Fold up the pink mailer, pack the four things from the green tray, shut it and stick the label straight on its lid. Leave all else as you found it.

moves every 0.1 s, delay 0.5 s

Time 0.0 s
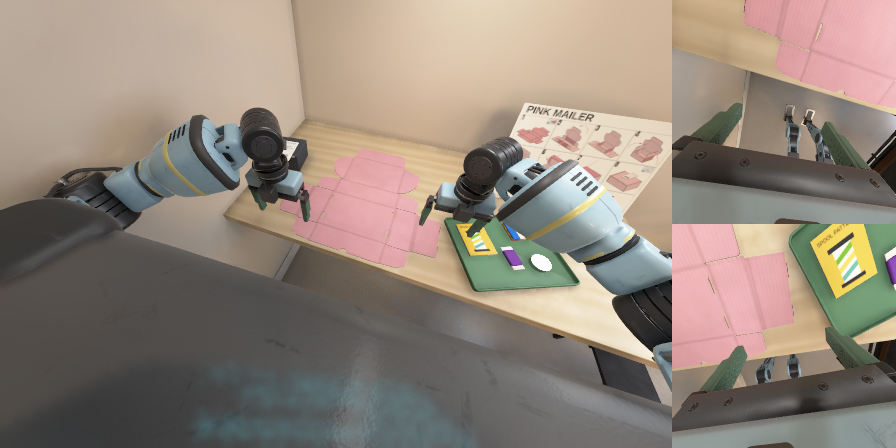C555 R572619334500600500595500470110e609569267 L468610340500600499595500469110e398570312 E518554

hold
B502498502
B506494507
B513488514
B520482521
B525477528
B529473533
B533470536
B535468538
B537467540
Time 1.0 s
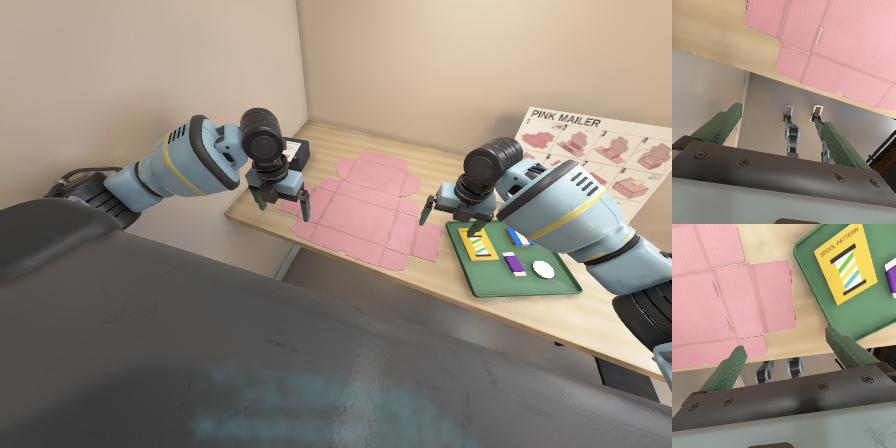C554 R572618334501600500595499470110e609569266 L468610340500600500595500469110e398570313 E518554

B536468540
B535469538
B532471535
B529474532
B524478527
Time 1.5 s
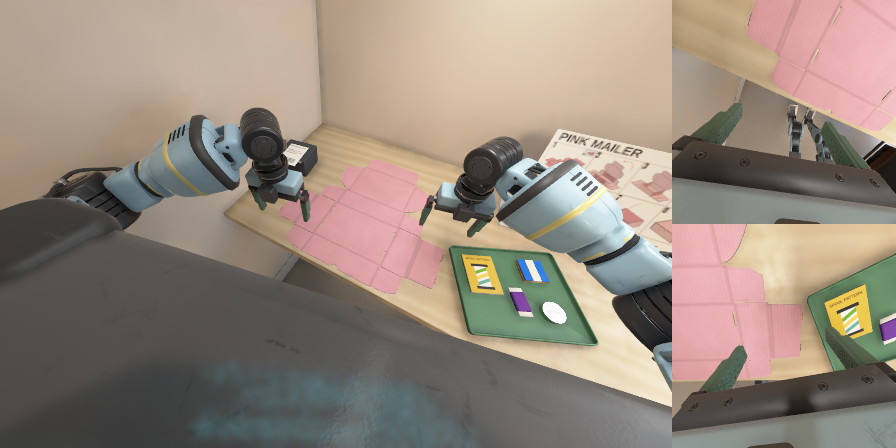C555 R572618334500600500595499470110e607569264 L468610340500600500595500469110e397570312 E518554

B518483520
B512489513
B505495506
hold
hold
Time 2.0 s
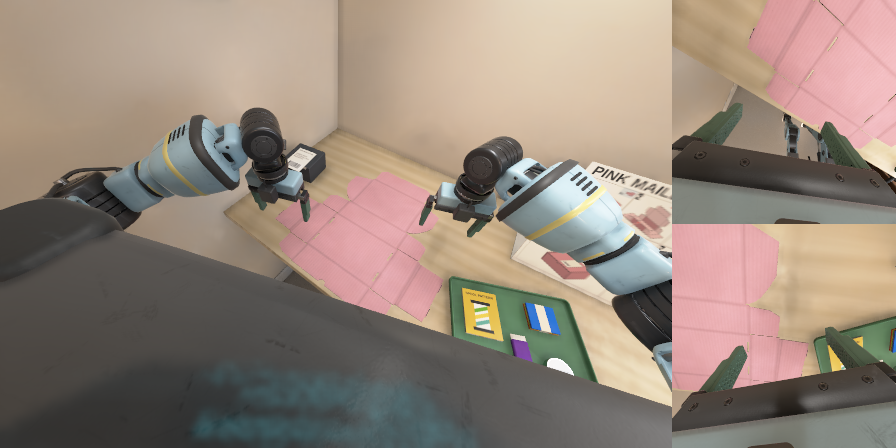C555 R572619334500600499595500470110e608569265 L467610340500600499595500469110e397570312 E518554

hold
hold
R480500498500504500500 L513504520499505499500
R458500494500509500500 L524507539499511498485
R449500494500510500500 L528508546499513497500
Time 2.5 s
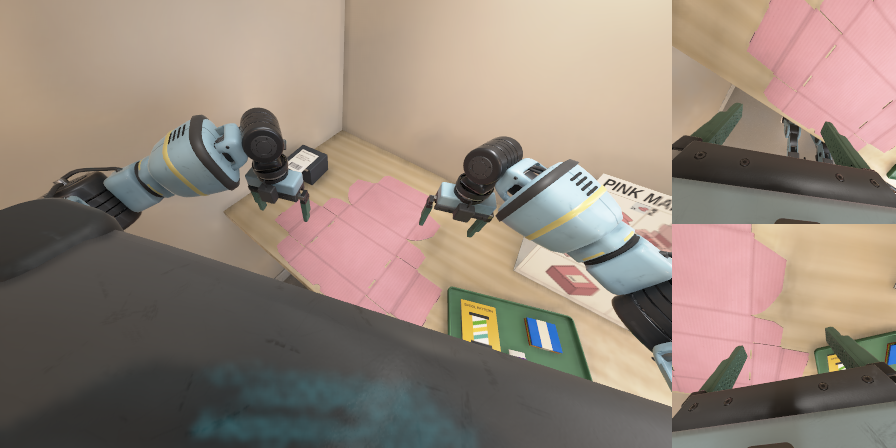C555 R572619334500600499595499470110e609569267 L468610340500600499595500469110e398570312 E518554

R450500494500510500500 L529509546499513497477
R451499493500510501500 L529508544499512497500
R452500493500510501500 L528508544500512497484
R456500494500510500500e474503512 L526507541500512497500
R458500495500509500500 L524507539500511497500
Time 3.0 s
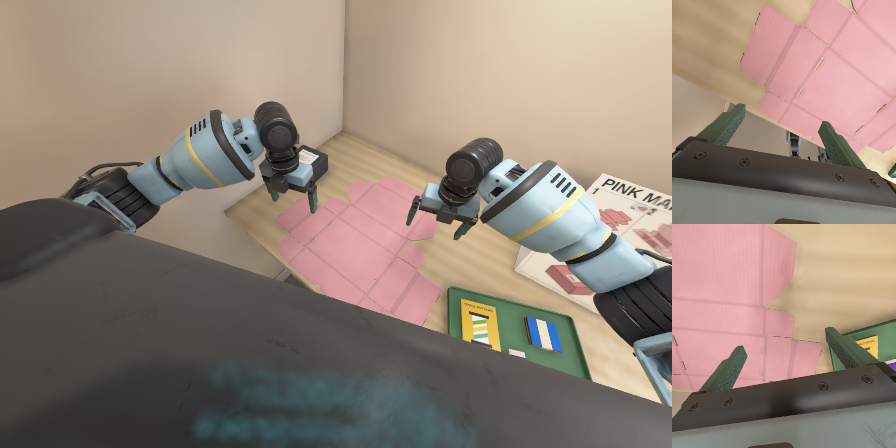C555 R560618333500600500593499462110e605571269 L474612351502600498591498459096e405571315 E518554

R459499495500508500500 L518505529500508498485
R455500493500509500500 L509502513
R463500494500508501500 L501500503
R481500497
R497500500
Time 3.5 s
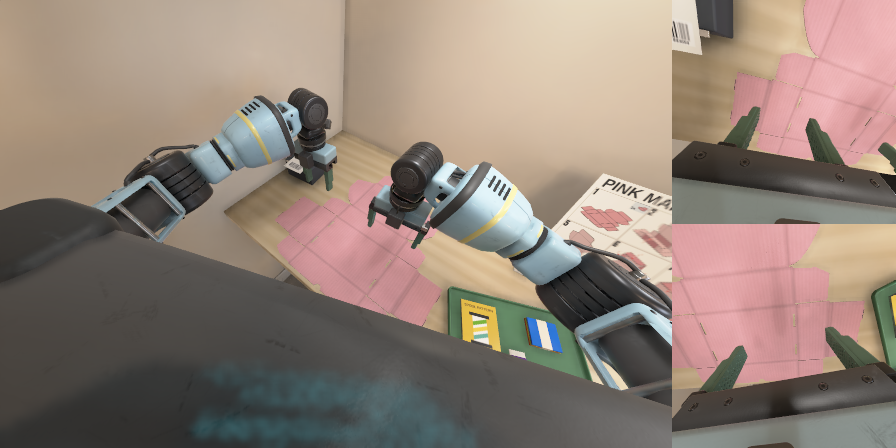C555 R536618329500600500584500446110e591575276 L488616372506600494581492441065e428568324 E518554

hold
hold
E491499
E467495
E436490
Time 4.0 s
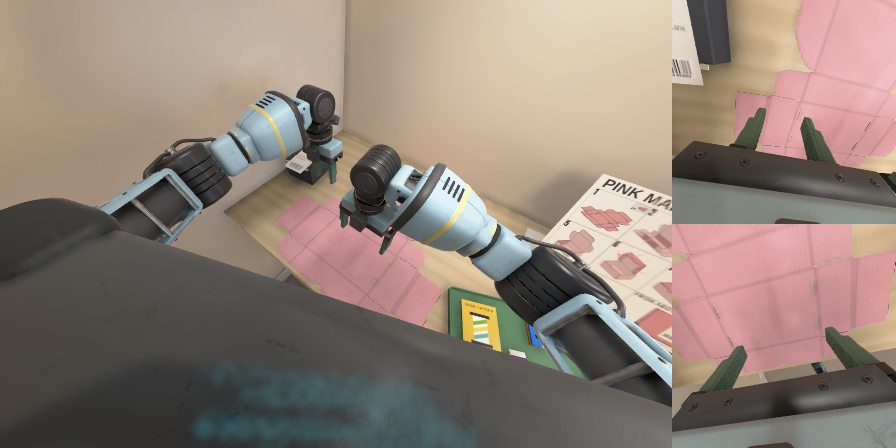C555 R518618327500600500576500435110e578577280 L492618380507600493576490436050e438565325 E518554

E412486
E408485
E425488
hold
hold
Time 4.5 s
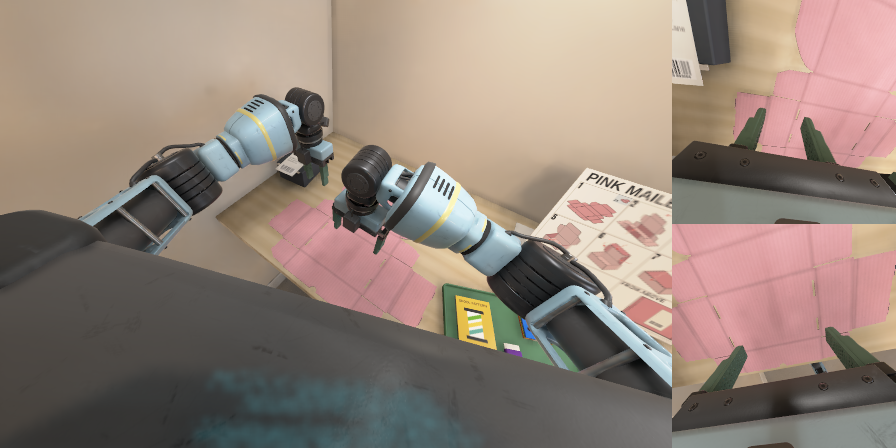C554 R511618328500600500581500442110e574577285 L481618379508600494581490442050e431566320 E513554

hold
hold
hold
hold
hold
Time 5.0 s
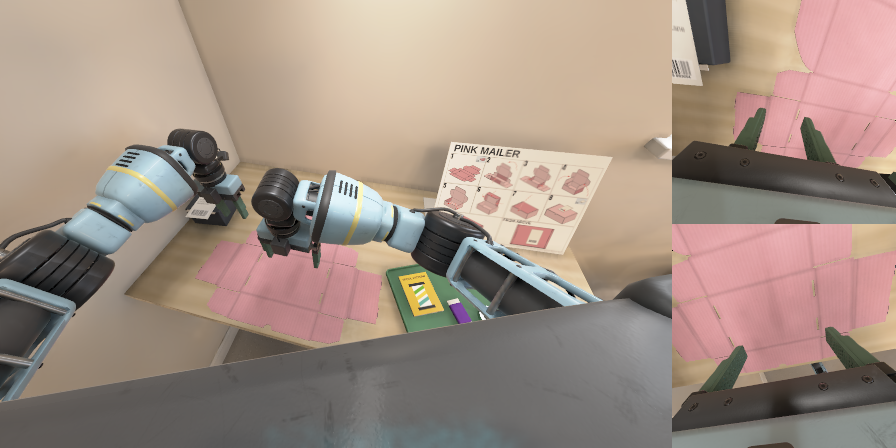C550 R473619323500600500597500477110e548578308 L427619359509600498597490478050e403567285 E491550

R502522501 L502522502
R503545501 L503544503
R505555502500500499500e505519490 L504554502
R504550503e503515491 L504549503
R503542501e502514491 L503544501
R502534500e500512492 L501536500
R501523500 L500525500
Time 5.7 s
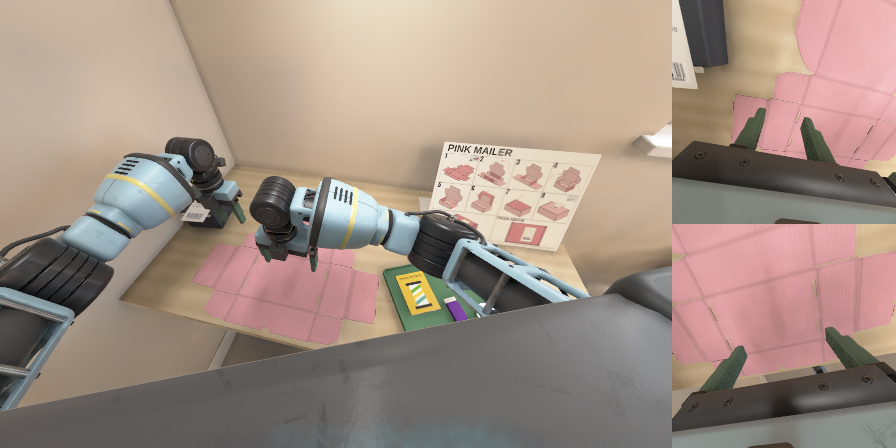C550 R473626323500600499598500478110e548580309 L426626359510600498597490479050e404568285 E490550

R501515500 L500516500
R500509500 L500508500
hold
hold
R500510500 L501503500
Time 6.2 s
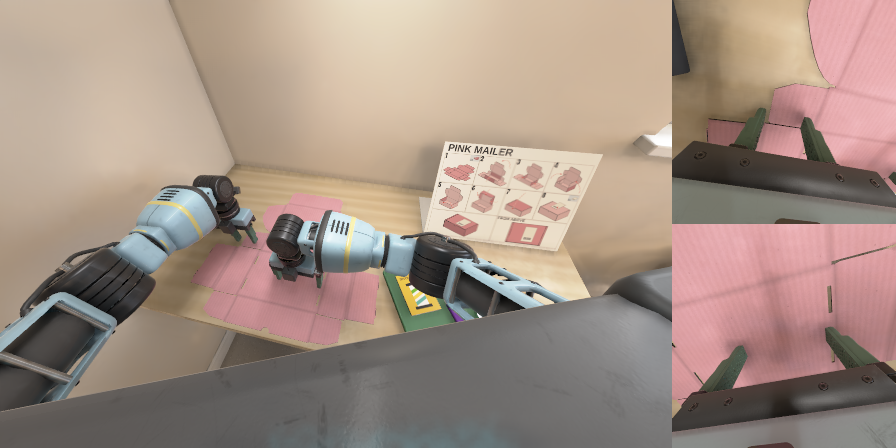C550 R474648323500600499598499479110e548588303 L427648359510599497597490479050e414576285 E490550

L502501500
R500511500 L504502500
L507503499
L509503499
L508502499
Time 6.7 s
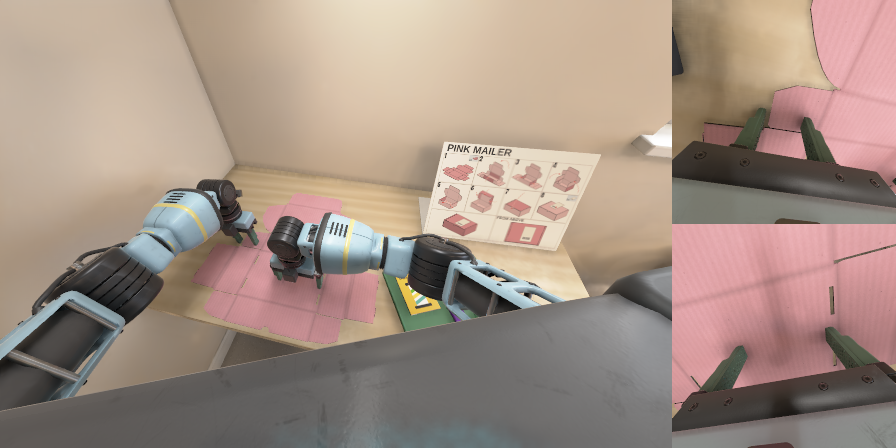C550 R474650324501600500598499479110e547589303 L427651359508600498597492479050e417577287 E490550

L507501500
L506499500
hold
hold
hold
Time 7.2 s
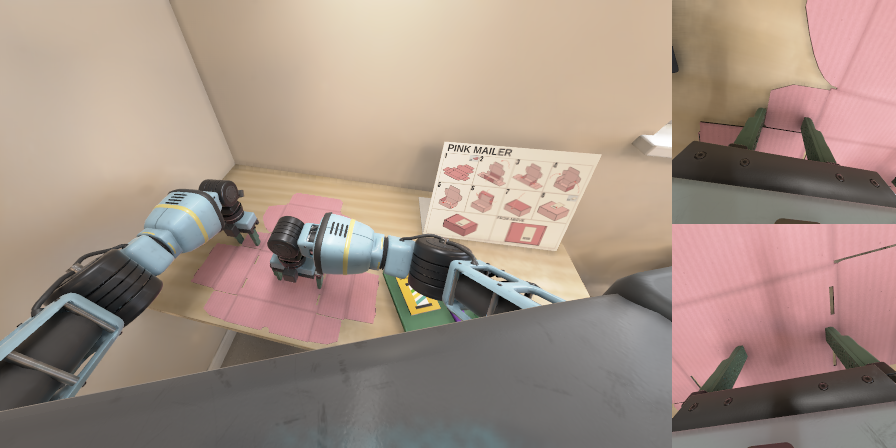C550 R474650324501600500598499478110e548589303 L428651359508600498597492479050e416577286 E490550

L505495500500500497500
L504490501499500496500
L505486501499500496500
L507483500499500495500
L510480499499500494500e491493499
L514479498499500494500e491493500
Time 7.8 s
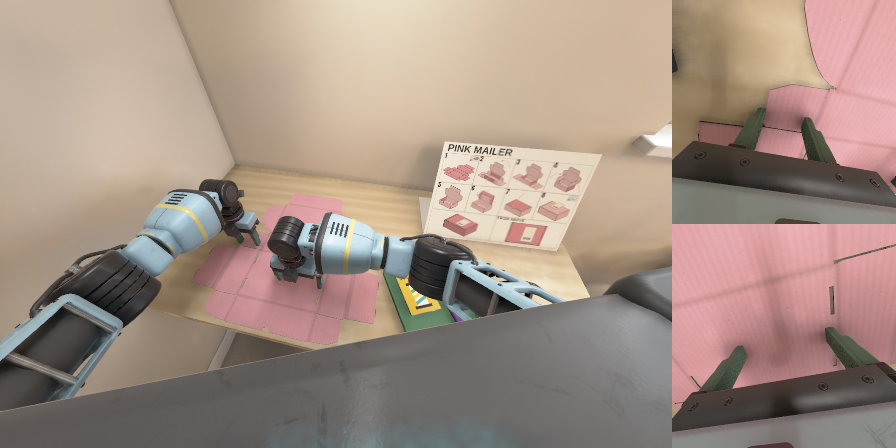C550 R474650324501600500598499479110e548589303 L429651359508600498597492479051e416577286 E490550

L519480497498500494500e493497499
L523483496498500494500e496500500
L526489495498500493500
L529496495498501492492
L531506494498501492500
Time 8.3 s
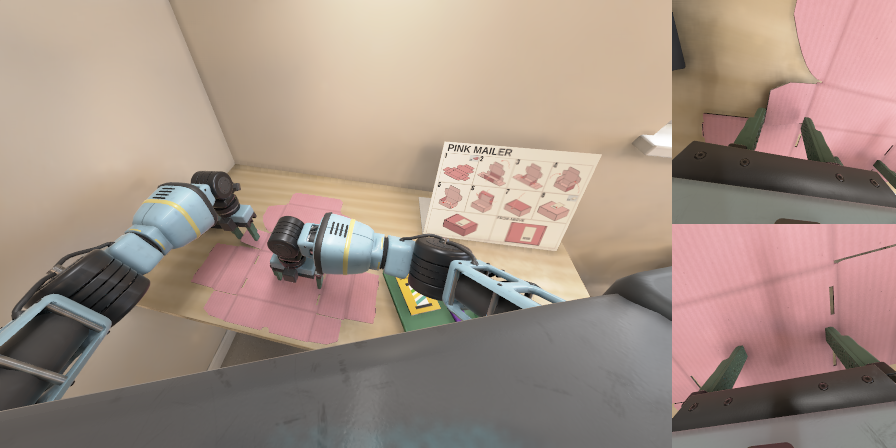C550 R474650324501600500598499479110e548589303 L430644359513599497597487479050e412575285 E490550

L532516494498501491485
L527528495498500492500
L518536498499500494500
L514527500500500496496
L507522500
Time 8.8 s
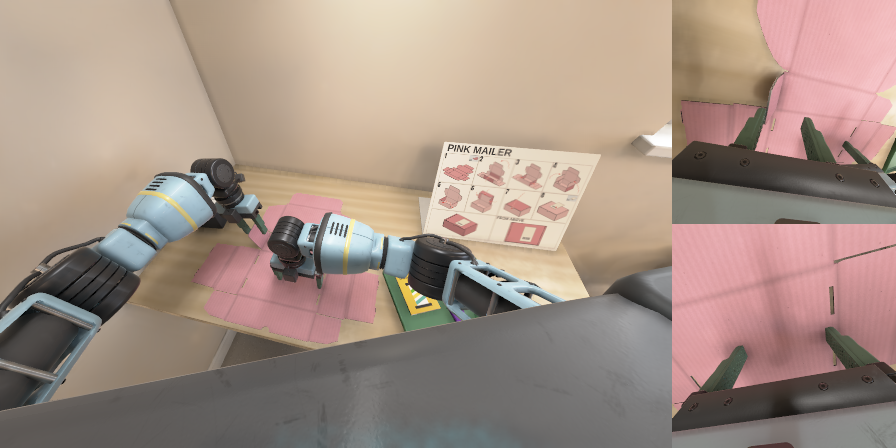C550 R474650324501600500598499478110e548589303 L439634357522598496595478480050e410574285 E490550

L503516500
L500506501
L497490501
L494475502
L488465503501500504500
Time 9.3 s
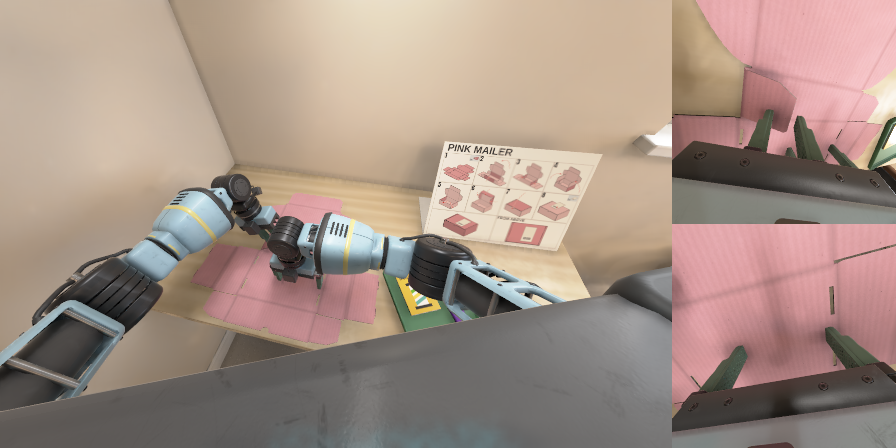C550 R474650324501600500598499479110e548589303 L453644354533594493592466480030e416580284 E490550

L480463502502500509506
L466473492502500513500e469487493
L455488479502500514510
L458503466502500509500
L466513457500500504500
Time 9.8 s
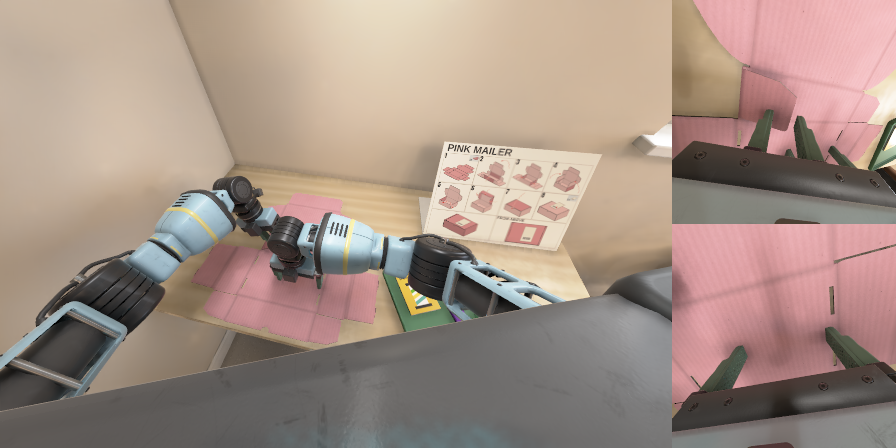C550 R474650324501600500598499479110e548589303 L453642354533594493592467480030e415580284 E490550

L471517454
L473518454500501501500
L474519453
L475520455499500501503
L479524463
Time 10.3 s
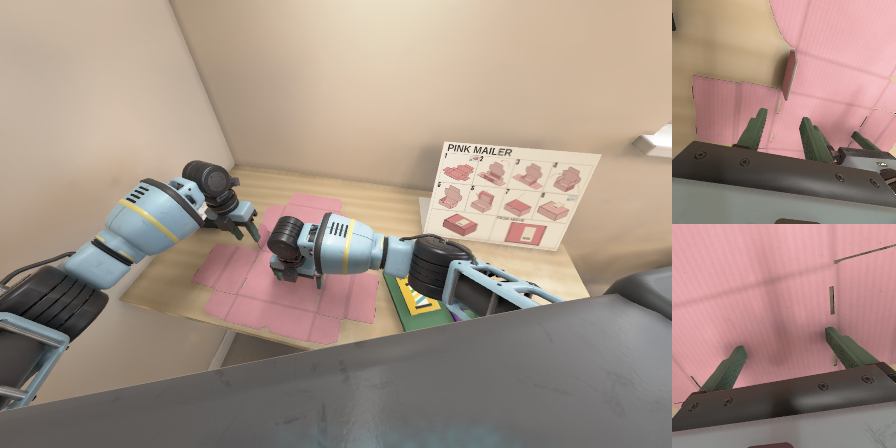C550 R474650324500600500598499479110e548589303 L435630345513599498597487479046e396577276 E490550

L486527474e487500476
L493526487500500500500
L499521496
L503513500
L504506501
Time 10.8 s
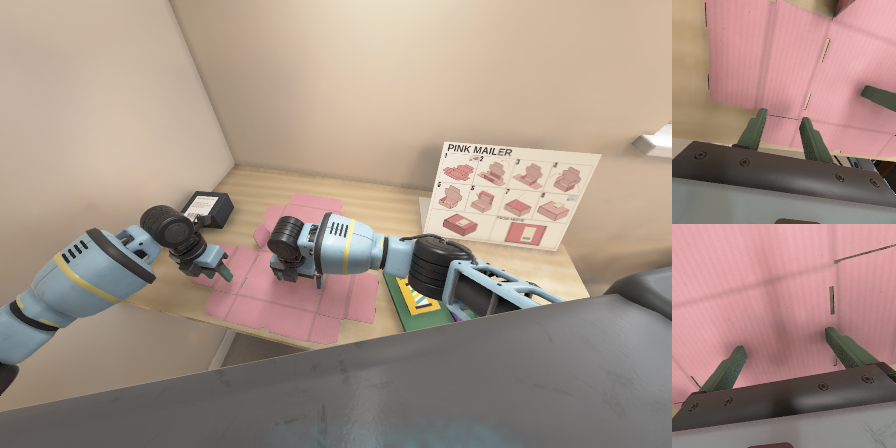C550 R474650324500600500598500479110e548589303 L420640319510600498597490479049e377581253 E490550

L505503500
L507502500
L506501500
L505499500
hold
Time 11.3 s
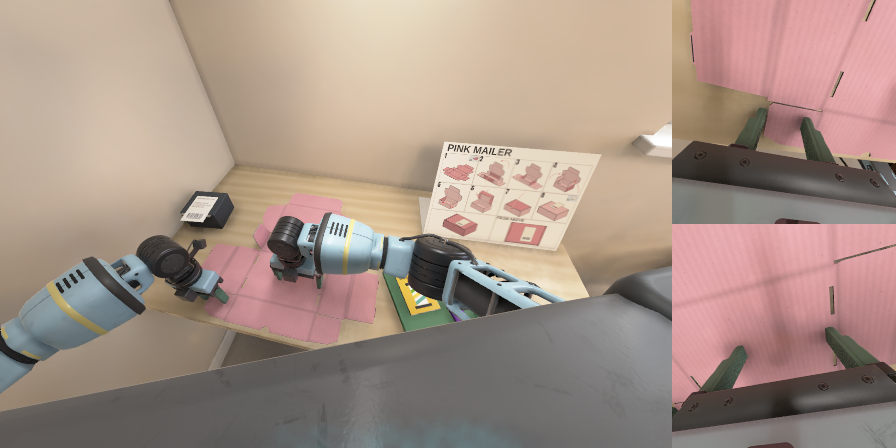C550 R474650324501600500598499479110e548589303 L417651311509600498597491479049e375583246 E490550

hold
hold
L505497500499500497500
L505493500499500496500
L506488500499500496500
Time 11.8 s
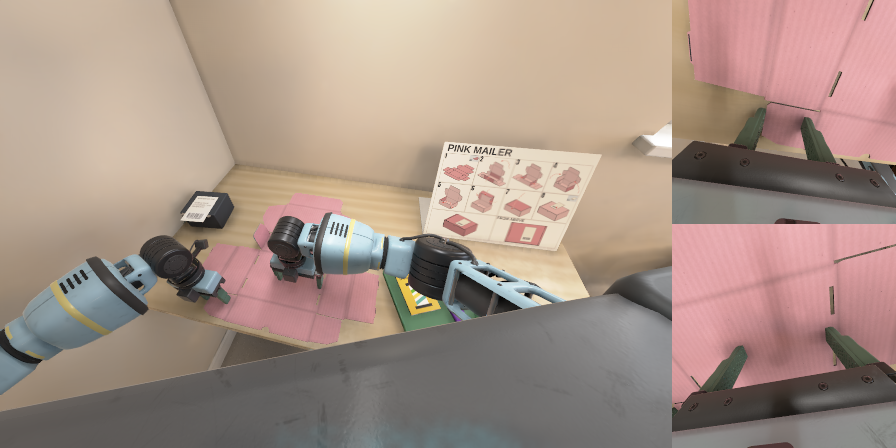C550 R474650324501600500598499479110e548589303 L418651311508600499597492479050e375583247 E490550

L507484499499501495500
L510481499498501494500
L514480498498500494500
L519481497499500494500
L523483496499500494500
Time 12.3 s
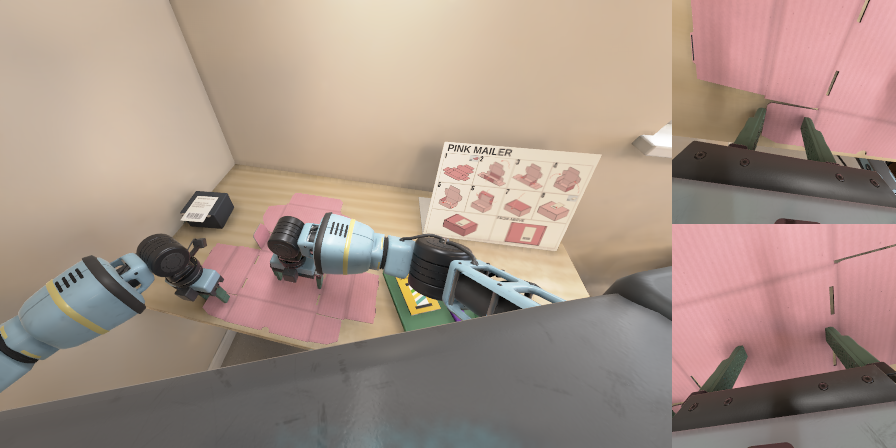C550 R474650324501600500598499479110e548589303 L418649311510600498597490479050e375583246 E490550

L527489495498500493500
L530497494497501492492
L532507494497501491500
L532518494498501491485
L528529495498500491500
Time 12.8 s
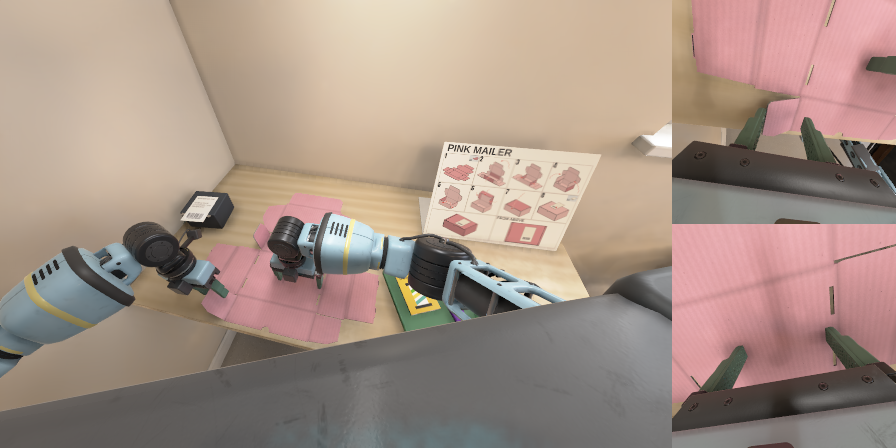C550 R474650324501600500598499479110e548589303 L422638310517599497596483479050e373580247 E490550

L519537497499500494500
L513530500500500495496
L507523500
L503516500
L500505501
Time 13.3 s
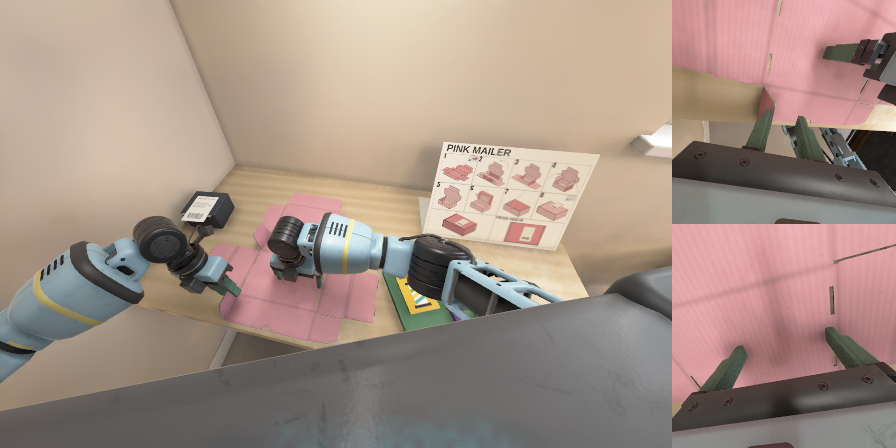C550 R474651325501600500598500479110e547589304 L437633308528596494594472479031e376582250 E490550

L497490501
L494476502500500501500
L488465503501500505500e490482506
L481462508502500509506e490478510
L468473523503500513500
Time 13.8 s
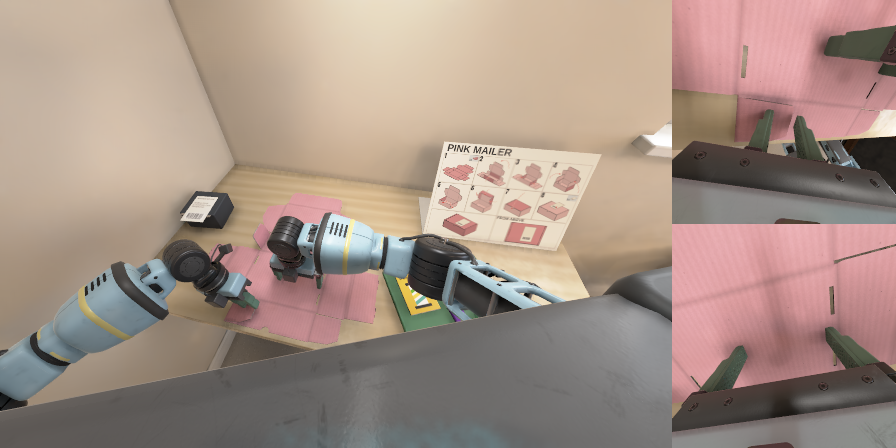C550 R474650324501600500598499479110e547589303 L443647306534594493592466480029e380589248 E490550

L457489538502500514511
L454505543501500510500
L454517542501500505500
L454522542
L456524541501501502503
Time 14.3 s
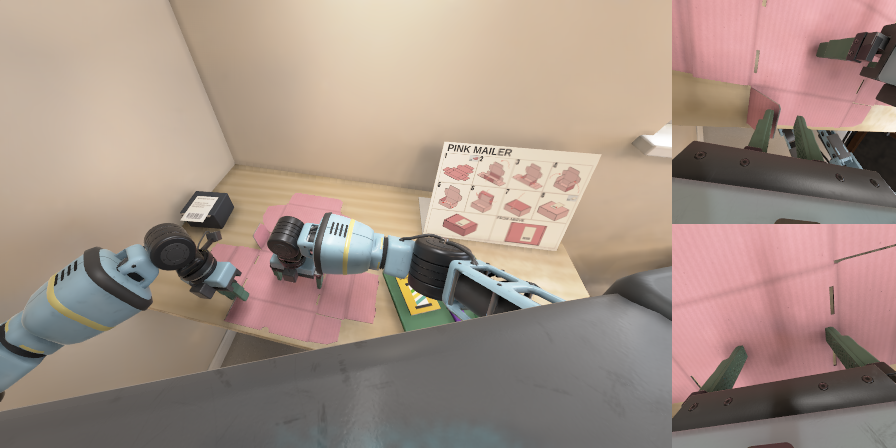C550 R474650324501600500598499479110e548589303 L438633307526596495594473480035e376582250 E490550

L462527535
L470531527501500502500
L484530516
L497525506
L503516501
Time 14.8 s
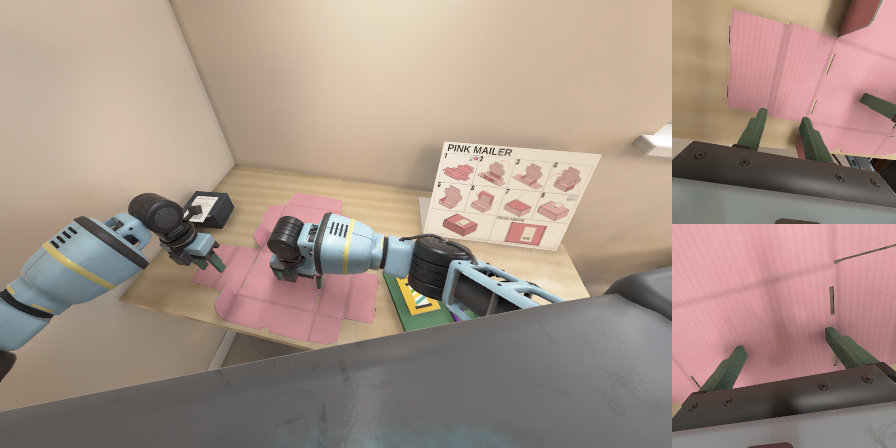C550 R474650324501600500598499479110e548589303 L414636329512599497597488479046e379578259 E490550

L504507500
L505503500
L505503500
L504501500
L504500500
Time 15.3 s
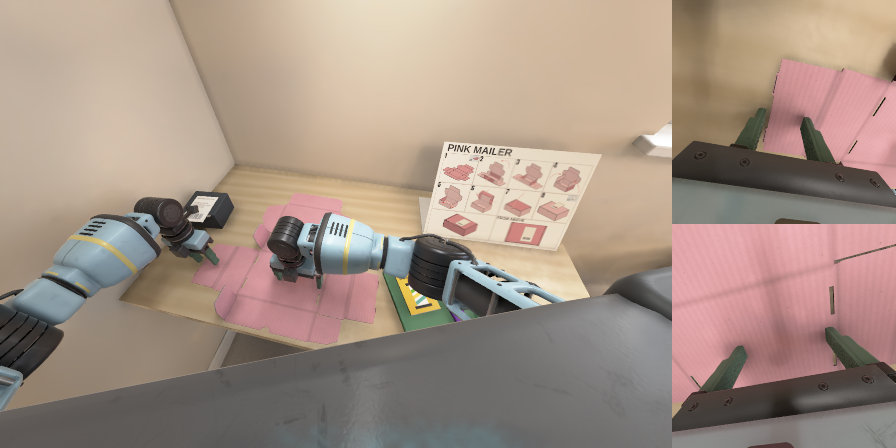C550 R474650324501600500598499479110e548589303 L402650340509600498597490479049e387581266 E490550

hold
L503500500
hold
hold
L504498500
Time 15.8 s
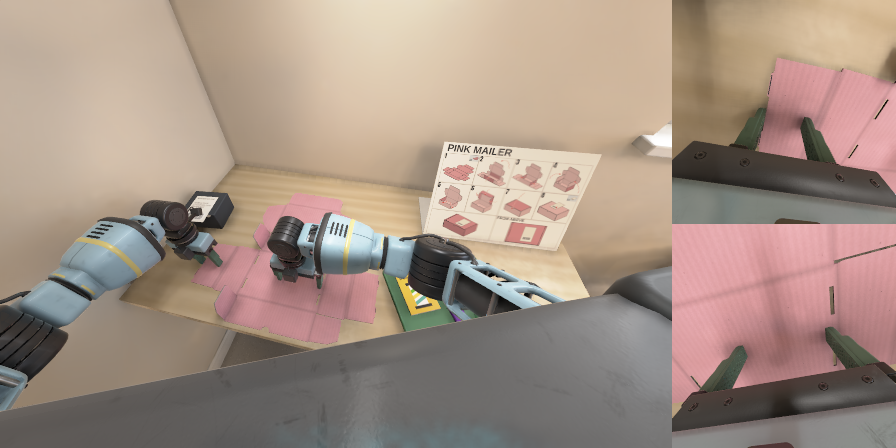C550 R474650324501600500598499479110e548589303 L403651340508600499597492479050e388581266 E490550

L505494499
L506488499499500498500
L508484498498500496500
L512481498498500495500e494492500
L516480497498500495500
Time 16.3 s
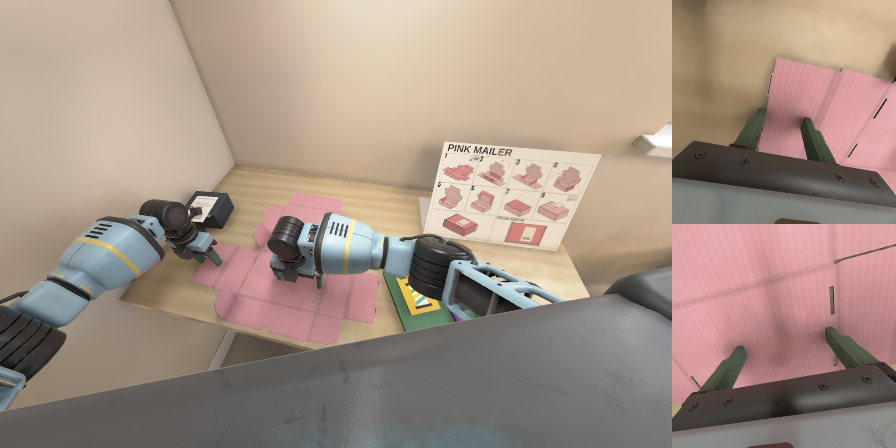C550 R474650324501600500598499479110e548589303 L403650340508600499597492479050e387581266 E490550

L519481496498500495500
L519485496498500494500
L505492499
L488500503499500496500
L476511506499500496500
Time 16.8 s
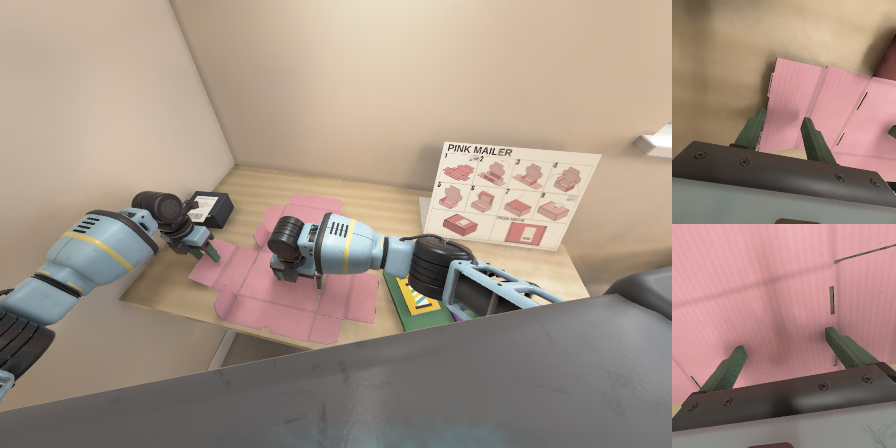C550 R474650324501600500598499479110e548589303 L405642339511599498597489479050e385578265 E490550

L473521507499500497500
L482529506499500497500
L493531503500500497500
L500523501500500498500
L503512500500500498500
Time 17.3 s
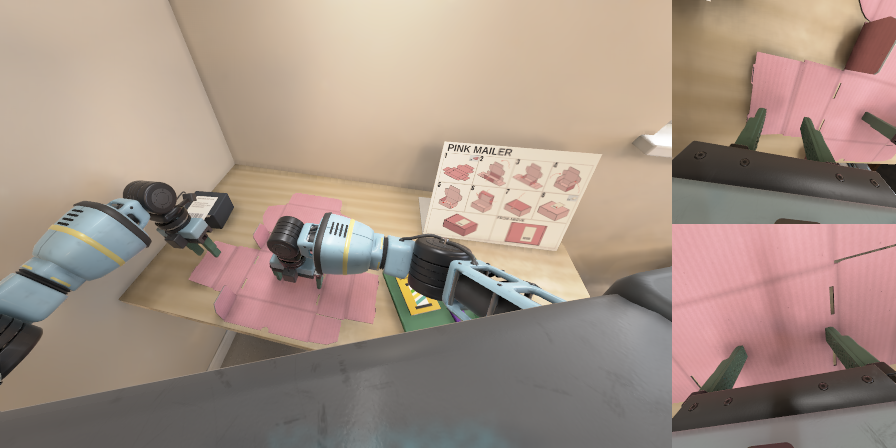C550 R474650324501600500598499479110e548589303 L408635338517598496596482479049e383576265 E490550

L507505499499500496500
L510500499498500493500
L509491500497500486500
L507483499495500480500
L508475499495500481500
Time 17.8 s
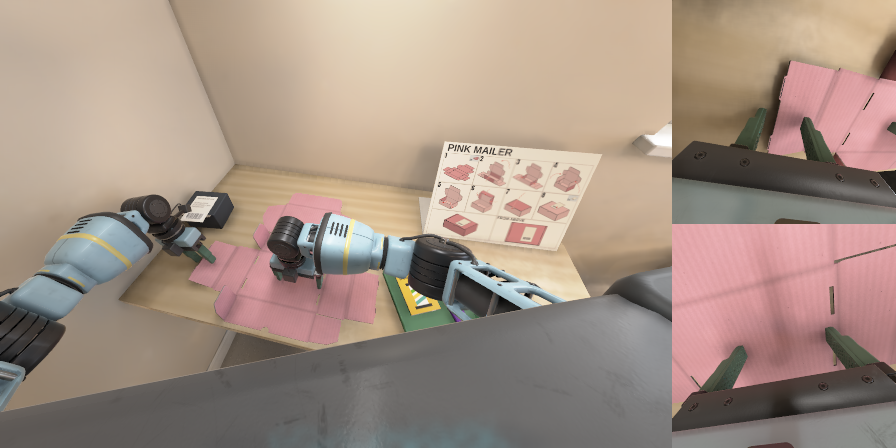C550 R474650324501600500598499479110e548589303 L400648340523597495595477479049e388580267 E490550

L512469498497500486500
L516465497
L520464496500500501500e484493489
L527466495501500507500
L533471493502500510500
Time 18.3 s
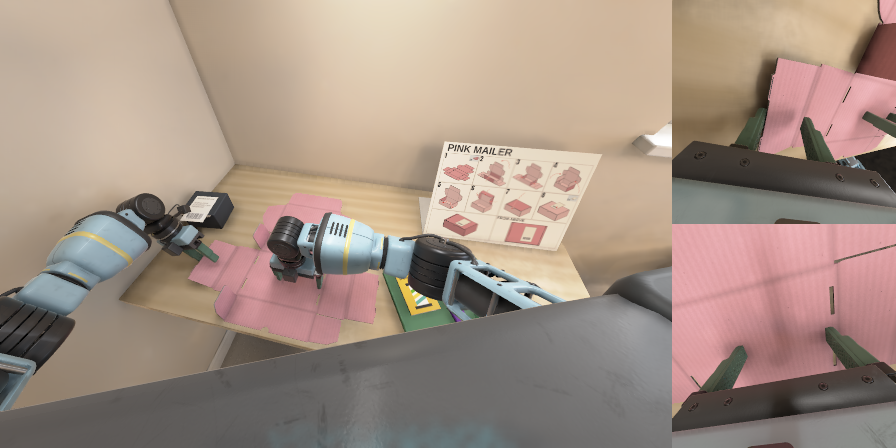C550 R474650324501600500598499479110e548589303 L405645339543590491588456481049e390580270 E490550

L537479492502500512500
L540485492502500513497
L541492492502500510500
L541498492501500505492
L538504493500501500500
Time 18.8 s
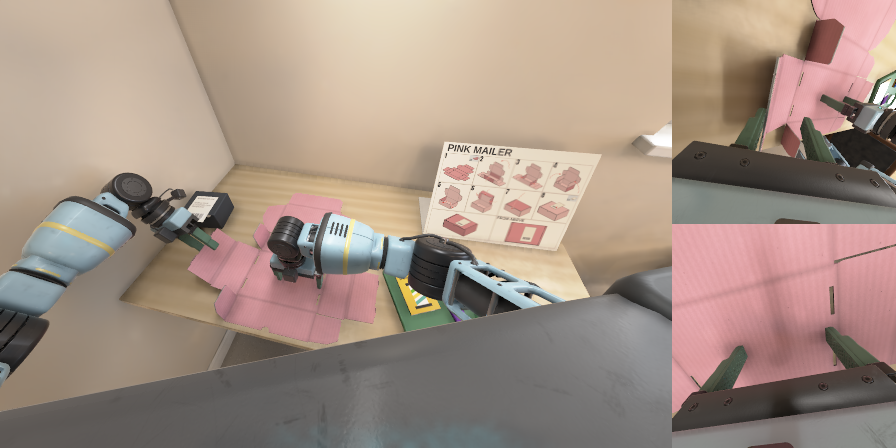C550 R474650324501600500598499479110e548589303 L415626337549587490585450482049e384576266 E490550

L534508494499501497494
L524508496499500497500
L511505499500500499500
L486494504501500505500
L464483509502500510500
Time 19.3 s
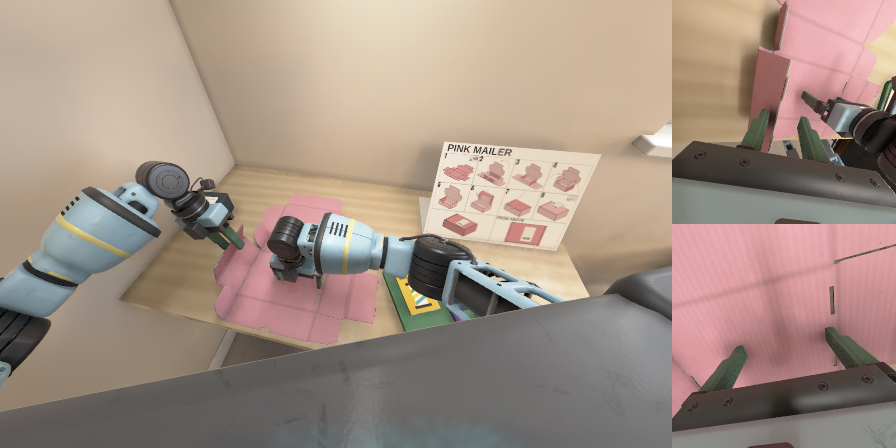C550 R474650324501600500598499479110e548589303 L437618332530595494593469480040e386577268 E490550

L458478511503500512500
L463482509502500512500
L478490506501500508500
L492498503
hold
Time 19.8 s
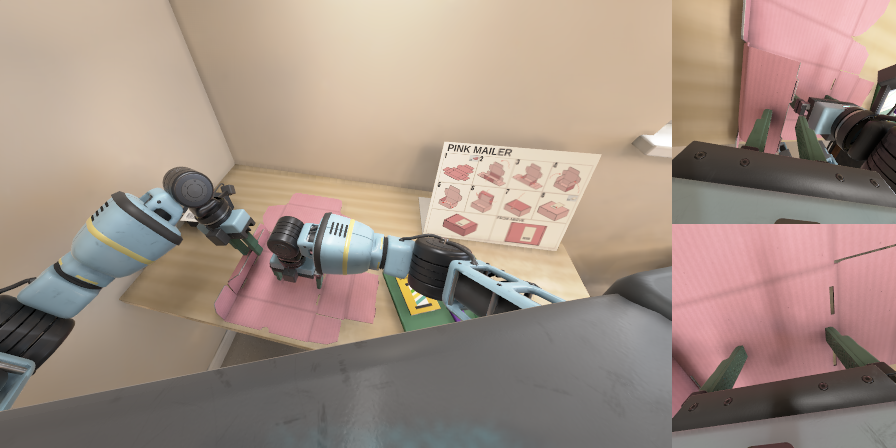C550 R474650324501600500598499479110e548589303 L447620330531595493592468480034e389579269 E490550

hold
hold
hold
hold
L499502502
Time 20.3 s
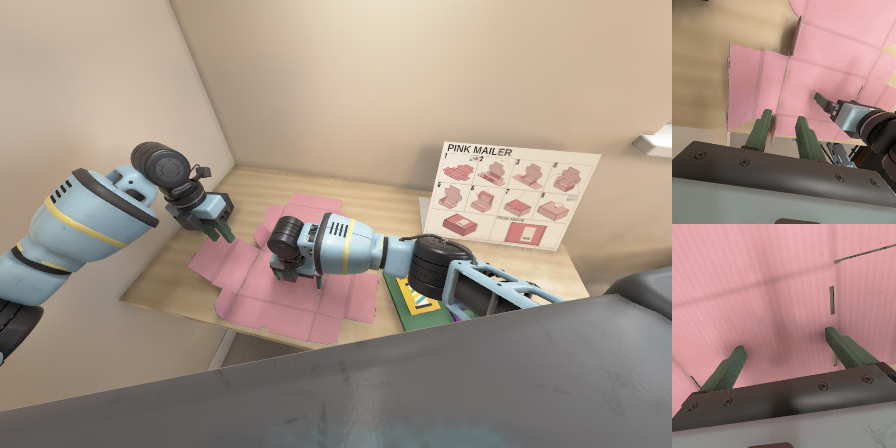C550 R474650324501600500598499479110e548589303 L430611334514599497597486479034e385571270 E490550

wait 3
R501497500 L507506500501514501500e501498503
R505485501500500501479 L514510498502529502514e505498505
R519477508 L517510497503534502500e507500506
R536479514501500502469 L518509496503533502519
R544487516500500502500 L518513495503533502500
R545489519500500503475 L517511497503534502511
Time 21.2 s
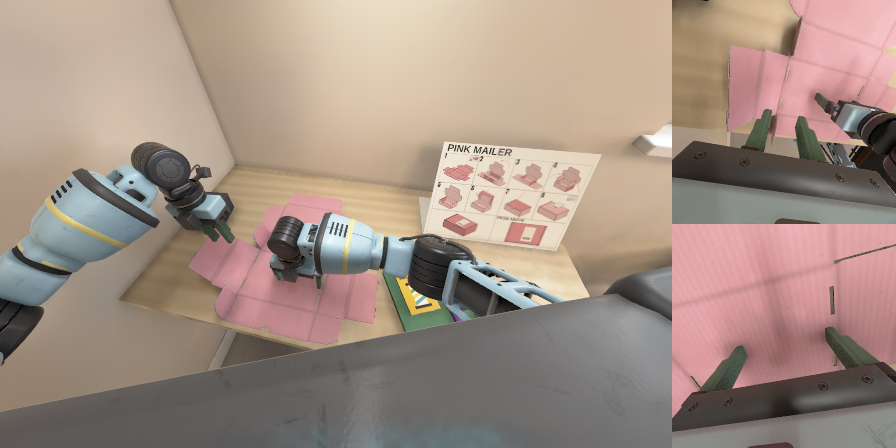C550 R474650324501600500598499479110e548589303 L430612334513599497596486476034e385571270 E490550

R545496522501500504500e545494500 L516512496502533502500
R545505524501500504500e542494497 L516512496502533502512
R538515522500500503500e532499494 L515513497503534502500
R525522516500500503500 L514514498503533501512
R512523509 L512515497502533502500
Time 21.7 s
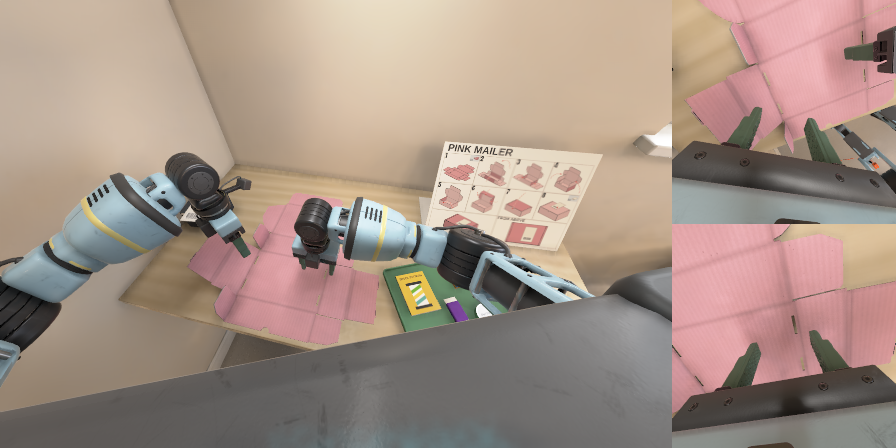C550 R490640330497600501598503479062e563587306 L440617331507600496563493422067e389571273 E490550

R502519503 L510517498502531502512
R499512500 L511534498502520501500
R499504500 L511550498501508500500
L506553499
L502546500
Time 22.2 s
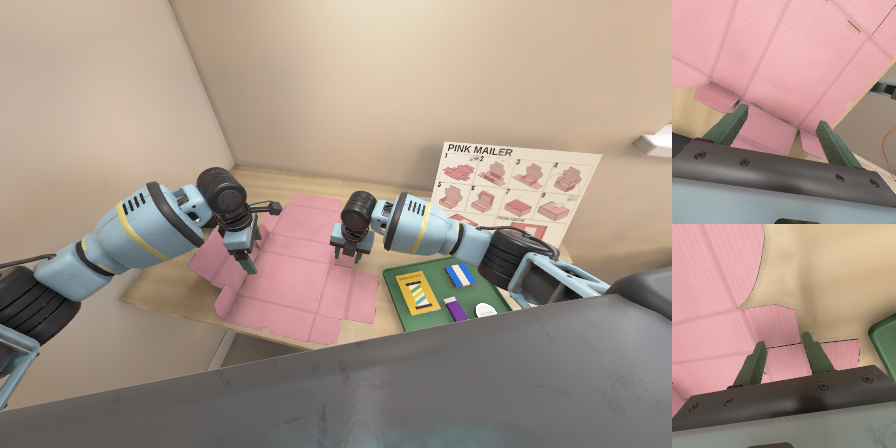C550 R509646341491600502597510479050e582586304 L448624330502600498504498400095e393572276 E490550

L500534500
L500523500e504506499
R497502500 L500513500
R495503501
R494502503
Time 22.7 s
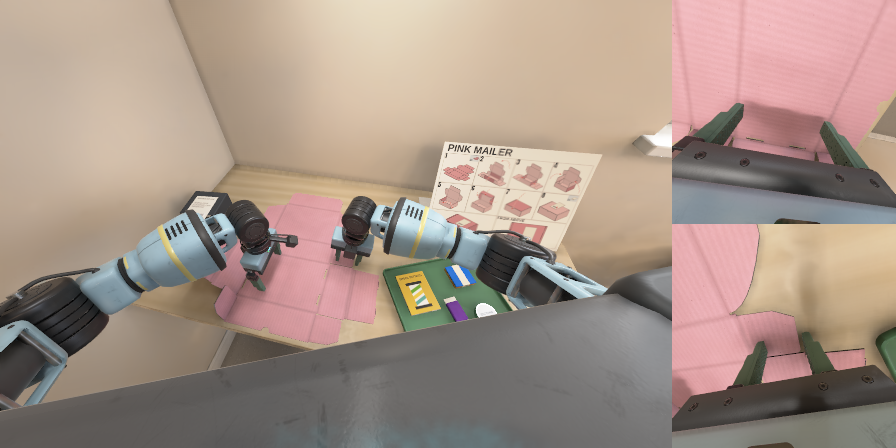C550 R509650341491600502597509479050e582588303 L453646329500600500478500402107e399580275 E490550

R493502503
R493500503
R495499502
R496498502
hold
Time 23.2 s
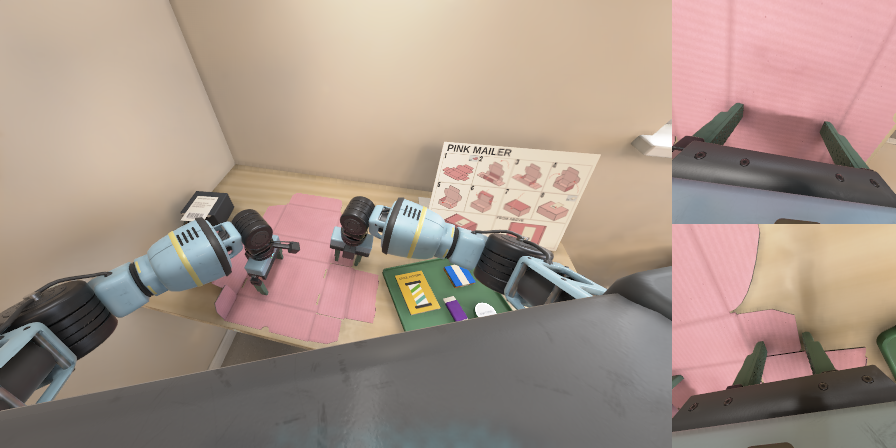C550 R508650342492600502597509479050e581588304 L453651330499600500478499402108e400582276 E490550

hold
hold
R496495503501500502500
R496490503501500503500
R494484503501500504500
R493481503501500504500
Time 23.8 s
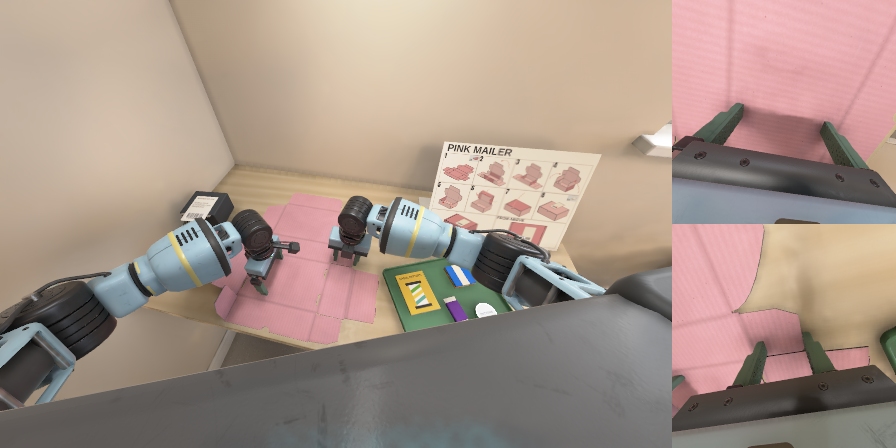C550 R508650341492600502597508479050e579588304 L453651330499600500478499402108e400582276 E490550

R490480504501499505500
R486479505501499506500
R481479506501500506500
R477482507502500506500
R473488507502500507500e488496505
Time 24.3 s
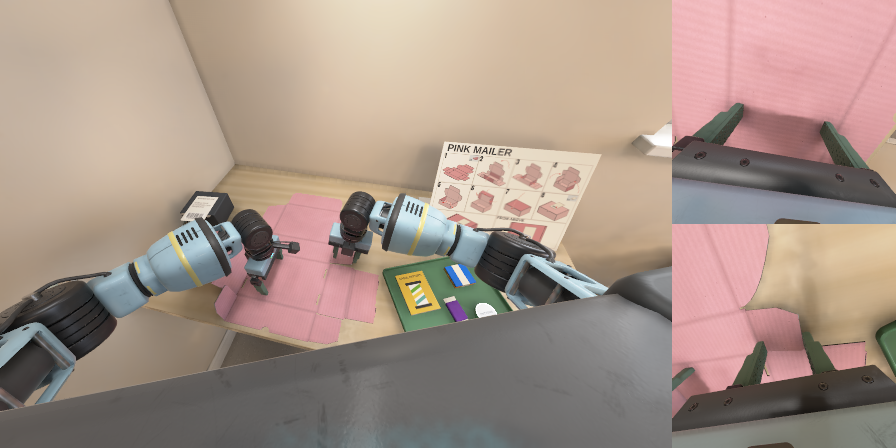C550 R507645342489599503597511478050e581587304 L453651330499600500479499402108e400582276 E490550

R471496508502500507492
R470506508501500508500
R472517508501500507491
R477528507501500506500
R484535505501500504500
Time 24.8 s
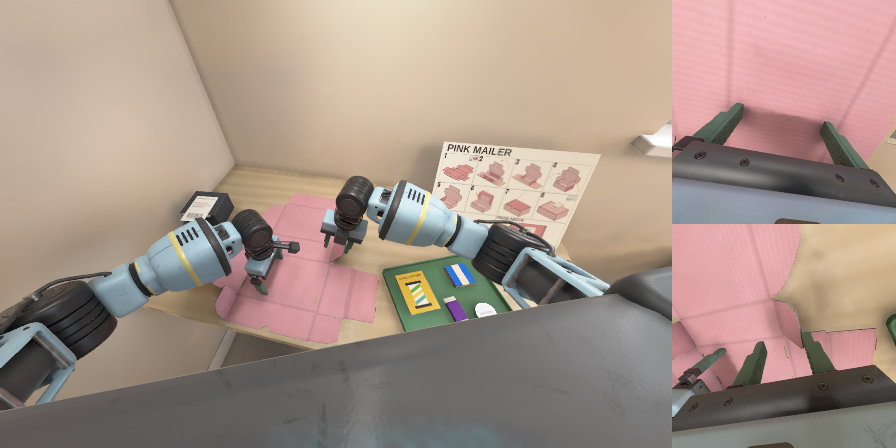C550 R499634344480598505596520479050e579585307 L453651330499600500479499402108e400582276 E490550

R487527504502500504496 L499513499
R493523503
R496516502
R499505502
R502489501
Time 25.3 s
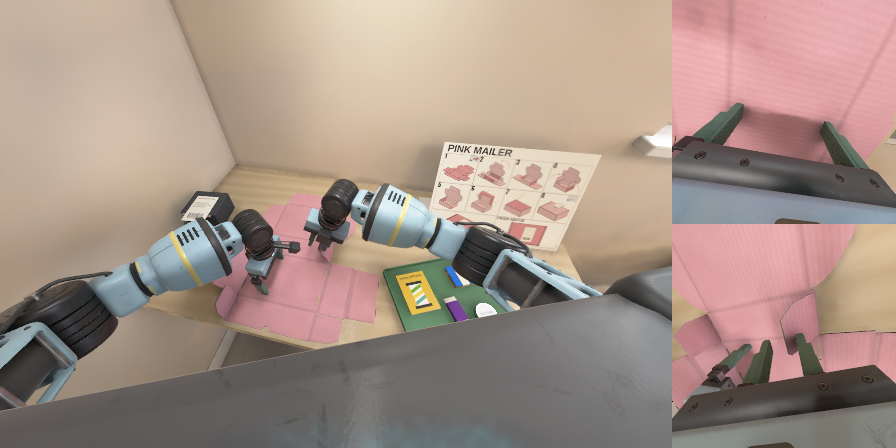C550 R486637347470595506593531479034e571586307 L453651330500600500479499402108e401582276 E490550

R505475500500500499500
R510465499499500495500e509482511
R517463495497500491506
R526473480496500487500
R530487462496500486511
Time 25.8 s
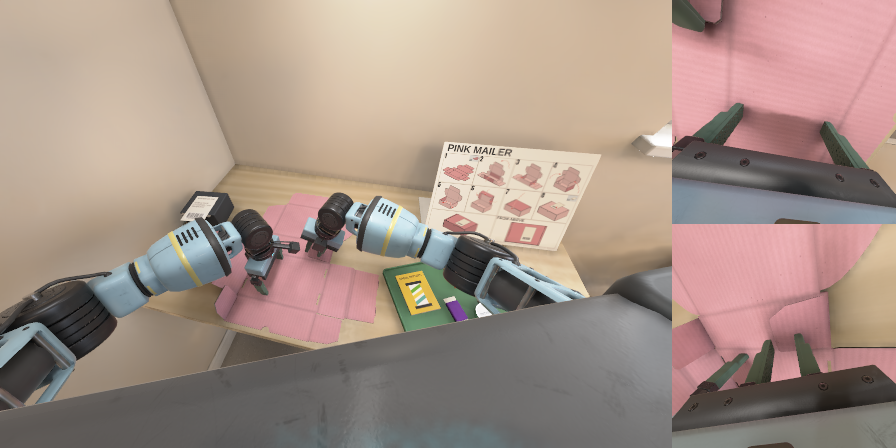C550 R482646347467594507592534480030e567590304 L453651330500600500479499402108e401582276 E490550

R523502452497500490500
R512512447498500495500e516512490
R506518445
R504518447499500498500
R504519447499500498500
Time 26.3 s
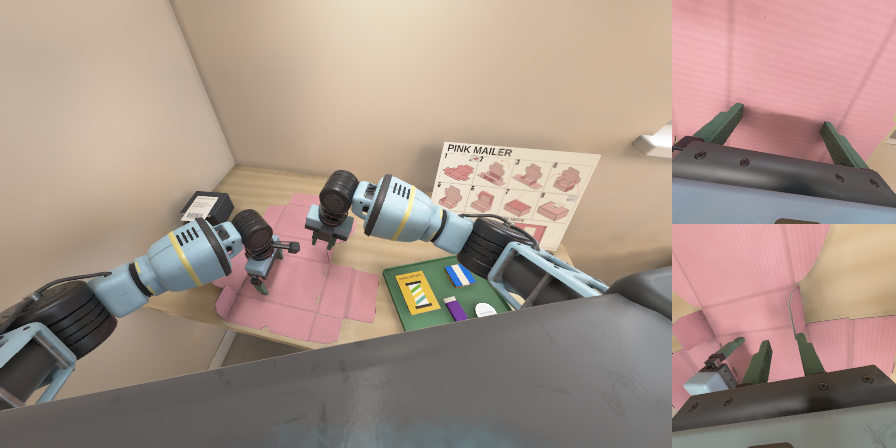C550 R492630340481598505596519479043e572583309 L453651330500600500479499402108e401582276 E490550

R504520448499500498503
R502523458e501516487
R500526470499499499500
R499526485
R498521497
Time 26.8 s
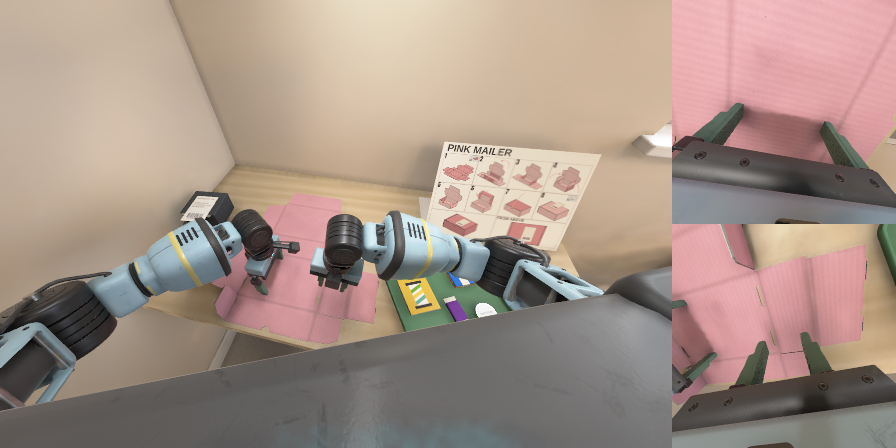C550 R498635314488599503597512479046e580590303 L453651330500600500479499402108e400582276 E490550

R497513502
R496505503
R494503503
R493502503
R493500503
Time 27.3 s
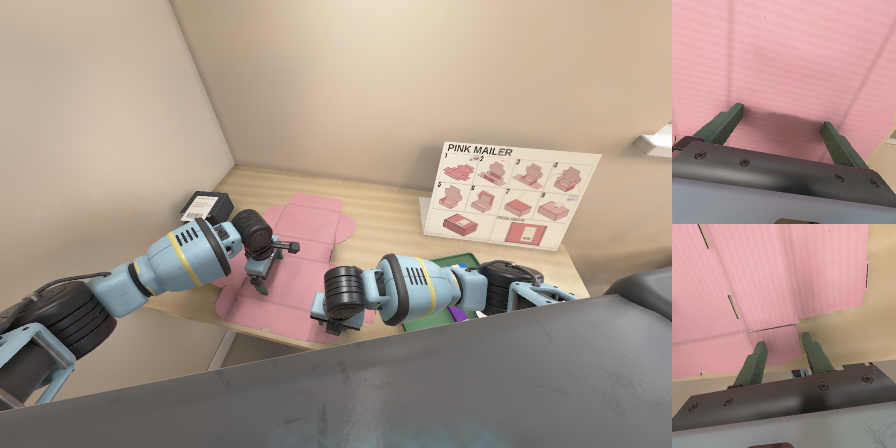C550 R499648293491600502597510479049e581598295 L453651330500600500479499402108e400582276 E490550

R495499503
hold
hold
R496494502
R496489502501500503500
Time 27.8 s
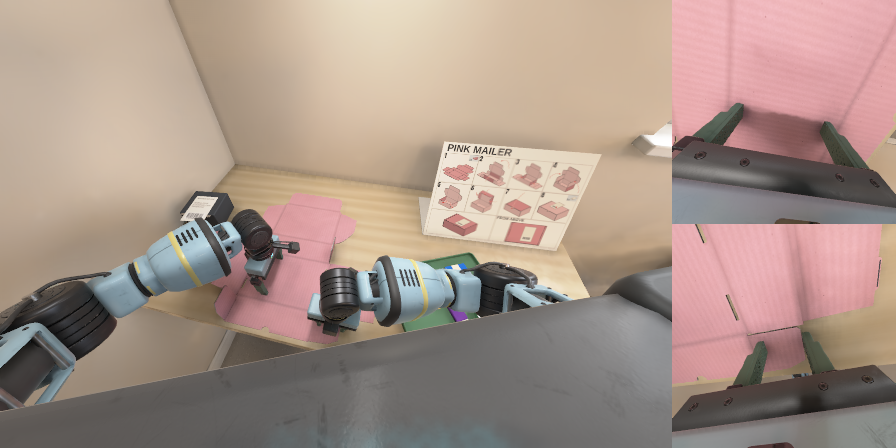C550 R497650294492600502597508479050e579599295 L453651330499600500479499402108e400582276 E490550

R495485503501500505500
R493483503501500505500
R490480504501500505500
R486479504501500506500e496493507
R482480505501500506500
R477482506501500506500
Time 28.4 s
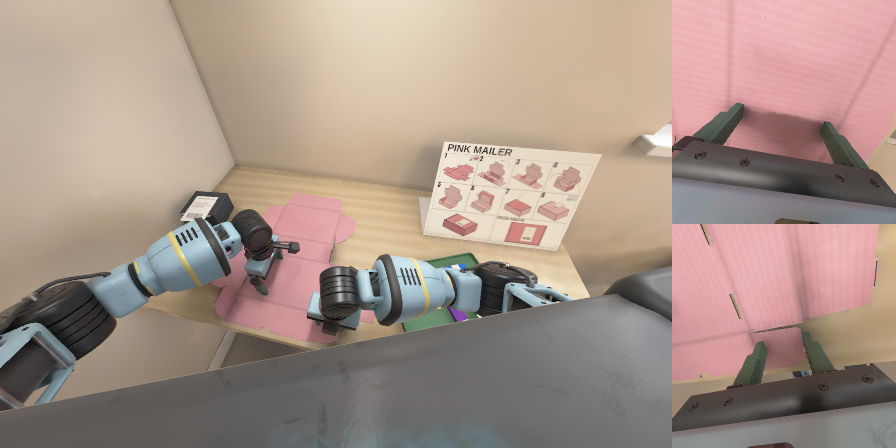C550 R497649294492600502597509479050e579599295 L453651330499600500479499402108e400582276 E490550

R473488507501500506500
R471495508501500508492
R470506508502500508500
R471517508502500507492
R475528507501500506500
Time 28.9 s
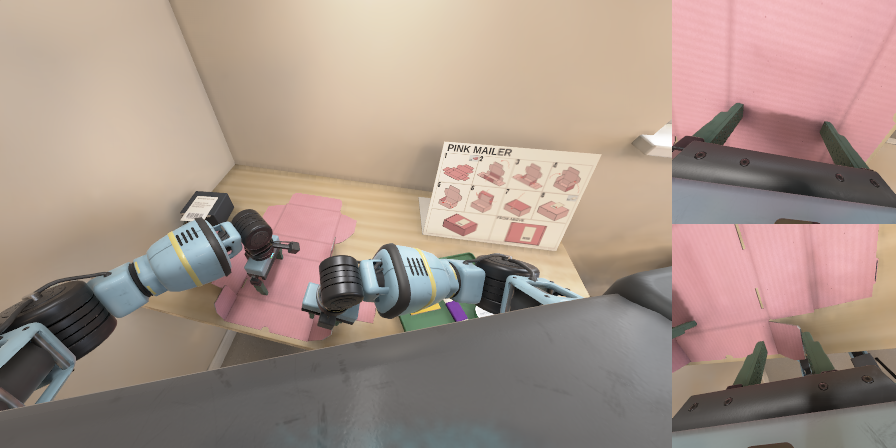C550 R494638295484599504596517479050e578596298 L453651330499600500479499402108e400582276 E490550

R483535505500500505500
R488527505501500504496
R493523503e498505495
R496516502
R499505502
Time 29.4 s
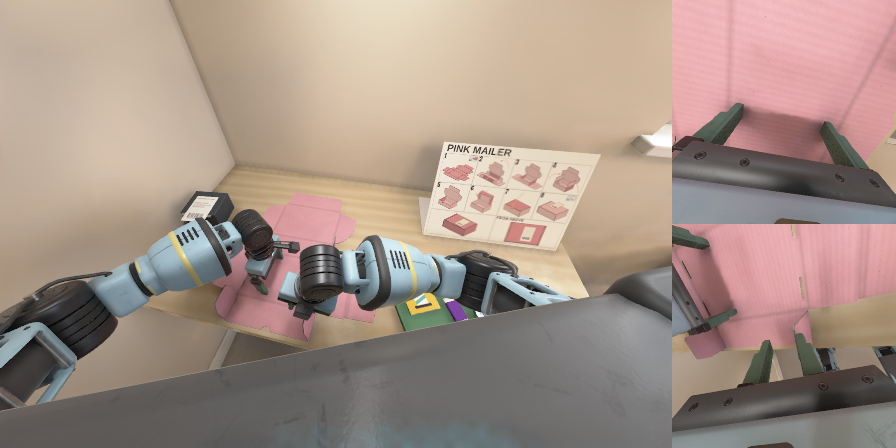C550 R478632298471595507593530480032e569596299 L453651330500600500479500402108e401582276 E490550

R501489501
R504475500
R510465499499500496500
R520463499498500491506e498482516
R537473507497500487500e510480516
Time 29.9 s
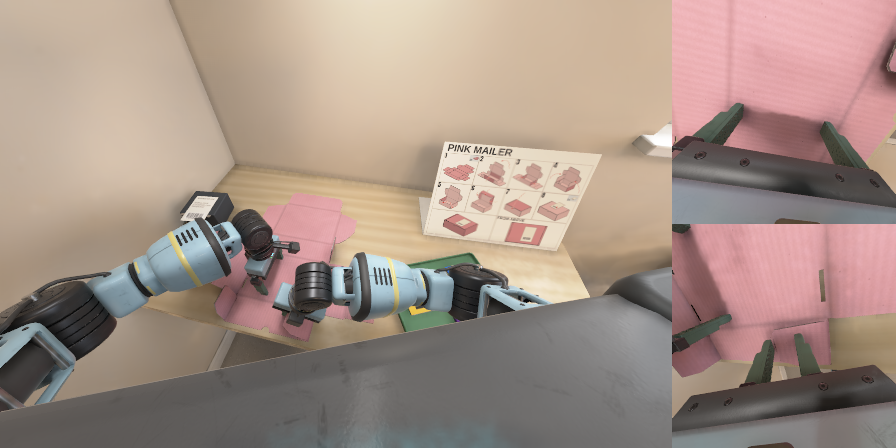C550 R472646299467594507592533480030e567601295 L453651330500600500479499402108e400582276 E490550

R554489517496500485515e526482511
R560504521497500489500e542488502
R559516519498500495500e552493493
R559522519499500497500e556494487
R556523518499500498503e551492484
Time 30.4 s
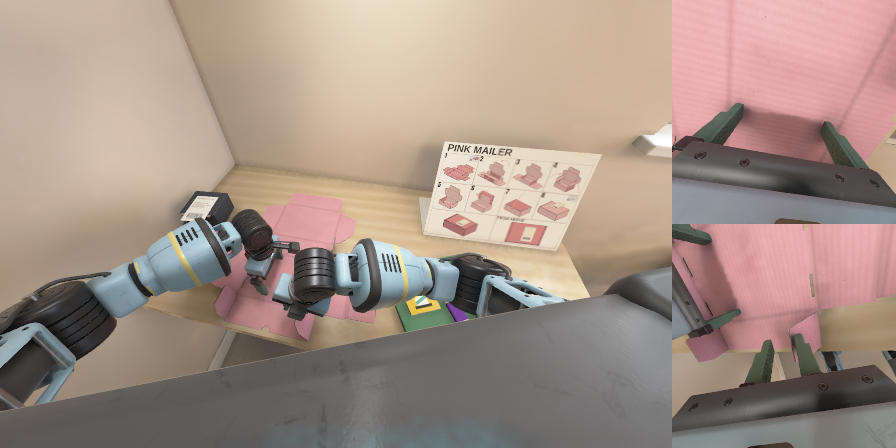C550 R476634298471595507593530480030e567596300 L453651330500600500479499402108e400582276 E490550

R548526517499500498500
R538530513500500498500
R520529508
R505524504
R496514502
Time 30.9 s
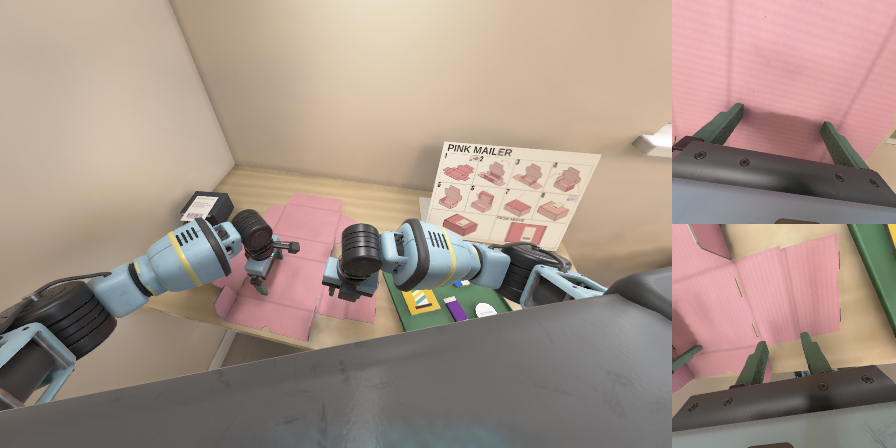C550 R508635308488599503597512479046e591590299 L453651330500600500479499402108e400582276 E490550

R495506502
R495502502
R494501502
R495499502
R496498502
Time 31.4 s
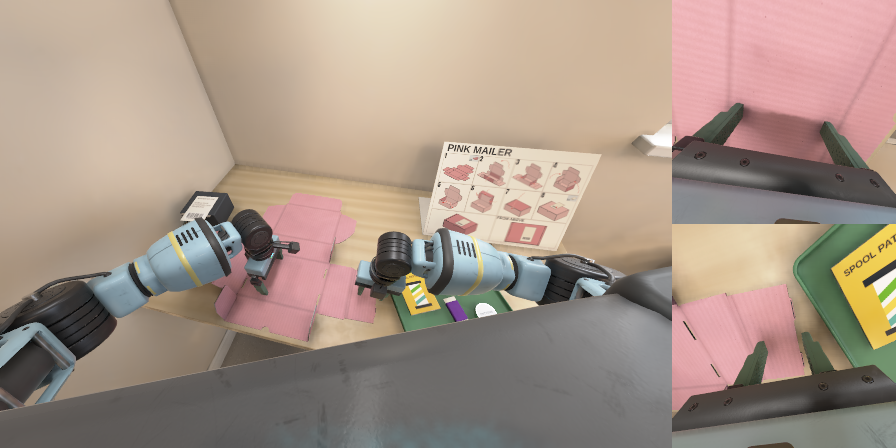C550 R524649313490600502597510479049e604589292 L453651330500600500479499402108e400582276 E490550

hold
R496498502
hold
hold
R496496502
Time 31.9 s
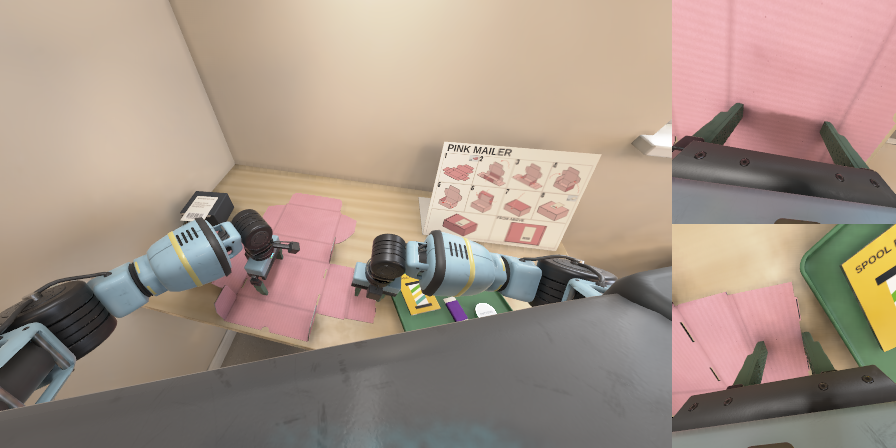C550 R523650313492600502597509479050e602590293 L453651330500600500479499402108e400582276 E490550

R495492502
R493487502500500502500
R491482502500500503500
R487478503501500504500
R484477504501500505500e496493508
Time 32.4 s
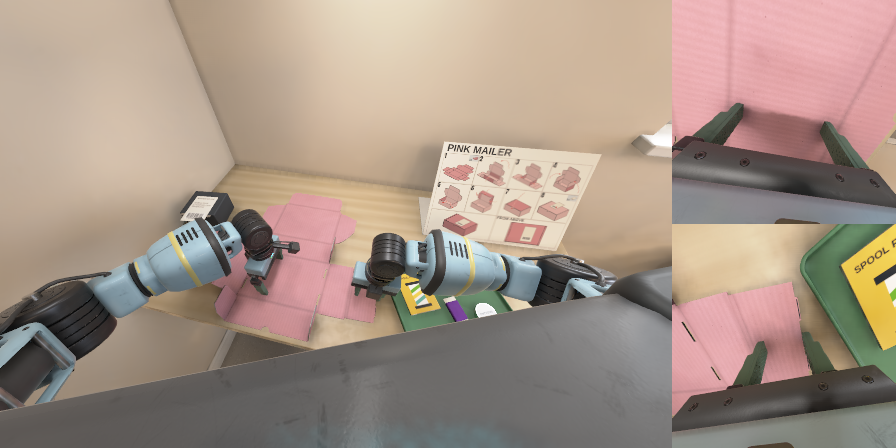C550 R523650313492600502597509479050e601590293 L453651330499600500479499402108e400582276 E490550

R480479505501500506500
R481483505501499506500
R495490501501500505500
R512499498500500504500
R524510496500500503500
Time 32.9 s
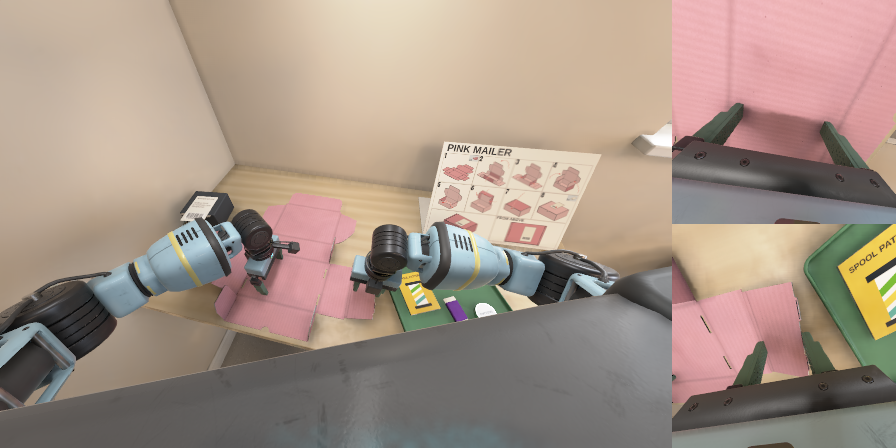C550 R521642314490599503597510479050e601588295 L453651330499600500479499402108e400582276 E490550

R526520496501500503500
R518528497501500503500
R508531499
R500523501500500502500
R495513502500500503500
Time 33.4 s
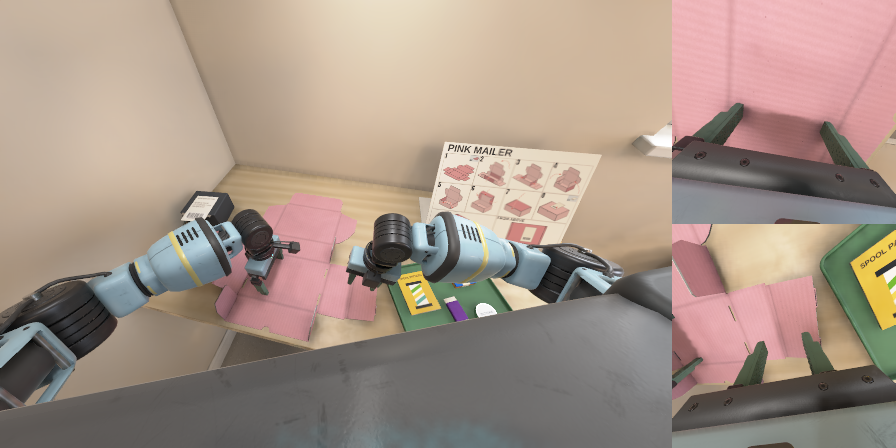C550 R518635314482598504596518479049e603586295 L453651330500600500478499402108e401582276 E490550

R491504504501500504500
R489498504502500507500
R491491503503500514500
R493483503504500520500e524489485
R491473503504500519500
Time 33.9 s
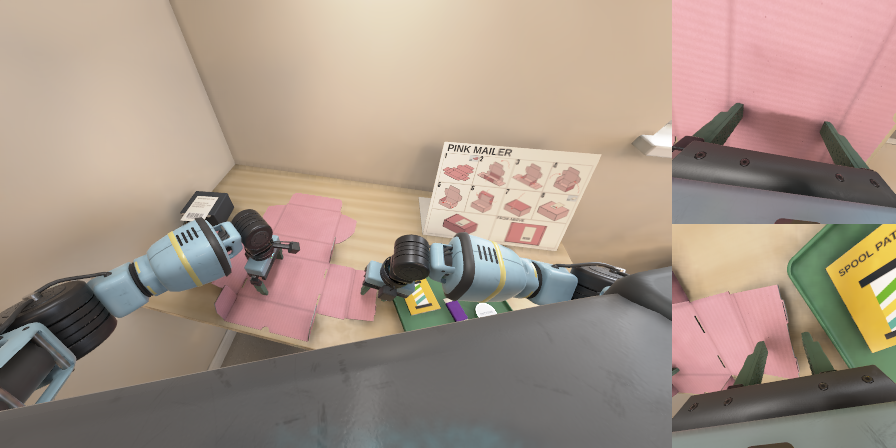C550 R526647312478597505595523479049e611588287 L453651330500600500479499402108e400582276 E490550

R488467504503500515500
R483464505501500506500
R478464506500500499500
R470466507498500493500
R465471508497500490500
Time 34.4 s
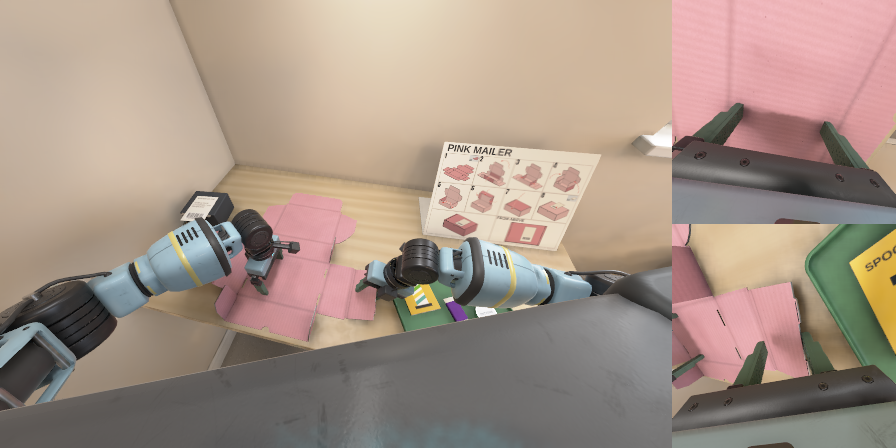C550 R521644314458590509588543481049e616587283 L453651330500600500479499402108e400582276 E490550

R461477510497500487500e442497543
R459485510497500486497e437493541
R458492510497500489500
R459498510498500494494
R461503510500500499500
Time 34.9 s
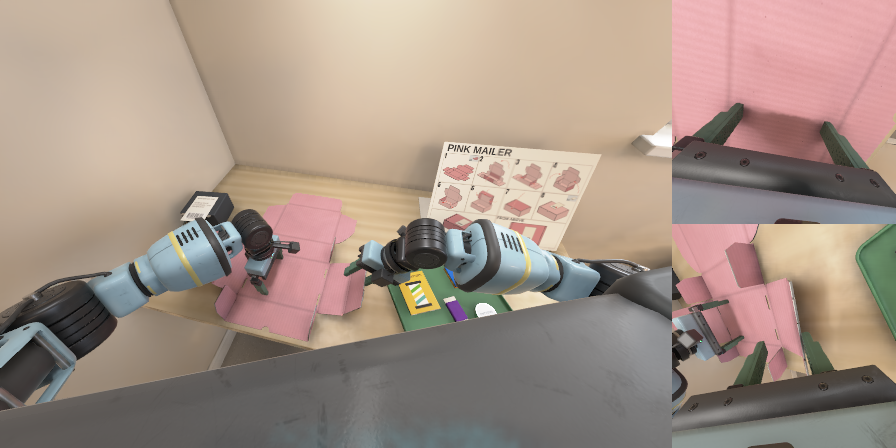C550 R513627315449585511583552482049e612585289 L453651330500600500479499402108e400582276 E490550

R466507509501500502494
R475508507
R488505504
R513494498499500496500
R534482494497500490500
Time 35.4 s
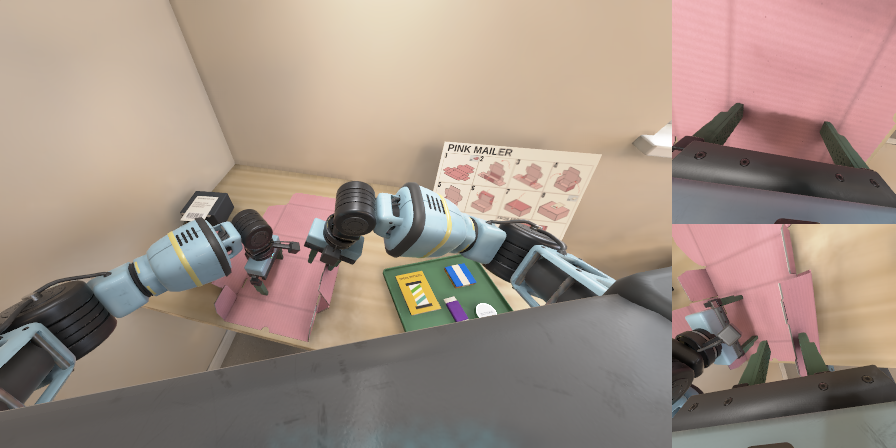C550 R491617320469595507592532480041e581583307 L453651330500600500479499402108e401582276 E490550

R541479493497500487500e516480508
R537482493497500487500
R522489497498500492500
hold
R501500501
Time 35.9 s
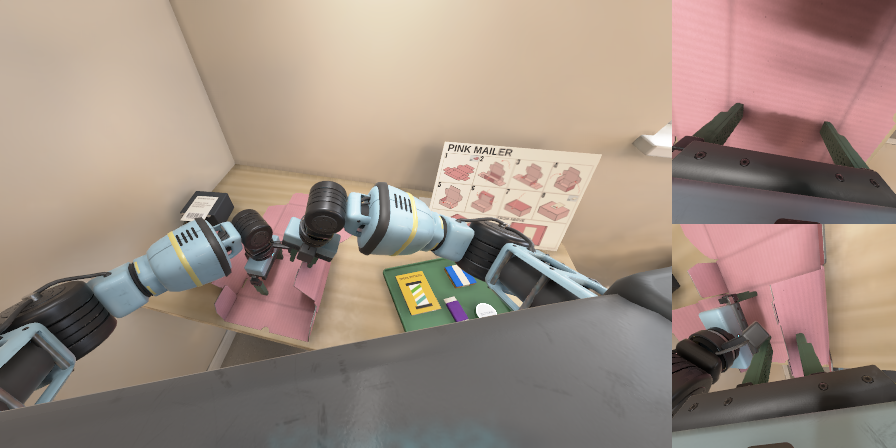C550 R481618322470595507593531480034e572583309 L453651330500600500479499402108e401582276 E490550

hold
R499502499500498500500 L501511499500500499500
R496506489501486499500 L511501497499500494500
R492509477502473499496 L524491494498500488500
R491510471503468499500 L539488492496500481500
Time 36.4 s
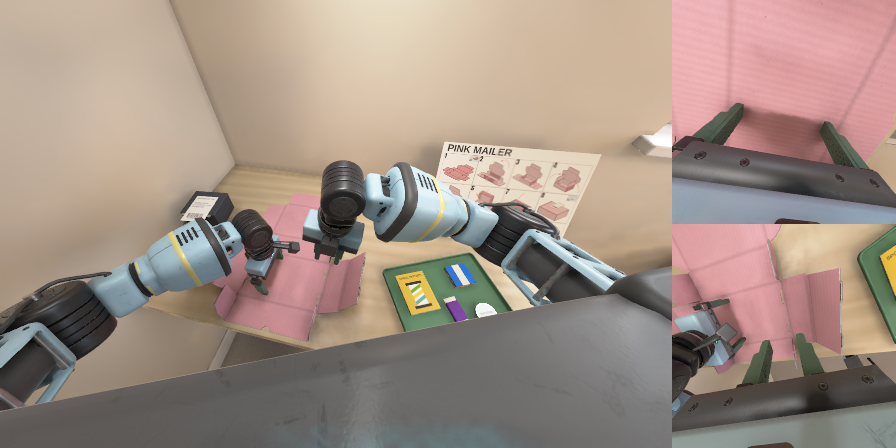C550 R496610319486599504597514479034e577576311 L453651330500600500479499402108e400582276 E490550

R491510469504467499494 L547492491495500476500
R491512470503467499500 L542502491495500478500
R491512471503468499494 L529507494497499485497
R491512470503467499500 L516513497498500492500
R492511470502468499494e487498502 L505516499499500497500
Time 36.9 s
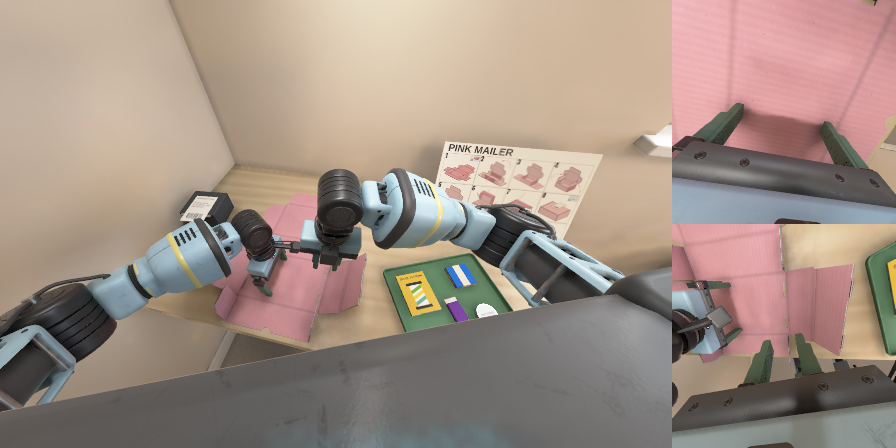C550 R494612313486599502599514500030e576577310 L458649328508600498478500402107e400583274 E490550

R492511471502468499500 L501513499
R491512472503467499496
R492513475503467500500
R493518478504470499493
R495533483511481496500
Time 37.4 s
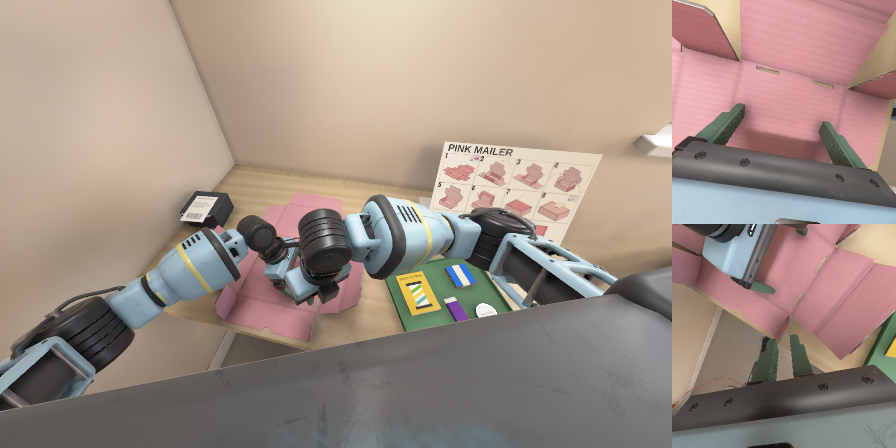C550 R490617298487599501583510555018e570578311 L476649325539592492479500402104e405590272 E490550

R497546490518492495500
R500542500516498496500
R502529509510500498500
R503514510
R502502508
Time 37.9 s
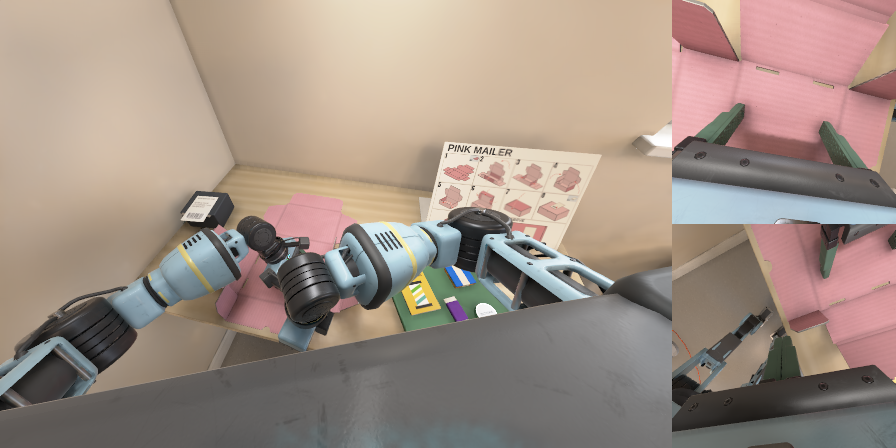C550 R485625282490599500530503595000e562578311 L476650325540591491479500402104e405590272 E490550

R501492510498500501500
R502486512495499501500e511487508
R504483517494499501500e515484510
R505483522494500502500
R506485527494500502500
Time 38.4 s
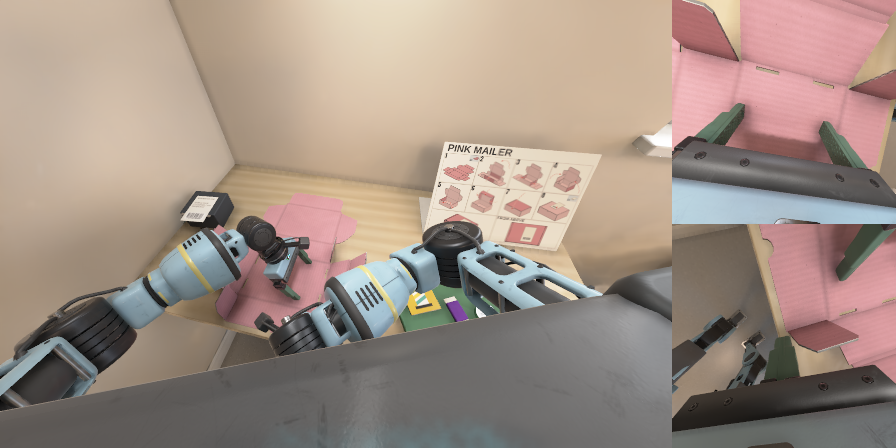C550 R485643281495598522523480595000e555584308 L476650325540591491479500402104e405590272 E490550

R506488531494500501500
R507493533494500501500
R507499533494500501500
R507504531
R506508527499500500500
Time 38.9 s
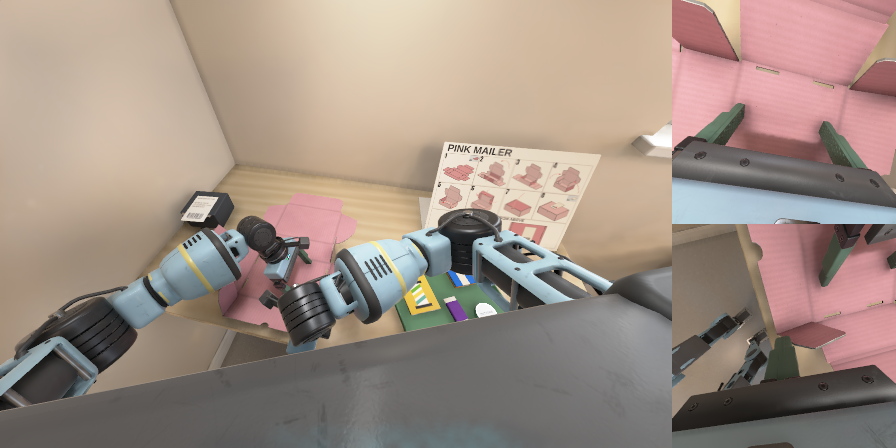C550 R486637287493599514522488597000e561579311 L476650326540591491479500402104e405590273 E490550

R505509520
R504510513
R503508507
hold
hold
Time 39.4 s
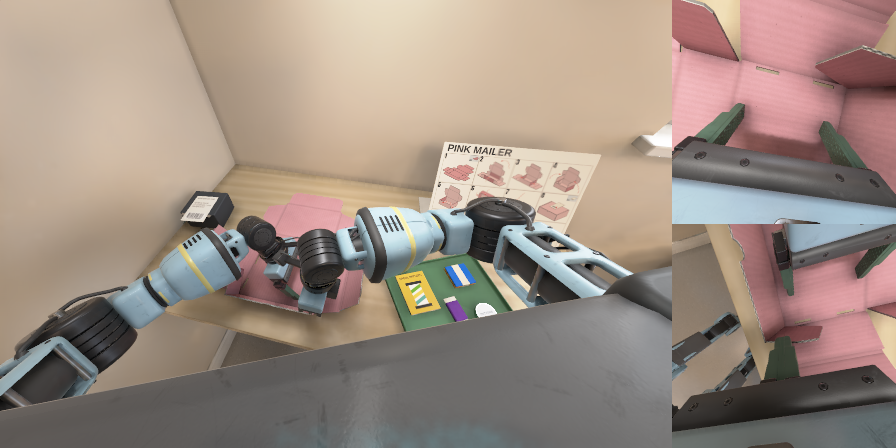C550 R489632303490599502521500598000e571574313 L476650326540591491479500402104e405590272 E490550

hold
L501490499
L501467499
R502506501 L500445501
L498444496500500500488e486476508
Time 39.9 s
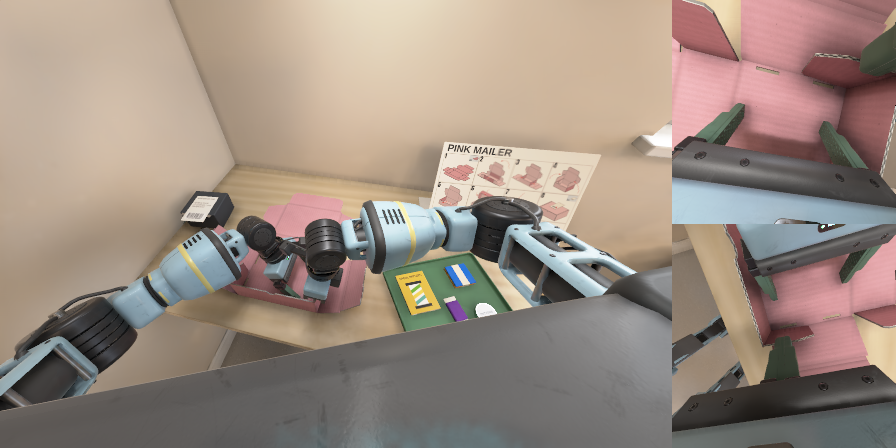C550 R490634309490599502521500598000e573573313 L476650326540591491479500402104e405590273 E490550

L494461477498501501500
L490481459496502501486
L491499464496502500500
L495512480
L499530493
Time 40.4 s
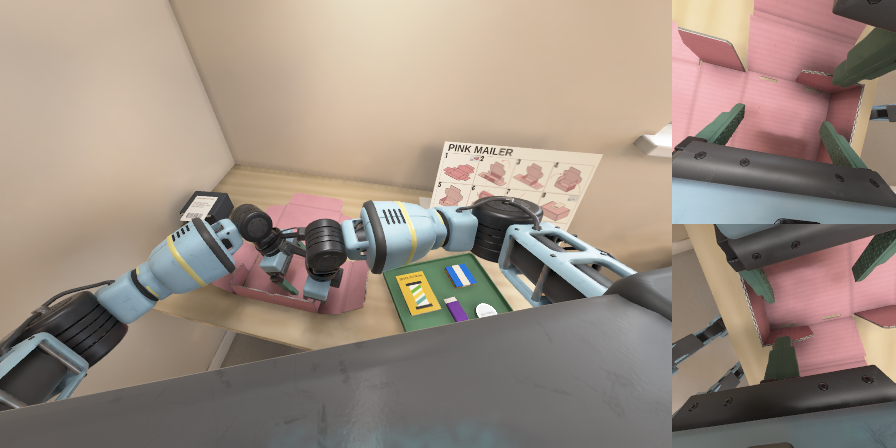C550 R490633308490599502521501598000e573573313 L477636325540591492479500402104e402586273 E490550

L500543500
L501543505
L502536508
L502526507
R502504502 L501519504
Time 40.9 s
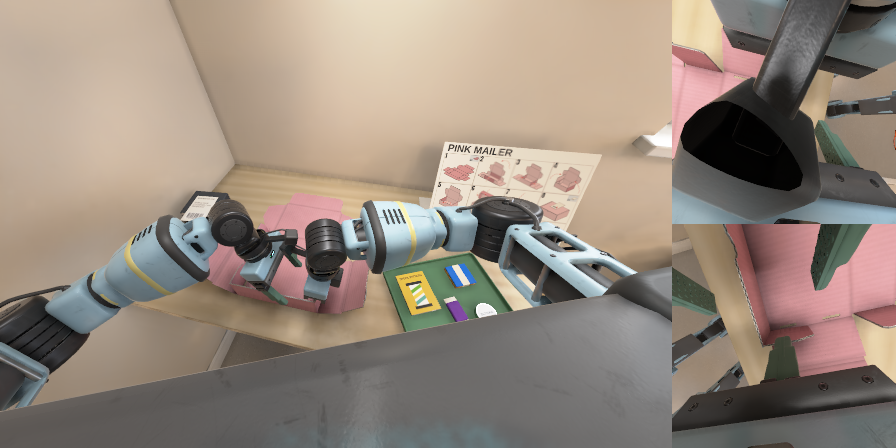C550 R490634309490599502521500598000e573573313 L473626312539591488477497403090e393583269 E490550

R503493509 L499516502
R505481519500501500512 L500515499
R506483527 L499513498
R508493533499500500531e506488504
R508498536
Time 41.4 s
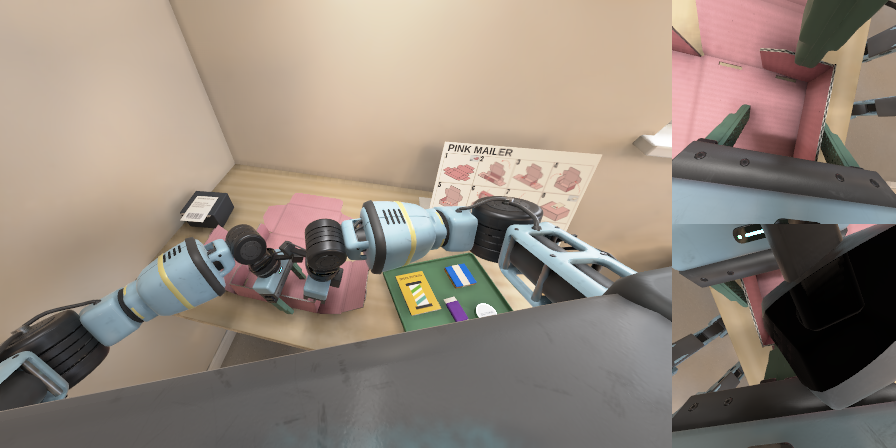C550 R490634308490599502521500598000e573573313 L474647313539591487477496403090e397590267 E490550

R508497537499500500529
R508497536
R507497536499500501529
R507499535
R507504533499500500528
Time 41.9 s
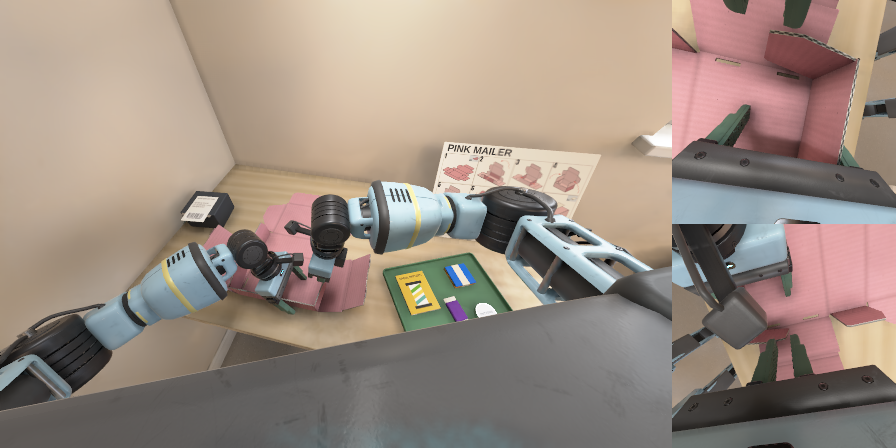C550 R493628320490599501521501598026e575568315 L474650314540591490477499403090e397592266 E490550

R505520525501500499500
R503536516502500499513
R501541505502500500500e495515495
R499534496502500500500
R498518492501500500500
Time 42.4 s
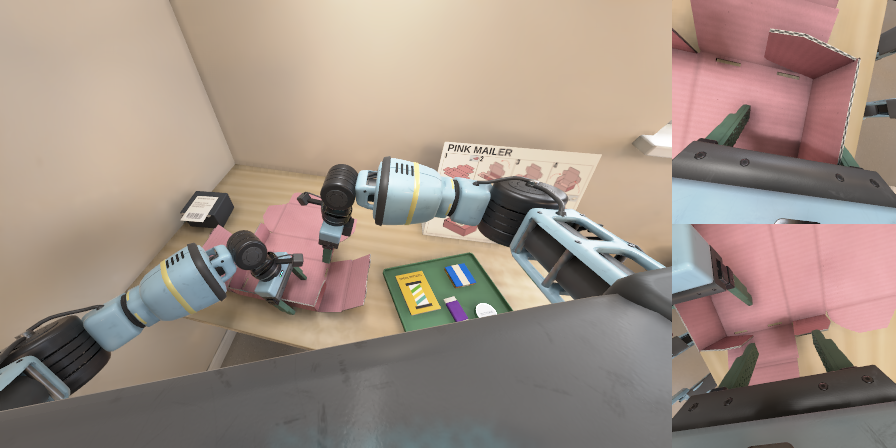C550 R497626339489599499521503598076e576565316 L474650314540591491477500403090e397592266 E490550

R498503491498500500500
R498492491496500501500
R497487487494499502500
R496484484492499502500
R495482480491499501500
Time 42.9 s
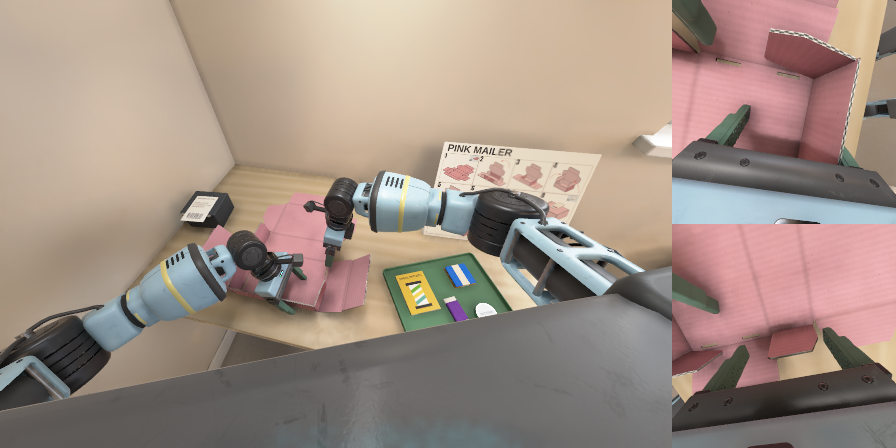C550 R498642345490599501521501598103e573571314 L474650314540591491477500403090e397592266 E490550

R494483476492499501500
R494486474493499501500
R494492472495499501500
R493496472
R494500474
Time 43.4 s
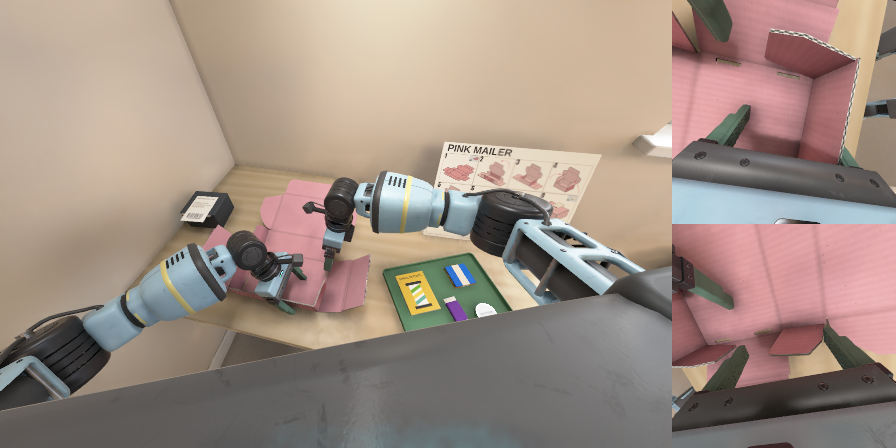C550 R497637340488599496521507598105e575571314 L474650314540591491477500403090e397592265 E490550

R495503477e500502500
R496505480
R497506485
R498506492499500500500
R500506499502500499486
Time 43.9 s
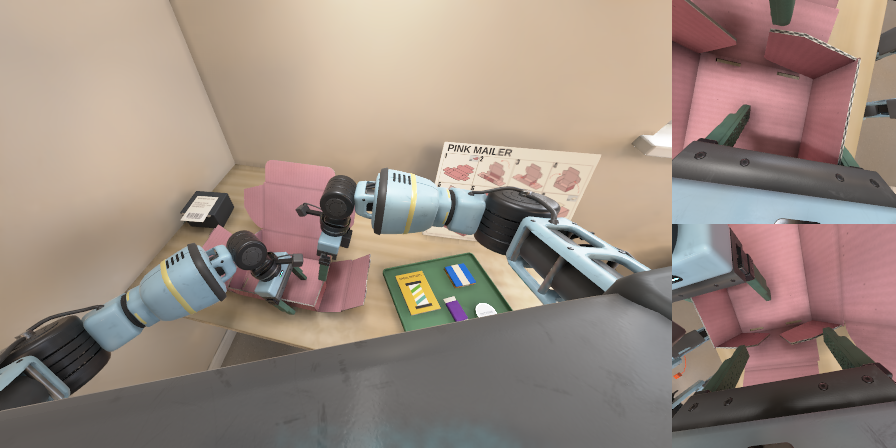C550 R495630327487598489520514597104e576570314 L474650314541591491477500403090e397592265 E490550

R500507503506500498500
R500509504510501497466
R500509502508501498500
R501509500
hold
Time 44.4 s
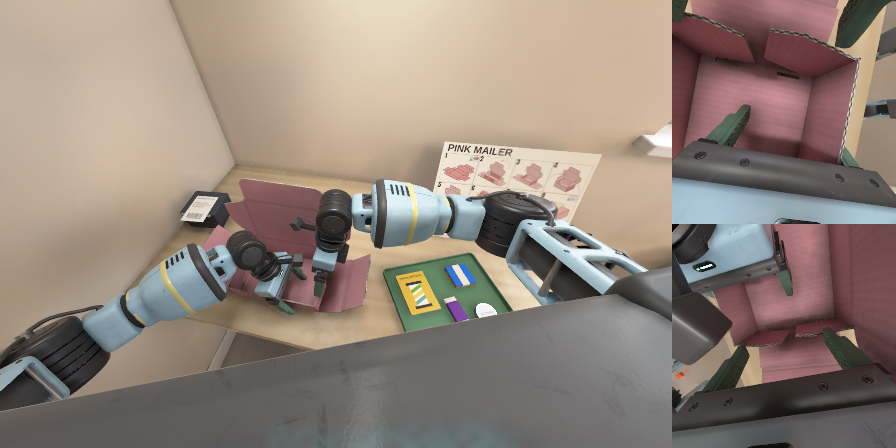C550 R493631319487599489520514597104e576571314 L474650314540591491477500403090e397592265 E490550

R501509499
R501508499500500499500
hold
L500509498
L502503499496499502500
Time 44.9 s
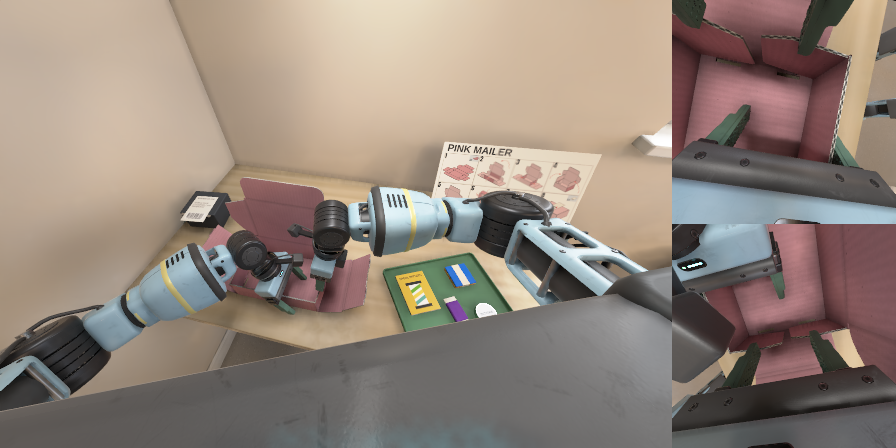C550 R493633320489599502521500598069e575571314 L474650314540591491477500403090e397592266 E490550

L505492501
L505473500
L501455498
L495449498e489477509
L489450502498497501500
L475465508495487502500
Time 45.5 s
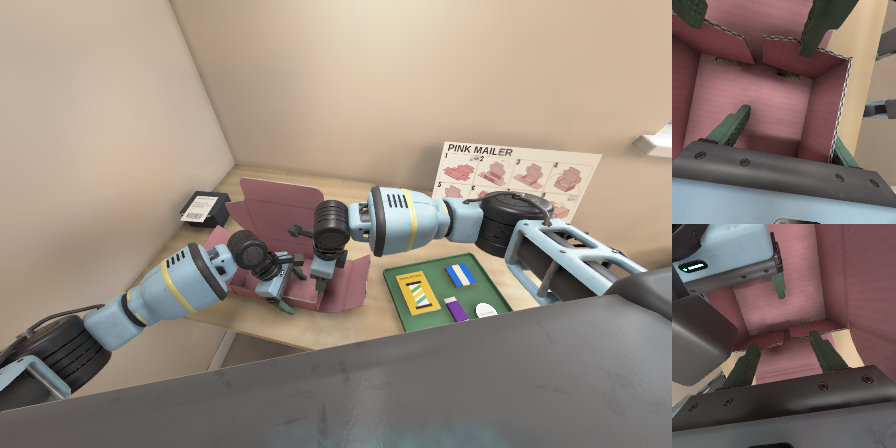C550 R493633320489599502521500598069e575571314 L474649313539591490478498402090e398592265 E490550

L459481513492476504484
L449490516491472505500
L446494518492471505476
L445496519492471505500
L445495518492472505484
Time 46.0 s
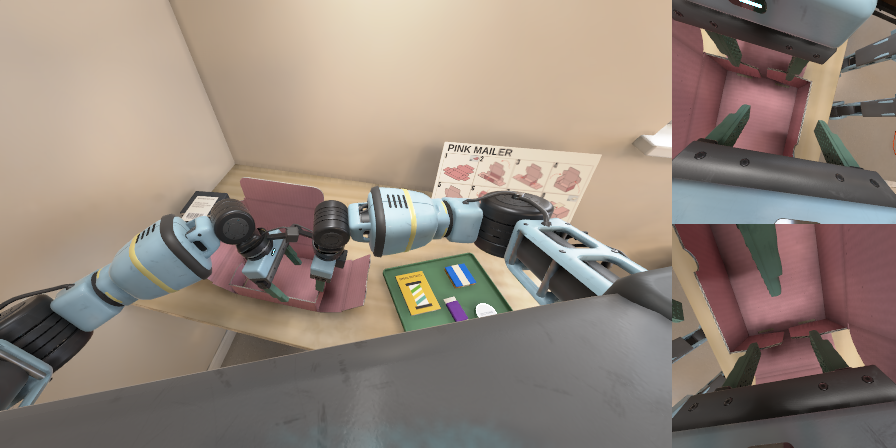C550 R493633320489599502521500598069e575571314 L472625314539592489483496402090e394583270 E490550

L445495518492471506500
L445496517492471506484
L445496518492471505500e490486497
L445497519492472505484
L446502521492471506500
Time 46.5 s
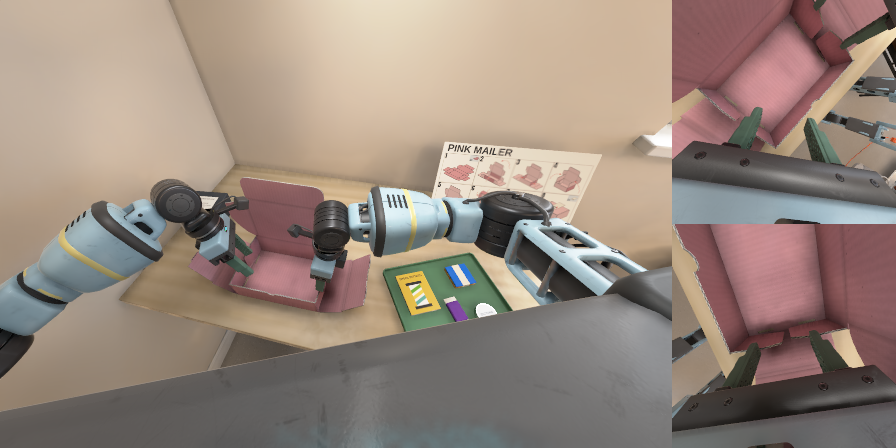C550 R493633320489599502521500598069e575571314 L446620322535593494531482407059e382576263 E490550

L450509523492472506493
L457519522493475505500
L465530519494480504494
L480544512497489502500
L493551505
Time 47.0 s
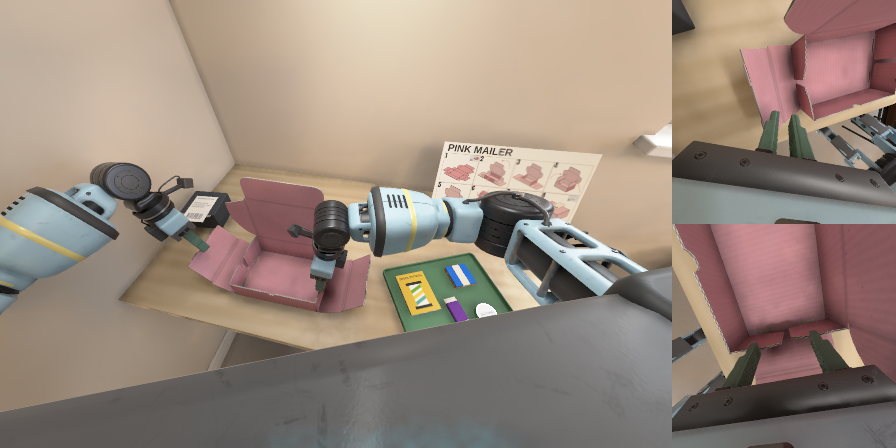C550 R493633320489599502521500598069e575571314 L413617333527596497581475446014e376569261 E490550

L499535501
hold
L500502500
L500502500500500501500
hold
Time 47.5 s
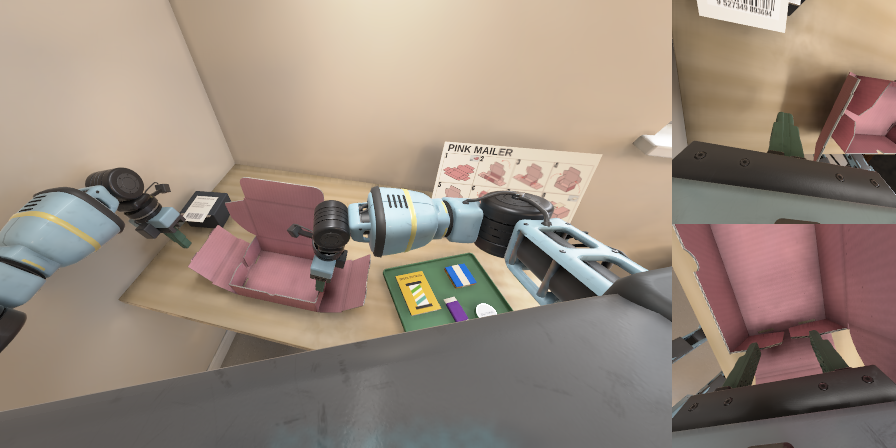C550 R493633320489599502521500598069e575571314 L394633341523597495595477481000e382570267 E490550

L501503501
L503514500
L506523499
L515517497500500498500
L523502495499500496500e498503496
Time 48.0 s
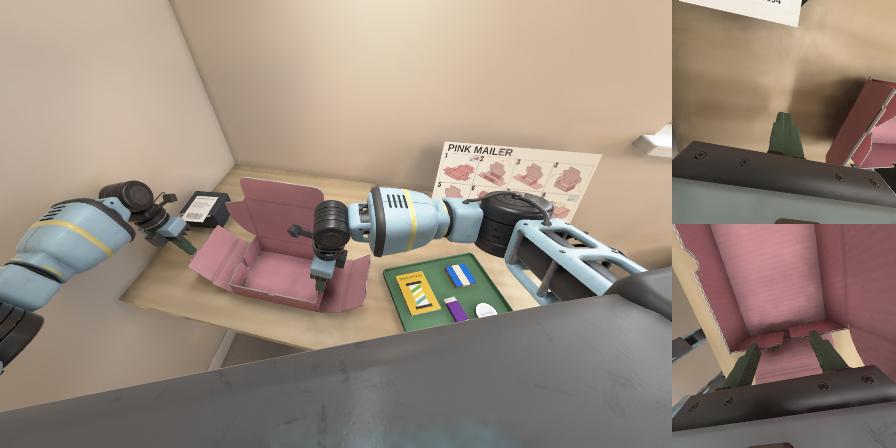C550 R493633320489599502521500598069e575571314 L394639341522597496596478481000e385573268 E490550

L524482495499500495500e493495496
L522468496499500494500
L522463496
L526466494499500498510
L531471494500500500509
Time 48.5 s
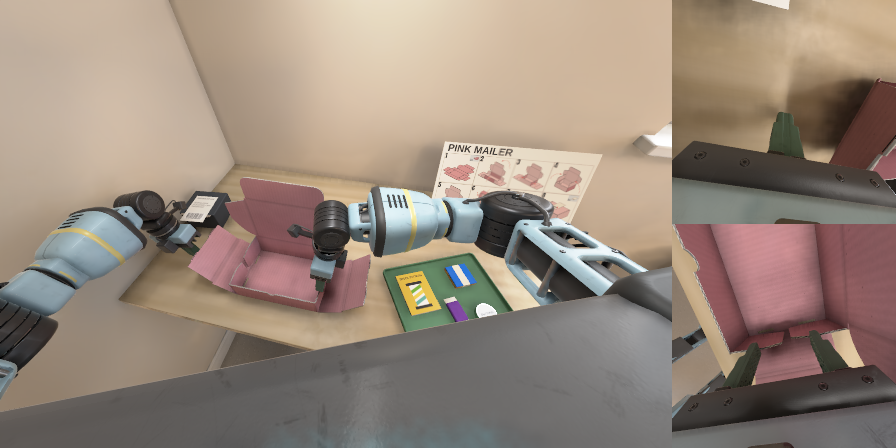C550 R493633320489599502521500598069e575571314 L398645341523597495595476481000e387577268 E490550

L534477493500500502516
L535485493
L533494494500500501528
L527501495500501502500
L522505496500500502516
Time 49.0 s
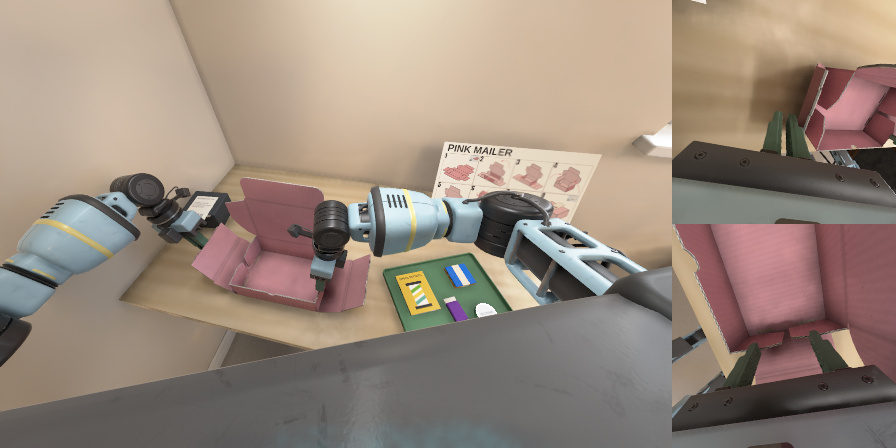C550 R493633320489599502521500598069e575571314 L413628338530595494593470481010e382573266 E490550

L518510497500500501500
L516514497500500500511
L513517498
L512518498500500500508e505506501
L510520499e504505501
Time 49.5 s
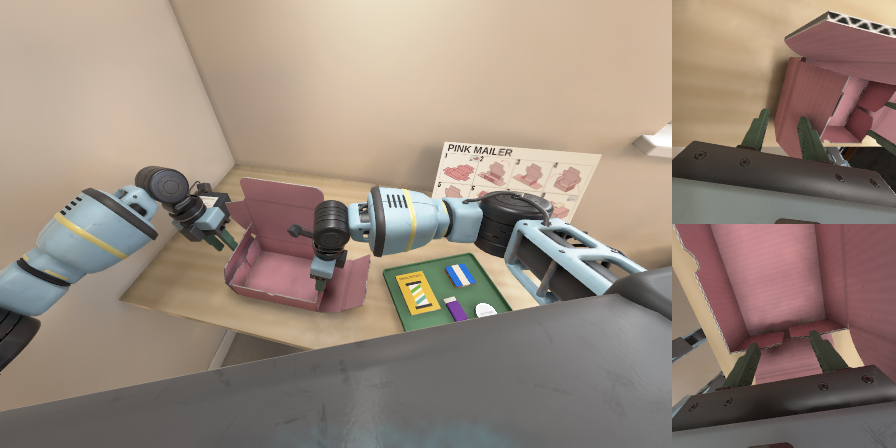C550 R493633320489599502521500598069e575571314 L430623334525597495595474481047e384574267 E490550

L507520499
L505521499
L503520499500500502492
L501519500501500505500
L499518501501500507489
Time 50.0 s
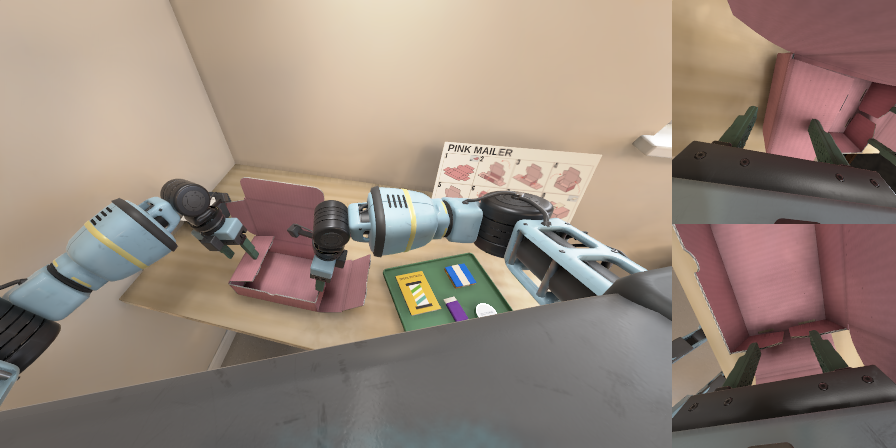C550 R493633320489599502521500598069e575571314 L437631333525597495595475481072e387578268 E490550

L498516501502500508500
L497514501502500510488
L497511501502500512500
L496508501502500512489
L497505501502500509500
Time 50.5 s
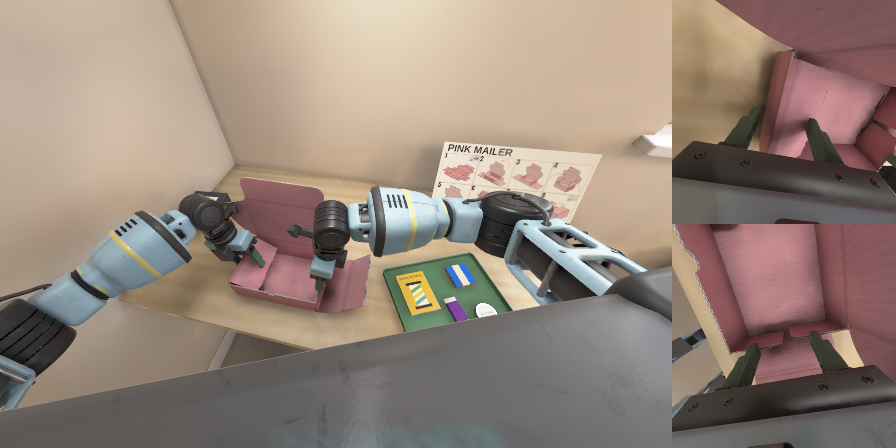C550 R492633320489599502521500598069e575571314 L439641332521598496596479481057e390581268 E490550

L498503501501500505491
L497501501500500499500
L496502501499500494490
L496502501498500494490
L497502501499500497490
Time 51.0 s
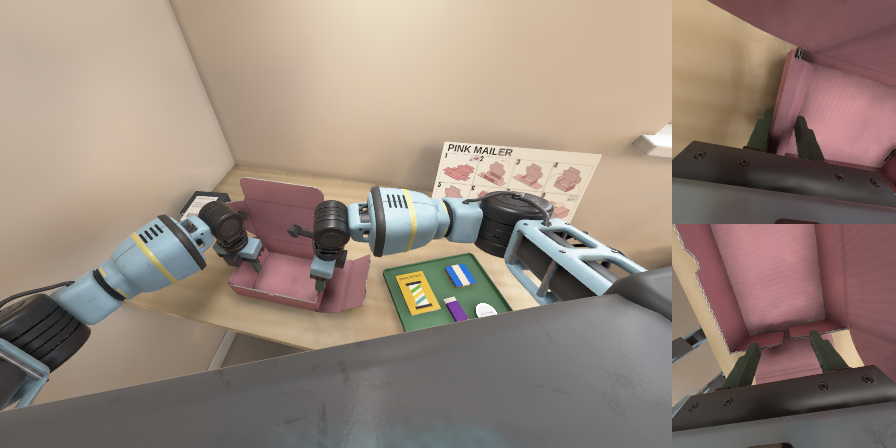C550 R492633320489599502521500598069e575571314 L438647333502600500598498480031e393582270 E490550

L498502501500500500491
L499503501500499502492
L500503500501499505493
L500503500501500507494
L501503500500500504495
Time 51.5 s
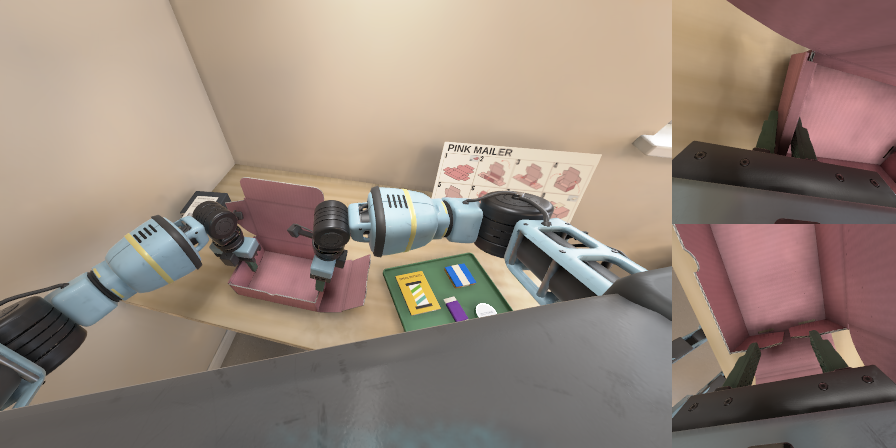C550 R493633320489599502521500598069e575571314 L436647333508600499598492480017e392582269 E490550

L502502500499499501495
hold
hold
L502502500499499500508
L502503500
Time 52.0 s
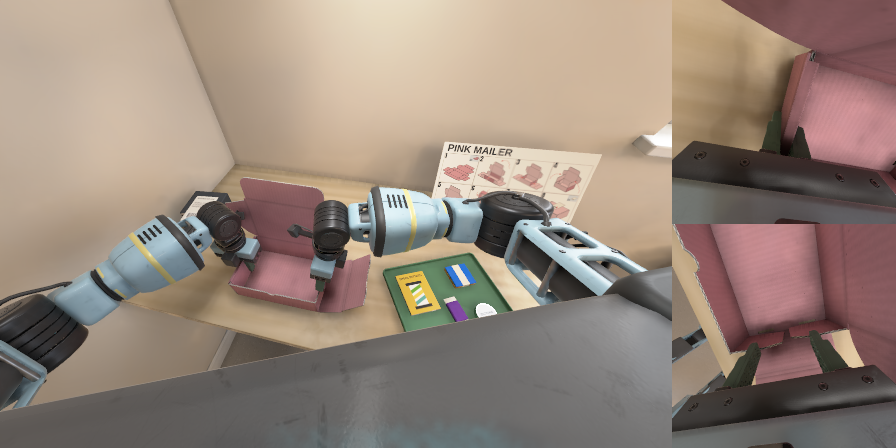C550 R493633320489599502521500598069e575571314 L435647333500600501598500479009e393582270 E490550

L502505500
L502508500
L502511500
R502505498 L502512500500500499508
R504488491499503500500 L502511500
R508470484498508500497
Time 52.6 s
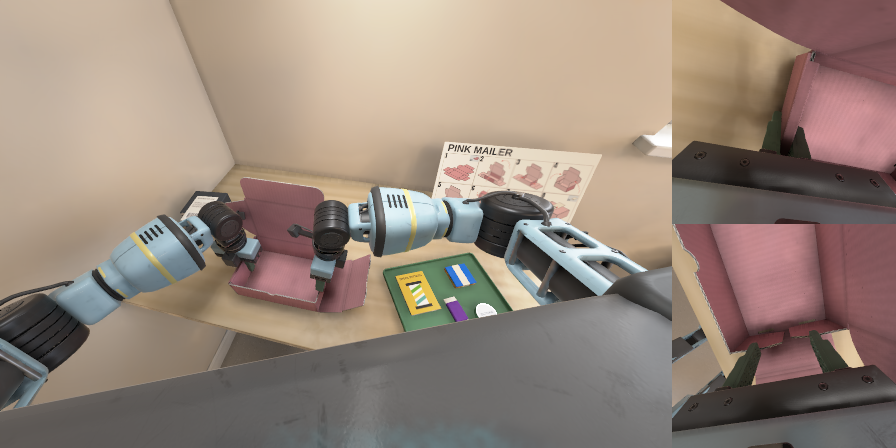C550 R493633320489599502521500598069e575571314 L435647333499600500598501480009e393582270 E490550

R516468487498518501500
R524480490496527502497e527494495 L501504499
R529487493494532503500e533497492
R530488494494533503497
R531491493495532503500
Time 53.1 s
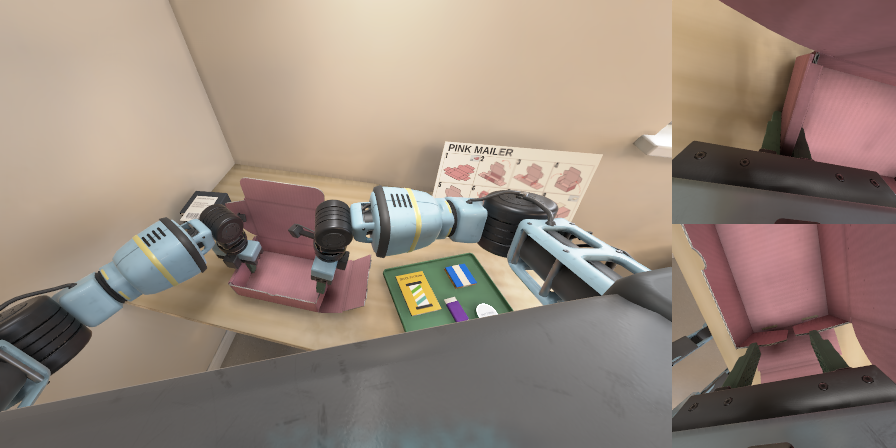C550 R494629317489599501525501597069e576570313 L436649333500600501598500479009e393583269 E490550

R531492495495531503497
R532496497494532503500
R532501499495532503497
R533505500495532503500
R532508502495531503497e533496477
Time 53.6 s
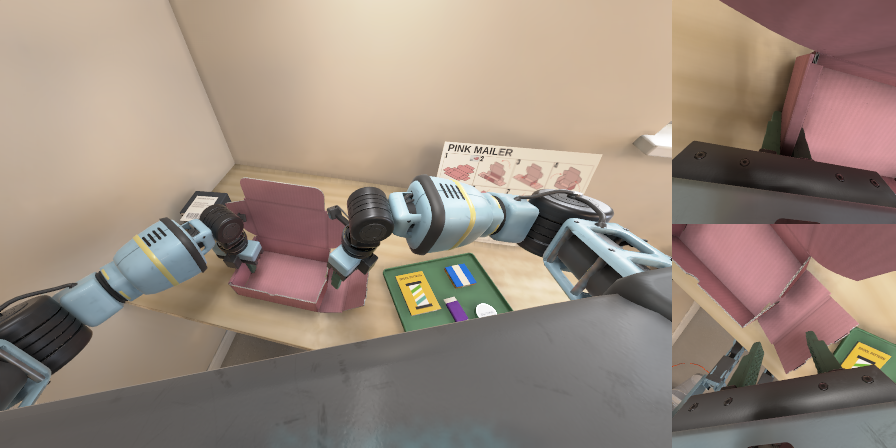C550 R508619312485599501571510570060e591568311 L436650333500600501598500479009e393583269 E490550

R533510503495532503500
R530509503495530502497
R518505502497518501500
R506502501499506501497
hold
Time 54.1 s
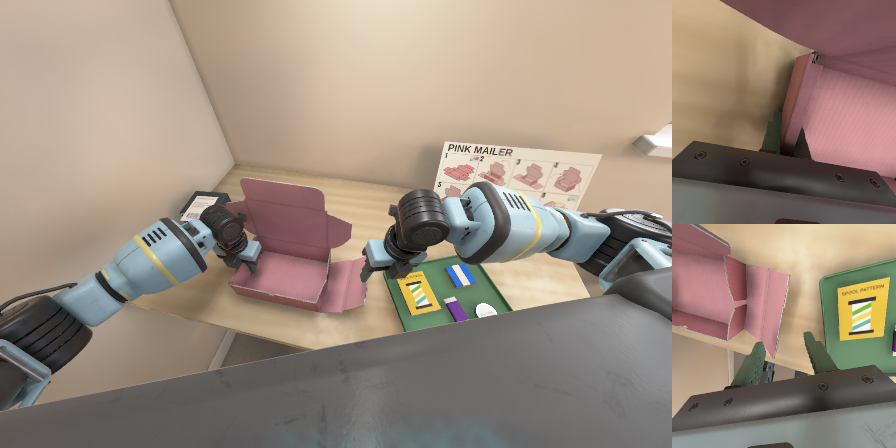C550 R526618311480598502597520515051e611568300 L436650333500600501598500479009e393583270 E490550

R500501500500499500497
hold
R500501501500500499497
hold
R500500500500500500497
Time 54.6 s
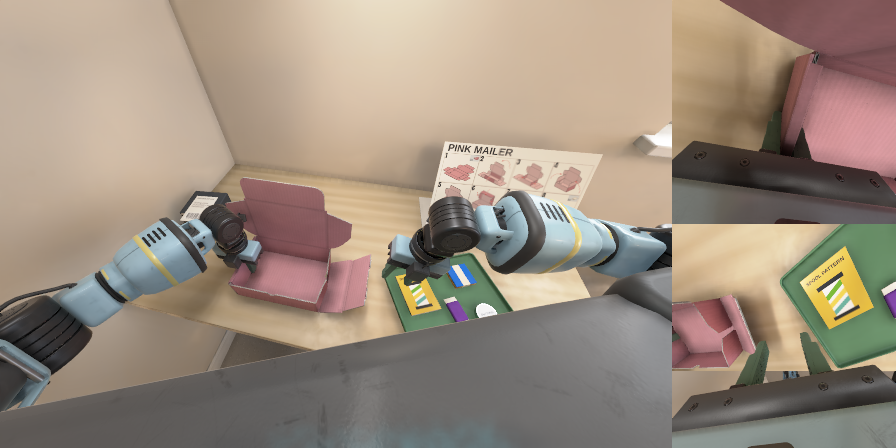C550 R536621312478597505595523480045e623566290 L436650333500600501598500480009e393583269 E490550

R500500500
R500500500500500500497
hold
R500501501500500500497
hold
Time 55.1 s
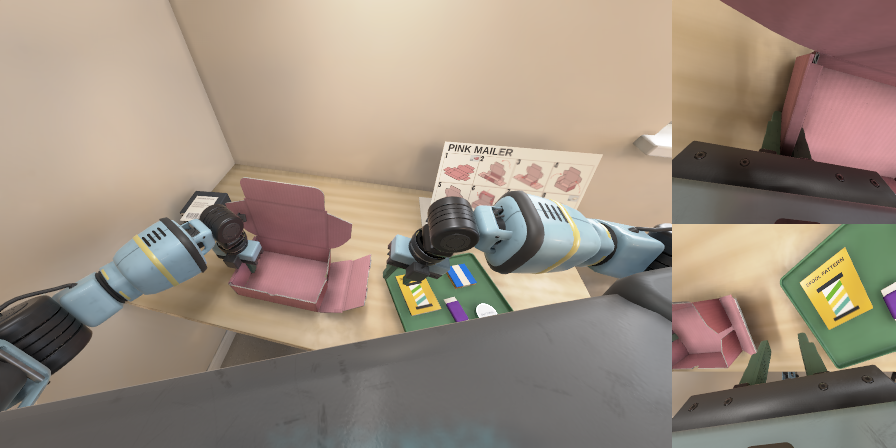C550 R536621312479598505596522480039e623566290 L436650333500600501598500480009e393583269 E490550

R501507500499500500470 L501504499499499500490
R503521499
R504533499500499500500
R502539500 L501504499499500500500
R497539501
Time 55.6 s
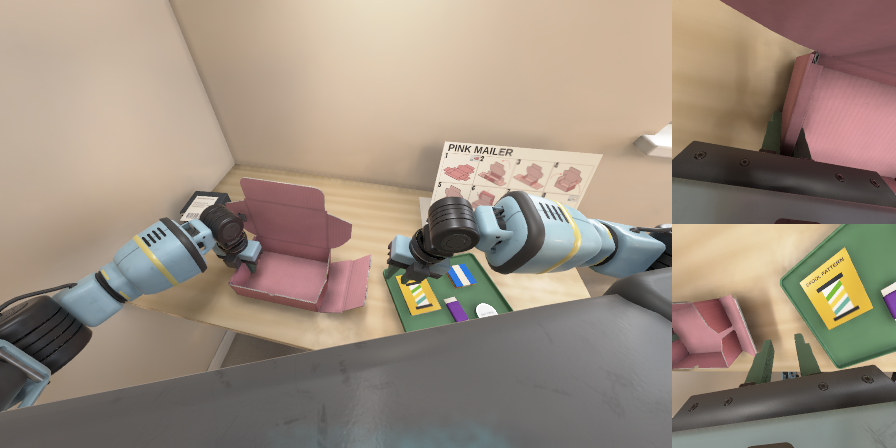C550 R536621312478598505596522480030e623566290 L436650333500600501598500480009e393583269 E490550

R491535502
R485525503500500501500e486513506 L500504499
R478510505501500503500
R475493505501501504500
R476475505501501506500
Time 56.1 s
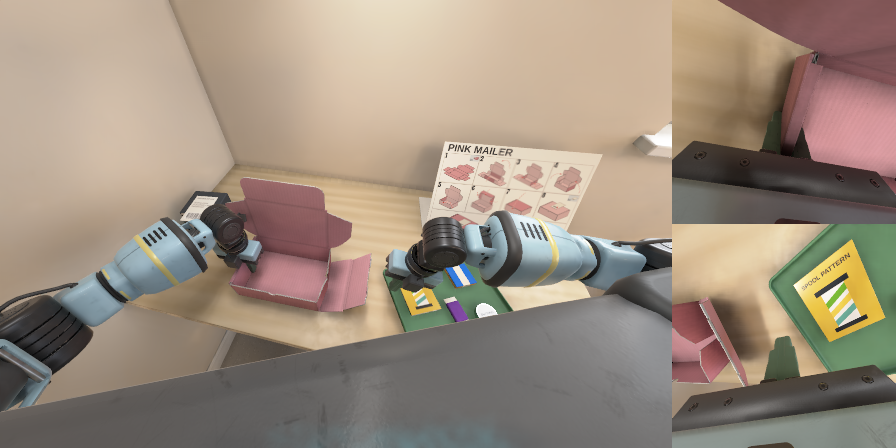C550 R537636312478598504596522481000e622571288 L436650333500600501598500480009e394583270 E490550

R477464505502500505500
R476463505
R472467506500500500510
R467473507499500499509e470495524
R465481507499500498521e465496524
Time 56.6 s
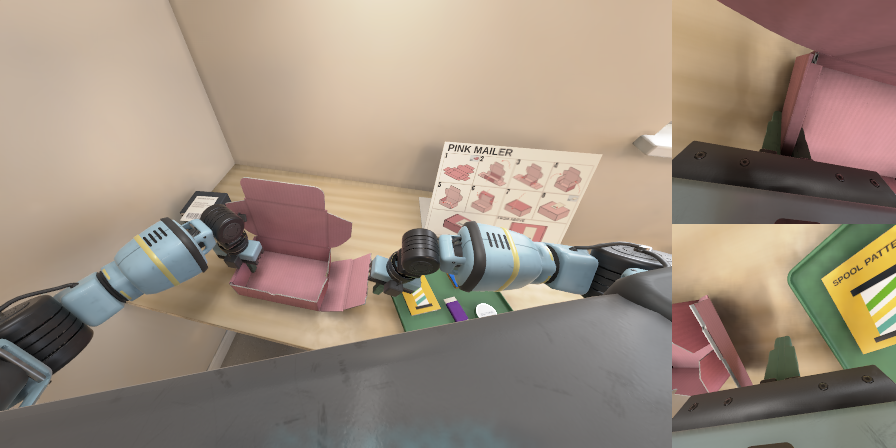C550 R526642314474596505594527481000e615578291 L436650333500600501598500480009e394583270 E490550

R465489507499500498500
R469497506499500498531
R475502506500500498500
R479507505500500498516
R483512504
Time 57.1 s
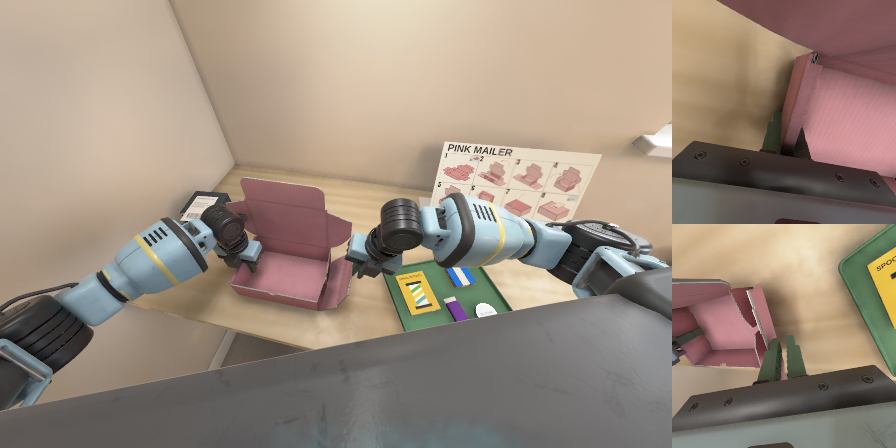C550 R511624317472596506594529481008e605575301 L436650333500600501598500480009e394583270 E490550

R486515503500500500511
R488518503
R489519503500500501508
R491520502
R494519501500500499500
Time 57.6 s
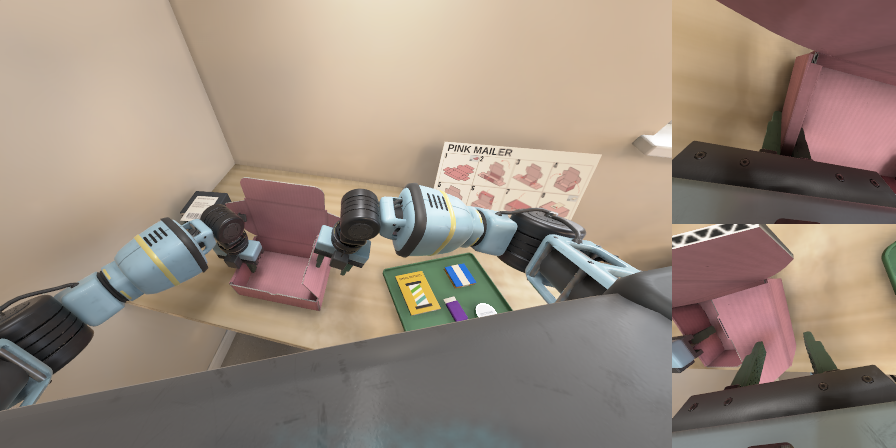C550 R497623320475597505595525481054e587577308 L436650333500600501598500480009e394583270 E490550

R496520501e493504500
R497520501499500497492e492503500
R499519501499500495500
R501517500499500492489
R502515499498500490500
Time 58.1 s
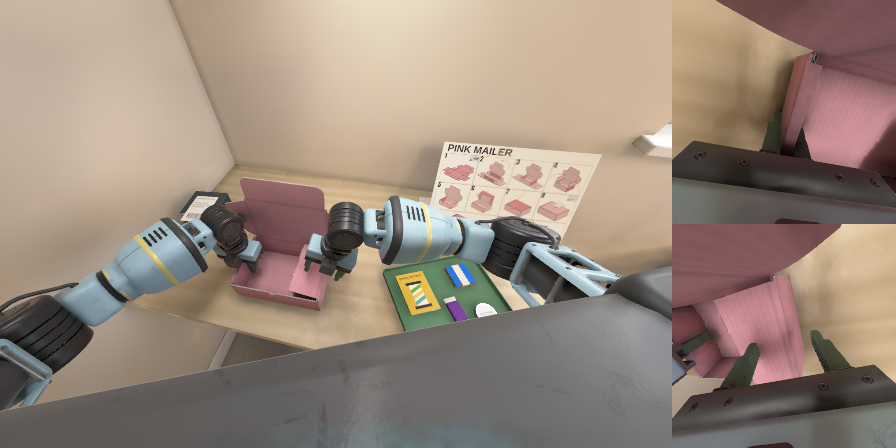C550 R491634321475597505595526480072e582581307 L436650333500600501598500480009e394583270 E490550

R503512500497500489488
R504510500497500489500
R503506500498500490488
R503503499499500492500
R503502499499500497492
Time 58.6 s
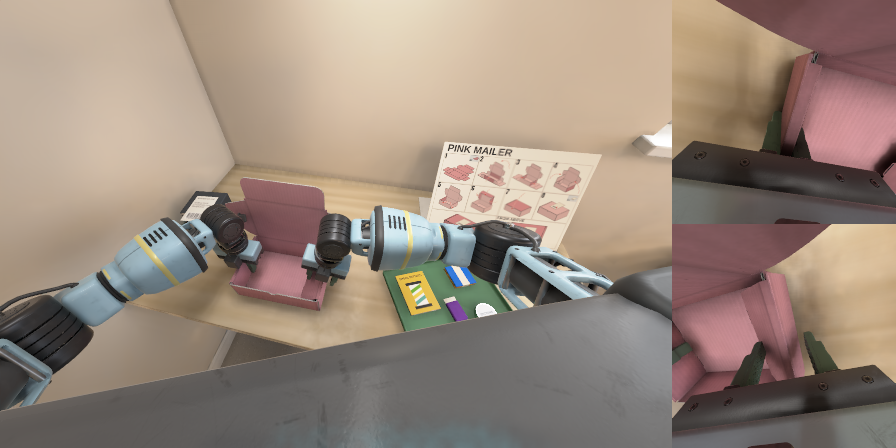C550 R490643321482598504596518480054e576584307 L436650333500600501598500480009e394583270 E490550

R505503499500500503500
R507503499501500506490
R506503499501500505500
R505503500500500502490
R503503500499500499491
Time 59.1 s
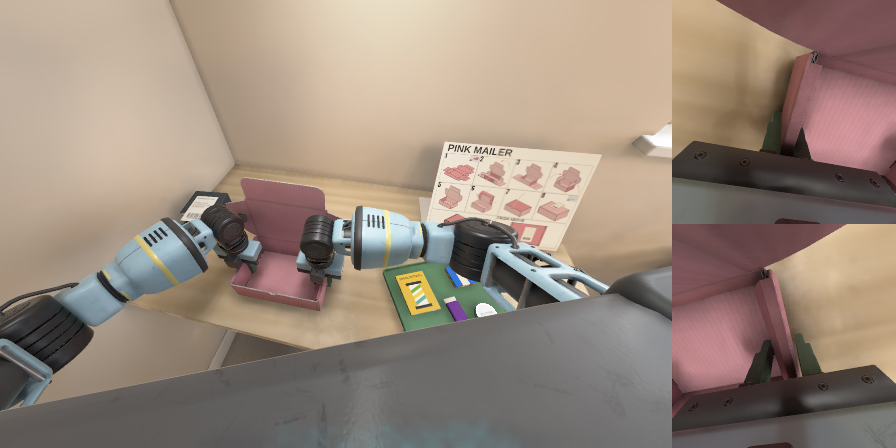C550 R491646321500600500598500480027e567583309 L436650333500600501598500480009e394583270 E490550

R502503500499500496493
R502504500498500493493
R502504500498500493494 L498504500499500500519
R501503500499501496495
R500503501500501499495
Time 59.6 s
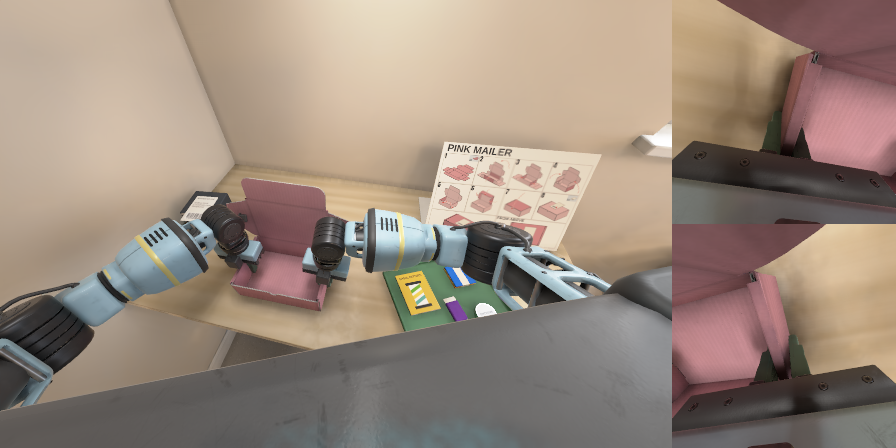C550 R493646321492600502598508481014e573584308 L436650333500600501598500480009e394583270 E490550

L501500500500500500500
hold
hold
hold
L500500501
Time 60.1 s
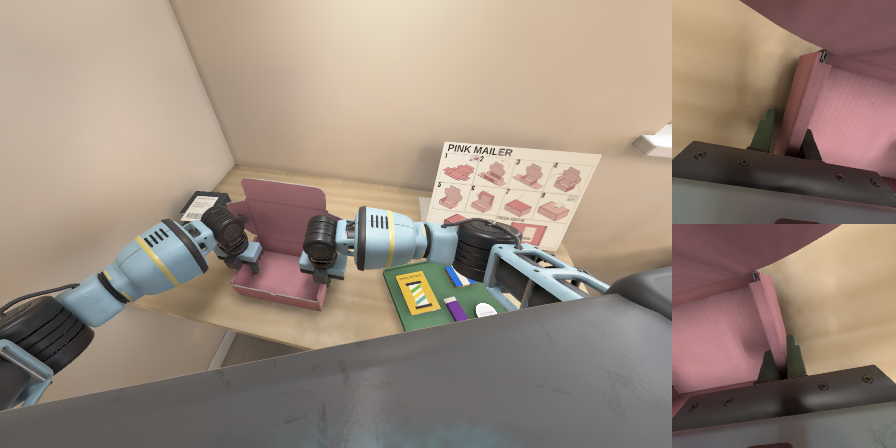C550 R493646321501600500598499480009e569583308 L436651333500600500598500480028e394583270 E490550

hold
L500499501
hold
L500500500
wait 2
R500503501500500501508 L500474500
R500504501 L500448500e487479505
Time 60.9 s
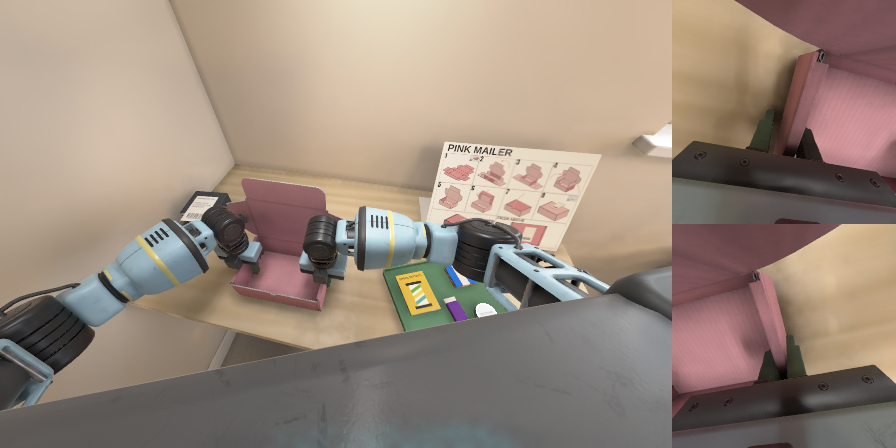C550 R493646321501600500598499480009e569583308 L436651333500600500598500480028e394583270 E490550

R500506501 L497443502500503500500e486475505
R500509500500500500500 L493453502500508499503e487479502
R500511500 L492470503502518496500
R500513500500500500508 L491486503504527494500
L490495504504531494500
L490496504504533494500
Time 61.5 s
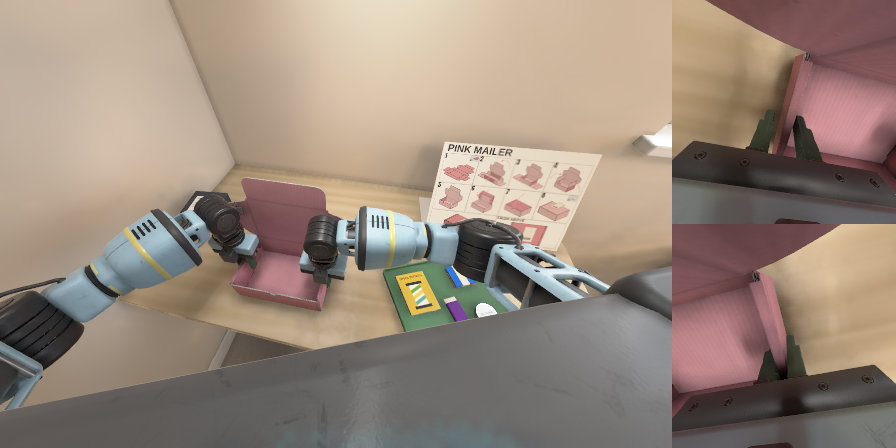C550 R493646321500600500598499480009e569583308 L436642333500600500598500480028e391579271 E490550

R501505500 L489497503504533493500
R501505500500500500518 L488497503504532493500
L488498503504532493500
L488497503505533493500
L487498502505533494500
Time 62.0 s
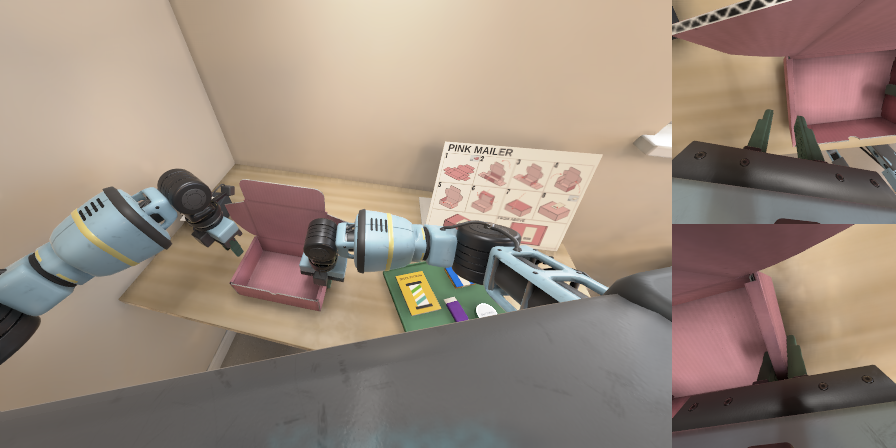C550 R493648321501600500598499481010e569584308 L432624334508600504583495444031e384571268 E490550

L487498501505532494500
L488498501504532494500e500495503
L488498501504531494500e502494505
L493499501503519496500
hold
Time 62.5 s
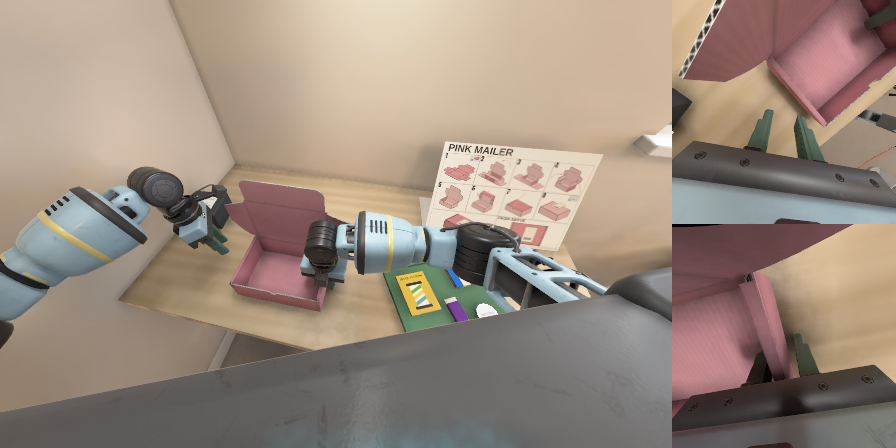C550 R493650320501600500598499481027e569585307 L425622335524597502534493406031e380570264 E490550

hold
hold
hold
hold
hold
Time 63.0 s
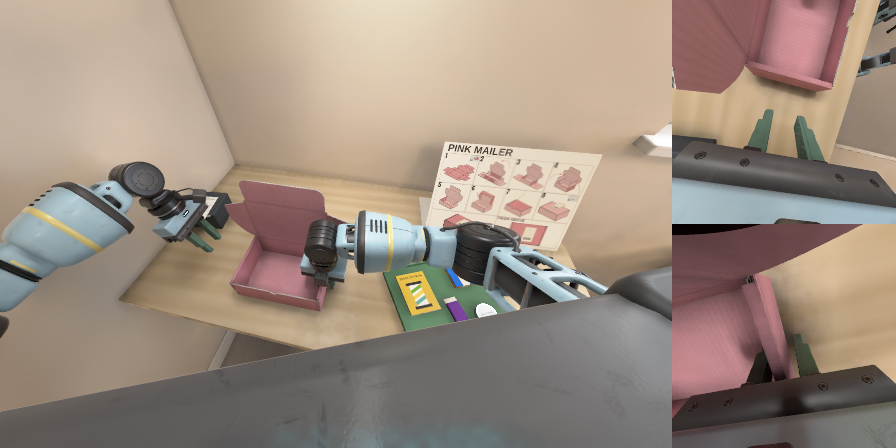C550 R493650321500600500598500481027e569584307 L419621336534594494481500402031e380568266 E490550

hold
L499501499
hold
L500500500
hold
R500486500
R500461500e504482510
R502446499e506475513
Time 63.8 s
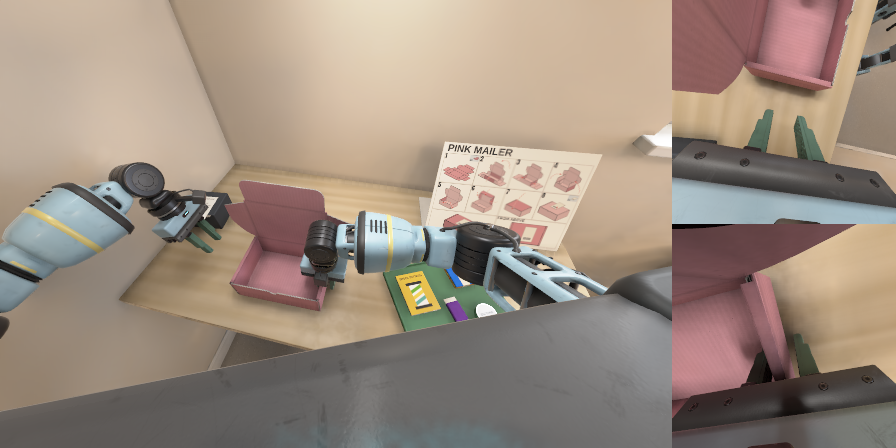C550 R493650321500600500598500481027e568585307 L419621336533594494480500402031e380568265 E490550

R507446496e510477511
R516460492499498500505
R526477489499495500500
R533491486499493500521
R536497484499493499500
R537498486500493499528
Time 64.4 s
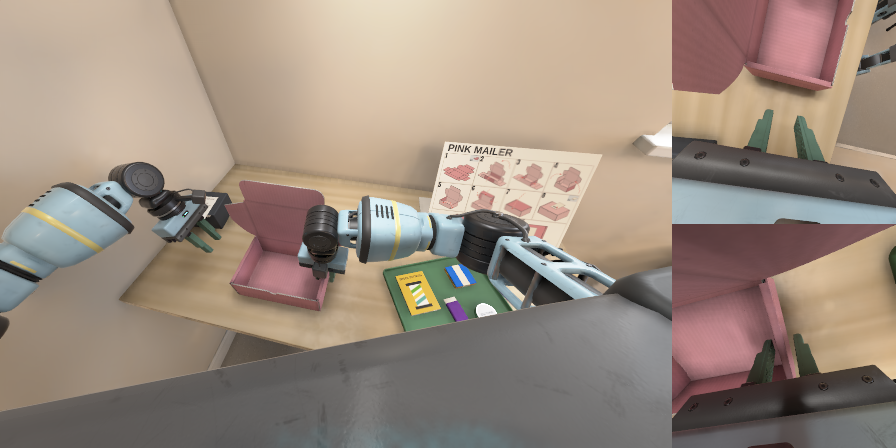C550 R494635321500600501598500481027e570578311 L419621336533594494480500402031e380568266 E490550

R537500489500493500500
R541502492500492500529e542491486
R548505495500491500500
R554509501499490500514
R557513506499490499500
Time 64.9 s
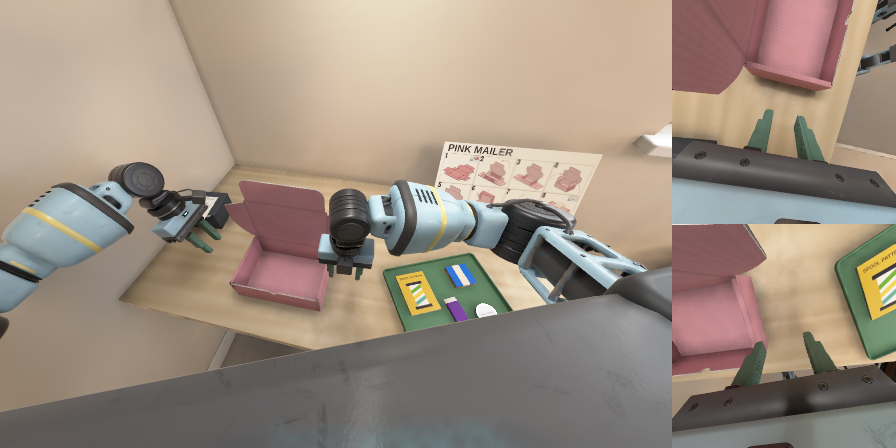C550 R506623315500600500599500489053e585573310 L419621336533594494480500402031e380568265 E490550

R558514511500490499500
R559515512500489499500
R545511509500491500500
R521505504
hold
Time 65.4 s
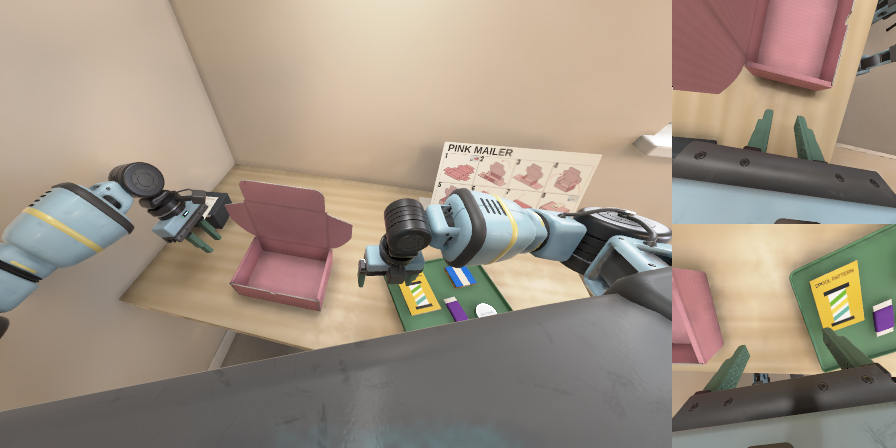C550 R533625311500600500600500506103e610569300 L419621336533594494480500402031e380568266 E490550

hold
hold
hold
R501517499e499503501
R502534497501501500500
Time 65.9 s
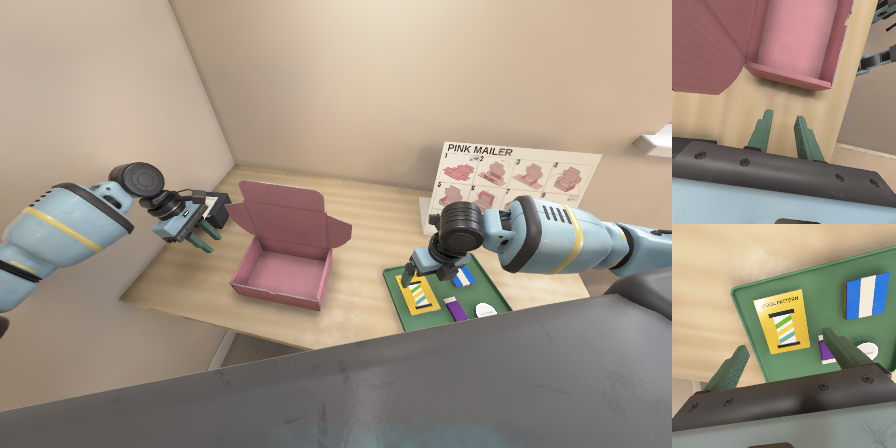C550 R558631316500600499598500522103e627563286 L419621336533594494480500402031e380568266 E490550

R502536497
R501529499500500500500
R501521500
R500513500
R500509500
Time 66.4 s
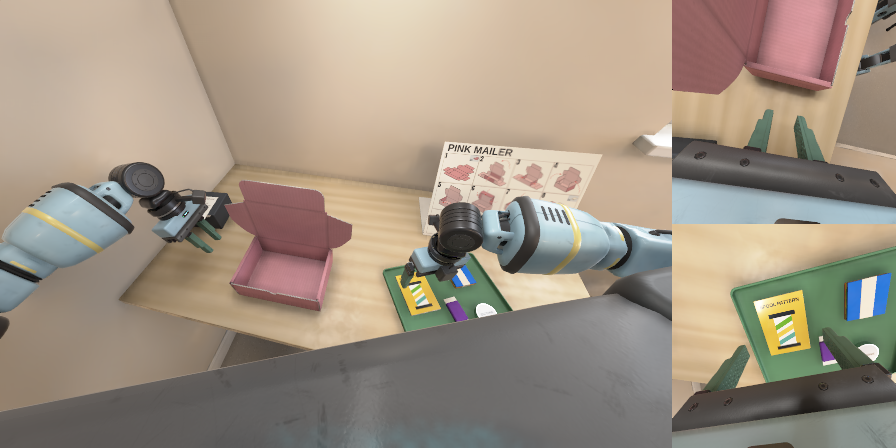C550 R558634316500600500598500522103e627563286 L419621336533594494480500402031e380568266 E490550

R500506500
R500503500
R500501500500500500467
hold
hold
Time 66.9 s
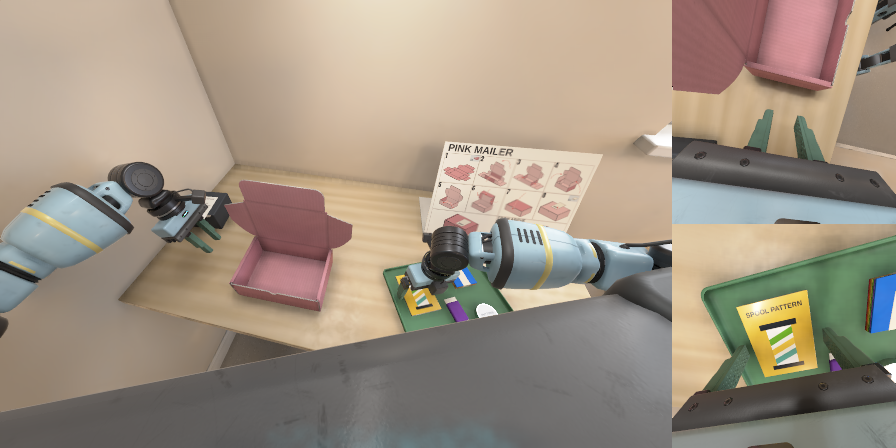C550 R558648315500600500598500521103e625569286 L419621336533594494480500402031e380568265 E490550

hold
R500500500
R500496500
R500489500
R500476500
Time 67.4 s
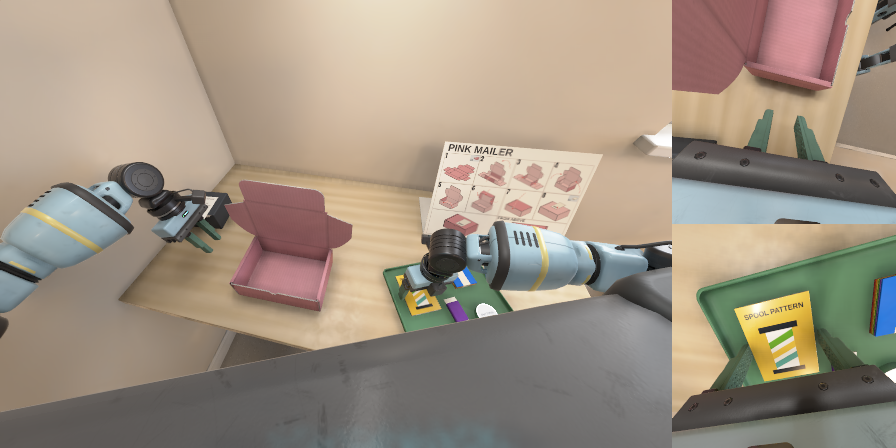C550 R558650315500600500598500521084e625569286 L419621336533594494480500402031e380568265 E490550

R499468500
R499477500
R500493500
hold
hold
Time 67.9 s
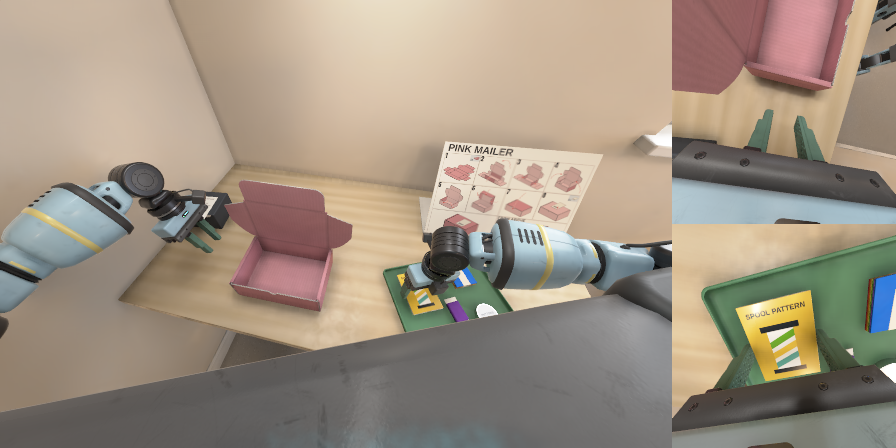C550 R559646314500600500598500521084e626568285 L419621336533594494480500402031e380568265 E490550

R485479498500506500500e494495509 L500500500
R469460495500513500500e486495519
R456463493500515500500e474502527
R448477490499515500500e462511532
R443486492500515500500e452515534
R441493495500514500500e447517531
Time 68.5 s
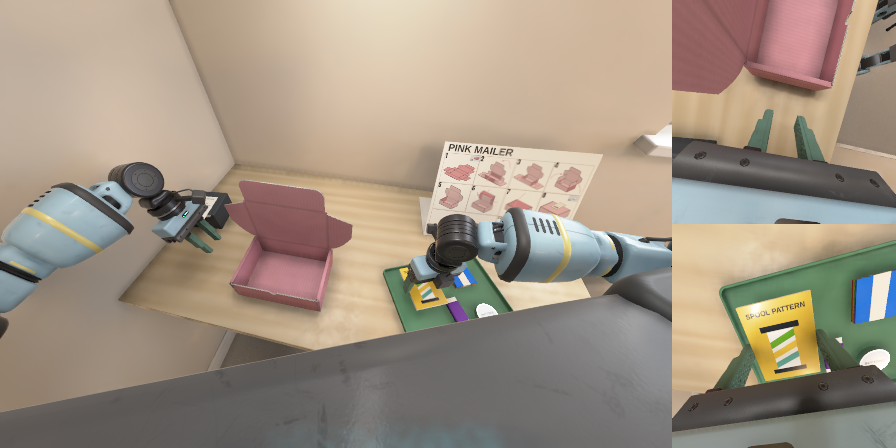C550 R558639315500600500598500521084e627565285 L419621336533594494480500402031e380568265 E490550

R440497501500510500500e443514527
R440498507500506501500e442510523
R442501512500503501500e443507518
R443502517500502501500e444504514
R444501520e444500510
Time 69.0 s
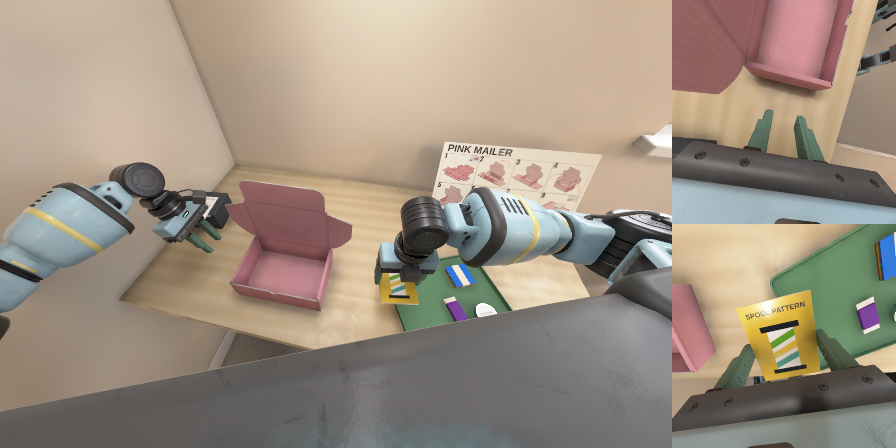C550 R538624311501600500600499497084e610568300 L419622336533594494480500402031e380568266 E490550

R444503520501501501500e444499506
R445507521501501501500e444498501
R449513519501501500500e448499497
R467527513
R487541506
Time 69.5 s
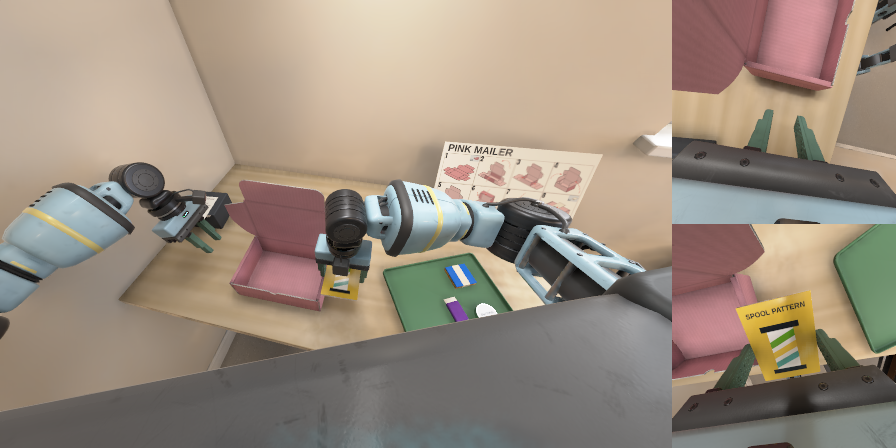C550 R502623315501600500598499483084e578573312 L419621336533594494480500402031e380568265 E490550

R498546503
R501546502
R501534501
R501521500500500500510
R501509501
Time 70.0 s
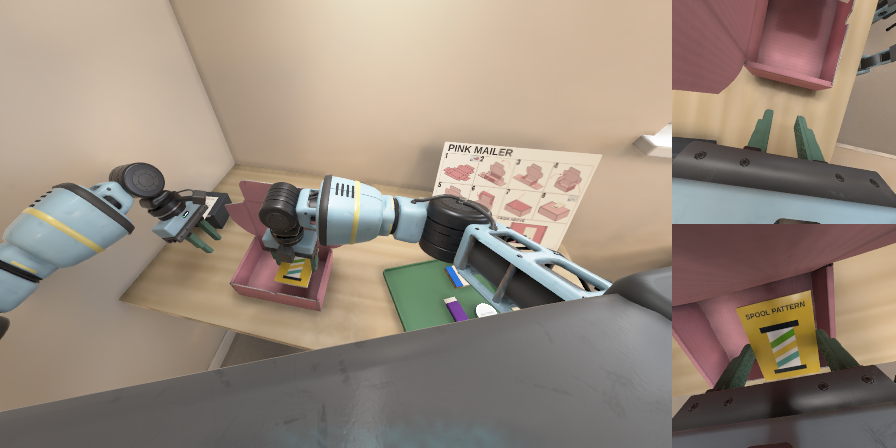C550 R475630325502600500598498480084e550574312 L419622336533594493480500402031e380568265 E490550

hold
hold
hold
hold
R500474500e505487508
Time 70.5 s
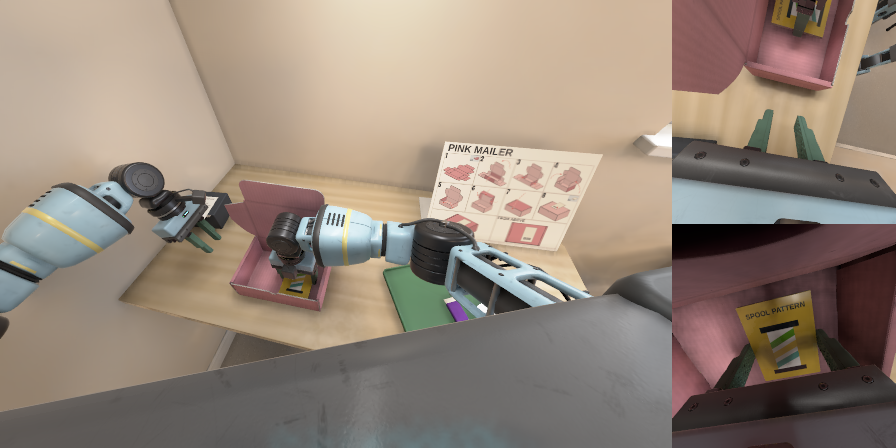C550 R474649325501600500598499481084e547582307 L419621336533594494480500402031e380568265 E490550

R501449499e509477514
R506441498e513475514
R515448494500499500500e520480512
R533466489500496500500e536489509
R550486484499495500497e551498503
R558496481499494500500e558502498
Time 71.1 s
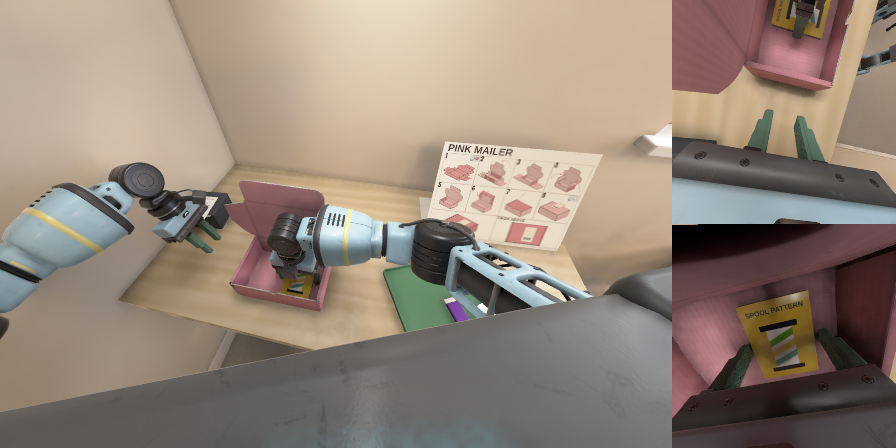C550 R474646325501600500598499481094e548581308 L419621336533594493480500402031e380568265 E490550

R559497480499494499496e559500494
R559499480499494499500e558498490
R559498482500494499500
R560500485500494499500
R561501489499494499496
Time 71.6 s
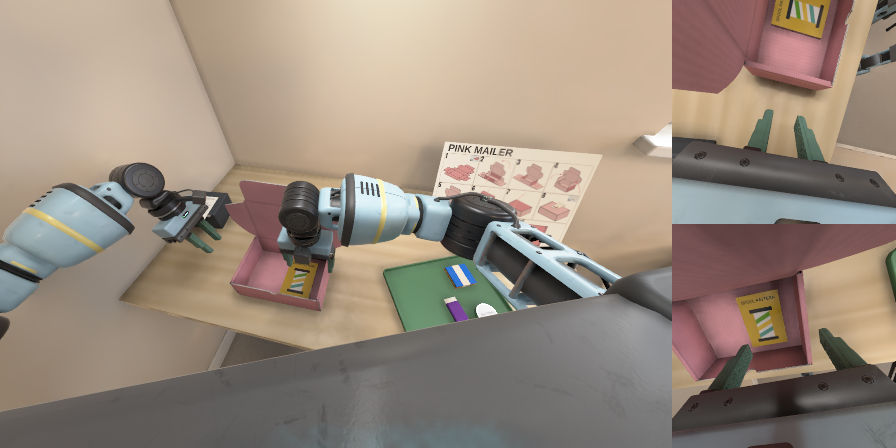C550 R488624321500600501599500485093e565573313 L419622336534594493480500402031e380568266 E490550

R561502496499494500500
R561504503500494500500
R559506510500494499500e548479467
R558508514500494499500
R558508518500495500500
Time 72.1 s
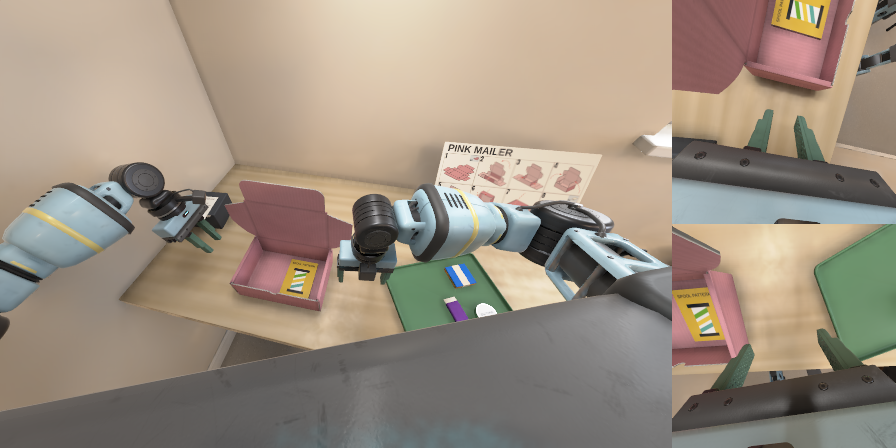C550 R520623311500600501600500496089e597571307 L419621336534594494480500402031e380568266 E490550

R557508519500495500500
R557508520500494499500
R557508519500494499500
R557508519500494499500
R554507518500495500500
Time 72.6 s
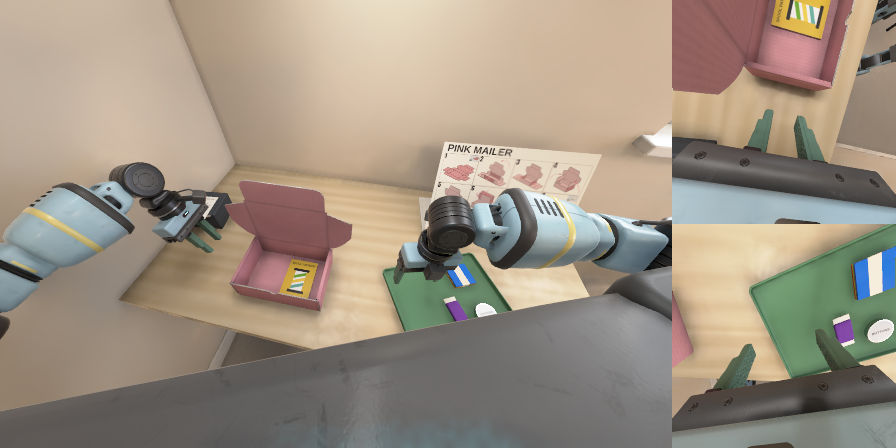C550 R553626314500600501600500508085e625562289 L419621336533594494480500402031e380568266 E490550

R532505511500497500500
R510501504
hold
hold
hold
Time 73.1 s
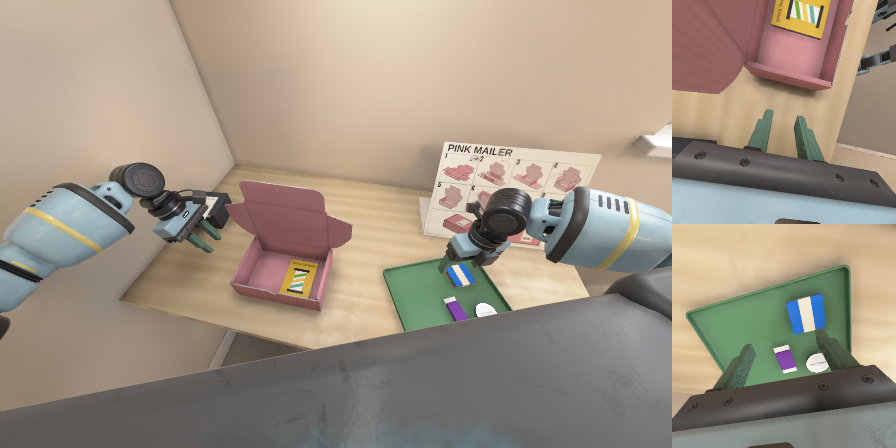C550 R581630324500600500598500518085e638554273 L419622336533594494480500402031e380568266 E490550

hold
hold
R499501499
hold
hold
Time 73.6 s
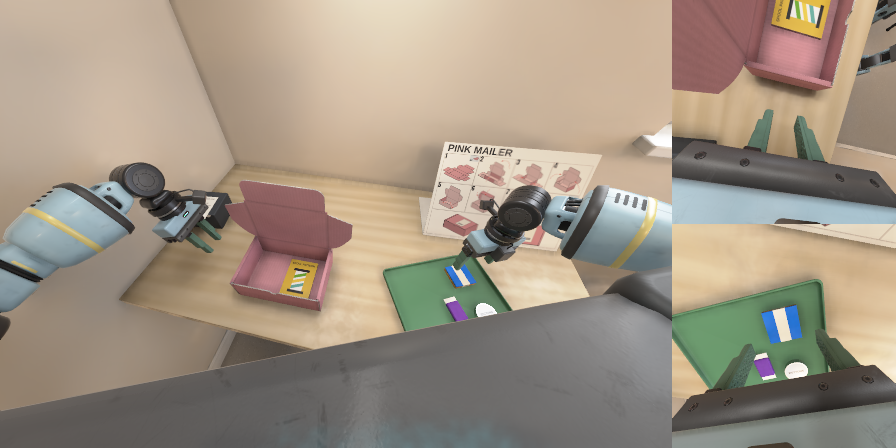C550 R593631328500600500598500521085e639553271 L419622336533594494480500402031e380568266 E490550

hold
R500517500
R499533500
R499536500
R500529500501500500500e496507506
R500520500
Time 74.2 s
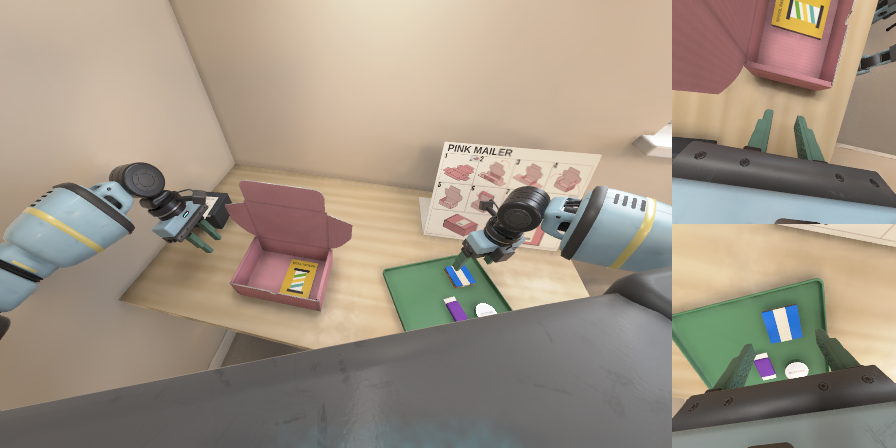C550 R592632327500600500598500521085e639553271 L419622336533594494480500402031e380568266 E490550

R500512500
R500508500
R500506500
R500503500
R500501500500500500465
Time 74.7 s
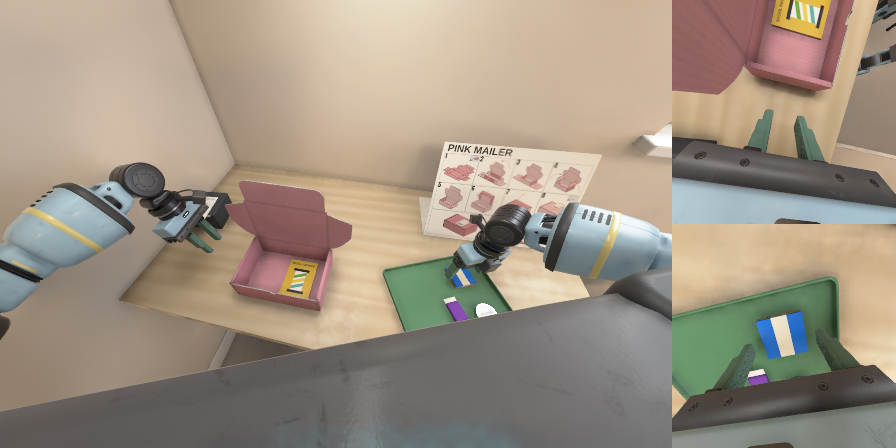C550 R592646327500600500598500521085e637557274 L419621336533594494480500402031e380568265 E490550

hold
hold
hold
R500499500
R500495500
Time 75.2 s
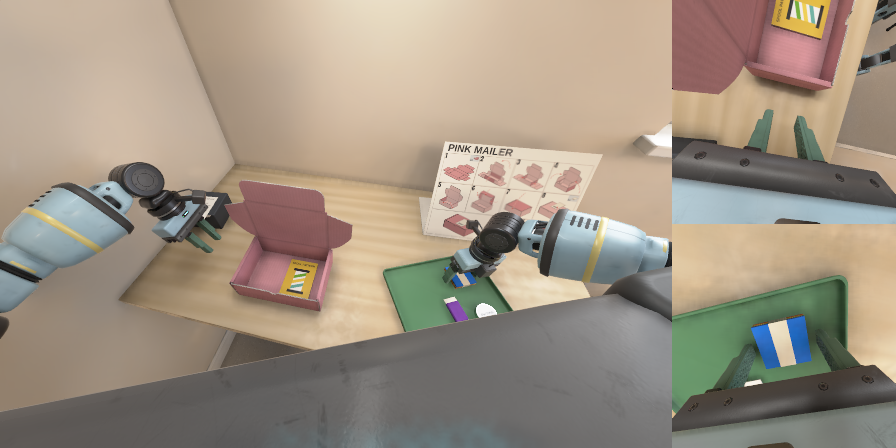C550 R592650327500600500598500521085e636559275 L419621336533594494480500402031e380568265 E490550

R500489500
R500477500
R500468499
R500477500
hold
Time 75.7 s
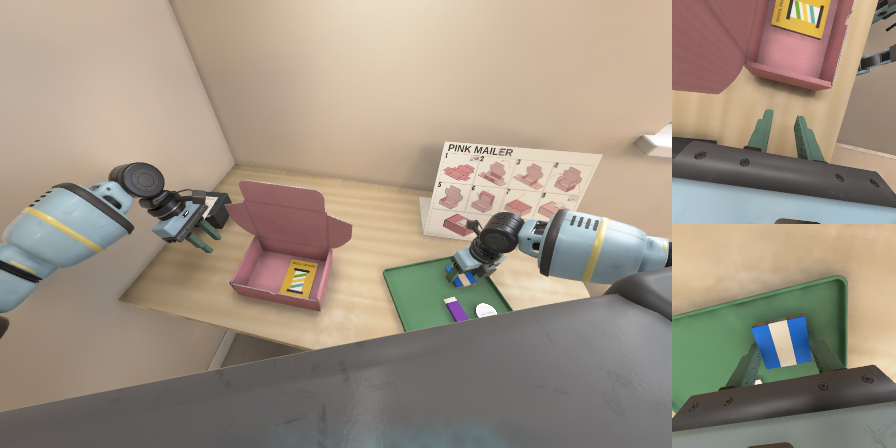C550 R592650327500600500598500521063e636559275 L419621336533594494480500402031e380568265 E490550

hold
hold
R482481494500504500500
R463463487500509501500
R452465484500510500500
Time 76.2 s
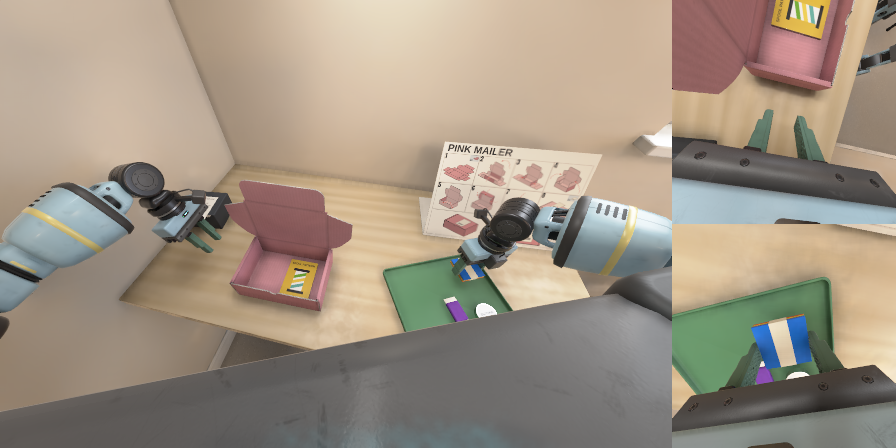C550 R592639327500600500598500521063e638554272 L419621336533594494480500402031e380568266 E490550

R445476482499510500500
R442487481499509500500e480512529
R441494480500509501500e474515533
R440497480500509501500e468519535
R439498481499510500500e460522537
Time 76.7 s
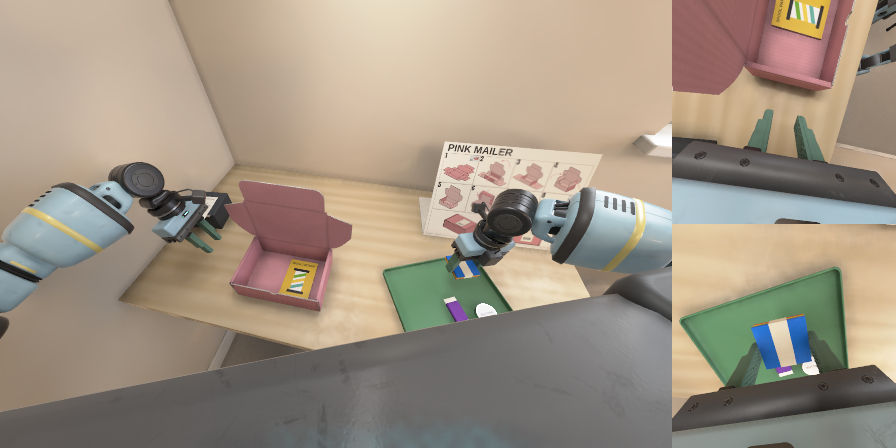C550 R582629324500600501599500513063e638554273 L419621336533594494480500402031e380568266 E490550

R438496486500510501500e453521537
R437498491500509501500e447520536
R438500499499506500500e442517532
R438499506e440512527
R438501511500501501500e440509522
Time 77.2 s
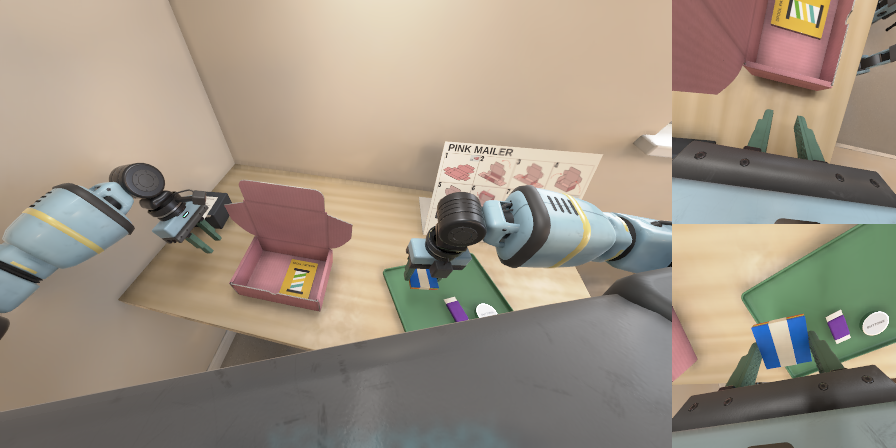C550 R550623313500600500600500495063e626561289 L419621336533594493480500402031e380568265 E490550

R440503515e441506517
R440502518501501501500
R441502519
R440502520500501501500
R443505519
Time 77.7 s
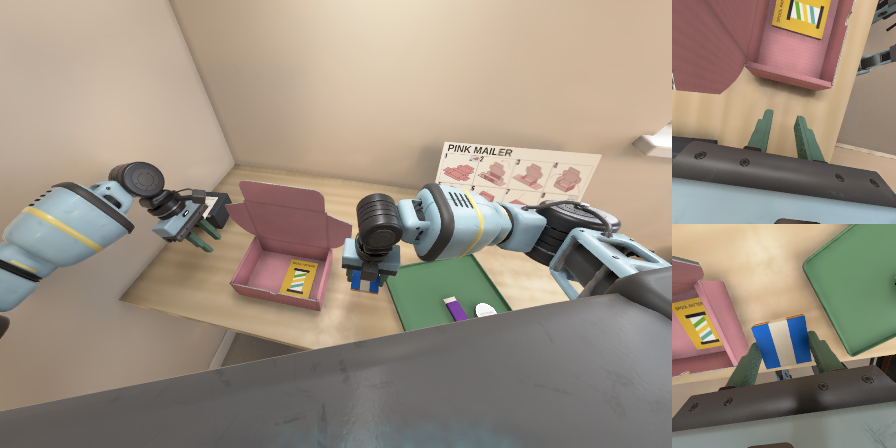C550 R518623311501600500599499484063e595571308 L419621336533594494480500402031e380568266 E490550

R458520514501501500500
R474536509e472509492
R489546505
R498547504
R502537502
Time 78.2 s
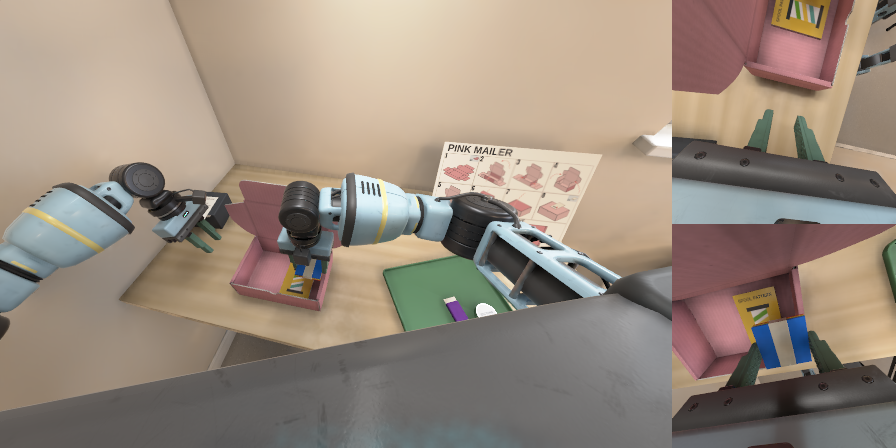C550 R482624321500600499598500482063e562573314 L419622336533594494480500402031e380568266 E490550

R502523500500500501510
R501510500
hold
hold
hold
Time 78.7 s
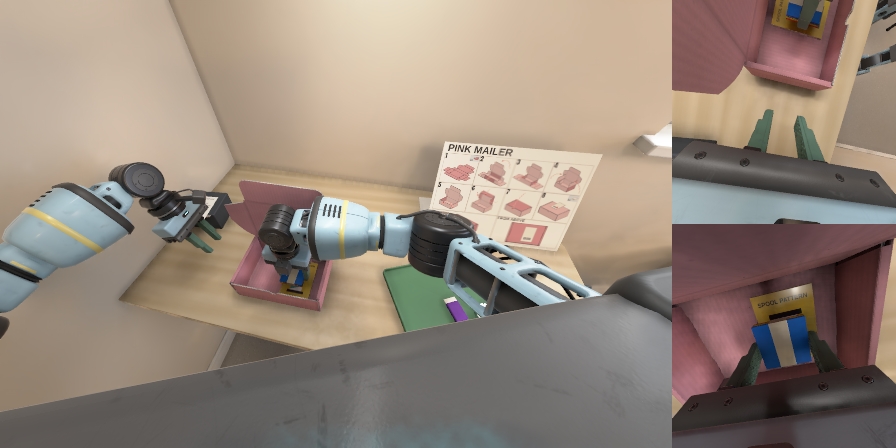C550 R471644324501600500598499481063e546578309 L419621336533594494480500402031e380568265 E490550

hold
R500474500
R502448500e507477514
R512443497500501500500e517475515
R525454491500502499500e528483512
R541472486500504499500e542494507
R554489482499505500500e554502501
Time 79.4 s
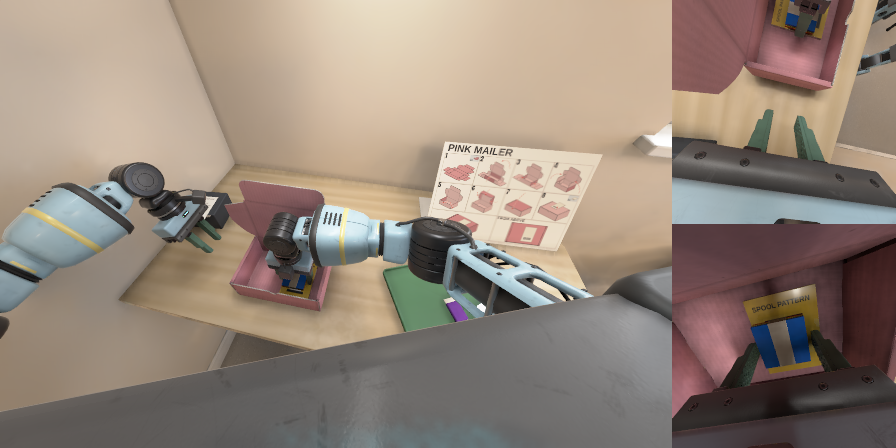C550 R472648324500600500598500481073e546581307 L419621336533594494480500402031e380568265 E490550

R560497480499505500500e560504496
R561498480500505499500e560503492
R561499481500505499500e560500487
R561500483499505500500e560497483
R562502485499505500500e561494477
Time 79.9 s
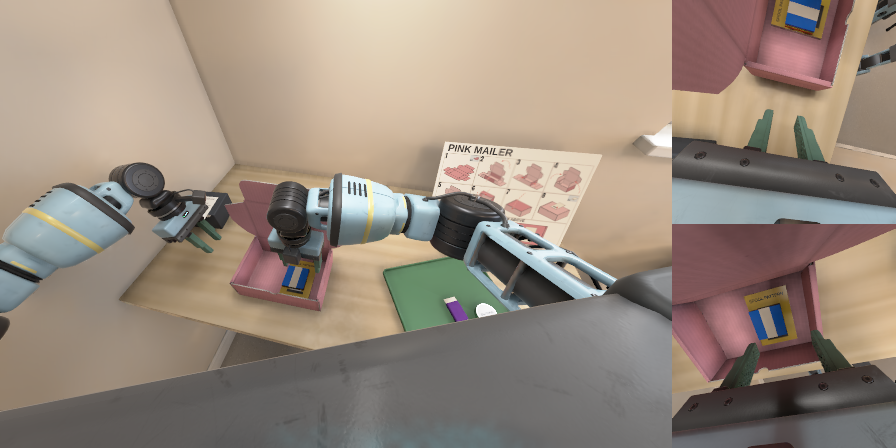C550 R482624321500600501597500478073e559572314 L419622336534594494480500402031e380568266 E490550

R562504487499505499500
R562504490500505499500
R562508491499505499500
R562507492499505500500
R562507493500505500500
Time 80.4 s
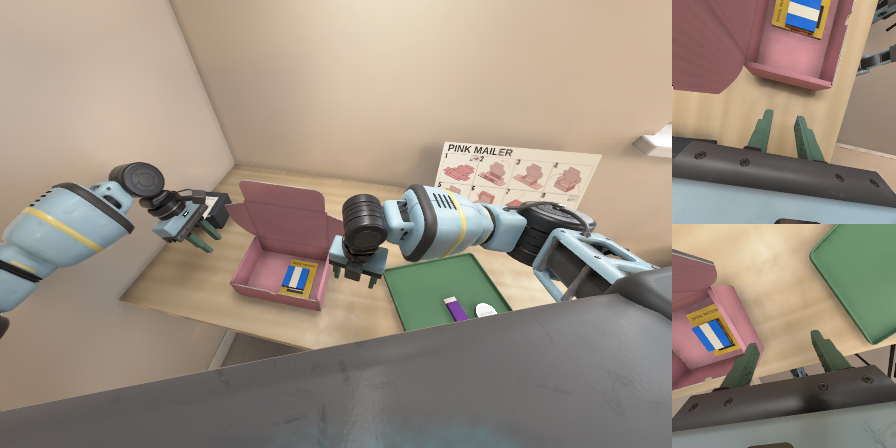C550 R515623311499600501595501469073e593573308 L419621336533594494480500402031e380568265 E490550

R563507493500505499500
R561507493500505499500
R561507493500505500500
R562507493500505500500
R562506493500505500500
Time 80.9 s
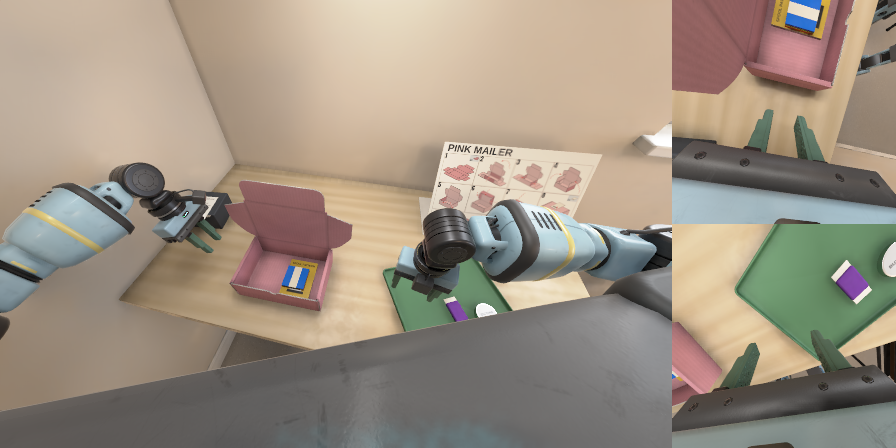C550 R549626305500600500591500459073e625566288 L419622336533594494480500402031e380568265 E490550

R557506493500505499500
R535504495
R511501499500501500500
hold
hold
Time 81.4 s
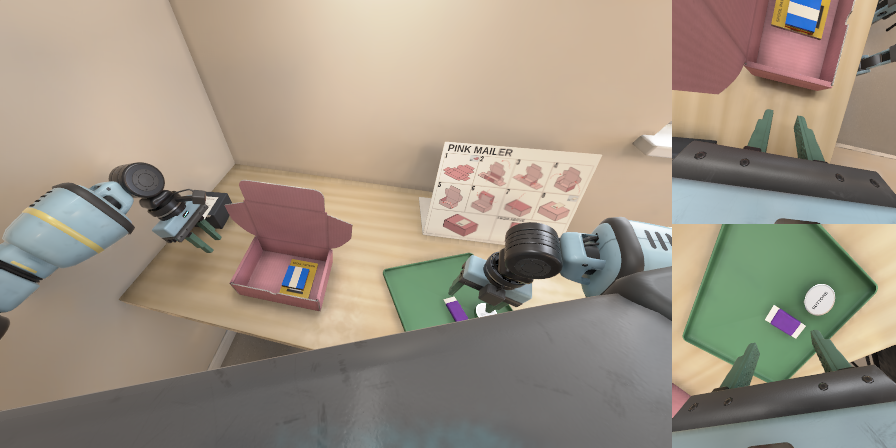C550 R584630301500600500587500451073e644548261 L419621336533594494480500402031e380568266 E490550

R499517500500499500500
R499534500500498499500
R499537500
R499529500
R499520499
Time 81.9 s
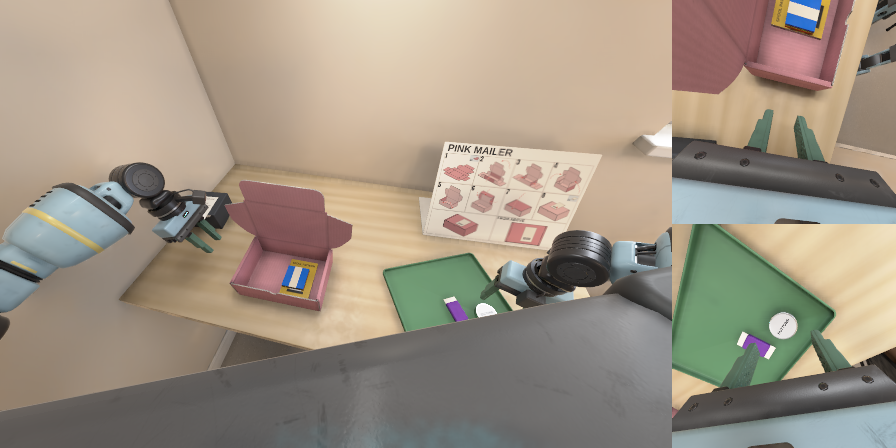C550 R600631299500600500585500447073e646538251 L419622336533594494480500402031e380568265 E490550

R500513499
R501508500
R500506500
hold
R500501500500500500466
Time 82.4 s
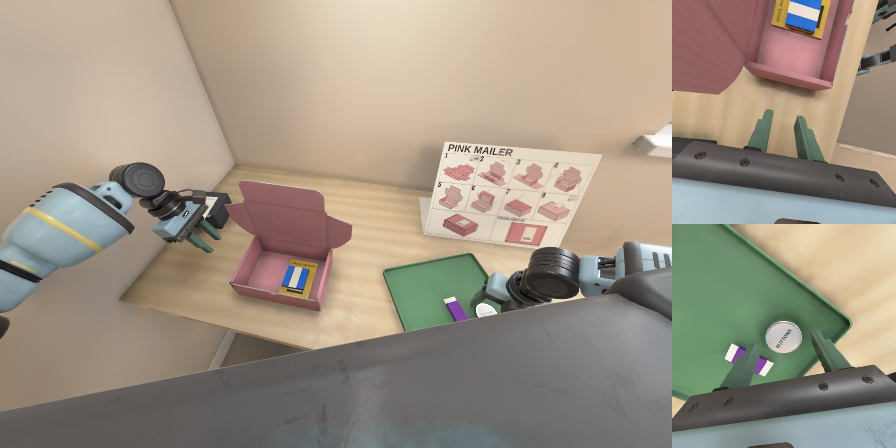C550 R599644299501600500586499448073e645546256 L419622336533594494480500402031e380568265 E490550

hold
hold
hold
hold
hold
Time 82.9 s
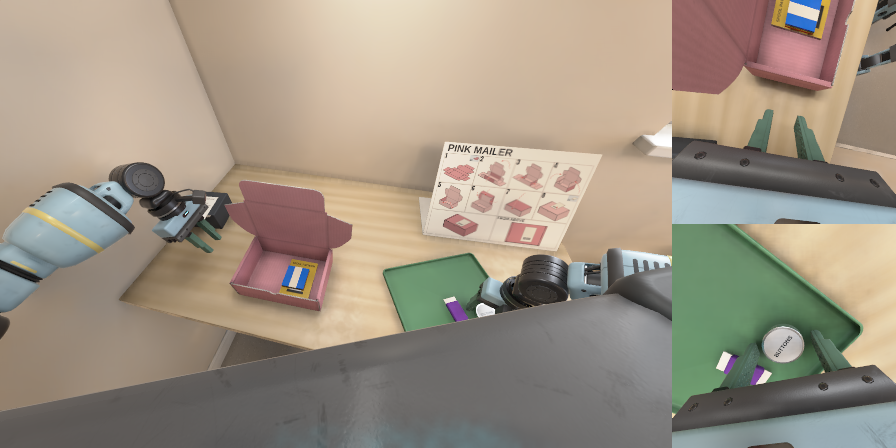C550 R599650299501600500585500448073e644548258 L419621336533594494480500402031e380568266 E490550

R500499500
R500495500
R500489501
R500477500
R500468500
R499478499
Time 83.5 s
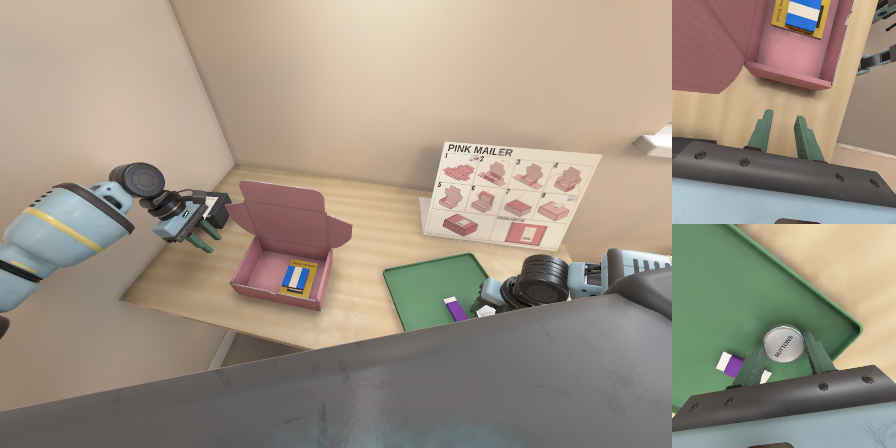C550 R599650299501600500585500448051e644548258 L419622336533594494480500402031e380568266 E490550

R499493500
hold
hold
hold
hold
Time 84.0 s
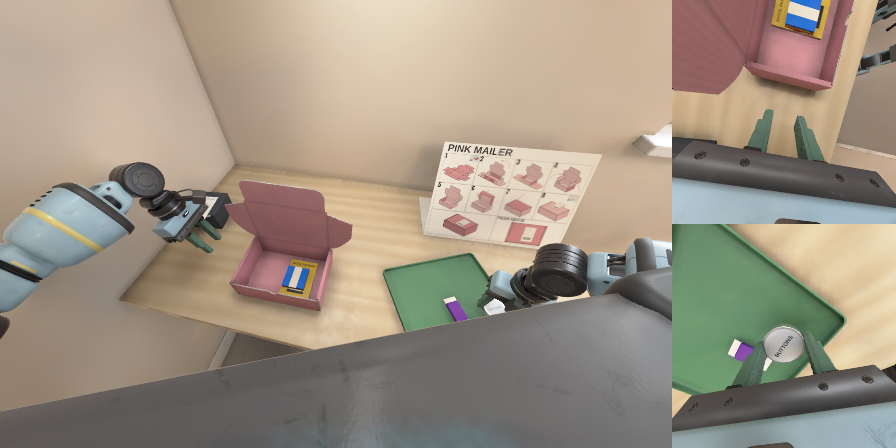C550 R599639300501600501586500448051e646543255 L419621336533594494480500402031e380568266 E490550

R480482503500497500500
R460466506500494501500
R449467509500493500500
R444476511499493500500e485527540
R439486511499494500500e478531550
R437493509500494500500e469532554
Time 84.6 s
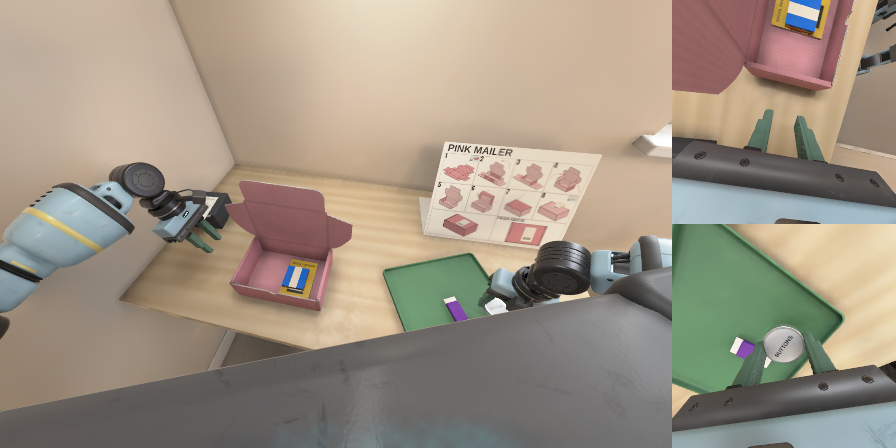C550 R599639299501600500585500448051e646542254 L419621336533594494480500402031e380568266 E490550

R436497504500493500500
R437498502500493500500
R438498504500494501500
R437497506500494501500
R438497508500494500500e442515539
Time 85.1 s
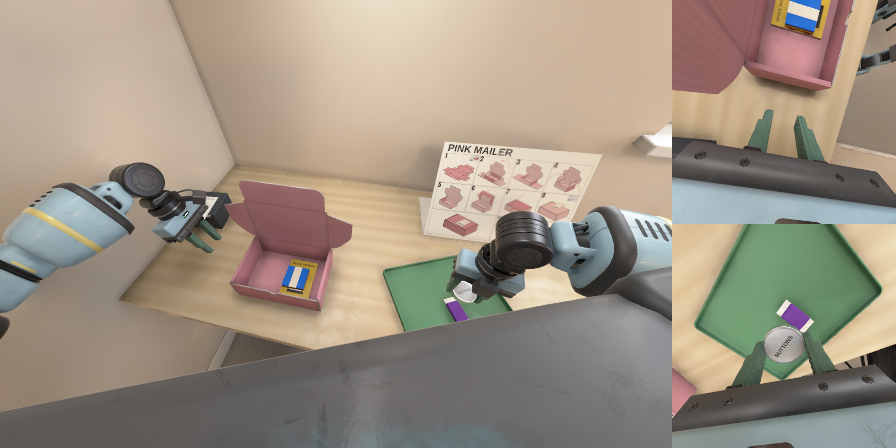C550 R572625304500600500591500459051e639553271 L419621336533594494480500402031e380568266 E490550

R439498510500494500500e441510534
R438499512500495501500e440508527
R439500512500497501500e441507521
R440500515501498501500e441503516
R441502516e441501511
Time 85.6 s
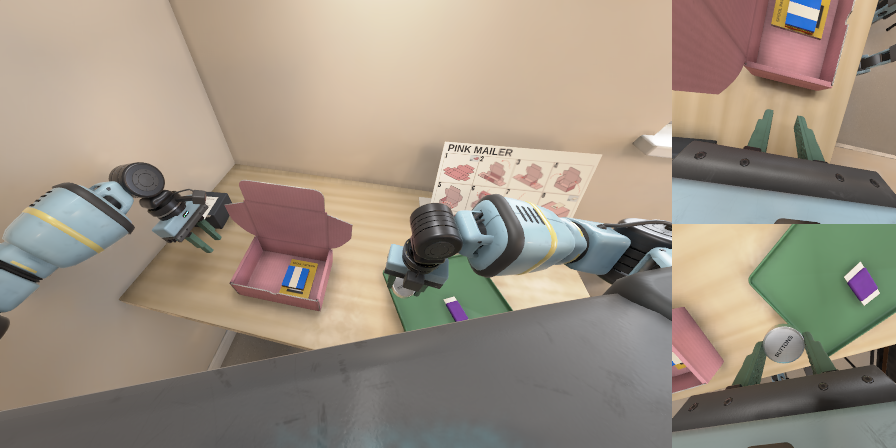C550 R540623306500600500595500469051e613570297 L419621336533594494480500402031e380568266 E490550

R440501518
R440502518500499501500
R440502519
R441502519501499501500
R445504518
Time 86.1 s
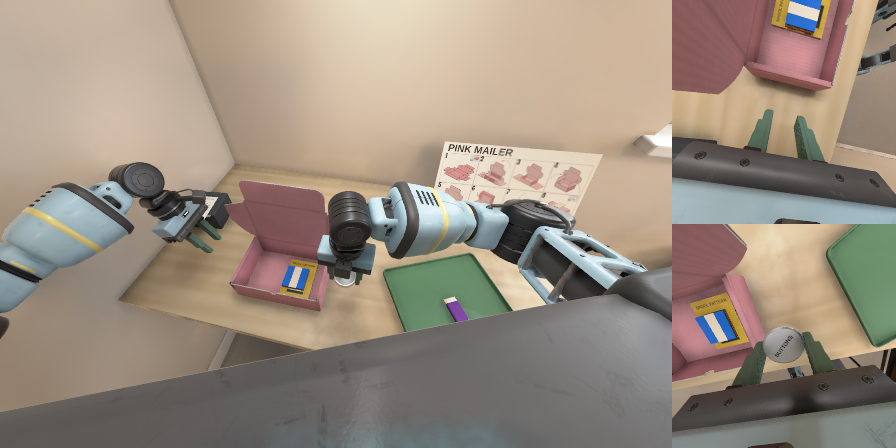C550 R503623313501600500598499478051e580574311 L419621336533594493480500402031e380568265 E490550

R450505516501499501500
R462516513
R478534509e470504484
R491547505e481512485
R498549503e487517485
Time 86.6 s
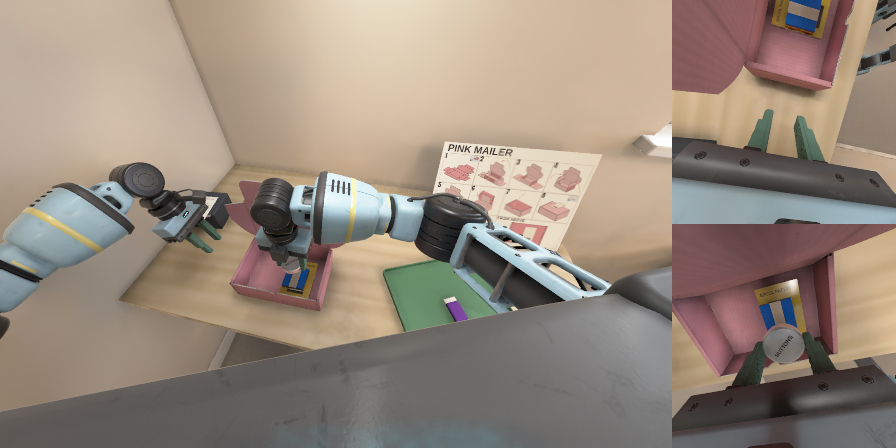C550 R470624323501600499598499480051e546572312 L419621336533594494480500402031e380568265 E490550

R501542501e491516487
R502529501501500500510e494511491
R502515501
R502506501500500500500
R501501501
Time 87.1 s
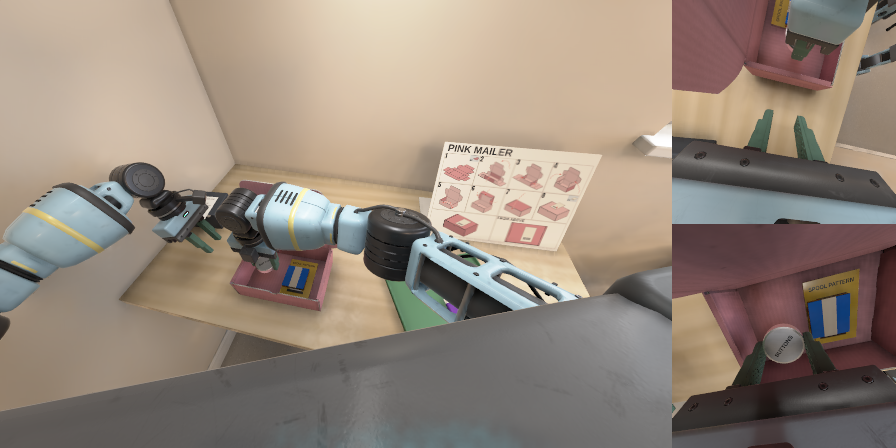C550 R452637328500600500598499480051e524571303 L419622336533594494480500402031e380568266 E490550

hold
hold
R499475500
R500450500
R505442499
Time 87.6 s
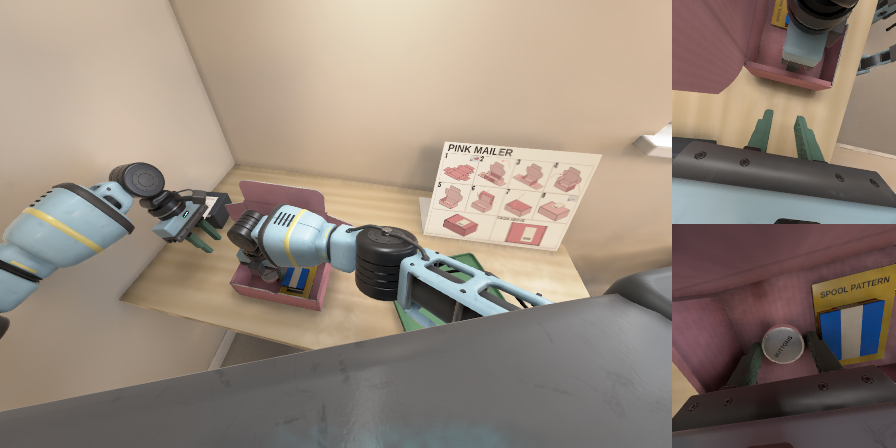C550 R452650329500600500598500481061e521576298 L419621336533594494480500402031e380568266 E490550

R513449496499499500500
R528467492499497500500e537492521
R543485488500495500500
R552495485500494499500
R555497483499494499497
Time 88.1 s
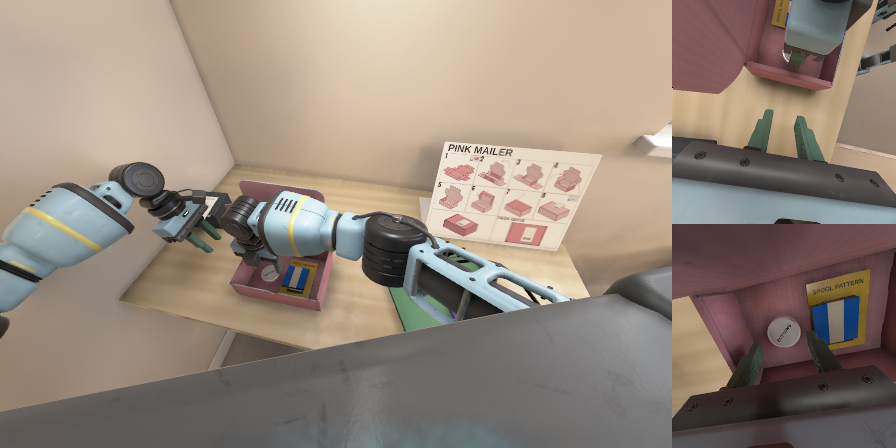C550 R452639329500600501598500481061e524573302 L419621336533594494480500402031e380568266 E490550

R557498482499494499497
R557498483499494500500e558502503
R557499483499494500500e557499499
R557499483499494499500e556498494
R558499483499494499500
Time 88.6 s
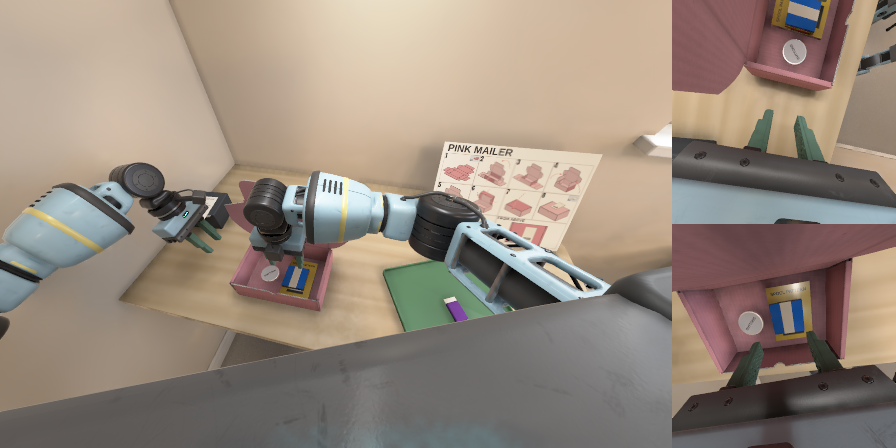C550 R472624322500600501599500488059e546571312 L419621336533594494480500402031e380568265 E490550

R558501485500494499497
R559503487500494499500
R559504489499494499500
R559506490499494500500
R559507491500494500500e555484468
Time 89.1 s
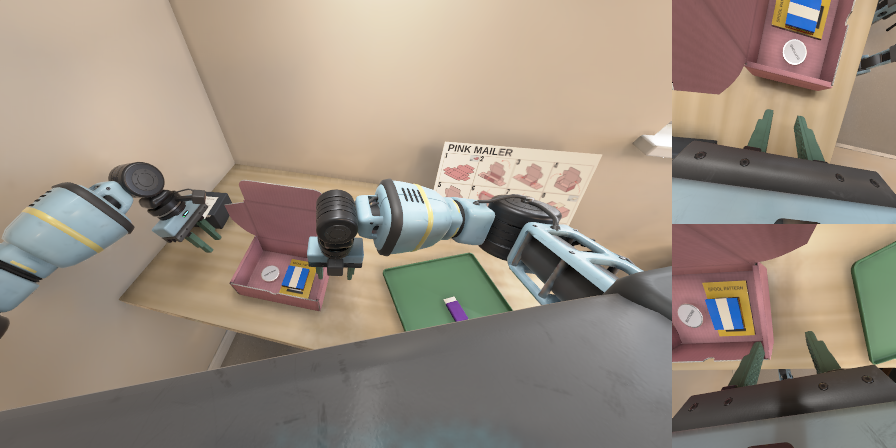C550 R503623314500600500600500500058e578572312 L419621336533594494480500402031e380568266 E490550

R558508492500494499500e551481464
R558508493500494499500e547480459
R558508493500494499500
R558509493500494500500
R557508494500494500500
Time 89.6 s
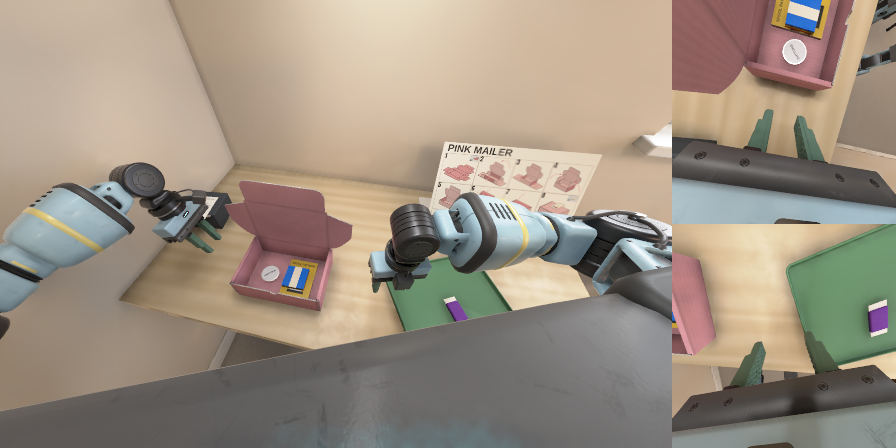C550 R536625307499600500599500511055e609569300 L419622336533594494480500402031e380568265 E490550

R557508493500494499500
R540505495500496499500
R516502498
hold
R499500501
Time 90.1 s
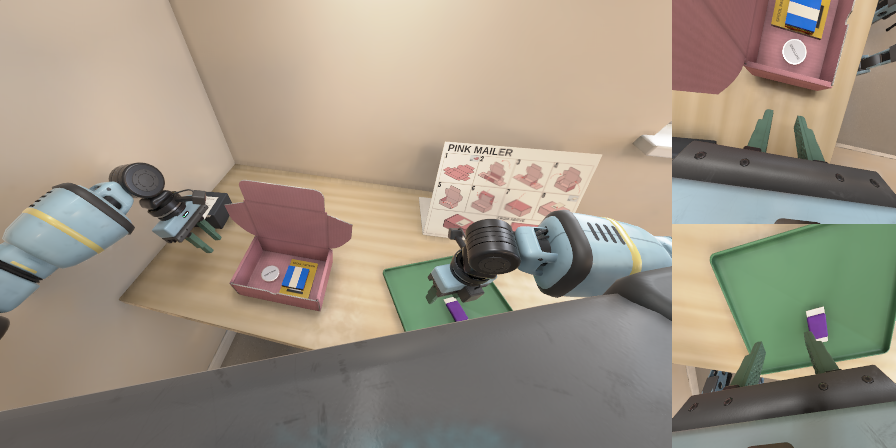C550 R568630303500600500597500523055e635557277 L419621336533594494480500402031e380568265 E490550

hold
hold
R500517500500501500500
R501534500500502501500
R501536500
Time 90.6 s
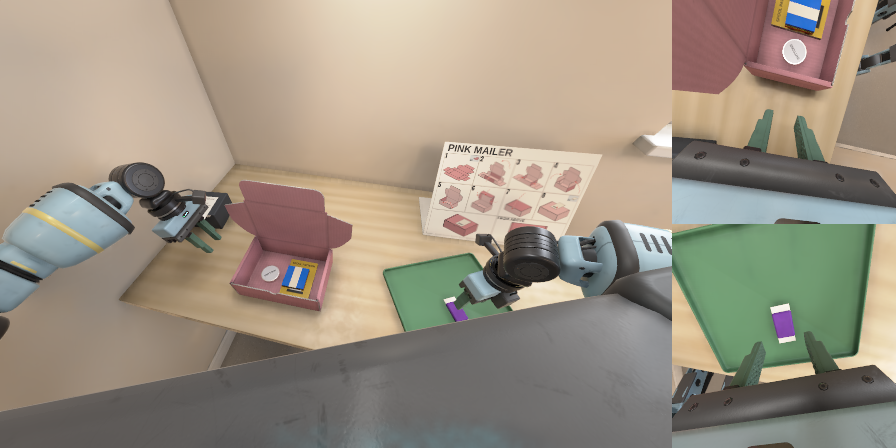C550 R581631301500600500596500527055e643549263 L419622336533594494480500402031e380568265 E490550

R500529501
R500521500
R500512499
R500507500
R499506500
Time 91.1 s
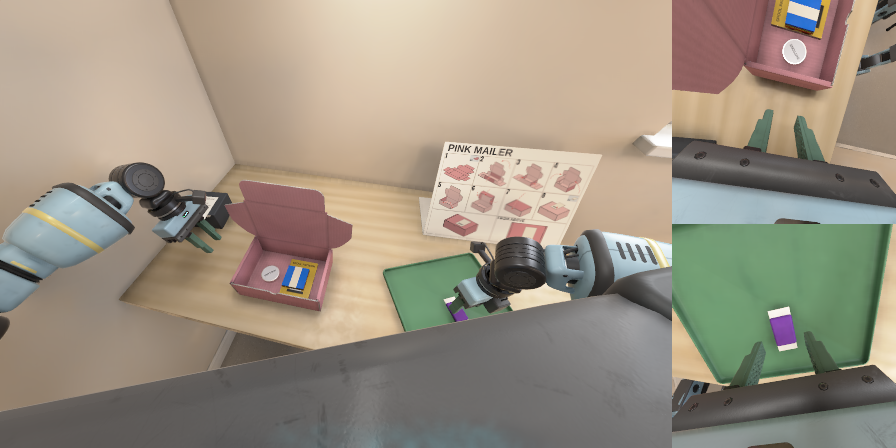C550 R581641301500600500597500526055e642552265 L419622336533594494480500402031e380568265 E490550

hold
R501501500500500500465
hold
hold
hold
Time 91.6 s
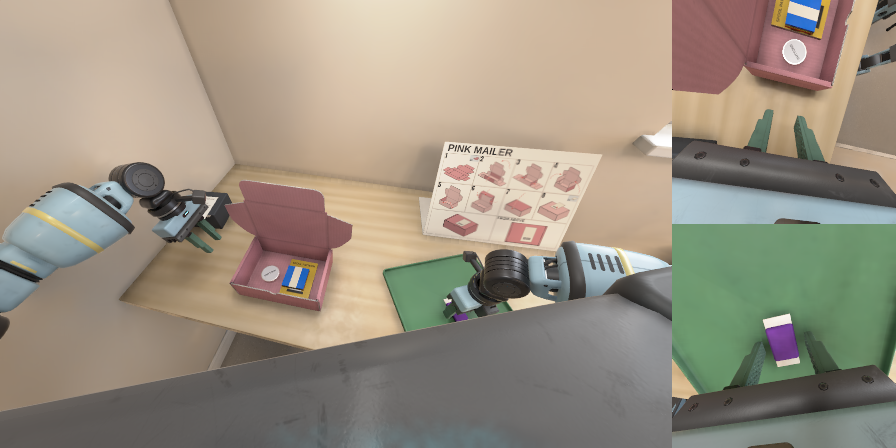C550 R581650302500600500597500526055e640557268 L419621336533594494480500402031e380568266 E490550

R499500500
R499495500
R500489500
R500477500
R499468500
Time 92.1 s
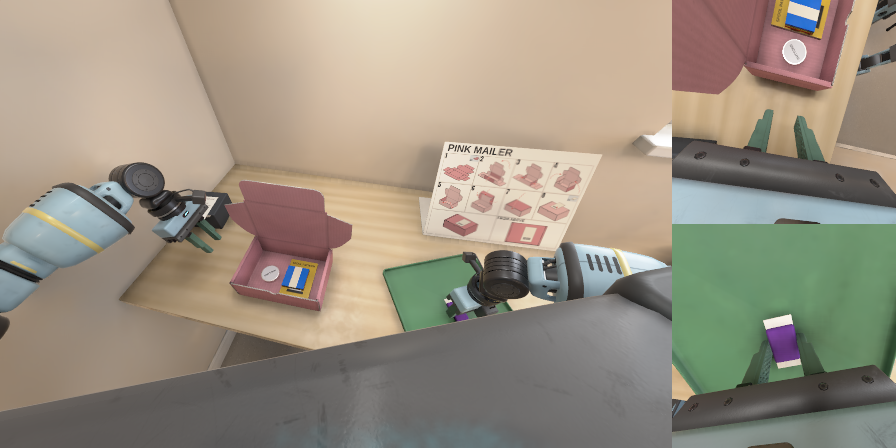C550 R581650302500600500597500526035e640557268 L419621336533594494480500402031e380568266 E490550

R500478500
R500493500
hold
hold
hold
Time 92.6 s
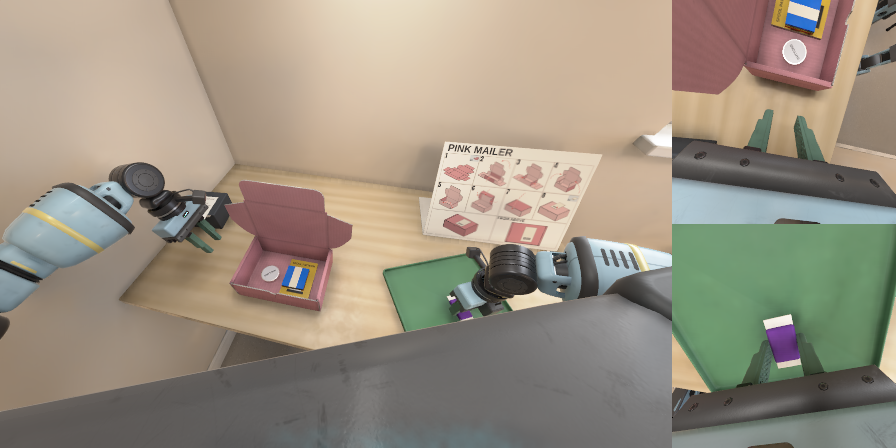C550 R581645301499600500597501526035e641555266 L419621336533594494480500402031e380568265 E490550

hold
R482481502500505500500
R462463505500510500500e489505524
R449465506499511500500e479512539
R443476506499511500500
R439486507500511500500
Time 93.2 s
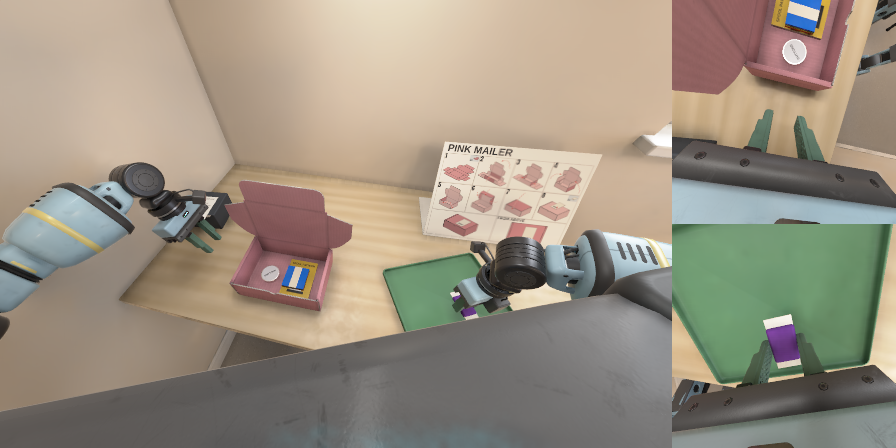C550 R581639302499600500597500526035e642552265 L419621336533594494480500402031e380568265 E490550

R438493507500510500500
R437496507500510500500e447522547
R438497508500510501500e444518541
R438498509500510501500e442516534
R438498511500510501500e439513529
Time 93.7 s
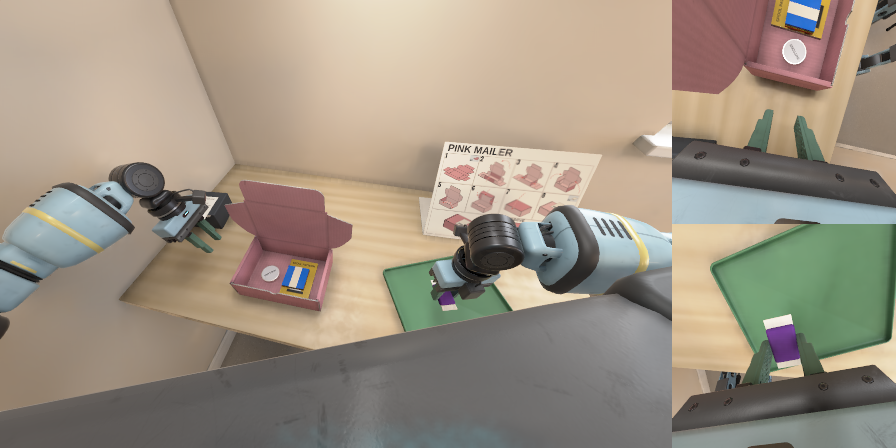C550 R564626304500600500599500512035e633557280 L419621336533594494480500402031e380568266 E490550

R439498514500506500500
R439501515500503500500
R440501517
R441502519501501501500
R442502520501502501500e443496505
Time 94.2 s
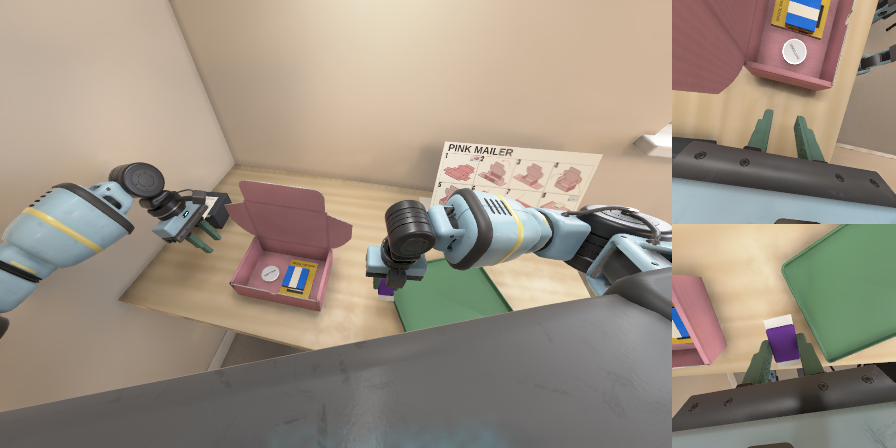C550 R527623308500600500600500490035e604569304 L419621336533594493480500402031e380568265 E490550

R442504520e443494501
R450515518500501501500e450500496
R463528514e461507491
R481539508501500501500e478514489
R495544503e492518490
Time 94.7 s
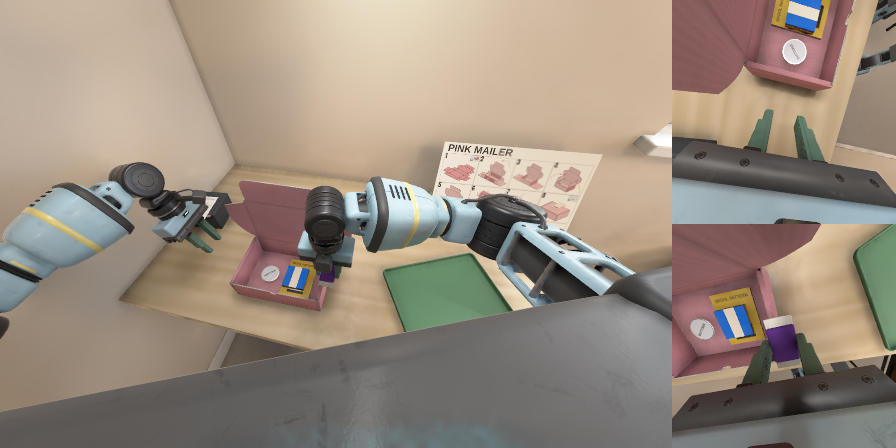C550 R496623316501600500599499483035e570573313 L419621336533594494480500402031e380568265 E490550

R501538501
R502523501501500500510
R501509501501500500508
R501504500
hold
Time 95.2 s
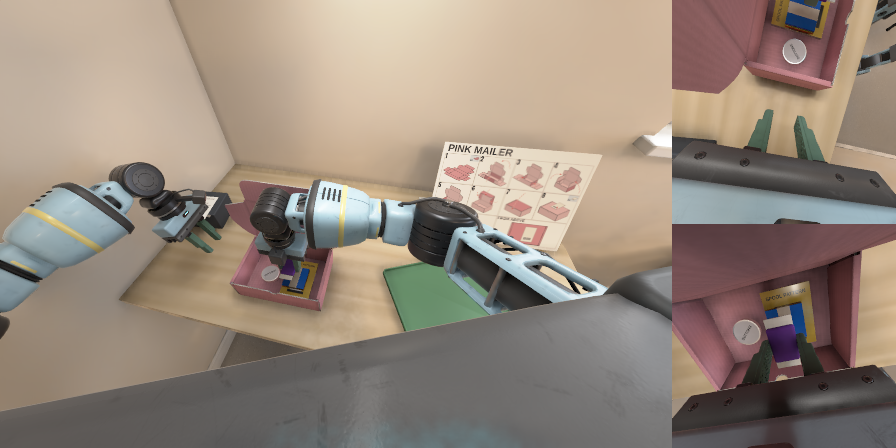C550 R470634325500600499598499480035e545574310 L419621336533594494480500402031e380568266 E490550

hold
hold
hold
hold
R500474500 L504474502500501501500
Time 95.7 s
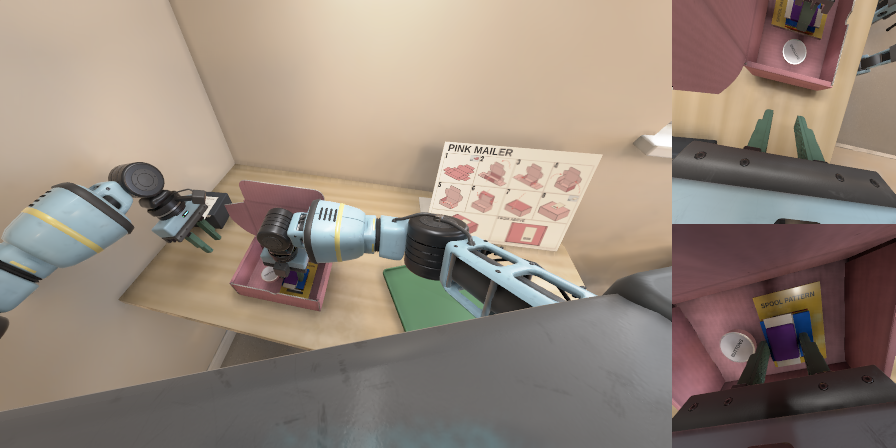C550 R470645325500600500598500481043e544579308 L419621336533594494480500402031e380568265 E490550

R501449500500499500500 L509448504500501502500
R506446500501493501500e512475514 L513439510500500502500
R512456498502486502500e519478513 L515447517
R518467499503480502500 L516464532
R521476499504475503497 L516482544500500498500
R523480499505472503500 L512494534
R525478499506469504500 L506497515500500499500
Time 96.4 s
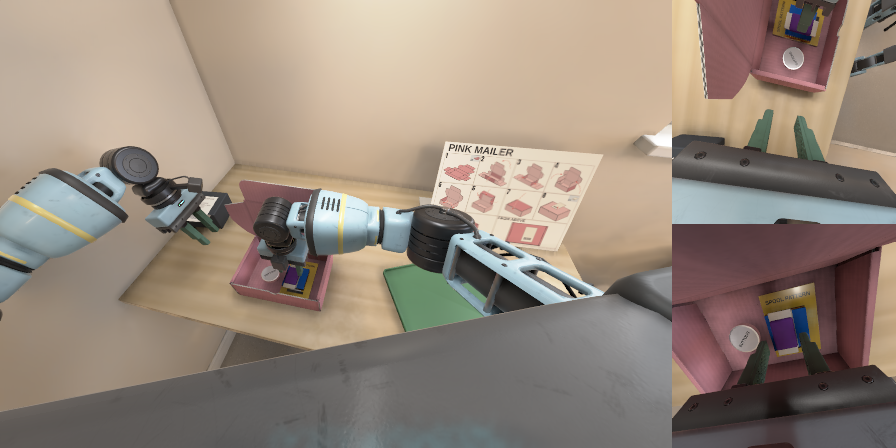C550 R470637325500600501598500481043e546575310 L420613337533594494480500402031e380564267 E490550

R525477497506468504500
R525478496506469503496
R526479498506469503500e538484499
R526479498506469504500
R526479498506469504500
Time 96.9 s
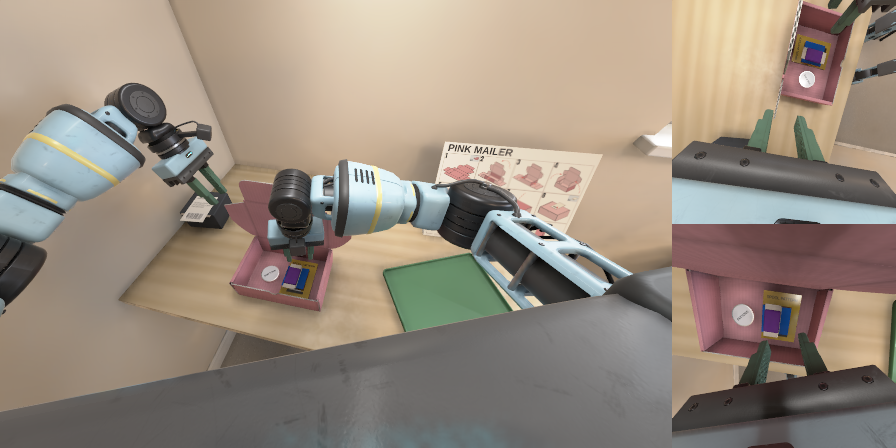C550 R480616324493600507598505522040e560566315 L429593353533594493480499402031e394554282 E490550

R525479498505468503496
R523479502505469503500
R521482509506472504500
R517486526504481504500
R513489545502492503500 L500500500
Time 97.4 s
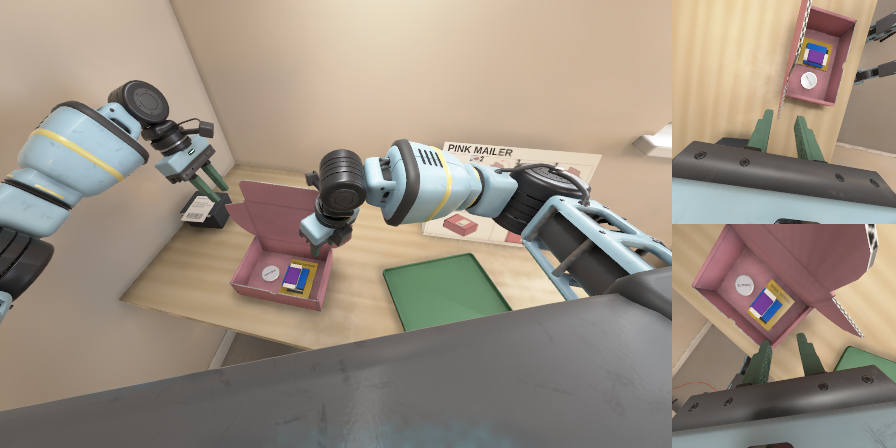C550 R494604323480597511567506574036e582559316 L429593354534594493480500402031e395554283 E490550

R507494539501498502500
R502498516
hold
hold
R500501500
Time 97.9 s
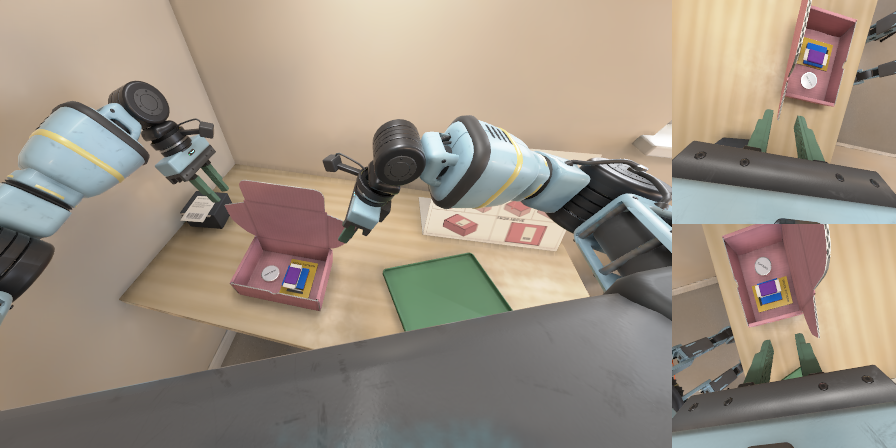C550 R506594328468595506521500598032e599554311 L429593354534594493480500402031e395554284 E490550

hold
hold
R500501501
hold
hold
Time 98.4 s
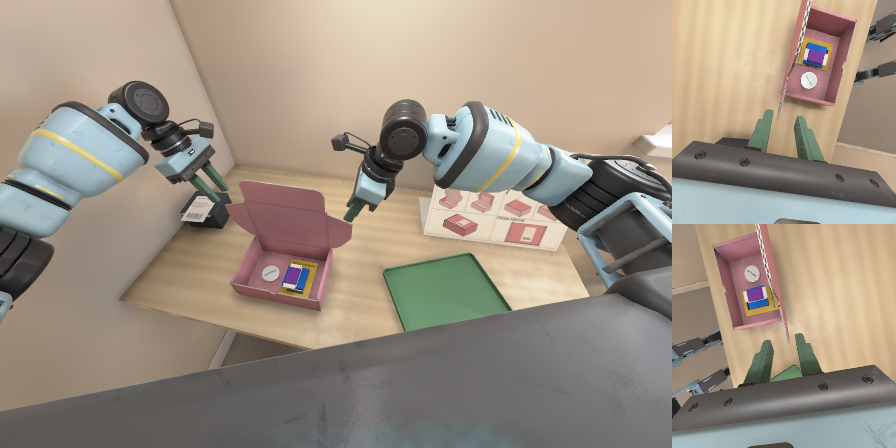C550 R508592338466594506519500598032e599554311 L429593354534594493480500402031e395554284 E490550

R495513500e497503501 L504514500
R490526501500501500496e494509502 L509526499500499500497
R489528502 L510529498
R492521502500500501493 L507521499501500500493
R496511500 L504511499
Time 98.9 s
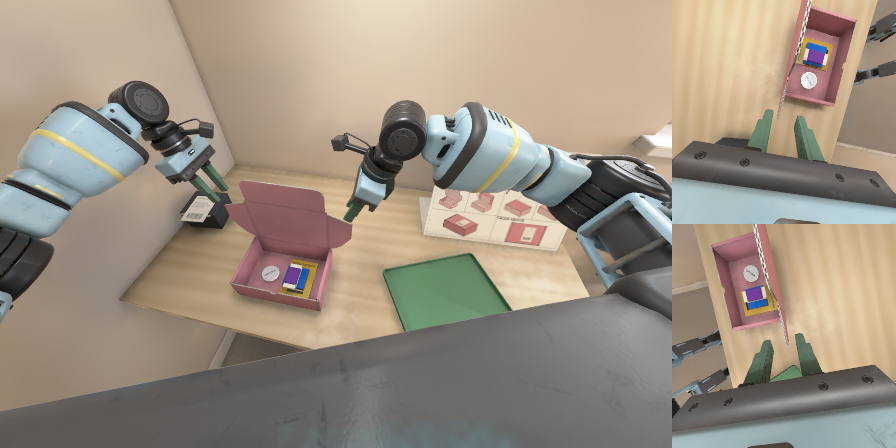C550 R508593338467594507519500598032e599554311 L429593354534594493480500402031e395554284 E490550

R499504500500500500478 L502504499500500500478
hold
hold
hold
R500500499500502500500 L500500499500498500500
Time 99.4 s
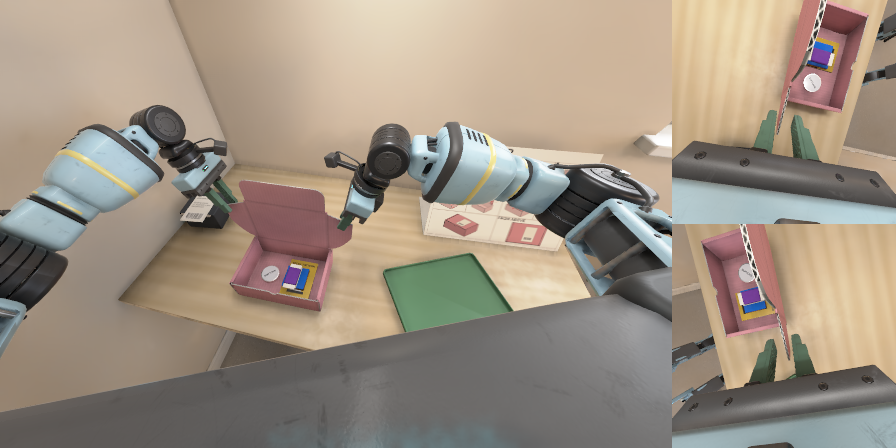C550 R505602339467594507520500598022e596558311 L432603353533594493481500402022e396559282 E490550

R499500496500512500500 L499500496500488500500e488501491
R498500493500523500500 L499500493500477500500e480504484
R496500491500530500500 L500500490500470500500e477507480
R494501490499534500500 L501500489500466500500e477508478
R492500491499536500500 L503500489500464500500e481506480
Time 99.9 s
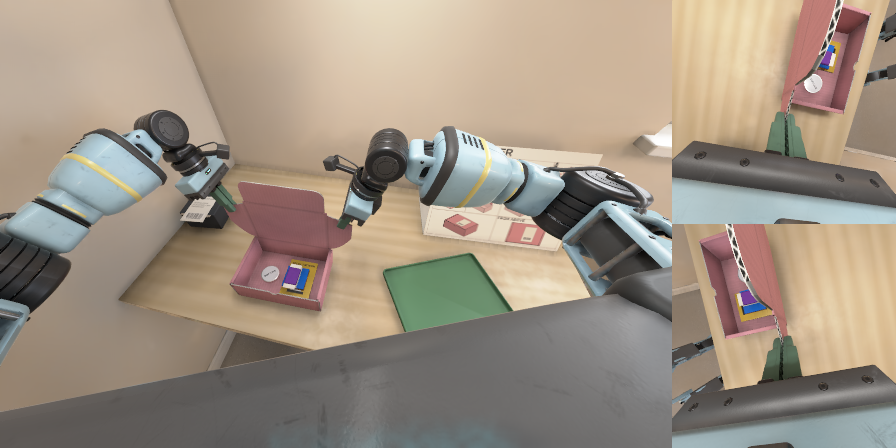C550 R504604339466594506519500598002e596558312 L433605353533594493481500402002e396560282 E490550

R491501492498536500500 L504500490499464500500
R490501493498536500500 L506500491499464499500
R490501494499536500500 L507501491500463499500
R489501496499535500500 L508500492500464499500
R489501497498535500500 L509500494500466499500
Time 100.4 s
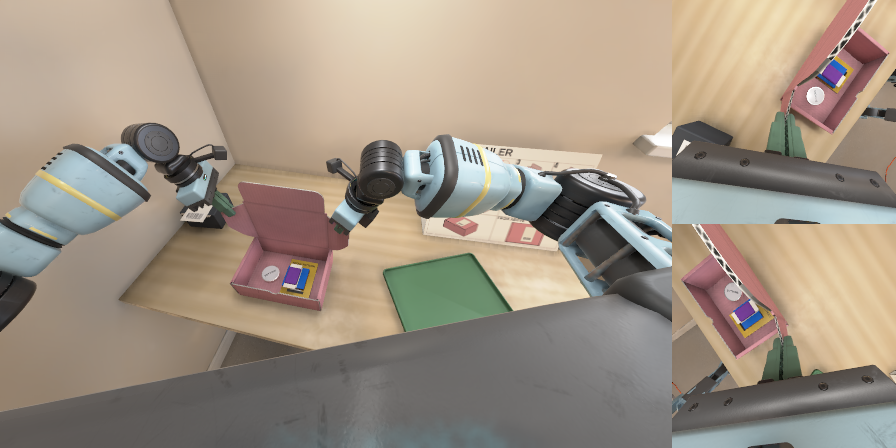C550 R503604336471594519554499584002e594559312 L433605350534594506517501402002e386563274 E490550

R490501498498533501500e469502504 L509500496500468499500
R491501499498529501500e474489506 L509500497500471499500
R492501500498525501500e478481506 L508500498500474499500
R493501501498521501500e483481505 L506500499500479499500
R496501500499512501500e491488502 L503500500501488500500
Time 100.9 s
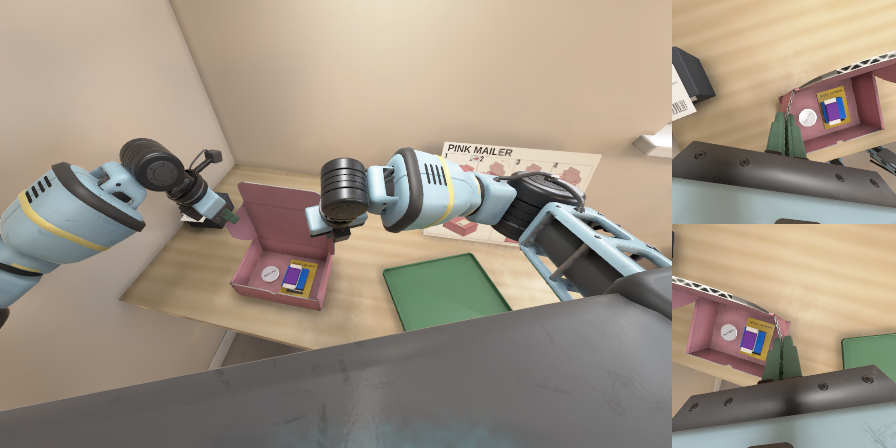C550 R498604332490594534595500530002e578563316 L436605345521594527577501436002e381566268 E490550

L501500500501496500500
L500500501
R500501500
hold
hold
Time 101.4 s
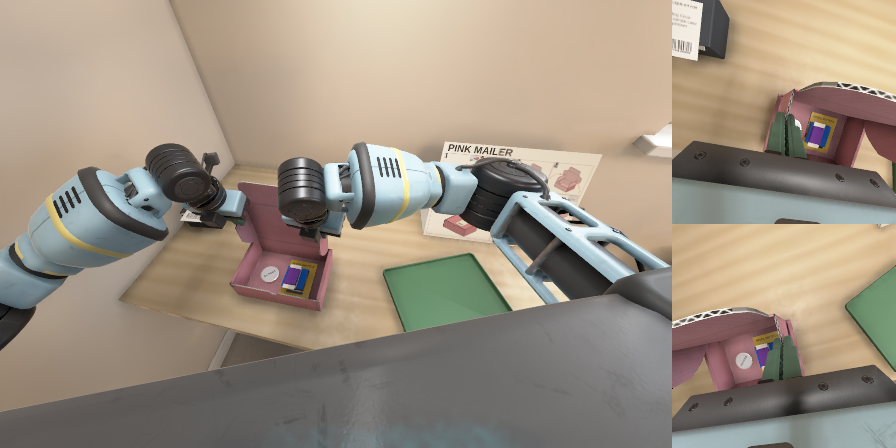C550 R493604332510594534596500472002e564557318 L441605342503594533599500489002e385568271 E490550

R500501500498500501510
R500501500498500501507
R500500500499500501500
hold
R501499500500494500500
R505500499500483500500
R509499499500473500505
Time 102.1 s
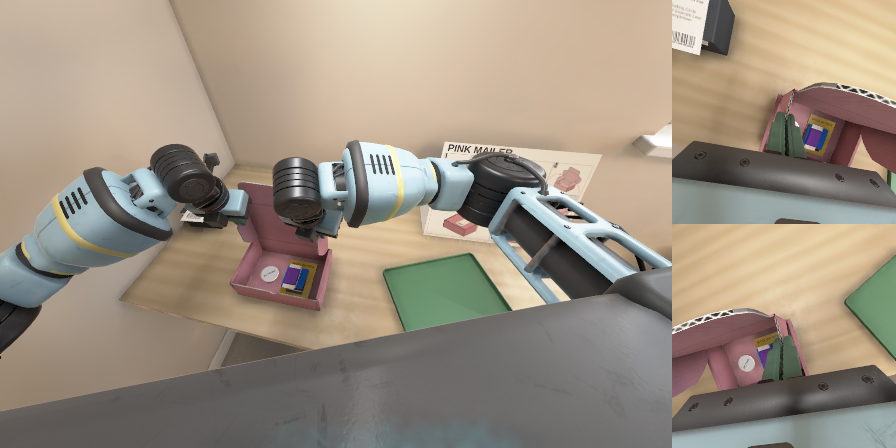C550 R492604332511594533595500469007e563556319 L441605343502594534600500492002e386569271 E490550

R511498499500467500500
R511494499501465500500e535491497
R512490499500465500500e535488496
R513484499500466500507e535487494
R515479499500466500500e535487493
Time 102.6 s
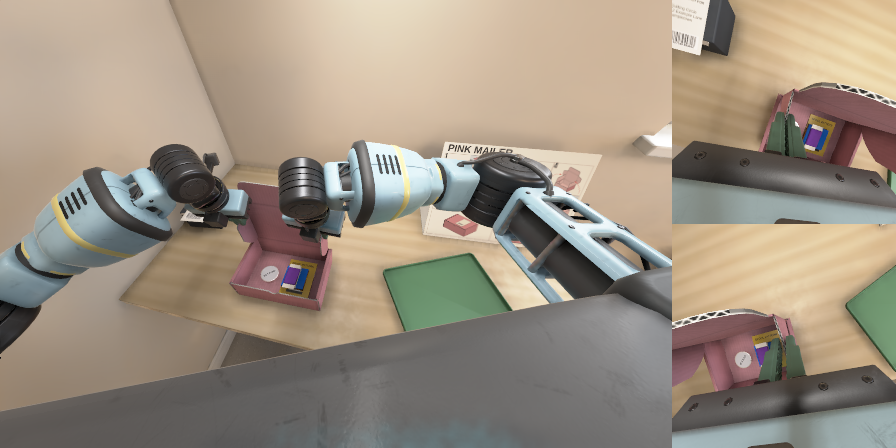C550 R493604332507594533598500480008e567556318 L441605342502594534600500493002e386569271 E490550

R514482504501465501508e534489491
R512493512501464502500
R511498517502463503503
R510501518503463503500
R509507515503467504503
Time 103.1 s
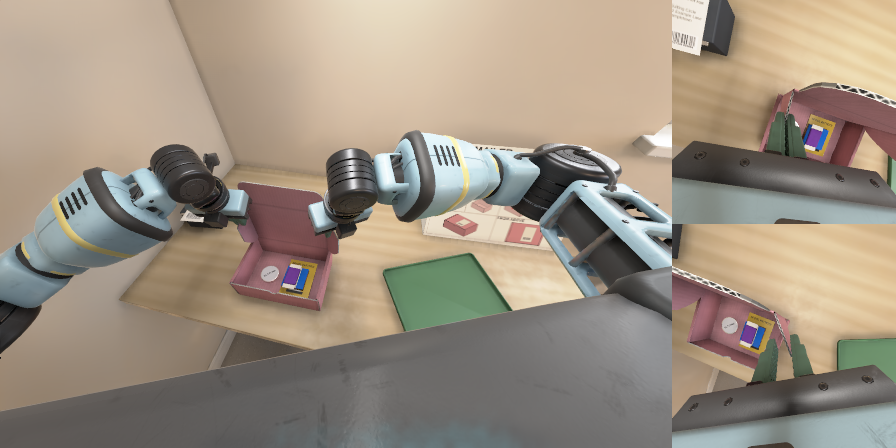C550 R500600331485594531590500544020e585551317 L441605343502594534600500492002e386569271 E490550

R505525510504478509500
R500535505504488512500
R494525500504495512500
R488511498503499512512
R486504497503500512500e505509494
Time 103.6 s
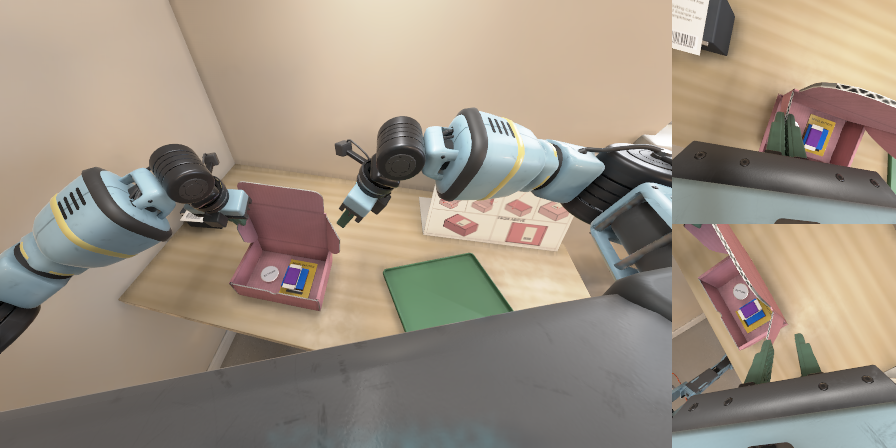C550 R506595337465592515541501591031e601549311 L441604342502594534600500492002e385569271 E490550

R485502499503500513508
R483501500503500513500
R481501501503500513504
R481501502502500513500
R483502502502501511493
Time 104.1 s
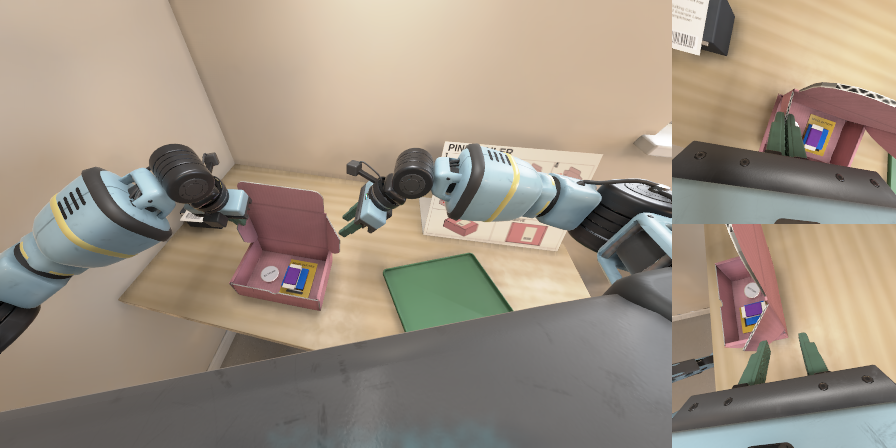C550 R505606339444582511519500598046e607560305 L441604342502594534600500492002e385569271 E490550

R485502501502500510500
R488502501502500509474
R491503503502501507500
R492502504501501505463
R494501504
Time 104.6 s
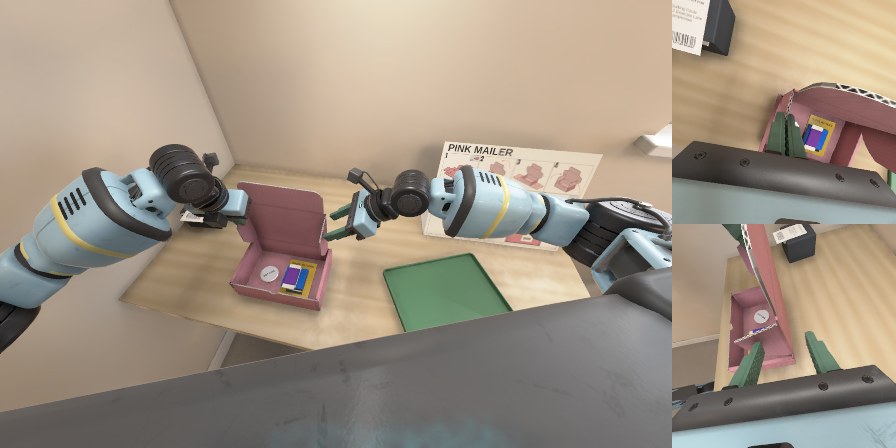C550 R496607339427567514519500598058e608566303 L441605342502594534600500493002e385569271 E490550

R496501503
R498501502500500500500
hold
hold
R499501500503501499500 L501501496502501499510
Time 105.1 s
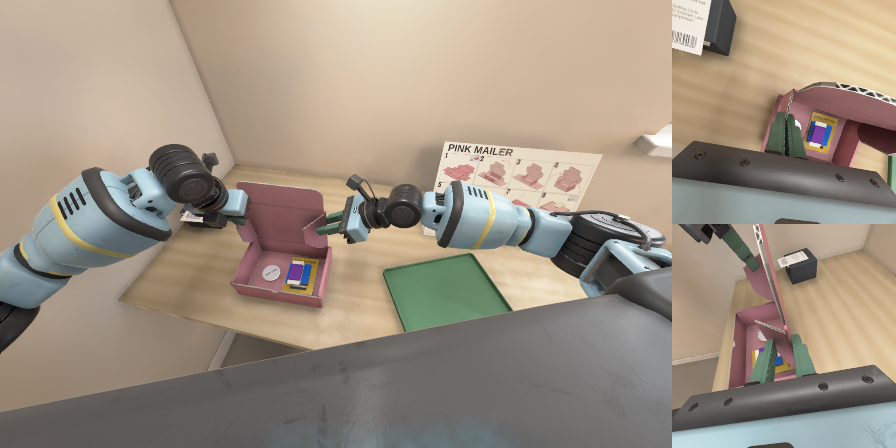C550 R490608341417554517520500598023e606572301 L441605342502594534600501493002e385569271 E490550

R498501496507501498500 L501503492505501498507
R497503490513502497500e501513492 L498506486510500498500
R497504485518501496500e501524486 L496509482515500497500
R496507481523501495500e498537479 L496513479519500496500
R495509479526501495500e496543473 L496517478523500495500
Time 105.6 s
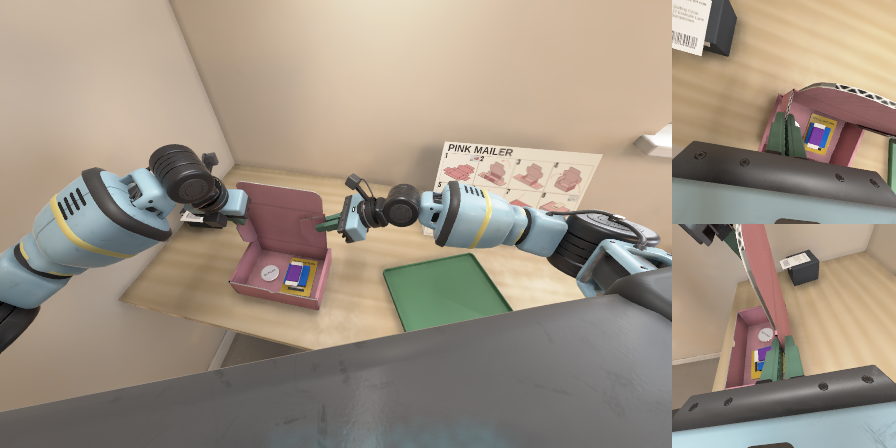C550 R489608341416553515518500598005e605572302 L441605343502594535600501493002e385569271 E490550

R495512479528501495500 L496519478524501495500
R496514480528501494500 L496521480524502495505
R497515482526501495500 L496522484523505497500e489511453
R497515485523501495500 L495520488522508501515e492507460
R498511490516500497500 L495512487516509504500
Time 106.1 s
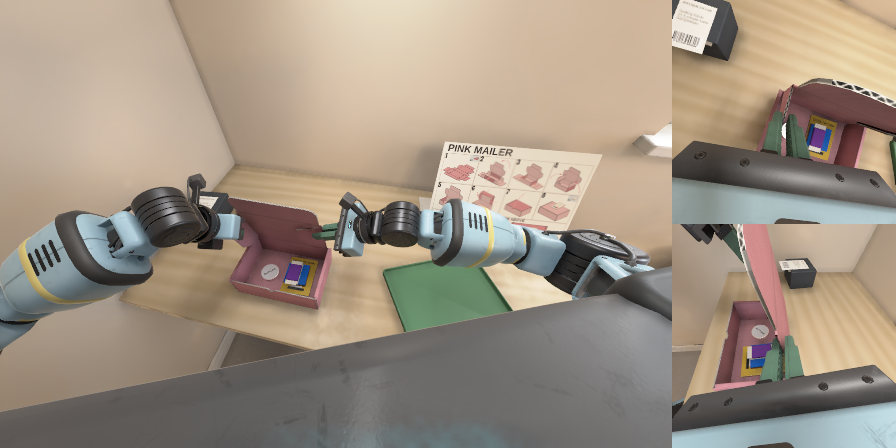C550 R487609335420551531518471594005e606581296 L439609335506583555600498493007e376574257 E490550

R499506496507500499500 L494501483507506504504
L493490479502503503500
L494486475
L490487480497505504500
L484489492493513510500
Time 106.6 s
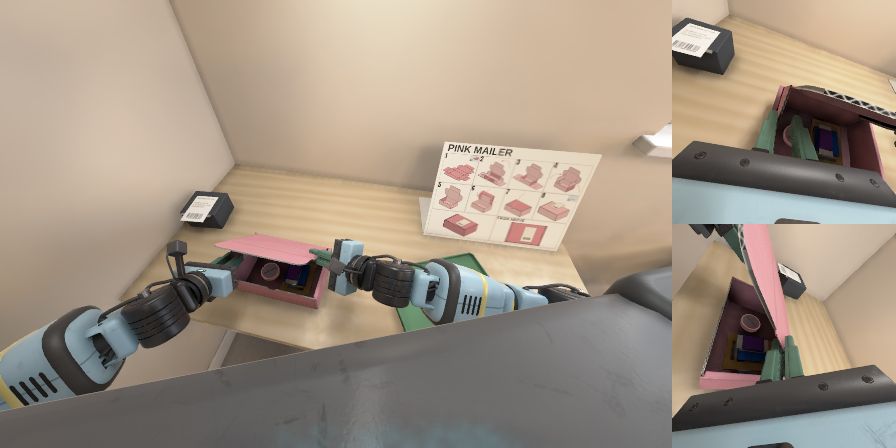C550 R485616325424537554514428568005e602600281 L437620326515551585599497484024e369581231 E490550

L481489500491518513496
L481489503491518513500
L483490503492517512500
L487489502492517512497
L494485504491518513500
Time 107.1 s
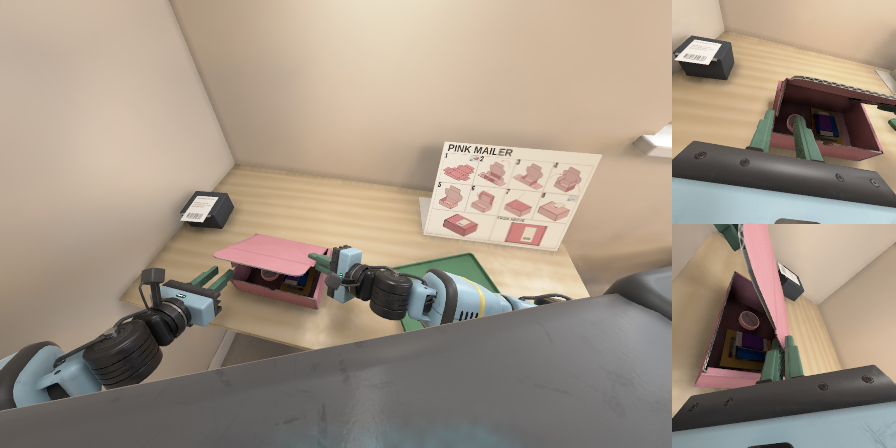C550 R485617324425534556513424563005e602602279 L433616314520548585597505475028e363572221 E490550

L501482506490519514500
L507480507489521516505e503492531
L512474509488525519500
L516470509486528520513
L521472508485529521500
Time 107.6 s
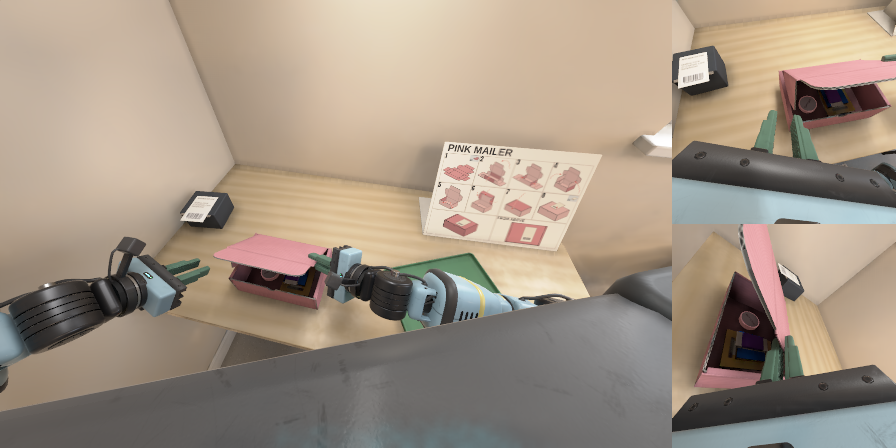C550 R485617324425534556513424563005e602602279 L424610314531567568580519444021e358555221 E490550

L528476506487527520520
L542484502490521516500
L553492498492516513512e540488559
L558496495492514511500e545488555
L558498494493513510508e551491550
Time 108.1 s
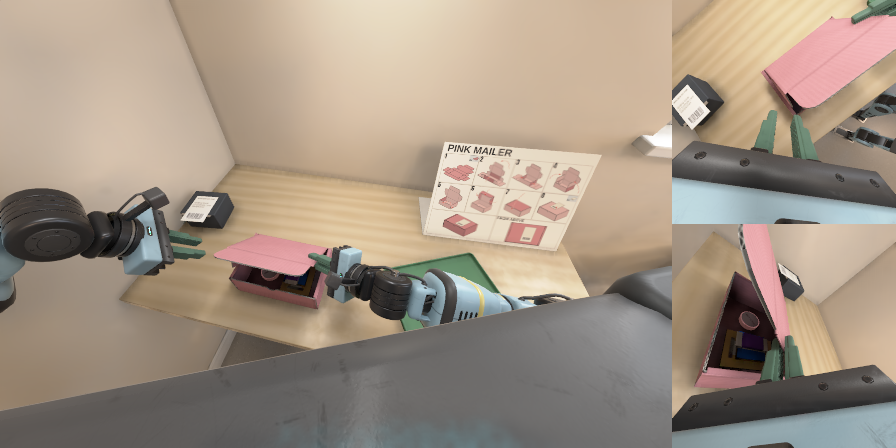C550 R485617324425534556512424563005e602602279 L428597319530588536540523411021e361550241 E490550

L558500495494513510500e556492544
L550506496494512509508e553496535
L529522497496507505500e530508518
L509532498e509516505
L500520500
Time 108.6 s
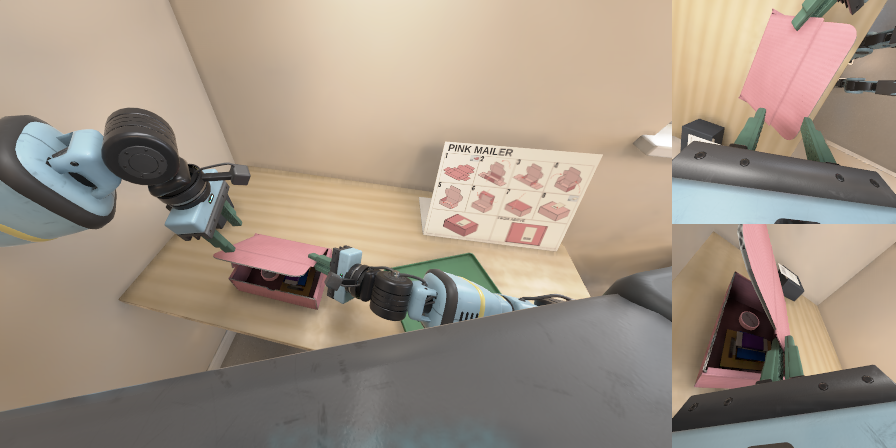C550 R485617323425534556513424563005e602602278 L452588319511599509497509400050e381543273 E490550

hold
L500500500
hold
L500501500
L500504501
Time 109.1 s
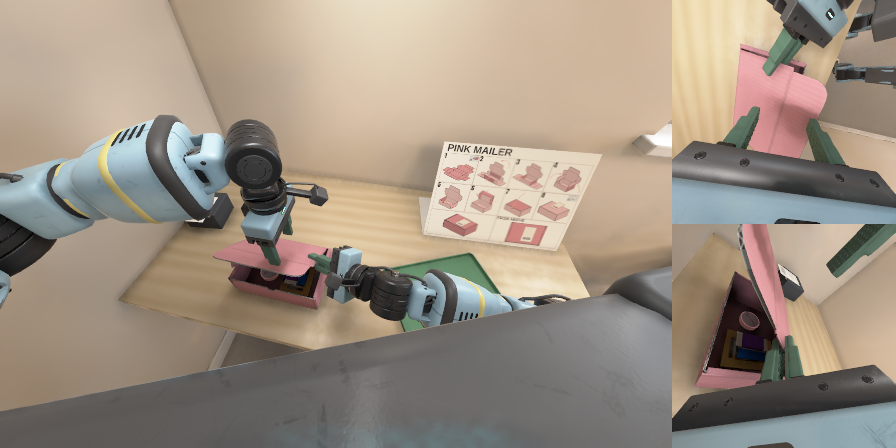C550 R485617324424534556513424563005e602602278 L472596317499600499480499402066e401545288 E490550

L500508499
L499513494
L498517490
L498520491
L498521492500500500503
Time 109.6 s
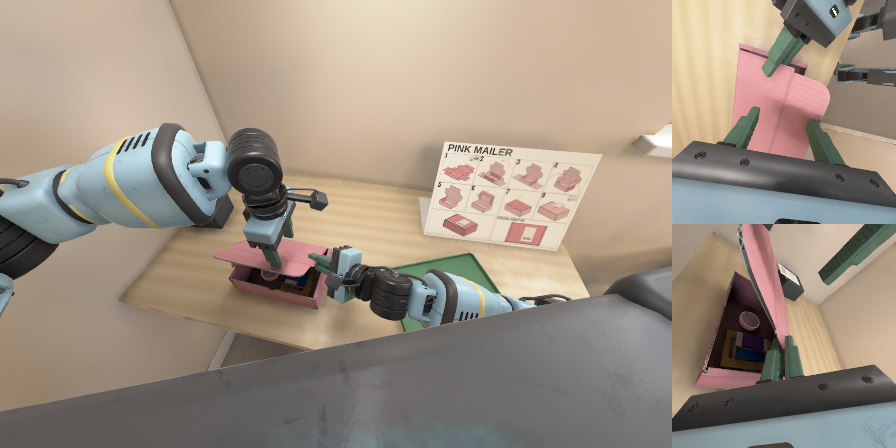C550 R485617324425534556513424563005e602602279 L472598317500600500481500402066e401546288 E490550

L499524494
L500524498500500500508
L501524505
L502523512500500500508
L503519516
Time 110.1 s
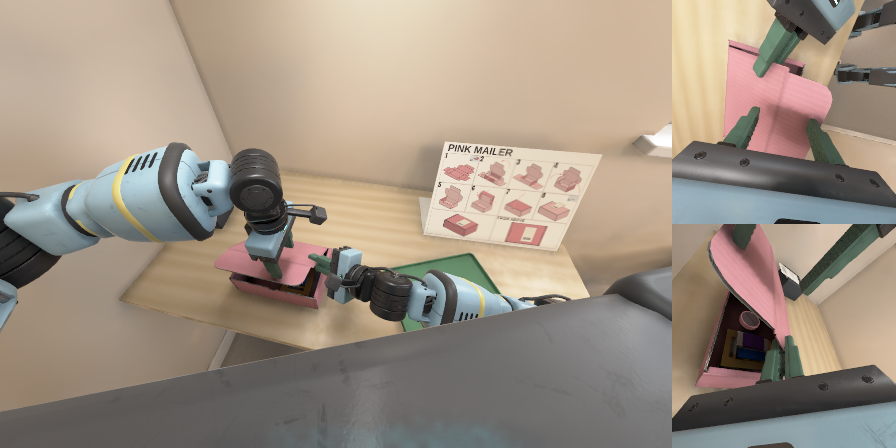C550 R485617323425534556512423563005e602602279 L472605314500600500481500402066e400550287 E490550

L503515516501500500500
L502512514504500500500
R498497496501499502500 L501510510506500499490
R498502494507499500500 L500511503507500498500
R497507491512499499500 L499514497507500498490
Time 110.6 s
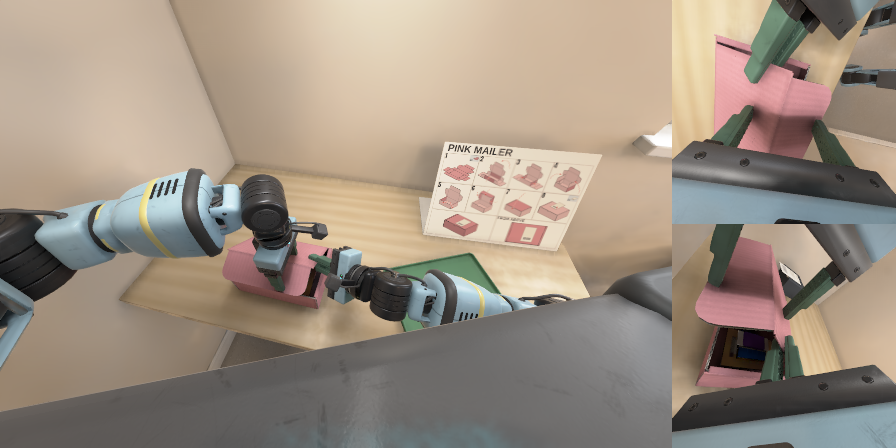C550 R485618324425535556511423563005e602602279 L472616315500600500481500402084e401556287 E490550

R498511491515500498500 L499516494506500499493e493506495
R498511492515500498500 L499515494505500499500
R498511493514499498500 L499514493503500499500
R499510494512499498500 L499513494501500499500
R499505496507500500500 L500508496
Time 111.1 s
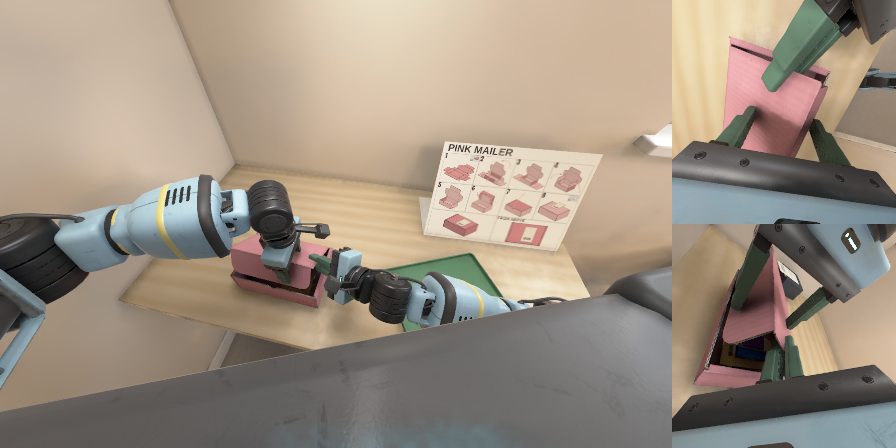C550 R485618323426532559511420558005e601604276 L473621321501600508481508402075e402558286 E490550

R499501498502500501514 L500504497499500500500
hold
hold
hold
hold
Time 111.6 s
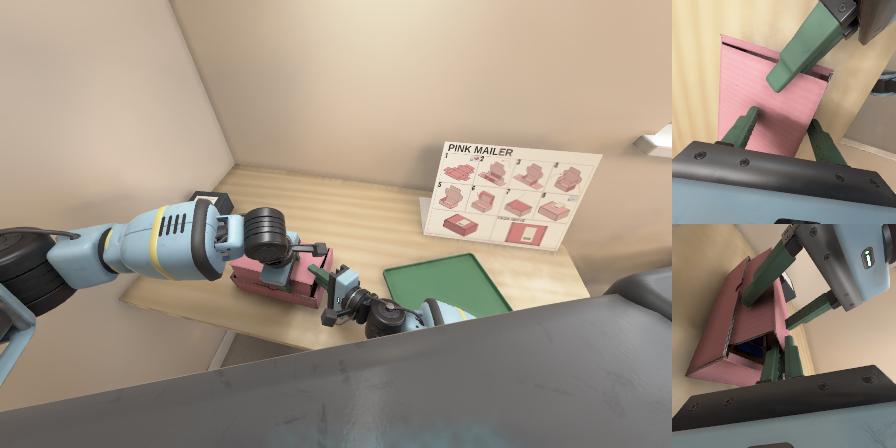C550 R484624320427519565506406534005e599611264 L472627318503598518481518404068e398561284 E490550

hold
R507498494
R515496487
R521495481
R523494480498501500500e525489490 L500503499498500500500
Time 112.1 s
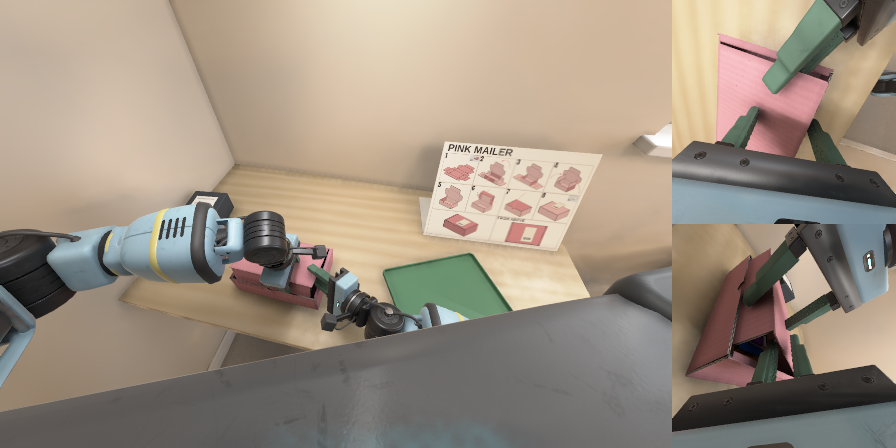C550 R484625319427517566506406532019e599612263 L472628318503598518481518404068e398562284 E490550

R520495491489504498500e520483512 L499503497494500501500
R514496504478506496509 L499501495489500502500
R511498510472507495500 L499504495489500502500
R511499509469508494500 L499510494491500502500
R512497507468509494508 L499513493494500501505
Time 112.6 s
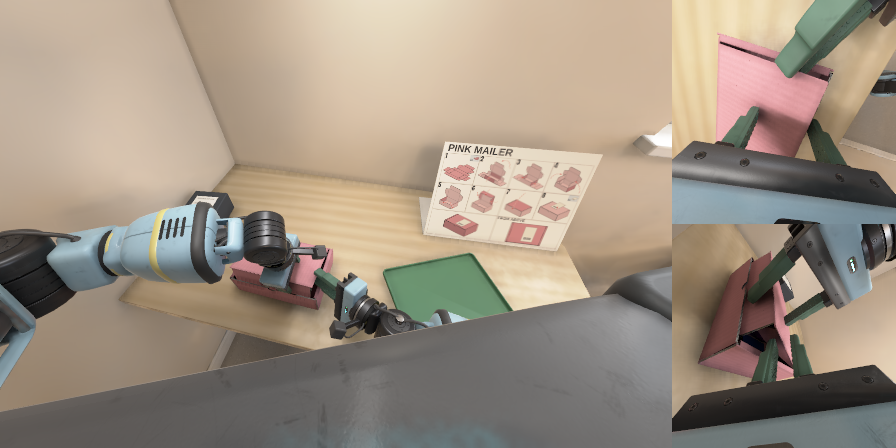C550 R488624316427517566507406532019e605610259 L473628317503598518481518404068e398562284 E490550

R512496506467509494500 L499512495497500501500
R512496506466508494508 L499510497
R513495506466508494500 L499507499499500500500
R513494506466509494516
R512493505466509494500
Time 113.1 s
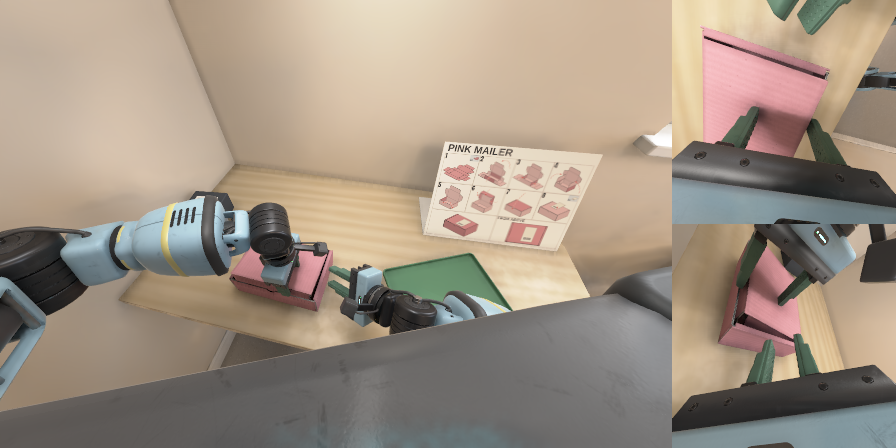C550 R498621315436548560506425566028e610601272 L472630315501600503480503402068e401562285 E490550

R509493503474507495500
R504496502487504498500
hold
R499500500500500500500
hold
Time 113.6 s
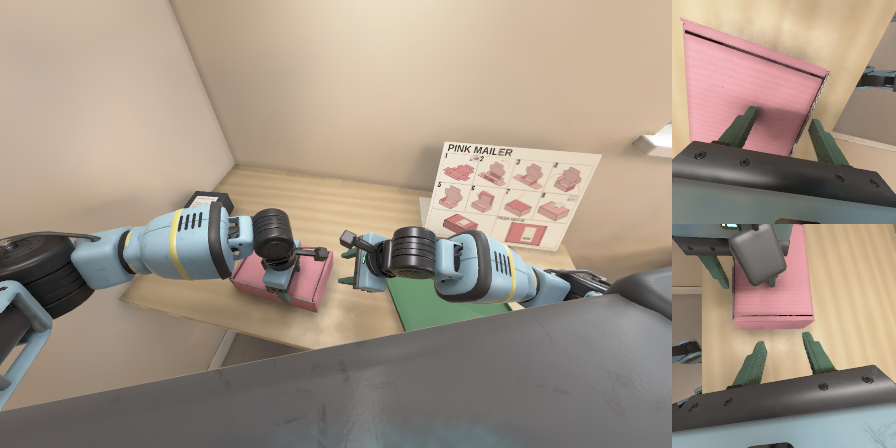C550 R505619317450581531512471595051e605592288 L472633314500600501480501402073e401564285 E490550

L500500499
L500494499
L500483500
L499473501
L496465502502499500500
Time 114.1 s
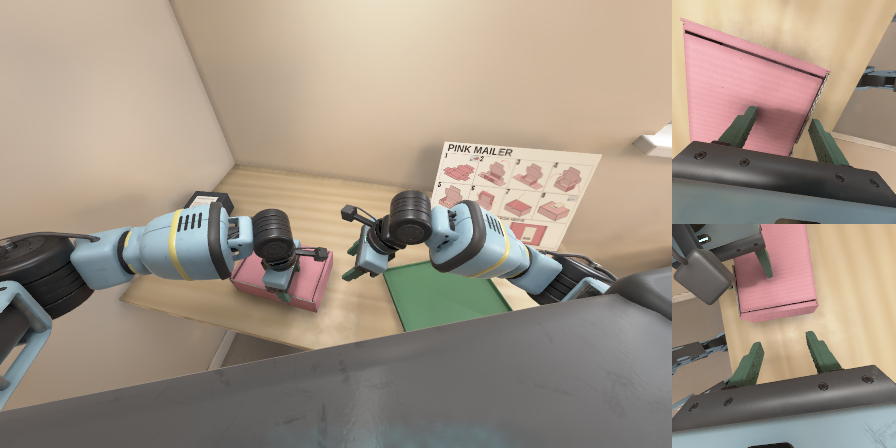C550 R508617318457590508520500598060e603589292 L472633314500600501480501402073e401564285 E490550

L489457507508498501500e487473499
R487504503500501500500 L476461515512497501497
R463511507502503502500 L460477523513497501500
R445516509503505502518 L450491526512497501486
R441516510503505502500 L447495528512497501500
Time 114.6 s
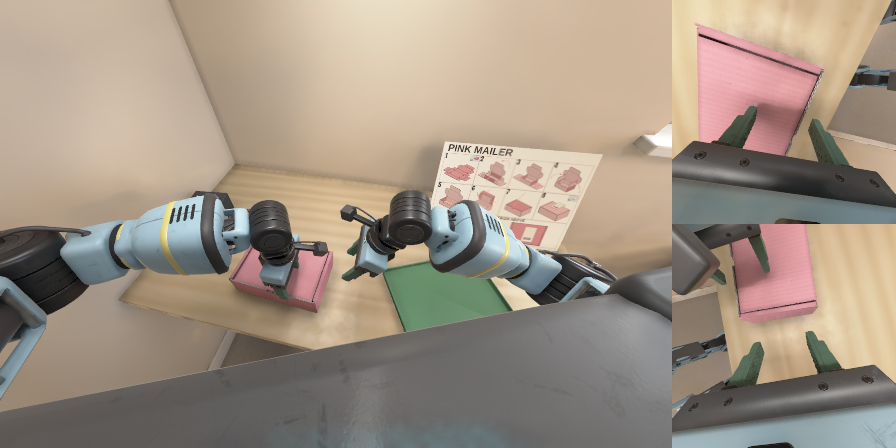C550 R508617318457590509520500598060e603589292 L472628314500600501480501402073e401561285 E490550

R455511508502504502528 L448496528512498501489
R479505503 L448497528512498501500
L449499527512497501488e476497473
L448502527512497501500e480498475
L448506528512498501497e483502476
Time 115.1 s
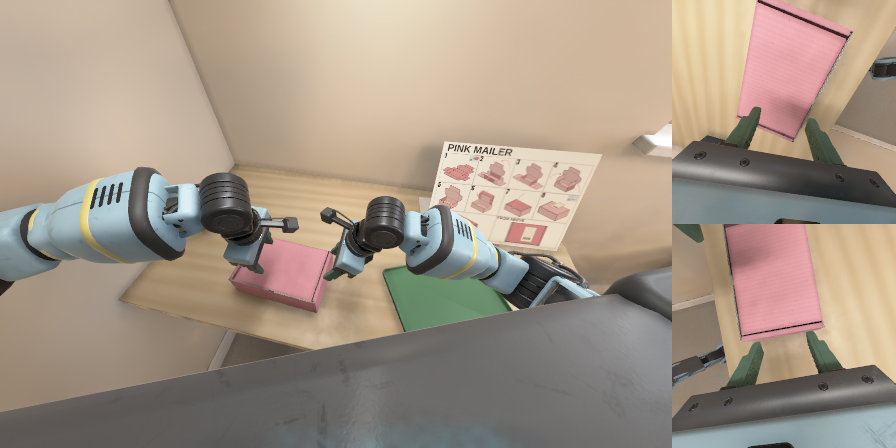C550 R494621321455589512524499597068e590594295 L455611323498598521485520403058e387551278 E490550

L448508527512498501500
L448510527512497501500
L449511527512497501500
L450511527512497501500
L450510526513497501500
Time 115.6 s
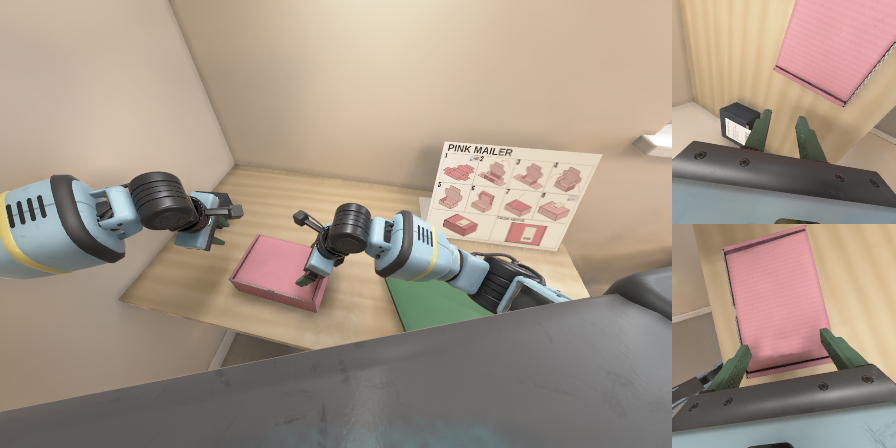C550 R482624323454588515527497596096e579597296 L426610338495591542489541410035e373550263 E490550

L460508520510498501500
L482504509
hold
hold
L501501500
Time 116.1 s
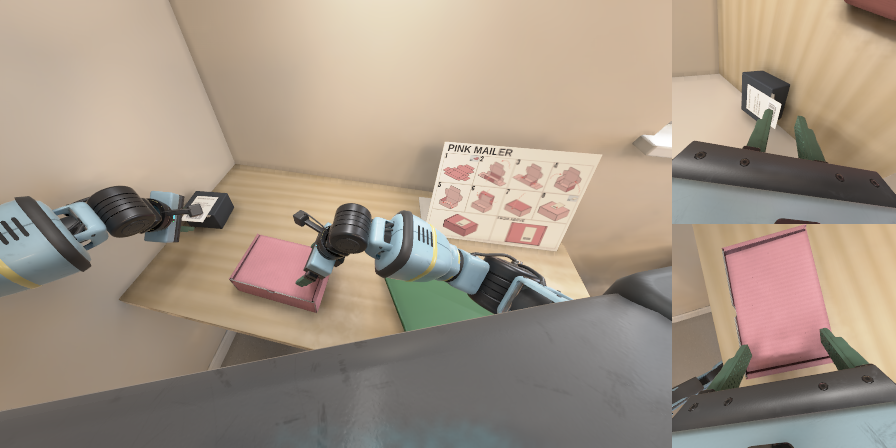C550 R482624323454588515527497596096e579597296 L397615353490579560492560420032e368554254 E490550

hold
hold
R500499500
hold
hold
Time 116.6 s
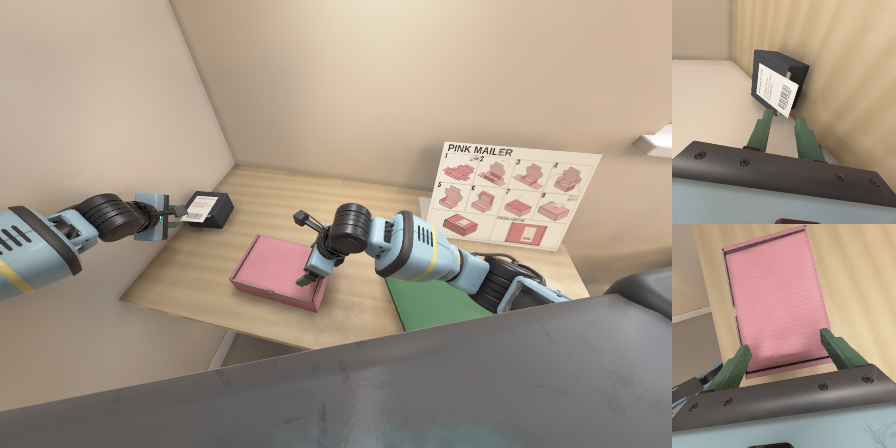C550 R482624323454588515527497596096e579597296 L387617358488573567493567426032e367556252 E490550

hold
L497514511
L494528521501500499500e513510520
L495532523
L495525520
L497519516
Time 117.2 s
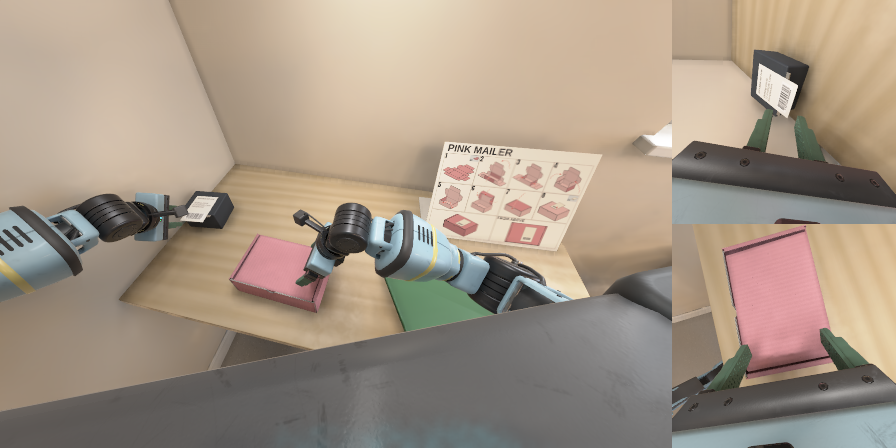C550 R482624323454588515527497596096e579597296 L387618358488573567493567426032e367556252 E490550

L498514513
L499506508
L499498504500500500495
L500493502
L501492500500500500489
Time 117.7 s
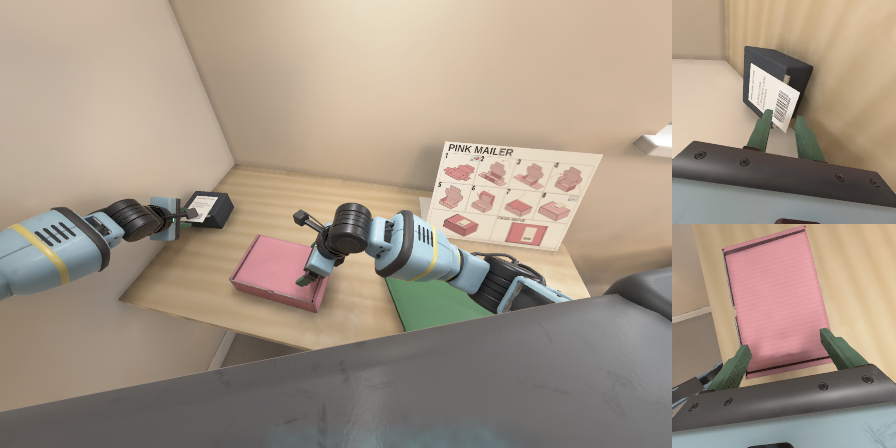C550 R482624323454588515527497596096e579597296 L385629367489573567493567426032e373561260 E490550

L500493500
L500493502500500500492
L500495501
L500497502500500500492
hold
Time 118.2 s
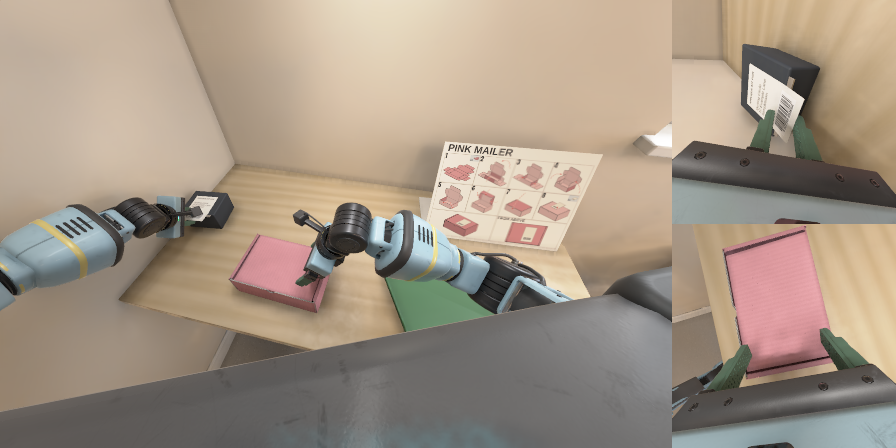C550 R482624323454588515527497596096e579597296 L384631371489573567494567426027e376562264 E490550

L500498499
L500488500
L500477502
L500472504
L500470505
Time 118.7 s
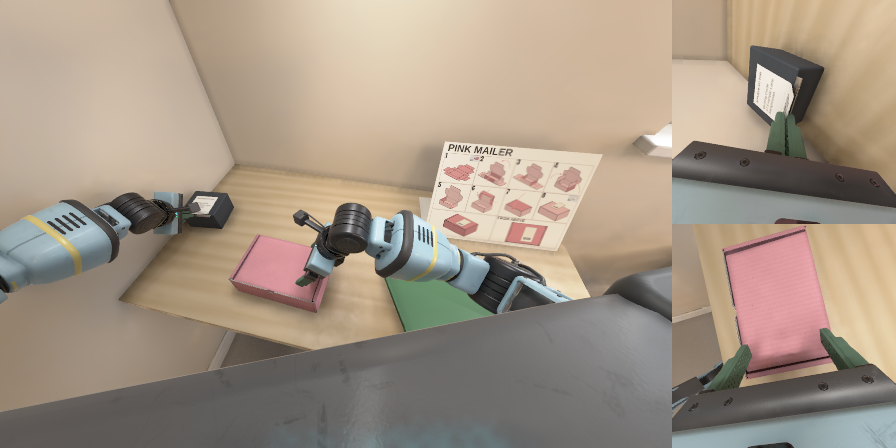C550 R482624323454588515527497596096e579597296 L384628372489573567493567426002e376561264 E490550

L501465508
L501463511
L501477508
hold
L500500500
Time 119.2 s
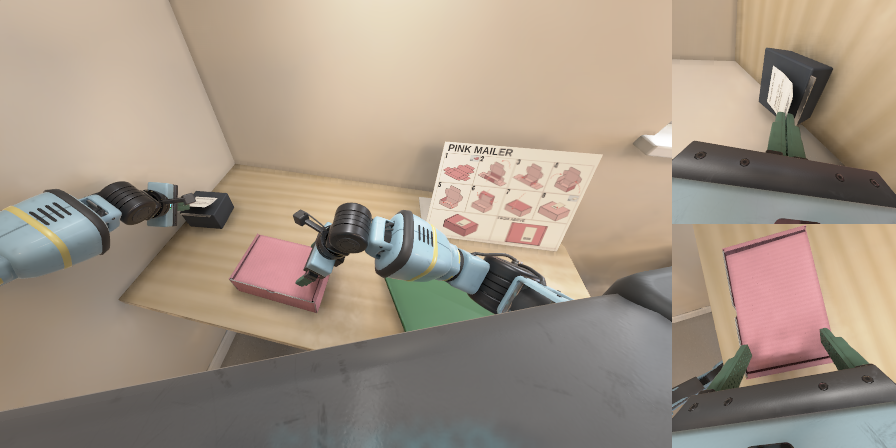C550 R482624323454588515527497596096e579597296 L384621372489573568493567426000e375557264 E490550

hold
hold
hold
L522499487500502500500
R500501500 L544497474500503500500e491495489
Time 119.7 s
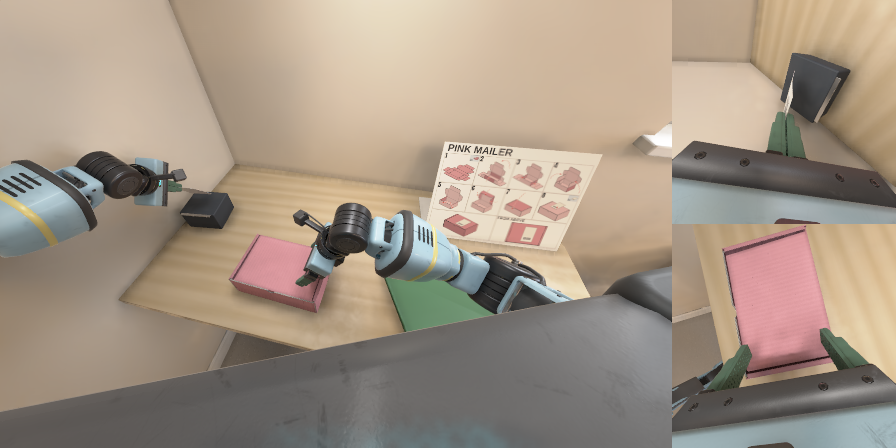C550 R482624323454588515527497596096e579597296 L384606376489573567493567426000e375552265 E490550

L551495468500503501500
L550496469500503500500
L550498469500503500500
L551499469500503500500
L551499470500503500500
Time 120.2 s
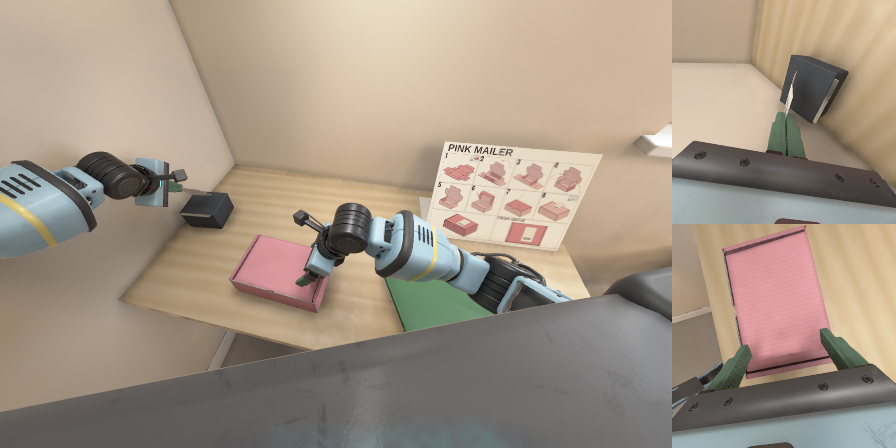C550 R482624323454588515527497596096e580597296 L388606374490573567493567426000e374551264 E490550

L551500470499503500500e507502509
L551501469499503500500e510503512
R500500500500500501500 L550502470500503500500e512506515
L550504470500503500500
L550504470500503500500
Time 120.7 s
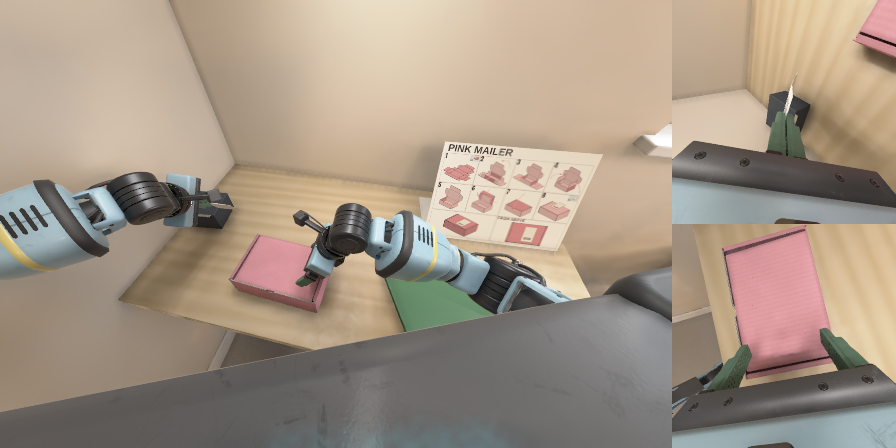C550 R482624323454588515527497596096e580597296 L416604357494573568488568427000e372551261 E490550

L550503470500504500500
L547506471499503500500
L529513481
L508520492500501500500
L497520492502501499500e497509493
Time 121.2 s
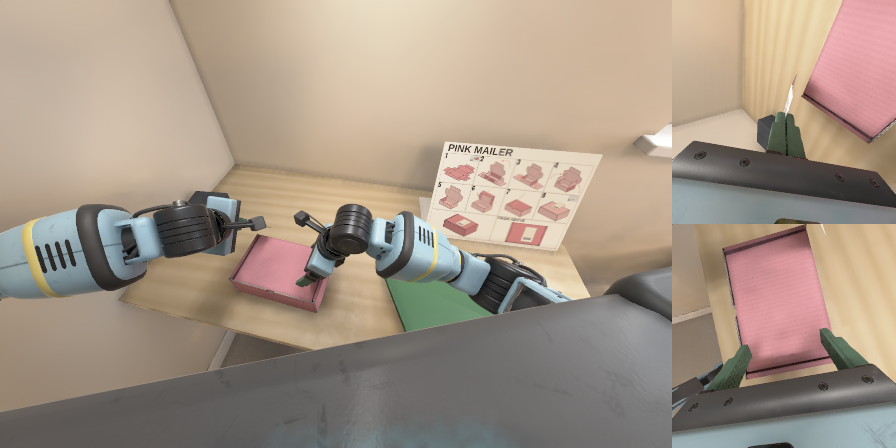C550 R482624322454587515527498596096e580597296 L445605340497573569484567428000e378555268 E490550

R500501500 L495517487503500499500
R500504500 L496516485504500499500
R501508500 L497517486504500499500
R500509500 L497517488504500498500
R500510500 L497518490504500498500
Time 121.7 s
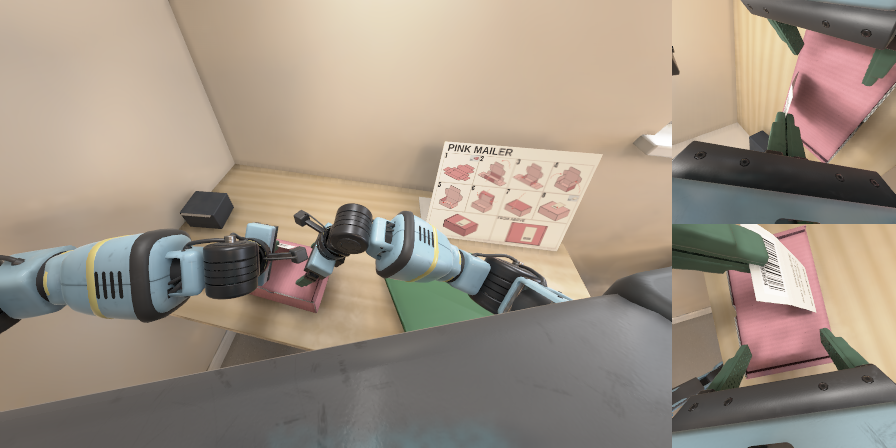C550 R482624322453587515527498596096e580597296 L463610328500573568481567429000e387562276 E490550

R500510500 L497517492505500499500
R500509500 L498516493505500499500
R500510500 L499510496
R500511500 L500503499501500500514
L500499501500500500500
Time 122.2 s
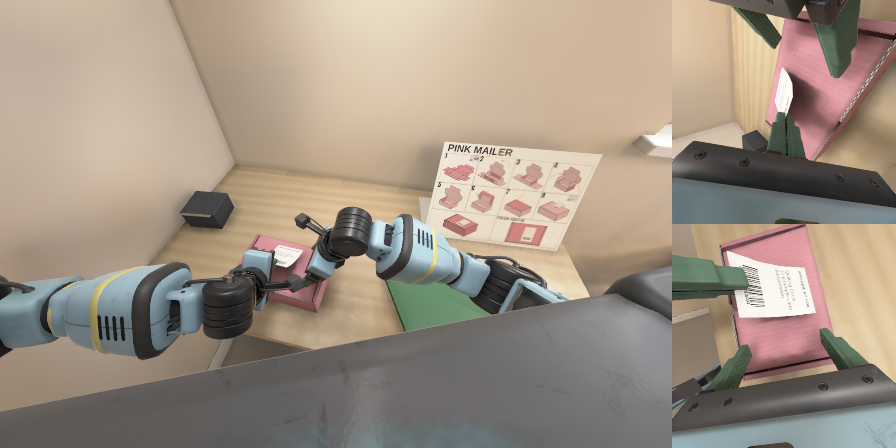C550 R482627323454587515527497596096e580598295 L461620321502568573482573434000e385569270 E490550

hold
L500500500
hold
L499497498
L498493495
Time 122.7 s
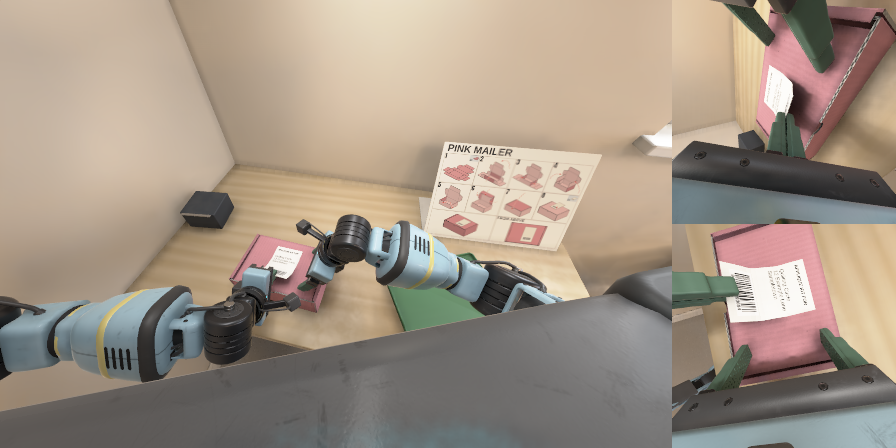C550 R482632323453587516527497596096e581599294 L460626319503563578483577439001e384575267 E490550

L497488491
L496486488e494493498
L497490492
L499497498
hold
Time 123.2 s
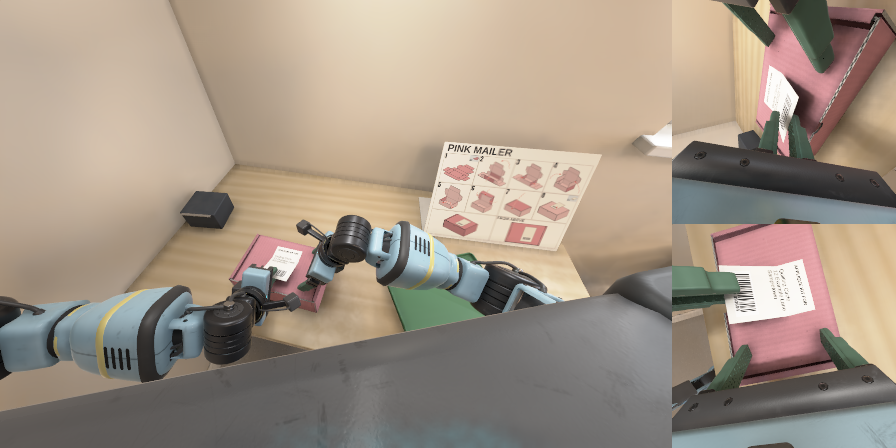C550 R482632323453587516527497596096e581599294 L460626318503563577483577438014e384574266 E490550

hold
hold
L500500500500500500486
hold
hold
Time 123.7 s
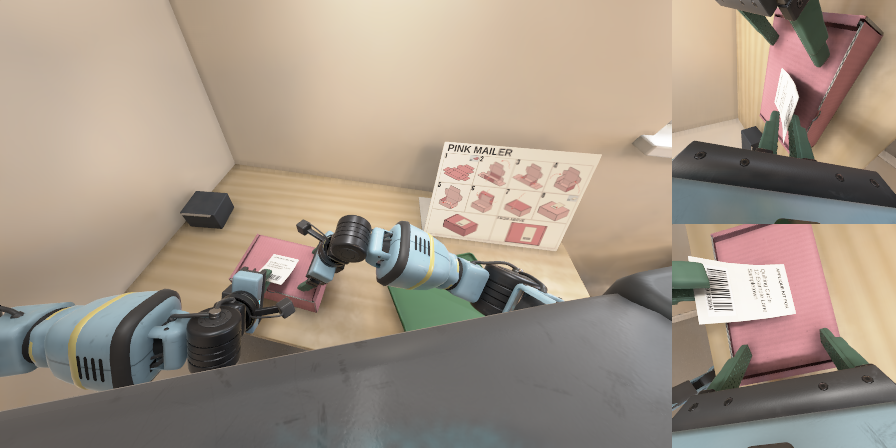C550 R482631323453587516527497596096e581599294 L459621314503563577483577438014e381572265 E490550

hold
L500498502
L502487508497500501500
L505476516493500502500
L508477523492500502500
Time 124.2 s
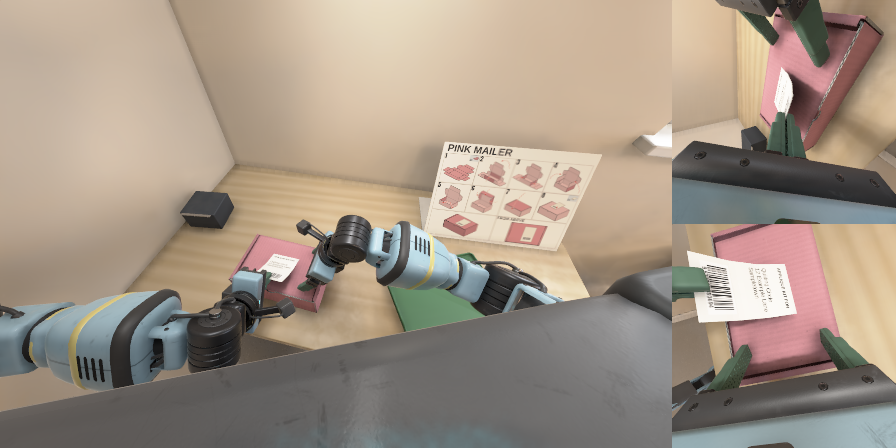C550 R482631323453587516527497596096e581599294 L459621314503563577483577438001e382572265 E490550

L509483528494500502500
L508493527495500501500
L506502522e510494511
L501511506500500500500
L496515489503500499500
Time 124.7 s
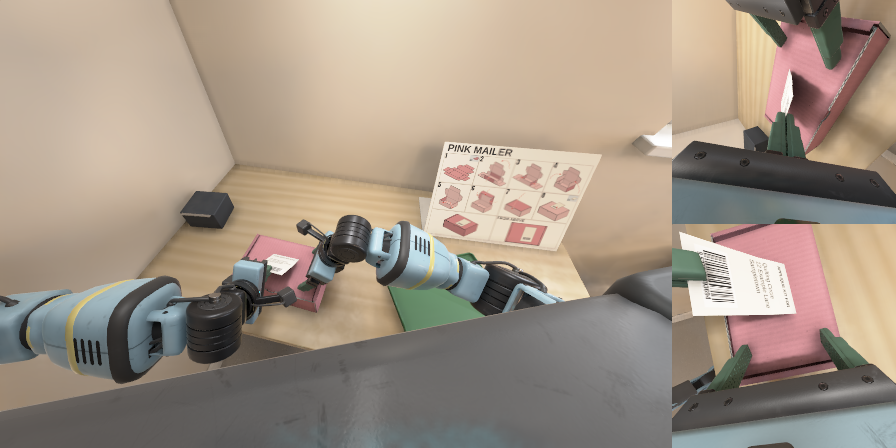C550 R482631323453587516527497596096e581599294 L460617316502566575483575436000e383568269 E490550

L495518483505500499500
L496520485505500499500
L496521488505500499500
L497520490505500498500
L498517493504500498500
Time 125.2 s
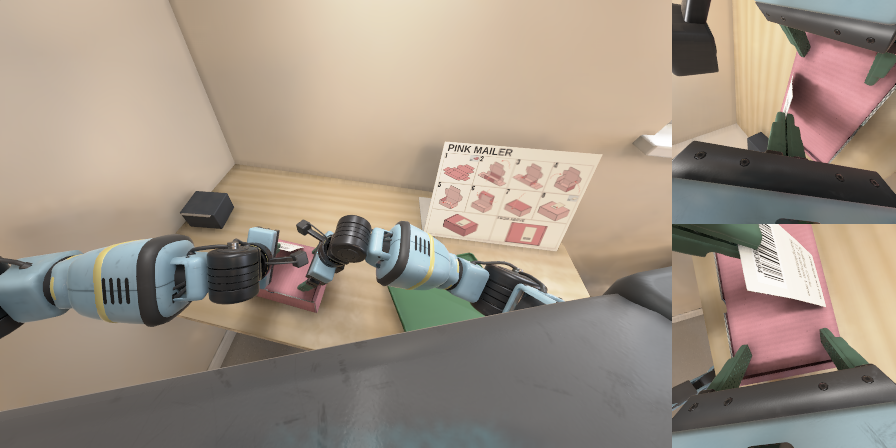C550 R482631323453587516527497596096e581599293 L463613328501572569481568429000e388564275 E490550

L499515496503500499500
L500508498
L500502500501500500514
L500501500500500500500
hold
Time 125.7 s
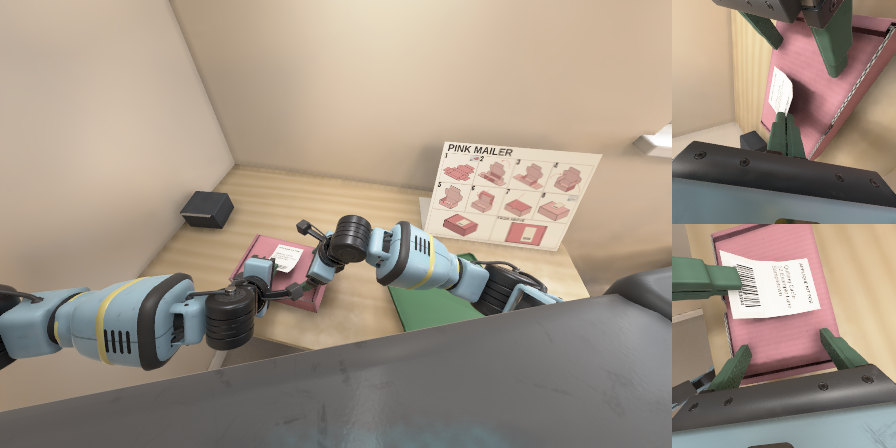C550 R482631323453587516527497596096e581599294 L461623320503565576483575436000e385573269 E490550

hold
hold
hold
L499499497
L498499494
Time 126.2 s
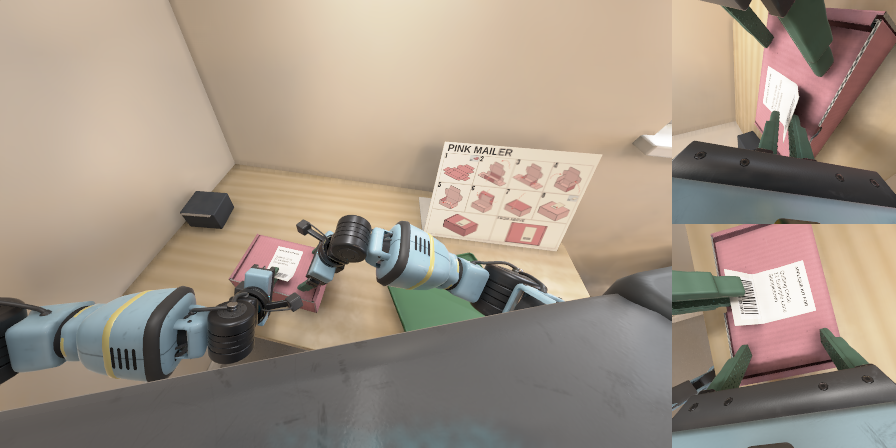C550 R482631323453587516527497596096e581599294 L461627319503563578484577439014e385576267 E490550

L497499491e496497498
L497497489
L496492489
L496490490
L498492495
hold
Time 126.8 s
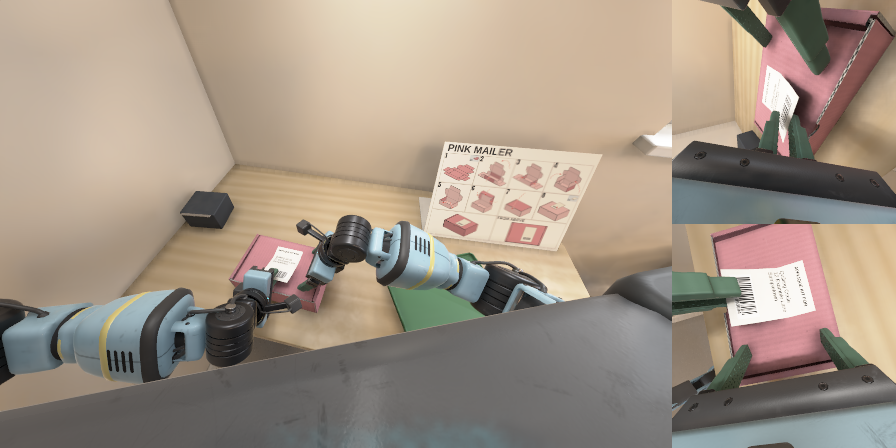C550 R482631323453587516527497596096e581599294 L461627318503563578484577438014e384576266 E490550

hold
hold
hold
L500500500500500500486
hold
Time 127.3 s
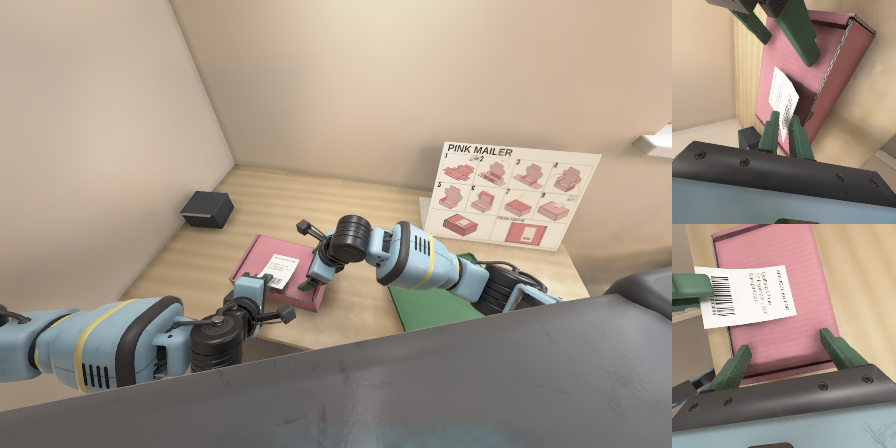C550 R482631323453587516527497596096e581599294 L459624312503563578484577438014e382574264 E490550

hold
hold
L500499501
R500497500 L502490507498500501500
R500489500 L504478514495500501500
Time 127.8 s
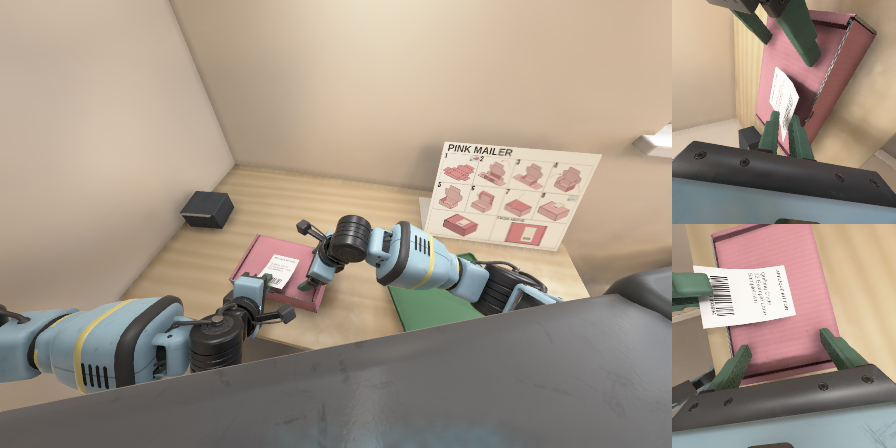C550 R482631323453587516527497596096e581599294 L459623312503563578484577438011e382574264 E490550

R501486503e500492508 L505473518494500501500
R503492506500500500481 L506475520494500502500
R503495508499500500500 L507482525495500502500
R502495509499500500463 L508490528495500501500e511485516
R502496509 L505501520
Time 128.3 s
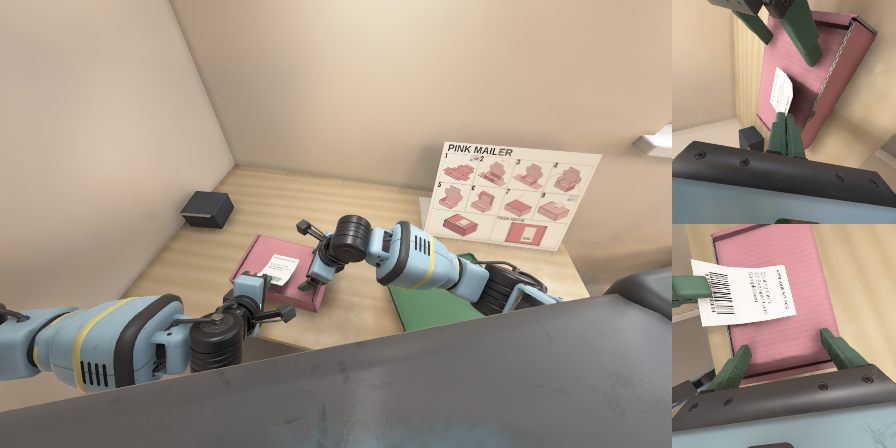C550 R482631323454587515527497596096e581599294 L459621313503564577483576437000e382573266 E490550

R503496508499499500472 L502510508
R503496507 L499515495502500500500
R502496508500500500475 L496515487504500499500
R502496508500500500500 L495518485504500499500
R502496507499500501476 L496519486504500499500
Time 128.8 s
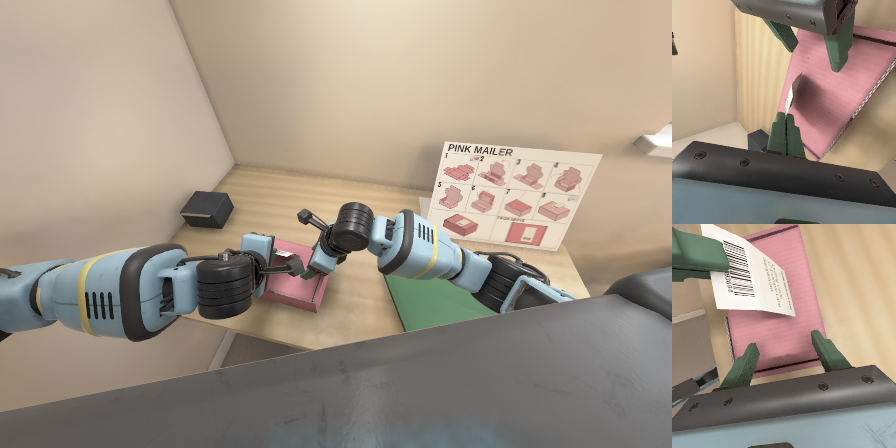C550 R483626326454587515527498596066e581596297 L463610326501572570481569430000e387563275 E490550

R502498505 L498519489505500499500
R499500503 L498519491505500498500
R481504506 L498516493504500499500
R460508510 L498513495503500499500
R455510511 L499508498
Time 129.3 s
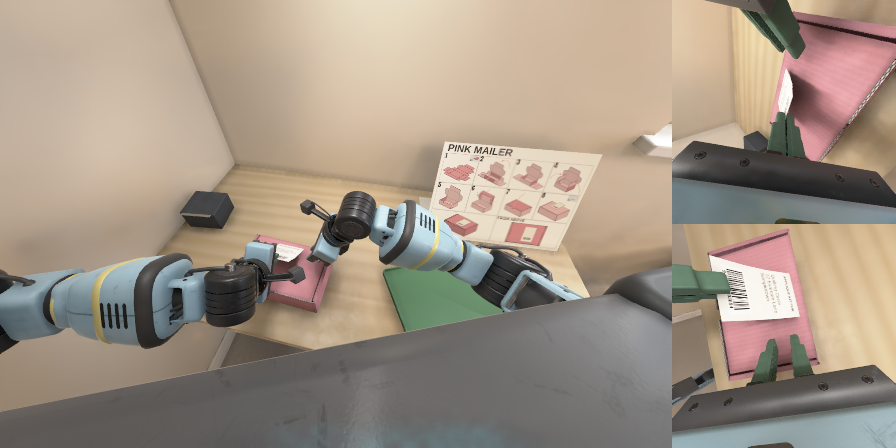C550 R485624330453587514526499596019e581594298 L462617324501569572482571432000e386568272 E490550

R462510510
R478507506
hold
hold
R500500500
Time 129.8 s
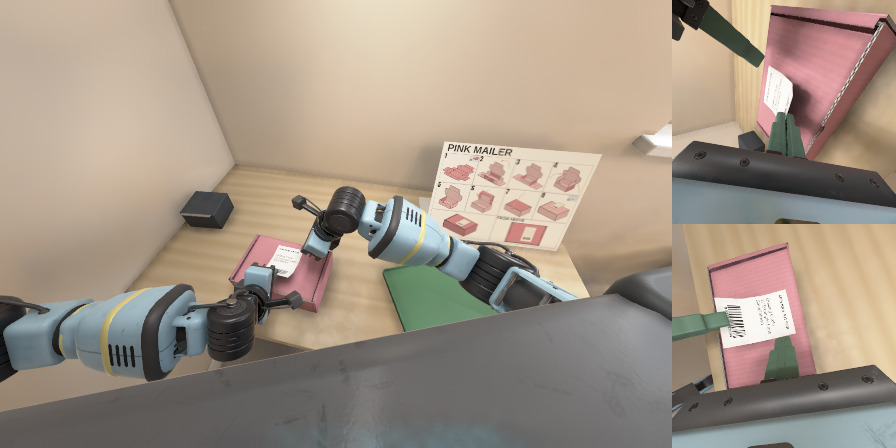C550 R476625334453587513526500596000e573594300 L461627319503563578483577438000e384576266 E490550

hold
R500505500500499499500
R500509500
R500510500
R500509500
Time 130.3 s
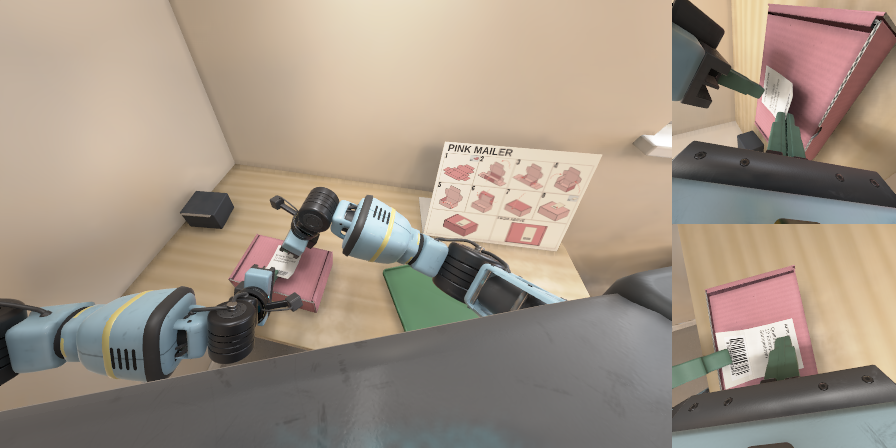C550 R466628337453587513526500596000e562593301 L461627319503563578484577438000e385576266 E490550

R500507500
R500508500
hold
R501508500 L500501500500501500514
hold
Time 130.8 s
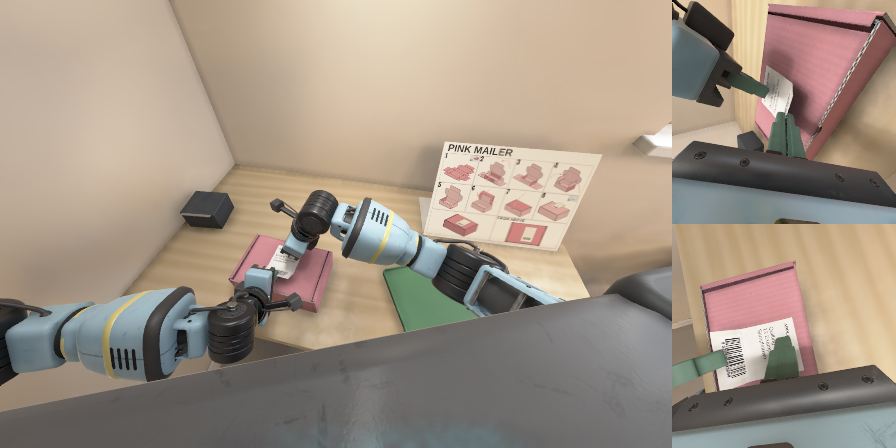C550 R466631337453588513526500597000e562594301 L461627319503563578484577438000e385576266 E490550

hold
hold
hold
L499499498e500497502
L498499495
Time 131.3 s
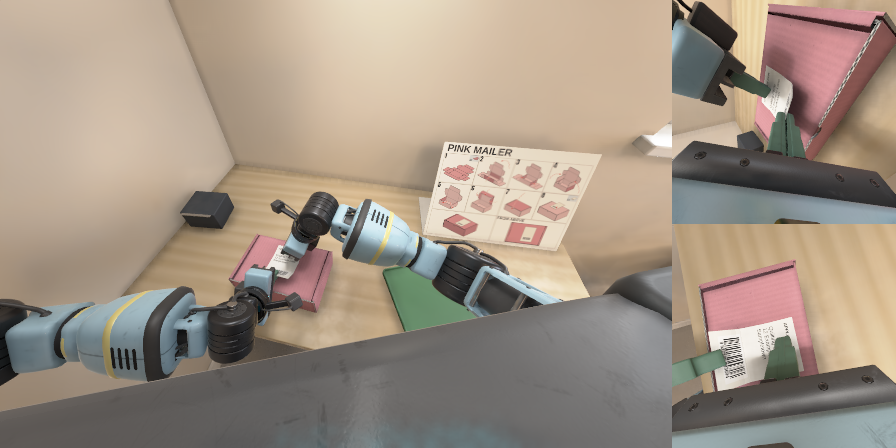C550 R466631337453587513525499597000e562594301 L461627319503563578483577439006e384576266 E490550

L497498492
L496497490
L496493489
L497489488
L498492493
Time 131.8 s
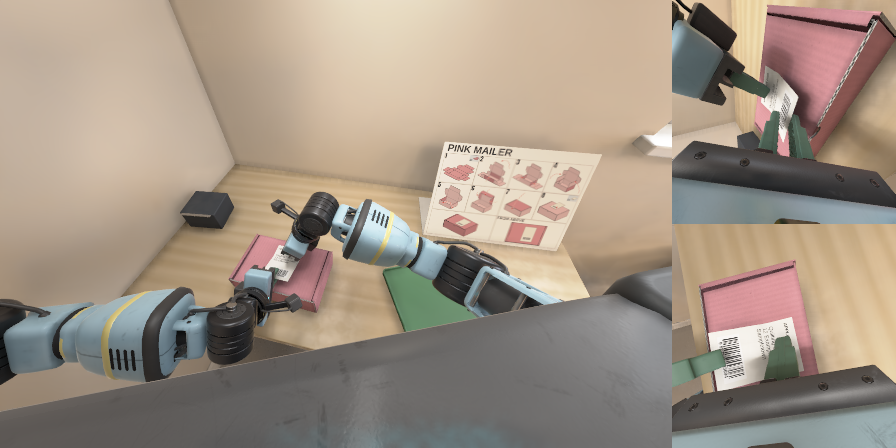C550 R466631337453587513525499597000e562594301 L461627319503563578483577439014e384575266 E490550

hold
L499500501
hold
hold
hold
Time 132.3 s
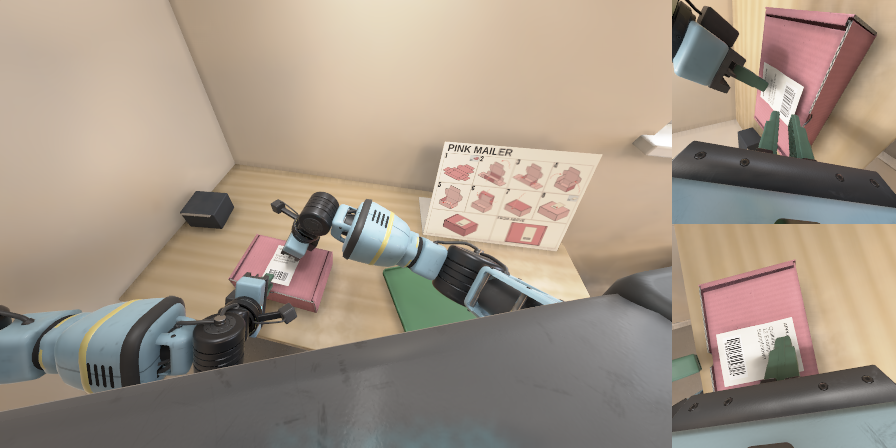C550 R466631337453587513525499597000e562594301 L459624312504563578483577439014e382575264 E490550

R500500500
R504492499499500499540
R520487495500500500540
R536487488500500500540
R538495471501501500540 L501498499
R530500459502502499540 L501497502498501500486
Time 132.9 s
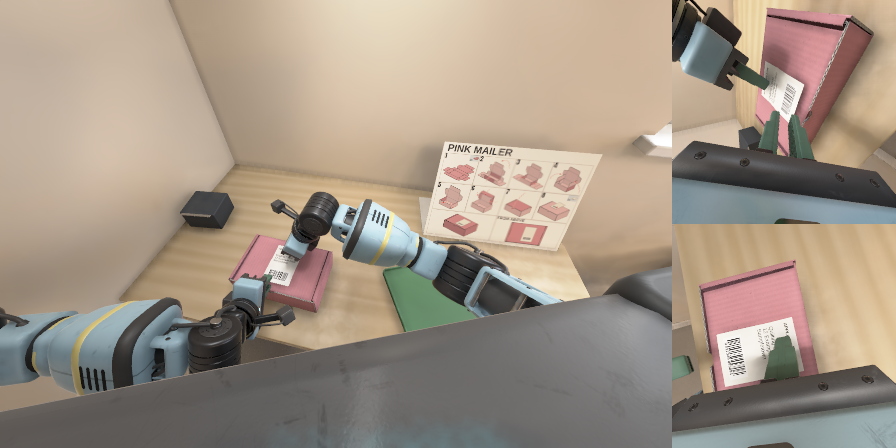C550 R466631337453587513526499597000e562594301 L459623312503563578483577439014e381574264 E490550

R516503469501501499540 L505500517491507500500
R504503489500500500535 L510504532485514499500
R500505500 L512506538481518499500
R500506501 L513505539481518498500e508465522
R500508499 L513504540488511498500e515476523
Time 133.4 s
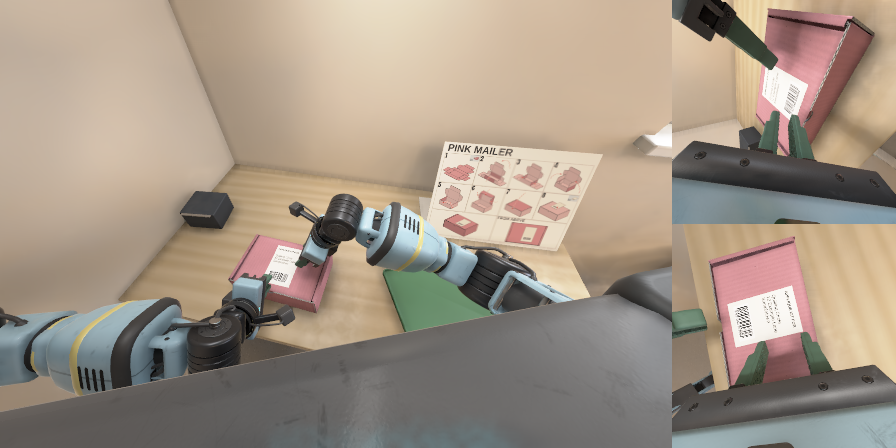C550 R478626330453587514526499596047e575595298 L459623311504563578483577439014e381574263 E490550

R500510499 L512506539495505499500
R500512499 L509512530
R500511500 L505513520
R500508500 L502516509
L500515501
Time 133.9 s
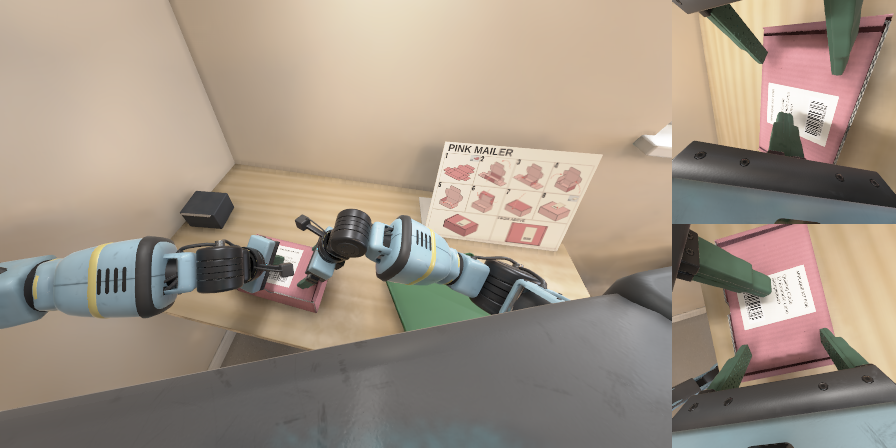C550 R482628323454587515527497596096e580598295 L465625330522581554467558426000e382561271 E490550

L497510491
L494506482
L492507474
L492507471
L492507472
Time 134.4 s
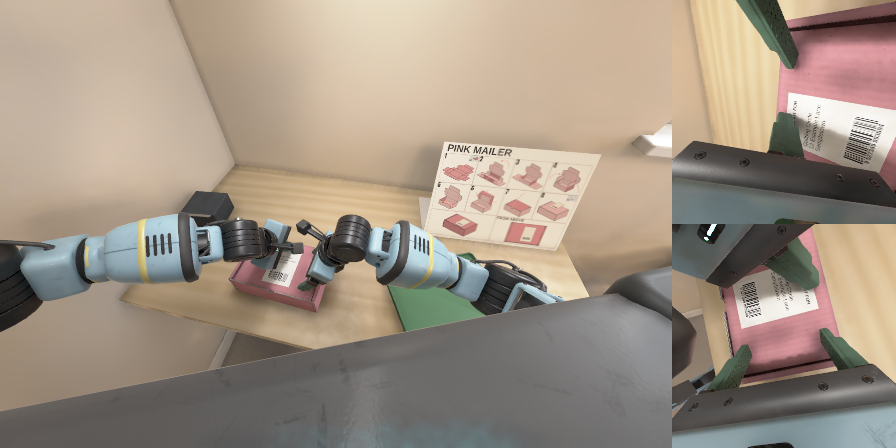C550 R482632323453587516527497596096e580599294 L468632342524583551465556425000e391561279 E490550

L492507472
L492507472
L491507472
L491507471e489500488
L492507473
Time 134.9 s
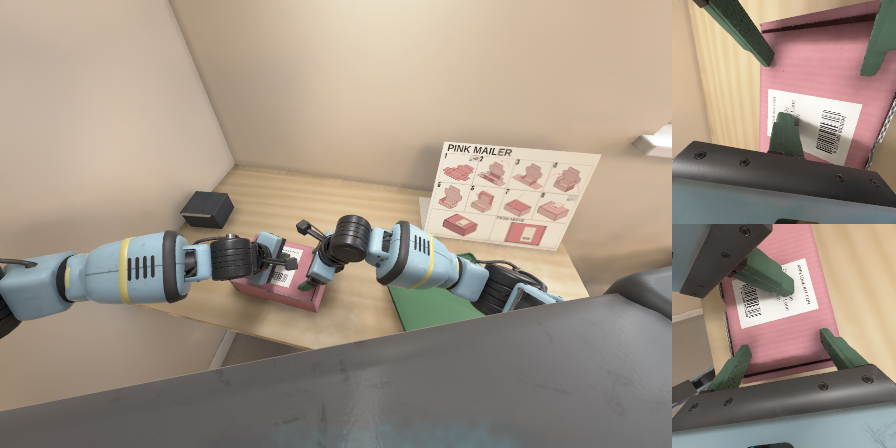C550 R482632323453587516527497596096e581599294 L465632333524582553465558427000e386563274 E490550

L495506481
L497506490
hold
hold
L492485500
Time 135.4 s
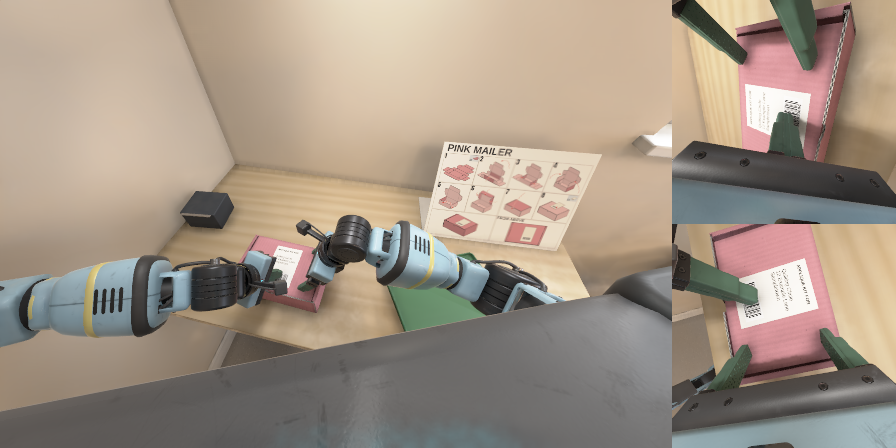C550 R482632323453587515526497596096e581599294 L462632320524581553465559427000e380564267 E490550

R501504501 L483467505498500500510
R503486500499501498500 L470465517499500500509
R508465498499501497500 L460478524499500500521
R521458493497500493500e506478518 L455482528
R535465488495499487500 L454483527500500500533
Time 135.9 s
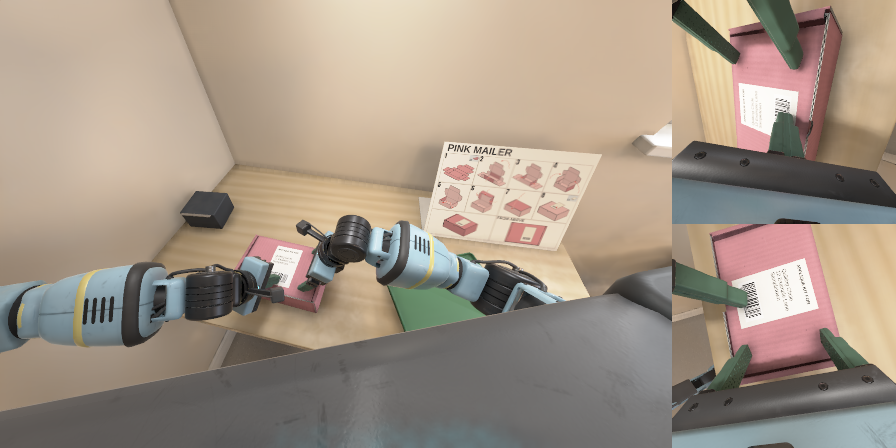C550 R482632323453587515526497596096e581599294 L461632317524582552465557426000e378564266 E490550

R542470486494499485500 L456483527
R540472486494500486500e512475513 L459484525500500500527
R526483491496500490500e508481510 L474491516
R509495497 L491498505
hold
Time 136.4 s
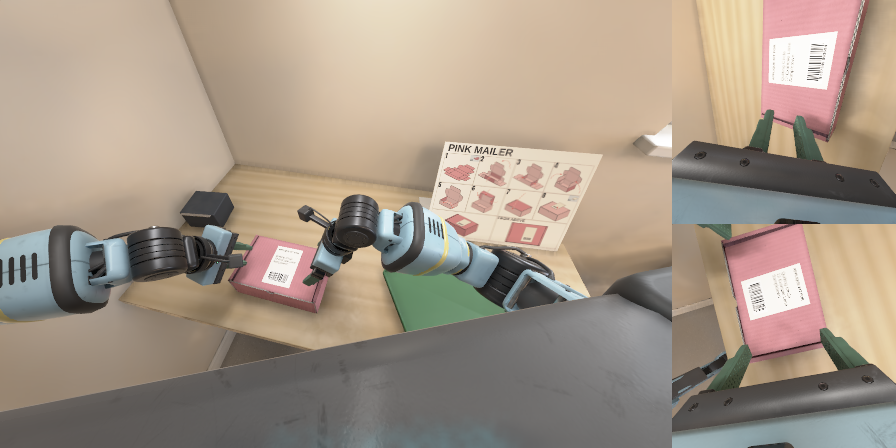C550 R487620321459590514527498596096e582594298 L444618327524582551465557425029e369551257 E490550

hold
hold
hold
hold
hold
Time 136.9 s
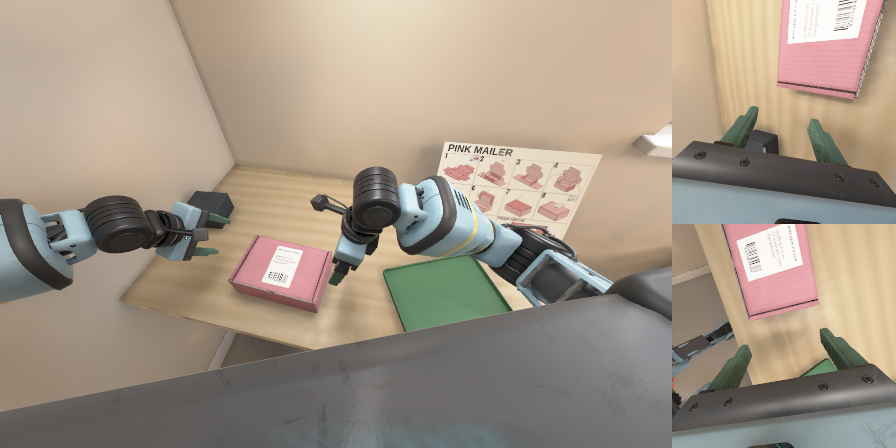C550 R503608316477597507526499597096e587584304 L427612337525583551465556425070e366545252 E490550

hold
L501502500
hold
L500501500
hold
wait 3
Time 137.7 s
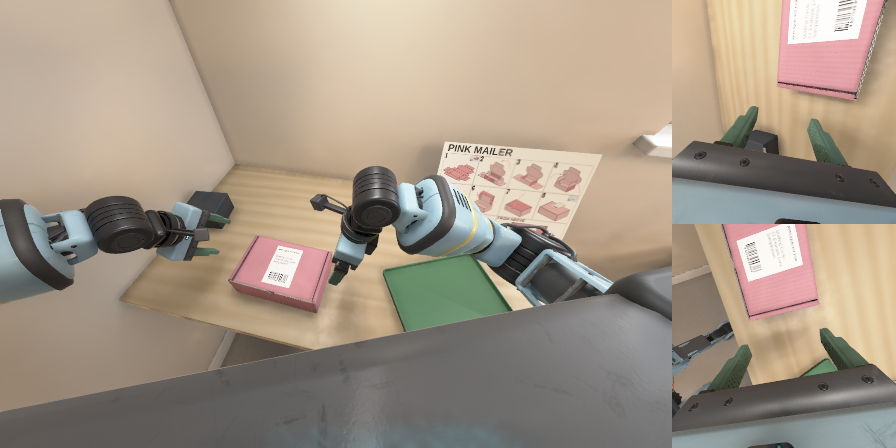C550 R503608316477597507526499597096e586584304 L428612337524582551465557425070e366545252 E490550

hold
hold
hold
hold
hold
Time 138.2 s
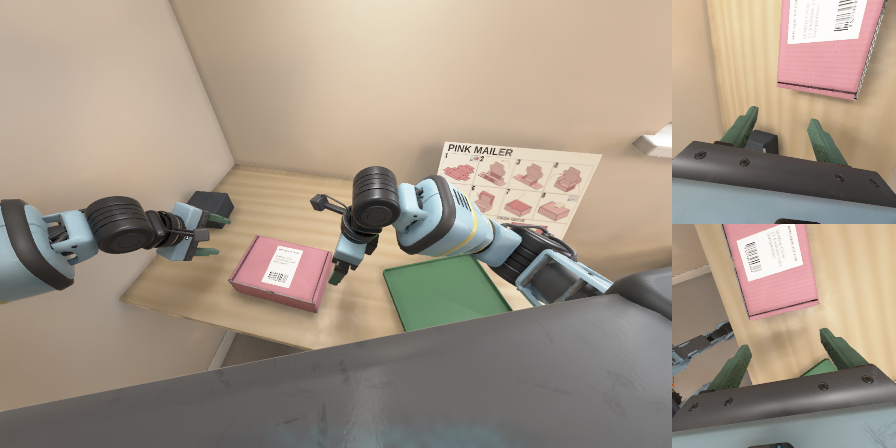C550 R503608316477597507526499597096e586584304 L428612337524582551465557425070e366545252 E490550

hold
hold
hold
hold
hold
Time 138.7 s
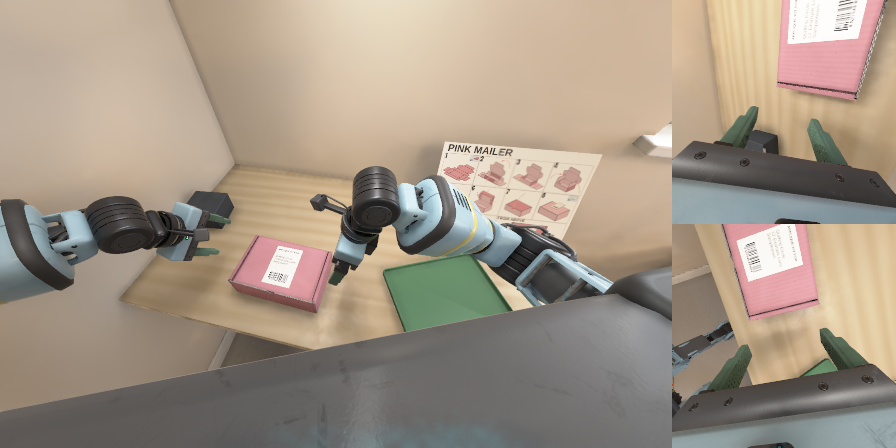C550 R503608316477597507526499597096e586584304 L428612337524582551465557425070e366545252 E490550

done
